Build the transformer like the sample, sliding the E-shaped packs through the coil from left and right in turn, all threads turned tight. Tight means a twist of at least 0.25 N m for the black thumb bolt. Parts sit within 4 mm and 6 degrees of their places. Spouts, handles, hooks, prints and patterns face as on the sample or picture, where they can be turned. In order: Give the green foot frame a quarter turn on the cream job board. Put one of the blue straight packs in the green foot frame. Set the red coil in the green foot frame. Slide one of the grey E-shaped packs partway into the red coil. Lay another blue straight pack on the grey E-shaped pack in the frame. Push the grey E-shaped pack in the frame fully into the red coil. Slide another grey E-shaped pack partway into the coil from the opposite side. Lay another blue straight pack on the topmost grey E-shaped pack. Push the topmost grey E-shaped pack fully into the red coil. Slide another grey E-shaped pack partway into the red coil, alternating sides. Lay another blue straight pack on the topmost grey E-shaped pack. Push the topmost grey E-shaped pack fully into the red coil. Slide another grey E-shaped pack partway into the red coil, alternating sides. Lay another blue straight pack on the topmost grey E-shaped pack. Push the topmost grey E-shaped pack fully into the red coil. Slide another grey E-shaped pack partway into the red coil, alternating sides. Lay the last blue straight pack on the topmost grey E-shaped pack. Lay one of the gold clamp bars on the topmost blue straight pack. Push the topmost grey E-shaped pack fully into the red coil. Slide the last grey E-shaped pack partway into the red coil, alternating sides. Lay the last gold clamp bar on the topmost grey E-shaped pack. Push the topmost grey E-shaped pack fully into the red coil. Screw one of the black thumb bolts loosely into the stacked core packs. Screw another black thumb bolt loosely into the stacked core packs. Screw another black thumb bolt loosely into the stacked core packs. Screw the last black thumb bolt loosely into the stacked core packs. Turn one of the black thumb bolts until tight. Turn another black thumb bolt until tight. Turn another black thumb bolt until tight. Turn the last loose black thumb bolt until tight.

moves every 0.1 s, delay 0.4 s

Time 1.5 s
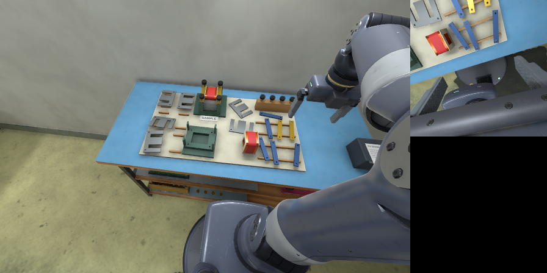C557 R578599331500600500599500484110e543521257

hold
R497500501500498500500
R491500502500495500500
R480499505500489500500
R467499508500482500500
R458499511500477500500
R453499512500474500500
R450499513500473501500
R450499513500473501500
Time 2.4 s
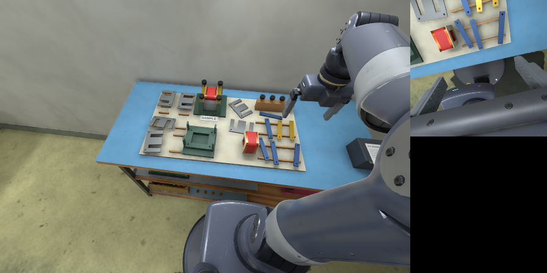C557 R572598333500600500600500496110e542521257

R450499513500472501500
R449500513500472500500
R452501513500474500500
R454502512500475501500
R460507510500478501500
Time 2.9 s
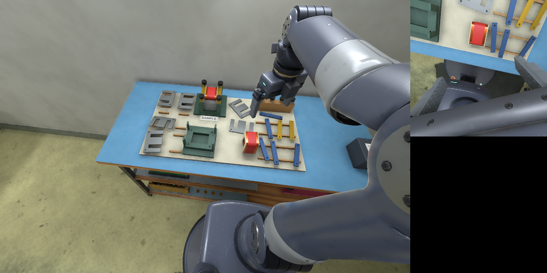C557 R546598340500600500590500544110e542521258

R467515509500481501500
R474526507500485501500
R478536506500488501500
R480542505500489501500
R480546505500489500500
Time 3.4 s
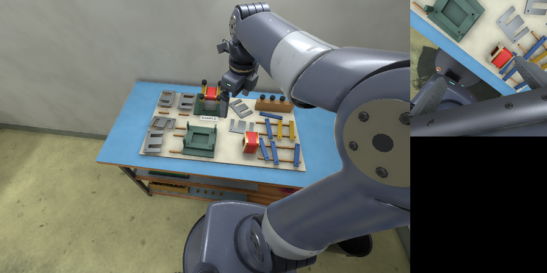C557 R521600347501600500561500579110e540522266

R480547505500488500500
R480546505501489501500
R480547505501489501500
R480546504500489500500
R481543504500489500500
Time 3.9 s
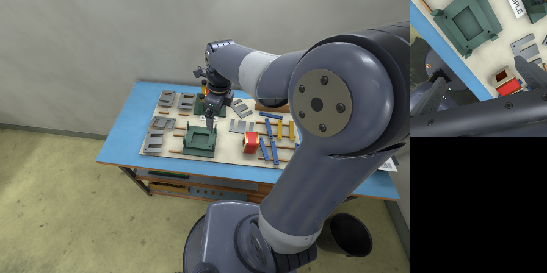C557 R509622350501600499541500591110e534524278

R482541504500490501500
R487531503500492501500
R491521502501495500500
R496510500501497500500
hold
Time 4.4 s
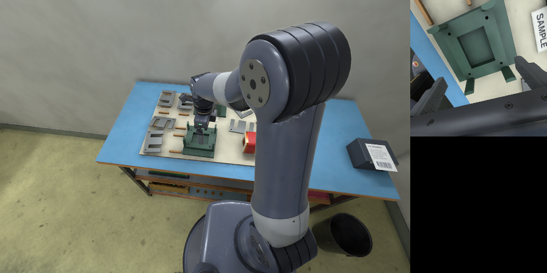C557 R498647353501600500521500598110e525532294

hold
hold
R501499500
R501500500
R501503500
R501507501500501501500
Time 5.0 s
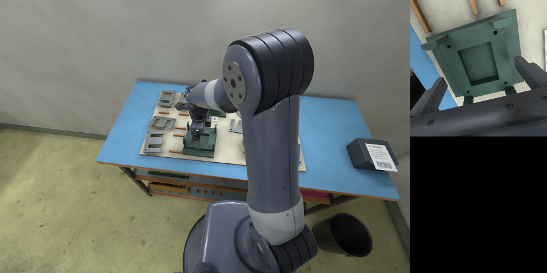C557 R495655354500600500514500599110e520536301

R501511501
R501512500
R501512500
R501511499
R501509499
R500507499
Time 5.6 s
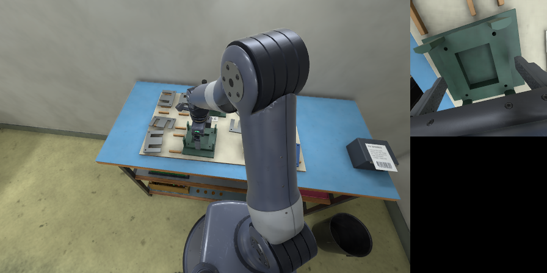C557 R495658355500600500515500599110e520538303

R501504500
hold
hold
R500499499500500500484
hold
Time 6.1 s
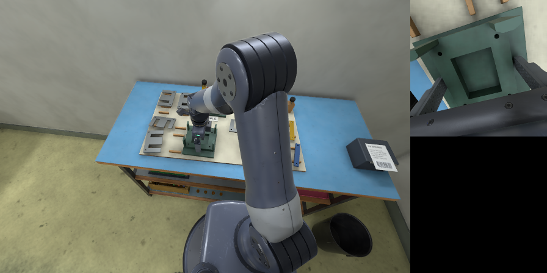C557 R495664355500600500515500599110e518541306

hold
hold
hold
hold
R501493500500500501490
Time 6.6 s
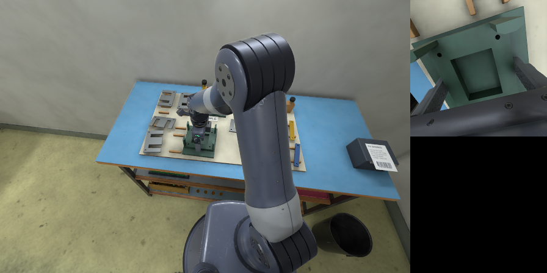C557 R495664354500600500515500599101e518541306

R501487500
R502482500500504501500
R503477500501510500500
R505479499501519500500
R507476498501528500500
R509480497500536500500
R510486497501540500500
R511492496500542500500
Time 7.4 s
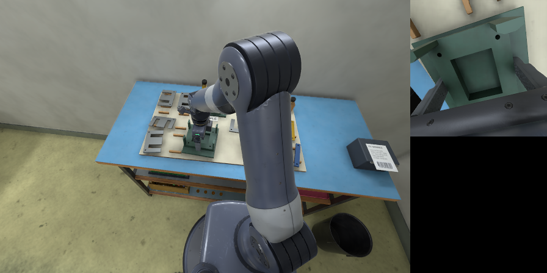C557 R494663355500600500521501598101e519541305

R511491497500542500500
R511490496500541501500
R511491495500541501500
R510492496500535500500
R507493498500527500500
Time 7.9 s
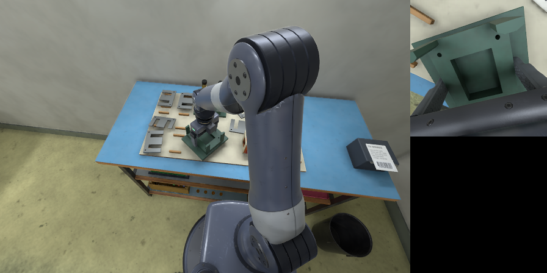C557 R500658353500600500580500561101e523536301

R504496498500516500500
R502498498500507500500
R501496499500502500500
R501492499
hold
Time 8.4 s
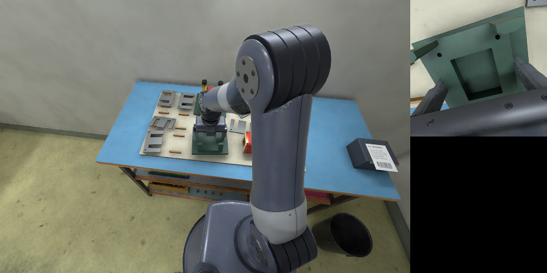C557 R505659352500600500600500495101e525535301

hold
hold
hold
R501490499
hold
R501490498
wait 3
R501494499
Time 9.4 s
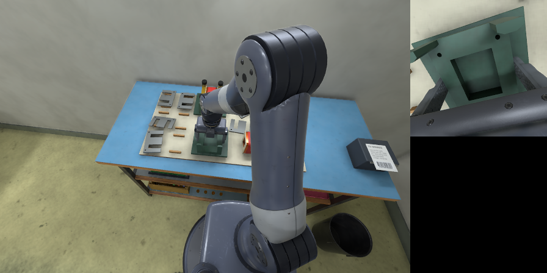C557 R504663352500600500600500490101e524538303

R501498499
R501499499
R500497499
R500495499
R501494499
hold
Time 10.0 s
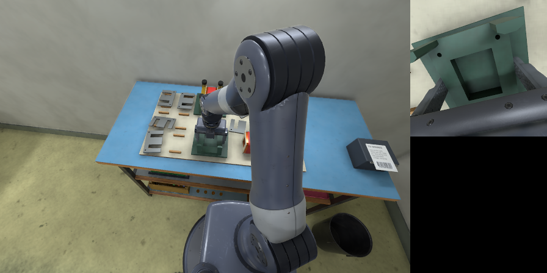C557 R506662351500600500599500489101e524537303

hold
R501502499500500500510
hold
R501501498500500500500
hold
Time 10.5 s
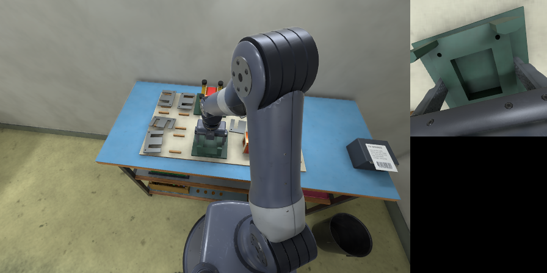C557 R506665351499600500599501488101e524538304

R501499498
R501494498
R501488498
R501479499
R501472499500500500460
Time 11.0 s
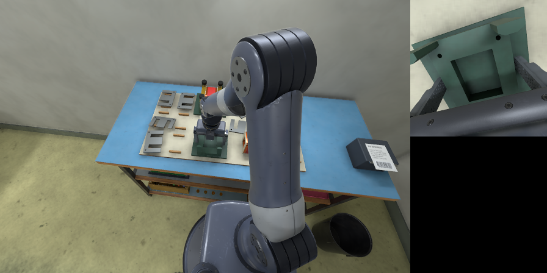C557 R506665352500600501599500488110e524538305

R505472499500500500460
R510475498500499500460
R520476497500498500460
R530476495500497500460
R539476494500496500460
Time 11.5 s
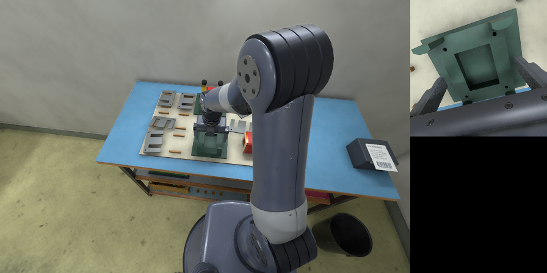C557 R506657351500600500599500488107e526534299

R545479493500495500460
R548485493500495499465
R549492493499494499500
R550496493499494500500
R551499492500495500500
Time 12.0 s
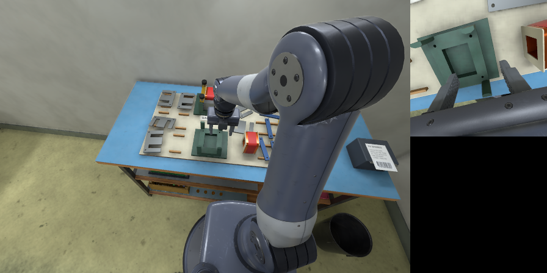C557 R518644350499600501600501493062e534528289

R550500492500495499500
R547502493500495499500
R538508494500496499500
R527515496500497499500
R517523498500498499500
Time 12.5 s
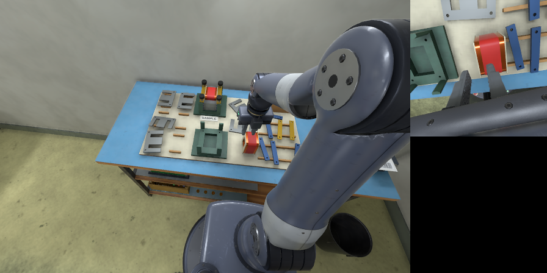C557 R544639346499600500600501503027e543525282

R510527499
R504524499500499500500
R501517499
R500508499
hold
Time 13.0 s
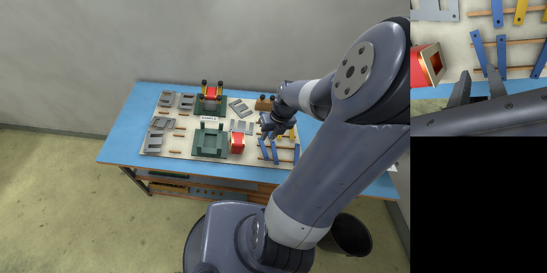C557 R562646343500600500600500510027e549527286

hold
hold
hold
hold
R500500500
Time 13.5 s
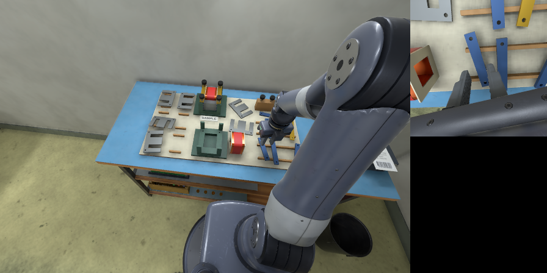C557 R563653343500600500599500511027e551529292

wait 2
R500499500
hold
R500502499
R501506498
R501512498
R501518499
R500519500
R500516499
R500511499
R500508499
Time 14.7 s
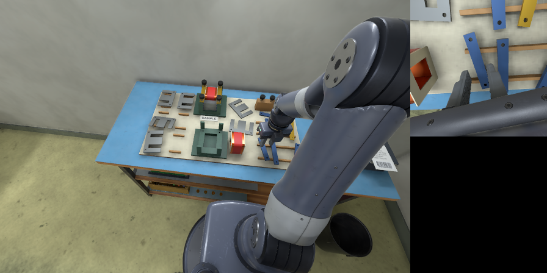C557 R563656343500600500599500511027e552530294

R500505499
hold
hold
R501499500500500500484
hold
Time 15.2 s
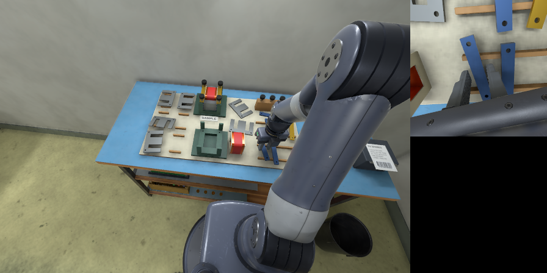C557 R563664343500600500599500511027e553534300

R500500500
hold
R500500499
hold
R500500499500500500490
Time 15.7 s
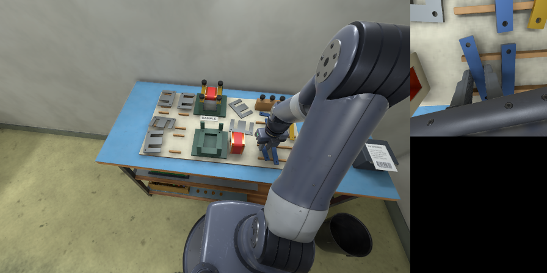C557 R564665343500600500599500511019e553534300

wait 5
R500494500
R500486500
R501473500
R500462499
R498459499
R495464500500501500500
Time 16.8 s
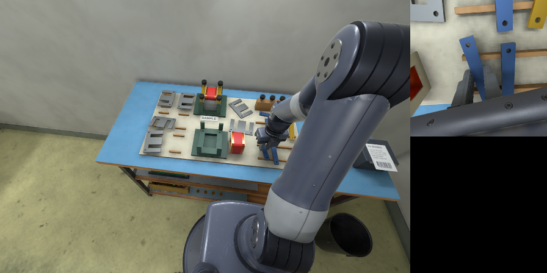C557 R563663343500600500599500511018e553534300

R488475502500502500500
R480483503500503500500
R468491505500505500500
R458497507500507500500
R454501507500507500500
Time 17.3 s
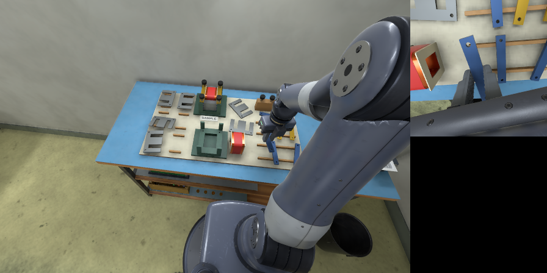C557 R562645343500600500600500510018e549527286

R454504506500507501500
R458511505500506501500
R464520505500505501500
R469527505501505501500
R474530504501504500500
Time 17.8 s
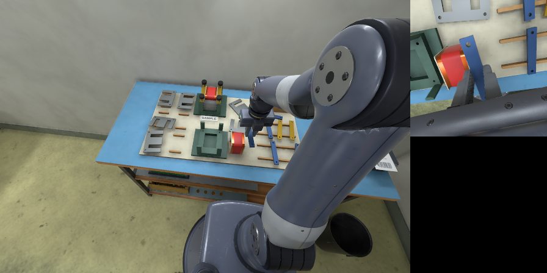C557 R542642346501600500600499499018e543526285

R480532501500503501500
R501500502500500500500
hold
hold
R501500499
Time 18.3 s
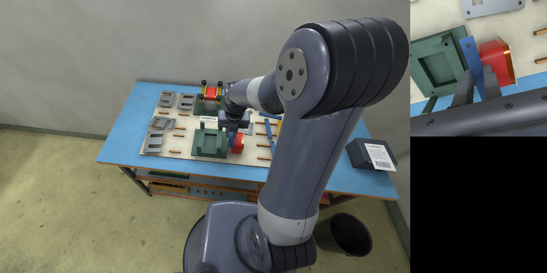C556 R526644353503600500600497491018e535525296

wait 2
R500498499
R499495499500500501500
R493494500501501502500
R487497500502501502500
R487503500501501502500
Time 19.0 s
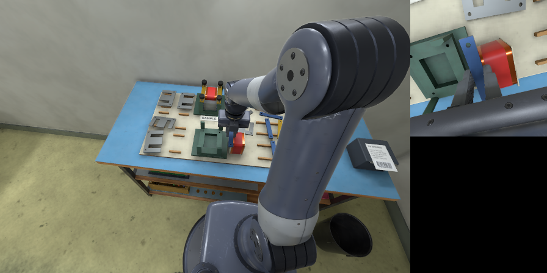C557 R526648350503600500600497491018e535529292

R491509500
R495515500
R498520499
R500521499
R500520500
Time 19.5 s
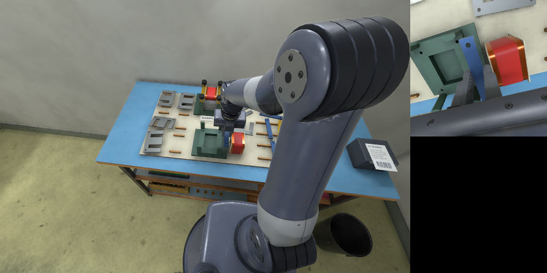C557 R522648350500600501599500489018e534529291

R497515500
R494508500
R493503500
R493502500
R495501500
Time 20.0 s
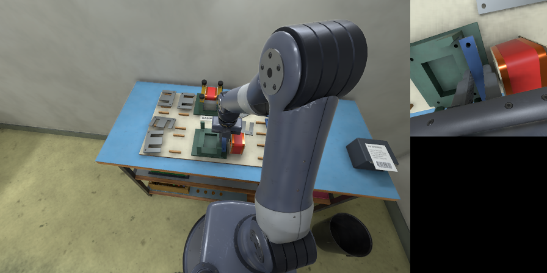C557 R520659350500600501599500489018e532533299

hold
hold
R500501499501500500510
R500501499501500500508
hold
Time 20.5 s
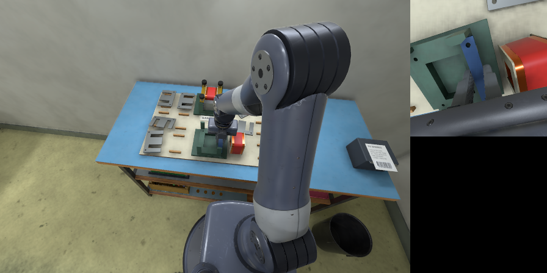C557 R517661350500600501599500489018e530535301

hold
R501500500
R501496500
R501489499
R500478499
R500469500
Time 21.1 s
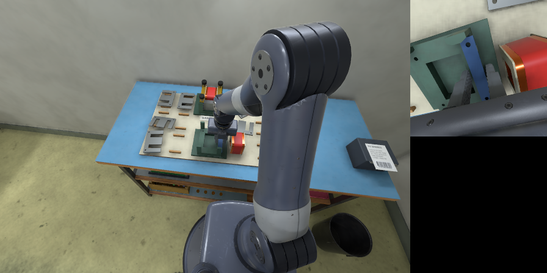C557 R517661350500600502599500489026e530534301

R502469500
R505475499500500500540
R512484497499500500540
R520492495499499500540
R528498493500498500532
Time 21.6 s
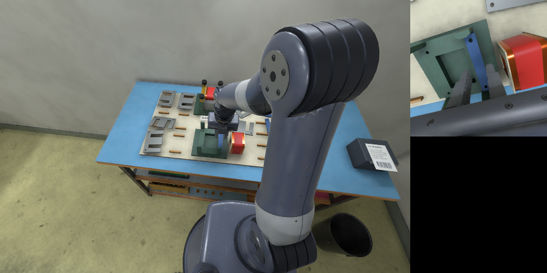C557 R517650350500600502599500489026e531531295

R534500491500497500500
R530500492
R520501495499499500500
R510501498
R504500499
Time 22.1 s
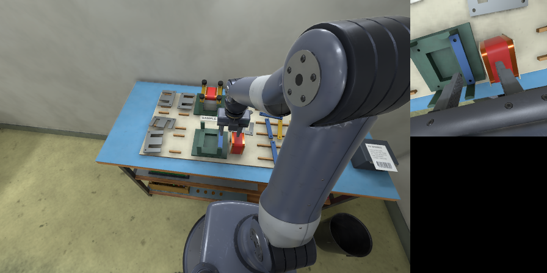C557 R526645348500600501600500491059e536528288

hold
hold
R500505499
R500511499
R500515499
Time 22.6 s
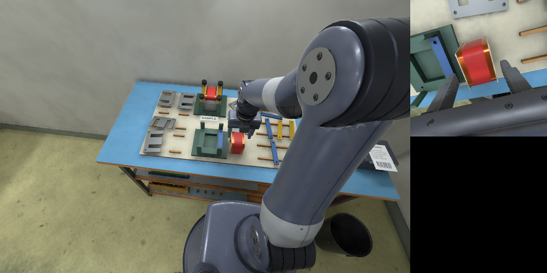C557 R534645346499600500600501493069e539527287

R500516499
R500515500
R500512500
R501506499
R501502499
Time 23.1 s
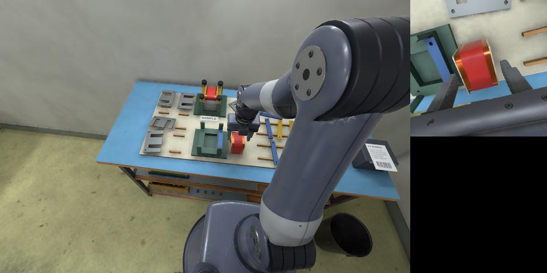C557 R534650346500600500600500493069e539528290

hold
R500500499500500500480
hold
hold
R501499500
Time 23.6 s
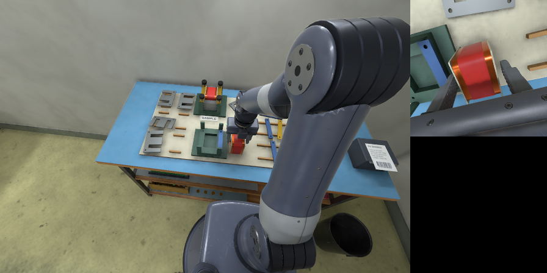C557 R534655346500600500600500493069e539530294

hold
hold
R501499500501500500492
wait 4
R501494500
R501487500
R500476499
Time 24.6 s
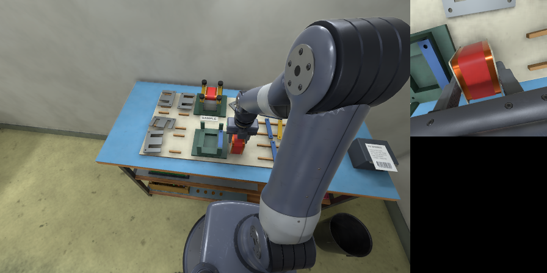C557 R534655346500600500600500493054e539530294

R499466500500500500500
R496468500
R491477502499500499500
R482486504498501498500
R474492506497501497500
R464497507497501496500
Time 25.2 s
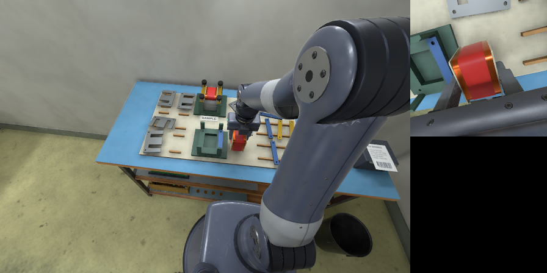C557 R534646346500600501600500493054e539527287

R457500508496502495500
R458504508496502496500
R464507507497501497500
R475506505498501498500
R486503502499501498500
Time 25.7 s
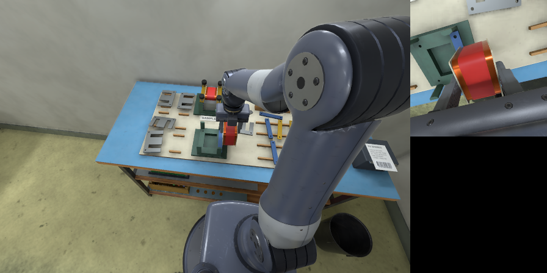C557 R522639349505600496600495492054e534527287

R495500500
hold
R501498499
hold
hold
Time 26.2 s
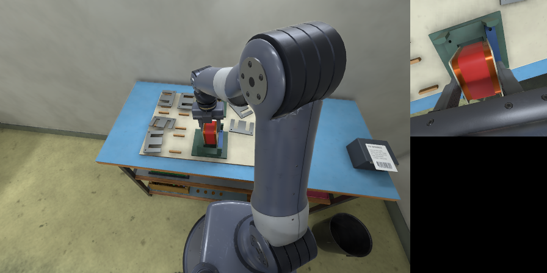C557 R505643352511599491599488489054e525533296

hold
hold
R502497499
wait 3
R501501499
R501504499
R501505499
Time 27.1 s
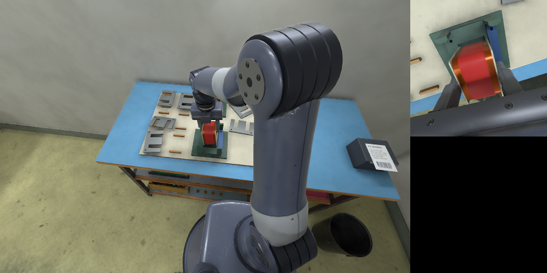C557 R505643352511599491599488490054e525533296

R500504499
R500502499
R500501500
R500499501
R499498501
R499497501
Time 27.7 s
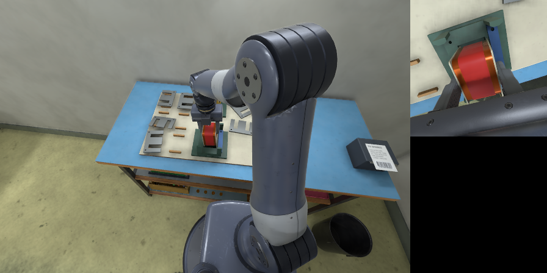C557 R505646352511599491599488490054e524534298

R500498500500500501500
R502499499502500503500
R503500498504500504500
R503500498505500505500
R503501497505500505500
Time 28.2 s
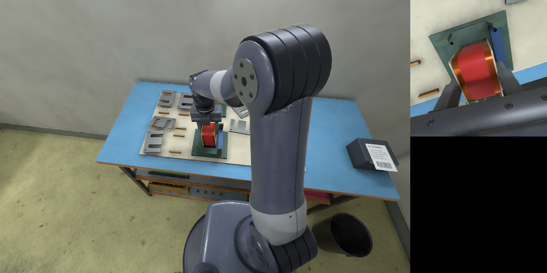C557 R504646353511599490599488490054e523534299

R504503497505500505500
R504504497504500504500
R503504497
R501503498
R501503499
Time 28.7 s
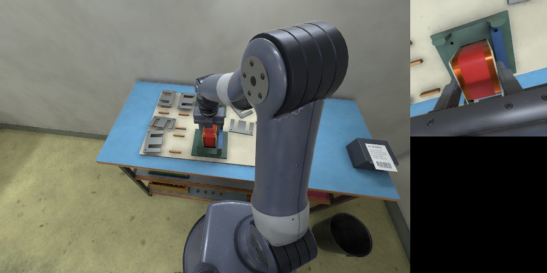C557 R505648352504600497599496489054e526532296

R501502499
hold
hold
R501500499500500500510
hold
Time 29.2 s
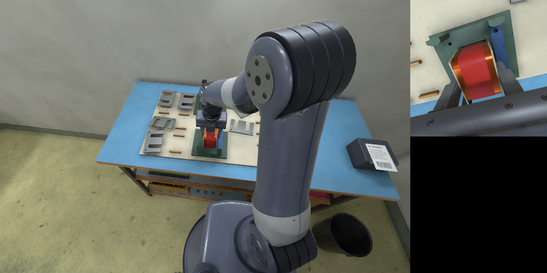C557 R506651351500600500599500489054e527532296

hold
hold
R501499499
R501494499
R501488499
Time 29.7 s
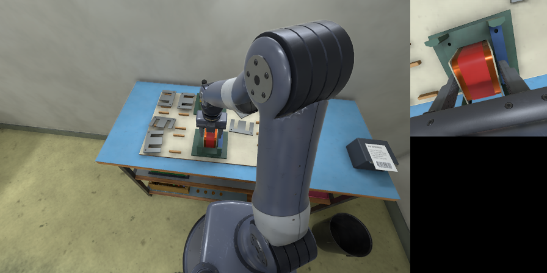C557 R506651351500600500599500489064e527532296

R500483499500499500500
R498482500500497500500
R490484500500492500500
R481487500500486500500
R470491500500477500500
R460494500500470500482
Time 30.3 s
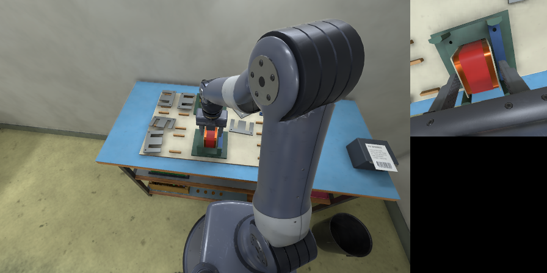C557 R506647351500600500599500490064e528531293

R454497500500465500500
R452499500500463501500
R451500501500462501500
R451500500499463500500
R451505500500463500500
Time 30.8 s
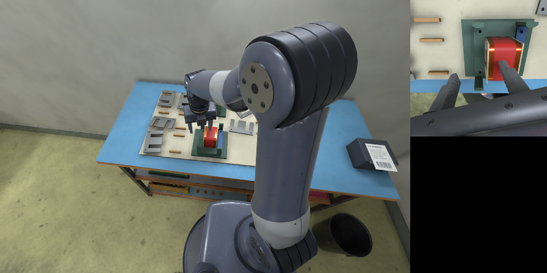C557 R493641351500600500597500523064e523531292

R453511500500464501500
R457519500500467501500
R462525500500470501500
R466527500500474501500
R471525500500477501500
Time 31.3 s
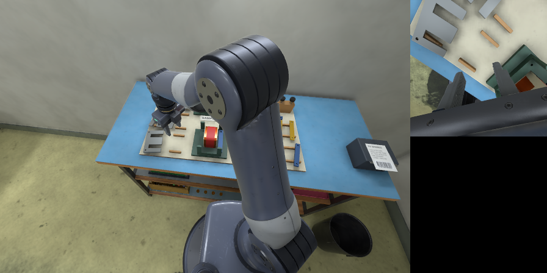C557 R466642352501600500559500581046e510538296

R479518500500483500500
R488510499500490500500
R495504499
hold
hold
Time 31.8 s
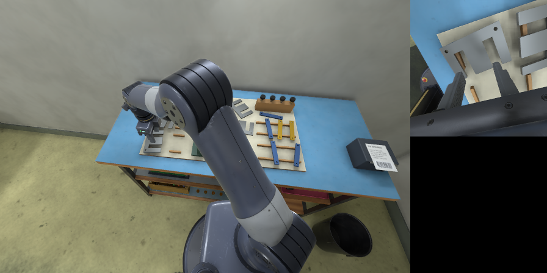C557 R445655352500600500508500600046e495550302

hold
R501504500
R501509501
R501512501501500500500
R500513500
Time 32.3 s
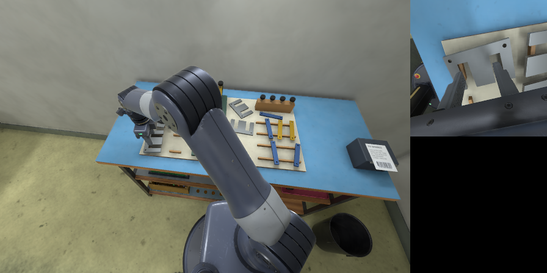C557 R442658352500600500499500600046e493553303

R500511499
R499507500
R500503500
hold
R501499499500500500484
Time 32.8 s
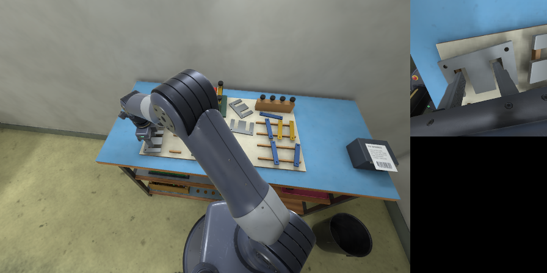C557 R441663353500600500499500600046e491555305

hold
hold
hold
hold
hold
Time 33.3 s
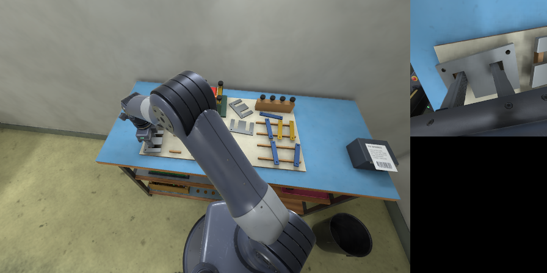C557 R441665353500600500499500600037e490557305

R501494500500500500490
R504489500
R511485500500501501500
R521484500500502501500
R534481501500503500500
R545483501500504500500
R551489502500504500500
R552495502500504500500
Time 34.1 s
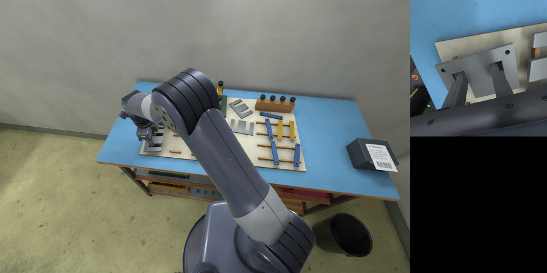C557 R441666352500600500499500600037e491558304

R547501501500504500500
R541505501500504499500
R530506500
R517505500500501500500
R508502500
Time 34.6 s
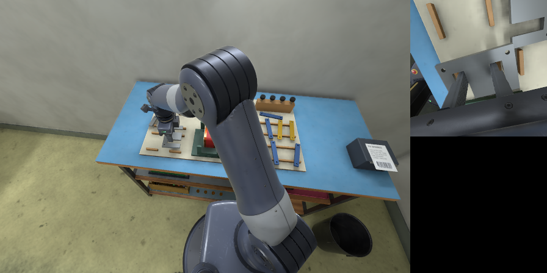C557 R466656354499600500507500600037e506543302

hold
hold
R500498499
hold
hold
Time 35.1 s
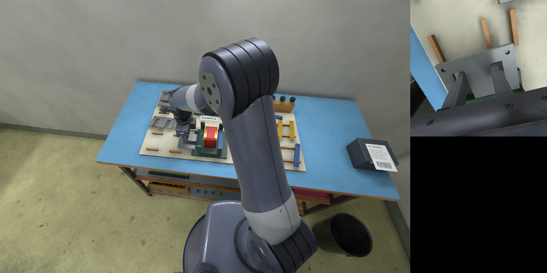C557 R480659354500600500510500599037e512541304

R505499498
R509500498500501500500
R511500498
R511499499
R513498498
R515498498
R514498498
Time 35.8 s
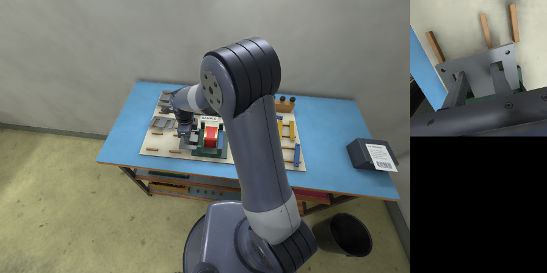C557 R482660354500600500511500599037e513541304

R514498498500500499500
R516498497
R518498497
R515498498
R510499499
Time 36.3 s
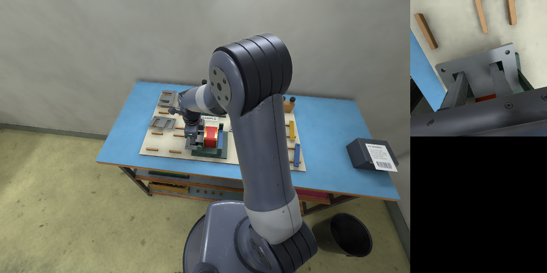C557 R488660353500600500511500599037e516539303

R505499499
hold
hold
R501498499
R501499499500500500510
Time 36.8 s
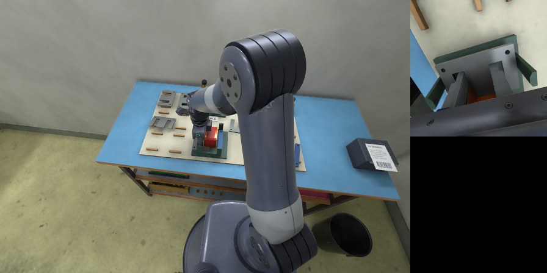C557 R496660353500600500511500599037e519538303

R501499499500500500506
hold
hold
hold
R500495499
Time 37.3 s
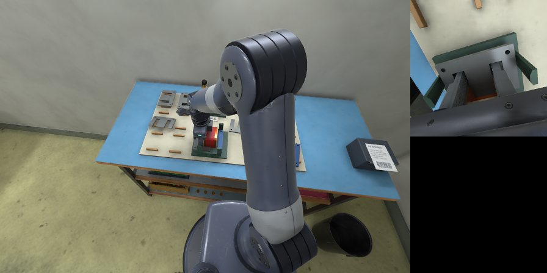C557 R496660353501600500511500599046e520538303

R499489499
R497484500
R495480500
R496471500
R500463500
R505461500500502501500
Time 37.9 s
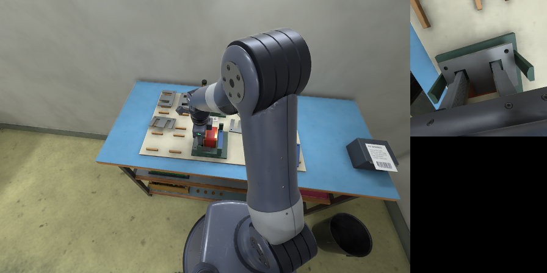C557 R496657352501600500511500599043e520537302

R511464502500505501500
R519473504500510500500
R528483506500515500485
R539491508500520500500
R548497510500525500500
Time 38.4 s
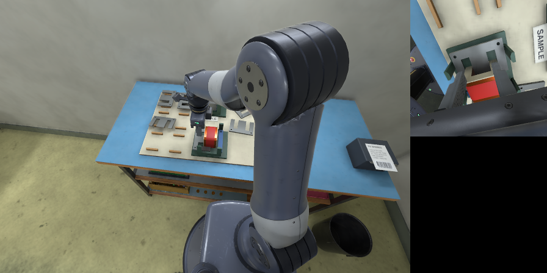C557 R495640353500600500513500599043e524531293

R553499511500527500500
R552500511500527500500
R553500511500527499500
R553500511500528499500
R553503511500528500500
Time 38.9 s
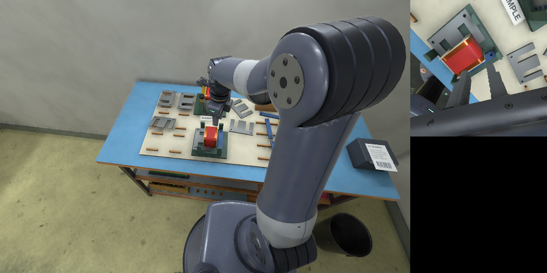C557 R515634357500600500547500588028e532528289

R552507511500527500500
R548514510500525499500
R547522510500524499500
R543529509501522499500
R539532508501521500500
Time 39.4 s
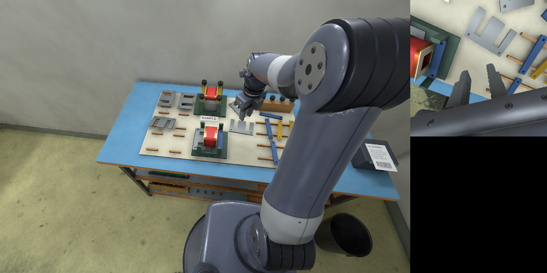C557 R543635363499600500585501553028e542529293

R535532507500519500500
R531530506500516499500
R522521504500511499500
R514512502501507500500
R506505501501503500500
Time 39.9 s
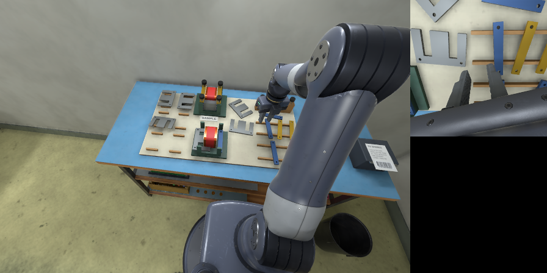C557 R566649368499600500599501513028e552536304

hold
hold
hold
hold
hold
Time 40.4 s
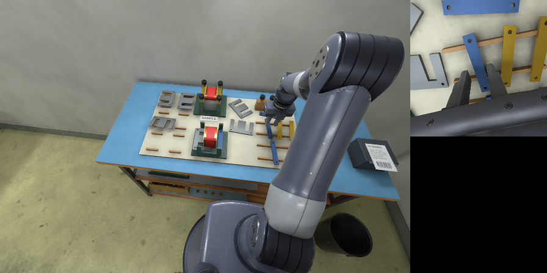C557 R575658370500600500600500497028e558542310

hold
R499499499
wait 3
R500505499
R501510499
R501512499
R501512499
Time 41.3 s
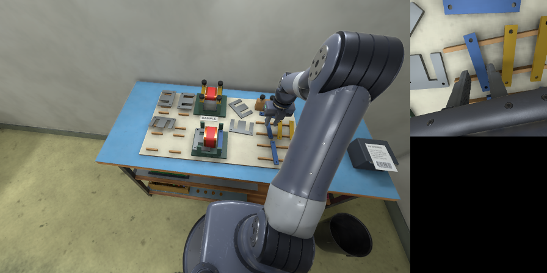C557 R575658370500600500600500498028e558542310

R500511499
R500508499
hold
R500501499
R500500499500500500483
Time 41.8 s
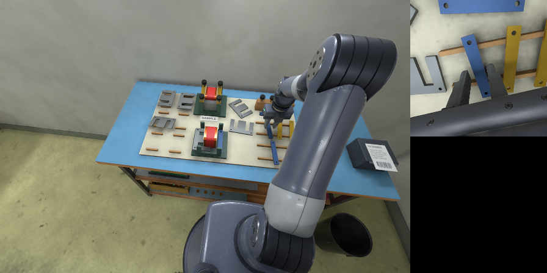C557 R575663370500600500600500498028e559544313

hold
hold
hold
hold
hold
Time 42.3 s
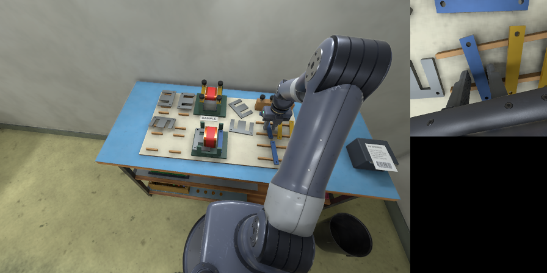C557 R575665370500600500600500498026e559545314

R499493499500500500490
R497486499
R489479497
R480473495500501500500
R471466493
R465463492500501500500
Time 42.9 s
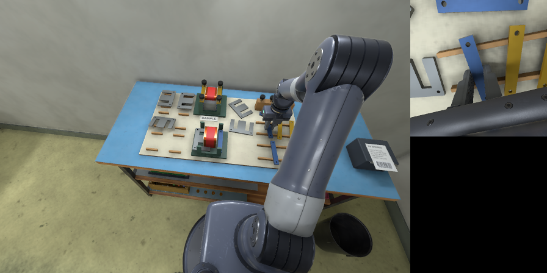C557 R574663370500600500600500498018e559545314

R461462492
R458464491500501500500
R455470490500502501500
R452478489500502501500
R449487488
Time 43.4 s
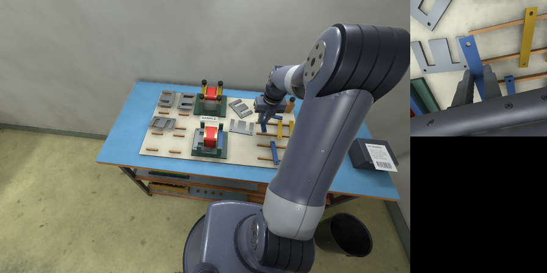C557 R560647367500600500600500496018e551536304

R446494488500501500500
R446498488500502500500
R447499489
R446499488500501501500
R448500488500502501500
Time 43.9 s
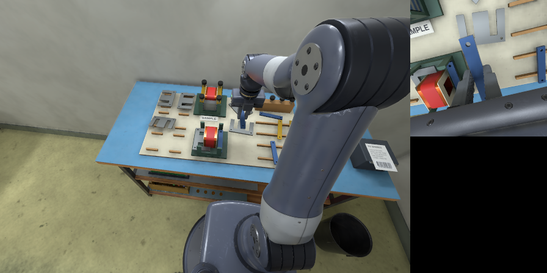C557 R534635362500600500600500494018e540529293

R451504489
R455509490500501501500
R464517492500501501500
R474525495
R486534497
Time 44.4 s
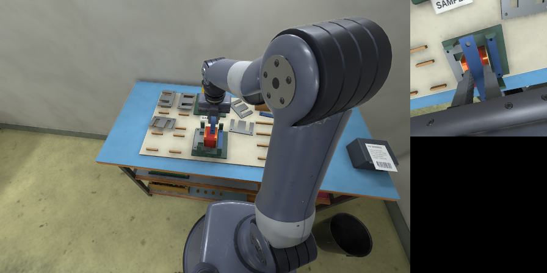C557 R505635356500600500600500490018e530529290

R493539498
R499531498
R501520499
R501508499
hold
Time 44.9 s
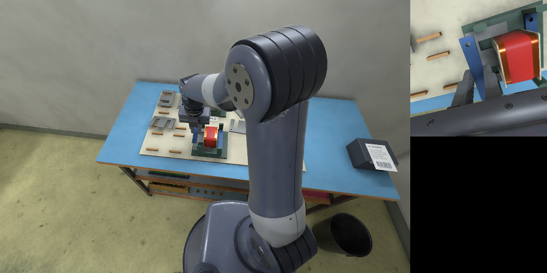C557 R490649353500600500599500489018e521534296

hold
hold
hold
hold
R501499500
R502499500
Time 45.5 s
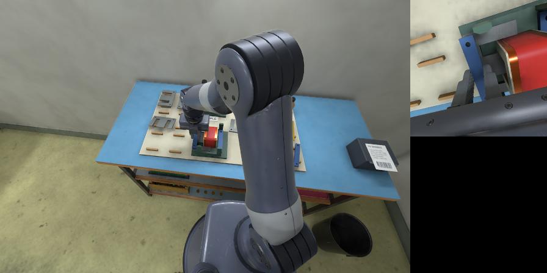C557 R490657353500600500599500489018e518537301

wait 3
R502501499
R503504499500501500500
R503504499
R502503499500500500510
R501502499500500500508
hold
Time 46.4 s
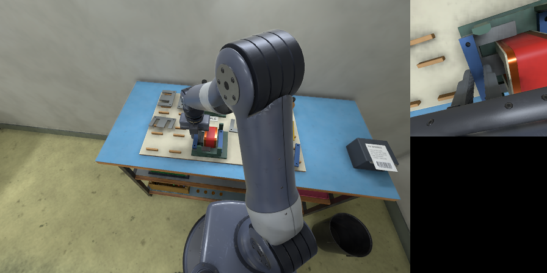C557 R490657353500600500599500489018e518537301

hold
R501499500
R501495500
R499491499
R492492500
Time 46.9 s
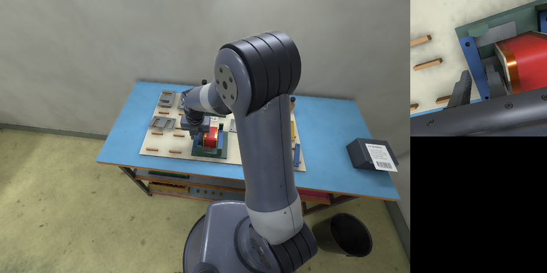C557 R491659353500600500599500488026e518538302

R485496501
R480499502
R481501501
R488506501
R496510500
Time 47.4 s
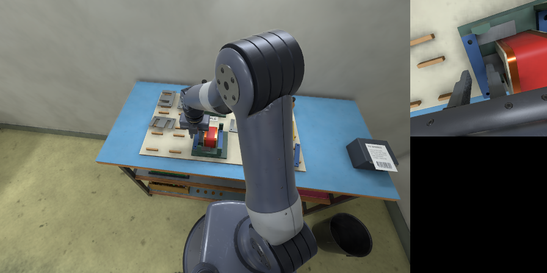C557 R489656353500600500599500488026e517538301

R504508499
R510504498
R514500499
R516500498
R513500498
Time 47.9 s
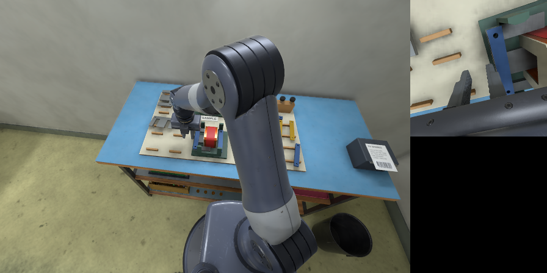C557 R482659354500600500599500488026e513541303

R509500498
hold
R502499499
R498497500
R496495500
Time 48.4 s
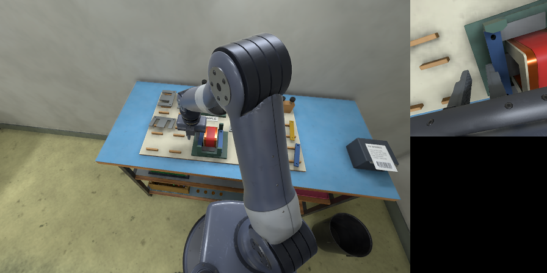C557 R487660354499600500599501488026e516540303

hold
hold
hold
R500495502500502500500
R499488506500505500500
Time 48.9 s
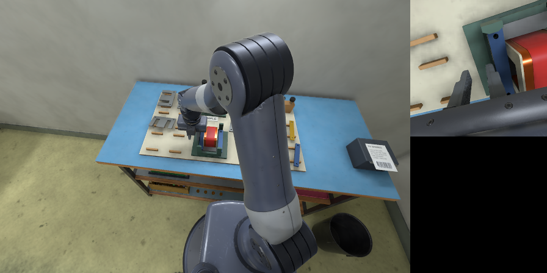C557 R487659354500600500599500488026e516539303

R499479512501510500500
R498470518501515500500
R497464522500519500500
R496460524500521500500
R497464522500520500500
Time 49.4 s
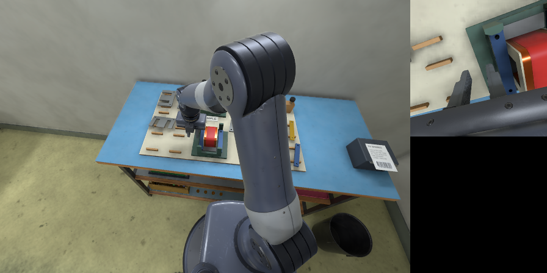C557 R487656356500600500599500483026e516539302

R497471521500519500500
R497480525500521500500
R496489529500525500520
R494496536500531500500
R493499541500536500500
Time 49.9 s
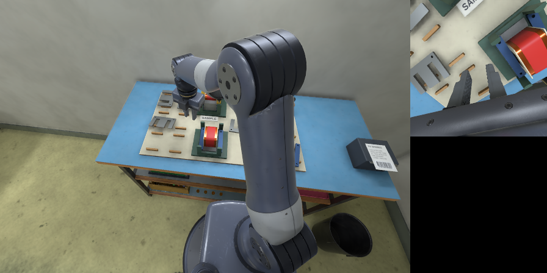C557 R485637367500600500586500450026e518537301

R493500545501539500500
R494501545501539500500
R494501541501536500500
R494500536501532500500
R496499525501523501500
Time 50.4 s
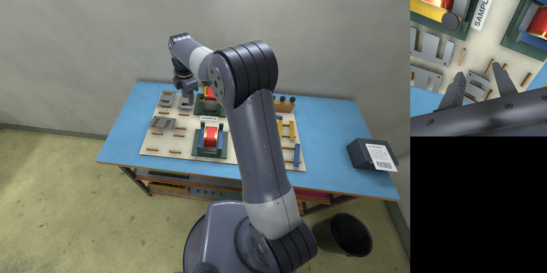C557 R482633387501600500545499411046e516546312

R498499515501514501500
R499499506
R500499502
R501498499500500500500
R501498499
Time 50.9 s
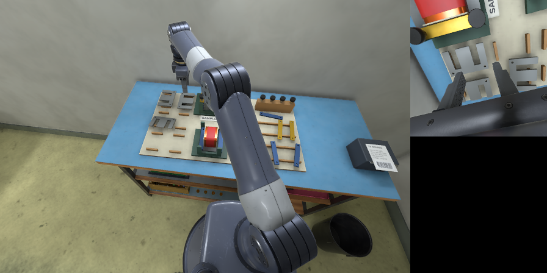C557 R479633405500600500491500400046e512566327

hold
hold
B500501500
B501509500
B502524500
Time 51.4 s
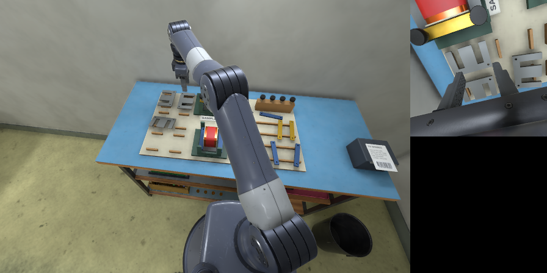C557 R479633407500600500487500401046e511569329

B503539500
B504547499
B504545499
B503536500
B501521500
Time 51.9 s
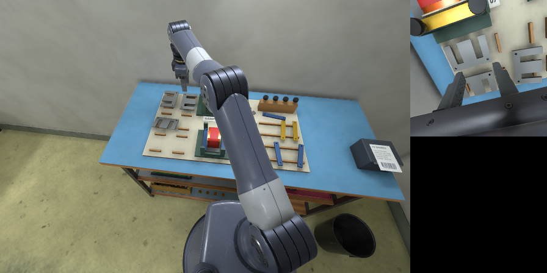C557 R475634408500600500488500401046e510571330

hold
hold
R501499499
hold
hold
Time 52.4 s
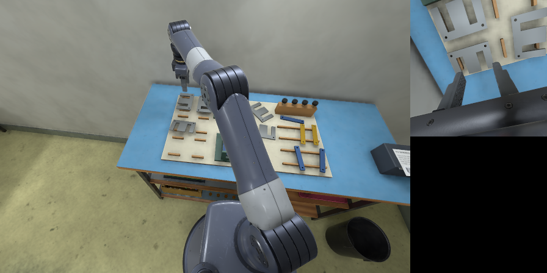C556 R479634407501600500488500401046e513570330

hold
hold
R498498504
R496497508
R495499511
R495502510
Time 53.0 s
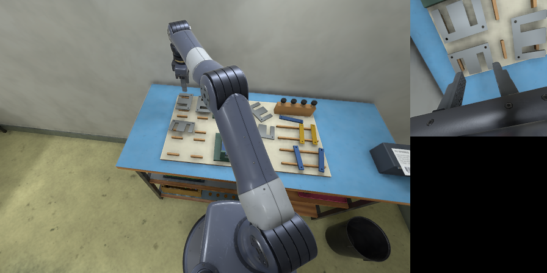C557 R478633408500600500489500401046e512570330

R497509506
R499517502
R500527501
R499537502
R499540502
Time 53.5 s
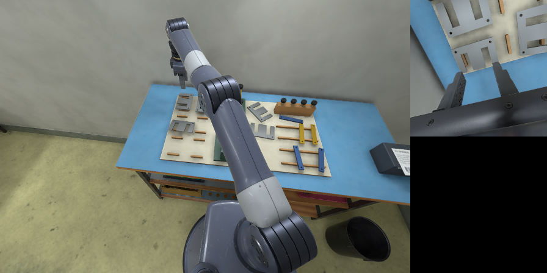C557 R476633412500600500489500401046e510581335

R499534502
R500524501
R500515500
R501506500
hold
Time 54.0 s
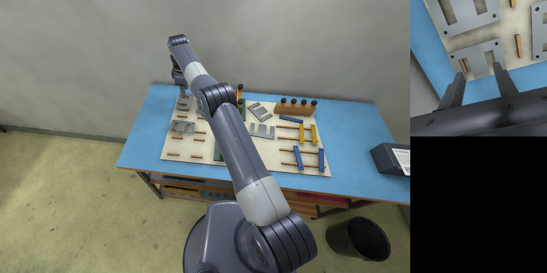C557 R475650416500600499488499401046e508588338

R501498499
hold
hold
hold
hold
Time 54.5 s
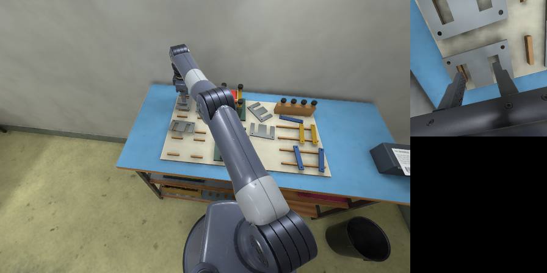C557 R475658417500600500488500401046e508592339

R500499498
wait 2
R501498499
hold
R501501499
R500506499501500501500
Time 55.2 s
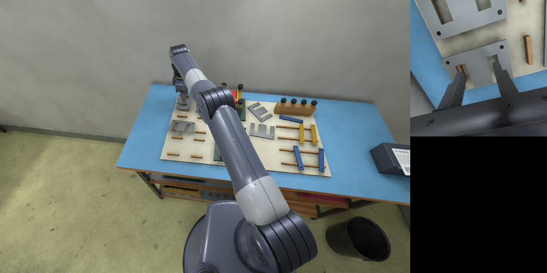C557 R474658414500600500489500401046e508591338

R500511499
R501512499
R501512499
R502509499
R502505499
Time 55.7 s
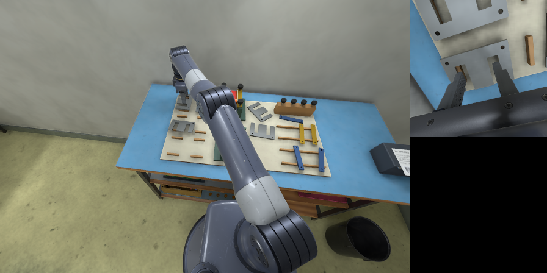C557 R474660416499600500488500401046e508591339

hold
R501499499
R501499499500500500484
hold
hold
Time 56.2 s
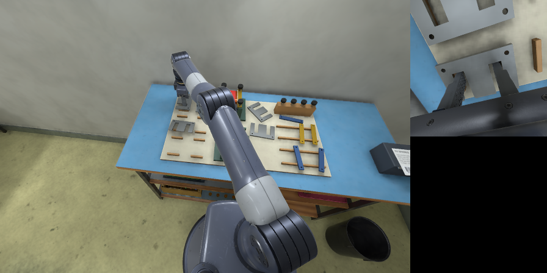C557 R475665416499600500488500401046e508592339

hold
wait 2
R501494498500500501490
R503487497
R509478492
R516473485
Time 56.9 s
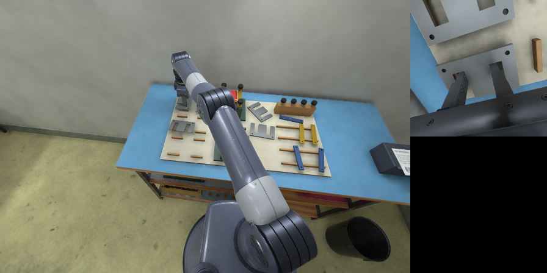C557 R475665415499600500489500401037e508592338

R524466479501499500500
R530462475
R532461473
R532463472
R534466470
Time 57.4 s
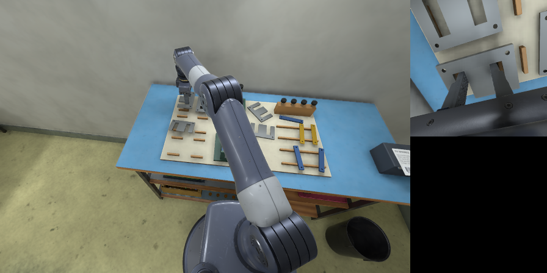C557 R479657412499600500488500401037e511581336

R536471468
R539478466
R540484465
R542490464
R542495463
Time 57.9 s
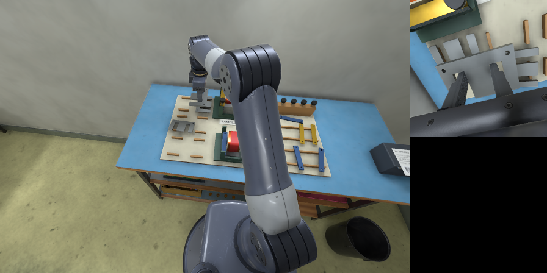C557 R497639397499600501489501401037e521553323

R542497463499499499500
R542497463
R542498463
R543498463500500500500
R541498464
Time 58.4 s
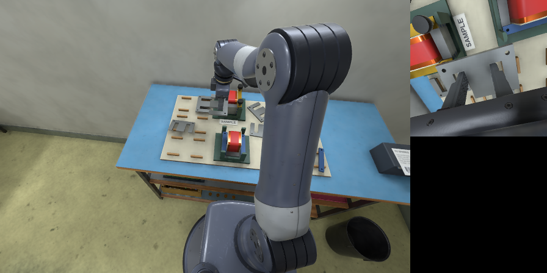C557 R518633377499600501490501401037e533536305

R540499465
R537505467
R533512472
R526522478
R519530484
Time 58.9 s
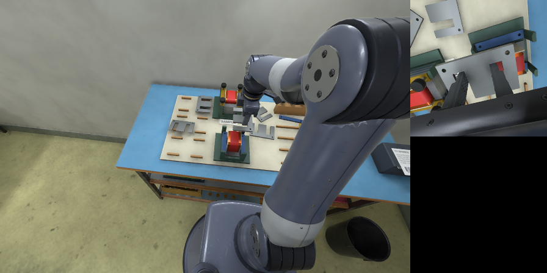C557 R541633357499600501491501400037e542527289

R510537491
R505540495
R502532498
R501519499
R500507499
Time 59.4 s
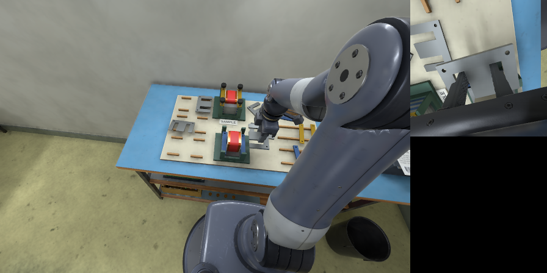C557 R555645346500600501490501400037e547526285

hold
hold
hold
hold
R500498500
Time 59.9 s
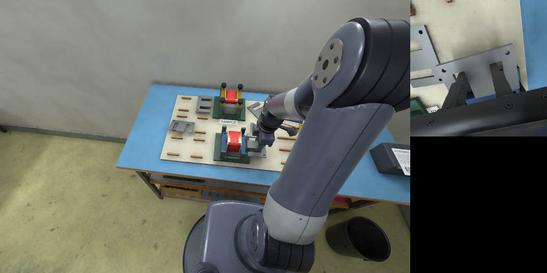C557 R556658345500600500490500400037e549530296

hold
R500499500
hold
R500498500
hold
R498498499
R494500498
R491500498
R490499499
R488498500
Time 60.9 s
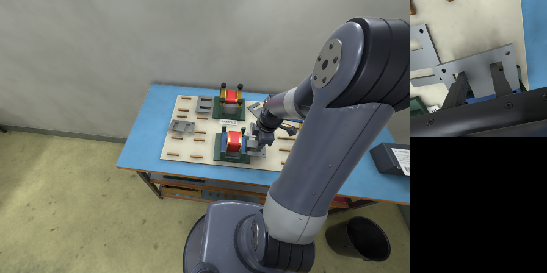C557 R556657345500600501490501400037e549530296

R487498500
R487499500
R487499501
R485498501
R483498501
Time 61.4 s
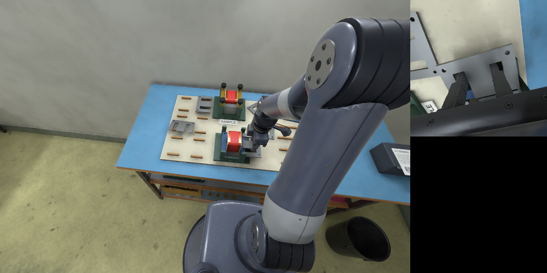C557 R550658345500600501490500400037e547530296

R484498501
R488499501
R494499500
hold
hold
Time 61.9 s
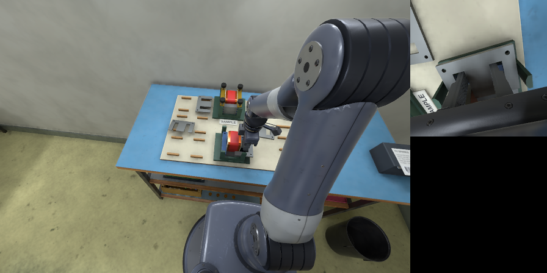C557 R542658346500600501490501400037e543530297

hold
hold
R500500499500500500510
R500500500500500500506
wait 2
R501497499
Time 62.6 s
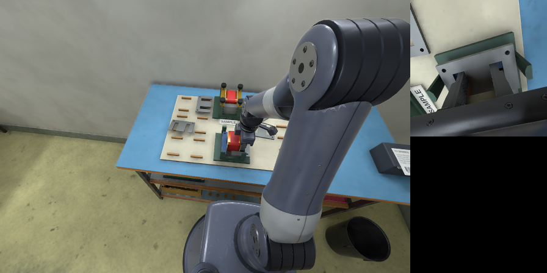C557 R539658346500600501490500400037e542531297

R501492499
R505488498500499500500
R510487498500496500500
R519491496500489500500
R529495494500479500500
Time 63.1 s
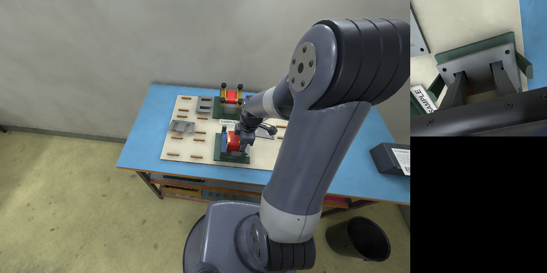C557 R539658346500600500490500400043e542531297

R540498492500469500500
R548499491500462500500
R553499490500457500485
R553499489500456500500
R555501489500455499500
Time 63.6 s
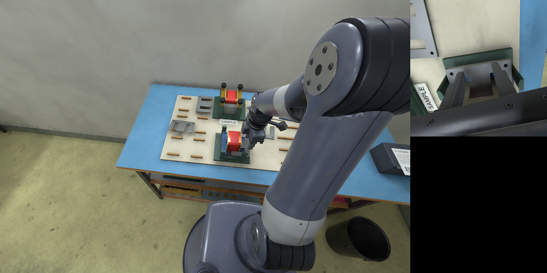C557 R547653345500600501508501400043e545528292

R554503490500456499500
R551506490499458499500
R549509491500460499500
R539510492500468499500
R526507495500478499500
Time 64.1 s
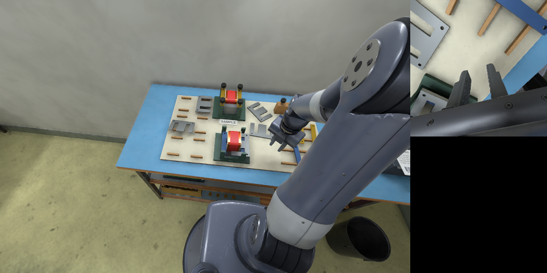C557 R575653340499600500575501434028e556529290

R514504497500487499500
hold
hold
R500500500
hold
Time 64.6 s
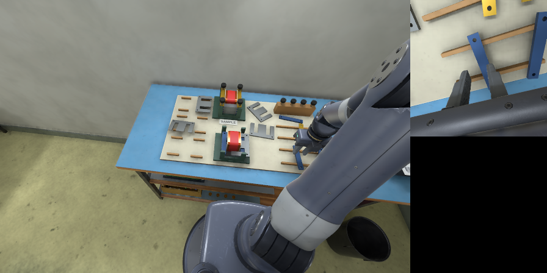C557 R597657335500600500600500492028e568532292

R500502499
R500507498
R500511498
R500514499
R500513499
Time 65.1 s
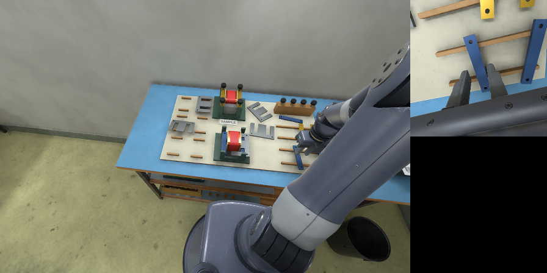C557 R599658335500600500600500496028e569533293

R500510499
R500506499
hold
hold
R500499499500500500483
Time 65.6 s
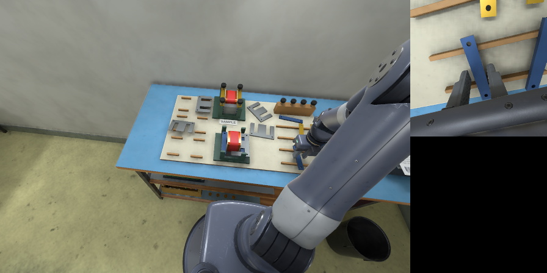C557 R599664335500600500600500496028e571535296

R500500499
hold
hold
hold
hold
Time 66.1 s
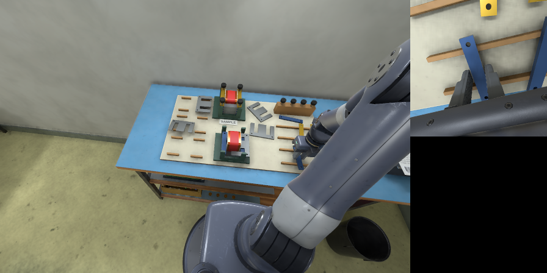C557 R599665334500600500600500496019e572536297

R499495500500500500490
R497490500
R491485502500501500500
R483483503
R474479505
R466477506
R462480507500501501500
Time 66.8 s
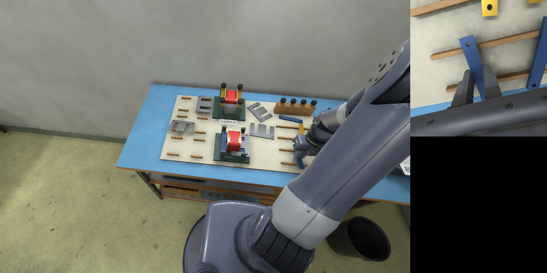C557 R598662335500600500600500496018e571535296

R459486508
R456493509500501501500
R454498510501502500500
R452501510
R451504509
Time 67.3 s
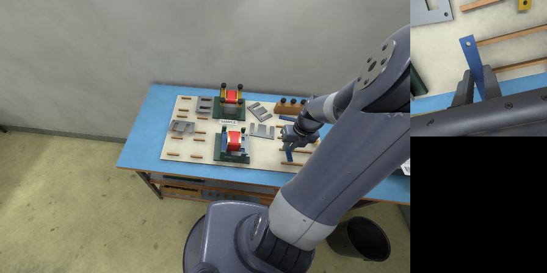C557 R581652338500600499600500494018e560529290

R456506509500501501500
R461507508
R473505506
R484503503
R493501501
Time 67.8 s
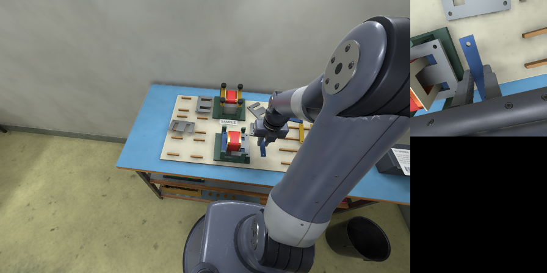C557 R556652343500600500600500492018e549528290

R499500500500501500500
hold
hold
hold
hold
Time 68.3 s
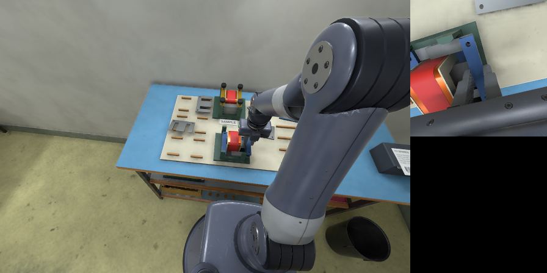C557 R545655345500600500600500491018e544529294

R499502499
R498504499499500500500
R498504500
R499503500500500500510
R500501499500500501508
hold
R501500500
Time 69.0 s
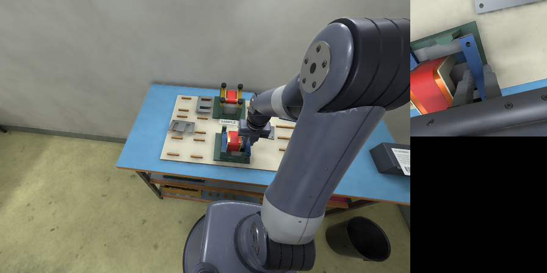C557 R545656345500600499600500491018e544530295

R501499500
R501496500
R501492499
R506493498
R512497498
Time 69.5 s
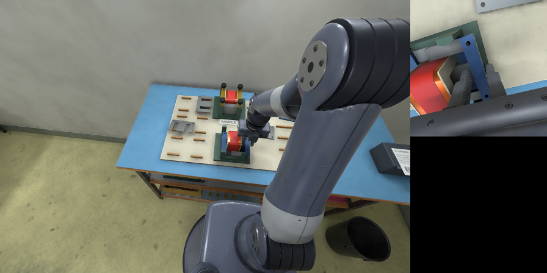C557 R544657345499600499600501491026e544530296

R519499498501500500500
R522500498
R516504498501500499500
R508508499
R502512499
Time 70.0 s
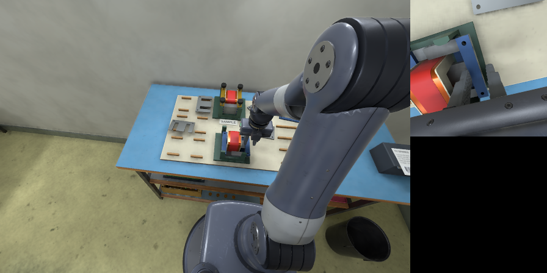C557 R547654345499600499600501491026e545529294

R499514500
R494509500
R490503500
R488500500
R487500501
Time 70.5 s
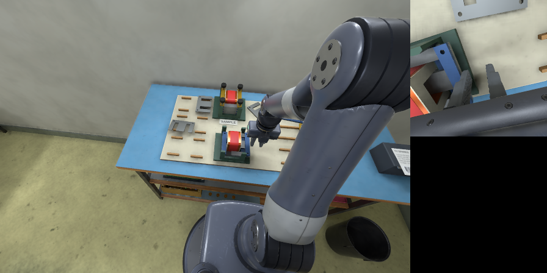C557 R554657345500600500600500491026e548530296

R490499501
R494499500
hold
hold
R502498499
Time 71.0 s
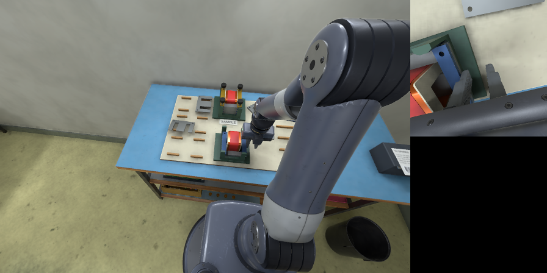C557 R549660345500600500600500491026e546531298

R504496499
R504496499
hold
hold
hold
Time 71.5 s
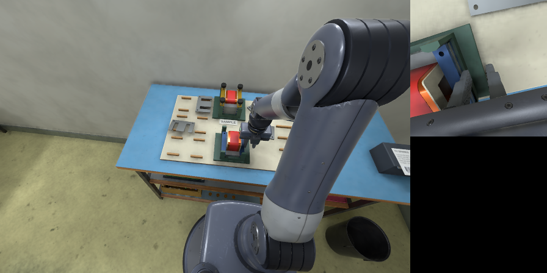C557 R547660345500600500600500491026e545531298

R500493500
R500484500
R500470500
R500459500
R498454503500498500500
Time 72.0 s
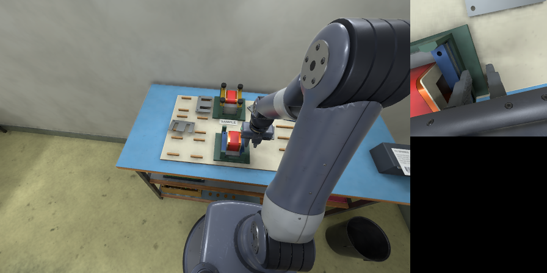C557 R548659345500600500600500491026e546531297

R495457507500495500500
R489466514500490500500
R483476522500485500520
R476486531499478500500
R471494538499473500500
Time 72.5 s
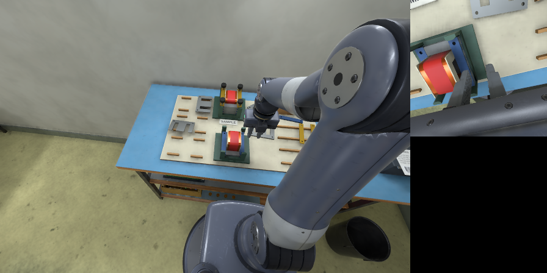C557 R547639346500600500600500493026e545526285

R468499542500472501500
R467500543500471501500
R467500542500471500500
R467501543501470500500
R467504543501470501500
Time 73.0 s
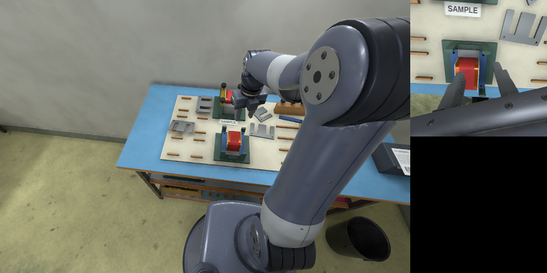C557 R535630362500600499595500530046e541527288

R468509541500472501500
R469518540500473501500
R472526536501475500500
R475533532501477500500
R477538530501479501500
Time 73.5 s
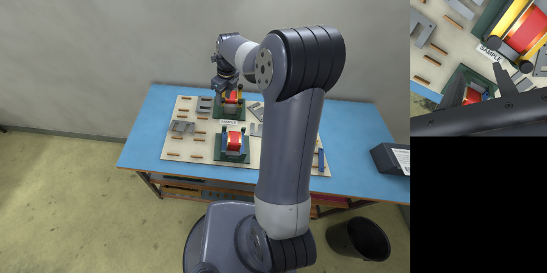C557 R517631385500600499565500576046e534538308

R480538527501481501500
R483533523501484500500
R488524517501488500500
R492515510500492501500
R497506504
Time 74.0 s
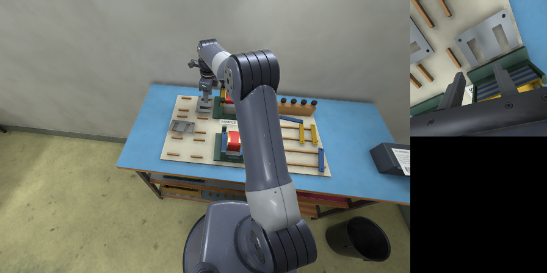C557 R502648404500600499526501597046e524558327

hold
hold
hold
hold
hold
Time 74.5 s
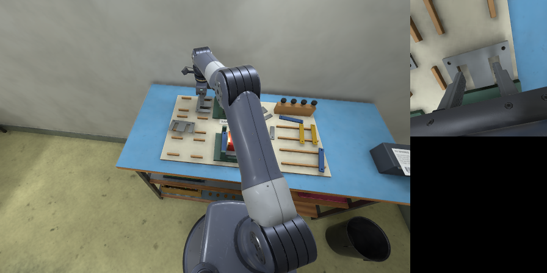C557 R497659412500600499510501599046e520573336

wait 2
R502503498501500500500
R503508498
R502512499
R501513499
R500510499
R500507499500500499500
R500504499
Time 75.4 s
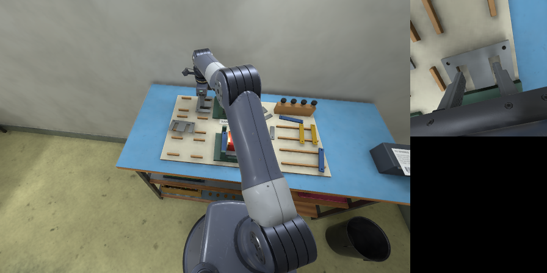C557 R497659410500600500510500600046e520571335

hold
hold
R500498499501500500484
hold
R501499499
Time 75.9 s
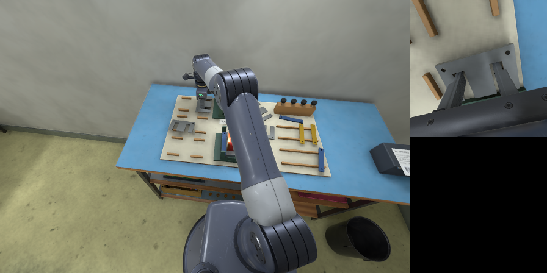C557 R497665410501600500510500600046e520574336

hold
hold
hold
R501493498500500501490
R501485496
R502473489
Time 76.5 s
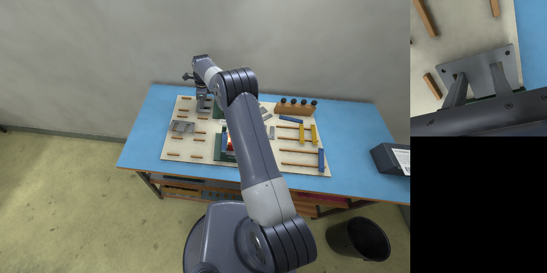C557 R497665410501600500510499600037e520574336

R503464481
R503456474
R504454471
R504456470
R504461470
R505473468
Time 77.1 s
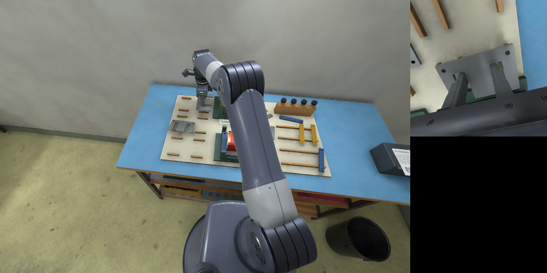C557 R498656407500600501511499599037e520566332

R505483463
R506491455
R507496450
R507503453
R506510459
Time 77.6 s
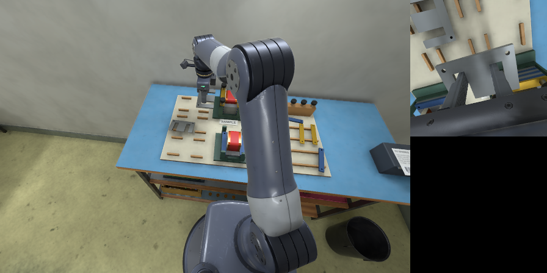C557 R500636390500600501510499600037e524546315

R506521463
R505530465
R505534467
R505533469
R504523477
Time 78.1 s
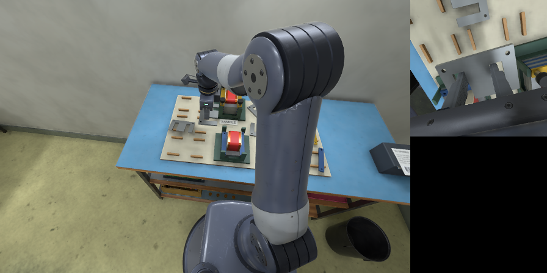C557 R503637367500600501510499600037e528533299

R502514485
R501505493
hold
hold
hold
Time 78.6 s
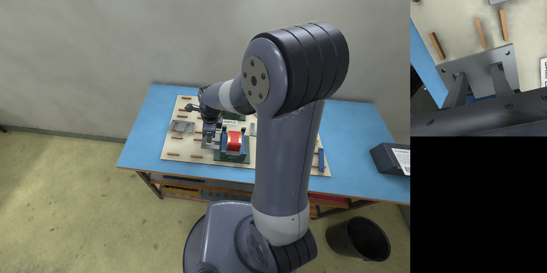C557 R505654351500600500510500600037e527533298

hold
R501498500
hold
R501498500
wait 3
R504500500
R508501500500500499500
R510500499
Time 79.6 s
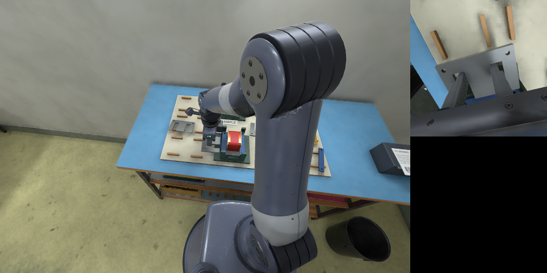C557 R505656349500600500510500600037e526533298

R511499498
R512498498
R513498498
R514498498
R515498498
R516498497
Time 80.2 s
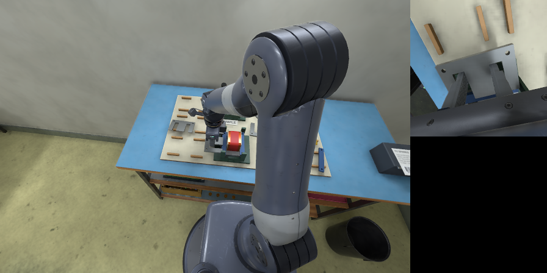C557 R509656349501600500510500600037e528533299

R517499497
R514499498
R509499499
R505498499
R502498499
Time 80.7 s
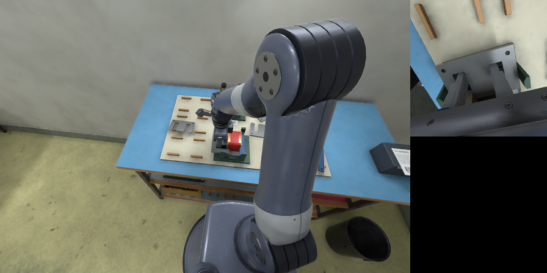C557 R516656348501600500510500600037e531532298

hold
hold
hold
R501500499500500500510
R501500499500500500506
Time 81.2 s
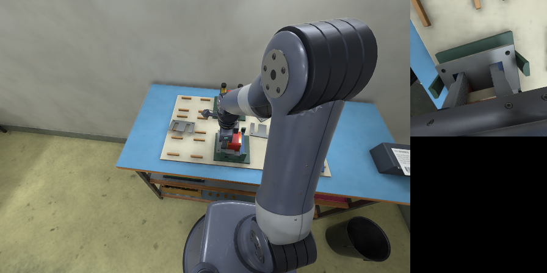C557 R520657348501600500510500600037e533532298

R501499499
hold
R500499500
R500495500
R499490499
R497484499
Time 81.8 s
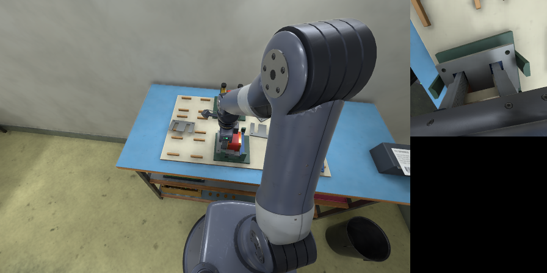C557 R520657348501600500510500600043e533532298

R495481500
R496475501
R500471501
R508474502
R515481506501500500485
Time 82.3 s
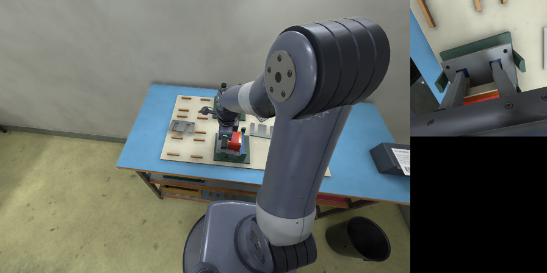C557 R519652348501600500510500600043e533530295

R526490511501501500500
R535496514501502500500
R543499518501503500500
R546499519501503500500
R549500520501503500500
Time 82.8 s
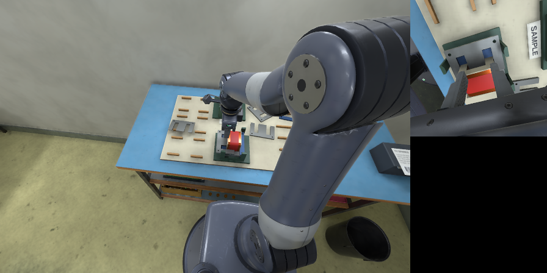C557 R522640350501600501510499600034e536527287

R549500520501502499500
R549500521502502499500
R548500520502503499500
R548500520501503500500
R548500521501503500500
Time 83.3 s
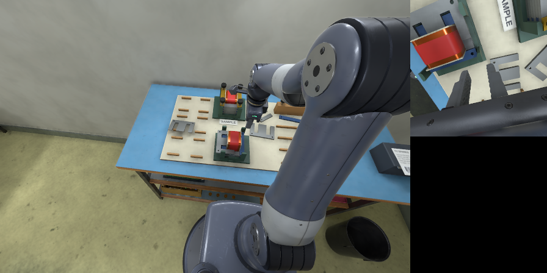C557 R546639361501600503515497599028e543528292

R548502520502503499500
R547505519502502499500
R544513518501502499500
R543521518501502500500
R541526517502502500500
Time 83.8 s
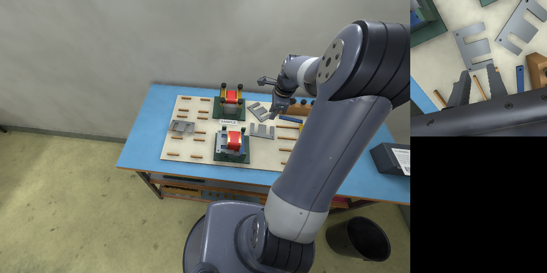C557 R572639372501600505520495598028e554533301

R539527516502503499500
R537527515
R532523513501502500500
R524516509
R514509505501501499500
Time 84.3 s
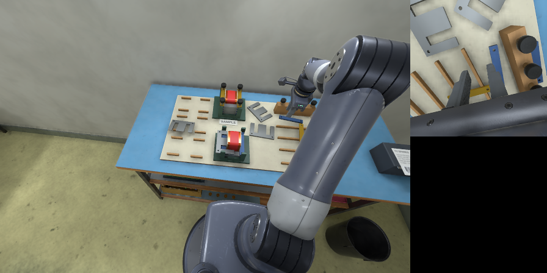C557 R596649382501600507524493597028e566544312

R506503502
hold
hold
R499500499
hold
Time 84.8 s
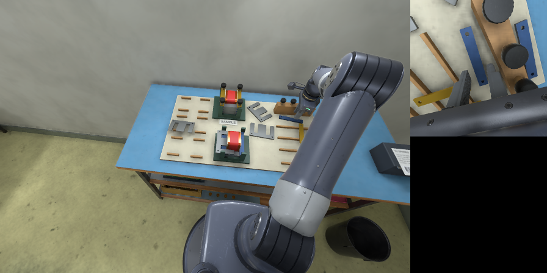C557 R609659388502600508527492596028e575555319

hold
R499499499
R498499499
hold
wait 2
R498504499
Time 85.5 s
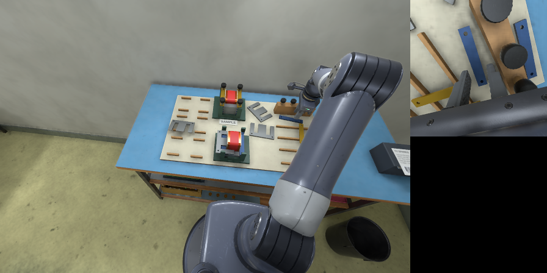C557 R609659388502600508527492596028e575555320

R496510499
R495515499
R495517500
R496514500
R499509499
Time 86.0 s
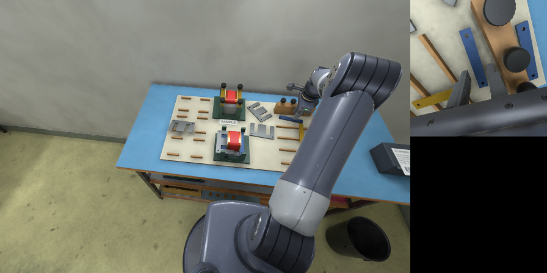C557 R608661388502600508527492596028e575556320

R500504499
R500501499
hold
R500499499500500500483
hold
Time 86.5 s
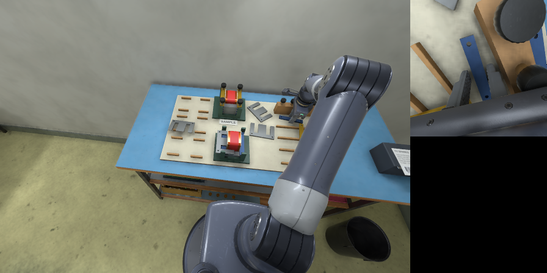C557 R606668388503600508527492596028e575559322

hold
hold
R500500499
hold
hold
R500494499
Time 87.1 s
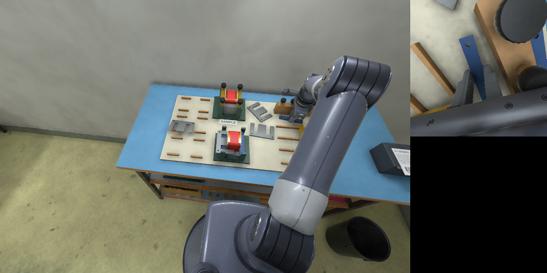C557 R606668388502600508527492596018e576559323

R500485499500500500490
R500471499
R500460499
R500454500
R499455500
R497463499500501500500
R494474496500503500500
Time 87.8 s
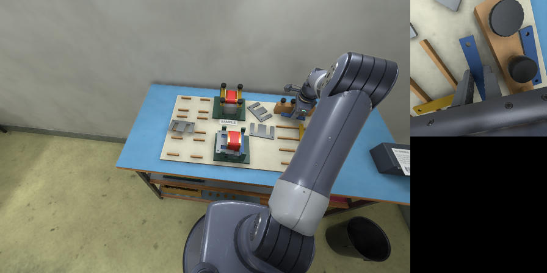C557 R606660389503600508527492596018e574557321

R486485493500506500500
R476493489500510500500
R464497485500515500500
R456498481500519501500
R452499478500521501500
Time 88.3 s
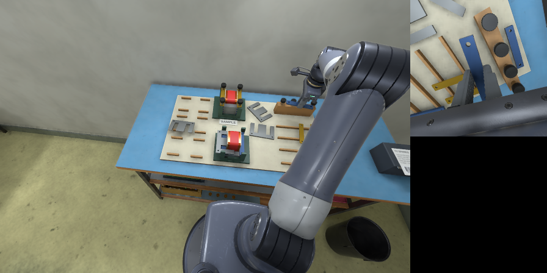C557 R604641387503600508530492595018e571547314

R452499478499521501500
R450499478499521501500
R451498479500521500500
R451498478500521500500
R452499479500521501500
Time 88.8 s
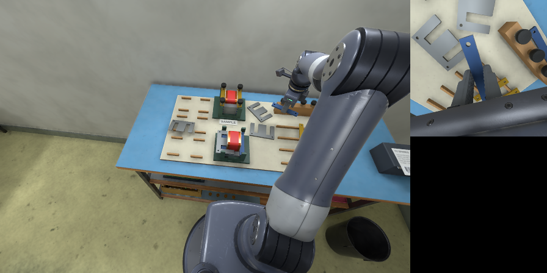C557 R583640378505600507558492581018e560538307

R452499479500521501500
R451499478500521500500
R451499478500522500500
R452499479500522500500
R452499479500521500500
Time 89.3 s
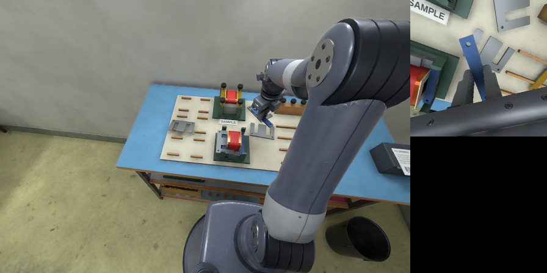C557 R557640367506600504585492553018e548531298

R453499480500520500500
R457499481500519500500
R461500483500518500500
R472503488500513501500
R482509492500508501500
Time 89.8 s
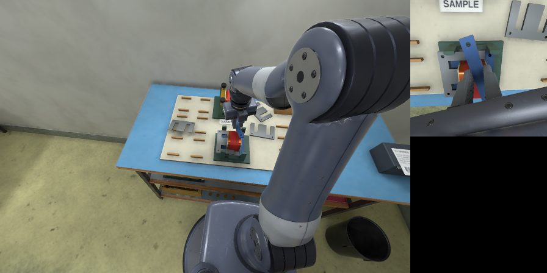C557 R530640355509600502598491516018e538528291

R492519496500504500500
R497526498
R500524499
R501517500
R502507500
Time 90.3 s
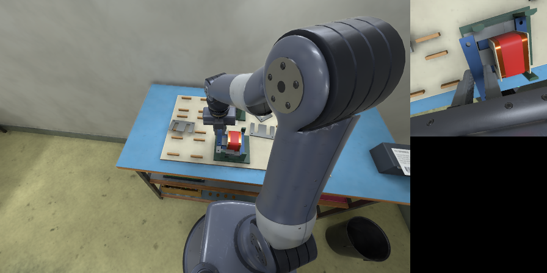C557 R514643349509600500599491492018e532528290

R502501499
R501499499
hold
hold
hold
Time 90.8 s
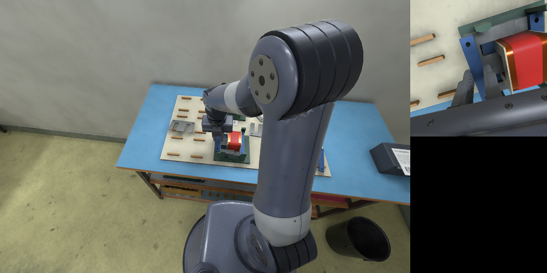C557 R514653349509600499599491491018e529531296

hold
R502499500
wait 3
R501500499500501504500
R502502499501501508500
R503504499501500508500
R503504499500500505510
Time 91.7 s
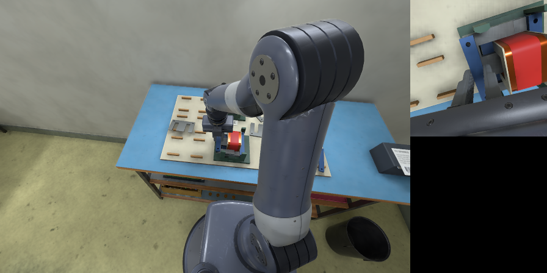C557 R514653349509600500599491491018e529531296

R501503499500500502508
hold
hold
R501498499
R501495499
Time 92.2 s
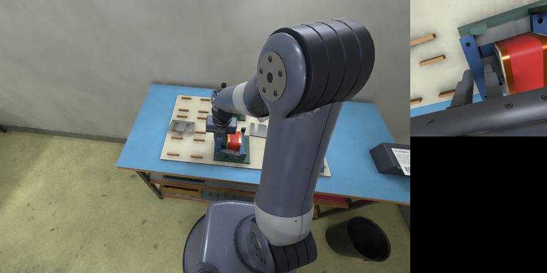C557 R515654349499600500600501490024e531531297

R500492499
R494493500
R487497501
R482500502500500499500
R480501502
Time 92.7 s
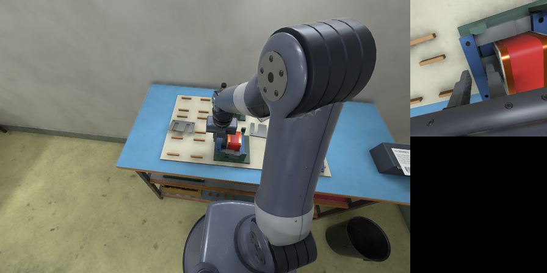C557 R515654348499600500600501490026e532531296

R485505501
R494510500
R499514500
R501516499
R505511499
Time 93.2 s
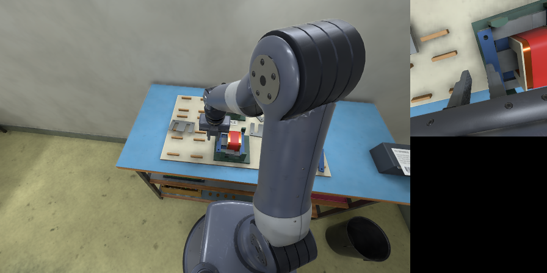C557 R508653349500600500600500490026e528532296

R511504498
R514500498
R515500498
R511499498
R507499499
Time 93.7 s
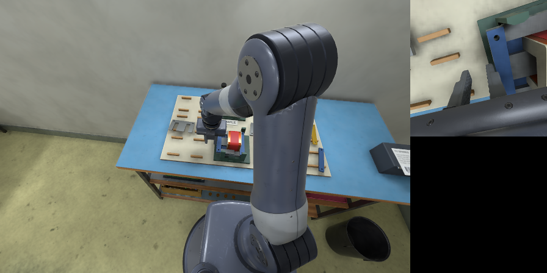C557 R507659349500600500600500490026e526534301

hold
hold
R499498499
R497496499
R497497500
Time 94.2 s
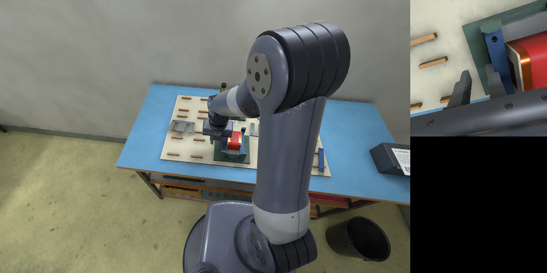C557 R512659349500600500600500490026e529534300

hold
hold
R501499499
R500499500
R496498503
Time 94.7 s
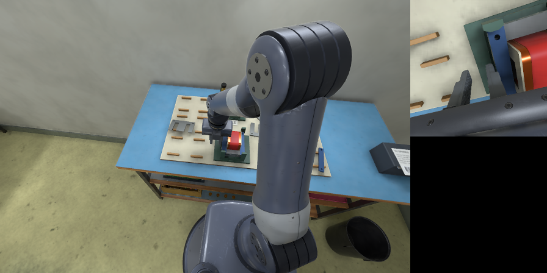C557 R511658349500600500600500490026e529533300

R490496508498500500500
R479493515496501501500
R470492522494501501500
R464493527493501501500
R460496530493502501520
R459500531492502501500
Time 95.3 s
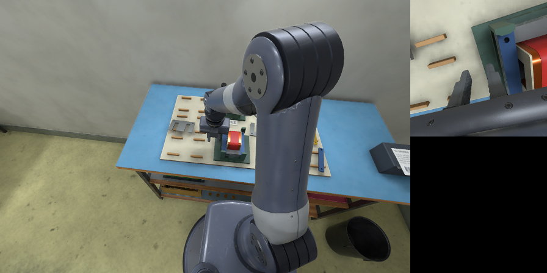C557 R508657351500600498600500490026e528534301

R459503530492502501500
R463506528493502501500
R467508525494501502500
R476507518496501501500
R486504511498501501500
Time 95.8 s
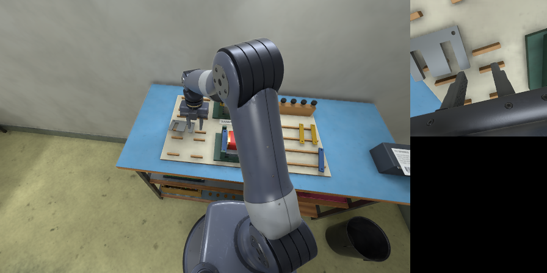C557 R487655367498599484599500487045e518545313

R494501505
hold
hold
hold
R500504498
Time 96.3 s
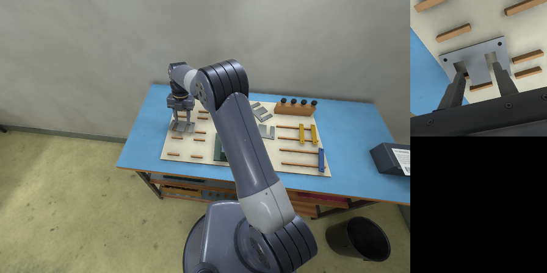C557 R473659377496597475599500485046e509562324

R500509498
R500512498
R500512498
R500510498
R500508499
hold
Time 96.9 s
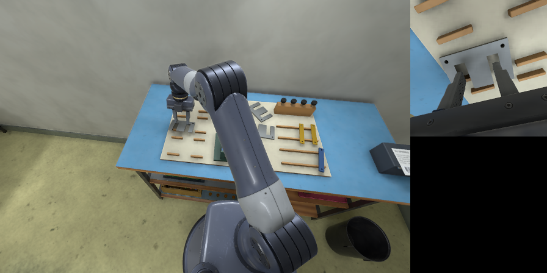C557 R473661377496597476599500485046e509564325

hold
R501499499
R501499499500500500484
hold
hold
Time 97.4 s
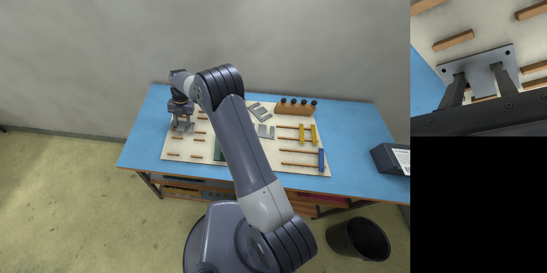C557 R473666377496597476599500485046e508566327

hold
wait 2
R502494498500500501490
R503487498500501500500
R510480496501505499500
R518474493501509498500
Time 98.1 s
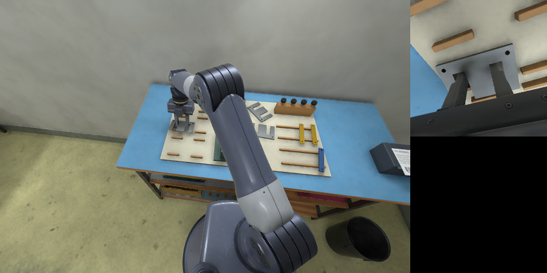C557 R473666377496597476599500485037e508566327

R527468489502514497500
R532464487502517496500
R535463485502517496500
R536463485502518496500
R537468485502519495500
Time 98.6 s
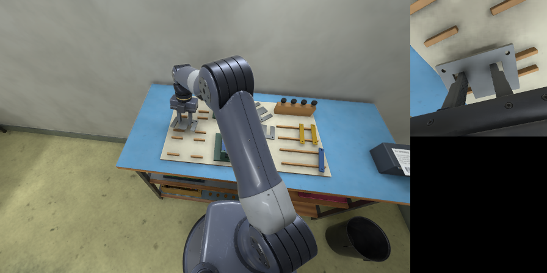C557 R478658374496597477597499475037e511559323

R538476485502520495500
R542485483503522496500
R545492481503523496500
R549496479503524496500
R549498480504525496500
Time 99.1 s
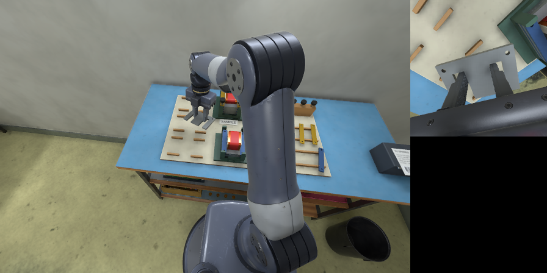C557 R497641367497599483582493444037e523541310

R549498480504526496500
R548498480503525497500
R548498480503525498500
R548498480504525498500
R545499482504523498500
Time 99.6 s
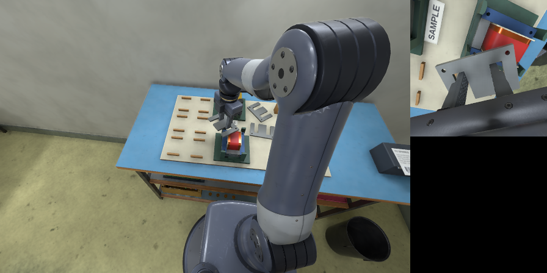C557 R522638357498600491548493413037e535531297

R540501484503520498500
R529507489502515498500
R519514492501510499500
R510524496501505500500
R505530498501502500500
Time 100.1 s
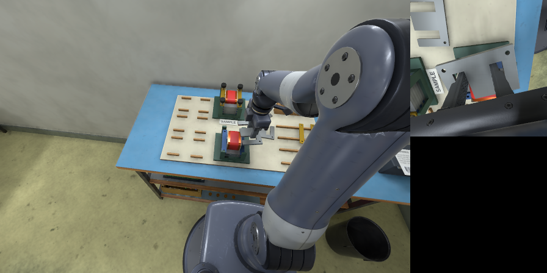C557 R547639347499600499504499400037e544526285

R501525499
R500516499
R500506499500500500500
hold
R500498500
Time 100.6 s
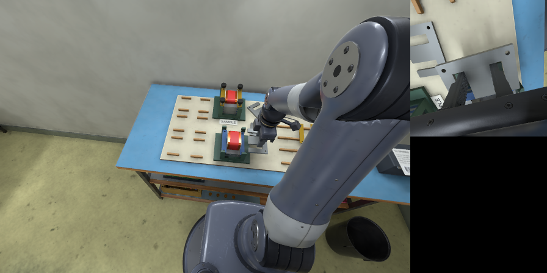C557 R555651344500600501491501400037e547527289

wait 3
R497500499
R493501500
R491500500499500500500
R490499501
R489498501
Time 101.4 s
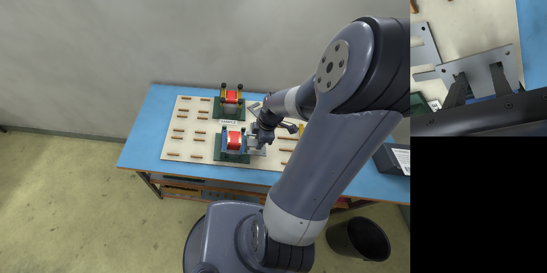C557 R554654344500600501491501400037e548529293

R487498500
R487498500
R487498501
R486498501
R484499501
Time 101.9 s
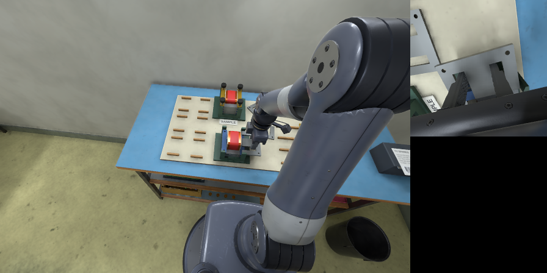C557 R549654345500600500491500400037e546529294

R487499500
R492499500
R497499500
hold
R500498499
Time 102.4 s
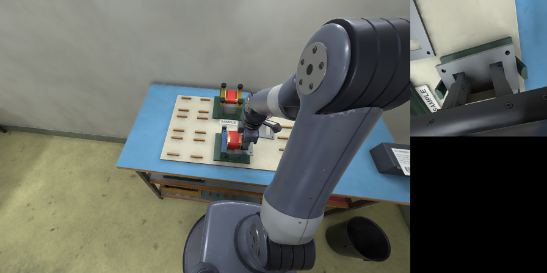C557 R541655346500600500491500400037e543529294

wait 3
R501500499500500500510
R501500499500500500506
hold
hold
R500496499
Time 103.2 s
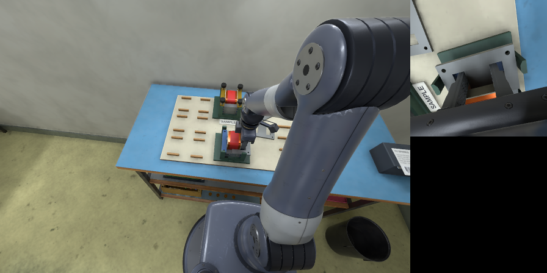C557 R539655346500600500491500400037e542529294

R501492499
R505488499
R510488499501498500500
R519491497500493500500
R529495495500487500500
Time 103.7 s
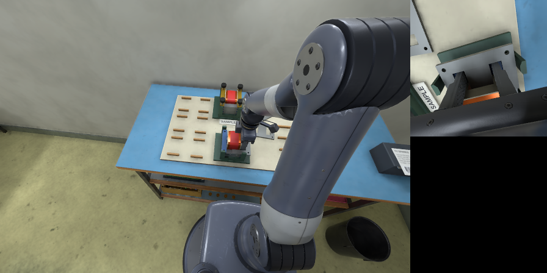C557 R539654346500600500491500400043e542529294

R540498493500482500500
R549499491500477500500
R554499491500475500500
R555499490500474500500
R555500490500474500485
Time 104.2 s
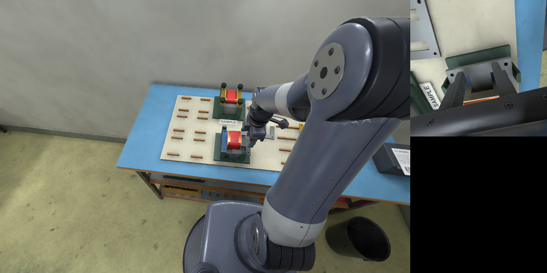C557 R547649345500600500501500400043e545527289

R555500490500474499500
R554500491500474499500
R554502491500474499500
R554506491500474499500
R553510491499474499500
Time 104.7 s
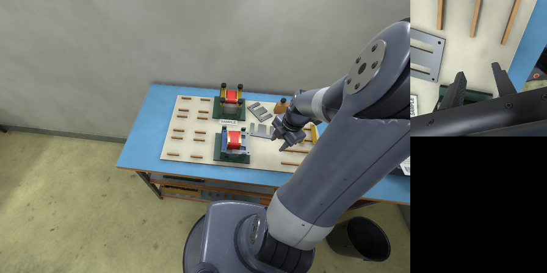C557 R575649340499600501545501411043e556528288

R551514492499475500500
R547515492500477500500
R537513494500482499500
R525508496500488499500
R514504498500493499500
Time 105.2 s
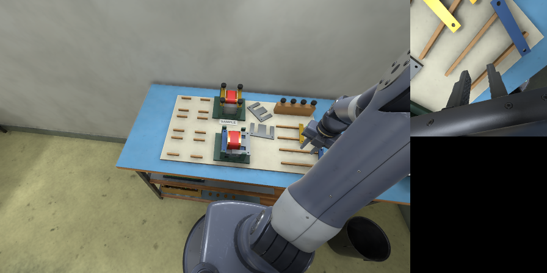C557 R604652335500600500581500442028e569532290

R505501499
hold
R499500499500500500500
hold
hold
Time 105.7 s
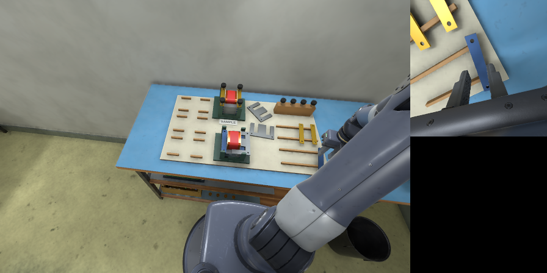C557 R622657333500600500595500467028e580537292

R500499500
R500500500
R500504499
R500509498
R500513498
R499514498
R499512498
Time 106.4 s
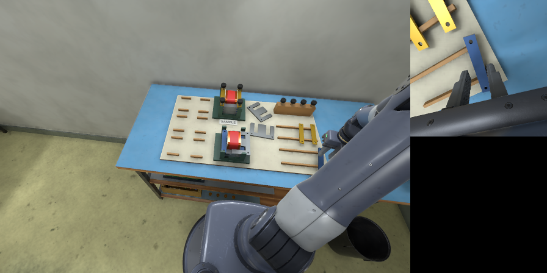C557 R622658333500600500595500468028e581538293

R500508499
R500504500
hold
hold
R500499499501500500483
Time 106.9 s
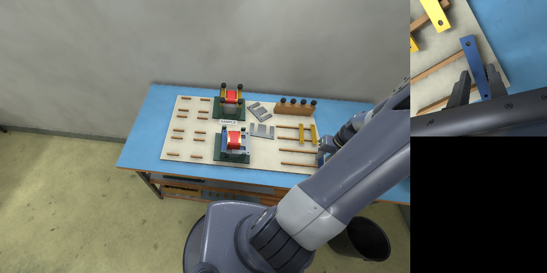C557 R622664332500600500595500468028e583540295

hold
hold
hold
hold
R499500500
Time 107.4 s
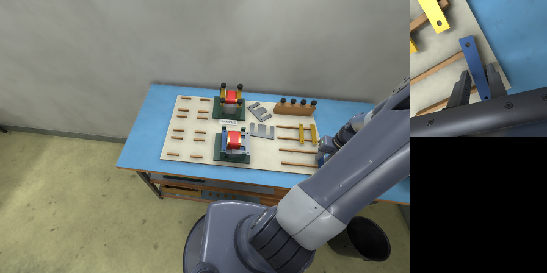C557 R622665332500600500595500468023e584541295

R499500500500500500490
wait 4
R499495500
R498490500
R491485501
R482483502500499500500
R472479504500497500500
R464476507500496500500
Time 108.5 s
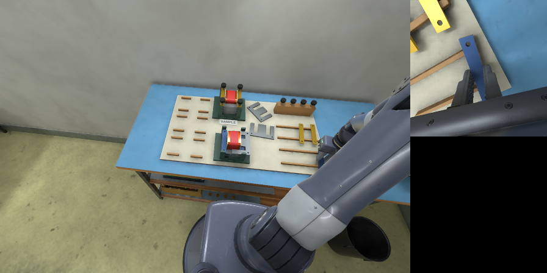C557 R622664332500600501595501468018e584540295

R459476507500496500500
R456478507500496500500
R454484508500496501500
R453490508500496501500
R451495509500496500500
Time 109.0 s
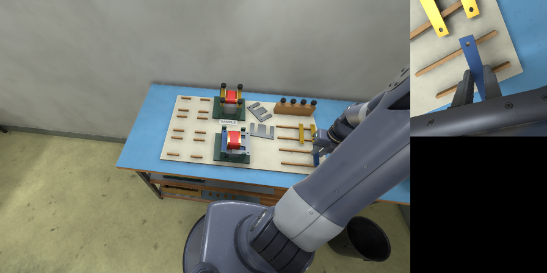C557 R610655334500600501596500471018e573534291

R449498509500496500500
R451499508500496501500
R451500508500495501500
R451501509500495501500
R452502509501496501500
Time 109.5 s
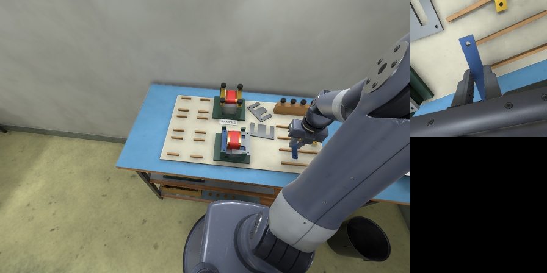C557 R585647338501600500598500479018e558528287

R455505508501497501500
R462507507500497500500
R473507505500497500500
R484504503
R493502501
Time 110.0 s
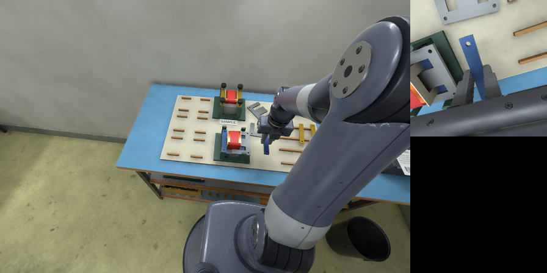C557 R558648343500600500599500487018e549527287

hold
hold
hold
R500501499
R499503499499500501500
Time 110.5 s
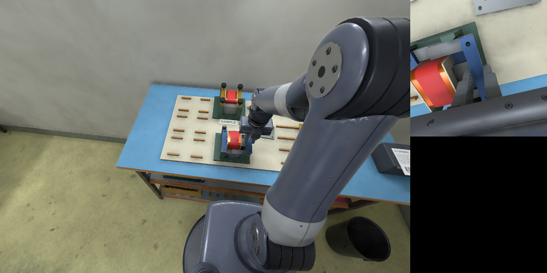C557 R545651345500600501600500490018e544528291

R498504499
R499504500499501500510
R500502499500500500508
R501500499500500500500
hold
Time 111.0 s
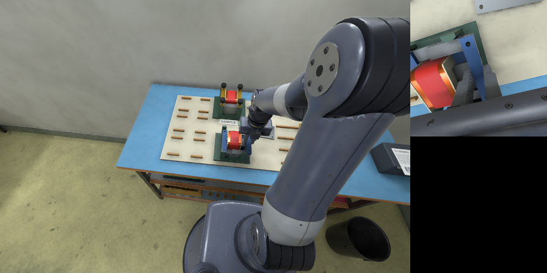C557 R545652345499600500600501490018e544528292

R500499500
R500496500
R502492500
R508493499
R514496498501500500500
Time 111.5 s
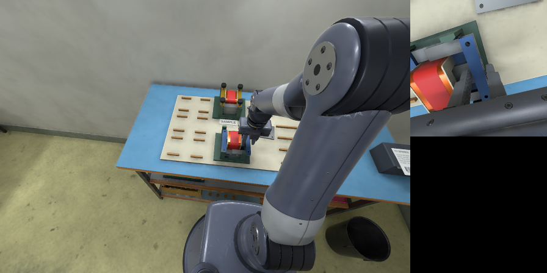C557 R545653345499600499599500490026e544529293

R519499498
R521501498501499500500
R515506498
R507510498
R502515499
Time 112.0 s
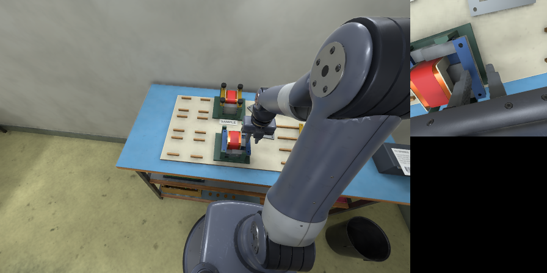C557 R549650345499600500599501490026e545528291

R499516500
R495511500
R491504500
R488500501
R486500501
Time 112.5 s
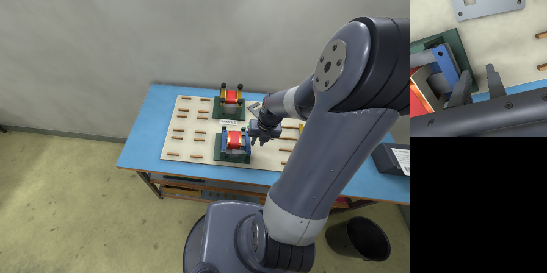C557 R554656345499600500600501491026e548529294

R489500501
R494500500
R498499500
hold
R503497500
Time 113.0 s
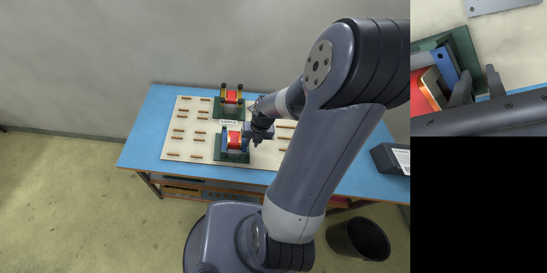C557 R548658345500600500600500491026e546530296

R505496499
R504497499
hold
hold
hold
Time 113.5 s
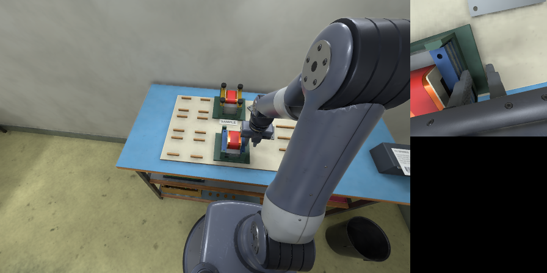C557 R548657345500600500600500491026e545530296

hold
R501494502500501500500
R502487505500503500500
R504476510500505500500
R506470514500507500500
R508471520500511500500
R510478526500514500520
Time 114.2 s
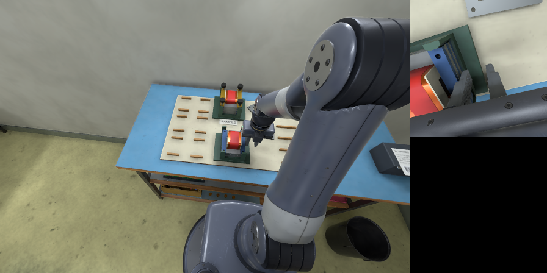C557 R548656346499600500600501490026e546530295

R513488534500516500500
R516495541500519500500
R517499546500522500500
R518501547500523500500
R517505545500523500500
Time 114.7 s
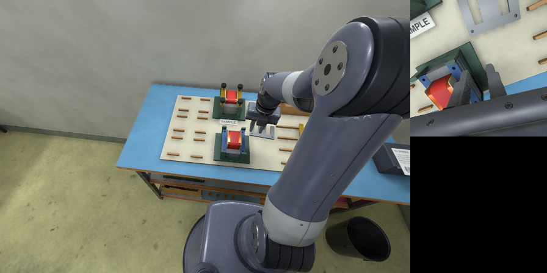C557 R552642355500600501596501473030e547528292

R516512542500521500500
R514522536500518500500
R513530534501517499500
R511533530501515499500
R509530525501513500500
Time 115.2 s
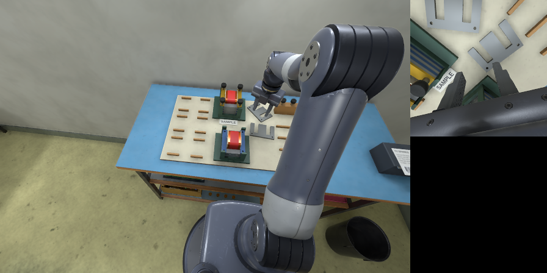C557 R561642379499600500578500438046e551538309

R507523518501509500500
R505513511501505500500
R502505504501503500500
R501501500500501500500
hold
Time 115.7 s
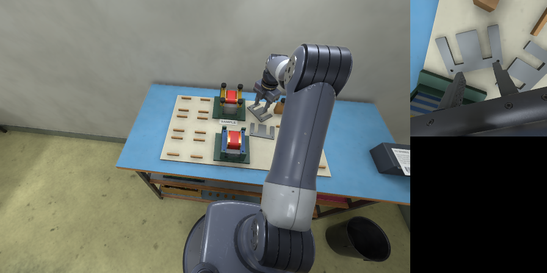C557 R567657397500600500556500417046e555555326

hold
hold
hold
hold
R499499499
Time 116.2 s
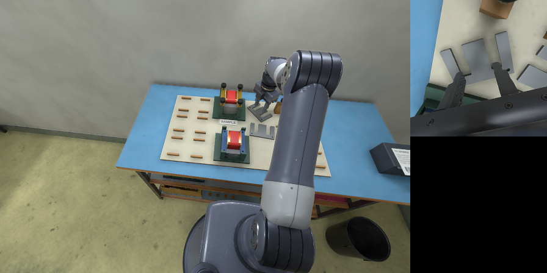C557 R568661400500600500551500414046e556559329

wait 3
R500504498
R500509497
R500513497
R501513498501500500500
R501511499
R501507500
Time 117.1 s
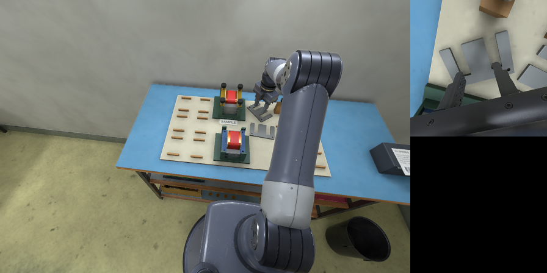C557 R568662400500600500551500414046e556559329

R501504500
hold
hold
R500499499500500500484
hold
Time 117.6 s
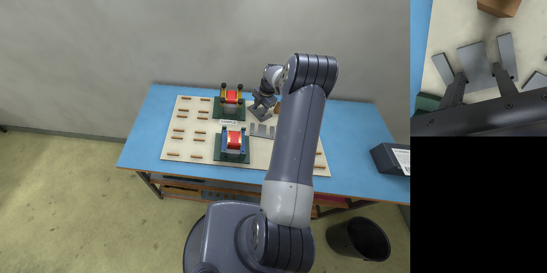C557 R568668400500600500551500414046e556561331

hold
hold
hold
hold
R500493499500500500490
R500485498
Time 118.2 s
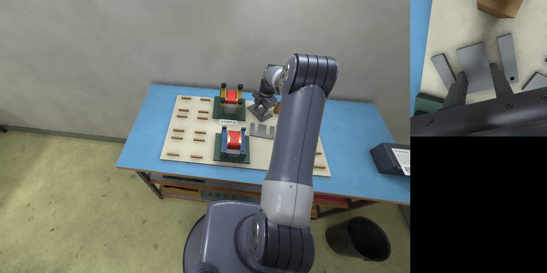C557 R568668400500600500551500414037e557562331

R497472497501501500500
R493460494500502500500
R490452492500503500500
R489450490500503500500
R485451488500504500500
R481456485500506500500
R475464479500507500500
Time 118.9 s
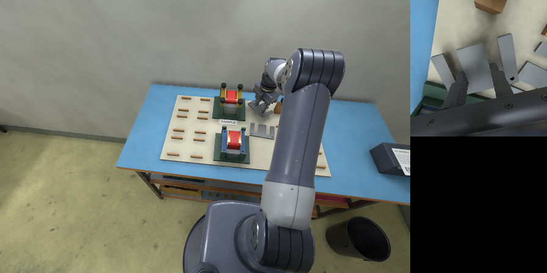C557 R567659399500600500549501413037e555556328

R470472475500509500500
R465483471500510500500
R461491469500511500500
R458496467500512500500
R460498467500512500500
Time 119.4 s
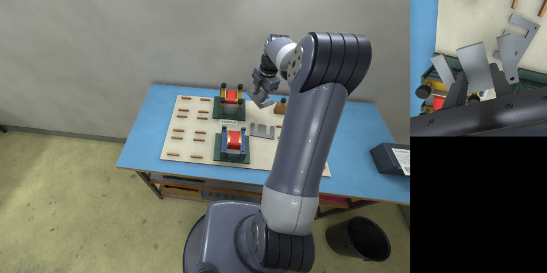C557 R557635392500600501541501409037e549543315

R460498466500511501500
R460497467500511501500
R459498467500512500500
R460499467500512500500
R462504469500511500500
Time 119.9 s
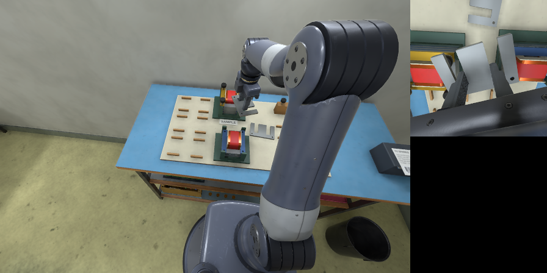C557 R536631375500600501521501402037e541532300

R466510472500510500500
R474518478500507501500
R481526483500505501500
R489533490500504500500
R494535495
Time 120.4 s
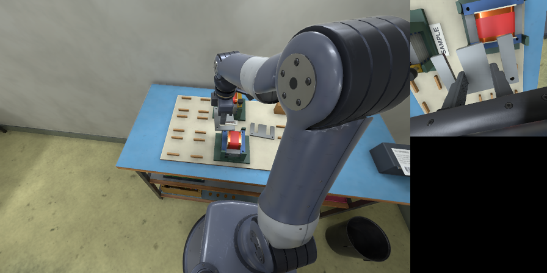C557 R515631357500600501500501400037e534527288

R498527497
R500516499
R501506499
hold
hold
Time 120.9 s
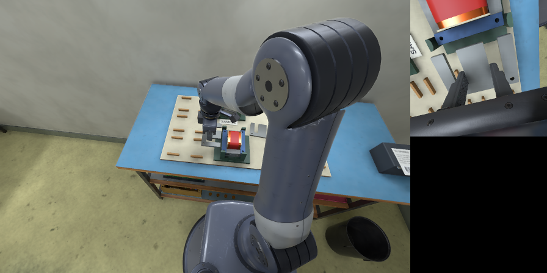C557 R505647350500600501491501400037e528530293

hold
hold
R502498500
hold
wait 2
R504500499
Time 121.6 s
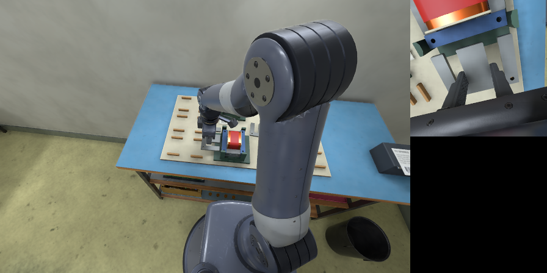C557 R505652349500600501491501400037e527532296

R507501499499500500500
R510500499
R511499499
R512498498
R513498498
R514498498
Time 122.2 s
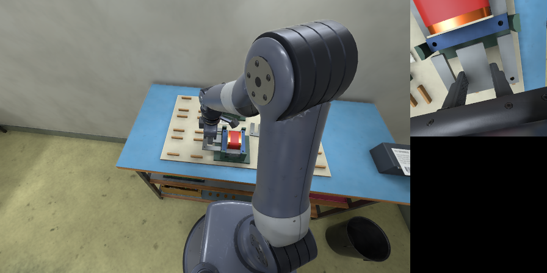C557 R506653349500600500491500400037e528532296

R515498498
R517498498
R517499498
R514499498
R509499498
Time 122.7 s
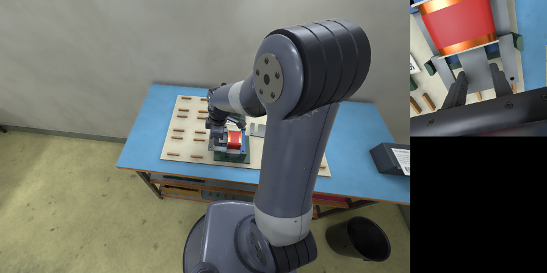C557 R513653349500600500491500400037e530531296

R505498499
hold
hold
hold
R500500499500500500510
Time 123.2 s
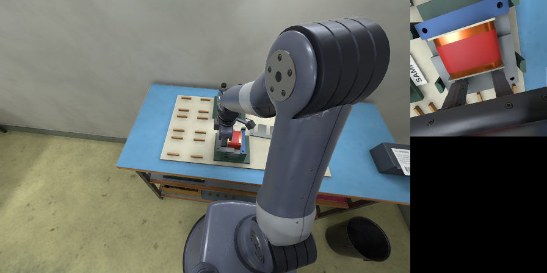C557 R520653348500600500491500400037e534530295

R500500499500500501506
hold
hold
R501497500
R500492500
R498487500
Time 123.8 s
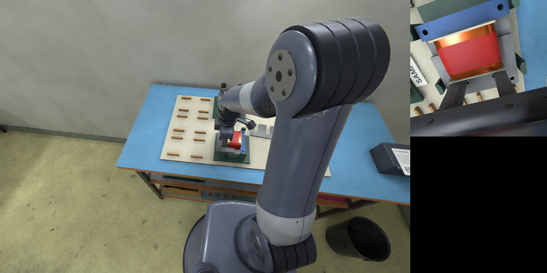C557 R520653348500600500491500400044e534530295

R495483499
R495478500
R498472500
R504471502
R510476505
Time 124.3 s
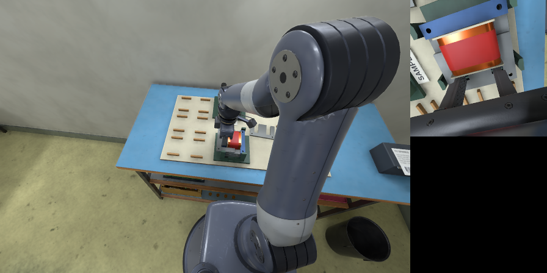C557 R520650348499600500491500400043e534529293

R518485510500500500485
R527492516
R535497520
R541499525
R544500527
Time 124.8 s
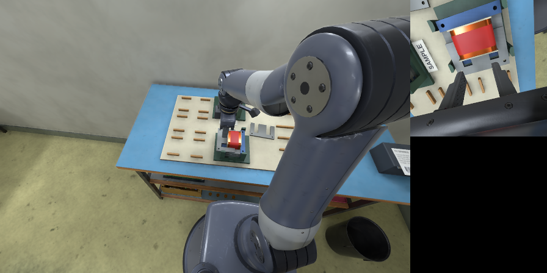C557 R520637350499600500491500400043e536526285

R545500527
R545500526
R544500526
R544500526
R545500527
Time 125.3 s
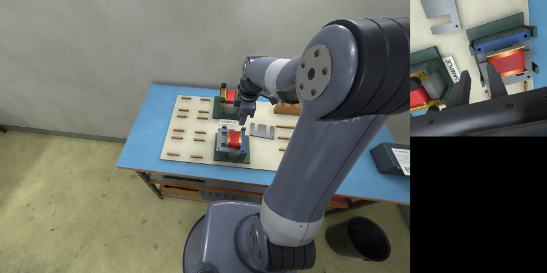C557 R539635361499600500491500400028e542528292

R545500527
R544500526
R543500526
R544501526
R545502526
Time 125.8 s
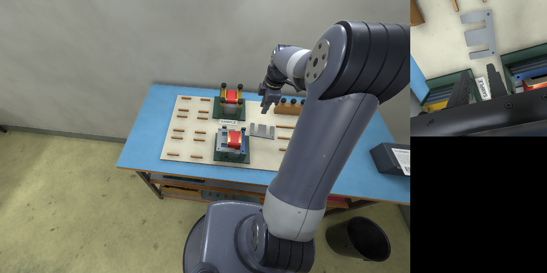C557 R563635376499600500491500400028e551535304

R543502526
R543503526
R544504526500501499500
R542504525
R539504524
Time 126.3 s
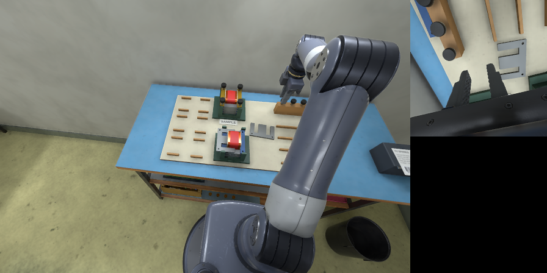C557 R587636391499600500491500400028e563547316

R532503519501500500500
R521502513
R510499506
R503499502
hold
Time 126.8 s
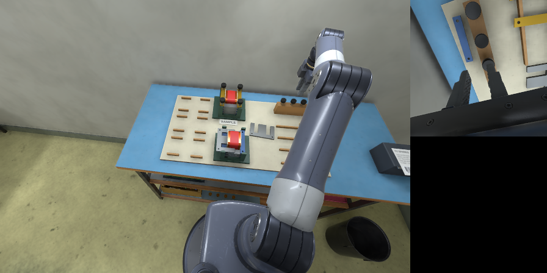C557 R609639406500600499489499401028e575569330

hold
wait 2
R499499499
hold
R499499499
hold
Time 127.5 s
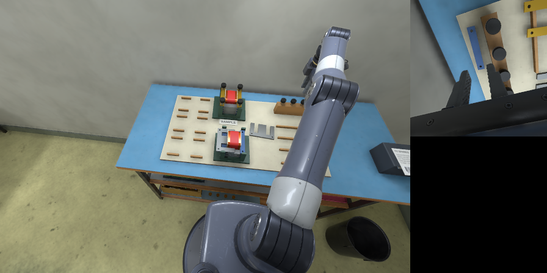C557 R615639409500600500489500401028e579578333

hold
R495501501499501498500
R490503504499502497500
R486506507498503496500
R486510507497504496500
R489518504497503497500
R495526500497501499500
R498533497497500501500
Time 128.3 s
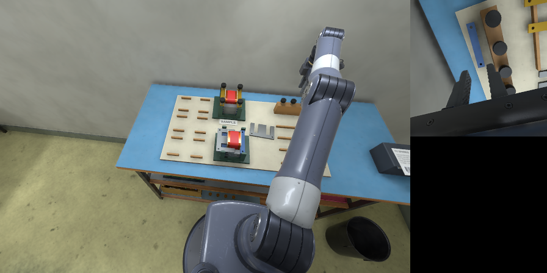C557 R612640411503600499487499401028e577578334

R499535497497500501500
R500527497498500501500
R500517498499500501500
R500507498
hold
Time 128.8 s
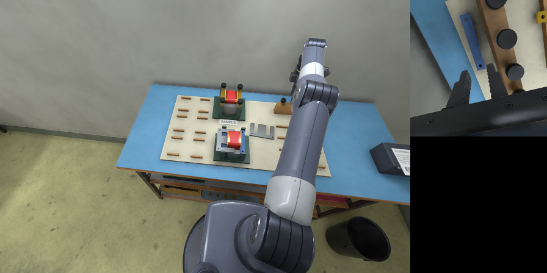C557 R608654412505600492484493402028e575586338

hold
R500504499
R500510499500500501500
R500514499499500501500
R500513499
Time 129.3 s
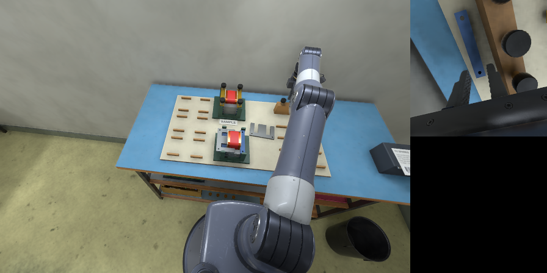C557 R608661412504599491484491402028e575591339

R500511499
R500508499
R500504499
hold
hold
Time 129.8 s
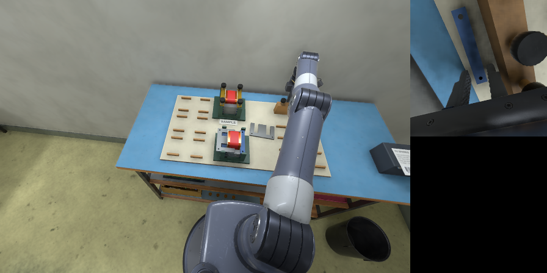C557 R608667412503599490484490402028e576595340

R500499499500500500483
hold
hold
hold
hold
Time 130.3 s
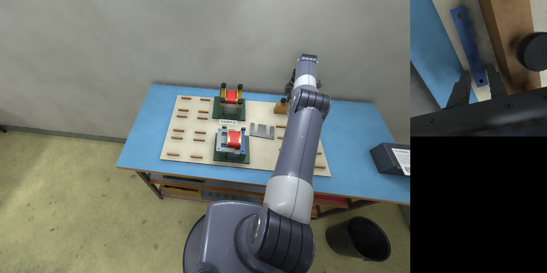C557 R609668412503599490484490402027e576595340

hold
hold
R500500499500500500490
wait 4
R500494498
R500485498
R500470499
R500458500
R500452499
R498453498
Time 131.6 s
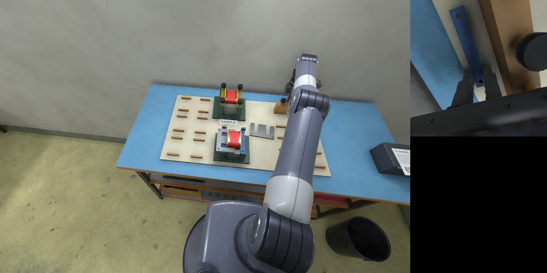C557 R609668412503599489484490402018e576595340

R493461495500497500500
R487473490500494500500
R479484483500490500500
R472492478501486501500
R465496473501482501500
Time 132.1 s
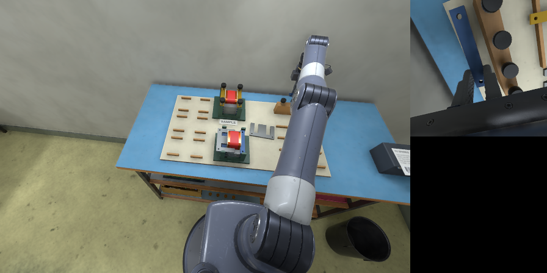C557 R608647411503599490484491402018e575588339

R460497469500481501500
R456499466500479500500
R457499467500479500500
R456499466500479501500
R457499467500479501500
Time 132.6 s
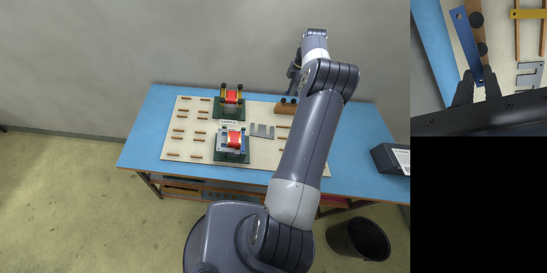C557 R596640402504600492505492400018e567563329

R458499467500479501500
R457499467500479501500
R457498467500479500500
R457498468500479500500
R457499468500479500500
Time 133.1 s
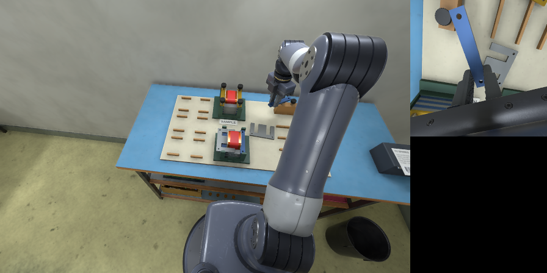C557 R573639384506600495544493411018e555542313

R458499468500480500500
R458499468500480499500
R457499467500479499500
R457499467500479499500
R459499468499480500500
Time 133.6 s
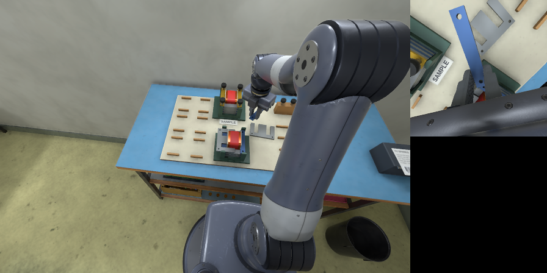C557 R549639367508600498576493436018e544532299

R461500471499481500500
R466503475500483500500
R475510481500487500500
R483517487500491500500
R491519493
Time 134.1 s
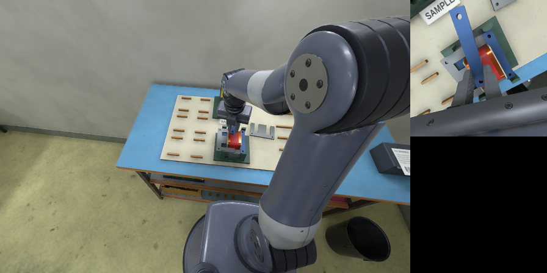C557 R526639349510599502595491469018e536526286

R497517497500499500500
R500510499
R501503500
hold
hold
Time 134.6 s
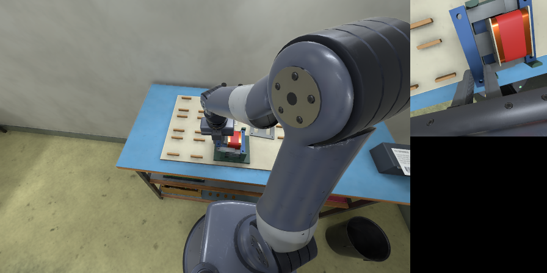C557 R513645340510599504599490490018e531526285

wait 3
R502499500
hold
R501499500
hold
hold
R502502499502500505500
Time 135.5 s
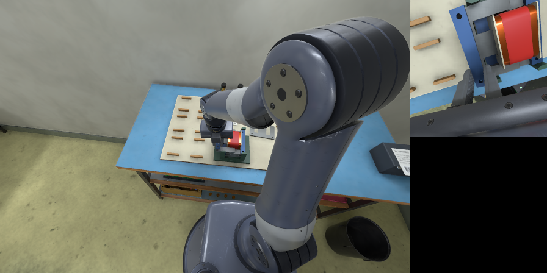C557 R513648340510599504599490490018e530527287

R503505499503500509500
R503506499502500508500
R502505500501500505500
hold
hold
hold
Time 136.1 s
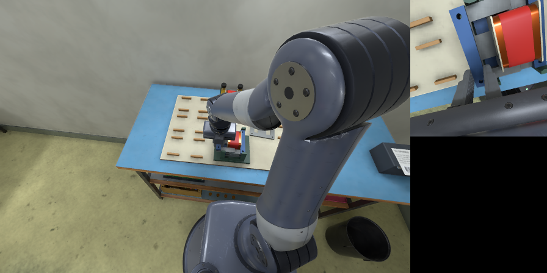C557 R514650340502600506599498490018e532527286

R500499499500500500510
R501500499500500500508
R501500500
hold
R500496499
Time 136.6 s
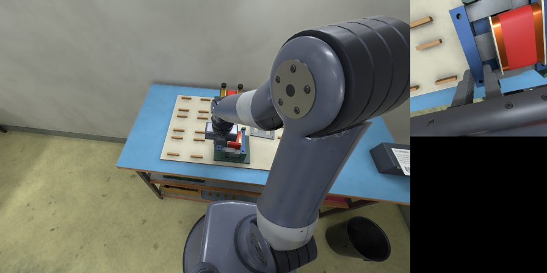C557 R514651340499600506599501490018e533527287

R500490499
R501481499
R502473499
R505471500
R510475502
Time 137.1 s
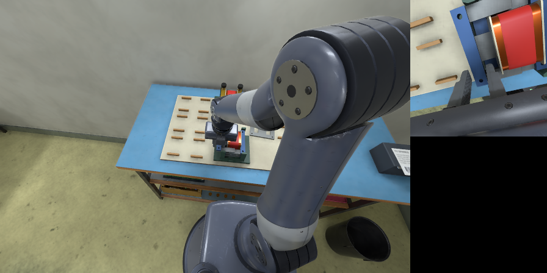C557 R514650340499600506599501490026e533527286

R520484505500501500503
R532492508499502500500
R541497510
R549499512499502500500
R552500513499502500500
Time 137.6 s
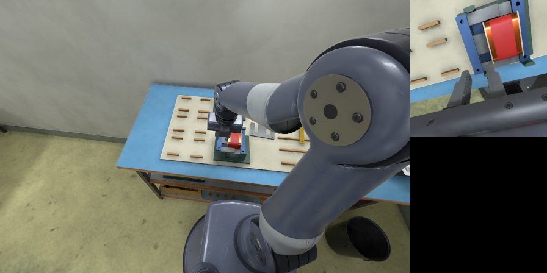C557 R517637341499600506599501490026e537524277

R552501513499502500500
R553500513499502499500
R553500513499503499500
R553500513
R553501513499502499500
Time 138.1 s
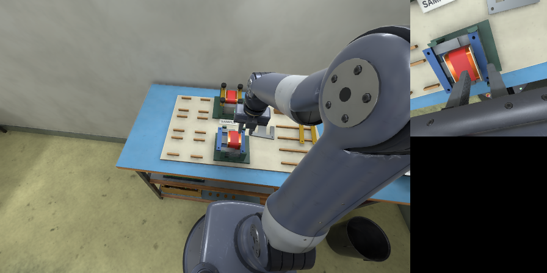C557 R541636347499600504599502486029e542524279

R552504512499503499500
R552508513
R550513512499502500500
R548518512499502500500
R547523512499502499500
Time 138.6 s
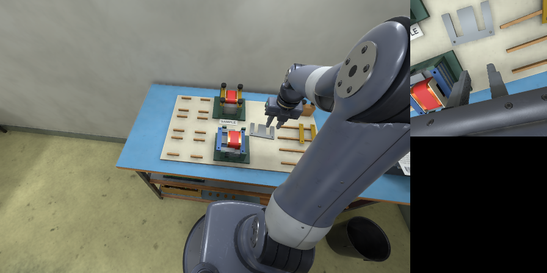C557 R569636354499600502598501482029e551527287

R544527511500502499500
R542529510500502499500
R537527509500502499500
R529522507
R520515504500501500500
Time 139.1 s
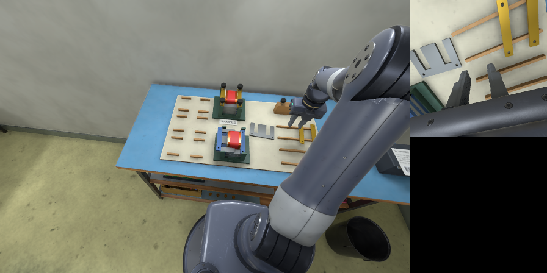C557 R595646361499600501598501478029e564535300

R511507502
hold
R500500500500500499500
R499499499
hold
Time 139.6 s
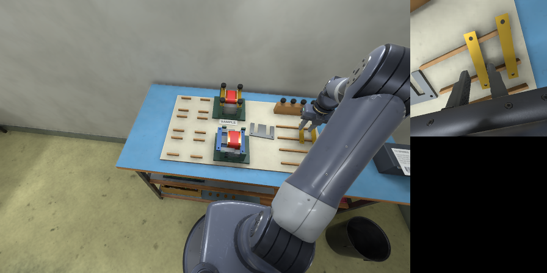C557 R612657365499600500597501476029e576546309

hold
hold
R499499499
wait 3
R499504500
R499509500
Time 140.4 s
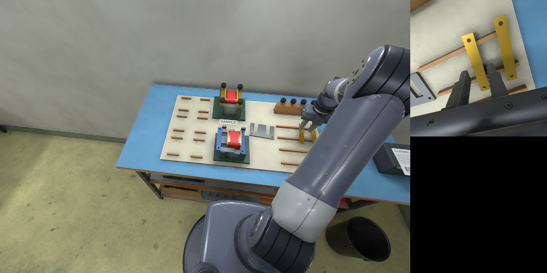C557 R612658365500600500597500476029e577547310

R499513499
R499514499
R499512499
R499508499501500500500
hold
hold
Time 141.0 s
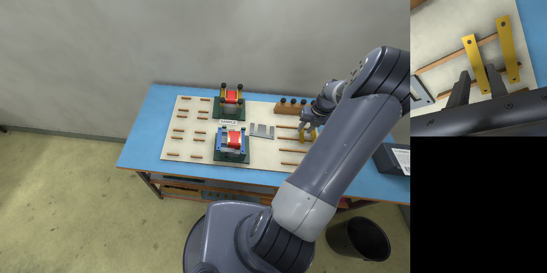C557 R612661365500600500597500476029e578548311

hold
R500500500500500500482
hold
hold
R500499499
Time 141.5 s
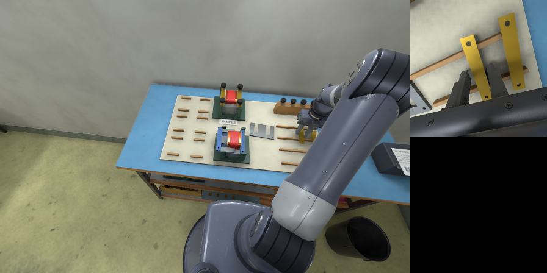C557 R611665365500600501597500476029e578550312

hold
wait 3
R499493499
R497487499
R490482498
R481478496500499500500
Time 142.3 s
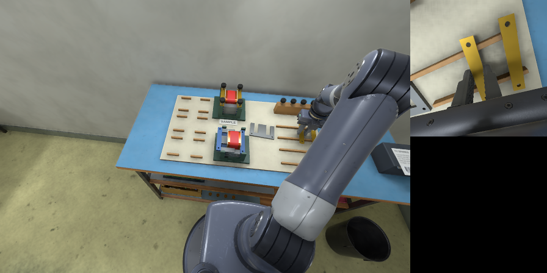C557 R611665366500600501597500476018e579550312

R472471494
R465467493500498500500
R462465493
R460466493500498500500
R458470492
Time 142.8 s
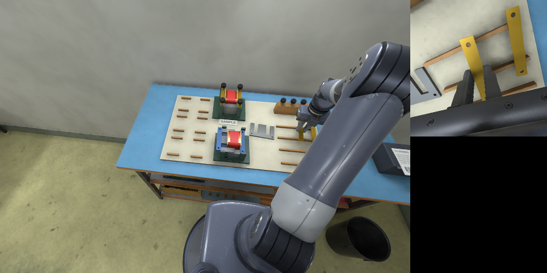C557 R605657364500600501597500476018e574545309

R455475491499498501500
R452481491500498501500
R451487491500498500500
R450492491500497500500
R449497491
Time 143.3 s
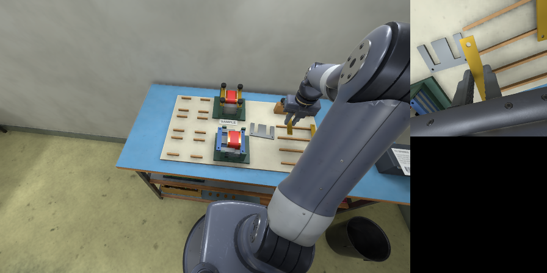C557 R584640361501600501598500479018e560533298

R449499491500498501500
R450499491500497501500
R449499491
R449500491500498500500
R448500491500497500500
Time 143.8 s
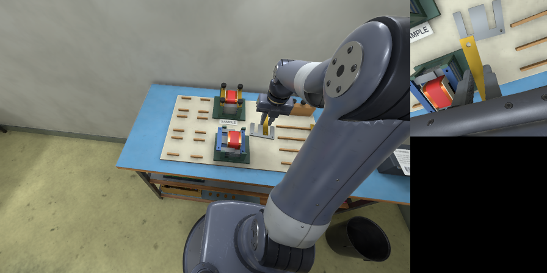C557 R557635356501600501599499483018e548527288

R451501492
R458505493500498501500
R465511494
R475520495500499501500
R485525497
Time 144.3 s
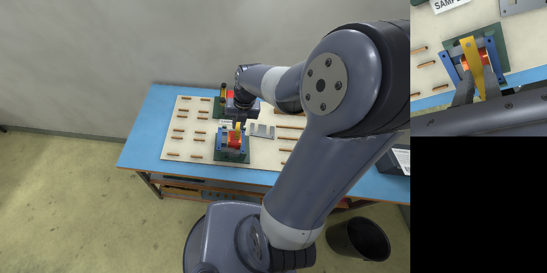C557 R529635351501600501599499488018e540526284

R493522498
R498516499
R500508500
hold
hold
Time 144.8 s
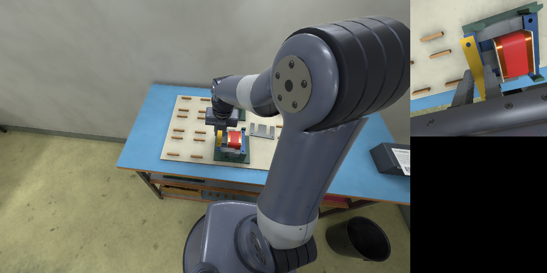C557 R514644349500600501599500490018e533528289

hold
hold
R501499499
R502499499
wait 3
R502502500
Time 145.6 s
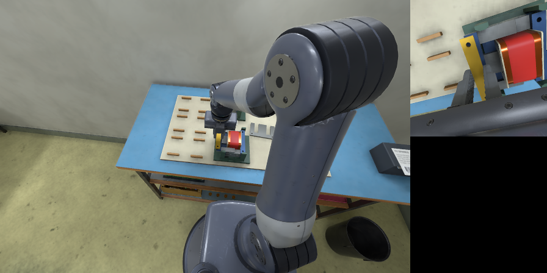C557 R514647349500600501599500490018e532529292

R503504500501499500500
R502505500
R502504499500500500510
R501502499500500500508
R501500499500500500500
hold
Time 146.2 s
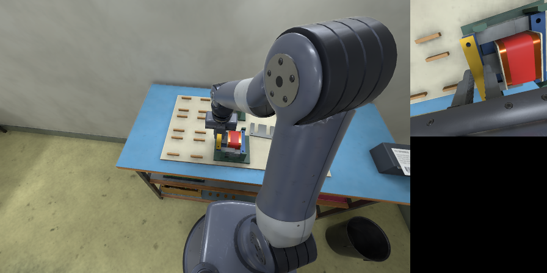C557 R515648349500600501600500491018e532529292

R501499500
R501495500
R499492499
R494493500
R487497501
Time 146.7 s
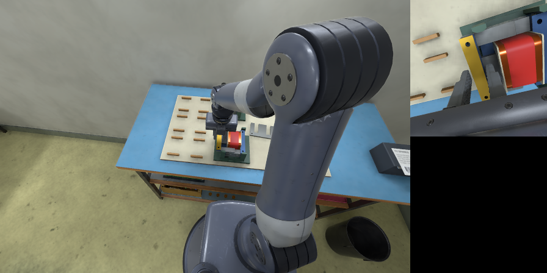C557 R515650349500600501600500491026e532529293

R482500501
R480502501
R486506500
R494510500
R499514500
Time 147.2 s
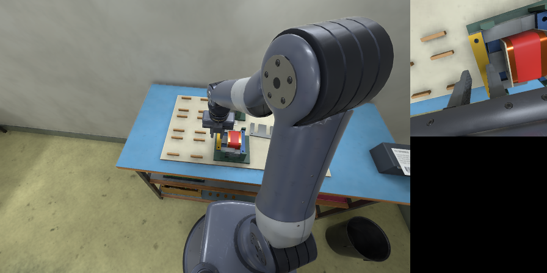C557 R511647349500600501600500491026e531529292

R501516500
R506511499
R511504498
R514500498
R514500498
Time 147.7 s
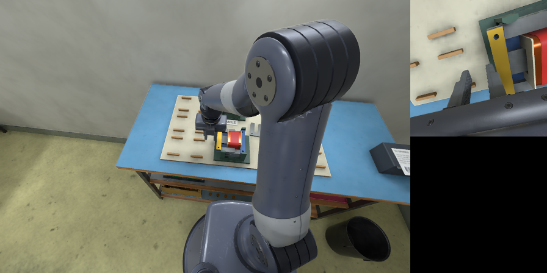C557 R506653349500600501600500491026e527531296

R511500498
R507499499
R503499499
hold
R499498499
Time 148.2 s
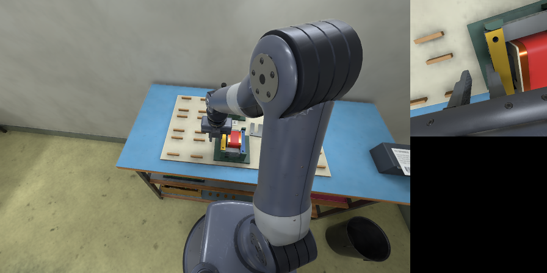C557 R511655349500600501600500491026e529532297

R497496500
R497496500
hold
hold
hold
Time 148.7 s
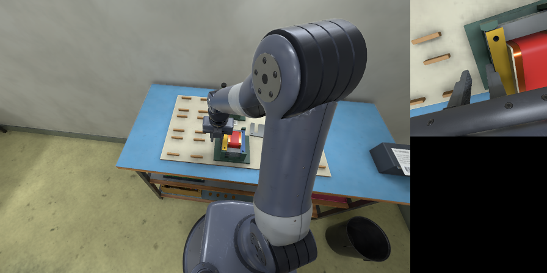C557 R512654349500600501600500491026e530532297

R500494500
R501487500
R503477500
R505471501
R511471503499501500500
R519478505499501500520
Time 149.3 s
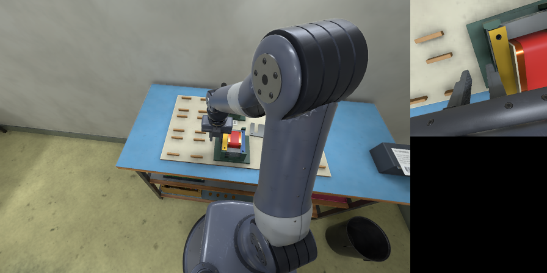C557 R511653349500600501600500491026e530531296

R529487509500502500500
R538493512
R544497515500502500500
R547499516500503500500
R548501515500503500500
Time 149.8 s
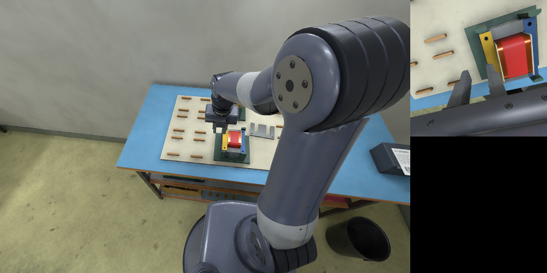C557 R516640351500600501599500490031e534527288

R547503515500502500500
R545510515500502499500
R541519514500502499500
R536528512500502500500
R531534510500502500500
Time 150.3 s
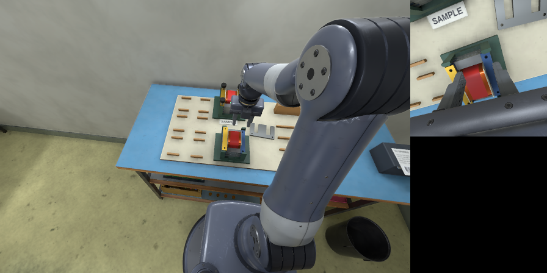C557 R539638359499600501599501485046e542528292

R528535508500502499500
R525531507
R518522505500501500500
R510513503
R505506501
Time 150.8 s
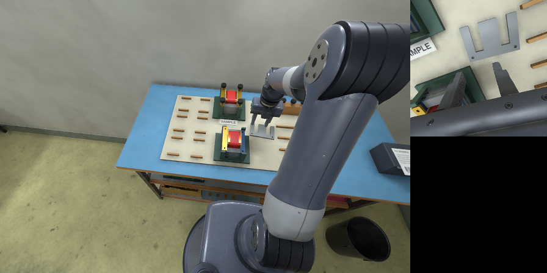C557 R559650366499600500598501482046e551535304

hold
R500499499
hold
hold
hold
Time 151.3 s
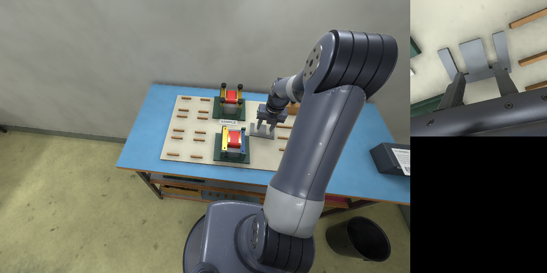C557 R568661369499600499598500480046e556541312

hold
R499499499
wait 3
R500505499
R499510499
R499513499
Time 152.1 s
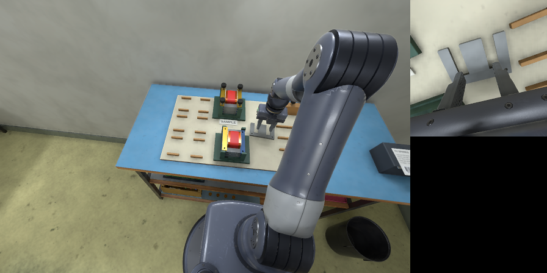C557 R568661369500600500598500480046e556541312

R499513499
R500511500501501500500
R500508501
R500504500
R500501500
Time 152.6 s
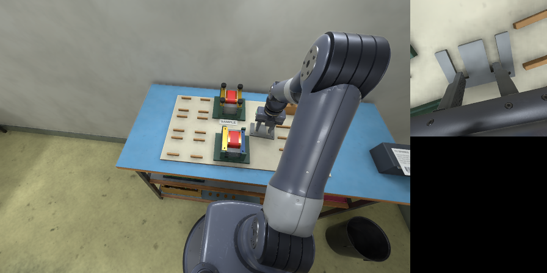C557 R567665369500600500598500480046e556543314

hold
R501499499500500500484
hold
R500499499
hold
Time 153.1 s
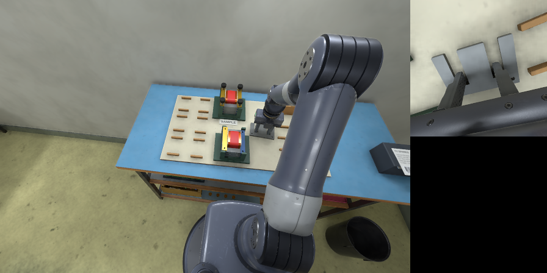C557 R567668369500600500598500479046e556545316

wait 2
R500494499500500500490
R500486499
R500473500
R500461500
R501455500
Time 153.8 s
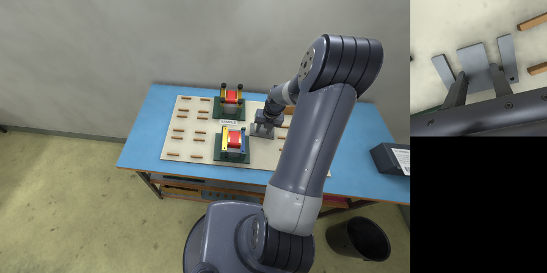C557 R567668369500600500598500479037e556545316

R501455499500498500500
R499463496500493500500
R496474492500487500500
R494484488500477500500
R492489484500468500500
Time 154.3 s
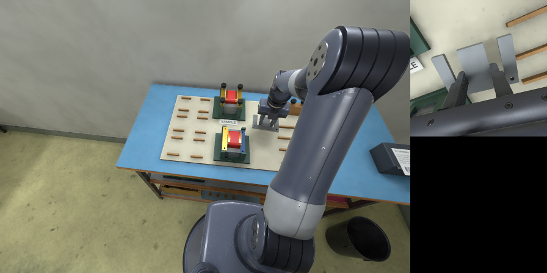C557 R567651369500600500598500480037e554538308

R490494480500463500500
R489497478500460500500
R489499478500458500500
R489499478500458500500
R489498478500458500500
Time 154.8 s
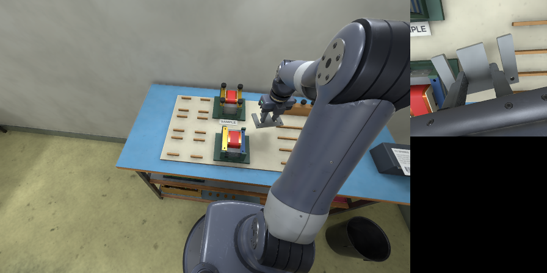C557 R564641363500600500598500520037e552532298

R489499478500458501500
R490502480500461501500
R492506483500467500500
R494512487500475500500
R496516491500484500500
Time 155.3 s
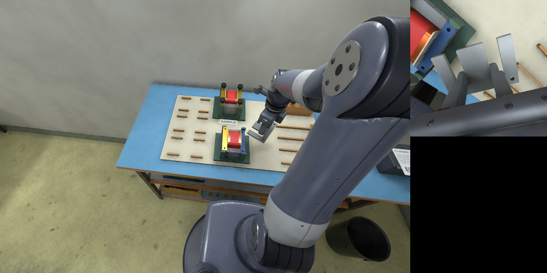C557 R558641352500600500555500584037e549527289

R498516495500492500500
R499513498
R500507500
hold
hold
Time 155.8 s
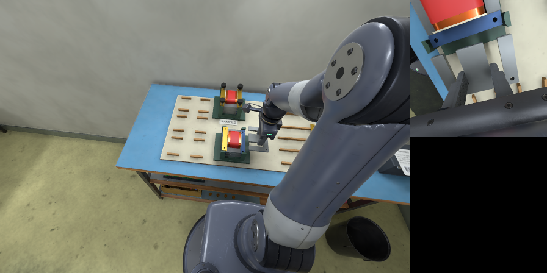C557 R554647345500600500510500599037e547527287

hold
R498499500
R494501500
R491501500
R490499500
R489498501
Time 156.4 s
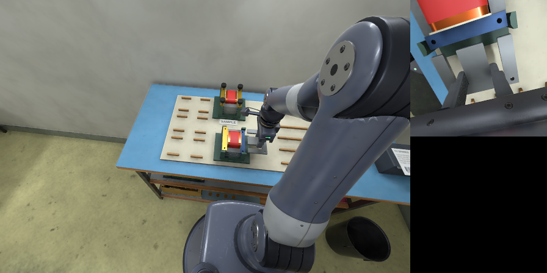C557 R554650345500600500510500600037e548528290

R488498501
R488499501
R487499500
R485498501
R484498501
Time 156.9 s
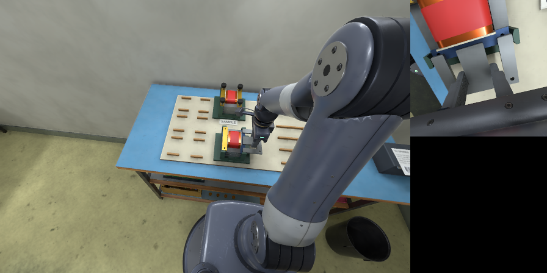C557 R549651345500600500510500600037e546528291

R488499501
R492498501
hold
hold
hold
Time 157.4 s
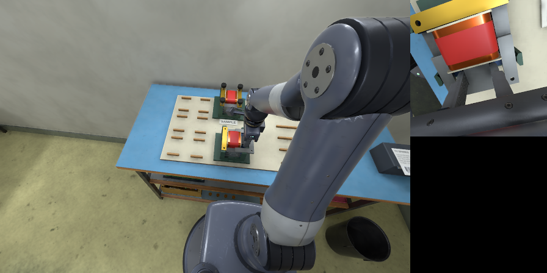C557 R541651346500600500510500600037e543528291

R501500499500500500510
R500500499500500500506
R500499499
hold
R501499499
R501495499
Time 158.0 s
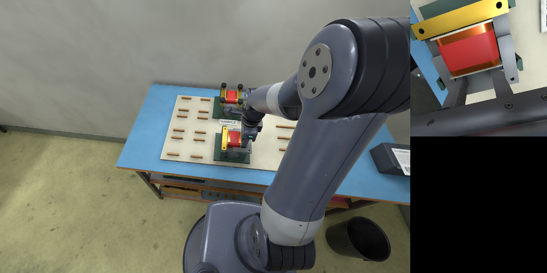C557 R540651346500600500510500600038e542528292

R502490499
R507488500501501500500
R512489500500503500500
R521493502500509500500
R530497505500516500500
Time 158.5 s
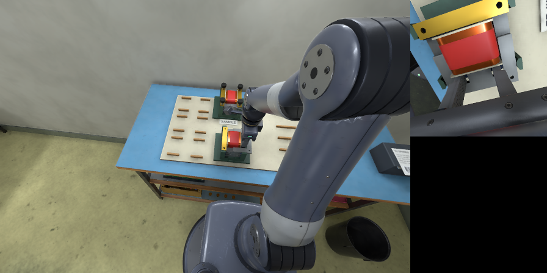C557 R540650346500600500510500600043e542528291

R540499508500523500500
R547499510500527500500
R551499510500529500500
R552499510500530500485
R552499511500530499500
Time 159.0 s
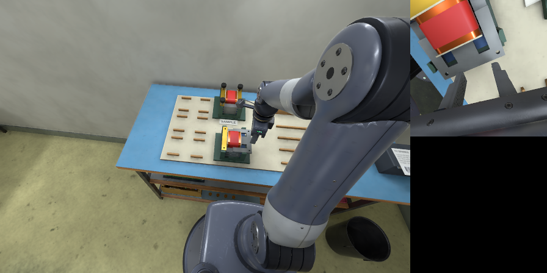C557 R551646348500600500527500596043e545527288

R552500511500530499500
R550500510500529499500
R551501510500530500500
R550504510500529500500
R550508510500528499500
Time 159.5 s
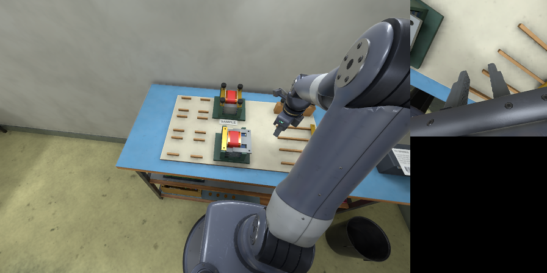C557 R578645354500600500574500568028e556530294

R549514510500528499500
R546519510500527499500
R543520509500525500500
R537517507500521500500
R527512505501515499500
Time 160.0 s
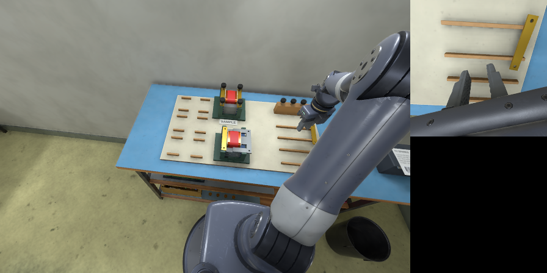C557 R605648360500600500598500519028e569537301

R516507503501510499500
R507502501
hold
hold
hold
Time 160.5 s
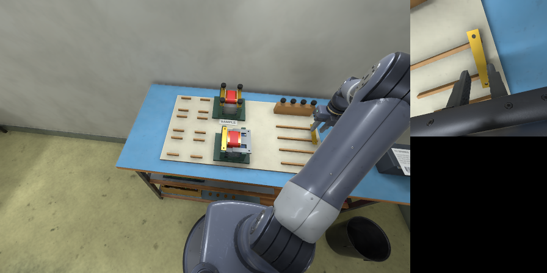C557 R624657364500600500598500481028e583549309

hold
R499505499
R499510499
R498513500
R498513500
R499511499
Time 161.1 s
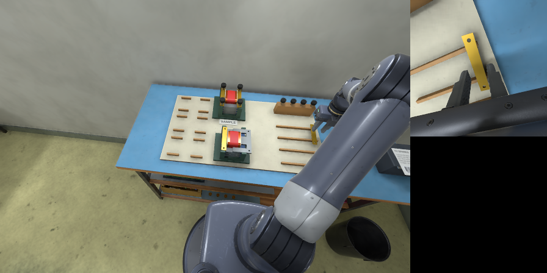C557 R626658364500600500598500478028e584550309

R500508499
hold
hold
R500499499500500500483
hold
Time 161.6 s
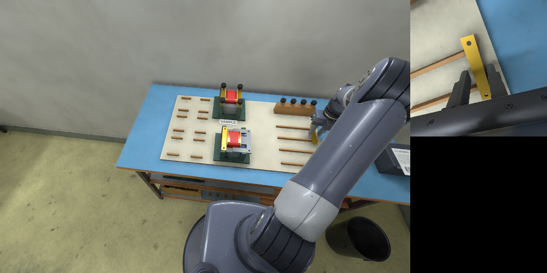C557 R625664364500600500598500478028e585553311

hold
hold
hold
hold
R498494499501500500490
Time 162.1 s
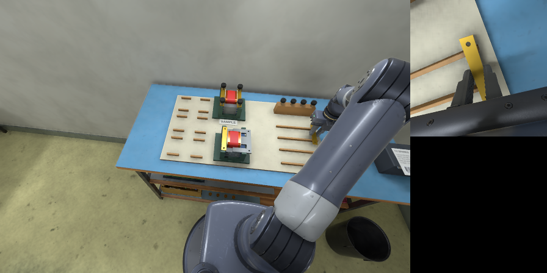C557 R625665364500600500598500478018e586554312

R496488499
R490483497
R481480495
R470475492499499500500
R462470491499498500500
R458470490500498500500
R456474489500498500500
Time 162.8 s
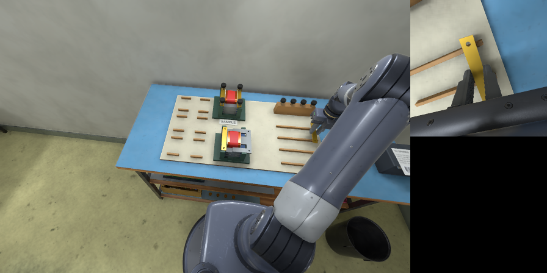C557 R622660364500600501598500478018e583551310

R452480488500498500500
R451487488500498501500
R449493488500497501500
R449498487
R449500487500498500500
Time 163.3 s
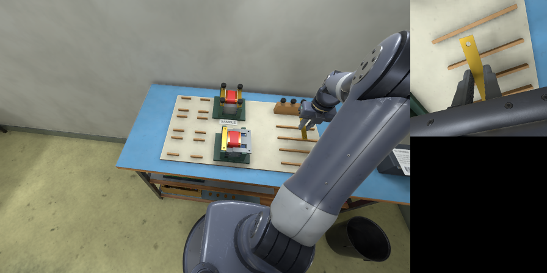C557 R601646359501600501598499482018e569537301

R448500487500497501500
R448500488500497501500
R450501488
R453504488500498500500
R460507490
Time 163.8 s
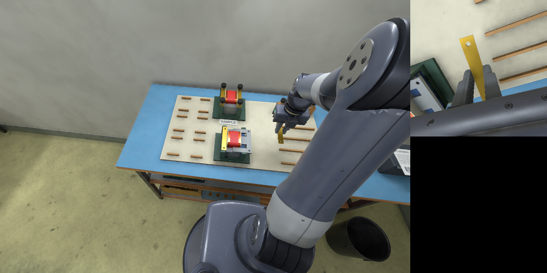C557 R573644352501600501599499486018e555529292

R470507493500499501500
R482505496500499501500
R493502498
R498500499
hold
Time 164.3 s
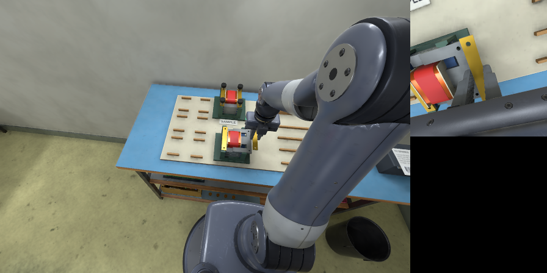C557 R548646346501600501599499490018e546527288

hold
hold
hold
R501500500
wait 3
R500502500
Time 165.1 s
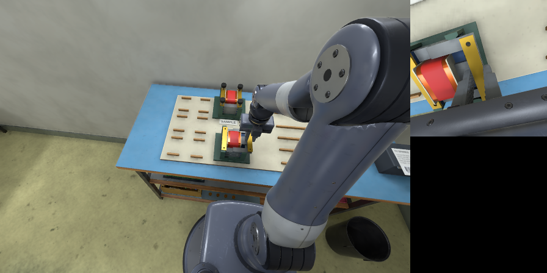C557 R545647345500600501600500490018e544527288

R499504500
R499504499
R499503499500500500510
R500502499500500500508
hold
hold
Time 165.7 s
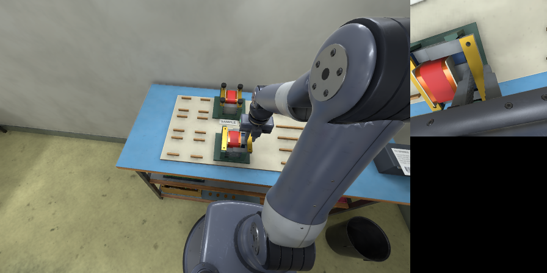C557 R545648346500600501600500490018e544527289

R500499500
R501495500
R502492499
R507493498
R513497499
R520500498
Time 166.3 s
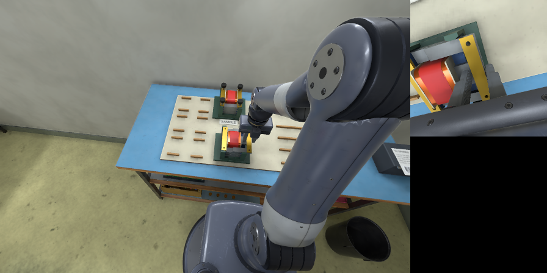C557 R545649346500600501600500490026e544527290

R522502497
R515506498
R507511499
R502515499
R500516499
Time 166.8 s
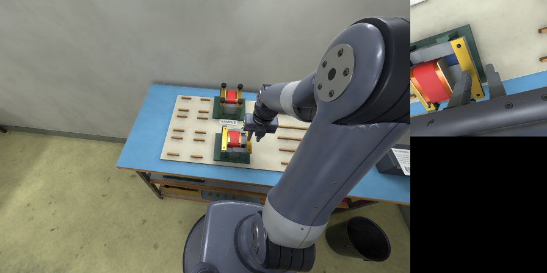C557 R550647345500600501600500490026e546527288

R495511500
R490505501
R487500501
R487499501
R490499500
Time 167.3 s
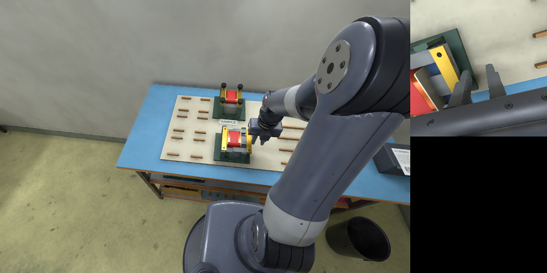C557 R554653345500600501600500490026e548529292

R494500500
R498500500
R500499500
R503497500
R505496499
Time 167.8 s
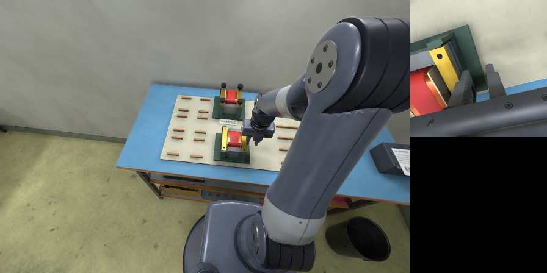C557 R548655345500600501600500490026e545529294

hold
R501499499
hold
hold
R504496504500497500500
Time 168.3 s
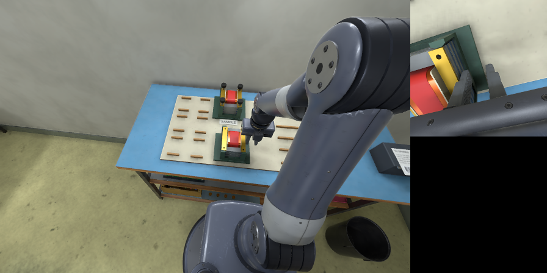C557 R548654345500600501600500490026e545529293

R509492510500495500500
R516485519500491500500
R523479527500486500500
R528476533500483500500
R531477537499482500508
R533485539499481500500
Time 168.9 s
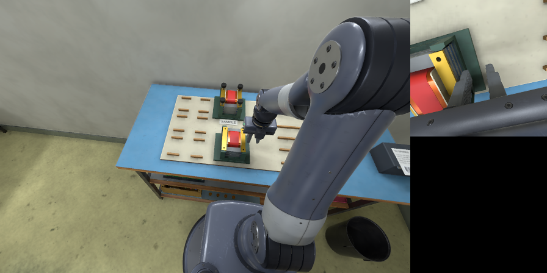C557 R550652347500600501600500494026e546529293

R534493541500479500500
R535498542501478500500
R535499542501479500500
R535500542500479500500
R534501542500479499500
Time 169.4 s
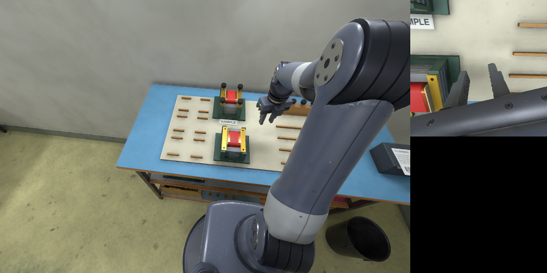C557 R565641366500600500597500525034e552532299

R533501540501480499500
R529500535501482500500
R522500525501487500500
R513500515501492500500
R506499507
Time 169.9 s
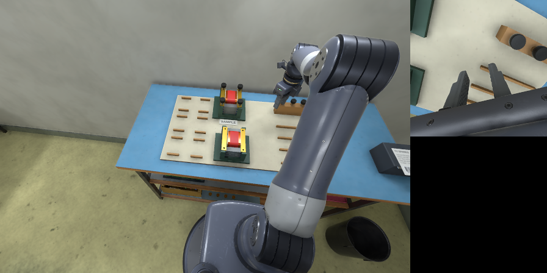C557 R583641389500600499579501561034e562546316

R502499502500499499500
hold
hold
hold
hold
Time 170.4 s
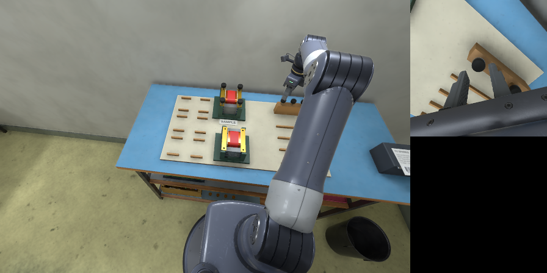C557 R593642402499600500565501576034e567558326

hold
R499499498
hold
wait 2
R500504499
R500509499
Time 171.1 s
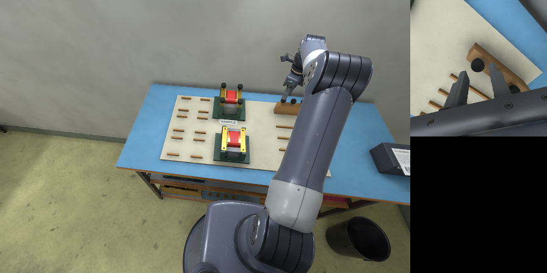C557 R593641401500600500565500576034e567557325

R499513499
R499513500
R500511500
R500508499
R500504499
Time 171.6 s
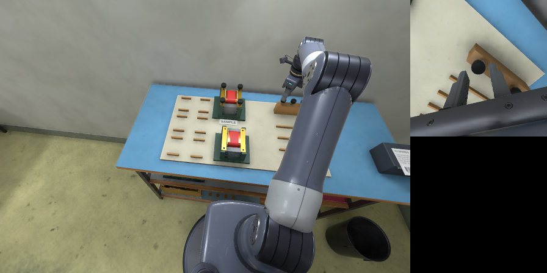C557 R593644401500600499565500576034e567558325

hold
hold
R500499499500500501482
hold
hold
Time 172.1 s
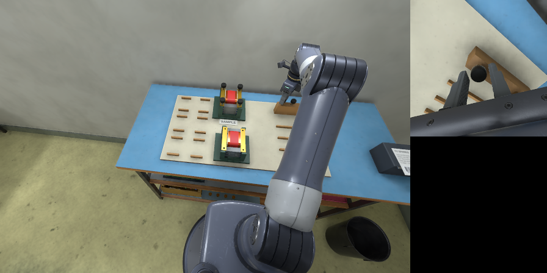C557 R593649401500600500565500576034e567560327

hold
hold
hold
R500493499500500500490
R500485499
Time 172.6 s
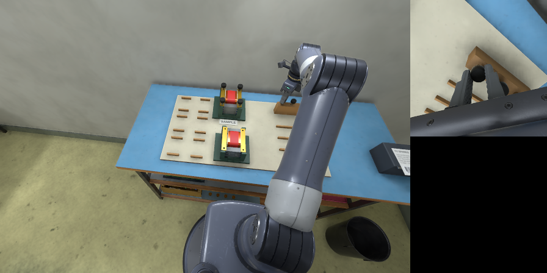C557 R593649401499600499565501576022e568560327

R500475499
R500470499
R500470499
R499475498500499500500
R495482496500496500500
R489488493500491500500
R478488487500481500500
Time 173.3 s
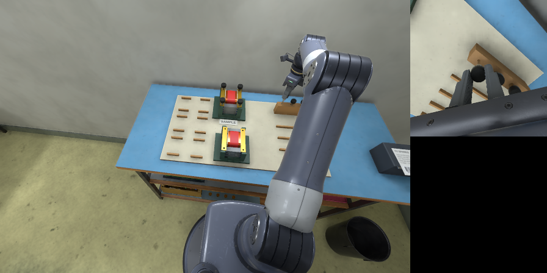C557 R593640402499600499565501576022e566558326

R468486481501471500500
R460484476501465500500
R457485474500463500500
R454488473499460500500
R455492472499460500500
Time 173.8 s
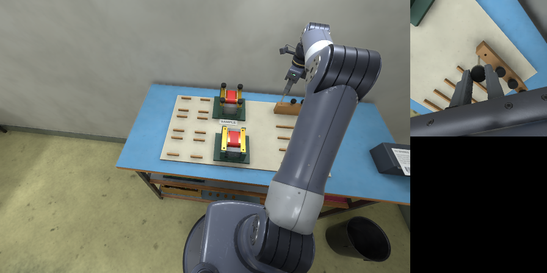C557 R588631399500600499553501585022e563551321

R455496472500460501500
R453498472500458501500
R454499473500459500500
R455499473500460500500
R455500472499460501500
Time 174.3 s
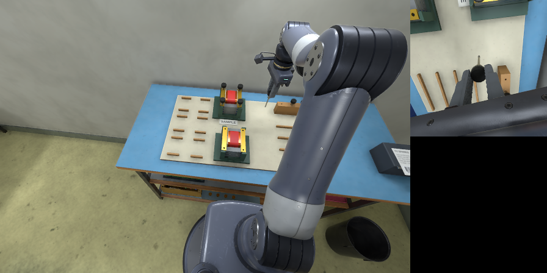C557 R565624385501600500484500599022e552537306

R455501472499459501500
R457504474500462500500
R462507477500466500500
R474507484500476501500
R484505491500486501500
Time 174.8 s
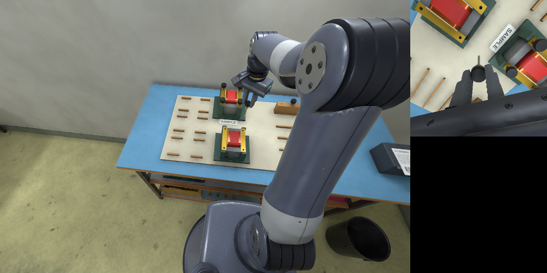C557 R539624370501600500420500560022e542529294

R493502495500494501500
R499500498500498500500
hold
R501499500
hold
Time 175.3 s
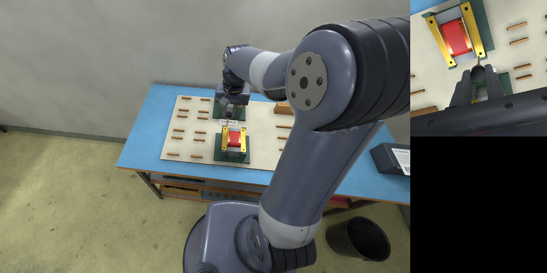C557 R522627360501600500400501510022e537527288

hold
hold
R501500500
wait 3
R501500500
R501502500
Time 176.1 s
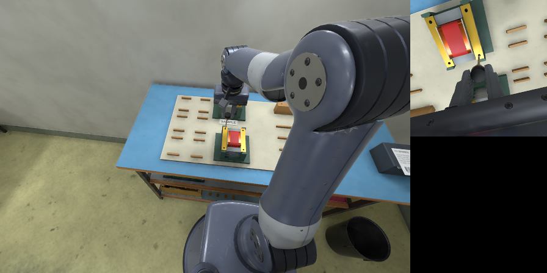C557 R522627359501600500400501508022e537527288

R501504500501500499500
R500505499
R500505499
R501505499
R501505499
R501505499
R501505499
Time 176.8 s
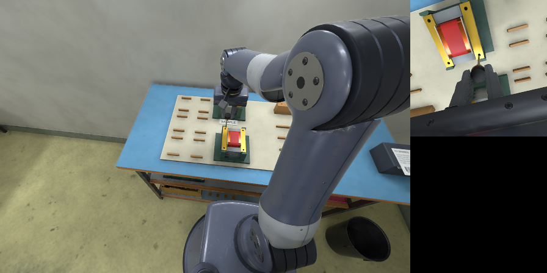C557 R522629360502600501400501508022e536527288

R501505500
R500505500
R500505499
R501505499
R501505499
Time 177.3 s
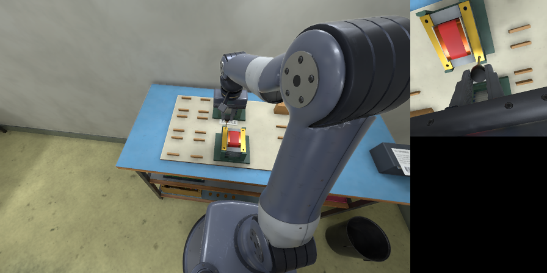C557 R522632359502600501400501508022e536528290

R501505499
R500505499
R501506499
R501506499
R501505500
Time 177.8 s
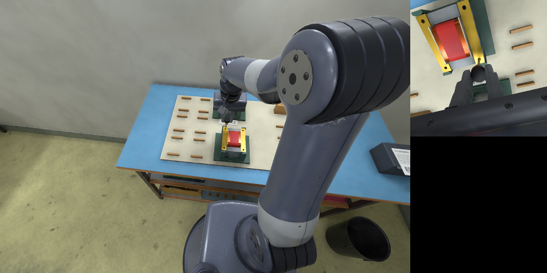C557 R522635360502600501400501508022e536528291

R500504500
R500505500
R501505499
R501505499
R501505499
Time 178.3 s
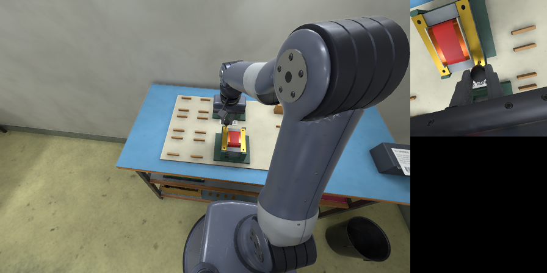C557 R522638360502600501400501508022e535529293

R500505499
R500505499
hold
hold
R501499499500504500500
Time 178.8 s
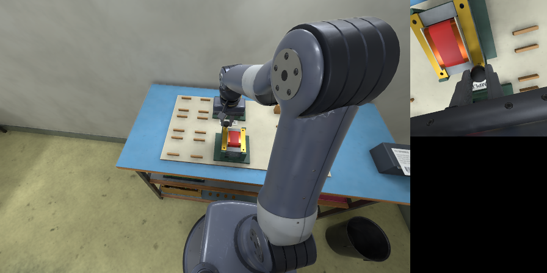C557 R522641360502600501400501508022e535530295

R501499499500525500500
R501499499501547500500
R501500500501557500500
R501500500501559501500
R501500500501560501500
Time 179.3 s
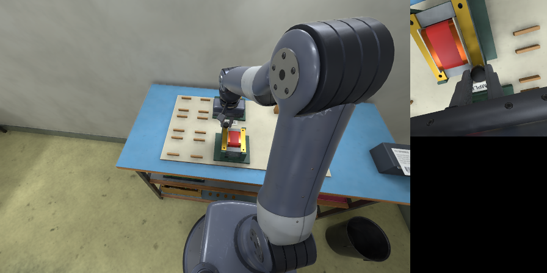C557 R522643360501600501401501510022e535530296

R501500500502559500500
R501500500502560500500
R501500500502560500500
R501500500502560501500
R501500500502559501500
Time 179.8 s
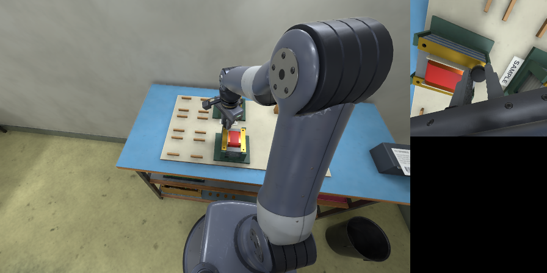C557 R522643360501600500454500589022e535531296

R501500500502559500500
R501500500501560500500
R501500500502560500500
R501500500502560500500
R501500500502559500500
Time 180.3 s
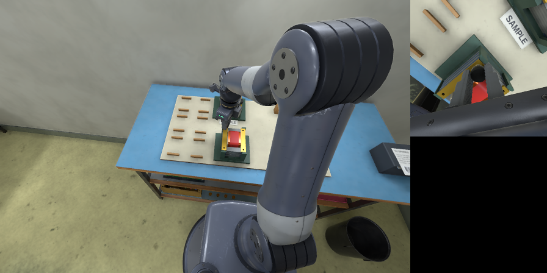C557 R522643360501600500560499580022e535531296

R501500500501559500500
R501500500501560500500
R501500500502560500500
R501500500502560500500
R501500500501560500500
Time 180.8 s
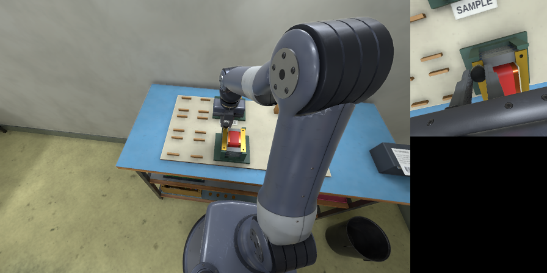C557 R522643360501600501598499482022e535531296

R501500500501560500500
R501500500502560500500
R501500500502559500500
R501500500502560500500
R501500500502560500500
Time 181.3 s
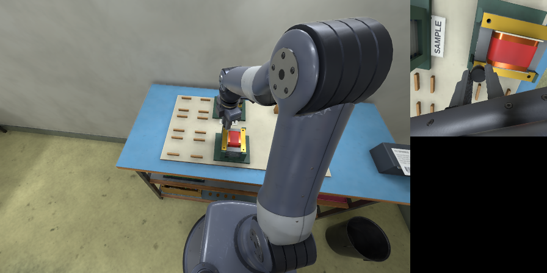C557 R522643360501600500528500404022e535531296

R501500500502557500500
R501500500502535500500
R501500500501512499500
R501500500501502499500
hold
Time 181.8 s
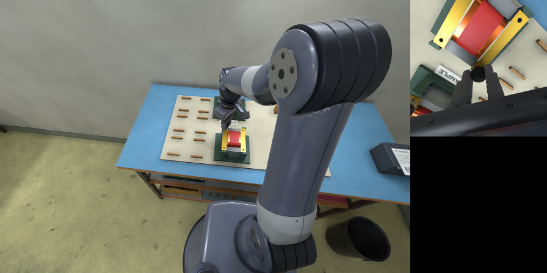C557 R522643360501600500426501433022e535531296

R501500500501500499510
R501500500501500499509
hold
hold
R500498499
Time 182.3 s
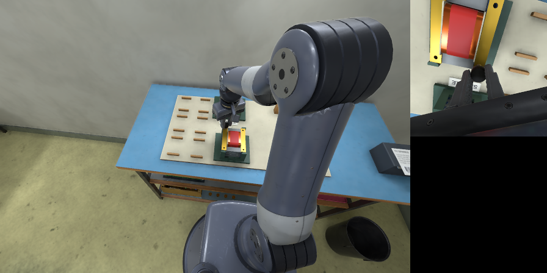C557 R522643360501600500409501459022e535531296

R500493499
R501488499500499500500
R505484501500494500500
R511483504500488500500
R520480509499477500500
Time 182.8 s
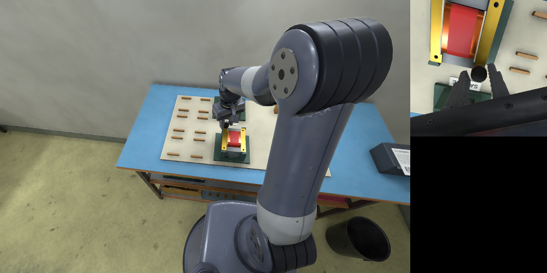C557 R522643360502600501409502459031e535531296

R529477513499467500500
R536481517499458500500
R541488519499452500503
R542496519499449500500
R543498520500448500500
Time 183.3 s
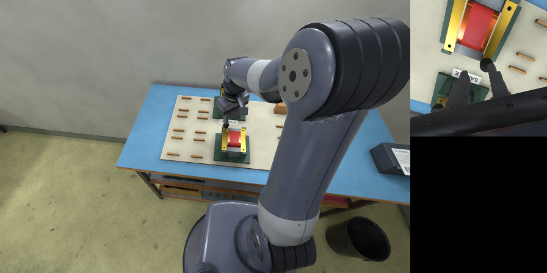C557 R526635362502600501419502442031e537529293

R544500520500448500500
R543500519500448500500
R543500519500447500500
R543500520499447500500
R542501520499449500500
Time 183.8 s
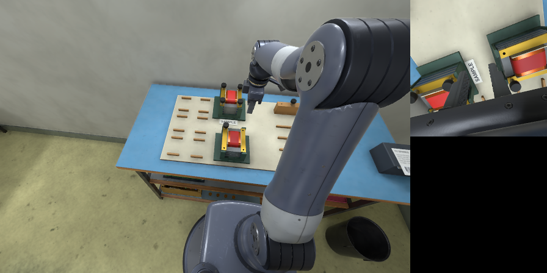C557 R547629372501600501492501400034e545531297

R543503519500448500500
R542506518501448500500
R542509519500448500500
R543514520500448499500
R542517519501449500500
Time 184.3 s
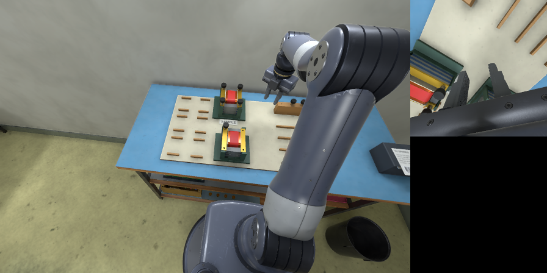C557 R570629383500600500578500437034e554538308

R539518517500452500500
R535516516500457500500
R525512511500468500500
R515507506501480500500
R507502503501491499500
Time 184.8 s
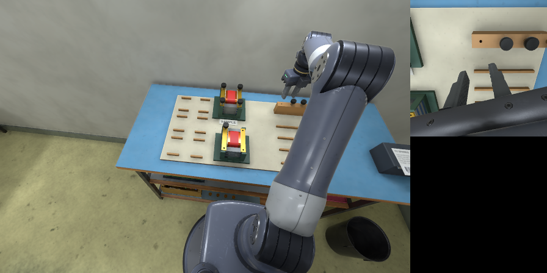C557 R593636394500600500596500528034e566550319

hold
hold
R499499499500500500500
hold
R500500499
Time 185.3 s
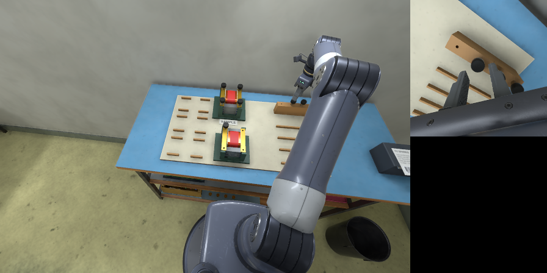C557 R605642400500600500571500571034e573561326

R500504499
R499509499
R498512499
R498513499
R499511499
R500508499
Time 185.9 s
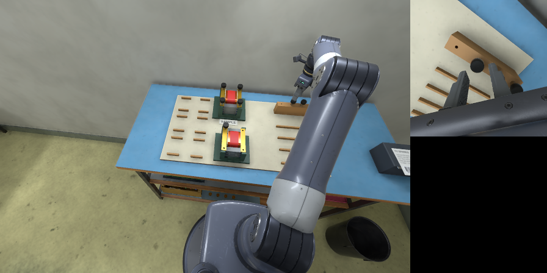C557 R605642400500600500570500571034e573561325

hold
R500501499
R500499499501500500482
R500499499
R500499499500500500500
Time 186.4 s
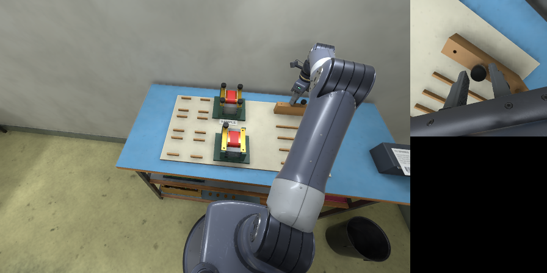C557 R605649401500600500571500571034e573563327

hold
hold
hold
R500500499500500500490
hold
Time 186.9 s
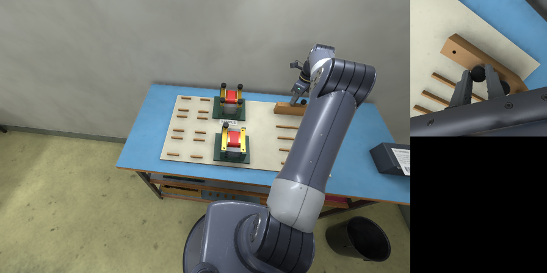C557 R605649400500600500570500571023e573562326

R499500499
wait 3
R500494499
R500486499
R500476499
R500470498
R500471499
R499475499
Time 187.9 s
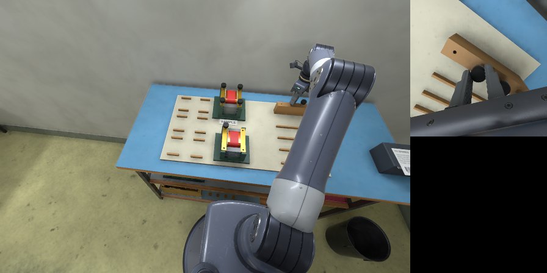C557 R604648400500600500570500571022e573562326

R496481495500496500500
R491486490500492500500
R483486483500485500500
R475484475500477500500
R469482469500472500500
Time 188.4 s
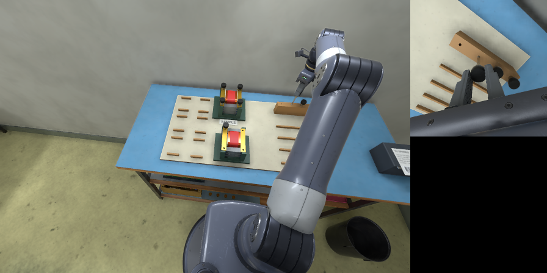C557 R604635400500600500570500571022e572558324

R465482465500468501500
R463484463500467501500
R463488464500467500500
R463492463499466500500
R463495463499466500500
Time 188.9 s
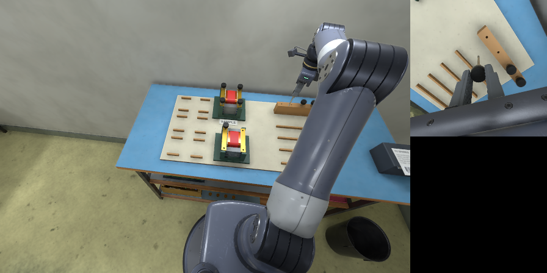C557 R594627390500600500543500590022e564545314

R462497462500465500500
R463498463500465501500
R463499462499465501500
R462499462499466500500
R462499463500466500500
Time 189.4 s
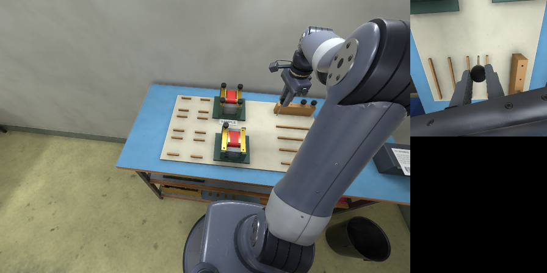C557 R574621370500600500480500598022e553530294

R462499463500465501500
R466500466500468501500
R469501469500471501500
R477506476499479500500
R485511484499486500500
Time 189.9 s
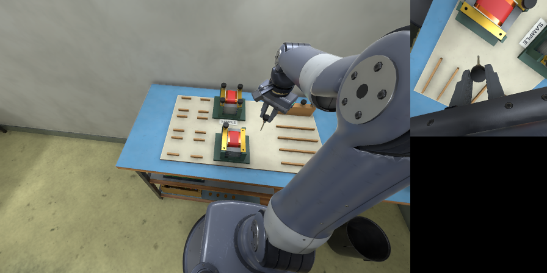C557 R553621349501600500424500565022e545523275

R492514493500493501500
R497513497500497501500
R500508499500499500500
hold
hold
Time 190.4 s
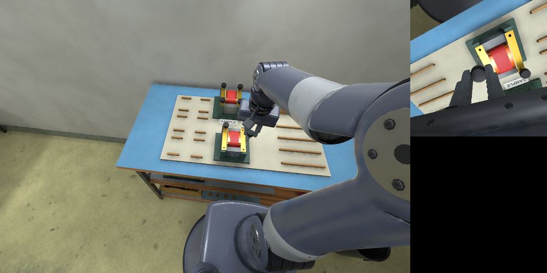C557 R539624335501600500403501525022e543521264

hold
hold
hold
R501499500
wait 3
R500501500
R500503500
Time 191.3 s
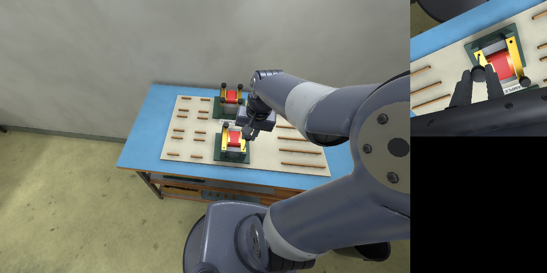C557 R538627334500600500402500522022e543522265

R500504500
R500505499501500500500
R501505499
R501505500
R501505500
R500505500
R500505500
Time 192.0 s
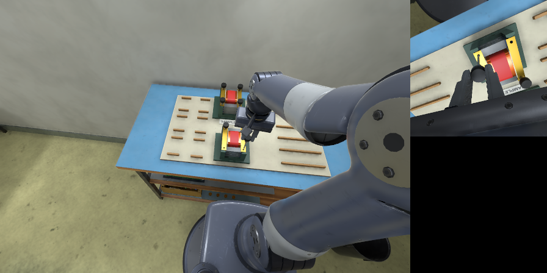C557 R538629334500600501402500522022e543522266

R501506500
R501506499
R501505499
R500505500
R500505500
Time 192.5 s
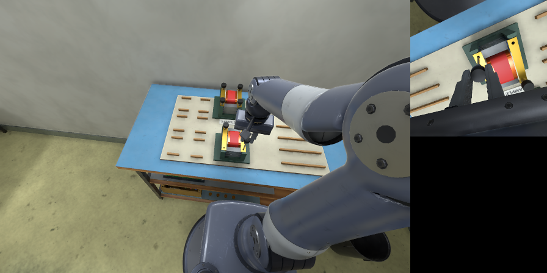C557 R538632335500600501402500522022e542522268

R500505500
R501506499
R501506499
R501505500
R500505500
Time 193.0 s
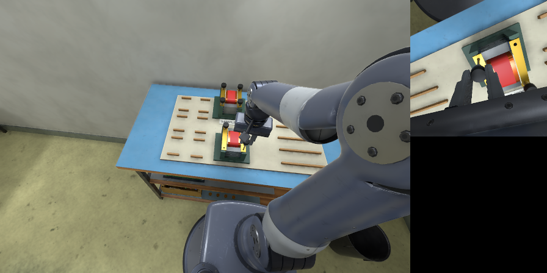C557 R538635335500600501402500522022e542522270

R500505500
R500505500
R501505499
R501506499
R501506499
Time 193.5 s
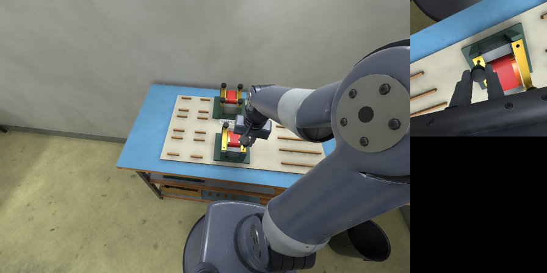C557 R538639335500600501402500522022e542523273

R500505500
R500504500
hold
hold
R500500500500504500500
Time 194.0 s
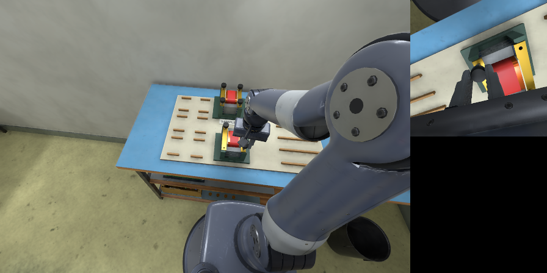C557 R538642334500600501402500522022e542523275

R500500500500525501500
R500500500500547501500
R500500500500557501500
R500500500500559501500
R500500500500561501500
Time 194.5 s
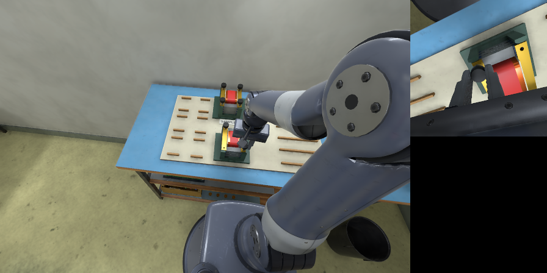C557 R538643335500600501403500524022e542523276

R500500500501559501500
R500500500501559501500
R500500500501560501500
R500500500501559500500
R500500500501560500500
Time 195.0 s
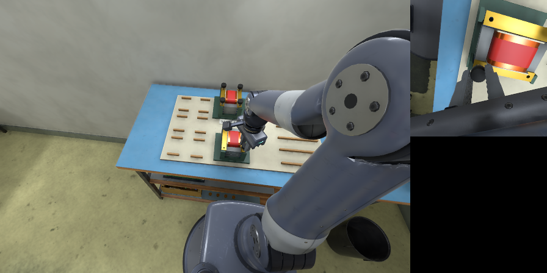C557 R538643335500600500468500595022e542523277

R500500500501560501500
R500500500501559501500
R500500500500560500500
R500500500500561500500
R500500500501561501500
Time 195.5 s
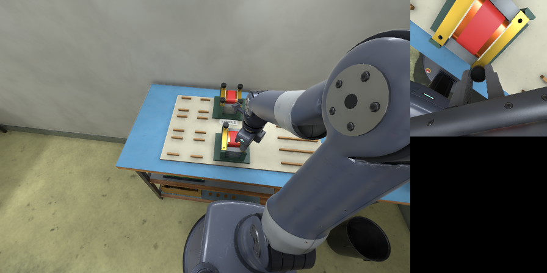C557 R538643334500600501571499570022e542523276

R501500500501560501500
R501500500500560501500
R500500500500559501500
R500500500501560500500
R500500500501560500500
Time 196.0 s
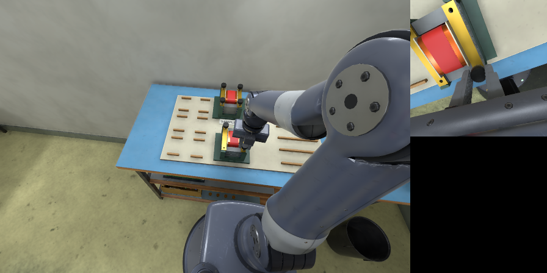C557 R538643334500600501595500468022e542523276

R501500500501560501500
R501500500501559501500
R501500500501559501500
R501500500500559500500
R501500500500559500500
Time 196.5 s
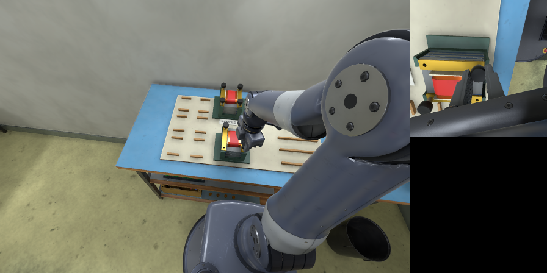C557 R538643335501600500512500401022e542523277

R500500500500555500500
R500500500500536500500
hold
R501500500500502500500
hold
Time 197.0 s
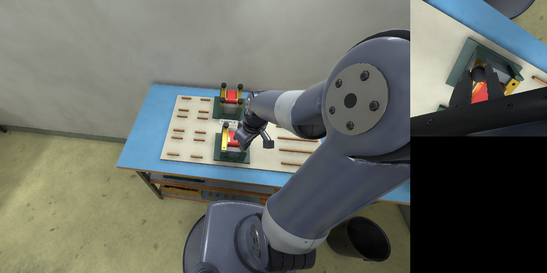C557 R538643335500600500417500444022e542523277

R501500500500500500510
R500500500500500500508
hold
hold
R501499499
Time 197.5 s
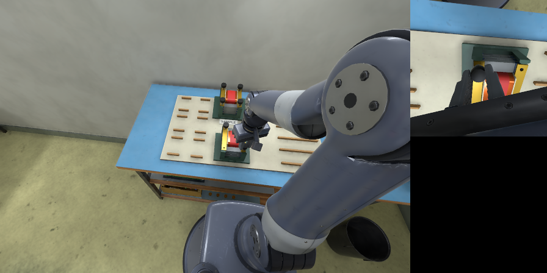C557 R538643335500600500404500473022e542523277

R501494499
R501489500500499500500
R504487503501495500500
R510488507500488500500
R519489515500476500500
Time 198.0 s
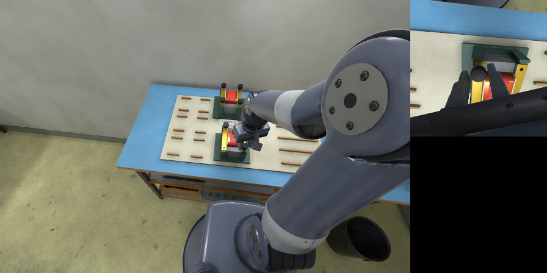C557 R538643334500600500404500473030e542523277

R528489522500465500500
R535486528500456500500
R539485531500449500500
R541487532500447499500
R540490531500448499503
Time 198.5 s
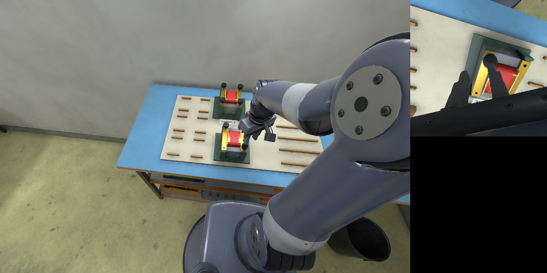C557 R544637339500600501414500449030e543523275

R541493532500446500500
R540497532500447500500
R540499532500447499500
R540500532501447499500
R540501531501447500500
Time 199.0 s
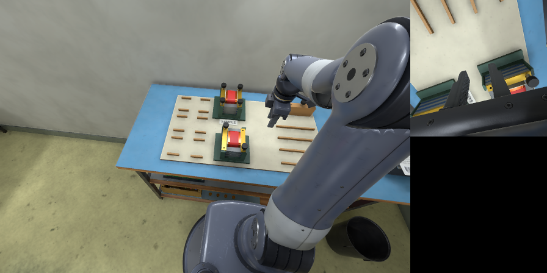C557 R564630356500600500491500400033e549526285

R540502531500448500500
R540505532500447500500
R540510532500447500500
R540515532501446499500
R539518531501448499500
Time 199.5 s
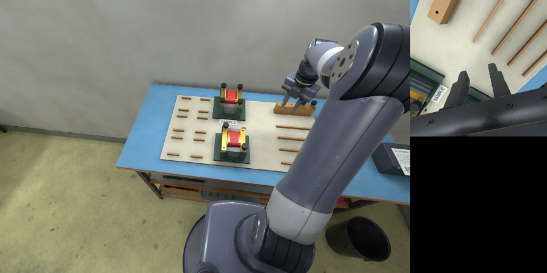C557 R586630374500600500578501437033e559534300

R536518529500451500500
R532516525500457500500
R524512518501468500500
R514506510501480500500
R506502505501490499500
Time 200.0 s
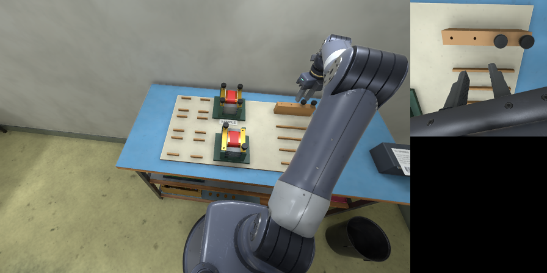C557 R607637391500600500596500529033e572551317

hold
hold
hold
hold
hold
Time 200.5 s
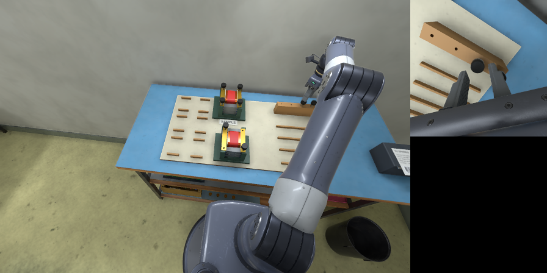C557 R617642399500600500575500566033e578566326

hold
R499498499
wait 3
R499504499
R499510499
R499513499
R500513499
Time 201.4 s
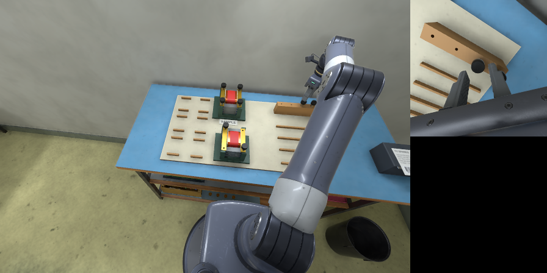C557 R616641399500600500575500566033e579565325

R500511498
R500508499
R499503499
hold
R500499499
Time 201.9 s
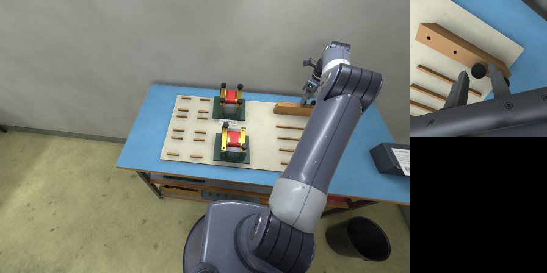C557 R616647399500600500575500566033e578567327

R500499499500500500483
hold
hold
hold
hold
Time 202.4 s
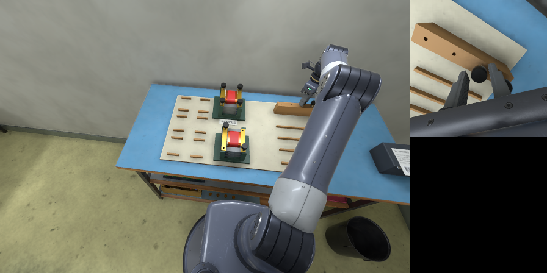C557 R616649399500600500575500566033e579566326

hold
R500493499500500500490
R500485499
R500476499
R500471499
R500470499
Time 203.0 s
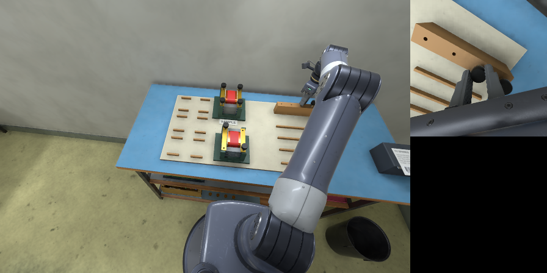C557 R616649398500600500575500566022e579566326

R499475499500499500500
R495482496500496500500
R489486492500492500500
R478485486500485500500
R469483480500479501500
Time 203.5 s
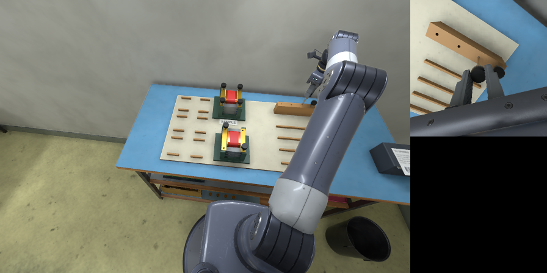C557 R616636398500600500575500566022e578563324

R462480475500474501500
R459480473500471500500
R457481472500469500500
R457484472500469500500
R457487471499469500500
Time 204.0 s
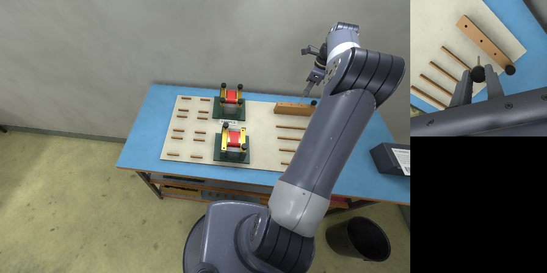C557 R606628392500600500556500583022e572553319

R456490471499469500500
R455494470500468501500
R456497471500468501500
R456498471500469501500
R455499471500469500500
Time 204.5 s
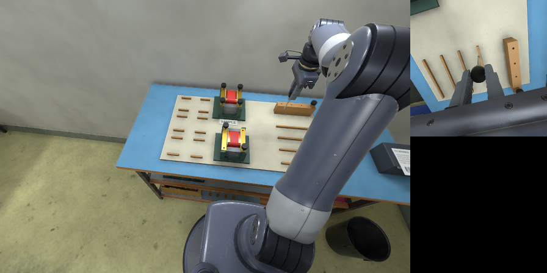C557 R582619377501600500500500600022e559535302

R455499470500468500500
R456499471499468501500
R455499471499467501500
R455499471500468500500
R455499471500468500500
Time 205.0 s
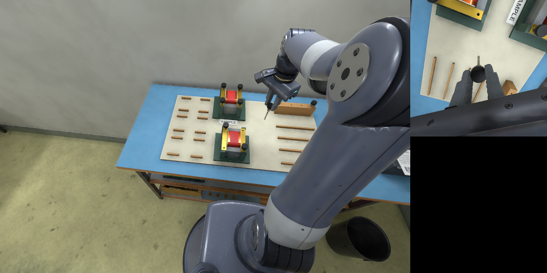C557 R558618361501600501444500583022e548526286

R457500472500469501500
R461502475500472501500
R467505478499476501500
R476512484499483501500
R484518489500488501500
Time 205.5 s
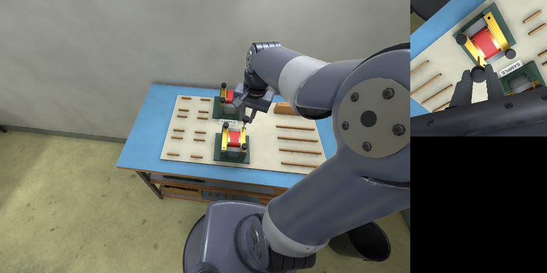C557 R533618345501600500406501535022e542522271

R492519495500494500500
R497515498500498500500
R500509500
R501502500
hold
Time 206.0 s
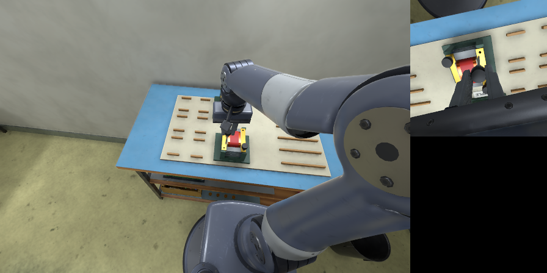C557 R519624336500600500400500500022e540522267

hold
hold
hold
R502500500
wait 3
R500500500
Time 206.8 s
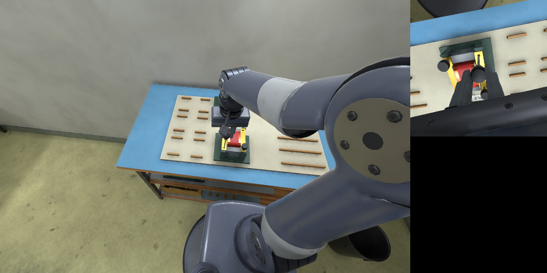C557 R519627336500600500400500499022e539522269

R500502500
R500504500
R500505500
R500505500501500500500
R501506500
R501506499
R501505499
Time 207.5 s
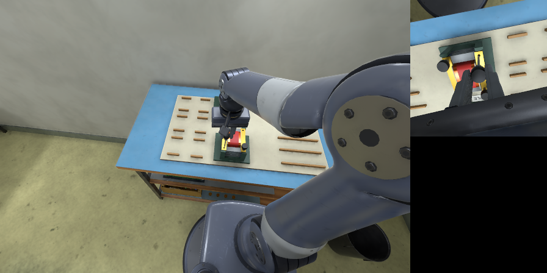C557 R519629336500600500400500500022e539522270

R501505500
R501505500
R501505500
R501505499
R501505499
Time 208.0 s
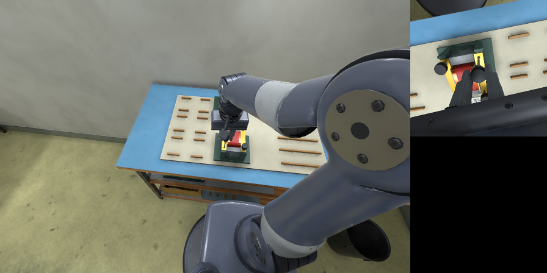C557 R519632336500600501400500500022e539522271

R500505499
R500506500
R501505500
R501505500
R501505499
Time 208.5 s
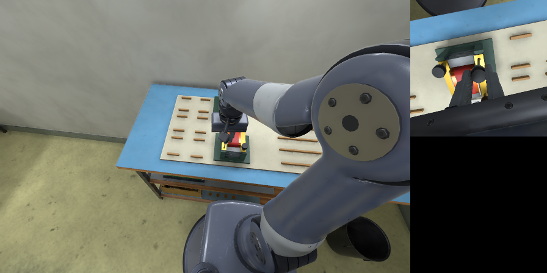C557 R519635336500600501400500500022e538523273

R501505499
R501505500
R500506500
R500505499
R501505499
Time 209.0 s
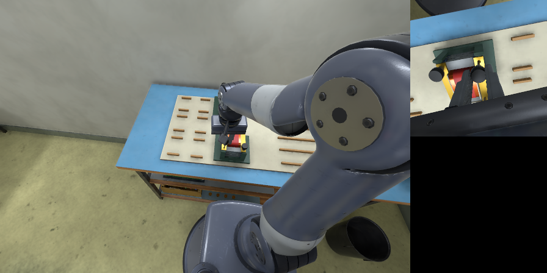C557 R519638336500600501400500500022e538523276

R501505500
R501506500
R501505499
hold
hold
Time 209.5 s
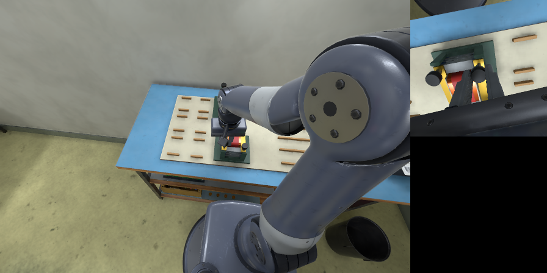C557 R519641336500600501400500500022e537524278

R500499500500525500500
R500499500500549500500
R500499500500558500500
R500499500500560500500
R500499500501559501500
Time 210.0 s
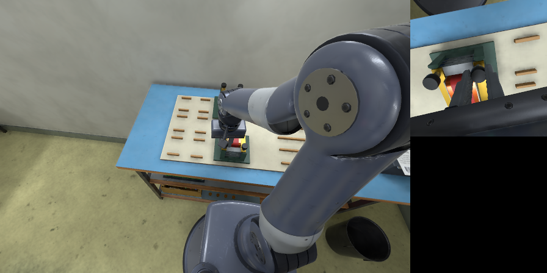C557 R519643336500600501400500500022e536524279

R501499500501560501500
R501499500500560501500
R501499500500560500500
R501499500501559500500
R501499500501560500500
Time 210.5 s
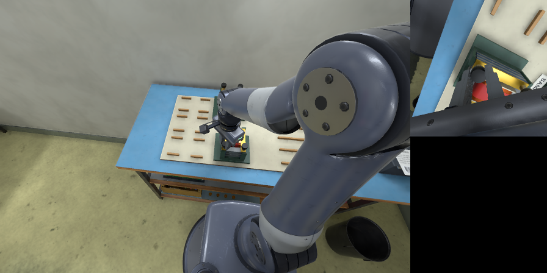C557 R519643336500600501447500585022e536524280

R500499500501560500500
R500499500501560500500
R500500500501559500500
R501500499501560500500
R500500499501559501500
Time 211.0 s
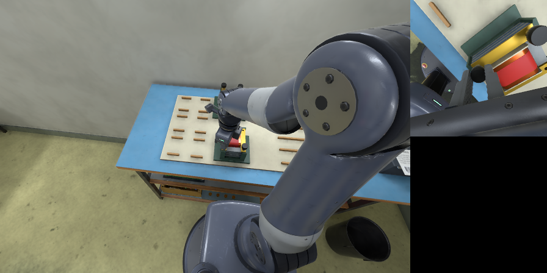C557 R519643336500600500553499585022e536524280

R500500499501559501500
R500500499500560501500
R500500499500560501500
R500500499500559501500
R500500500500560501500
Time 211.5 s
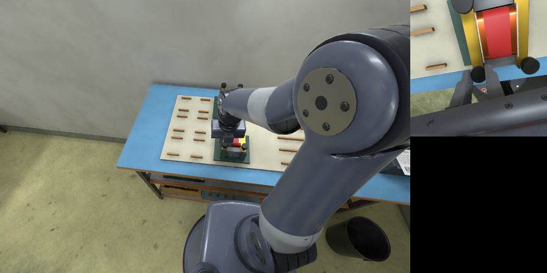C557 R519643336500600501599500490022e536524280

R500500500501559501500
R500500500501559500500
R500500500501561500500
R500500500501560501500
R500500500501559500500
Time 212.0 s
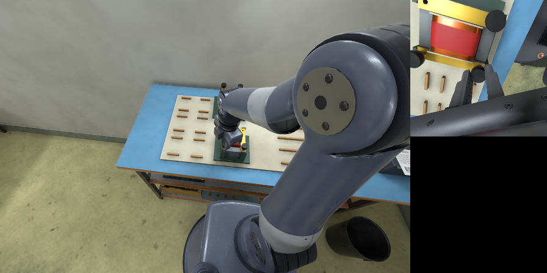C557 R519643336501600500534500406022e536524280

R500500500501555500500
R500500500501535500500
R500500500501512500500
R500500500501502500500
hold
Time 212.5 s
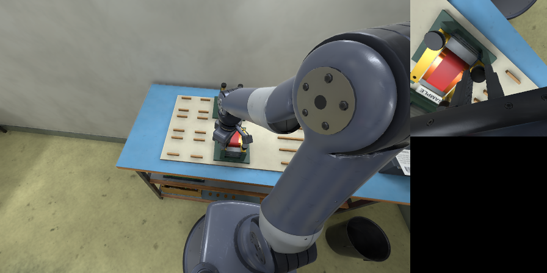C557 R519643336500600500431500428022e536524280

R500500500500500500510
R500500500500500500509
hold
hold
R501498499
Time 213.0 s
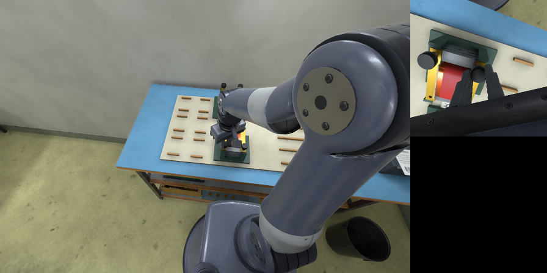C557 R519643336500600500412500452022e536524280

R501494499
R502489500500499500500
R505487502500496500500
R510487505500492500500
R519486510500484500500
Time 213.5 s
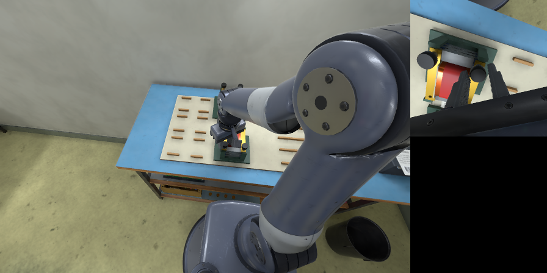C557 R519643336500600500412500453031e536524280

R529485516500475500500
R539487521500467500500
R543490523500463500503
R546494525500460500500
R547498525500459499500
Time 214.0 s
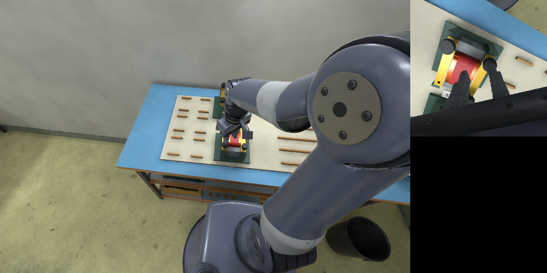C557 R525636340500600500422500437031e539523276

R546501525500460499500
R546501525500460500500
R547500526500459500500
R546500525500460499500
R545500524501460499500
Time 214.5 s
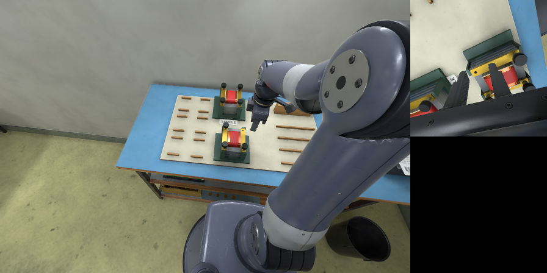C557 R549632353500600500482500402034e544525283

R546500524500460500500
R546500525500460500500
R546501525500459500500
R545503524501460499500
R546505525501459499500
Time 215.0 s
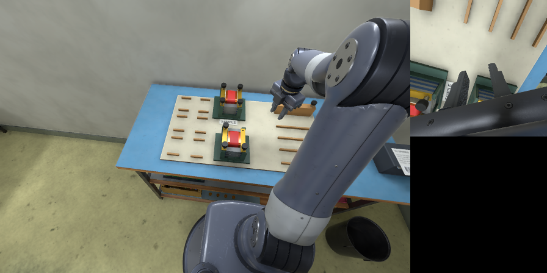C557 R574632367500600500554501416034e553531295

R545507525500460500500
R544508524500461500500
R545510524500460500500
R544511524501461499500
R541511522501464499500
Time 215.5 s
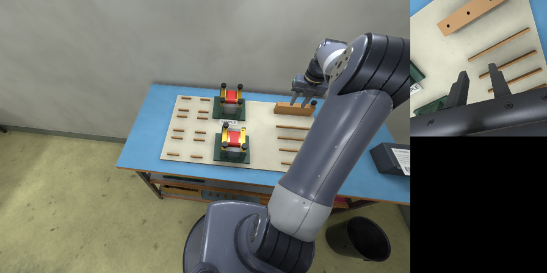C557 R599634381500600500597500476034e566541309

R537509519500467500500
R526506514500476500500
R516504509501486499500
R507501504501493499500
hold
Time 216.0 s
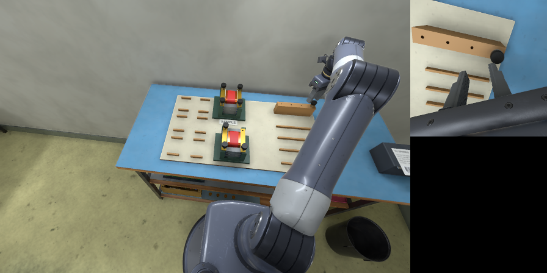C557 R622640394500600500589501545034e580561322

hold
hold
hold
R499499499
R499498499
hold
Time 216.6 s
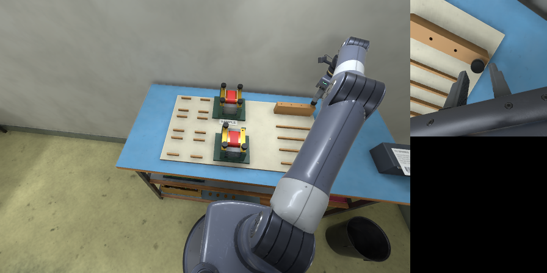C557 R628642397500600500579500561034e585571326

R499499499
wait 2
R500504499
R499509499
R499513499
R499513499
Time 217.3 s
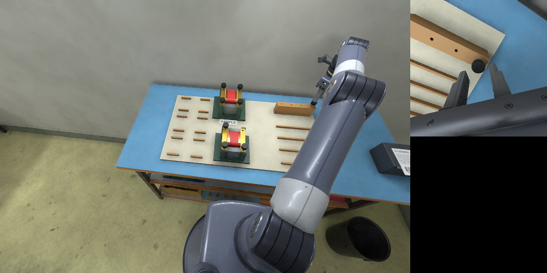C557 R628641397500600500579500561034e585571326

R499511499
R500507499
R500503499
hold
hold
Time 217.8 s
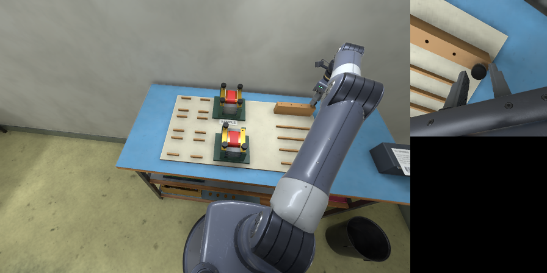C557 R628648398500600500579500561034e585573327

R500499499500500500482
hold
hold
hold
hold
hold
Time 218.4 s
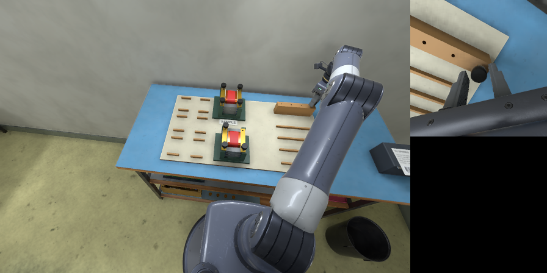C557 R628649397500600500579500561033e585572326

R499493499
R499485499500500500490
R500475500
R500469500
R500470499
R498475498
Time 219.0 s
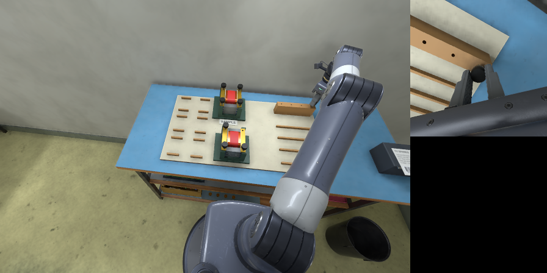C557 R628649398500600500579500561022e585573327

R494483496500496500500
R487488493500490500500
R475489488500482500500
R463486483500474500500
R455485480500469500500
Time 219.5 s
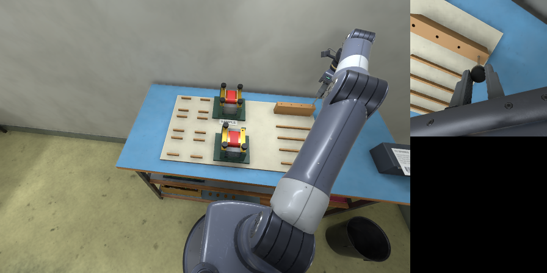C557 R627634397500600500579500561022e584569325

R452486478500466501500
R452489477500465501500
R451491477500464501500
R450494477500464500500
R450496477500464500500
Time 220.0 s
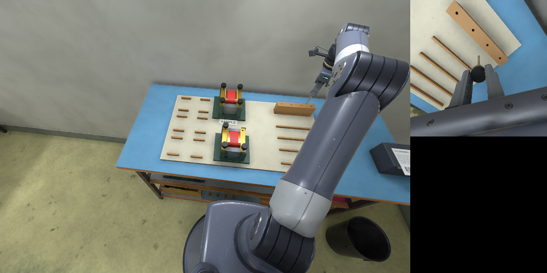C557 R612628391501600500551500586022e574553318

R451498477500464500500
R451499477500464501500
R450499477499463501500
R451499477499464500500
R450500477500464500500
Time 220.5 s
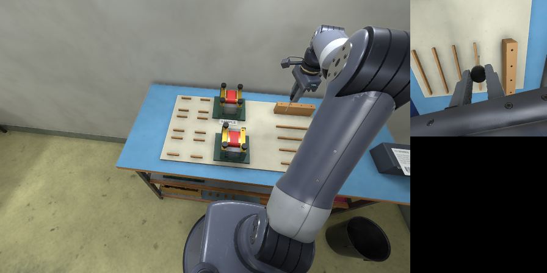C557 R586624378500600500486500599022e560536304

R451502477500465501500
R454505479500466501500
R460507481500470501500
R471506486500479501500
R482504491500487500500
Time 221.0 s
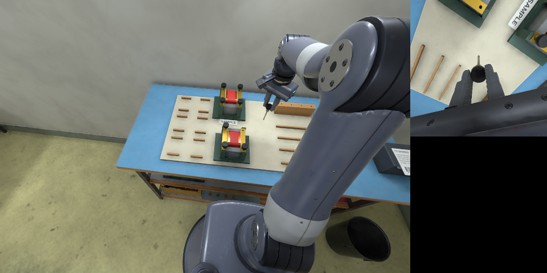C557 R559624366501600500427501568022e548528291

R492502496500494500500
hold
hold
hold
R501499500
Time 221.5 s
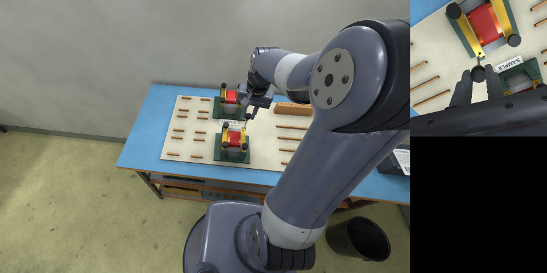C557 R540627358500600500404500527022e542526285

hold
R502499500
hold
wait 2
R501501499
R501503499
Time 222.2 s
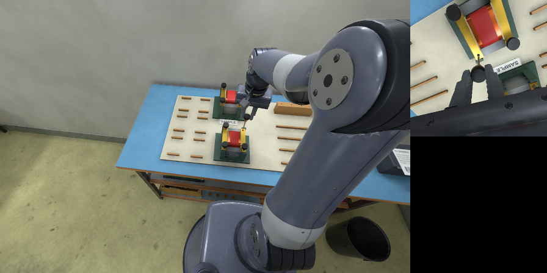C557 R540627358500600500403500525022e542526285

R500504500
R500504500
R500505500
R501505499
R501506499
R501505499
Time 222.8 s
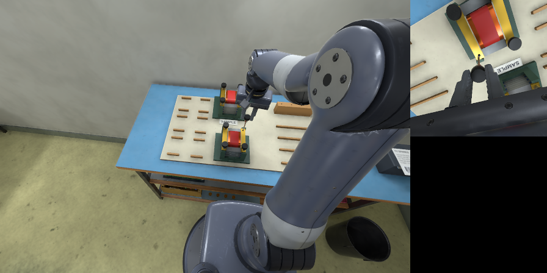C557 R540629358500600500403500525022e542526286

R501505499
R501505499
R500505499
R500505499
R500505500
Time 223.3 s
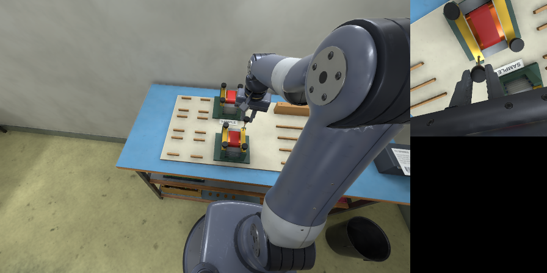C557 R540632358500600500403500525022e542527287

R501505500
R501506499
R501505499
R500505500
R500505500
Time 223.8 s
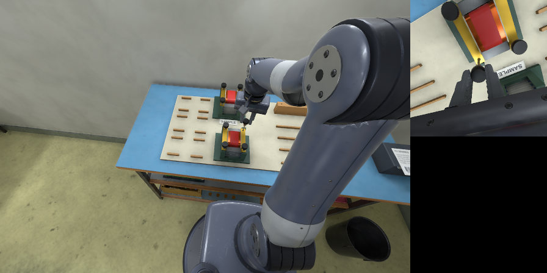C557 R540635358500600500403500525022e542527289

R500506499
R501505499
R501505499
R501505499
R500505499
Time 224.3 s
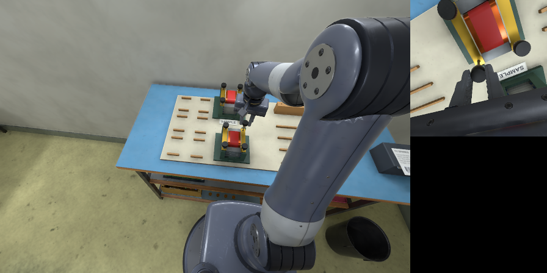C557 R540638358500600500403500525022e542528291

R500505500
R500505500
R501505499
hold
hold
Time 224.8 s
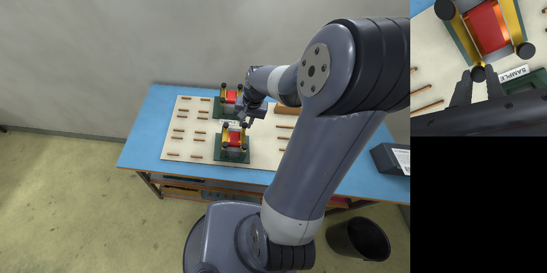C557 R540641358500600500403500525022e542529293

R501500500501504500500
R501500500501525500500
R501500500500547500500
R501500500501558500500
R501500500501560500500
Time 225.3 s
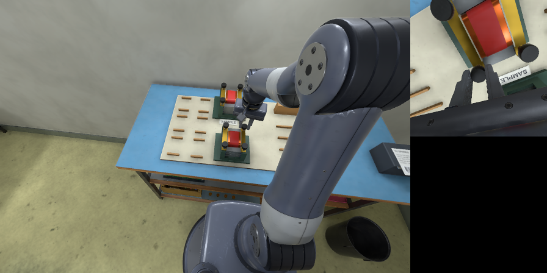C557 R540643358500600500403500525022e542529294

R501500500501559500500
R501500500501560500500
R501500500501560500500
R501500500501560500500
R501500500501561500500
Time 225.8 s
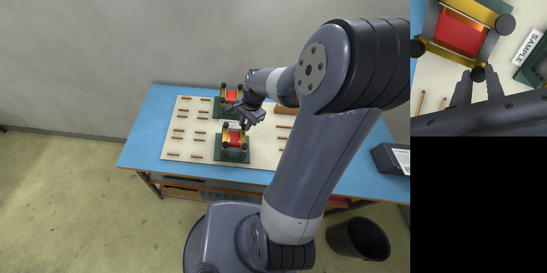C557 R540643358500600500451500587022e542529294

R501500500501561500500
R501500500501560500500
R501500500502559500500
R501500500502560500500
R501500500501560500500
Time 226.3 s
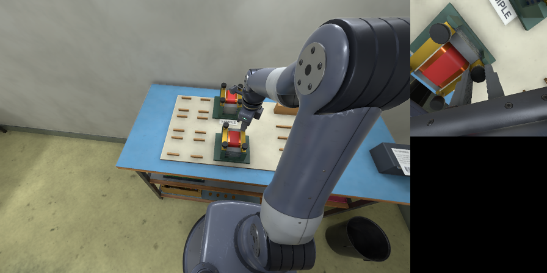C557 R540643358500600500557500582022e542529294

R501500500500560500500
R501500500501560500500
R501500500501559500500
R501500500501559500500
R501500500501560500500
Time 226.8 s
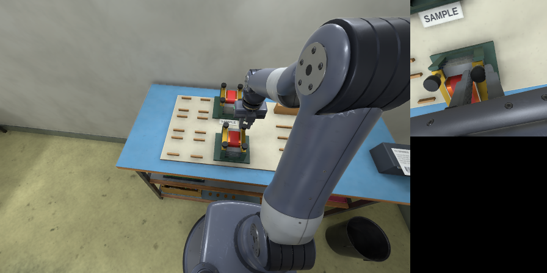C557 R540643358500600501599500485022e542529294

R501500500501560500500
R501500500501560500500
R501500500501559500500
R501500500501560500500
R501500500501560500500
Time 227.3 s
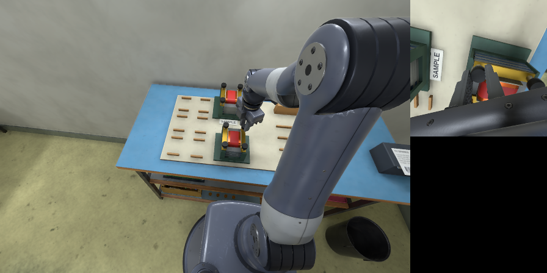C557 R540643358500600500531500405022e542529294

R501500500501560500500
R501500500501556500500
R501500500501535500500
hold
R501500500501502499500
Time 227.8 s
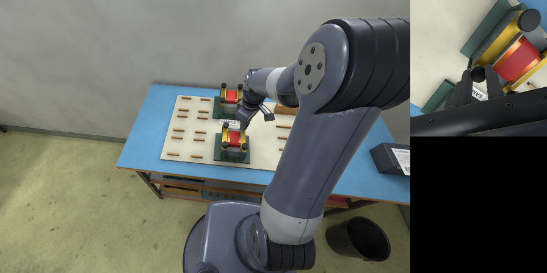C557 R540643358500600500428500431022e542529294

hold
hold
R501500500500475499510
R501500500500450499506
R501500500500440500500
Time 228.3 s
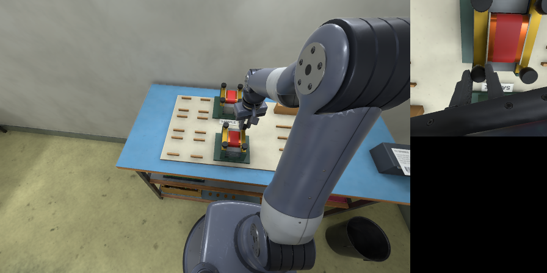C557 R540643358500600500403500477022e542529294

R500500499500439500500
R500500499500440500500
R500500499500440500500
R501499499500441500500
R501499499500440500500
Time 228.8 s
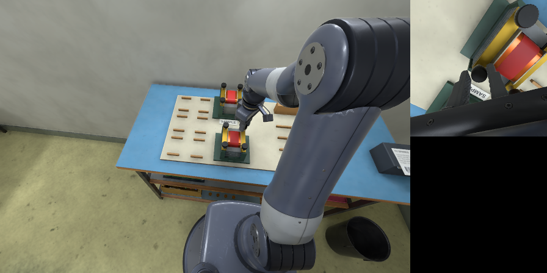C557 R540643358500600500440500420028e542529294

R501500499500440500500
R500500500500440499500
R500499500500440499500
R500499499500440500500
R501500499499439500500
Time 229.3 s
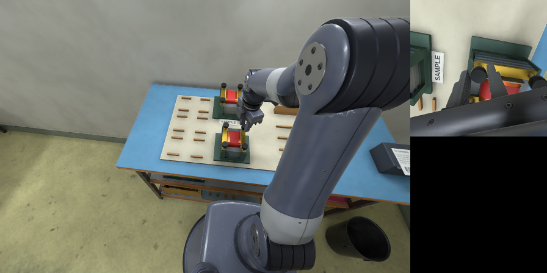C557 R540643358500600501546501411028e542529294

R501500499499440500500
R500499500500440500500
R500499499500440500500
R500500499500440499500
R501500499500440499500
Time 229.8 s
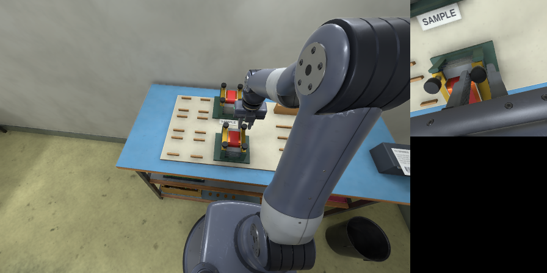C557 R540644358500600501600500503028e542529294

R501499499500441500500
R501499500499440500500
R500500500500441499500
R500500499500439500500
R500499499500439500500
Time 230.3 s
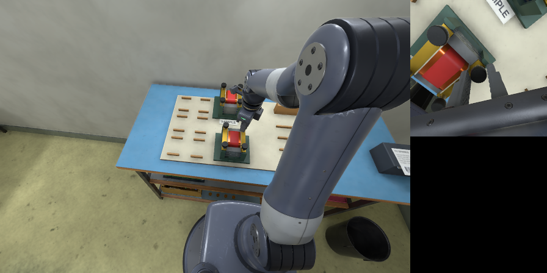C557 R540643358500600501541499591028e542529294

R501499500500440500500
R501500499500440499500
R501500499500449499485
R500499499500490500500
R500499500500534501500
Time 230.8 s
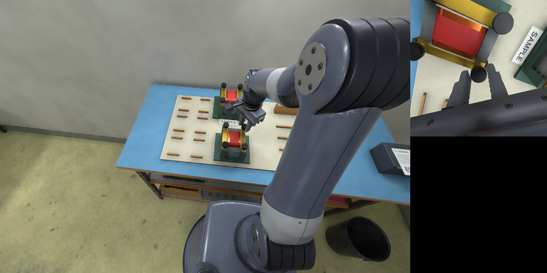C557 R540643358500600501435499576028e542529294

R500499499500556501500
R500499499500560500500
R500500500500560500500
R500500500501560500500
R500500500501561500500
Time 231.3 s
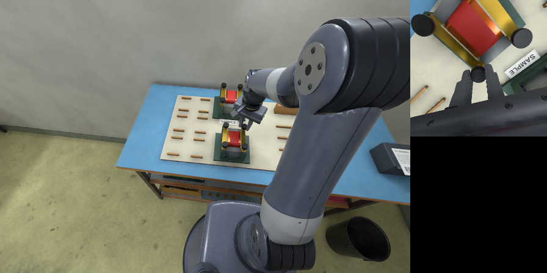C557 R540643358500600501423500564022e542529294

R500500500501561501500
R500500500501560501500
R500500500501560500500
R500500500501560500500
R500500500502560500500
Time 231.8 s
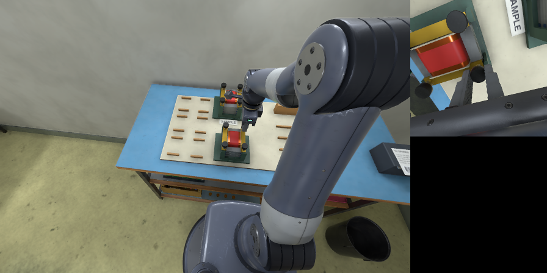C557 R540644358501600500524500597022e542529294

R500500500502559500500
R501500500501560500500
R501500500501561500500
R501500500501560500500
R501500500500560500500
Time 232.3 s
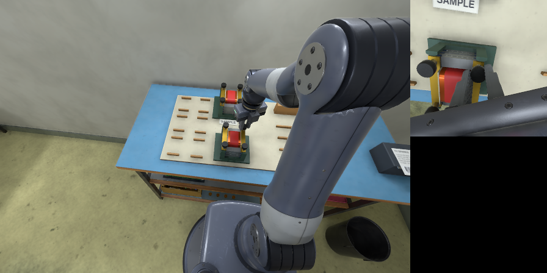C557 R540644358500600501598500521022e542529294

R501500500500559500500
R501500500501560500500
R501500500501561500500
R501500500501559500500
R501500500501561500500
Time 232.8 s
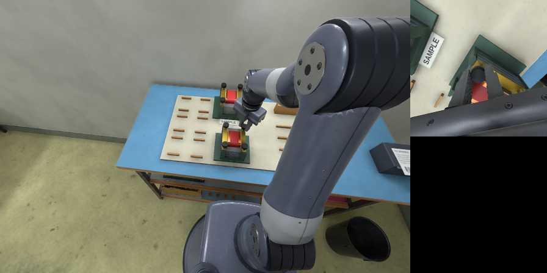C557 R540644358501600500562500421022e542529294

R501500500501561500500
R501500500501560500500
R501500500501560500500
R501500500501556500500
R501500500501535500500
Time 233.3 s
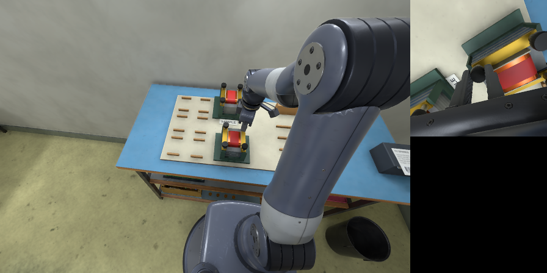C557 R540644358501600500455500411022e542529295

hold
R501500500501502499500
hold
hold
R501500500500475500510
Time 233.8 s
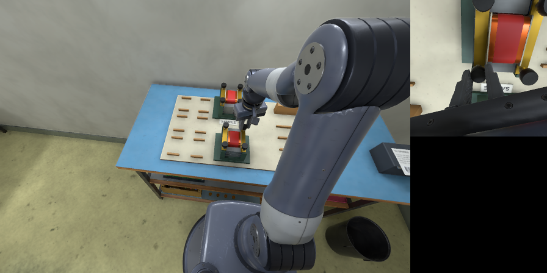C557 R540644358500600500403500477022e542529295

R501500500500450500506
R501500499500441499500
R500500499500440499500
R500499499500440500500
R500499499500440500500
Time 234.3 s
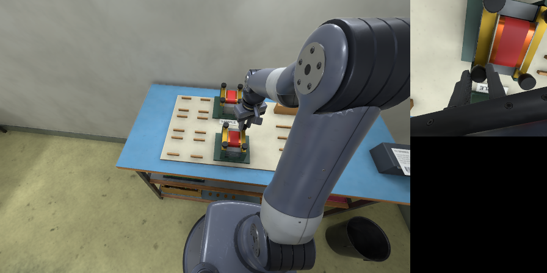C557 R540644358500600500411500454029e542529295

R501499499500441500500
R501500499500440500500
R501500500499441500500
R500500500499439500500
R500499499500440500500
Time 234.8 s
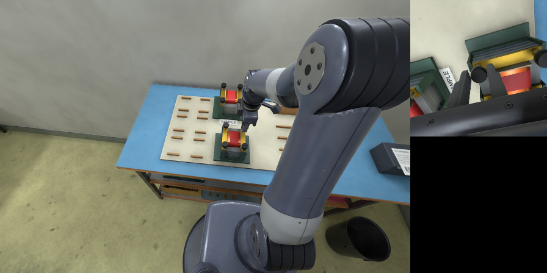C557 R540644358501600501503501400028e542529294

R500499499500441500500
R501499499500439499500
R501500500500440499500
R500500499500441500500
R500500499499440500500
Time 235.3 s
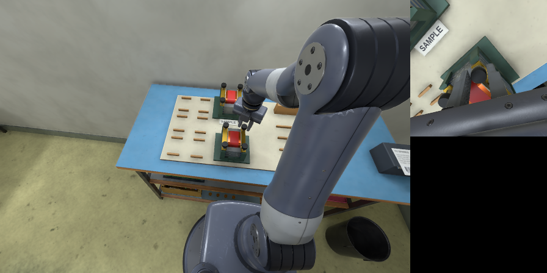C557 R540644358500600501591500459028e542529294

R501499499499440500500
R500499500500439500500
R500500500500439500500
R500500499500439499500
R501500499500441499500
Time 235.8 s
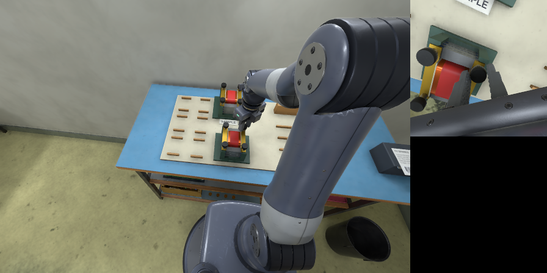C557 R540644358500600501577499564028e542529294

R501499499500440500500
R501499500500440500500
R500499500500439500500
R500500499499441500500
R500500499500448500485
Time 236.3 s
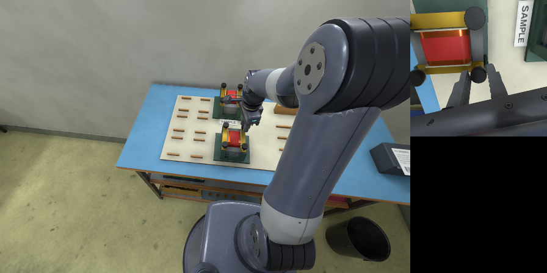C557 R540644358501600501476499597028e542529294

R501500499500489500500
R501499499500535500500
R501499499500556500500
R500499499500560500500
R500499500501560500500
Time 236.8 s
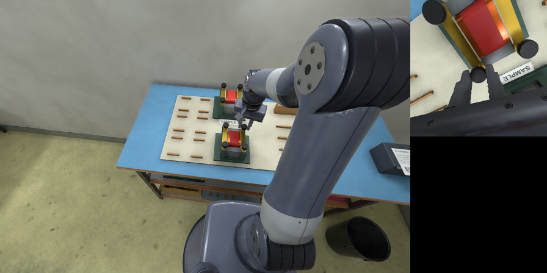C557 R540644358500600501405500532023e542529294

R500499500501560500500
R500499500501560500500
R500499500501560500500
R500499500501560500500
R500499500501560500500
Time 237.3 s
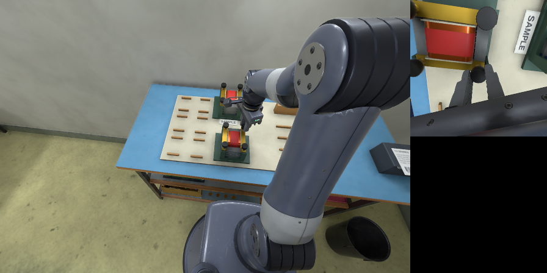C557 R540644358500600500480500598022e542529294

R501500500501560500500
R501500500501561500500
R501500500501560500500
R501500500501559500500
R501500500501560500500
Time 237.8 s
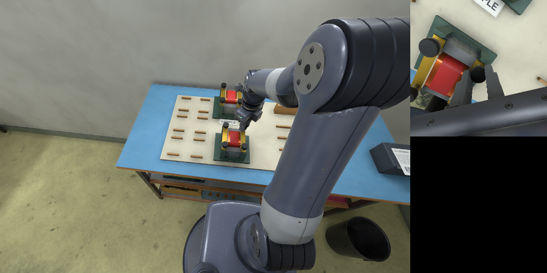C557 R540644358501600500579500561022e542529295

R501500500501560500500
R501500500501561500500
R501500500501560500500
R501500500501559500500
R501500500501561500500
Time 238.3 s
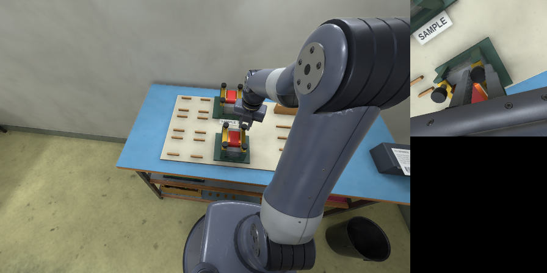C557 R540644358500600500590500456022e542529295

R501500500501560500500
R501500500501561500500
R501500500501559500500
R501500500501560500500
R501500500501560499500
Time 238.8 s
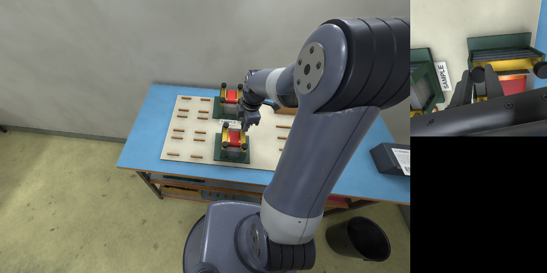C557 R540644358500600500498500400022e542529295

R501500500501556499500
R501500500501535500500
R501500499501513500500
hold
R501500499500500500500
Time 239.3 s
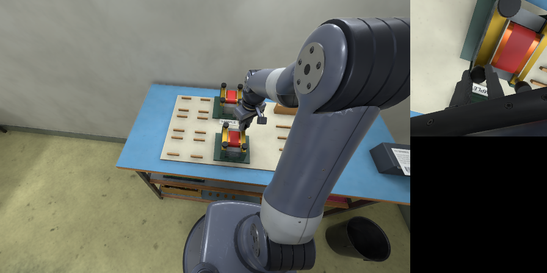C557 R540644358500600500410500457022e542530295

hold
R501500499500496499510
R501500499500475499506
R500500500500453500500
R500499500499442500500
R501499500499441500500
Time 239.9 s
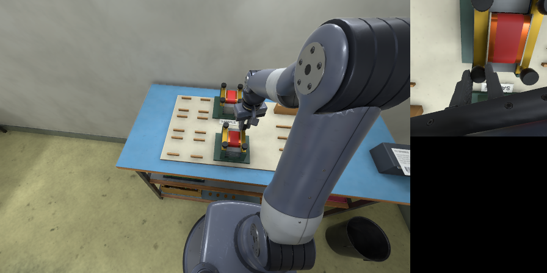C557 R540644358500600501403500477022e542529294

R501499499500439500500
R500500499500440500500
R500500499500441500500
R500500500500441500500
R501499499500440500500
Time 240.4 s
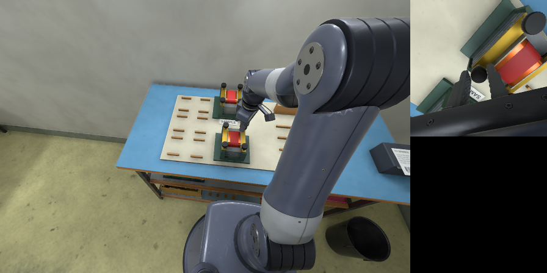C557 R540644358501600500450501413028e542530295

R501499499500439499500
R501499499500440499500
R500500500499439500500
R500500500499441500500
R500499500500441500500
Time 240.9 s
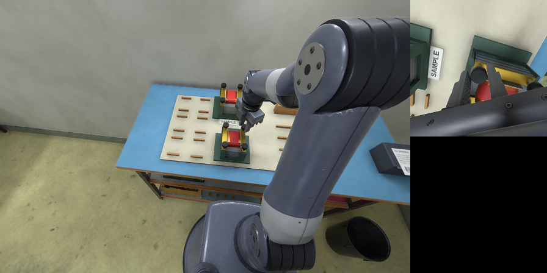C557 R540644358500600501556501417028e542529294

R500499499500439500500
R501500499500440499500
R501500499500440499500
R500499499499440500500
R500499499499440500500
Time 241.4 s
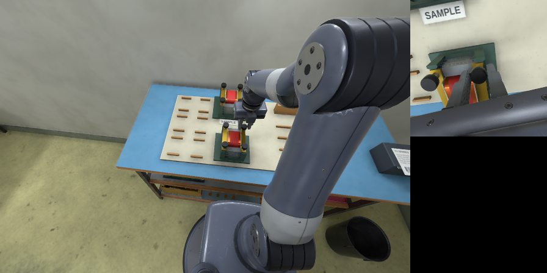C557 R540644358500600501599500514028e542529294

R501500500500441500500
R501500499500440500500
R500500499500440500500
R500499499500440499500
R500499500500439499500
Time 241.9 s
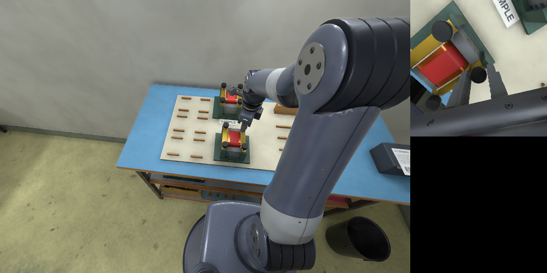C557 R540644358500600500530499595028e542529295

R501499500500439500500
R501500499500448500485
R501500499500489500500
R500500499500535500500
R501499500500556500500
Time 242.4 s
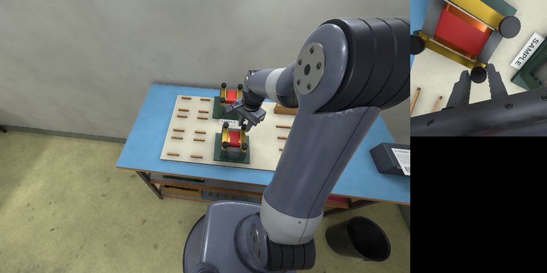C557 R540644358501600501427500569028e542529294

R501500500500559501500
R501500500501561500500
R501500500501560500500
R500500500501560500500
R500500500501560500500
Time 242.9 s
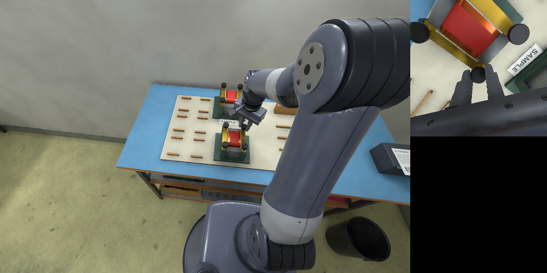C557 R540644358501600500430500571022e542529295

R501500500501560500500
R501500500501560500500
R501500500501560500500
R501500500501561500500
R501500500501560500500
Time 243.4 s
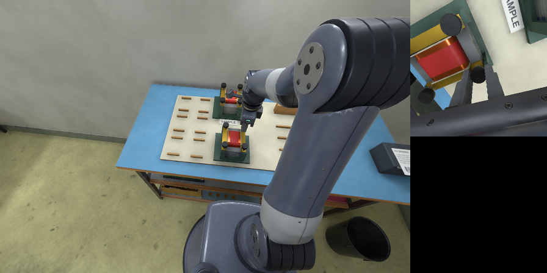C557 R540644358500600500534500594022e542530295

R501500500501560500500
R501500500501560500500
R501500500501560500500
R501500500501560500500
R501500500501560500500
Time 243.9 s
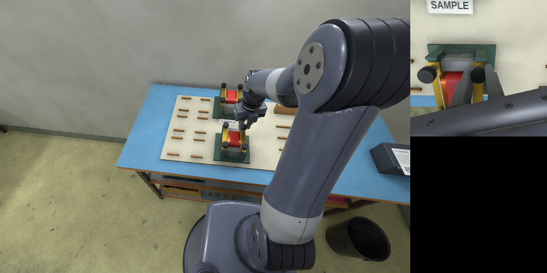C557 R540644358500600500600500509022e542530295

R501500500501560500500
R501500500501560500500
R501500500501560500500
R501500500501560500500
R501500500501561500500
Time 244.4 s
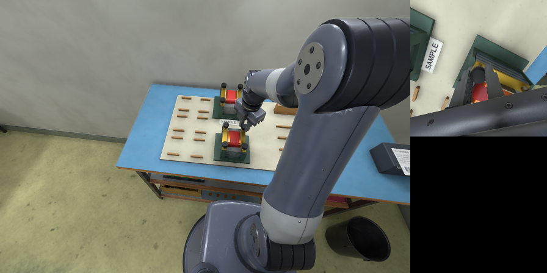C557 R540644358500600500552500414022e542530295

R501500500501561499500
R501500500501561499500
R501500500501556500500
R501500500501535500500
R501500500501513499500
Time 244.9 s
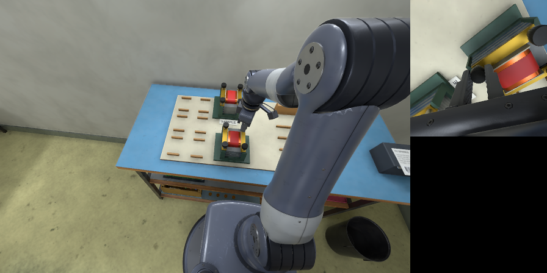C557 R540644358500600500447500415022e542530295

hold
hold
R501500500500479500510
R501500500500458499506
R501500499500450499500
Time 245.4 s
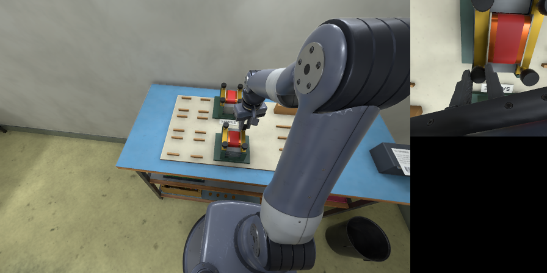C557 R540644358500600500403500477022e542530295

R500499499500449500500
R500499499500450500500
R500500499500450500500
R500500499500450500500
R501500500500449500500
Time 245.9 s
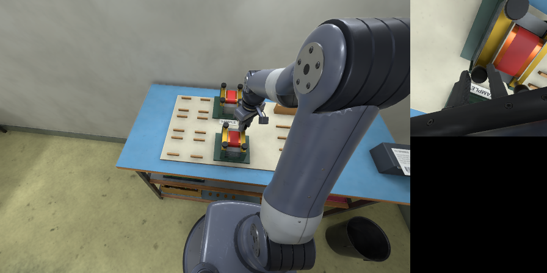C557 R540644358501600500425501434028e542530295

R501499500500450500500
R501499499500450500500
R500499499500450499500
R500500499500456499485
R500500499500488500500
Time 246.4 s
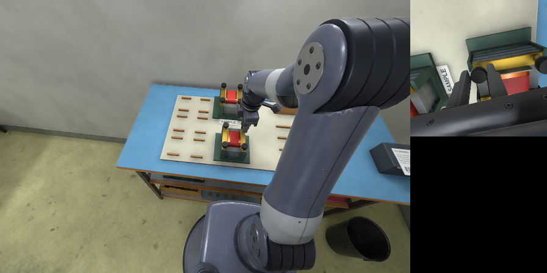C557 R540644358500600501510501401028e542530295

R501500499500523501500
R501499500500540500500
R501499500500544500500
R501499500500544501500
R501499500501544501500
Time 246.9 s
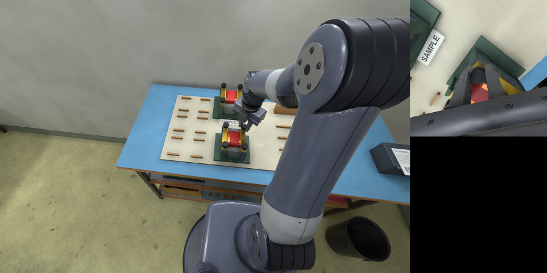C557 R540644358501600501572500431022e542529294

R501499500501543500500
R501499500501544500500
R501499500501544500500
R501499500501544500500
R501499500501544500500
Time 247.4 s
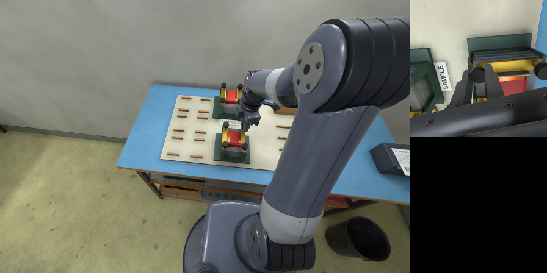C557 R540644358501600500503500400022e542530295

R501499500501542500500
R500499500501527500500
R501500500500510500500
hold
hold
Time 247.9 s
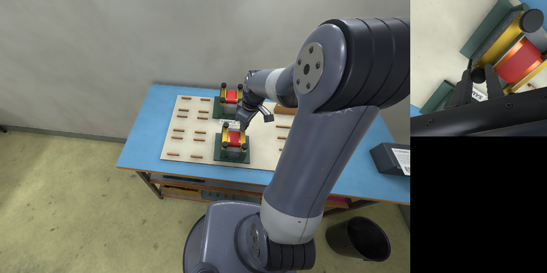C557 R540644358500600500431500428022e542530295

R501500500501512500500
R501500500501521500500
R501499499500515500500
hold
R501499499500502499500
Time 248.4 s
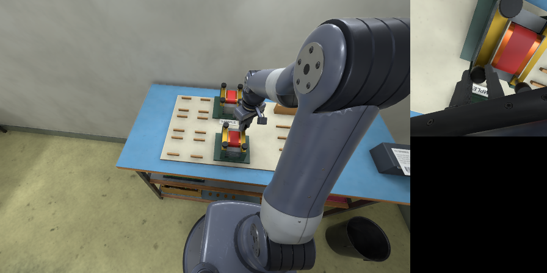C557 R540644358500600500415500447022e542530295

hold
hold
hold
hold
hold
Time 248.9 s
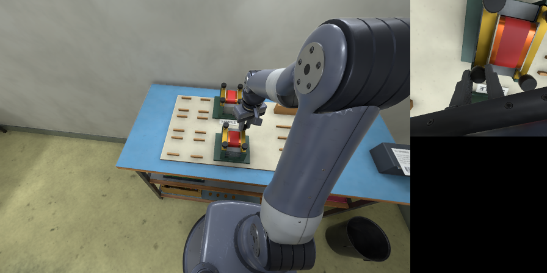C557 R540644358500600500407500464022e542530295

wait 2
R501499498500478500510
R501499498500456500506
R501499499500448499500
R500500500500452499482
R500500500500481500500
R500500499500513500500
R500500499500529500500
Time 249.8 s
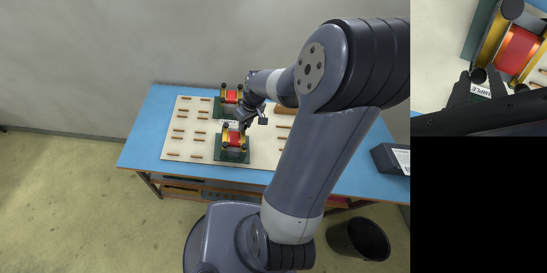C557 R540644357500600500422500437031e542529294

R500500499501530500500
R501500499501519500500
R501500499500509500500
hold
hold
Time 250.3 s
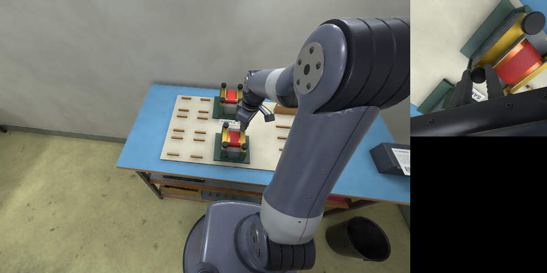C557 R540644358501600500435501424022e542530295

hold
hold
R500500499500511500500
R500500499500521500500
R500500499501516500500
R501500499501507500500
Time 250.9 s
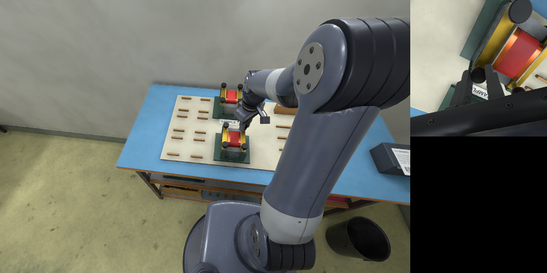C557 R540644358501600500423501436022e542530295

hold
R501500499500500500500
hold
hold
R500500499500511500500
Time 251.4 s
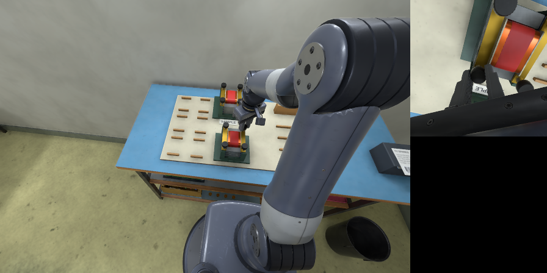C557 R540644358500600501412501453022e542529295

R500500499500520500500
R500500499500516500500
hold
hold
R500500499500502500510
R500500499500501500508
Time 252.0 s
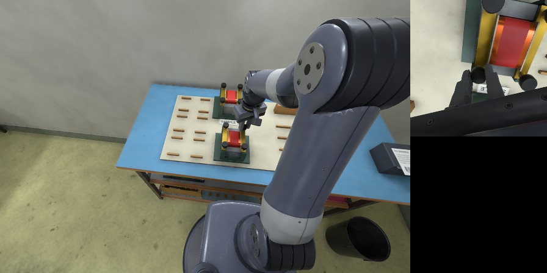C557 R540644358500600500405500468022e542529295

R501499500
R501499500
R501498500
R500493499
R500488499
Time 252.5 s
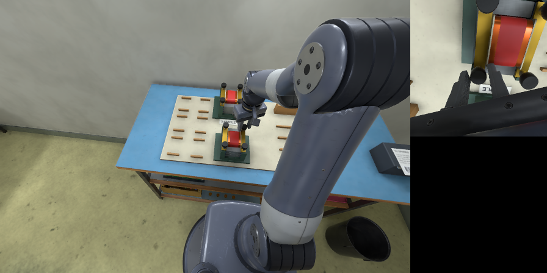C557 R540644357500600500404500471030e542530295

R500487498500494500500
R499489498500485500500
R497490496500472500500
R495490495500460500500
R495491494500453500500
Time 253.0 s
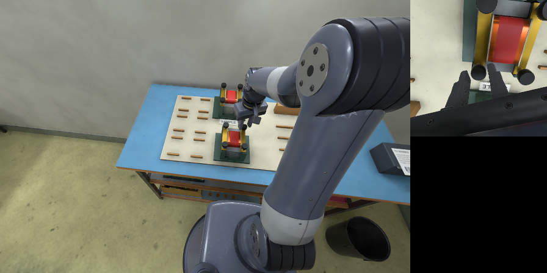C557 R540641357500600500405500470030e542529293

R494492493500449500500
R494495493500448500500
R494498493500448500500
R494499493500448500500
R494499493500448500500
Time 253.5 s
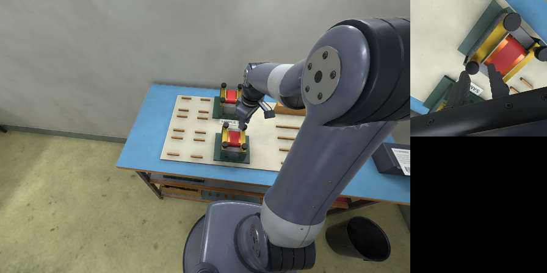C557 R538636355500600501443501418030e542527288

R494499493499447500500
R494500493499448500500
R494500493500448500500
R495500493500447500500
R495499493499448500500
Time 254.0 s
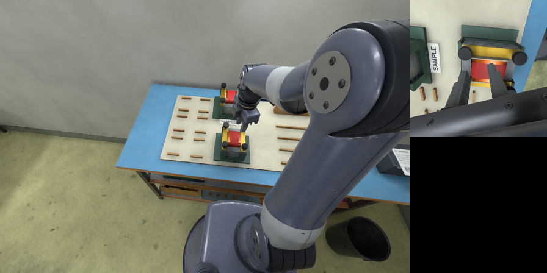C557 R534635352500600501537501407030e541526285

R494499493499448500500
R494500493500448500500
R494500493500447501500
R494500493500447500500
R494500493500447500500
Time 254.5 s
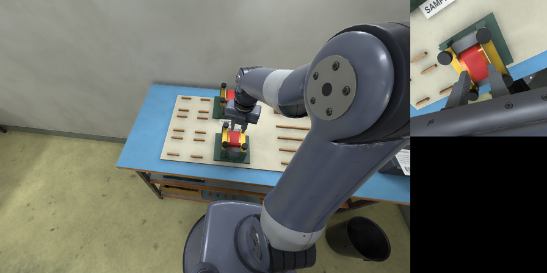C557 R531635348500600500598500478030e540525282

R494500493500447500500
R495500493500447500500
R495500493500448500500
R494501493500448500500
R494502493500448500500
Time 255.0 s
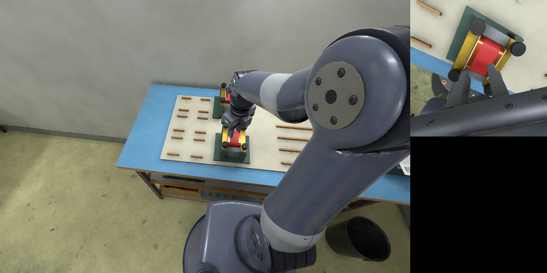C557 R527635345500600500571500570030e539524280

R494502493499448500500
R494502493499447500500
R494503493500448500500
R495503493500448500500
R495503494500448500500
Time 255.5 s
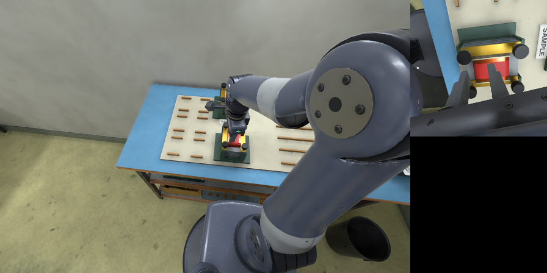C557 R524636341500600500482500598030e539524278

R495503495500453500500
R495503495500459500500
R497504496500470501500
R499506497500481501500
R500509498500491500500
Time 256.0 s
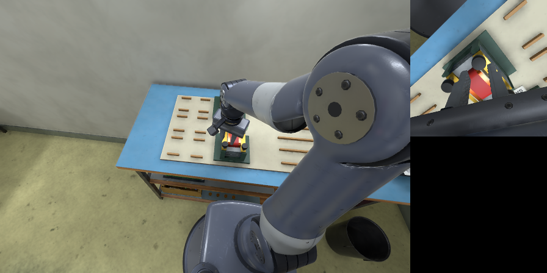C557 R521638338501600500408501540030e538524277

R500511499
hold
R501502500
hold
hold
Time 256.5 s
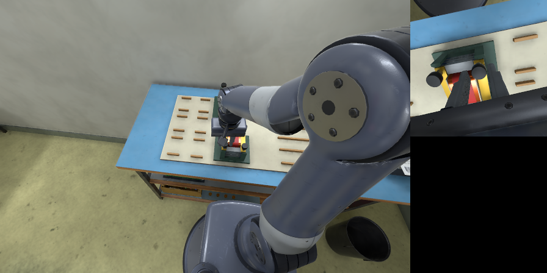C557 R519642336501600500400501501030e537524278

hold
hold
R500500500
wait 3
R501500500500525500483
R501500500500549500500
R501500499500559500500
R500500499501559500500
R500500499501559500500
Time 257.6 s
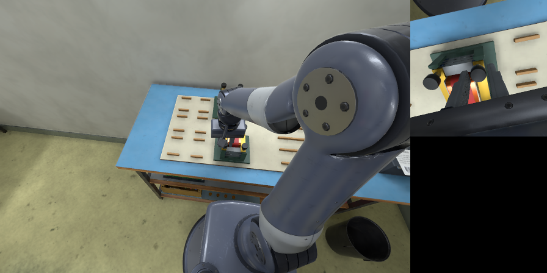C557 R519643336501600500400501501030e536524280

R500500499500559500500
R500500499500559501500
R500500499500560501500
R500500500500560500500
R500500500500560500500
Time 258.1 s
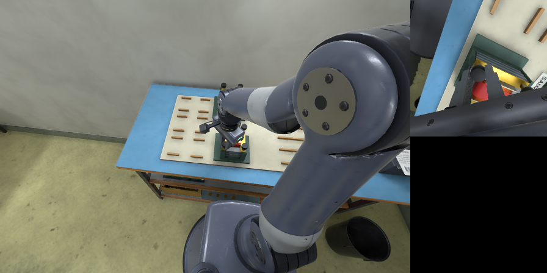C557 R519643336501600500449500586022e536524280

R500500500501560500500
R500500500501560500500
R500500500501559500500
R500500500501559500500
R500500500501560500500
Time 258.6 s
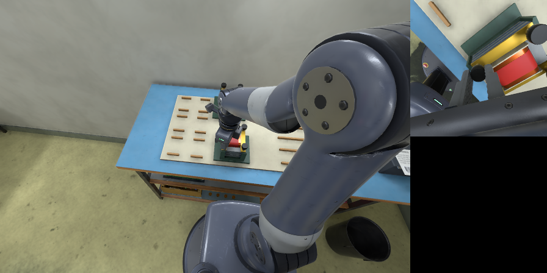C557 R519643336500600500554500584022e536524280

R500500500500559500500
R500500500500560500500
R500500500500560500500
R501500500500560500500
R501500500500560500500
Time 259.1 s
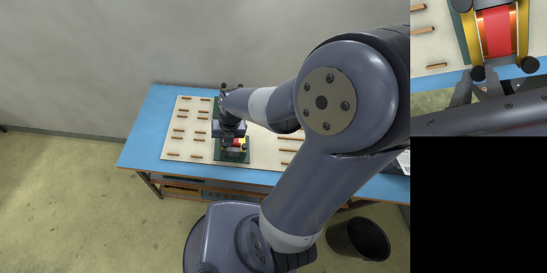C557 R519643336500600500599500489022e536524280

R501500500500559500500
R501500500500560500500
R501500500500560500500
R501500500500559500500
R501500500500560500500
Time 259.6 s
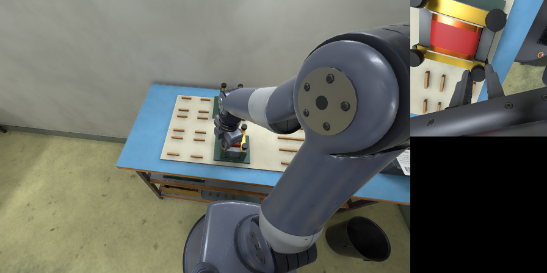C557 R519643336499600500535501406022e536524280

R501500499500556500500
R501500499500536500500
hold
hold
hold
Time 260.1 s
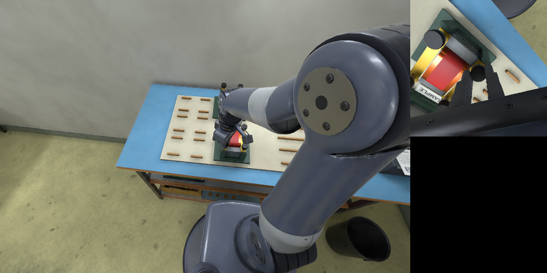C557 R519643337500600501432500427022e536524280

R501500499500475500510
R501500499500450500506
R500500500500441500500
R500500500500440500500
R501500500500440500500
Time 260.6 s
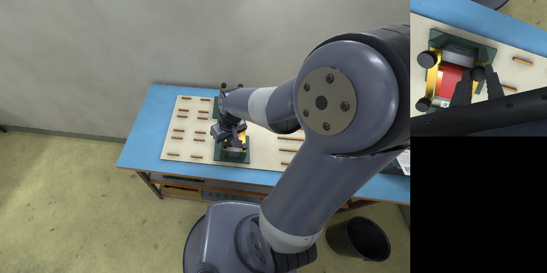C557 R519643336500600501412500452022e536524280

R501499500500441500500
R500499500500440500500
R500500499500440500500
R501500499500439500500
R501500500500440500500
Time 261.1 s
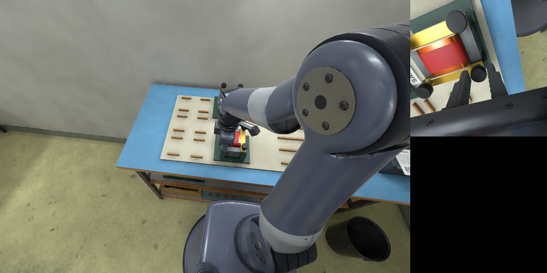C557 R519643336500600500496500400028e536524280

R501499500500441500500
R501499500500440500500
R501500499500440500500
R500500499500439500500
R500500499500441500500
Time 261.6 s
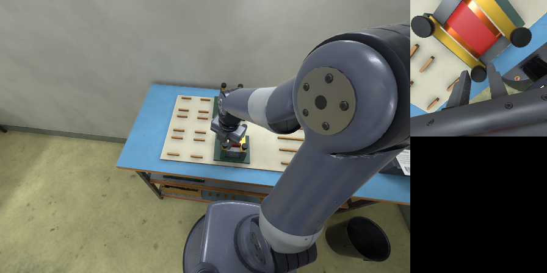C557 R519643336500600500588500453028e536524280

R500499500500440500500
R501499500500440500500
R501500500500440500500
R501500500500440500500
R501500500500439500500
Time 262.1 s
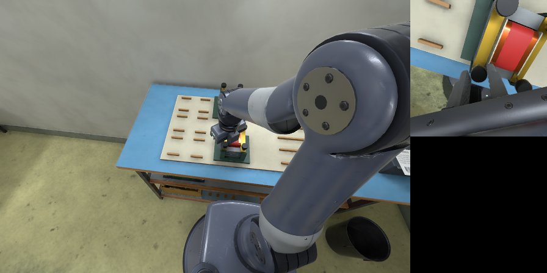C557 R519643336500600500581500559028e536524280

R501499499500440499500
R500499499500440500500
R500500499500440500500
R501500500500441500500
R501500500500440500500
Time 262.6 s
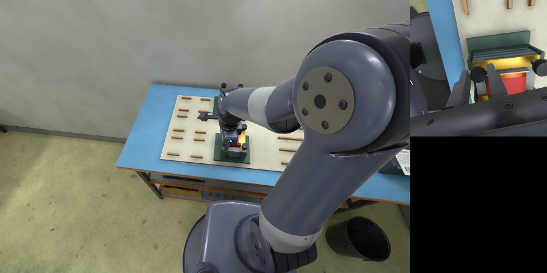C557 R519643337500600500482500598028e536524280

R501499500500447500485
R501500499500490500500
R501500499500535500500
R500500499500557500500
R500500499500560500500
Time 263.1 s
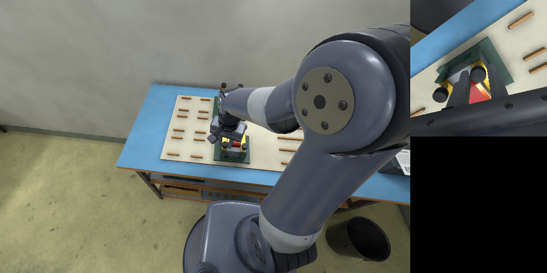C557 R519643336500600500403500526028e536524280

R500500499500560500500
R500500499501559500500
R500500499501561500500
R500500500500560500500
R500500500500560501500
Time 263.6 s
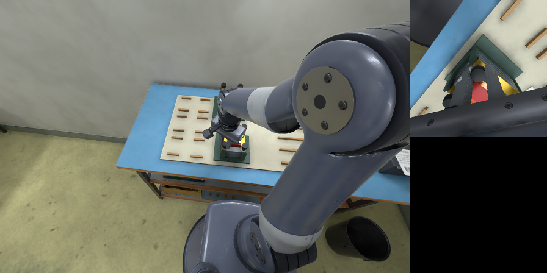C557 R519643336500600500428500569022e536524280

R500500500500560501500
R500500500500559500500
R500500500500559500500
R500500500500559500500
R500500500501560500500
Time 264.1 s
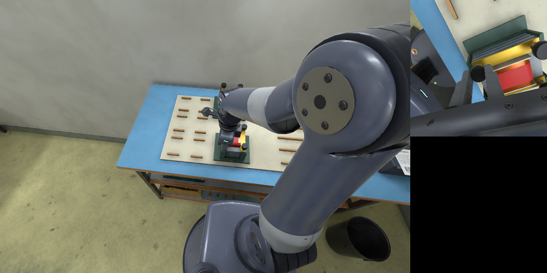C557 R519643336500600500531500595022e536524280

R500500500501560500500
R500500500501559500500
R500500500501560500500
R500500500500560500500
R500500500500560500500
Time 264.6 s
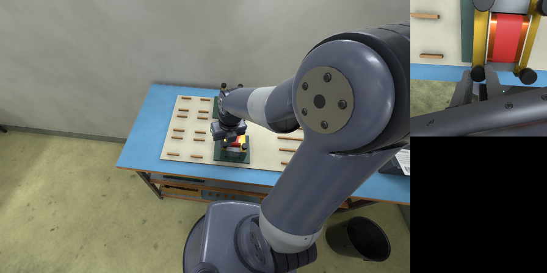C557 R519643336500600500599500513022e536525280

R500500500500560500500
R501500500500560500500
R501500500501560500500
R501500500501560500500
R501500500500561500500
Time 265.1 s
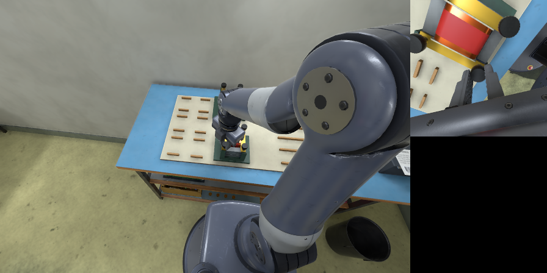C557 R519643336500600500556500417022e536524280

R501500500501560500500
R501500500501556500500
R501500499501535500500
hold
hold
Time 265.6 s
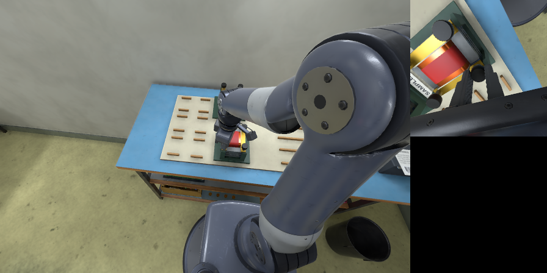C557 R519643336500600500449500414022e536524280

hold
R500500499500475499510
R500500499500450499506
R500500500500440500500
R501500500500440500500
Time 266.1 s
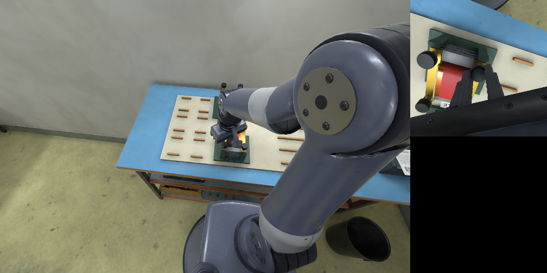C557 R519643336500600501412500452022e536524280

R501500500500440500500
R501500500500440500500
R501499500500441500500
R501499499500440500500
R500500499500441500500
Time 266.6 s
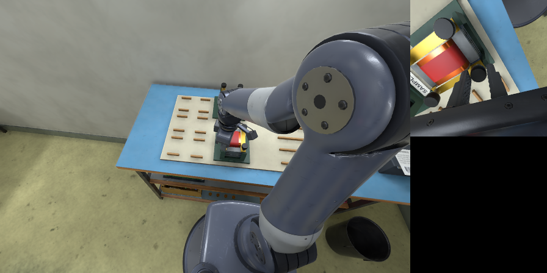C557 R519644336500600500474500403028e536524280

R500500500500439500500
R501500500500440500500
R501499499500441500500
R501499499500441500500
R500500500500440500500
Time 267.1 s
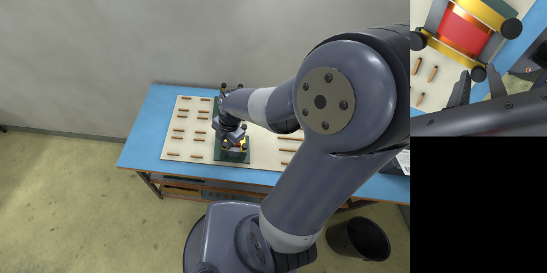C557 R519644336500600501576500435028e536524280

R500500500500440500500
R501500500500440500500
R501499499500440500500
R501500499500440500500
R500500499500439500500
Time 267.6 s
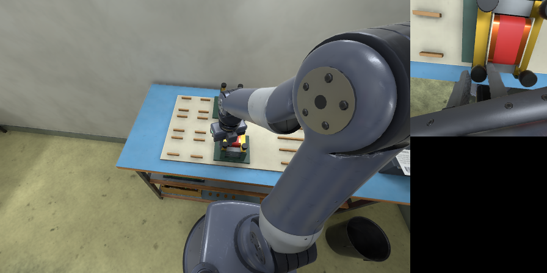C557 R519644336500600500592500540028e536524280

R501500500500441499500
R501499500500440499500
R501499500500440500500
R501500500500440500500
R501500499500439500500
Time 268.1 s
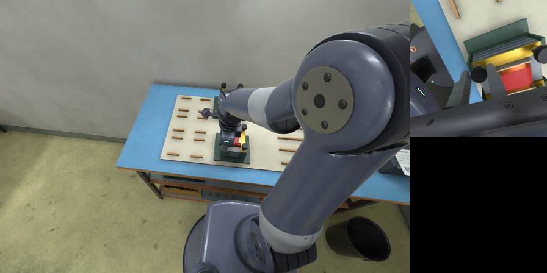C557 R519644336500600500504500600028e536525280

R500500499500439500500
R500499500500448500485
R501499500500490500500
R500499500500534500500
R500499500500556500500
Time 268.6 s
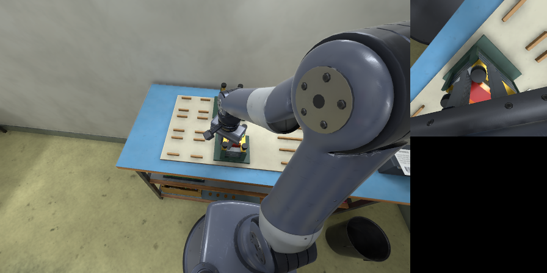C557 R519644336501600500412500547028e536525280

R500499500500560501500
R500500500500561500500
R501500500500561500500
R501500500500560500500
R501500500500560500500
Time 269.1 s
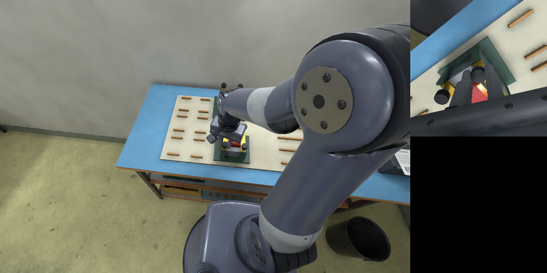C557 R519644336501600500414500551022e536525280

R501500500500560500500
R501500500500559500500
R501500500500560500500
R501500499500561500500
R500500499500559500500
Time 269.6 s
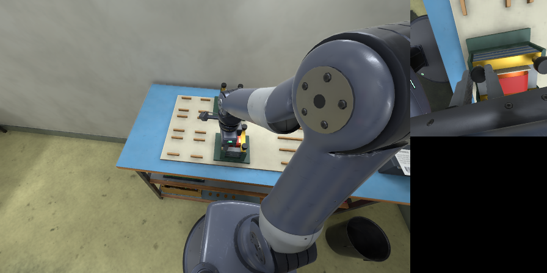C557 R519644336500600500509500600021e536525280

R500500499500560500500
R500500499500560500500
R500500499500560500500
R500500499500561500500
R500500500500559500500
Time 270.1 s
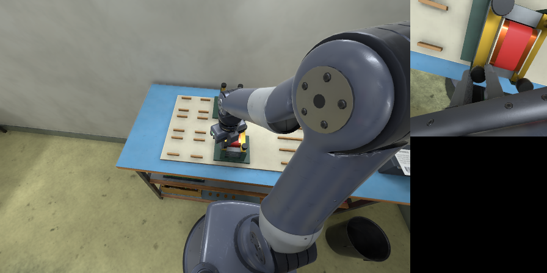C557 R519644336500600500594500535021e536525280

R500500500500559500500
R500500500500561500500
R500500500500560500500
R500500500501560500500
R500500500501560500500
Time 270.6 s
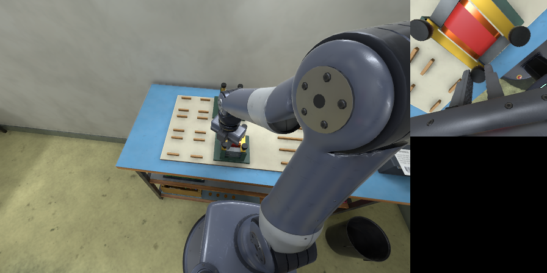C557 R519644336500600500573500432021e536525280

R500500500501560500500
R500500500501561500500
R500500500501557500500
R500500500501536500500
R500500500501513500500
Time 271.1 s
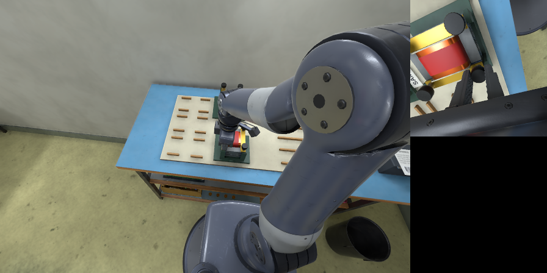C557 R519644336500600500471500404021e536525280

hold
hold
R500500500500477500510
R500500500500454500507
R500500500501444500500
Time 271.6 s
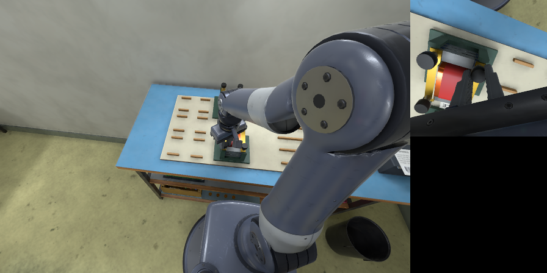C557 R519644336500600500413500451021e536525280

R501500499501444500500
R501499499500445500500
R501499500500445500500
R500500500500444500500
R500500499500445500500
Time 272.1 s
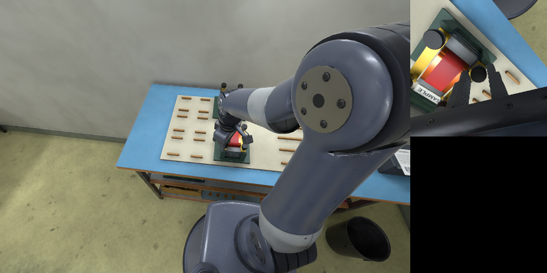C557 R519644336500600501450500413028e536525280

R501500499500445500500
R501499500500452500485
R501499500500484500500
R500500500500519500500
R500500500500536500500
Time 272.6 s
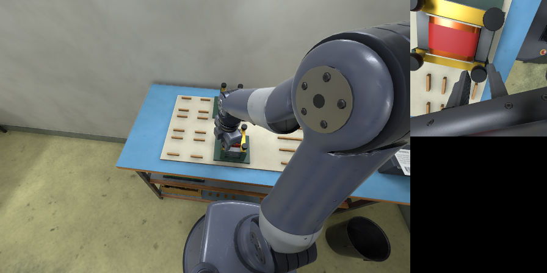C557 R519644336499600501550501413028e536525280

R500500500500540500500
R500500500500540500500
R500500500500540500500
R500500500500540500500
R500500500500541500500
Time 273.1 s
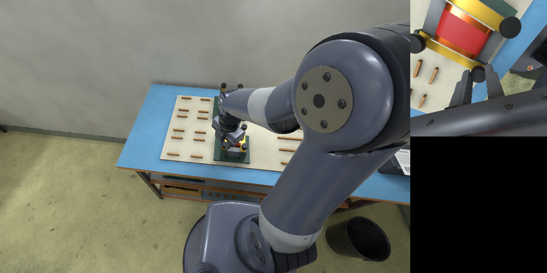C557 R519644336500600500560501420022e536525280

R500500500500540500500
R501500500500541500500
R501500500500540500500
R501500500501538500500
R501500500501524500500
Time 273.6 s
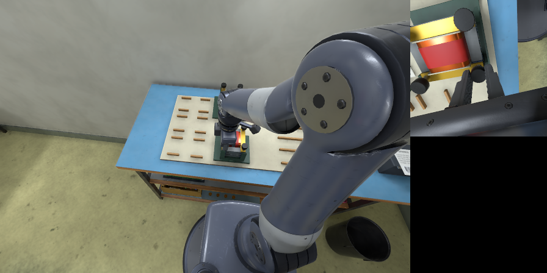C557 R519644336500600500490500400022e536525280

R501500499500510500500
hold
hold
hold
hold
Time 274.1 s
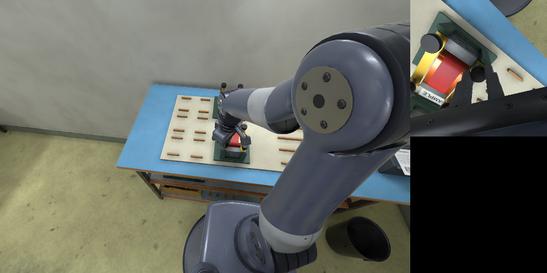C557 R519644337500600501433500425022e536525280

R501500499500512500500
R501500499500521500500
R501500499500516500500
hold
hold
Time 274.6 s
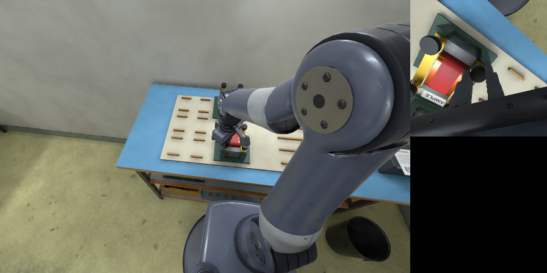C557 R519644336500600501430500428022e536525280

R501500500500502500510
R501500500500501500508
hold
R500499500
R500498499
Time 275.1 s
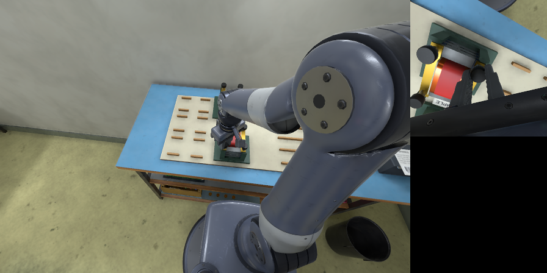C557 R519644336500600501419500442022e536525280

R500493499
R501489499500499500500
R502488500500494500500
R502491500500487500500
R503494500500475500500
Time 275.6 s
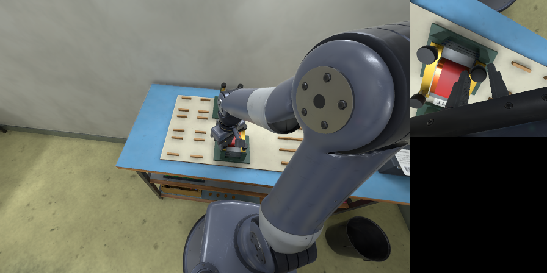C557 R519644336500600500418500442030e536525280

R505495499500464500500
R506496499500455500500
R507496499500451500500
R507496499500449500500
R507496499500449500500
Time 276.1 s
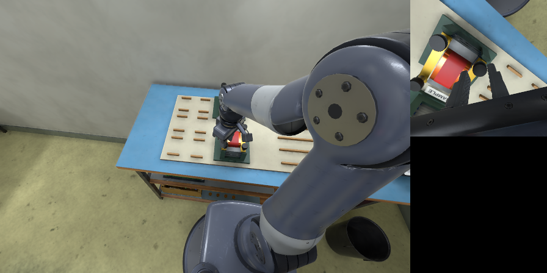C557 R520639336500600500438500422030e537524277

R506496499500449500500
R506496499500448500500
R507497499500449500500
R507498499500448500500
R507499499500448500500
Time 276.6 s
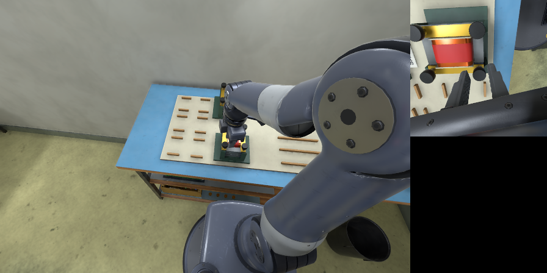C557 R523637336500600501525501403030e539523274

R507500499500448500500
R507500499500448500500
R506499499500448500500
R506499499500449499500
R507500499500448499500
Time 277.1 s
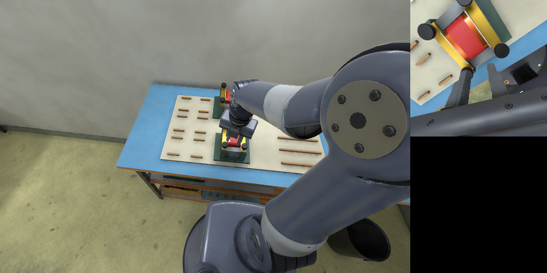C557 R527636336499600501593501465030e540523273

R507500499500448500500
R507500499500448500500
R506500499500448500500
R506501499500448500500
R507502499500449500500
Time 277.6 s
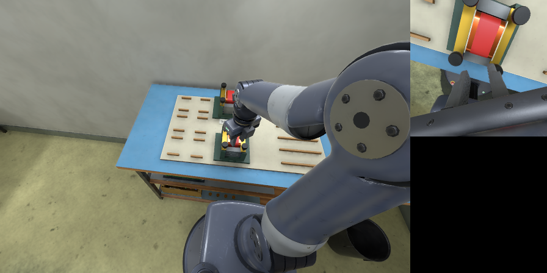C557 R530636335500600500582500557030e541523272

R507502499500448500500
R507503499500449500500
R507503499500449500500
R507504499500448500500
R506504499500449500500
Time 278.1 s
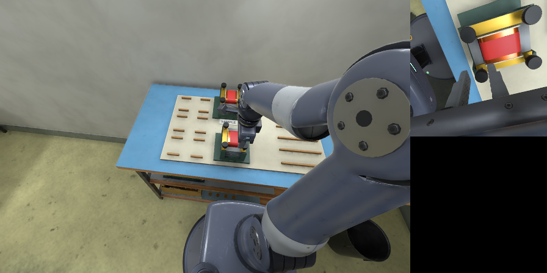C557 R533636335500600500500500600030e541522272

R506503499500453500500
R505503499500459500500
R504505499500472500500
R502507499500484500500
R501509499500492500500
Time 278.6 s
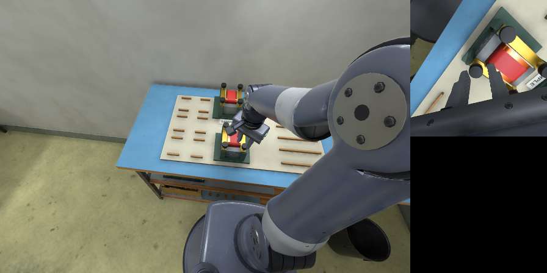C557 R536638335500600500418500558030e542523273

R501510500
R501506500
R500502499
R500500499
hold
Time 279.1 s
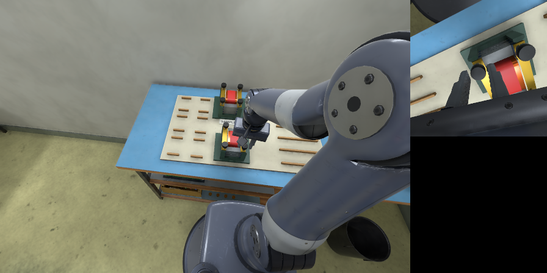C557 R538642335500600500403500523030e542523276

R501499500501504500483
R501499500501524500500
R500500500500547500500
R500500500500558500500
R500500500500559500500
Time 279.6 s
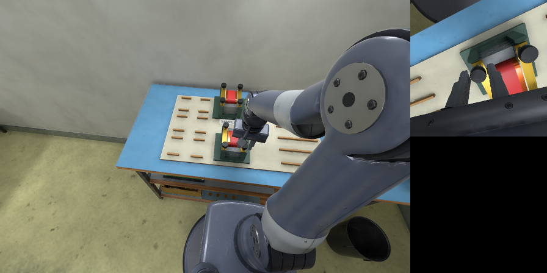C557 R538643335500600500403500524029e542523277

R500500500500560500500
R500500500500559500500
R500500500500559500500
R500500500500559500500
R500500500500560500500
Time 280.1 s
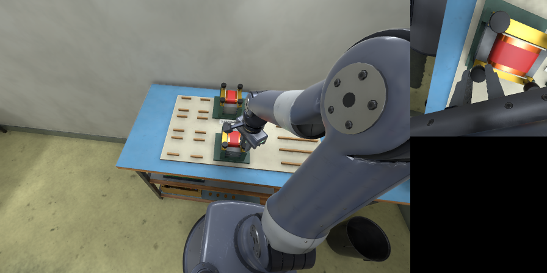C557 R538643335500600500459500591022e542523277

R500500500500559500500
R500500500501559500500
R500500500501560500500
R500500500500559500500
R500500500500560500500
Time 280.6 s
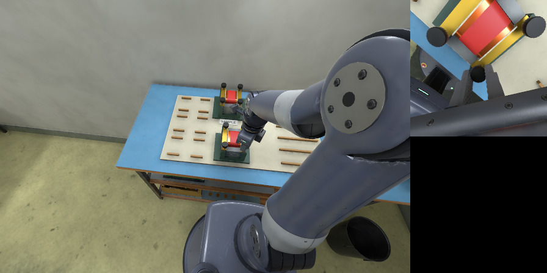C557 R538643335500600500563500577022e542523277

R500500500500559500500
R500500500500559500500
R500500500500560500500
R500500500500559500500
R500500500500560500500
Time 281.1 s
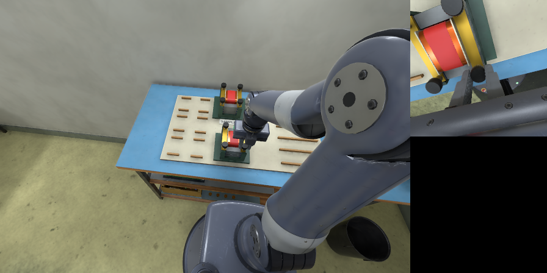C557 R538644334500600500598500478022e542523277

R500500500500559500500
R500500500500559500500
R500500500500560500500
R500500500500560500500
R500500500500560500500
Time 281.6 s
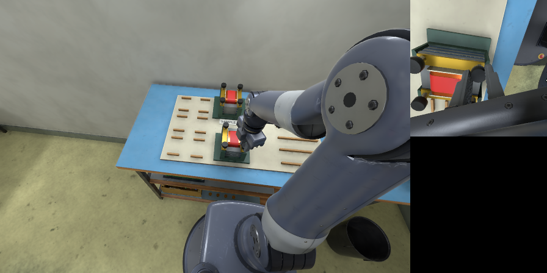C557 R538644335499600500524501403022e542523277

R500500500500560500500
R500500500500555500500
R500500500500536500500
hold
R500500500500502500500
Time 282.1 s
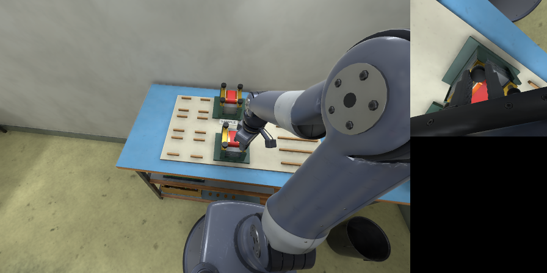C557 R538644335500600501424500435022e542523277

hold
R500500500500496500510
R500500500500475500506
R500500500500452500500
R501500499500442500500
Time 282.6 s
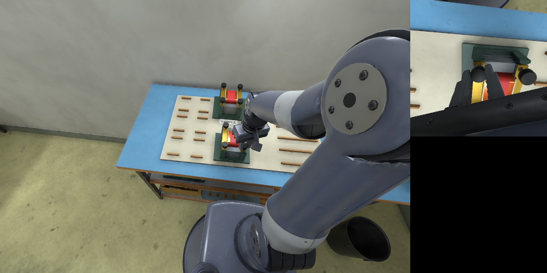C557 R538644335500600501404500473022e542523277

R501500499500440500500
R501500500500439500500
R500500500500440500500
R500500500500440500500
R500499499500440500500
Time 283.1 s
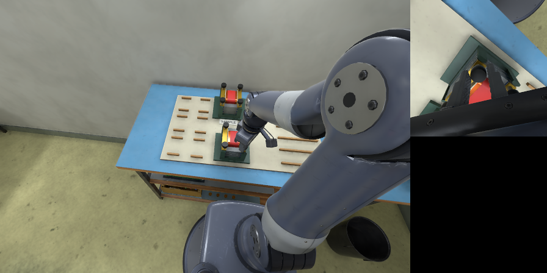C557 R538644335500600501443500418028e542523277

R501499499500441500500
R501500499500441500500
R501500500500440500500
R500500500500440500500
R500500500500439500500
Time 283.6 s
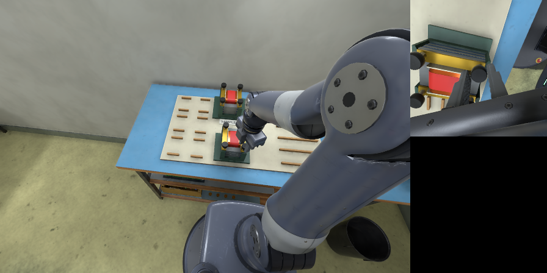C557 R538644335500600501550501413028e542523277

R500500499500439500500
R501499499500440500500
R501499500500440500500
R501500500500440500500
R500500499500440500500
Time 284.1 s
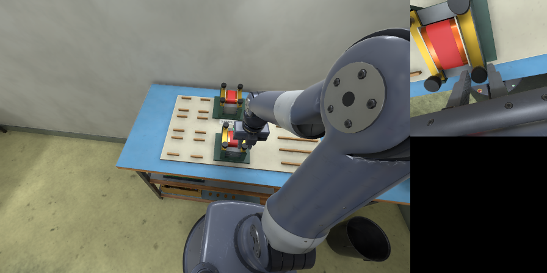C557 R538644335500600500600500507028e542524277

R500500499500440500500
R501499500500440500500
R501499500500441500500
R500500500500441500500
R500500499500440500500
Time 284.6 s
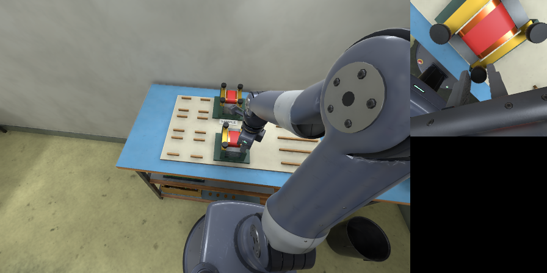C557 R538644334500600500537500593028e542524277

R501500499500440500500
R501500499500441500500
R501500500500448500485
R500499500501489500500
R500499500501534500500
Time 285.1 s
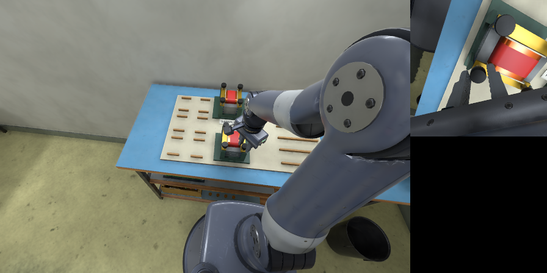C557 R538644334500600500433500574028e542524277

R500499500500556500500
R500499500500561501500
R500499500500560500500
R500499500500559500500
R500499500500559500500
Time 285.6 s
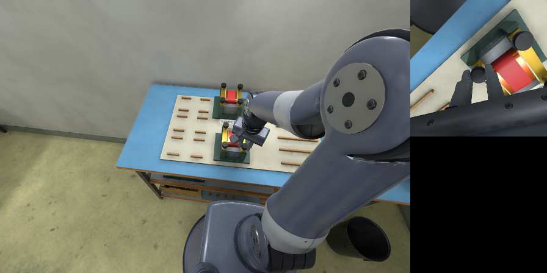C557 R538644334501600500420500560022e542523277

R500500500500560500500
R500500500500561500500
R500500500500561500500
R500500500500559500500
R500500500500560500500
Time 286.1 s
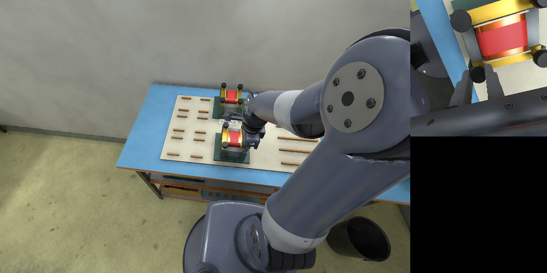C557 R538644334500600500519500598022e542524277

R500500500500560500500
R500500500501560500500
R500500500501560500500
R500500500500559500500
R500500500500560500500
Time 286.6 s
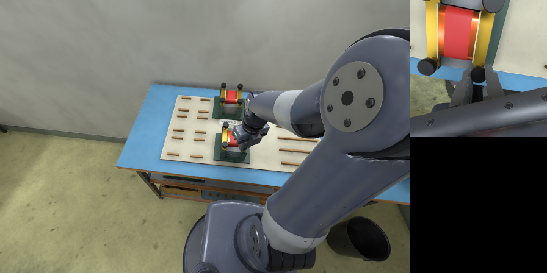C557 R538644335500600500597500525022e542524278

R500500500500561500500
R500500500500560500500
R500500500500560500500
R500500500500560500500
R500500500500560500500
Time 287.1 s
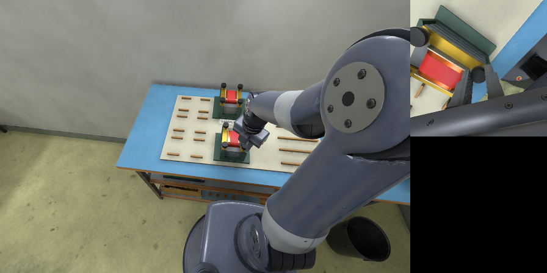C557 R538644335500600500564500423022e542524277

R500500500500559500500
R500500500500560500500
R500500500500560500500
R500500500500556500500
R500500500500536500500
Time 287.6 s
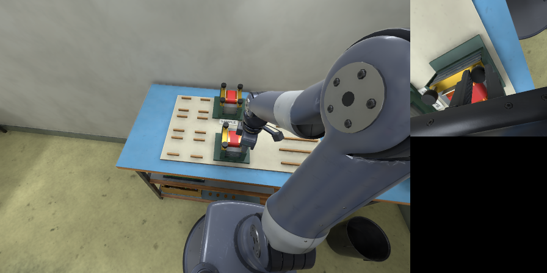C557 R538644335500600500459500409022e542524277

R500500500500513500500
hold
hold
R500500500500475500510
R500500500500450500506
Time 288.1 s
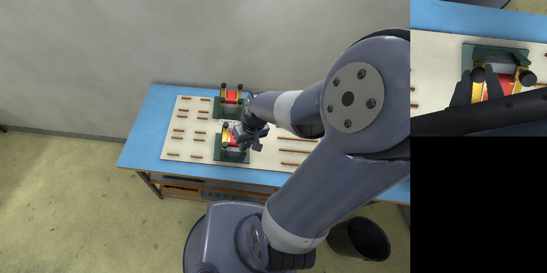C557 R538644335500600500404500473022e542524277

R500500500500440500500
R501500500500440500500
R501500499500439500500
R501499499500440500500
R500499500500440500500
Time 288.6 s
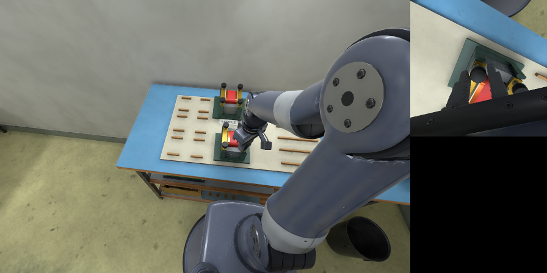C557 R538644335500600500426500433028e542524277

R500500500500440500500
R500500500500439500500
R501500499500441500500
R501499499500440500500
R501499499500439500500
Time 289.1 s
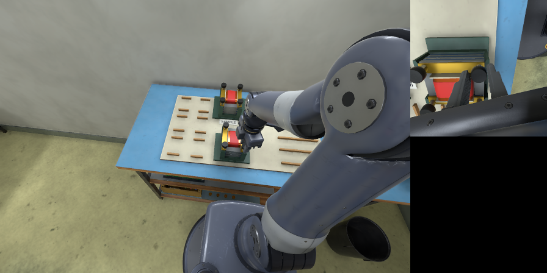C557 R538644335500600501530501404028e542524277

R500500500500439500500
R500500500500439500500
R500500500500440500500
R501499500500440500500
R501500499500441500500
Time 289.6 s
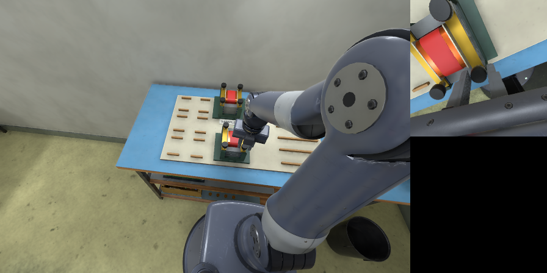C557 R538644334500600501599500485028e542523277

R501500499500440499500
R500500499500439499500
R500499500500439500500
R501499500500439500500
R501500500500440500500
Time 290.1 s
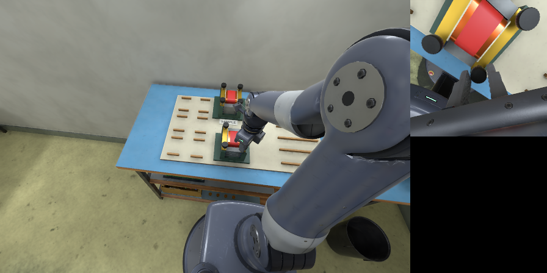C557 R538644334499600500557500582028e542524277

R500500499500440500500
R500500500500440500500
R501500500500439500500
R501500500500448500485
R500499499500490500500
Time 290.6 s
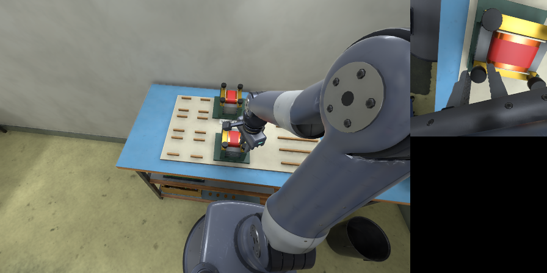C557 R538644335500600500451500587028e542524277

R500499499500535500500
R500499499500556500500
R500499499500561500500
R500499500500562500500
R500499500500562500500
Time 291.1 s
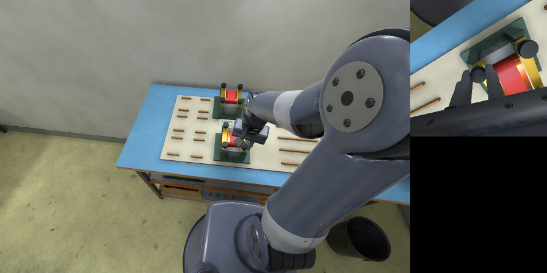C557 R538644335500600500409500541022e542524277

R500499500500561500500
R500500500500560500500
R500500500500560500500
R500500500500561500500
R500500500500561500500
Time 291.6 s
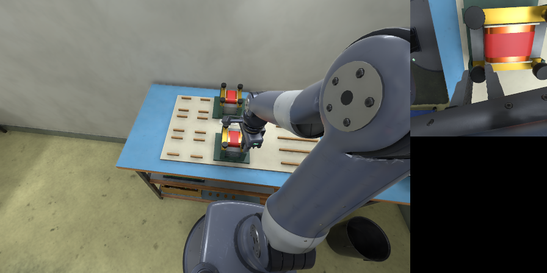C557 R538644335500600500497500600022e542524278

R500500500500561500500
R500500500500559500500
R500500500500560500500
R500500500500560500500
R500500500500561500500
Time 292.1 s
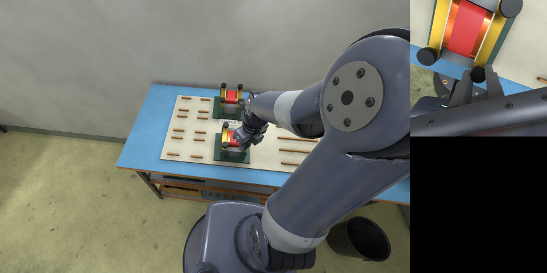C557 R538644334500600500589500546022e542524278

R500500500500561500500
R500500500500560500500
R500500500500560500500
R501500500500559500500
R501500500500561500500
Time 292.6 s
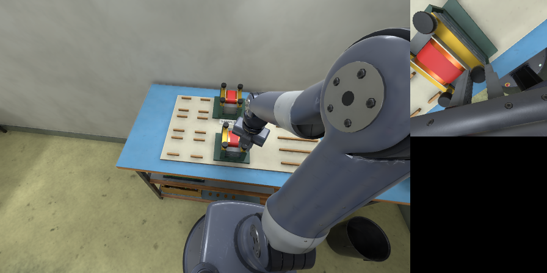C557 R538644334499600501580501440022e542524277

R501500500500561500500
R501500500500560500500
R501500500500560500500
R501500500500560500500
R500500500500556500500
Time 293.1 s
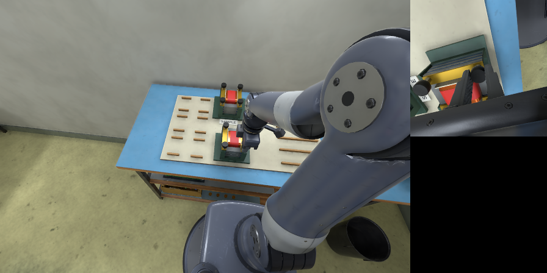C557 R538644335500600501481501402022e542524277

R500500500500535500500
R500500499500513500500
hold
hold
R500500499500475500510
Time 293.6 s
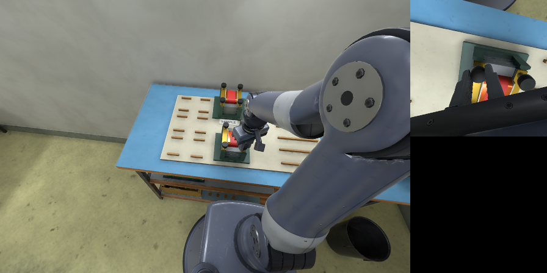C557 R538644335500600501405500468022e542524278

R500500499500450500506
R501500500500441500500
R501499500500440500500
R501499500500440500500
R500500500500439500500
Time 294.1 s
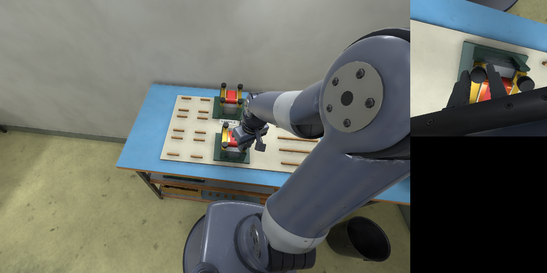C557 R538644334500600501414501450031e542524278

R500500500500439500500
R500500500500440500500
R501499499500441500500
R501500499500440500500
R500500499500439500500
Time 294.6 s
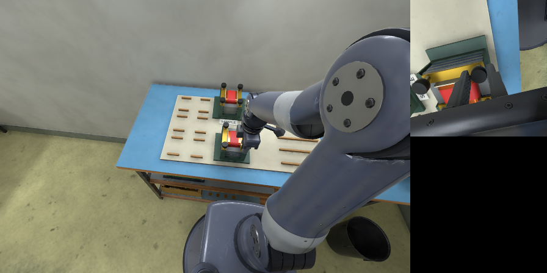C557 R538644335500600501508501400028e542524278

R500500500499441500500
R501499500500439500500
R501499500500440500500
R500500499500439500500
R500500500500439500500
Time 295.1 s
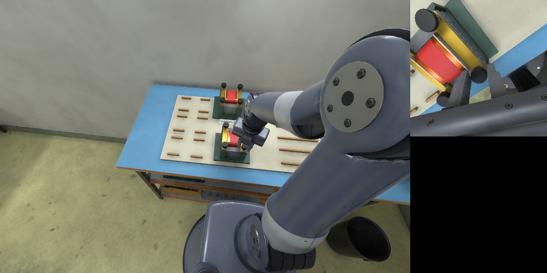C557 R538644334500600501593501463028e542524277

R501500500500440500500
R501500499500440500500
R500500499500439500500
R500499500500440500500
R501499500500440500500
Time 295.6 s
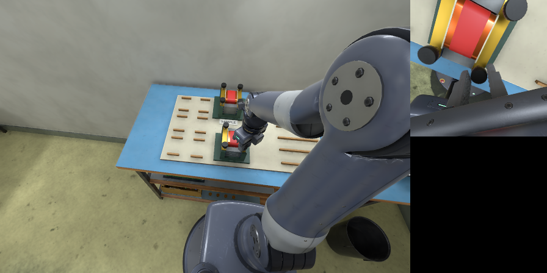C557 R538644335500600500574500567028e542524278

R501500499500440500500
R501500499500440500500
R500500500500439500500
R500499500500440500500
R500499500500448500485
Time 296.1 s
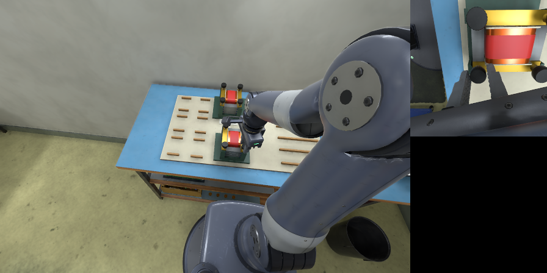C557 R538644335500600500472500596028e542524278

R501500499501490500500
R500500500501535501500
R500500500500556501500
R500500500500561500500
R500500500500561500500
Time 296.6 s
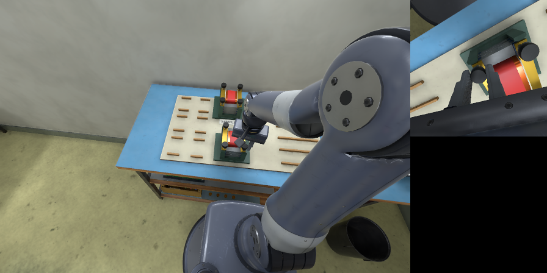C557 R538644334501600500404501528023e542524278

R500500500500558500500
R500500500500498500500
hold
R501500500500487500500
hold
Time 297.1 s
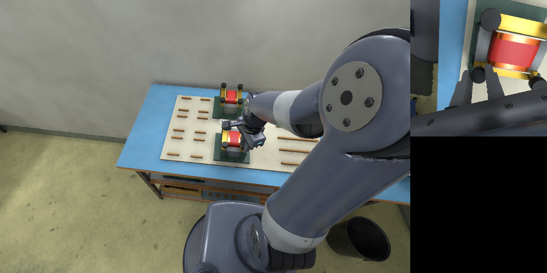C557 R538644335500600500474500596022e542524278

hold
R501500500500515500500
R501500500500531500500
R501500500500538500500
R501500500500539500500
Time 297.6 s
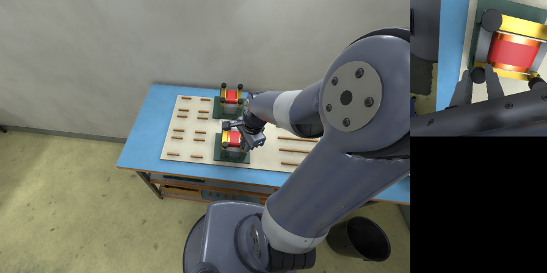C557 R538644334500600500462500592022e542524278

R500500500500539500500
R500500499500536500500
R500500499500524500500
hold
hold
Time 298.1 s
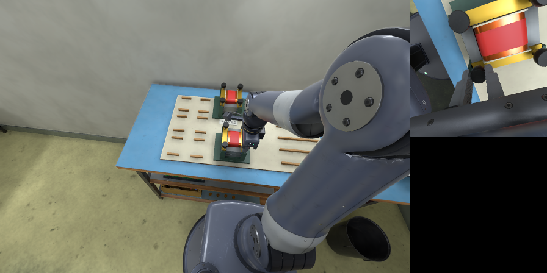C557 R538644335500600500517500599022e542524278

R501500499500501500500
R501500499500503500500
R501500499500512500500
R501500499500520500500
R500500499500515500500
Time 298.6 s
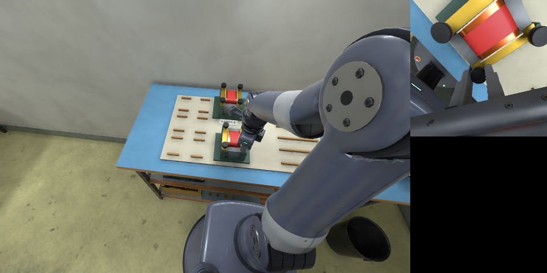C557 R538644335500600500543500590022e542524278

R500500499500506500500
hold
hold
R500500499500511500500
R500500499500521500500
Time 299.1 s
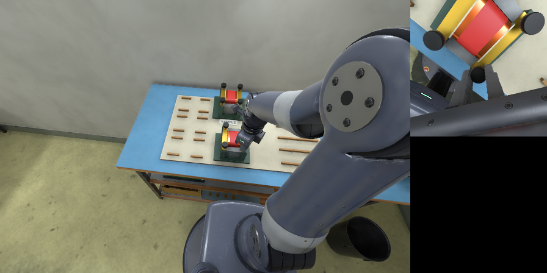C557 R538644334500600500560500580022e542524278

R500500499500516500500
hold
hold
R500499499500501500510
R500499499500501500508
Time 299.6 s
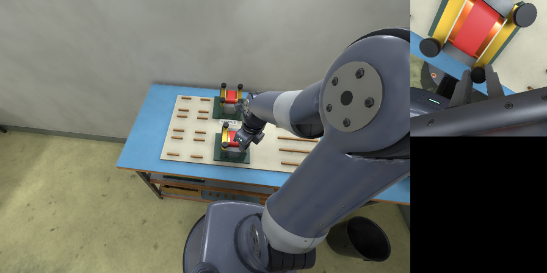C557 R538644334500600500573500568022e542524278

hold
R501500500
R501499500
R501494500
R500489500500499500500
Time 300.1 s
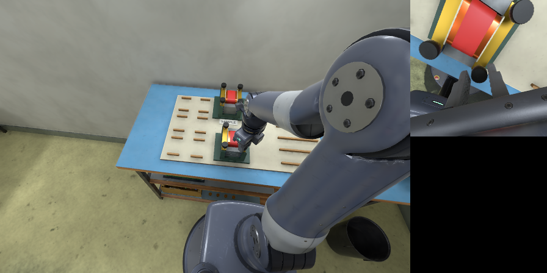C557 R538644334500600500575500566030e542524277

R499488502500494500500
R497489505500487500500
R494490509499475500500
R492490514500463500500
R490491517500454500500
R489492518500451500500
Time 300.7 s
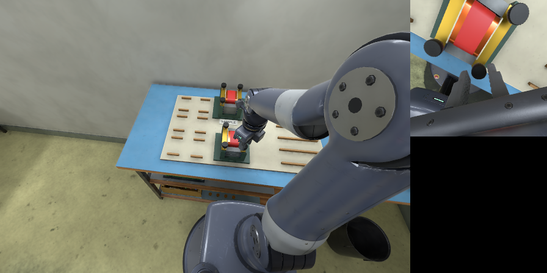C557 R537641335500600500573499569030e542523275

R488495519500449501500
R489498518500450501500
R489500518500450500500
R489501519500449500500
R488503519500449500500
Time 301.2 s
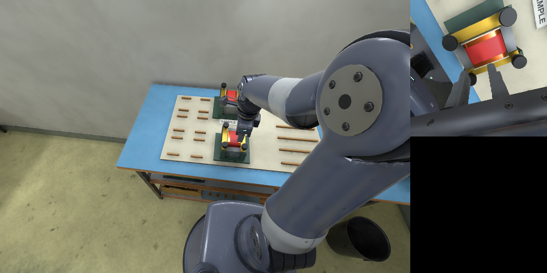C557 R533636343501600500511500599030e541524278

R489505518500450501500
R490506517501453501500
R491506515501459500500
R493507510500472500500
R497509505500483500500
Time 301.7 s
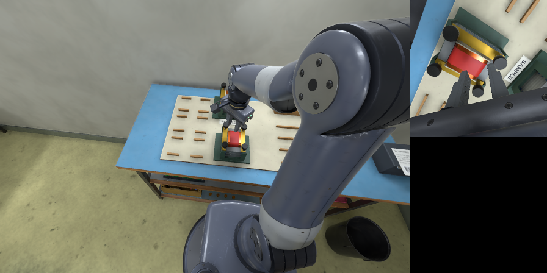C557 R526636353500600500426500567030e538526287

R499510502501492500500
R500510500
R501506499
hold
hold
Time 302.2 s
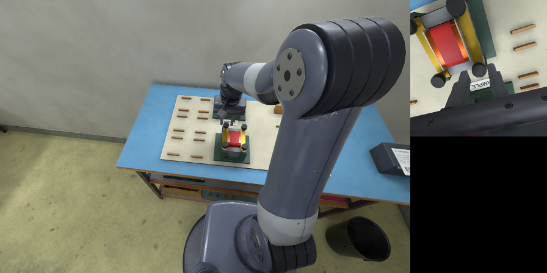C557 R522640360500600500400500510030e536530294

hold
R501500499500525501483
R501500499500549501500
R500499500500559500500
R501499500500560500500
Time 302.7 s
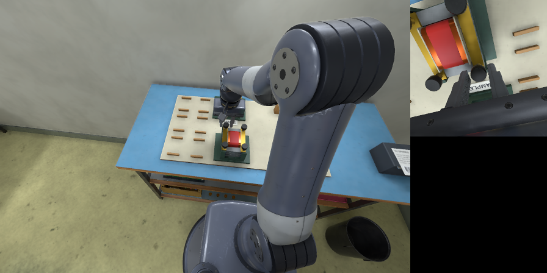C557 R522643360500600501400500508030e535530296

R500499500500559500500
R500499500500560500500
R500499500500560500500
R500499500500560500500
R500499500500558500500
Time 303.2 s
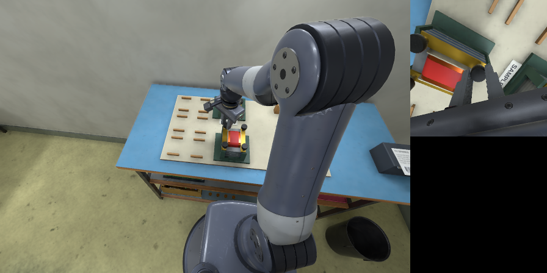C557 R522643360500600501445499584022e535530296

R500499500500559500500
R500499500500560500500
R500499500500560500500
R501500501500559500500
R501500501500560500500
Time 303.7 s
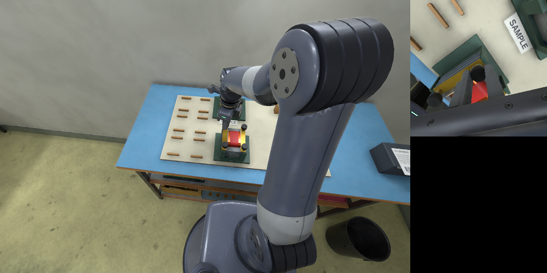C557 R522643360500600500550500586022e535531296

R501500501501560500500
R501500501501559500500
R501500501500560500500
R501500501500560500500
R501500501501560500500
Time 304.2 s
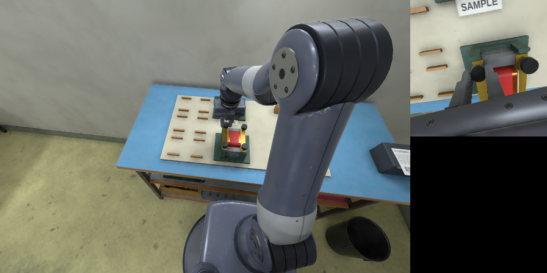C557 R522643360500600500600500492022e535531297

R501500500500561500500
R501500500500559500500
R501500500500559499500
R501500500500560499500
R501500500500559500500
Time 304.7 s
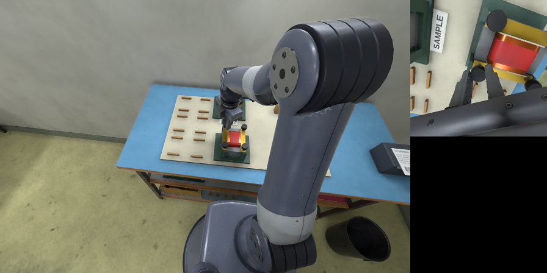C557 R522643360499600500537500407022e535531296

R501500500500559500500
R501500500500555500500
R501500500500536500500
hold
hold
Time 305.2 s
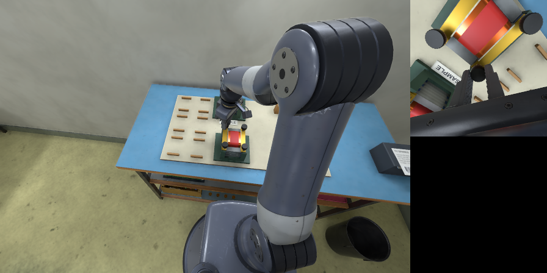C557 R522643360500600500433500426022e535531296

hold
R501500500500475500510
R501500500500450500506
R501500499500440500500
R501499499500440500500
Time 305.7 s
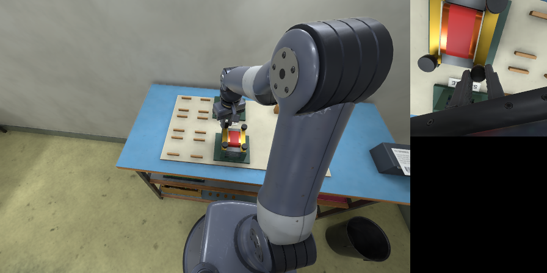C557 R522643360500600500408500460022e535531296

R500499499500441500500
R500499499500439500500
R501500499500440500500
R501500499500441500500
R501499499500440500500
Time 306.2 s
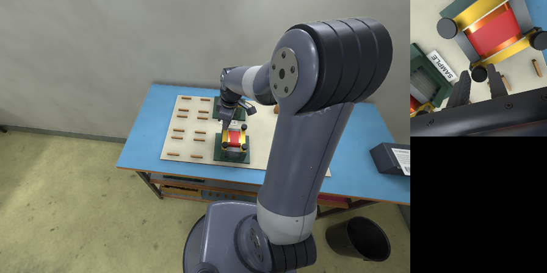C557 R522643360500600500476500403028e535531296

R500499500500439500500
R500500500500440500500
R501500499500440500500
R501499499499440500500
R501499499499440500500
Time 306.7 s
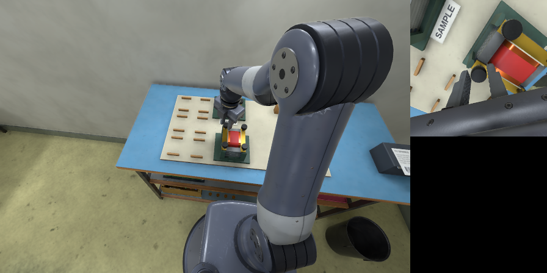C557 R522643360500600500577500436028e535531296

R500500500500440500500
R501500499500440500500
R501499499500440500500
R501499499500439500500
R500499500500440500500
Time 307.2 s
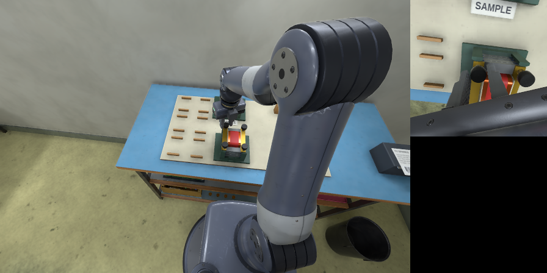C557 R522643360500600500591500542028e535531296

R500500500500440500500
R501500499500440500500
R501499499500439500500
R501499499500440500500
R500499499500440500500
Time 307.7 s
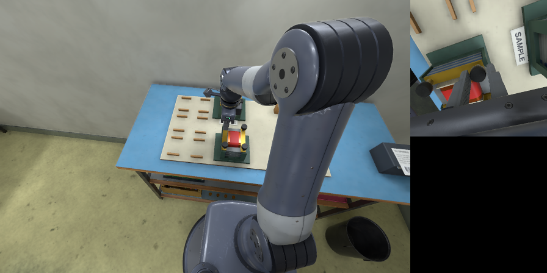C557 R522643360500600500502500600028e535531296

R500500499500440500500
R501500500500448500485
R501500500500489500500
R501499500500535500500
R501499500500556500500
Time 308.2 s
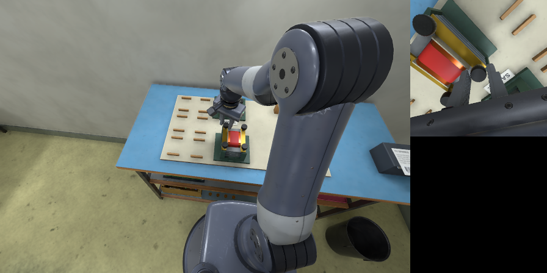C557 R522643360500600500411500546028e535531296

R501499500501561500500
R500499500501560500500
R500499500500559500500
R500499500500560500500
R500499500501560500500
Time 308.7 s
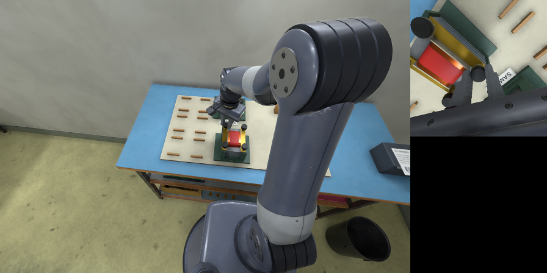C557 R522643360500600500426500567022e535531296

R500499500501560500500
R500499500501559500500
R500499500501560500500
R500499501501560500500
R500499501501560500500
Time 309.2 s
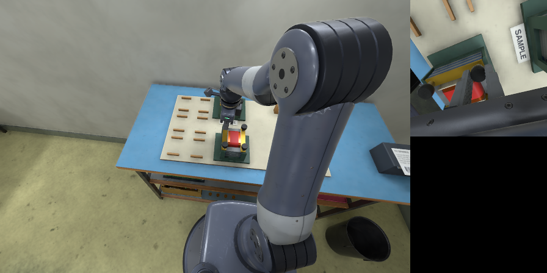C557 R522643360500600500528500596022e535531296

R501499501501560500500
R501500501501560500500
R501500501501560500500
R501500501501559500500
R501500501500561499500
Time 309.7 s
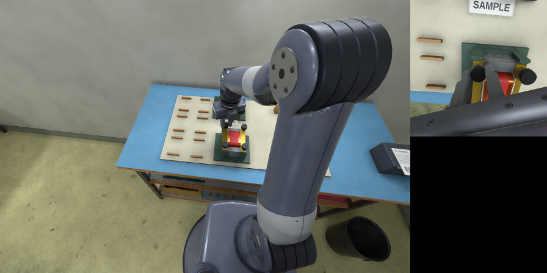C557 R522643360500600500599500517022e535531297

R501500501500561499500
R501500500501560500500
R501500500501560500500
R501500500500559500500
R501500500500560500500
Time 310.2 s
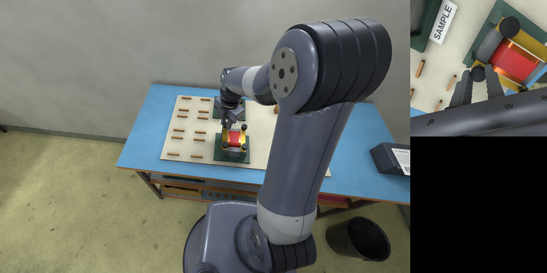C557 R522643360500600500558500418022e535531297

R501500500500560500500
R501500500500561500500
R501500500500556500500
R501500500500535500500
R501500500500512500500
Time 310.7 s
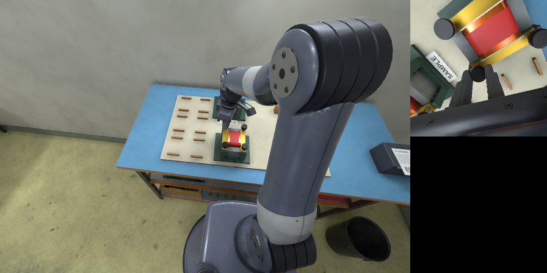C557 R521643360499600500452500413022e535531296

hold
hold
R501500500500475500510
R501500500500450500506
R501500499500440500500
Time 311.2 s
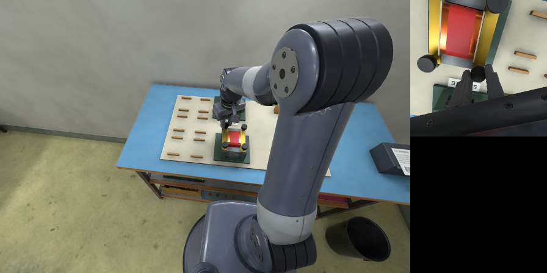C557 R522643360499600501408500460022e535531296

R501499499500440500500
R501499499500439500500
R500499499500441500500
R500500499500440500500
R501500499500439500500
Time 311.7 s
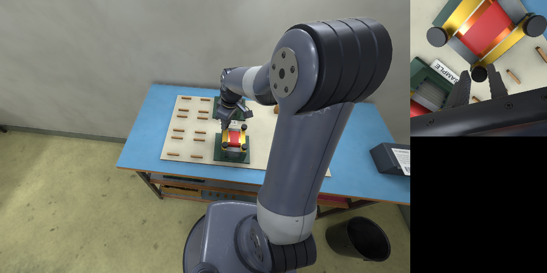C557 R522644360499600500455500410028e535531297

R501499499500440500500
R501499499500441500500
R500499500500440500500
R500500500500440500500
R501500499500440500500
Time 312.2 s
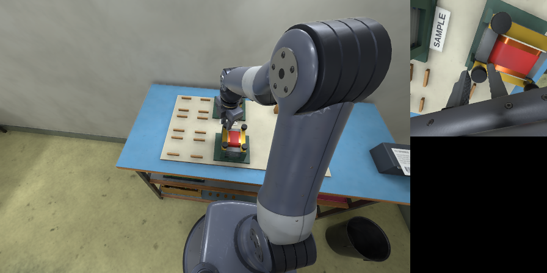C557 R522644360500600500561500421028e535531297

R501500499500440500500
R501499499500440500500
R500499499500440500500
R500499499500440500500
R501500500500440500500
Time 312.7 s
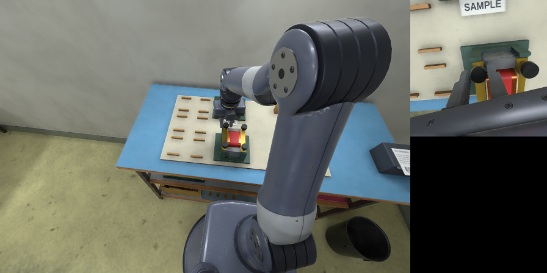C557 R522644360500600500598500520028e535531296

R501500500500439500500
R501499500500440500500
R500499499500439500500
R501499499500439500500
R501500499500441500500
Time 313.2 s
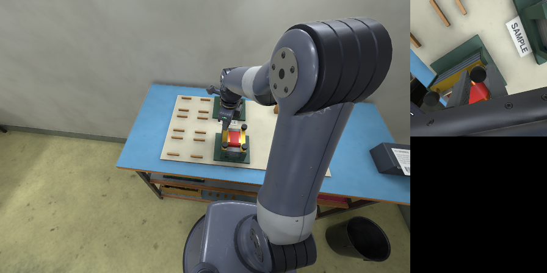C557 R522644360500600500525500597028e535531296

R501500499500441500500
R500500499500440500500
R500499500500448500485
R501499500500489500500
R501499499500534500500
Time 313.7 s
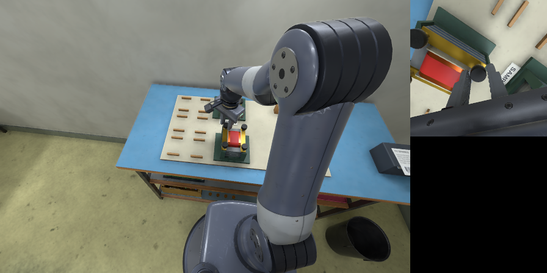C557 R522644360500600500423500564028e535531296

R501500499501557500500
R500500499501561500500
R500500499500559500500
R500500500500559500500
R500500500500561500500
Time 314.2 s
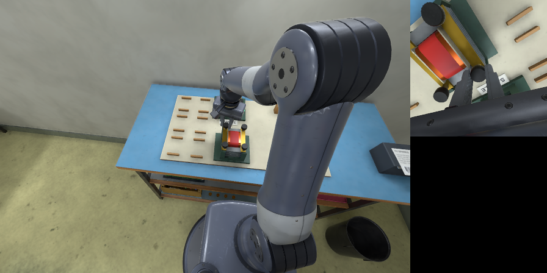C557 R522644360500600500413500549022e535531297

R500500500501561500500
R500500500501559500500
R500500500501560500500
R500500500501561500500
R500500501501561500500
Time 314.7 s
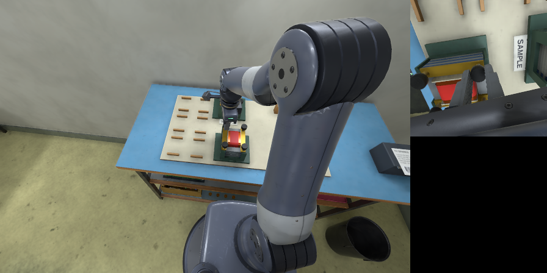C557 R522644360500600500506500600022e535531297

R500500501501561500500
R500500501501560500500
R501500501501559500500
R501500501501560500500
R501500501501561500500
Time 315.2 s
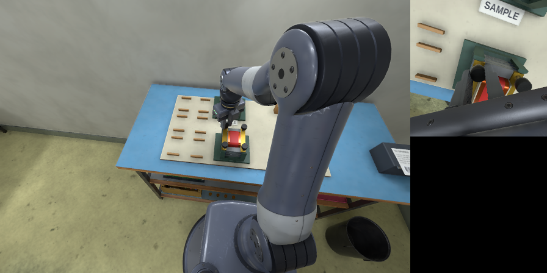C557 R522644360500600500593500537022e535531297

R501500501501560500500
R501500501501559499500
R501500501500559499500
R501500501500561500500
R502500500500561500500
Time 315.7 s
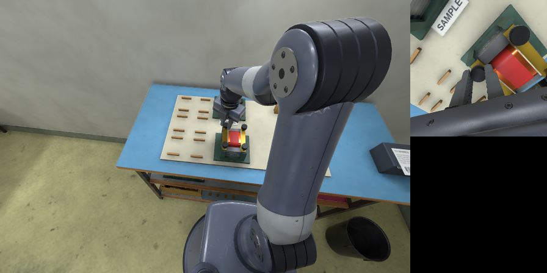C557 R521644360499600500574500432022e535531297

R502500500500560500500
R502500500500560500500
R502500500500560500500
R501500500500556500500
R501500499500536500500
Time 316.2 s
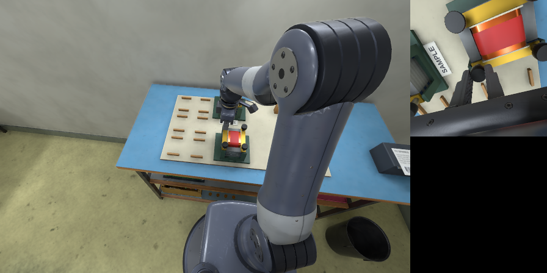C557 R521644360500600500472500404022e535531297

R501500499500513500500
hold
hold
R501500499500475500510
R501500499500450500506
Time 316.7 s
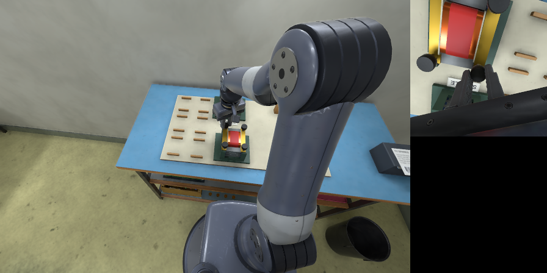C557 R521644360499600500408500460022e535531297

R501500499500441500500
R501500499500441500500
R502500500500439500500
R501500500500439500500
R500499499500441500500
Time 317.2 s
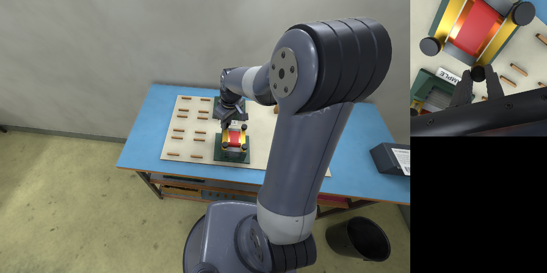C557 R521644360499600500436500423022e535531297

R500499499500440500500
R501499499500440500500
R501500500500440500500
R501500500500439500500
R501499499500440500500
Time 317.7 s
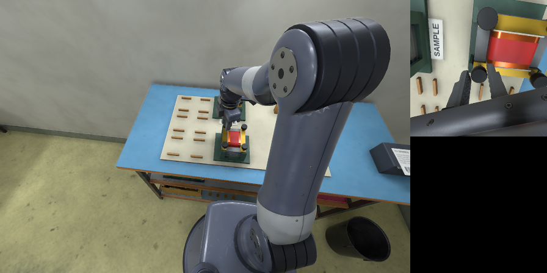C557 R522644360500600500542500409028e535531297

R500499499500441500500
R500499499500441500500
R501500500500439500500
R501500500500439500500
R501500499500441500500
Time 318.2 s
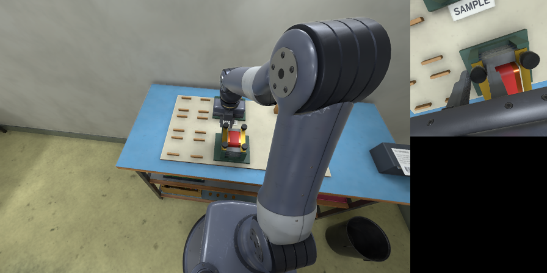C557 R522644360500600500600500498028e535531297

R500499499500440500500
R500499499500440500500
R501499500500439500500
R501499499500441500500
R501500499500440500500
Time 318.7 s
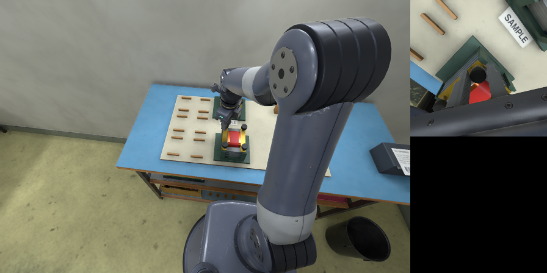C557 R522644360500600501546499589028e535531297

R500500499500439500500
R500500500500441500500
R501499500500440500500
R501499499500448500485
R501499499500489500500
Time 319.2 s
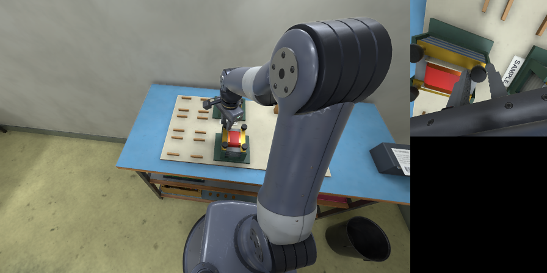C557 R522644360500600500439500579028e535531297

R501500499500535500500
R501500499500556500500
R500500499500559500500
R500500499500559500500
R500500499500560500500
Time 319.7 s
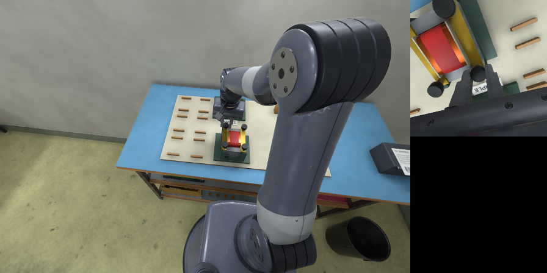C557 R522644360500600500404500530022e535531297

R500500500500560500500
R500500500500559500500
R500500500500561500500
R500500500500557500500
R500500500500495500500
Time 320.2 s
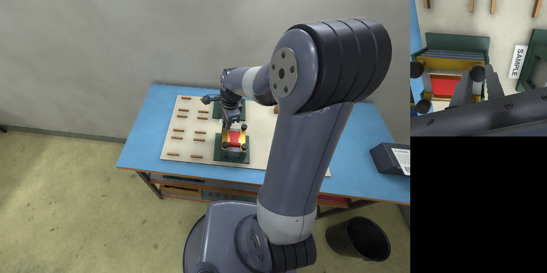C557 R522644360500600500484500599022e535531297

hold
hold
hold
hold
R501500499500515500500
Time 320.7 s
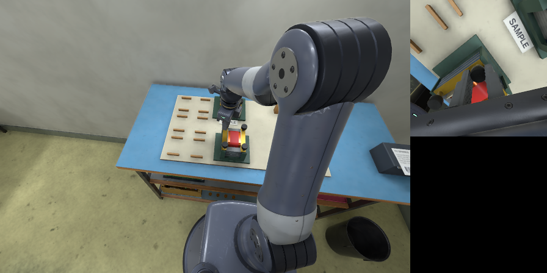C557 R522644360500600500536500593022e535531297

R501500499500531500500
R501500499500538500500
R501500500500539500500
R501500500500540500500
R501500500500537500500
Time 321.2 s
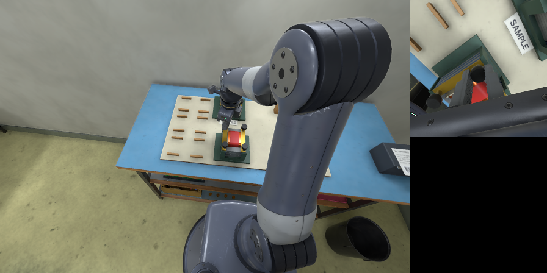C557 R522644360500600500547500588022e535531297

R501500500501524500500
hold
R501499500500503500500
hold
hold
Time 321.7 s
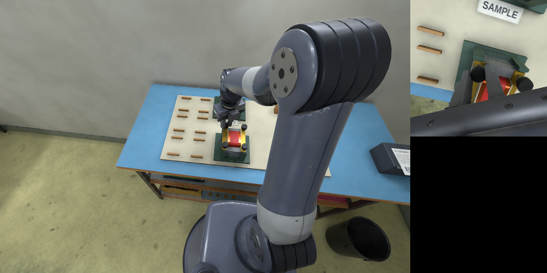C557 R522644360500600500591500541023e535531297

R501499500500511500500
R501499500500520500500
R502499500501516500500
hold
R502499499500501500500
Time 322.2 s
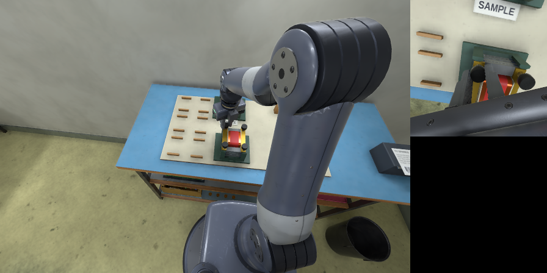C557 R522644360500600500594500535022e535531297

hold
R502499499500502500500
R502499499500511500500
R502499499500519500500
R501499500500515500500
R502499500500507500500
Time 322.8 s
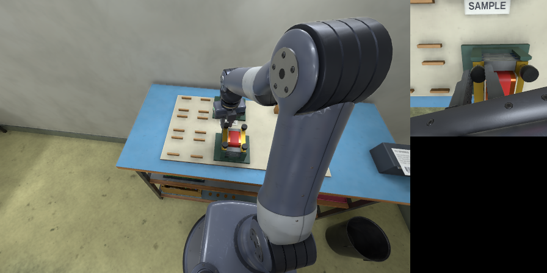C557 R522644360500600500598500518022e535531296

hold
hold
R501499499500500500500
hold
hold
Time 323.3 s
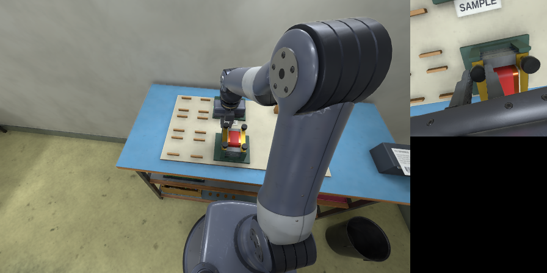C557 R522644359500600500600500499022e535531297

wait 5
R501499499500500500510
R501499499500500500508
hold
hold
R500499500
R501494500
R501487500500501500500
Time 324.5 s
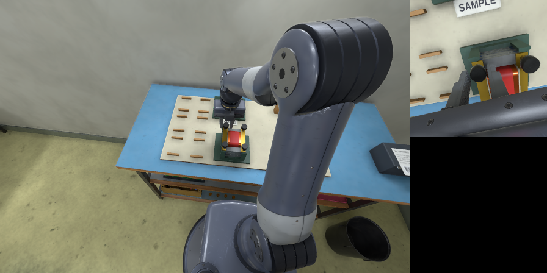C557 R522644359500600500600500499030e535531296

R501480500
R502475499
R506476496
R512480492500500500540
R521481487500500500540
R529480483500500500540
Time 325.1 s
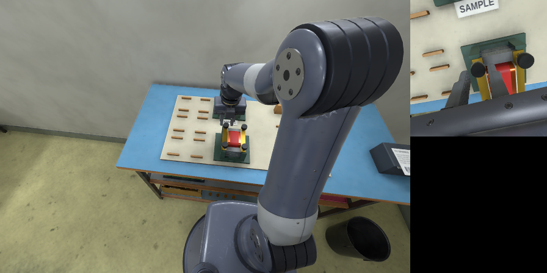C557 R522639360500600500600500498030e536529294

R535478480500500500540
R537478478500500500532
R534479479
R529482483
R521487488
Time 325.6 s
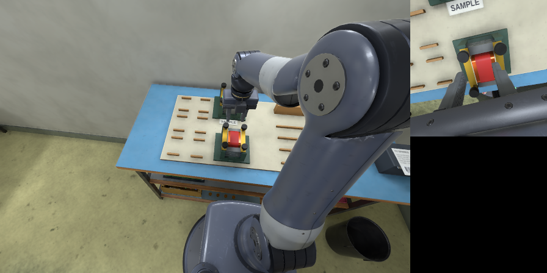C557 R530627355500600500600500498048e540525283

R513492492
R506496497
hold
hold
hold
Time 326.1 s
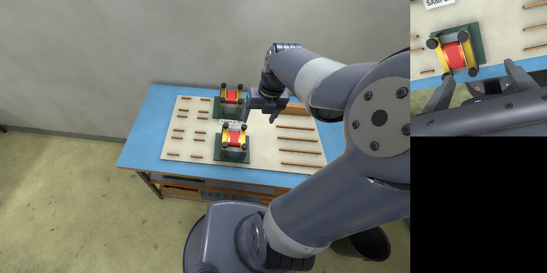C557 R546617345499600500600501498080e544522269

hold
hold
hold
hold
hold
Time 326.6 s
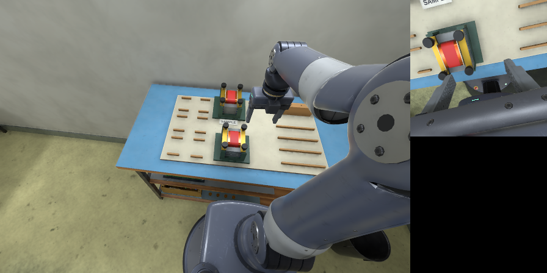C557 R548616345500600500600500498080e544522268

hold
hold
hold
hold
hold
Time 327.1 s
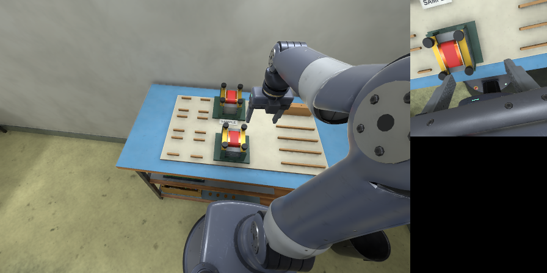C557 R548616345500600500600500498080e544522268

done
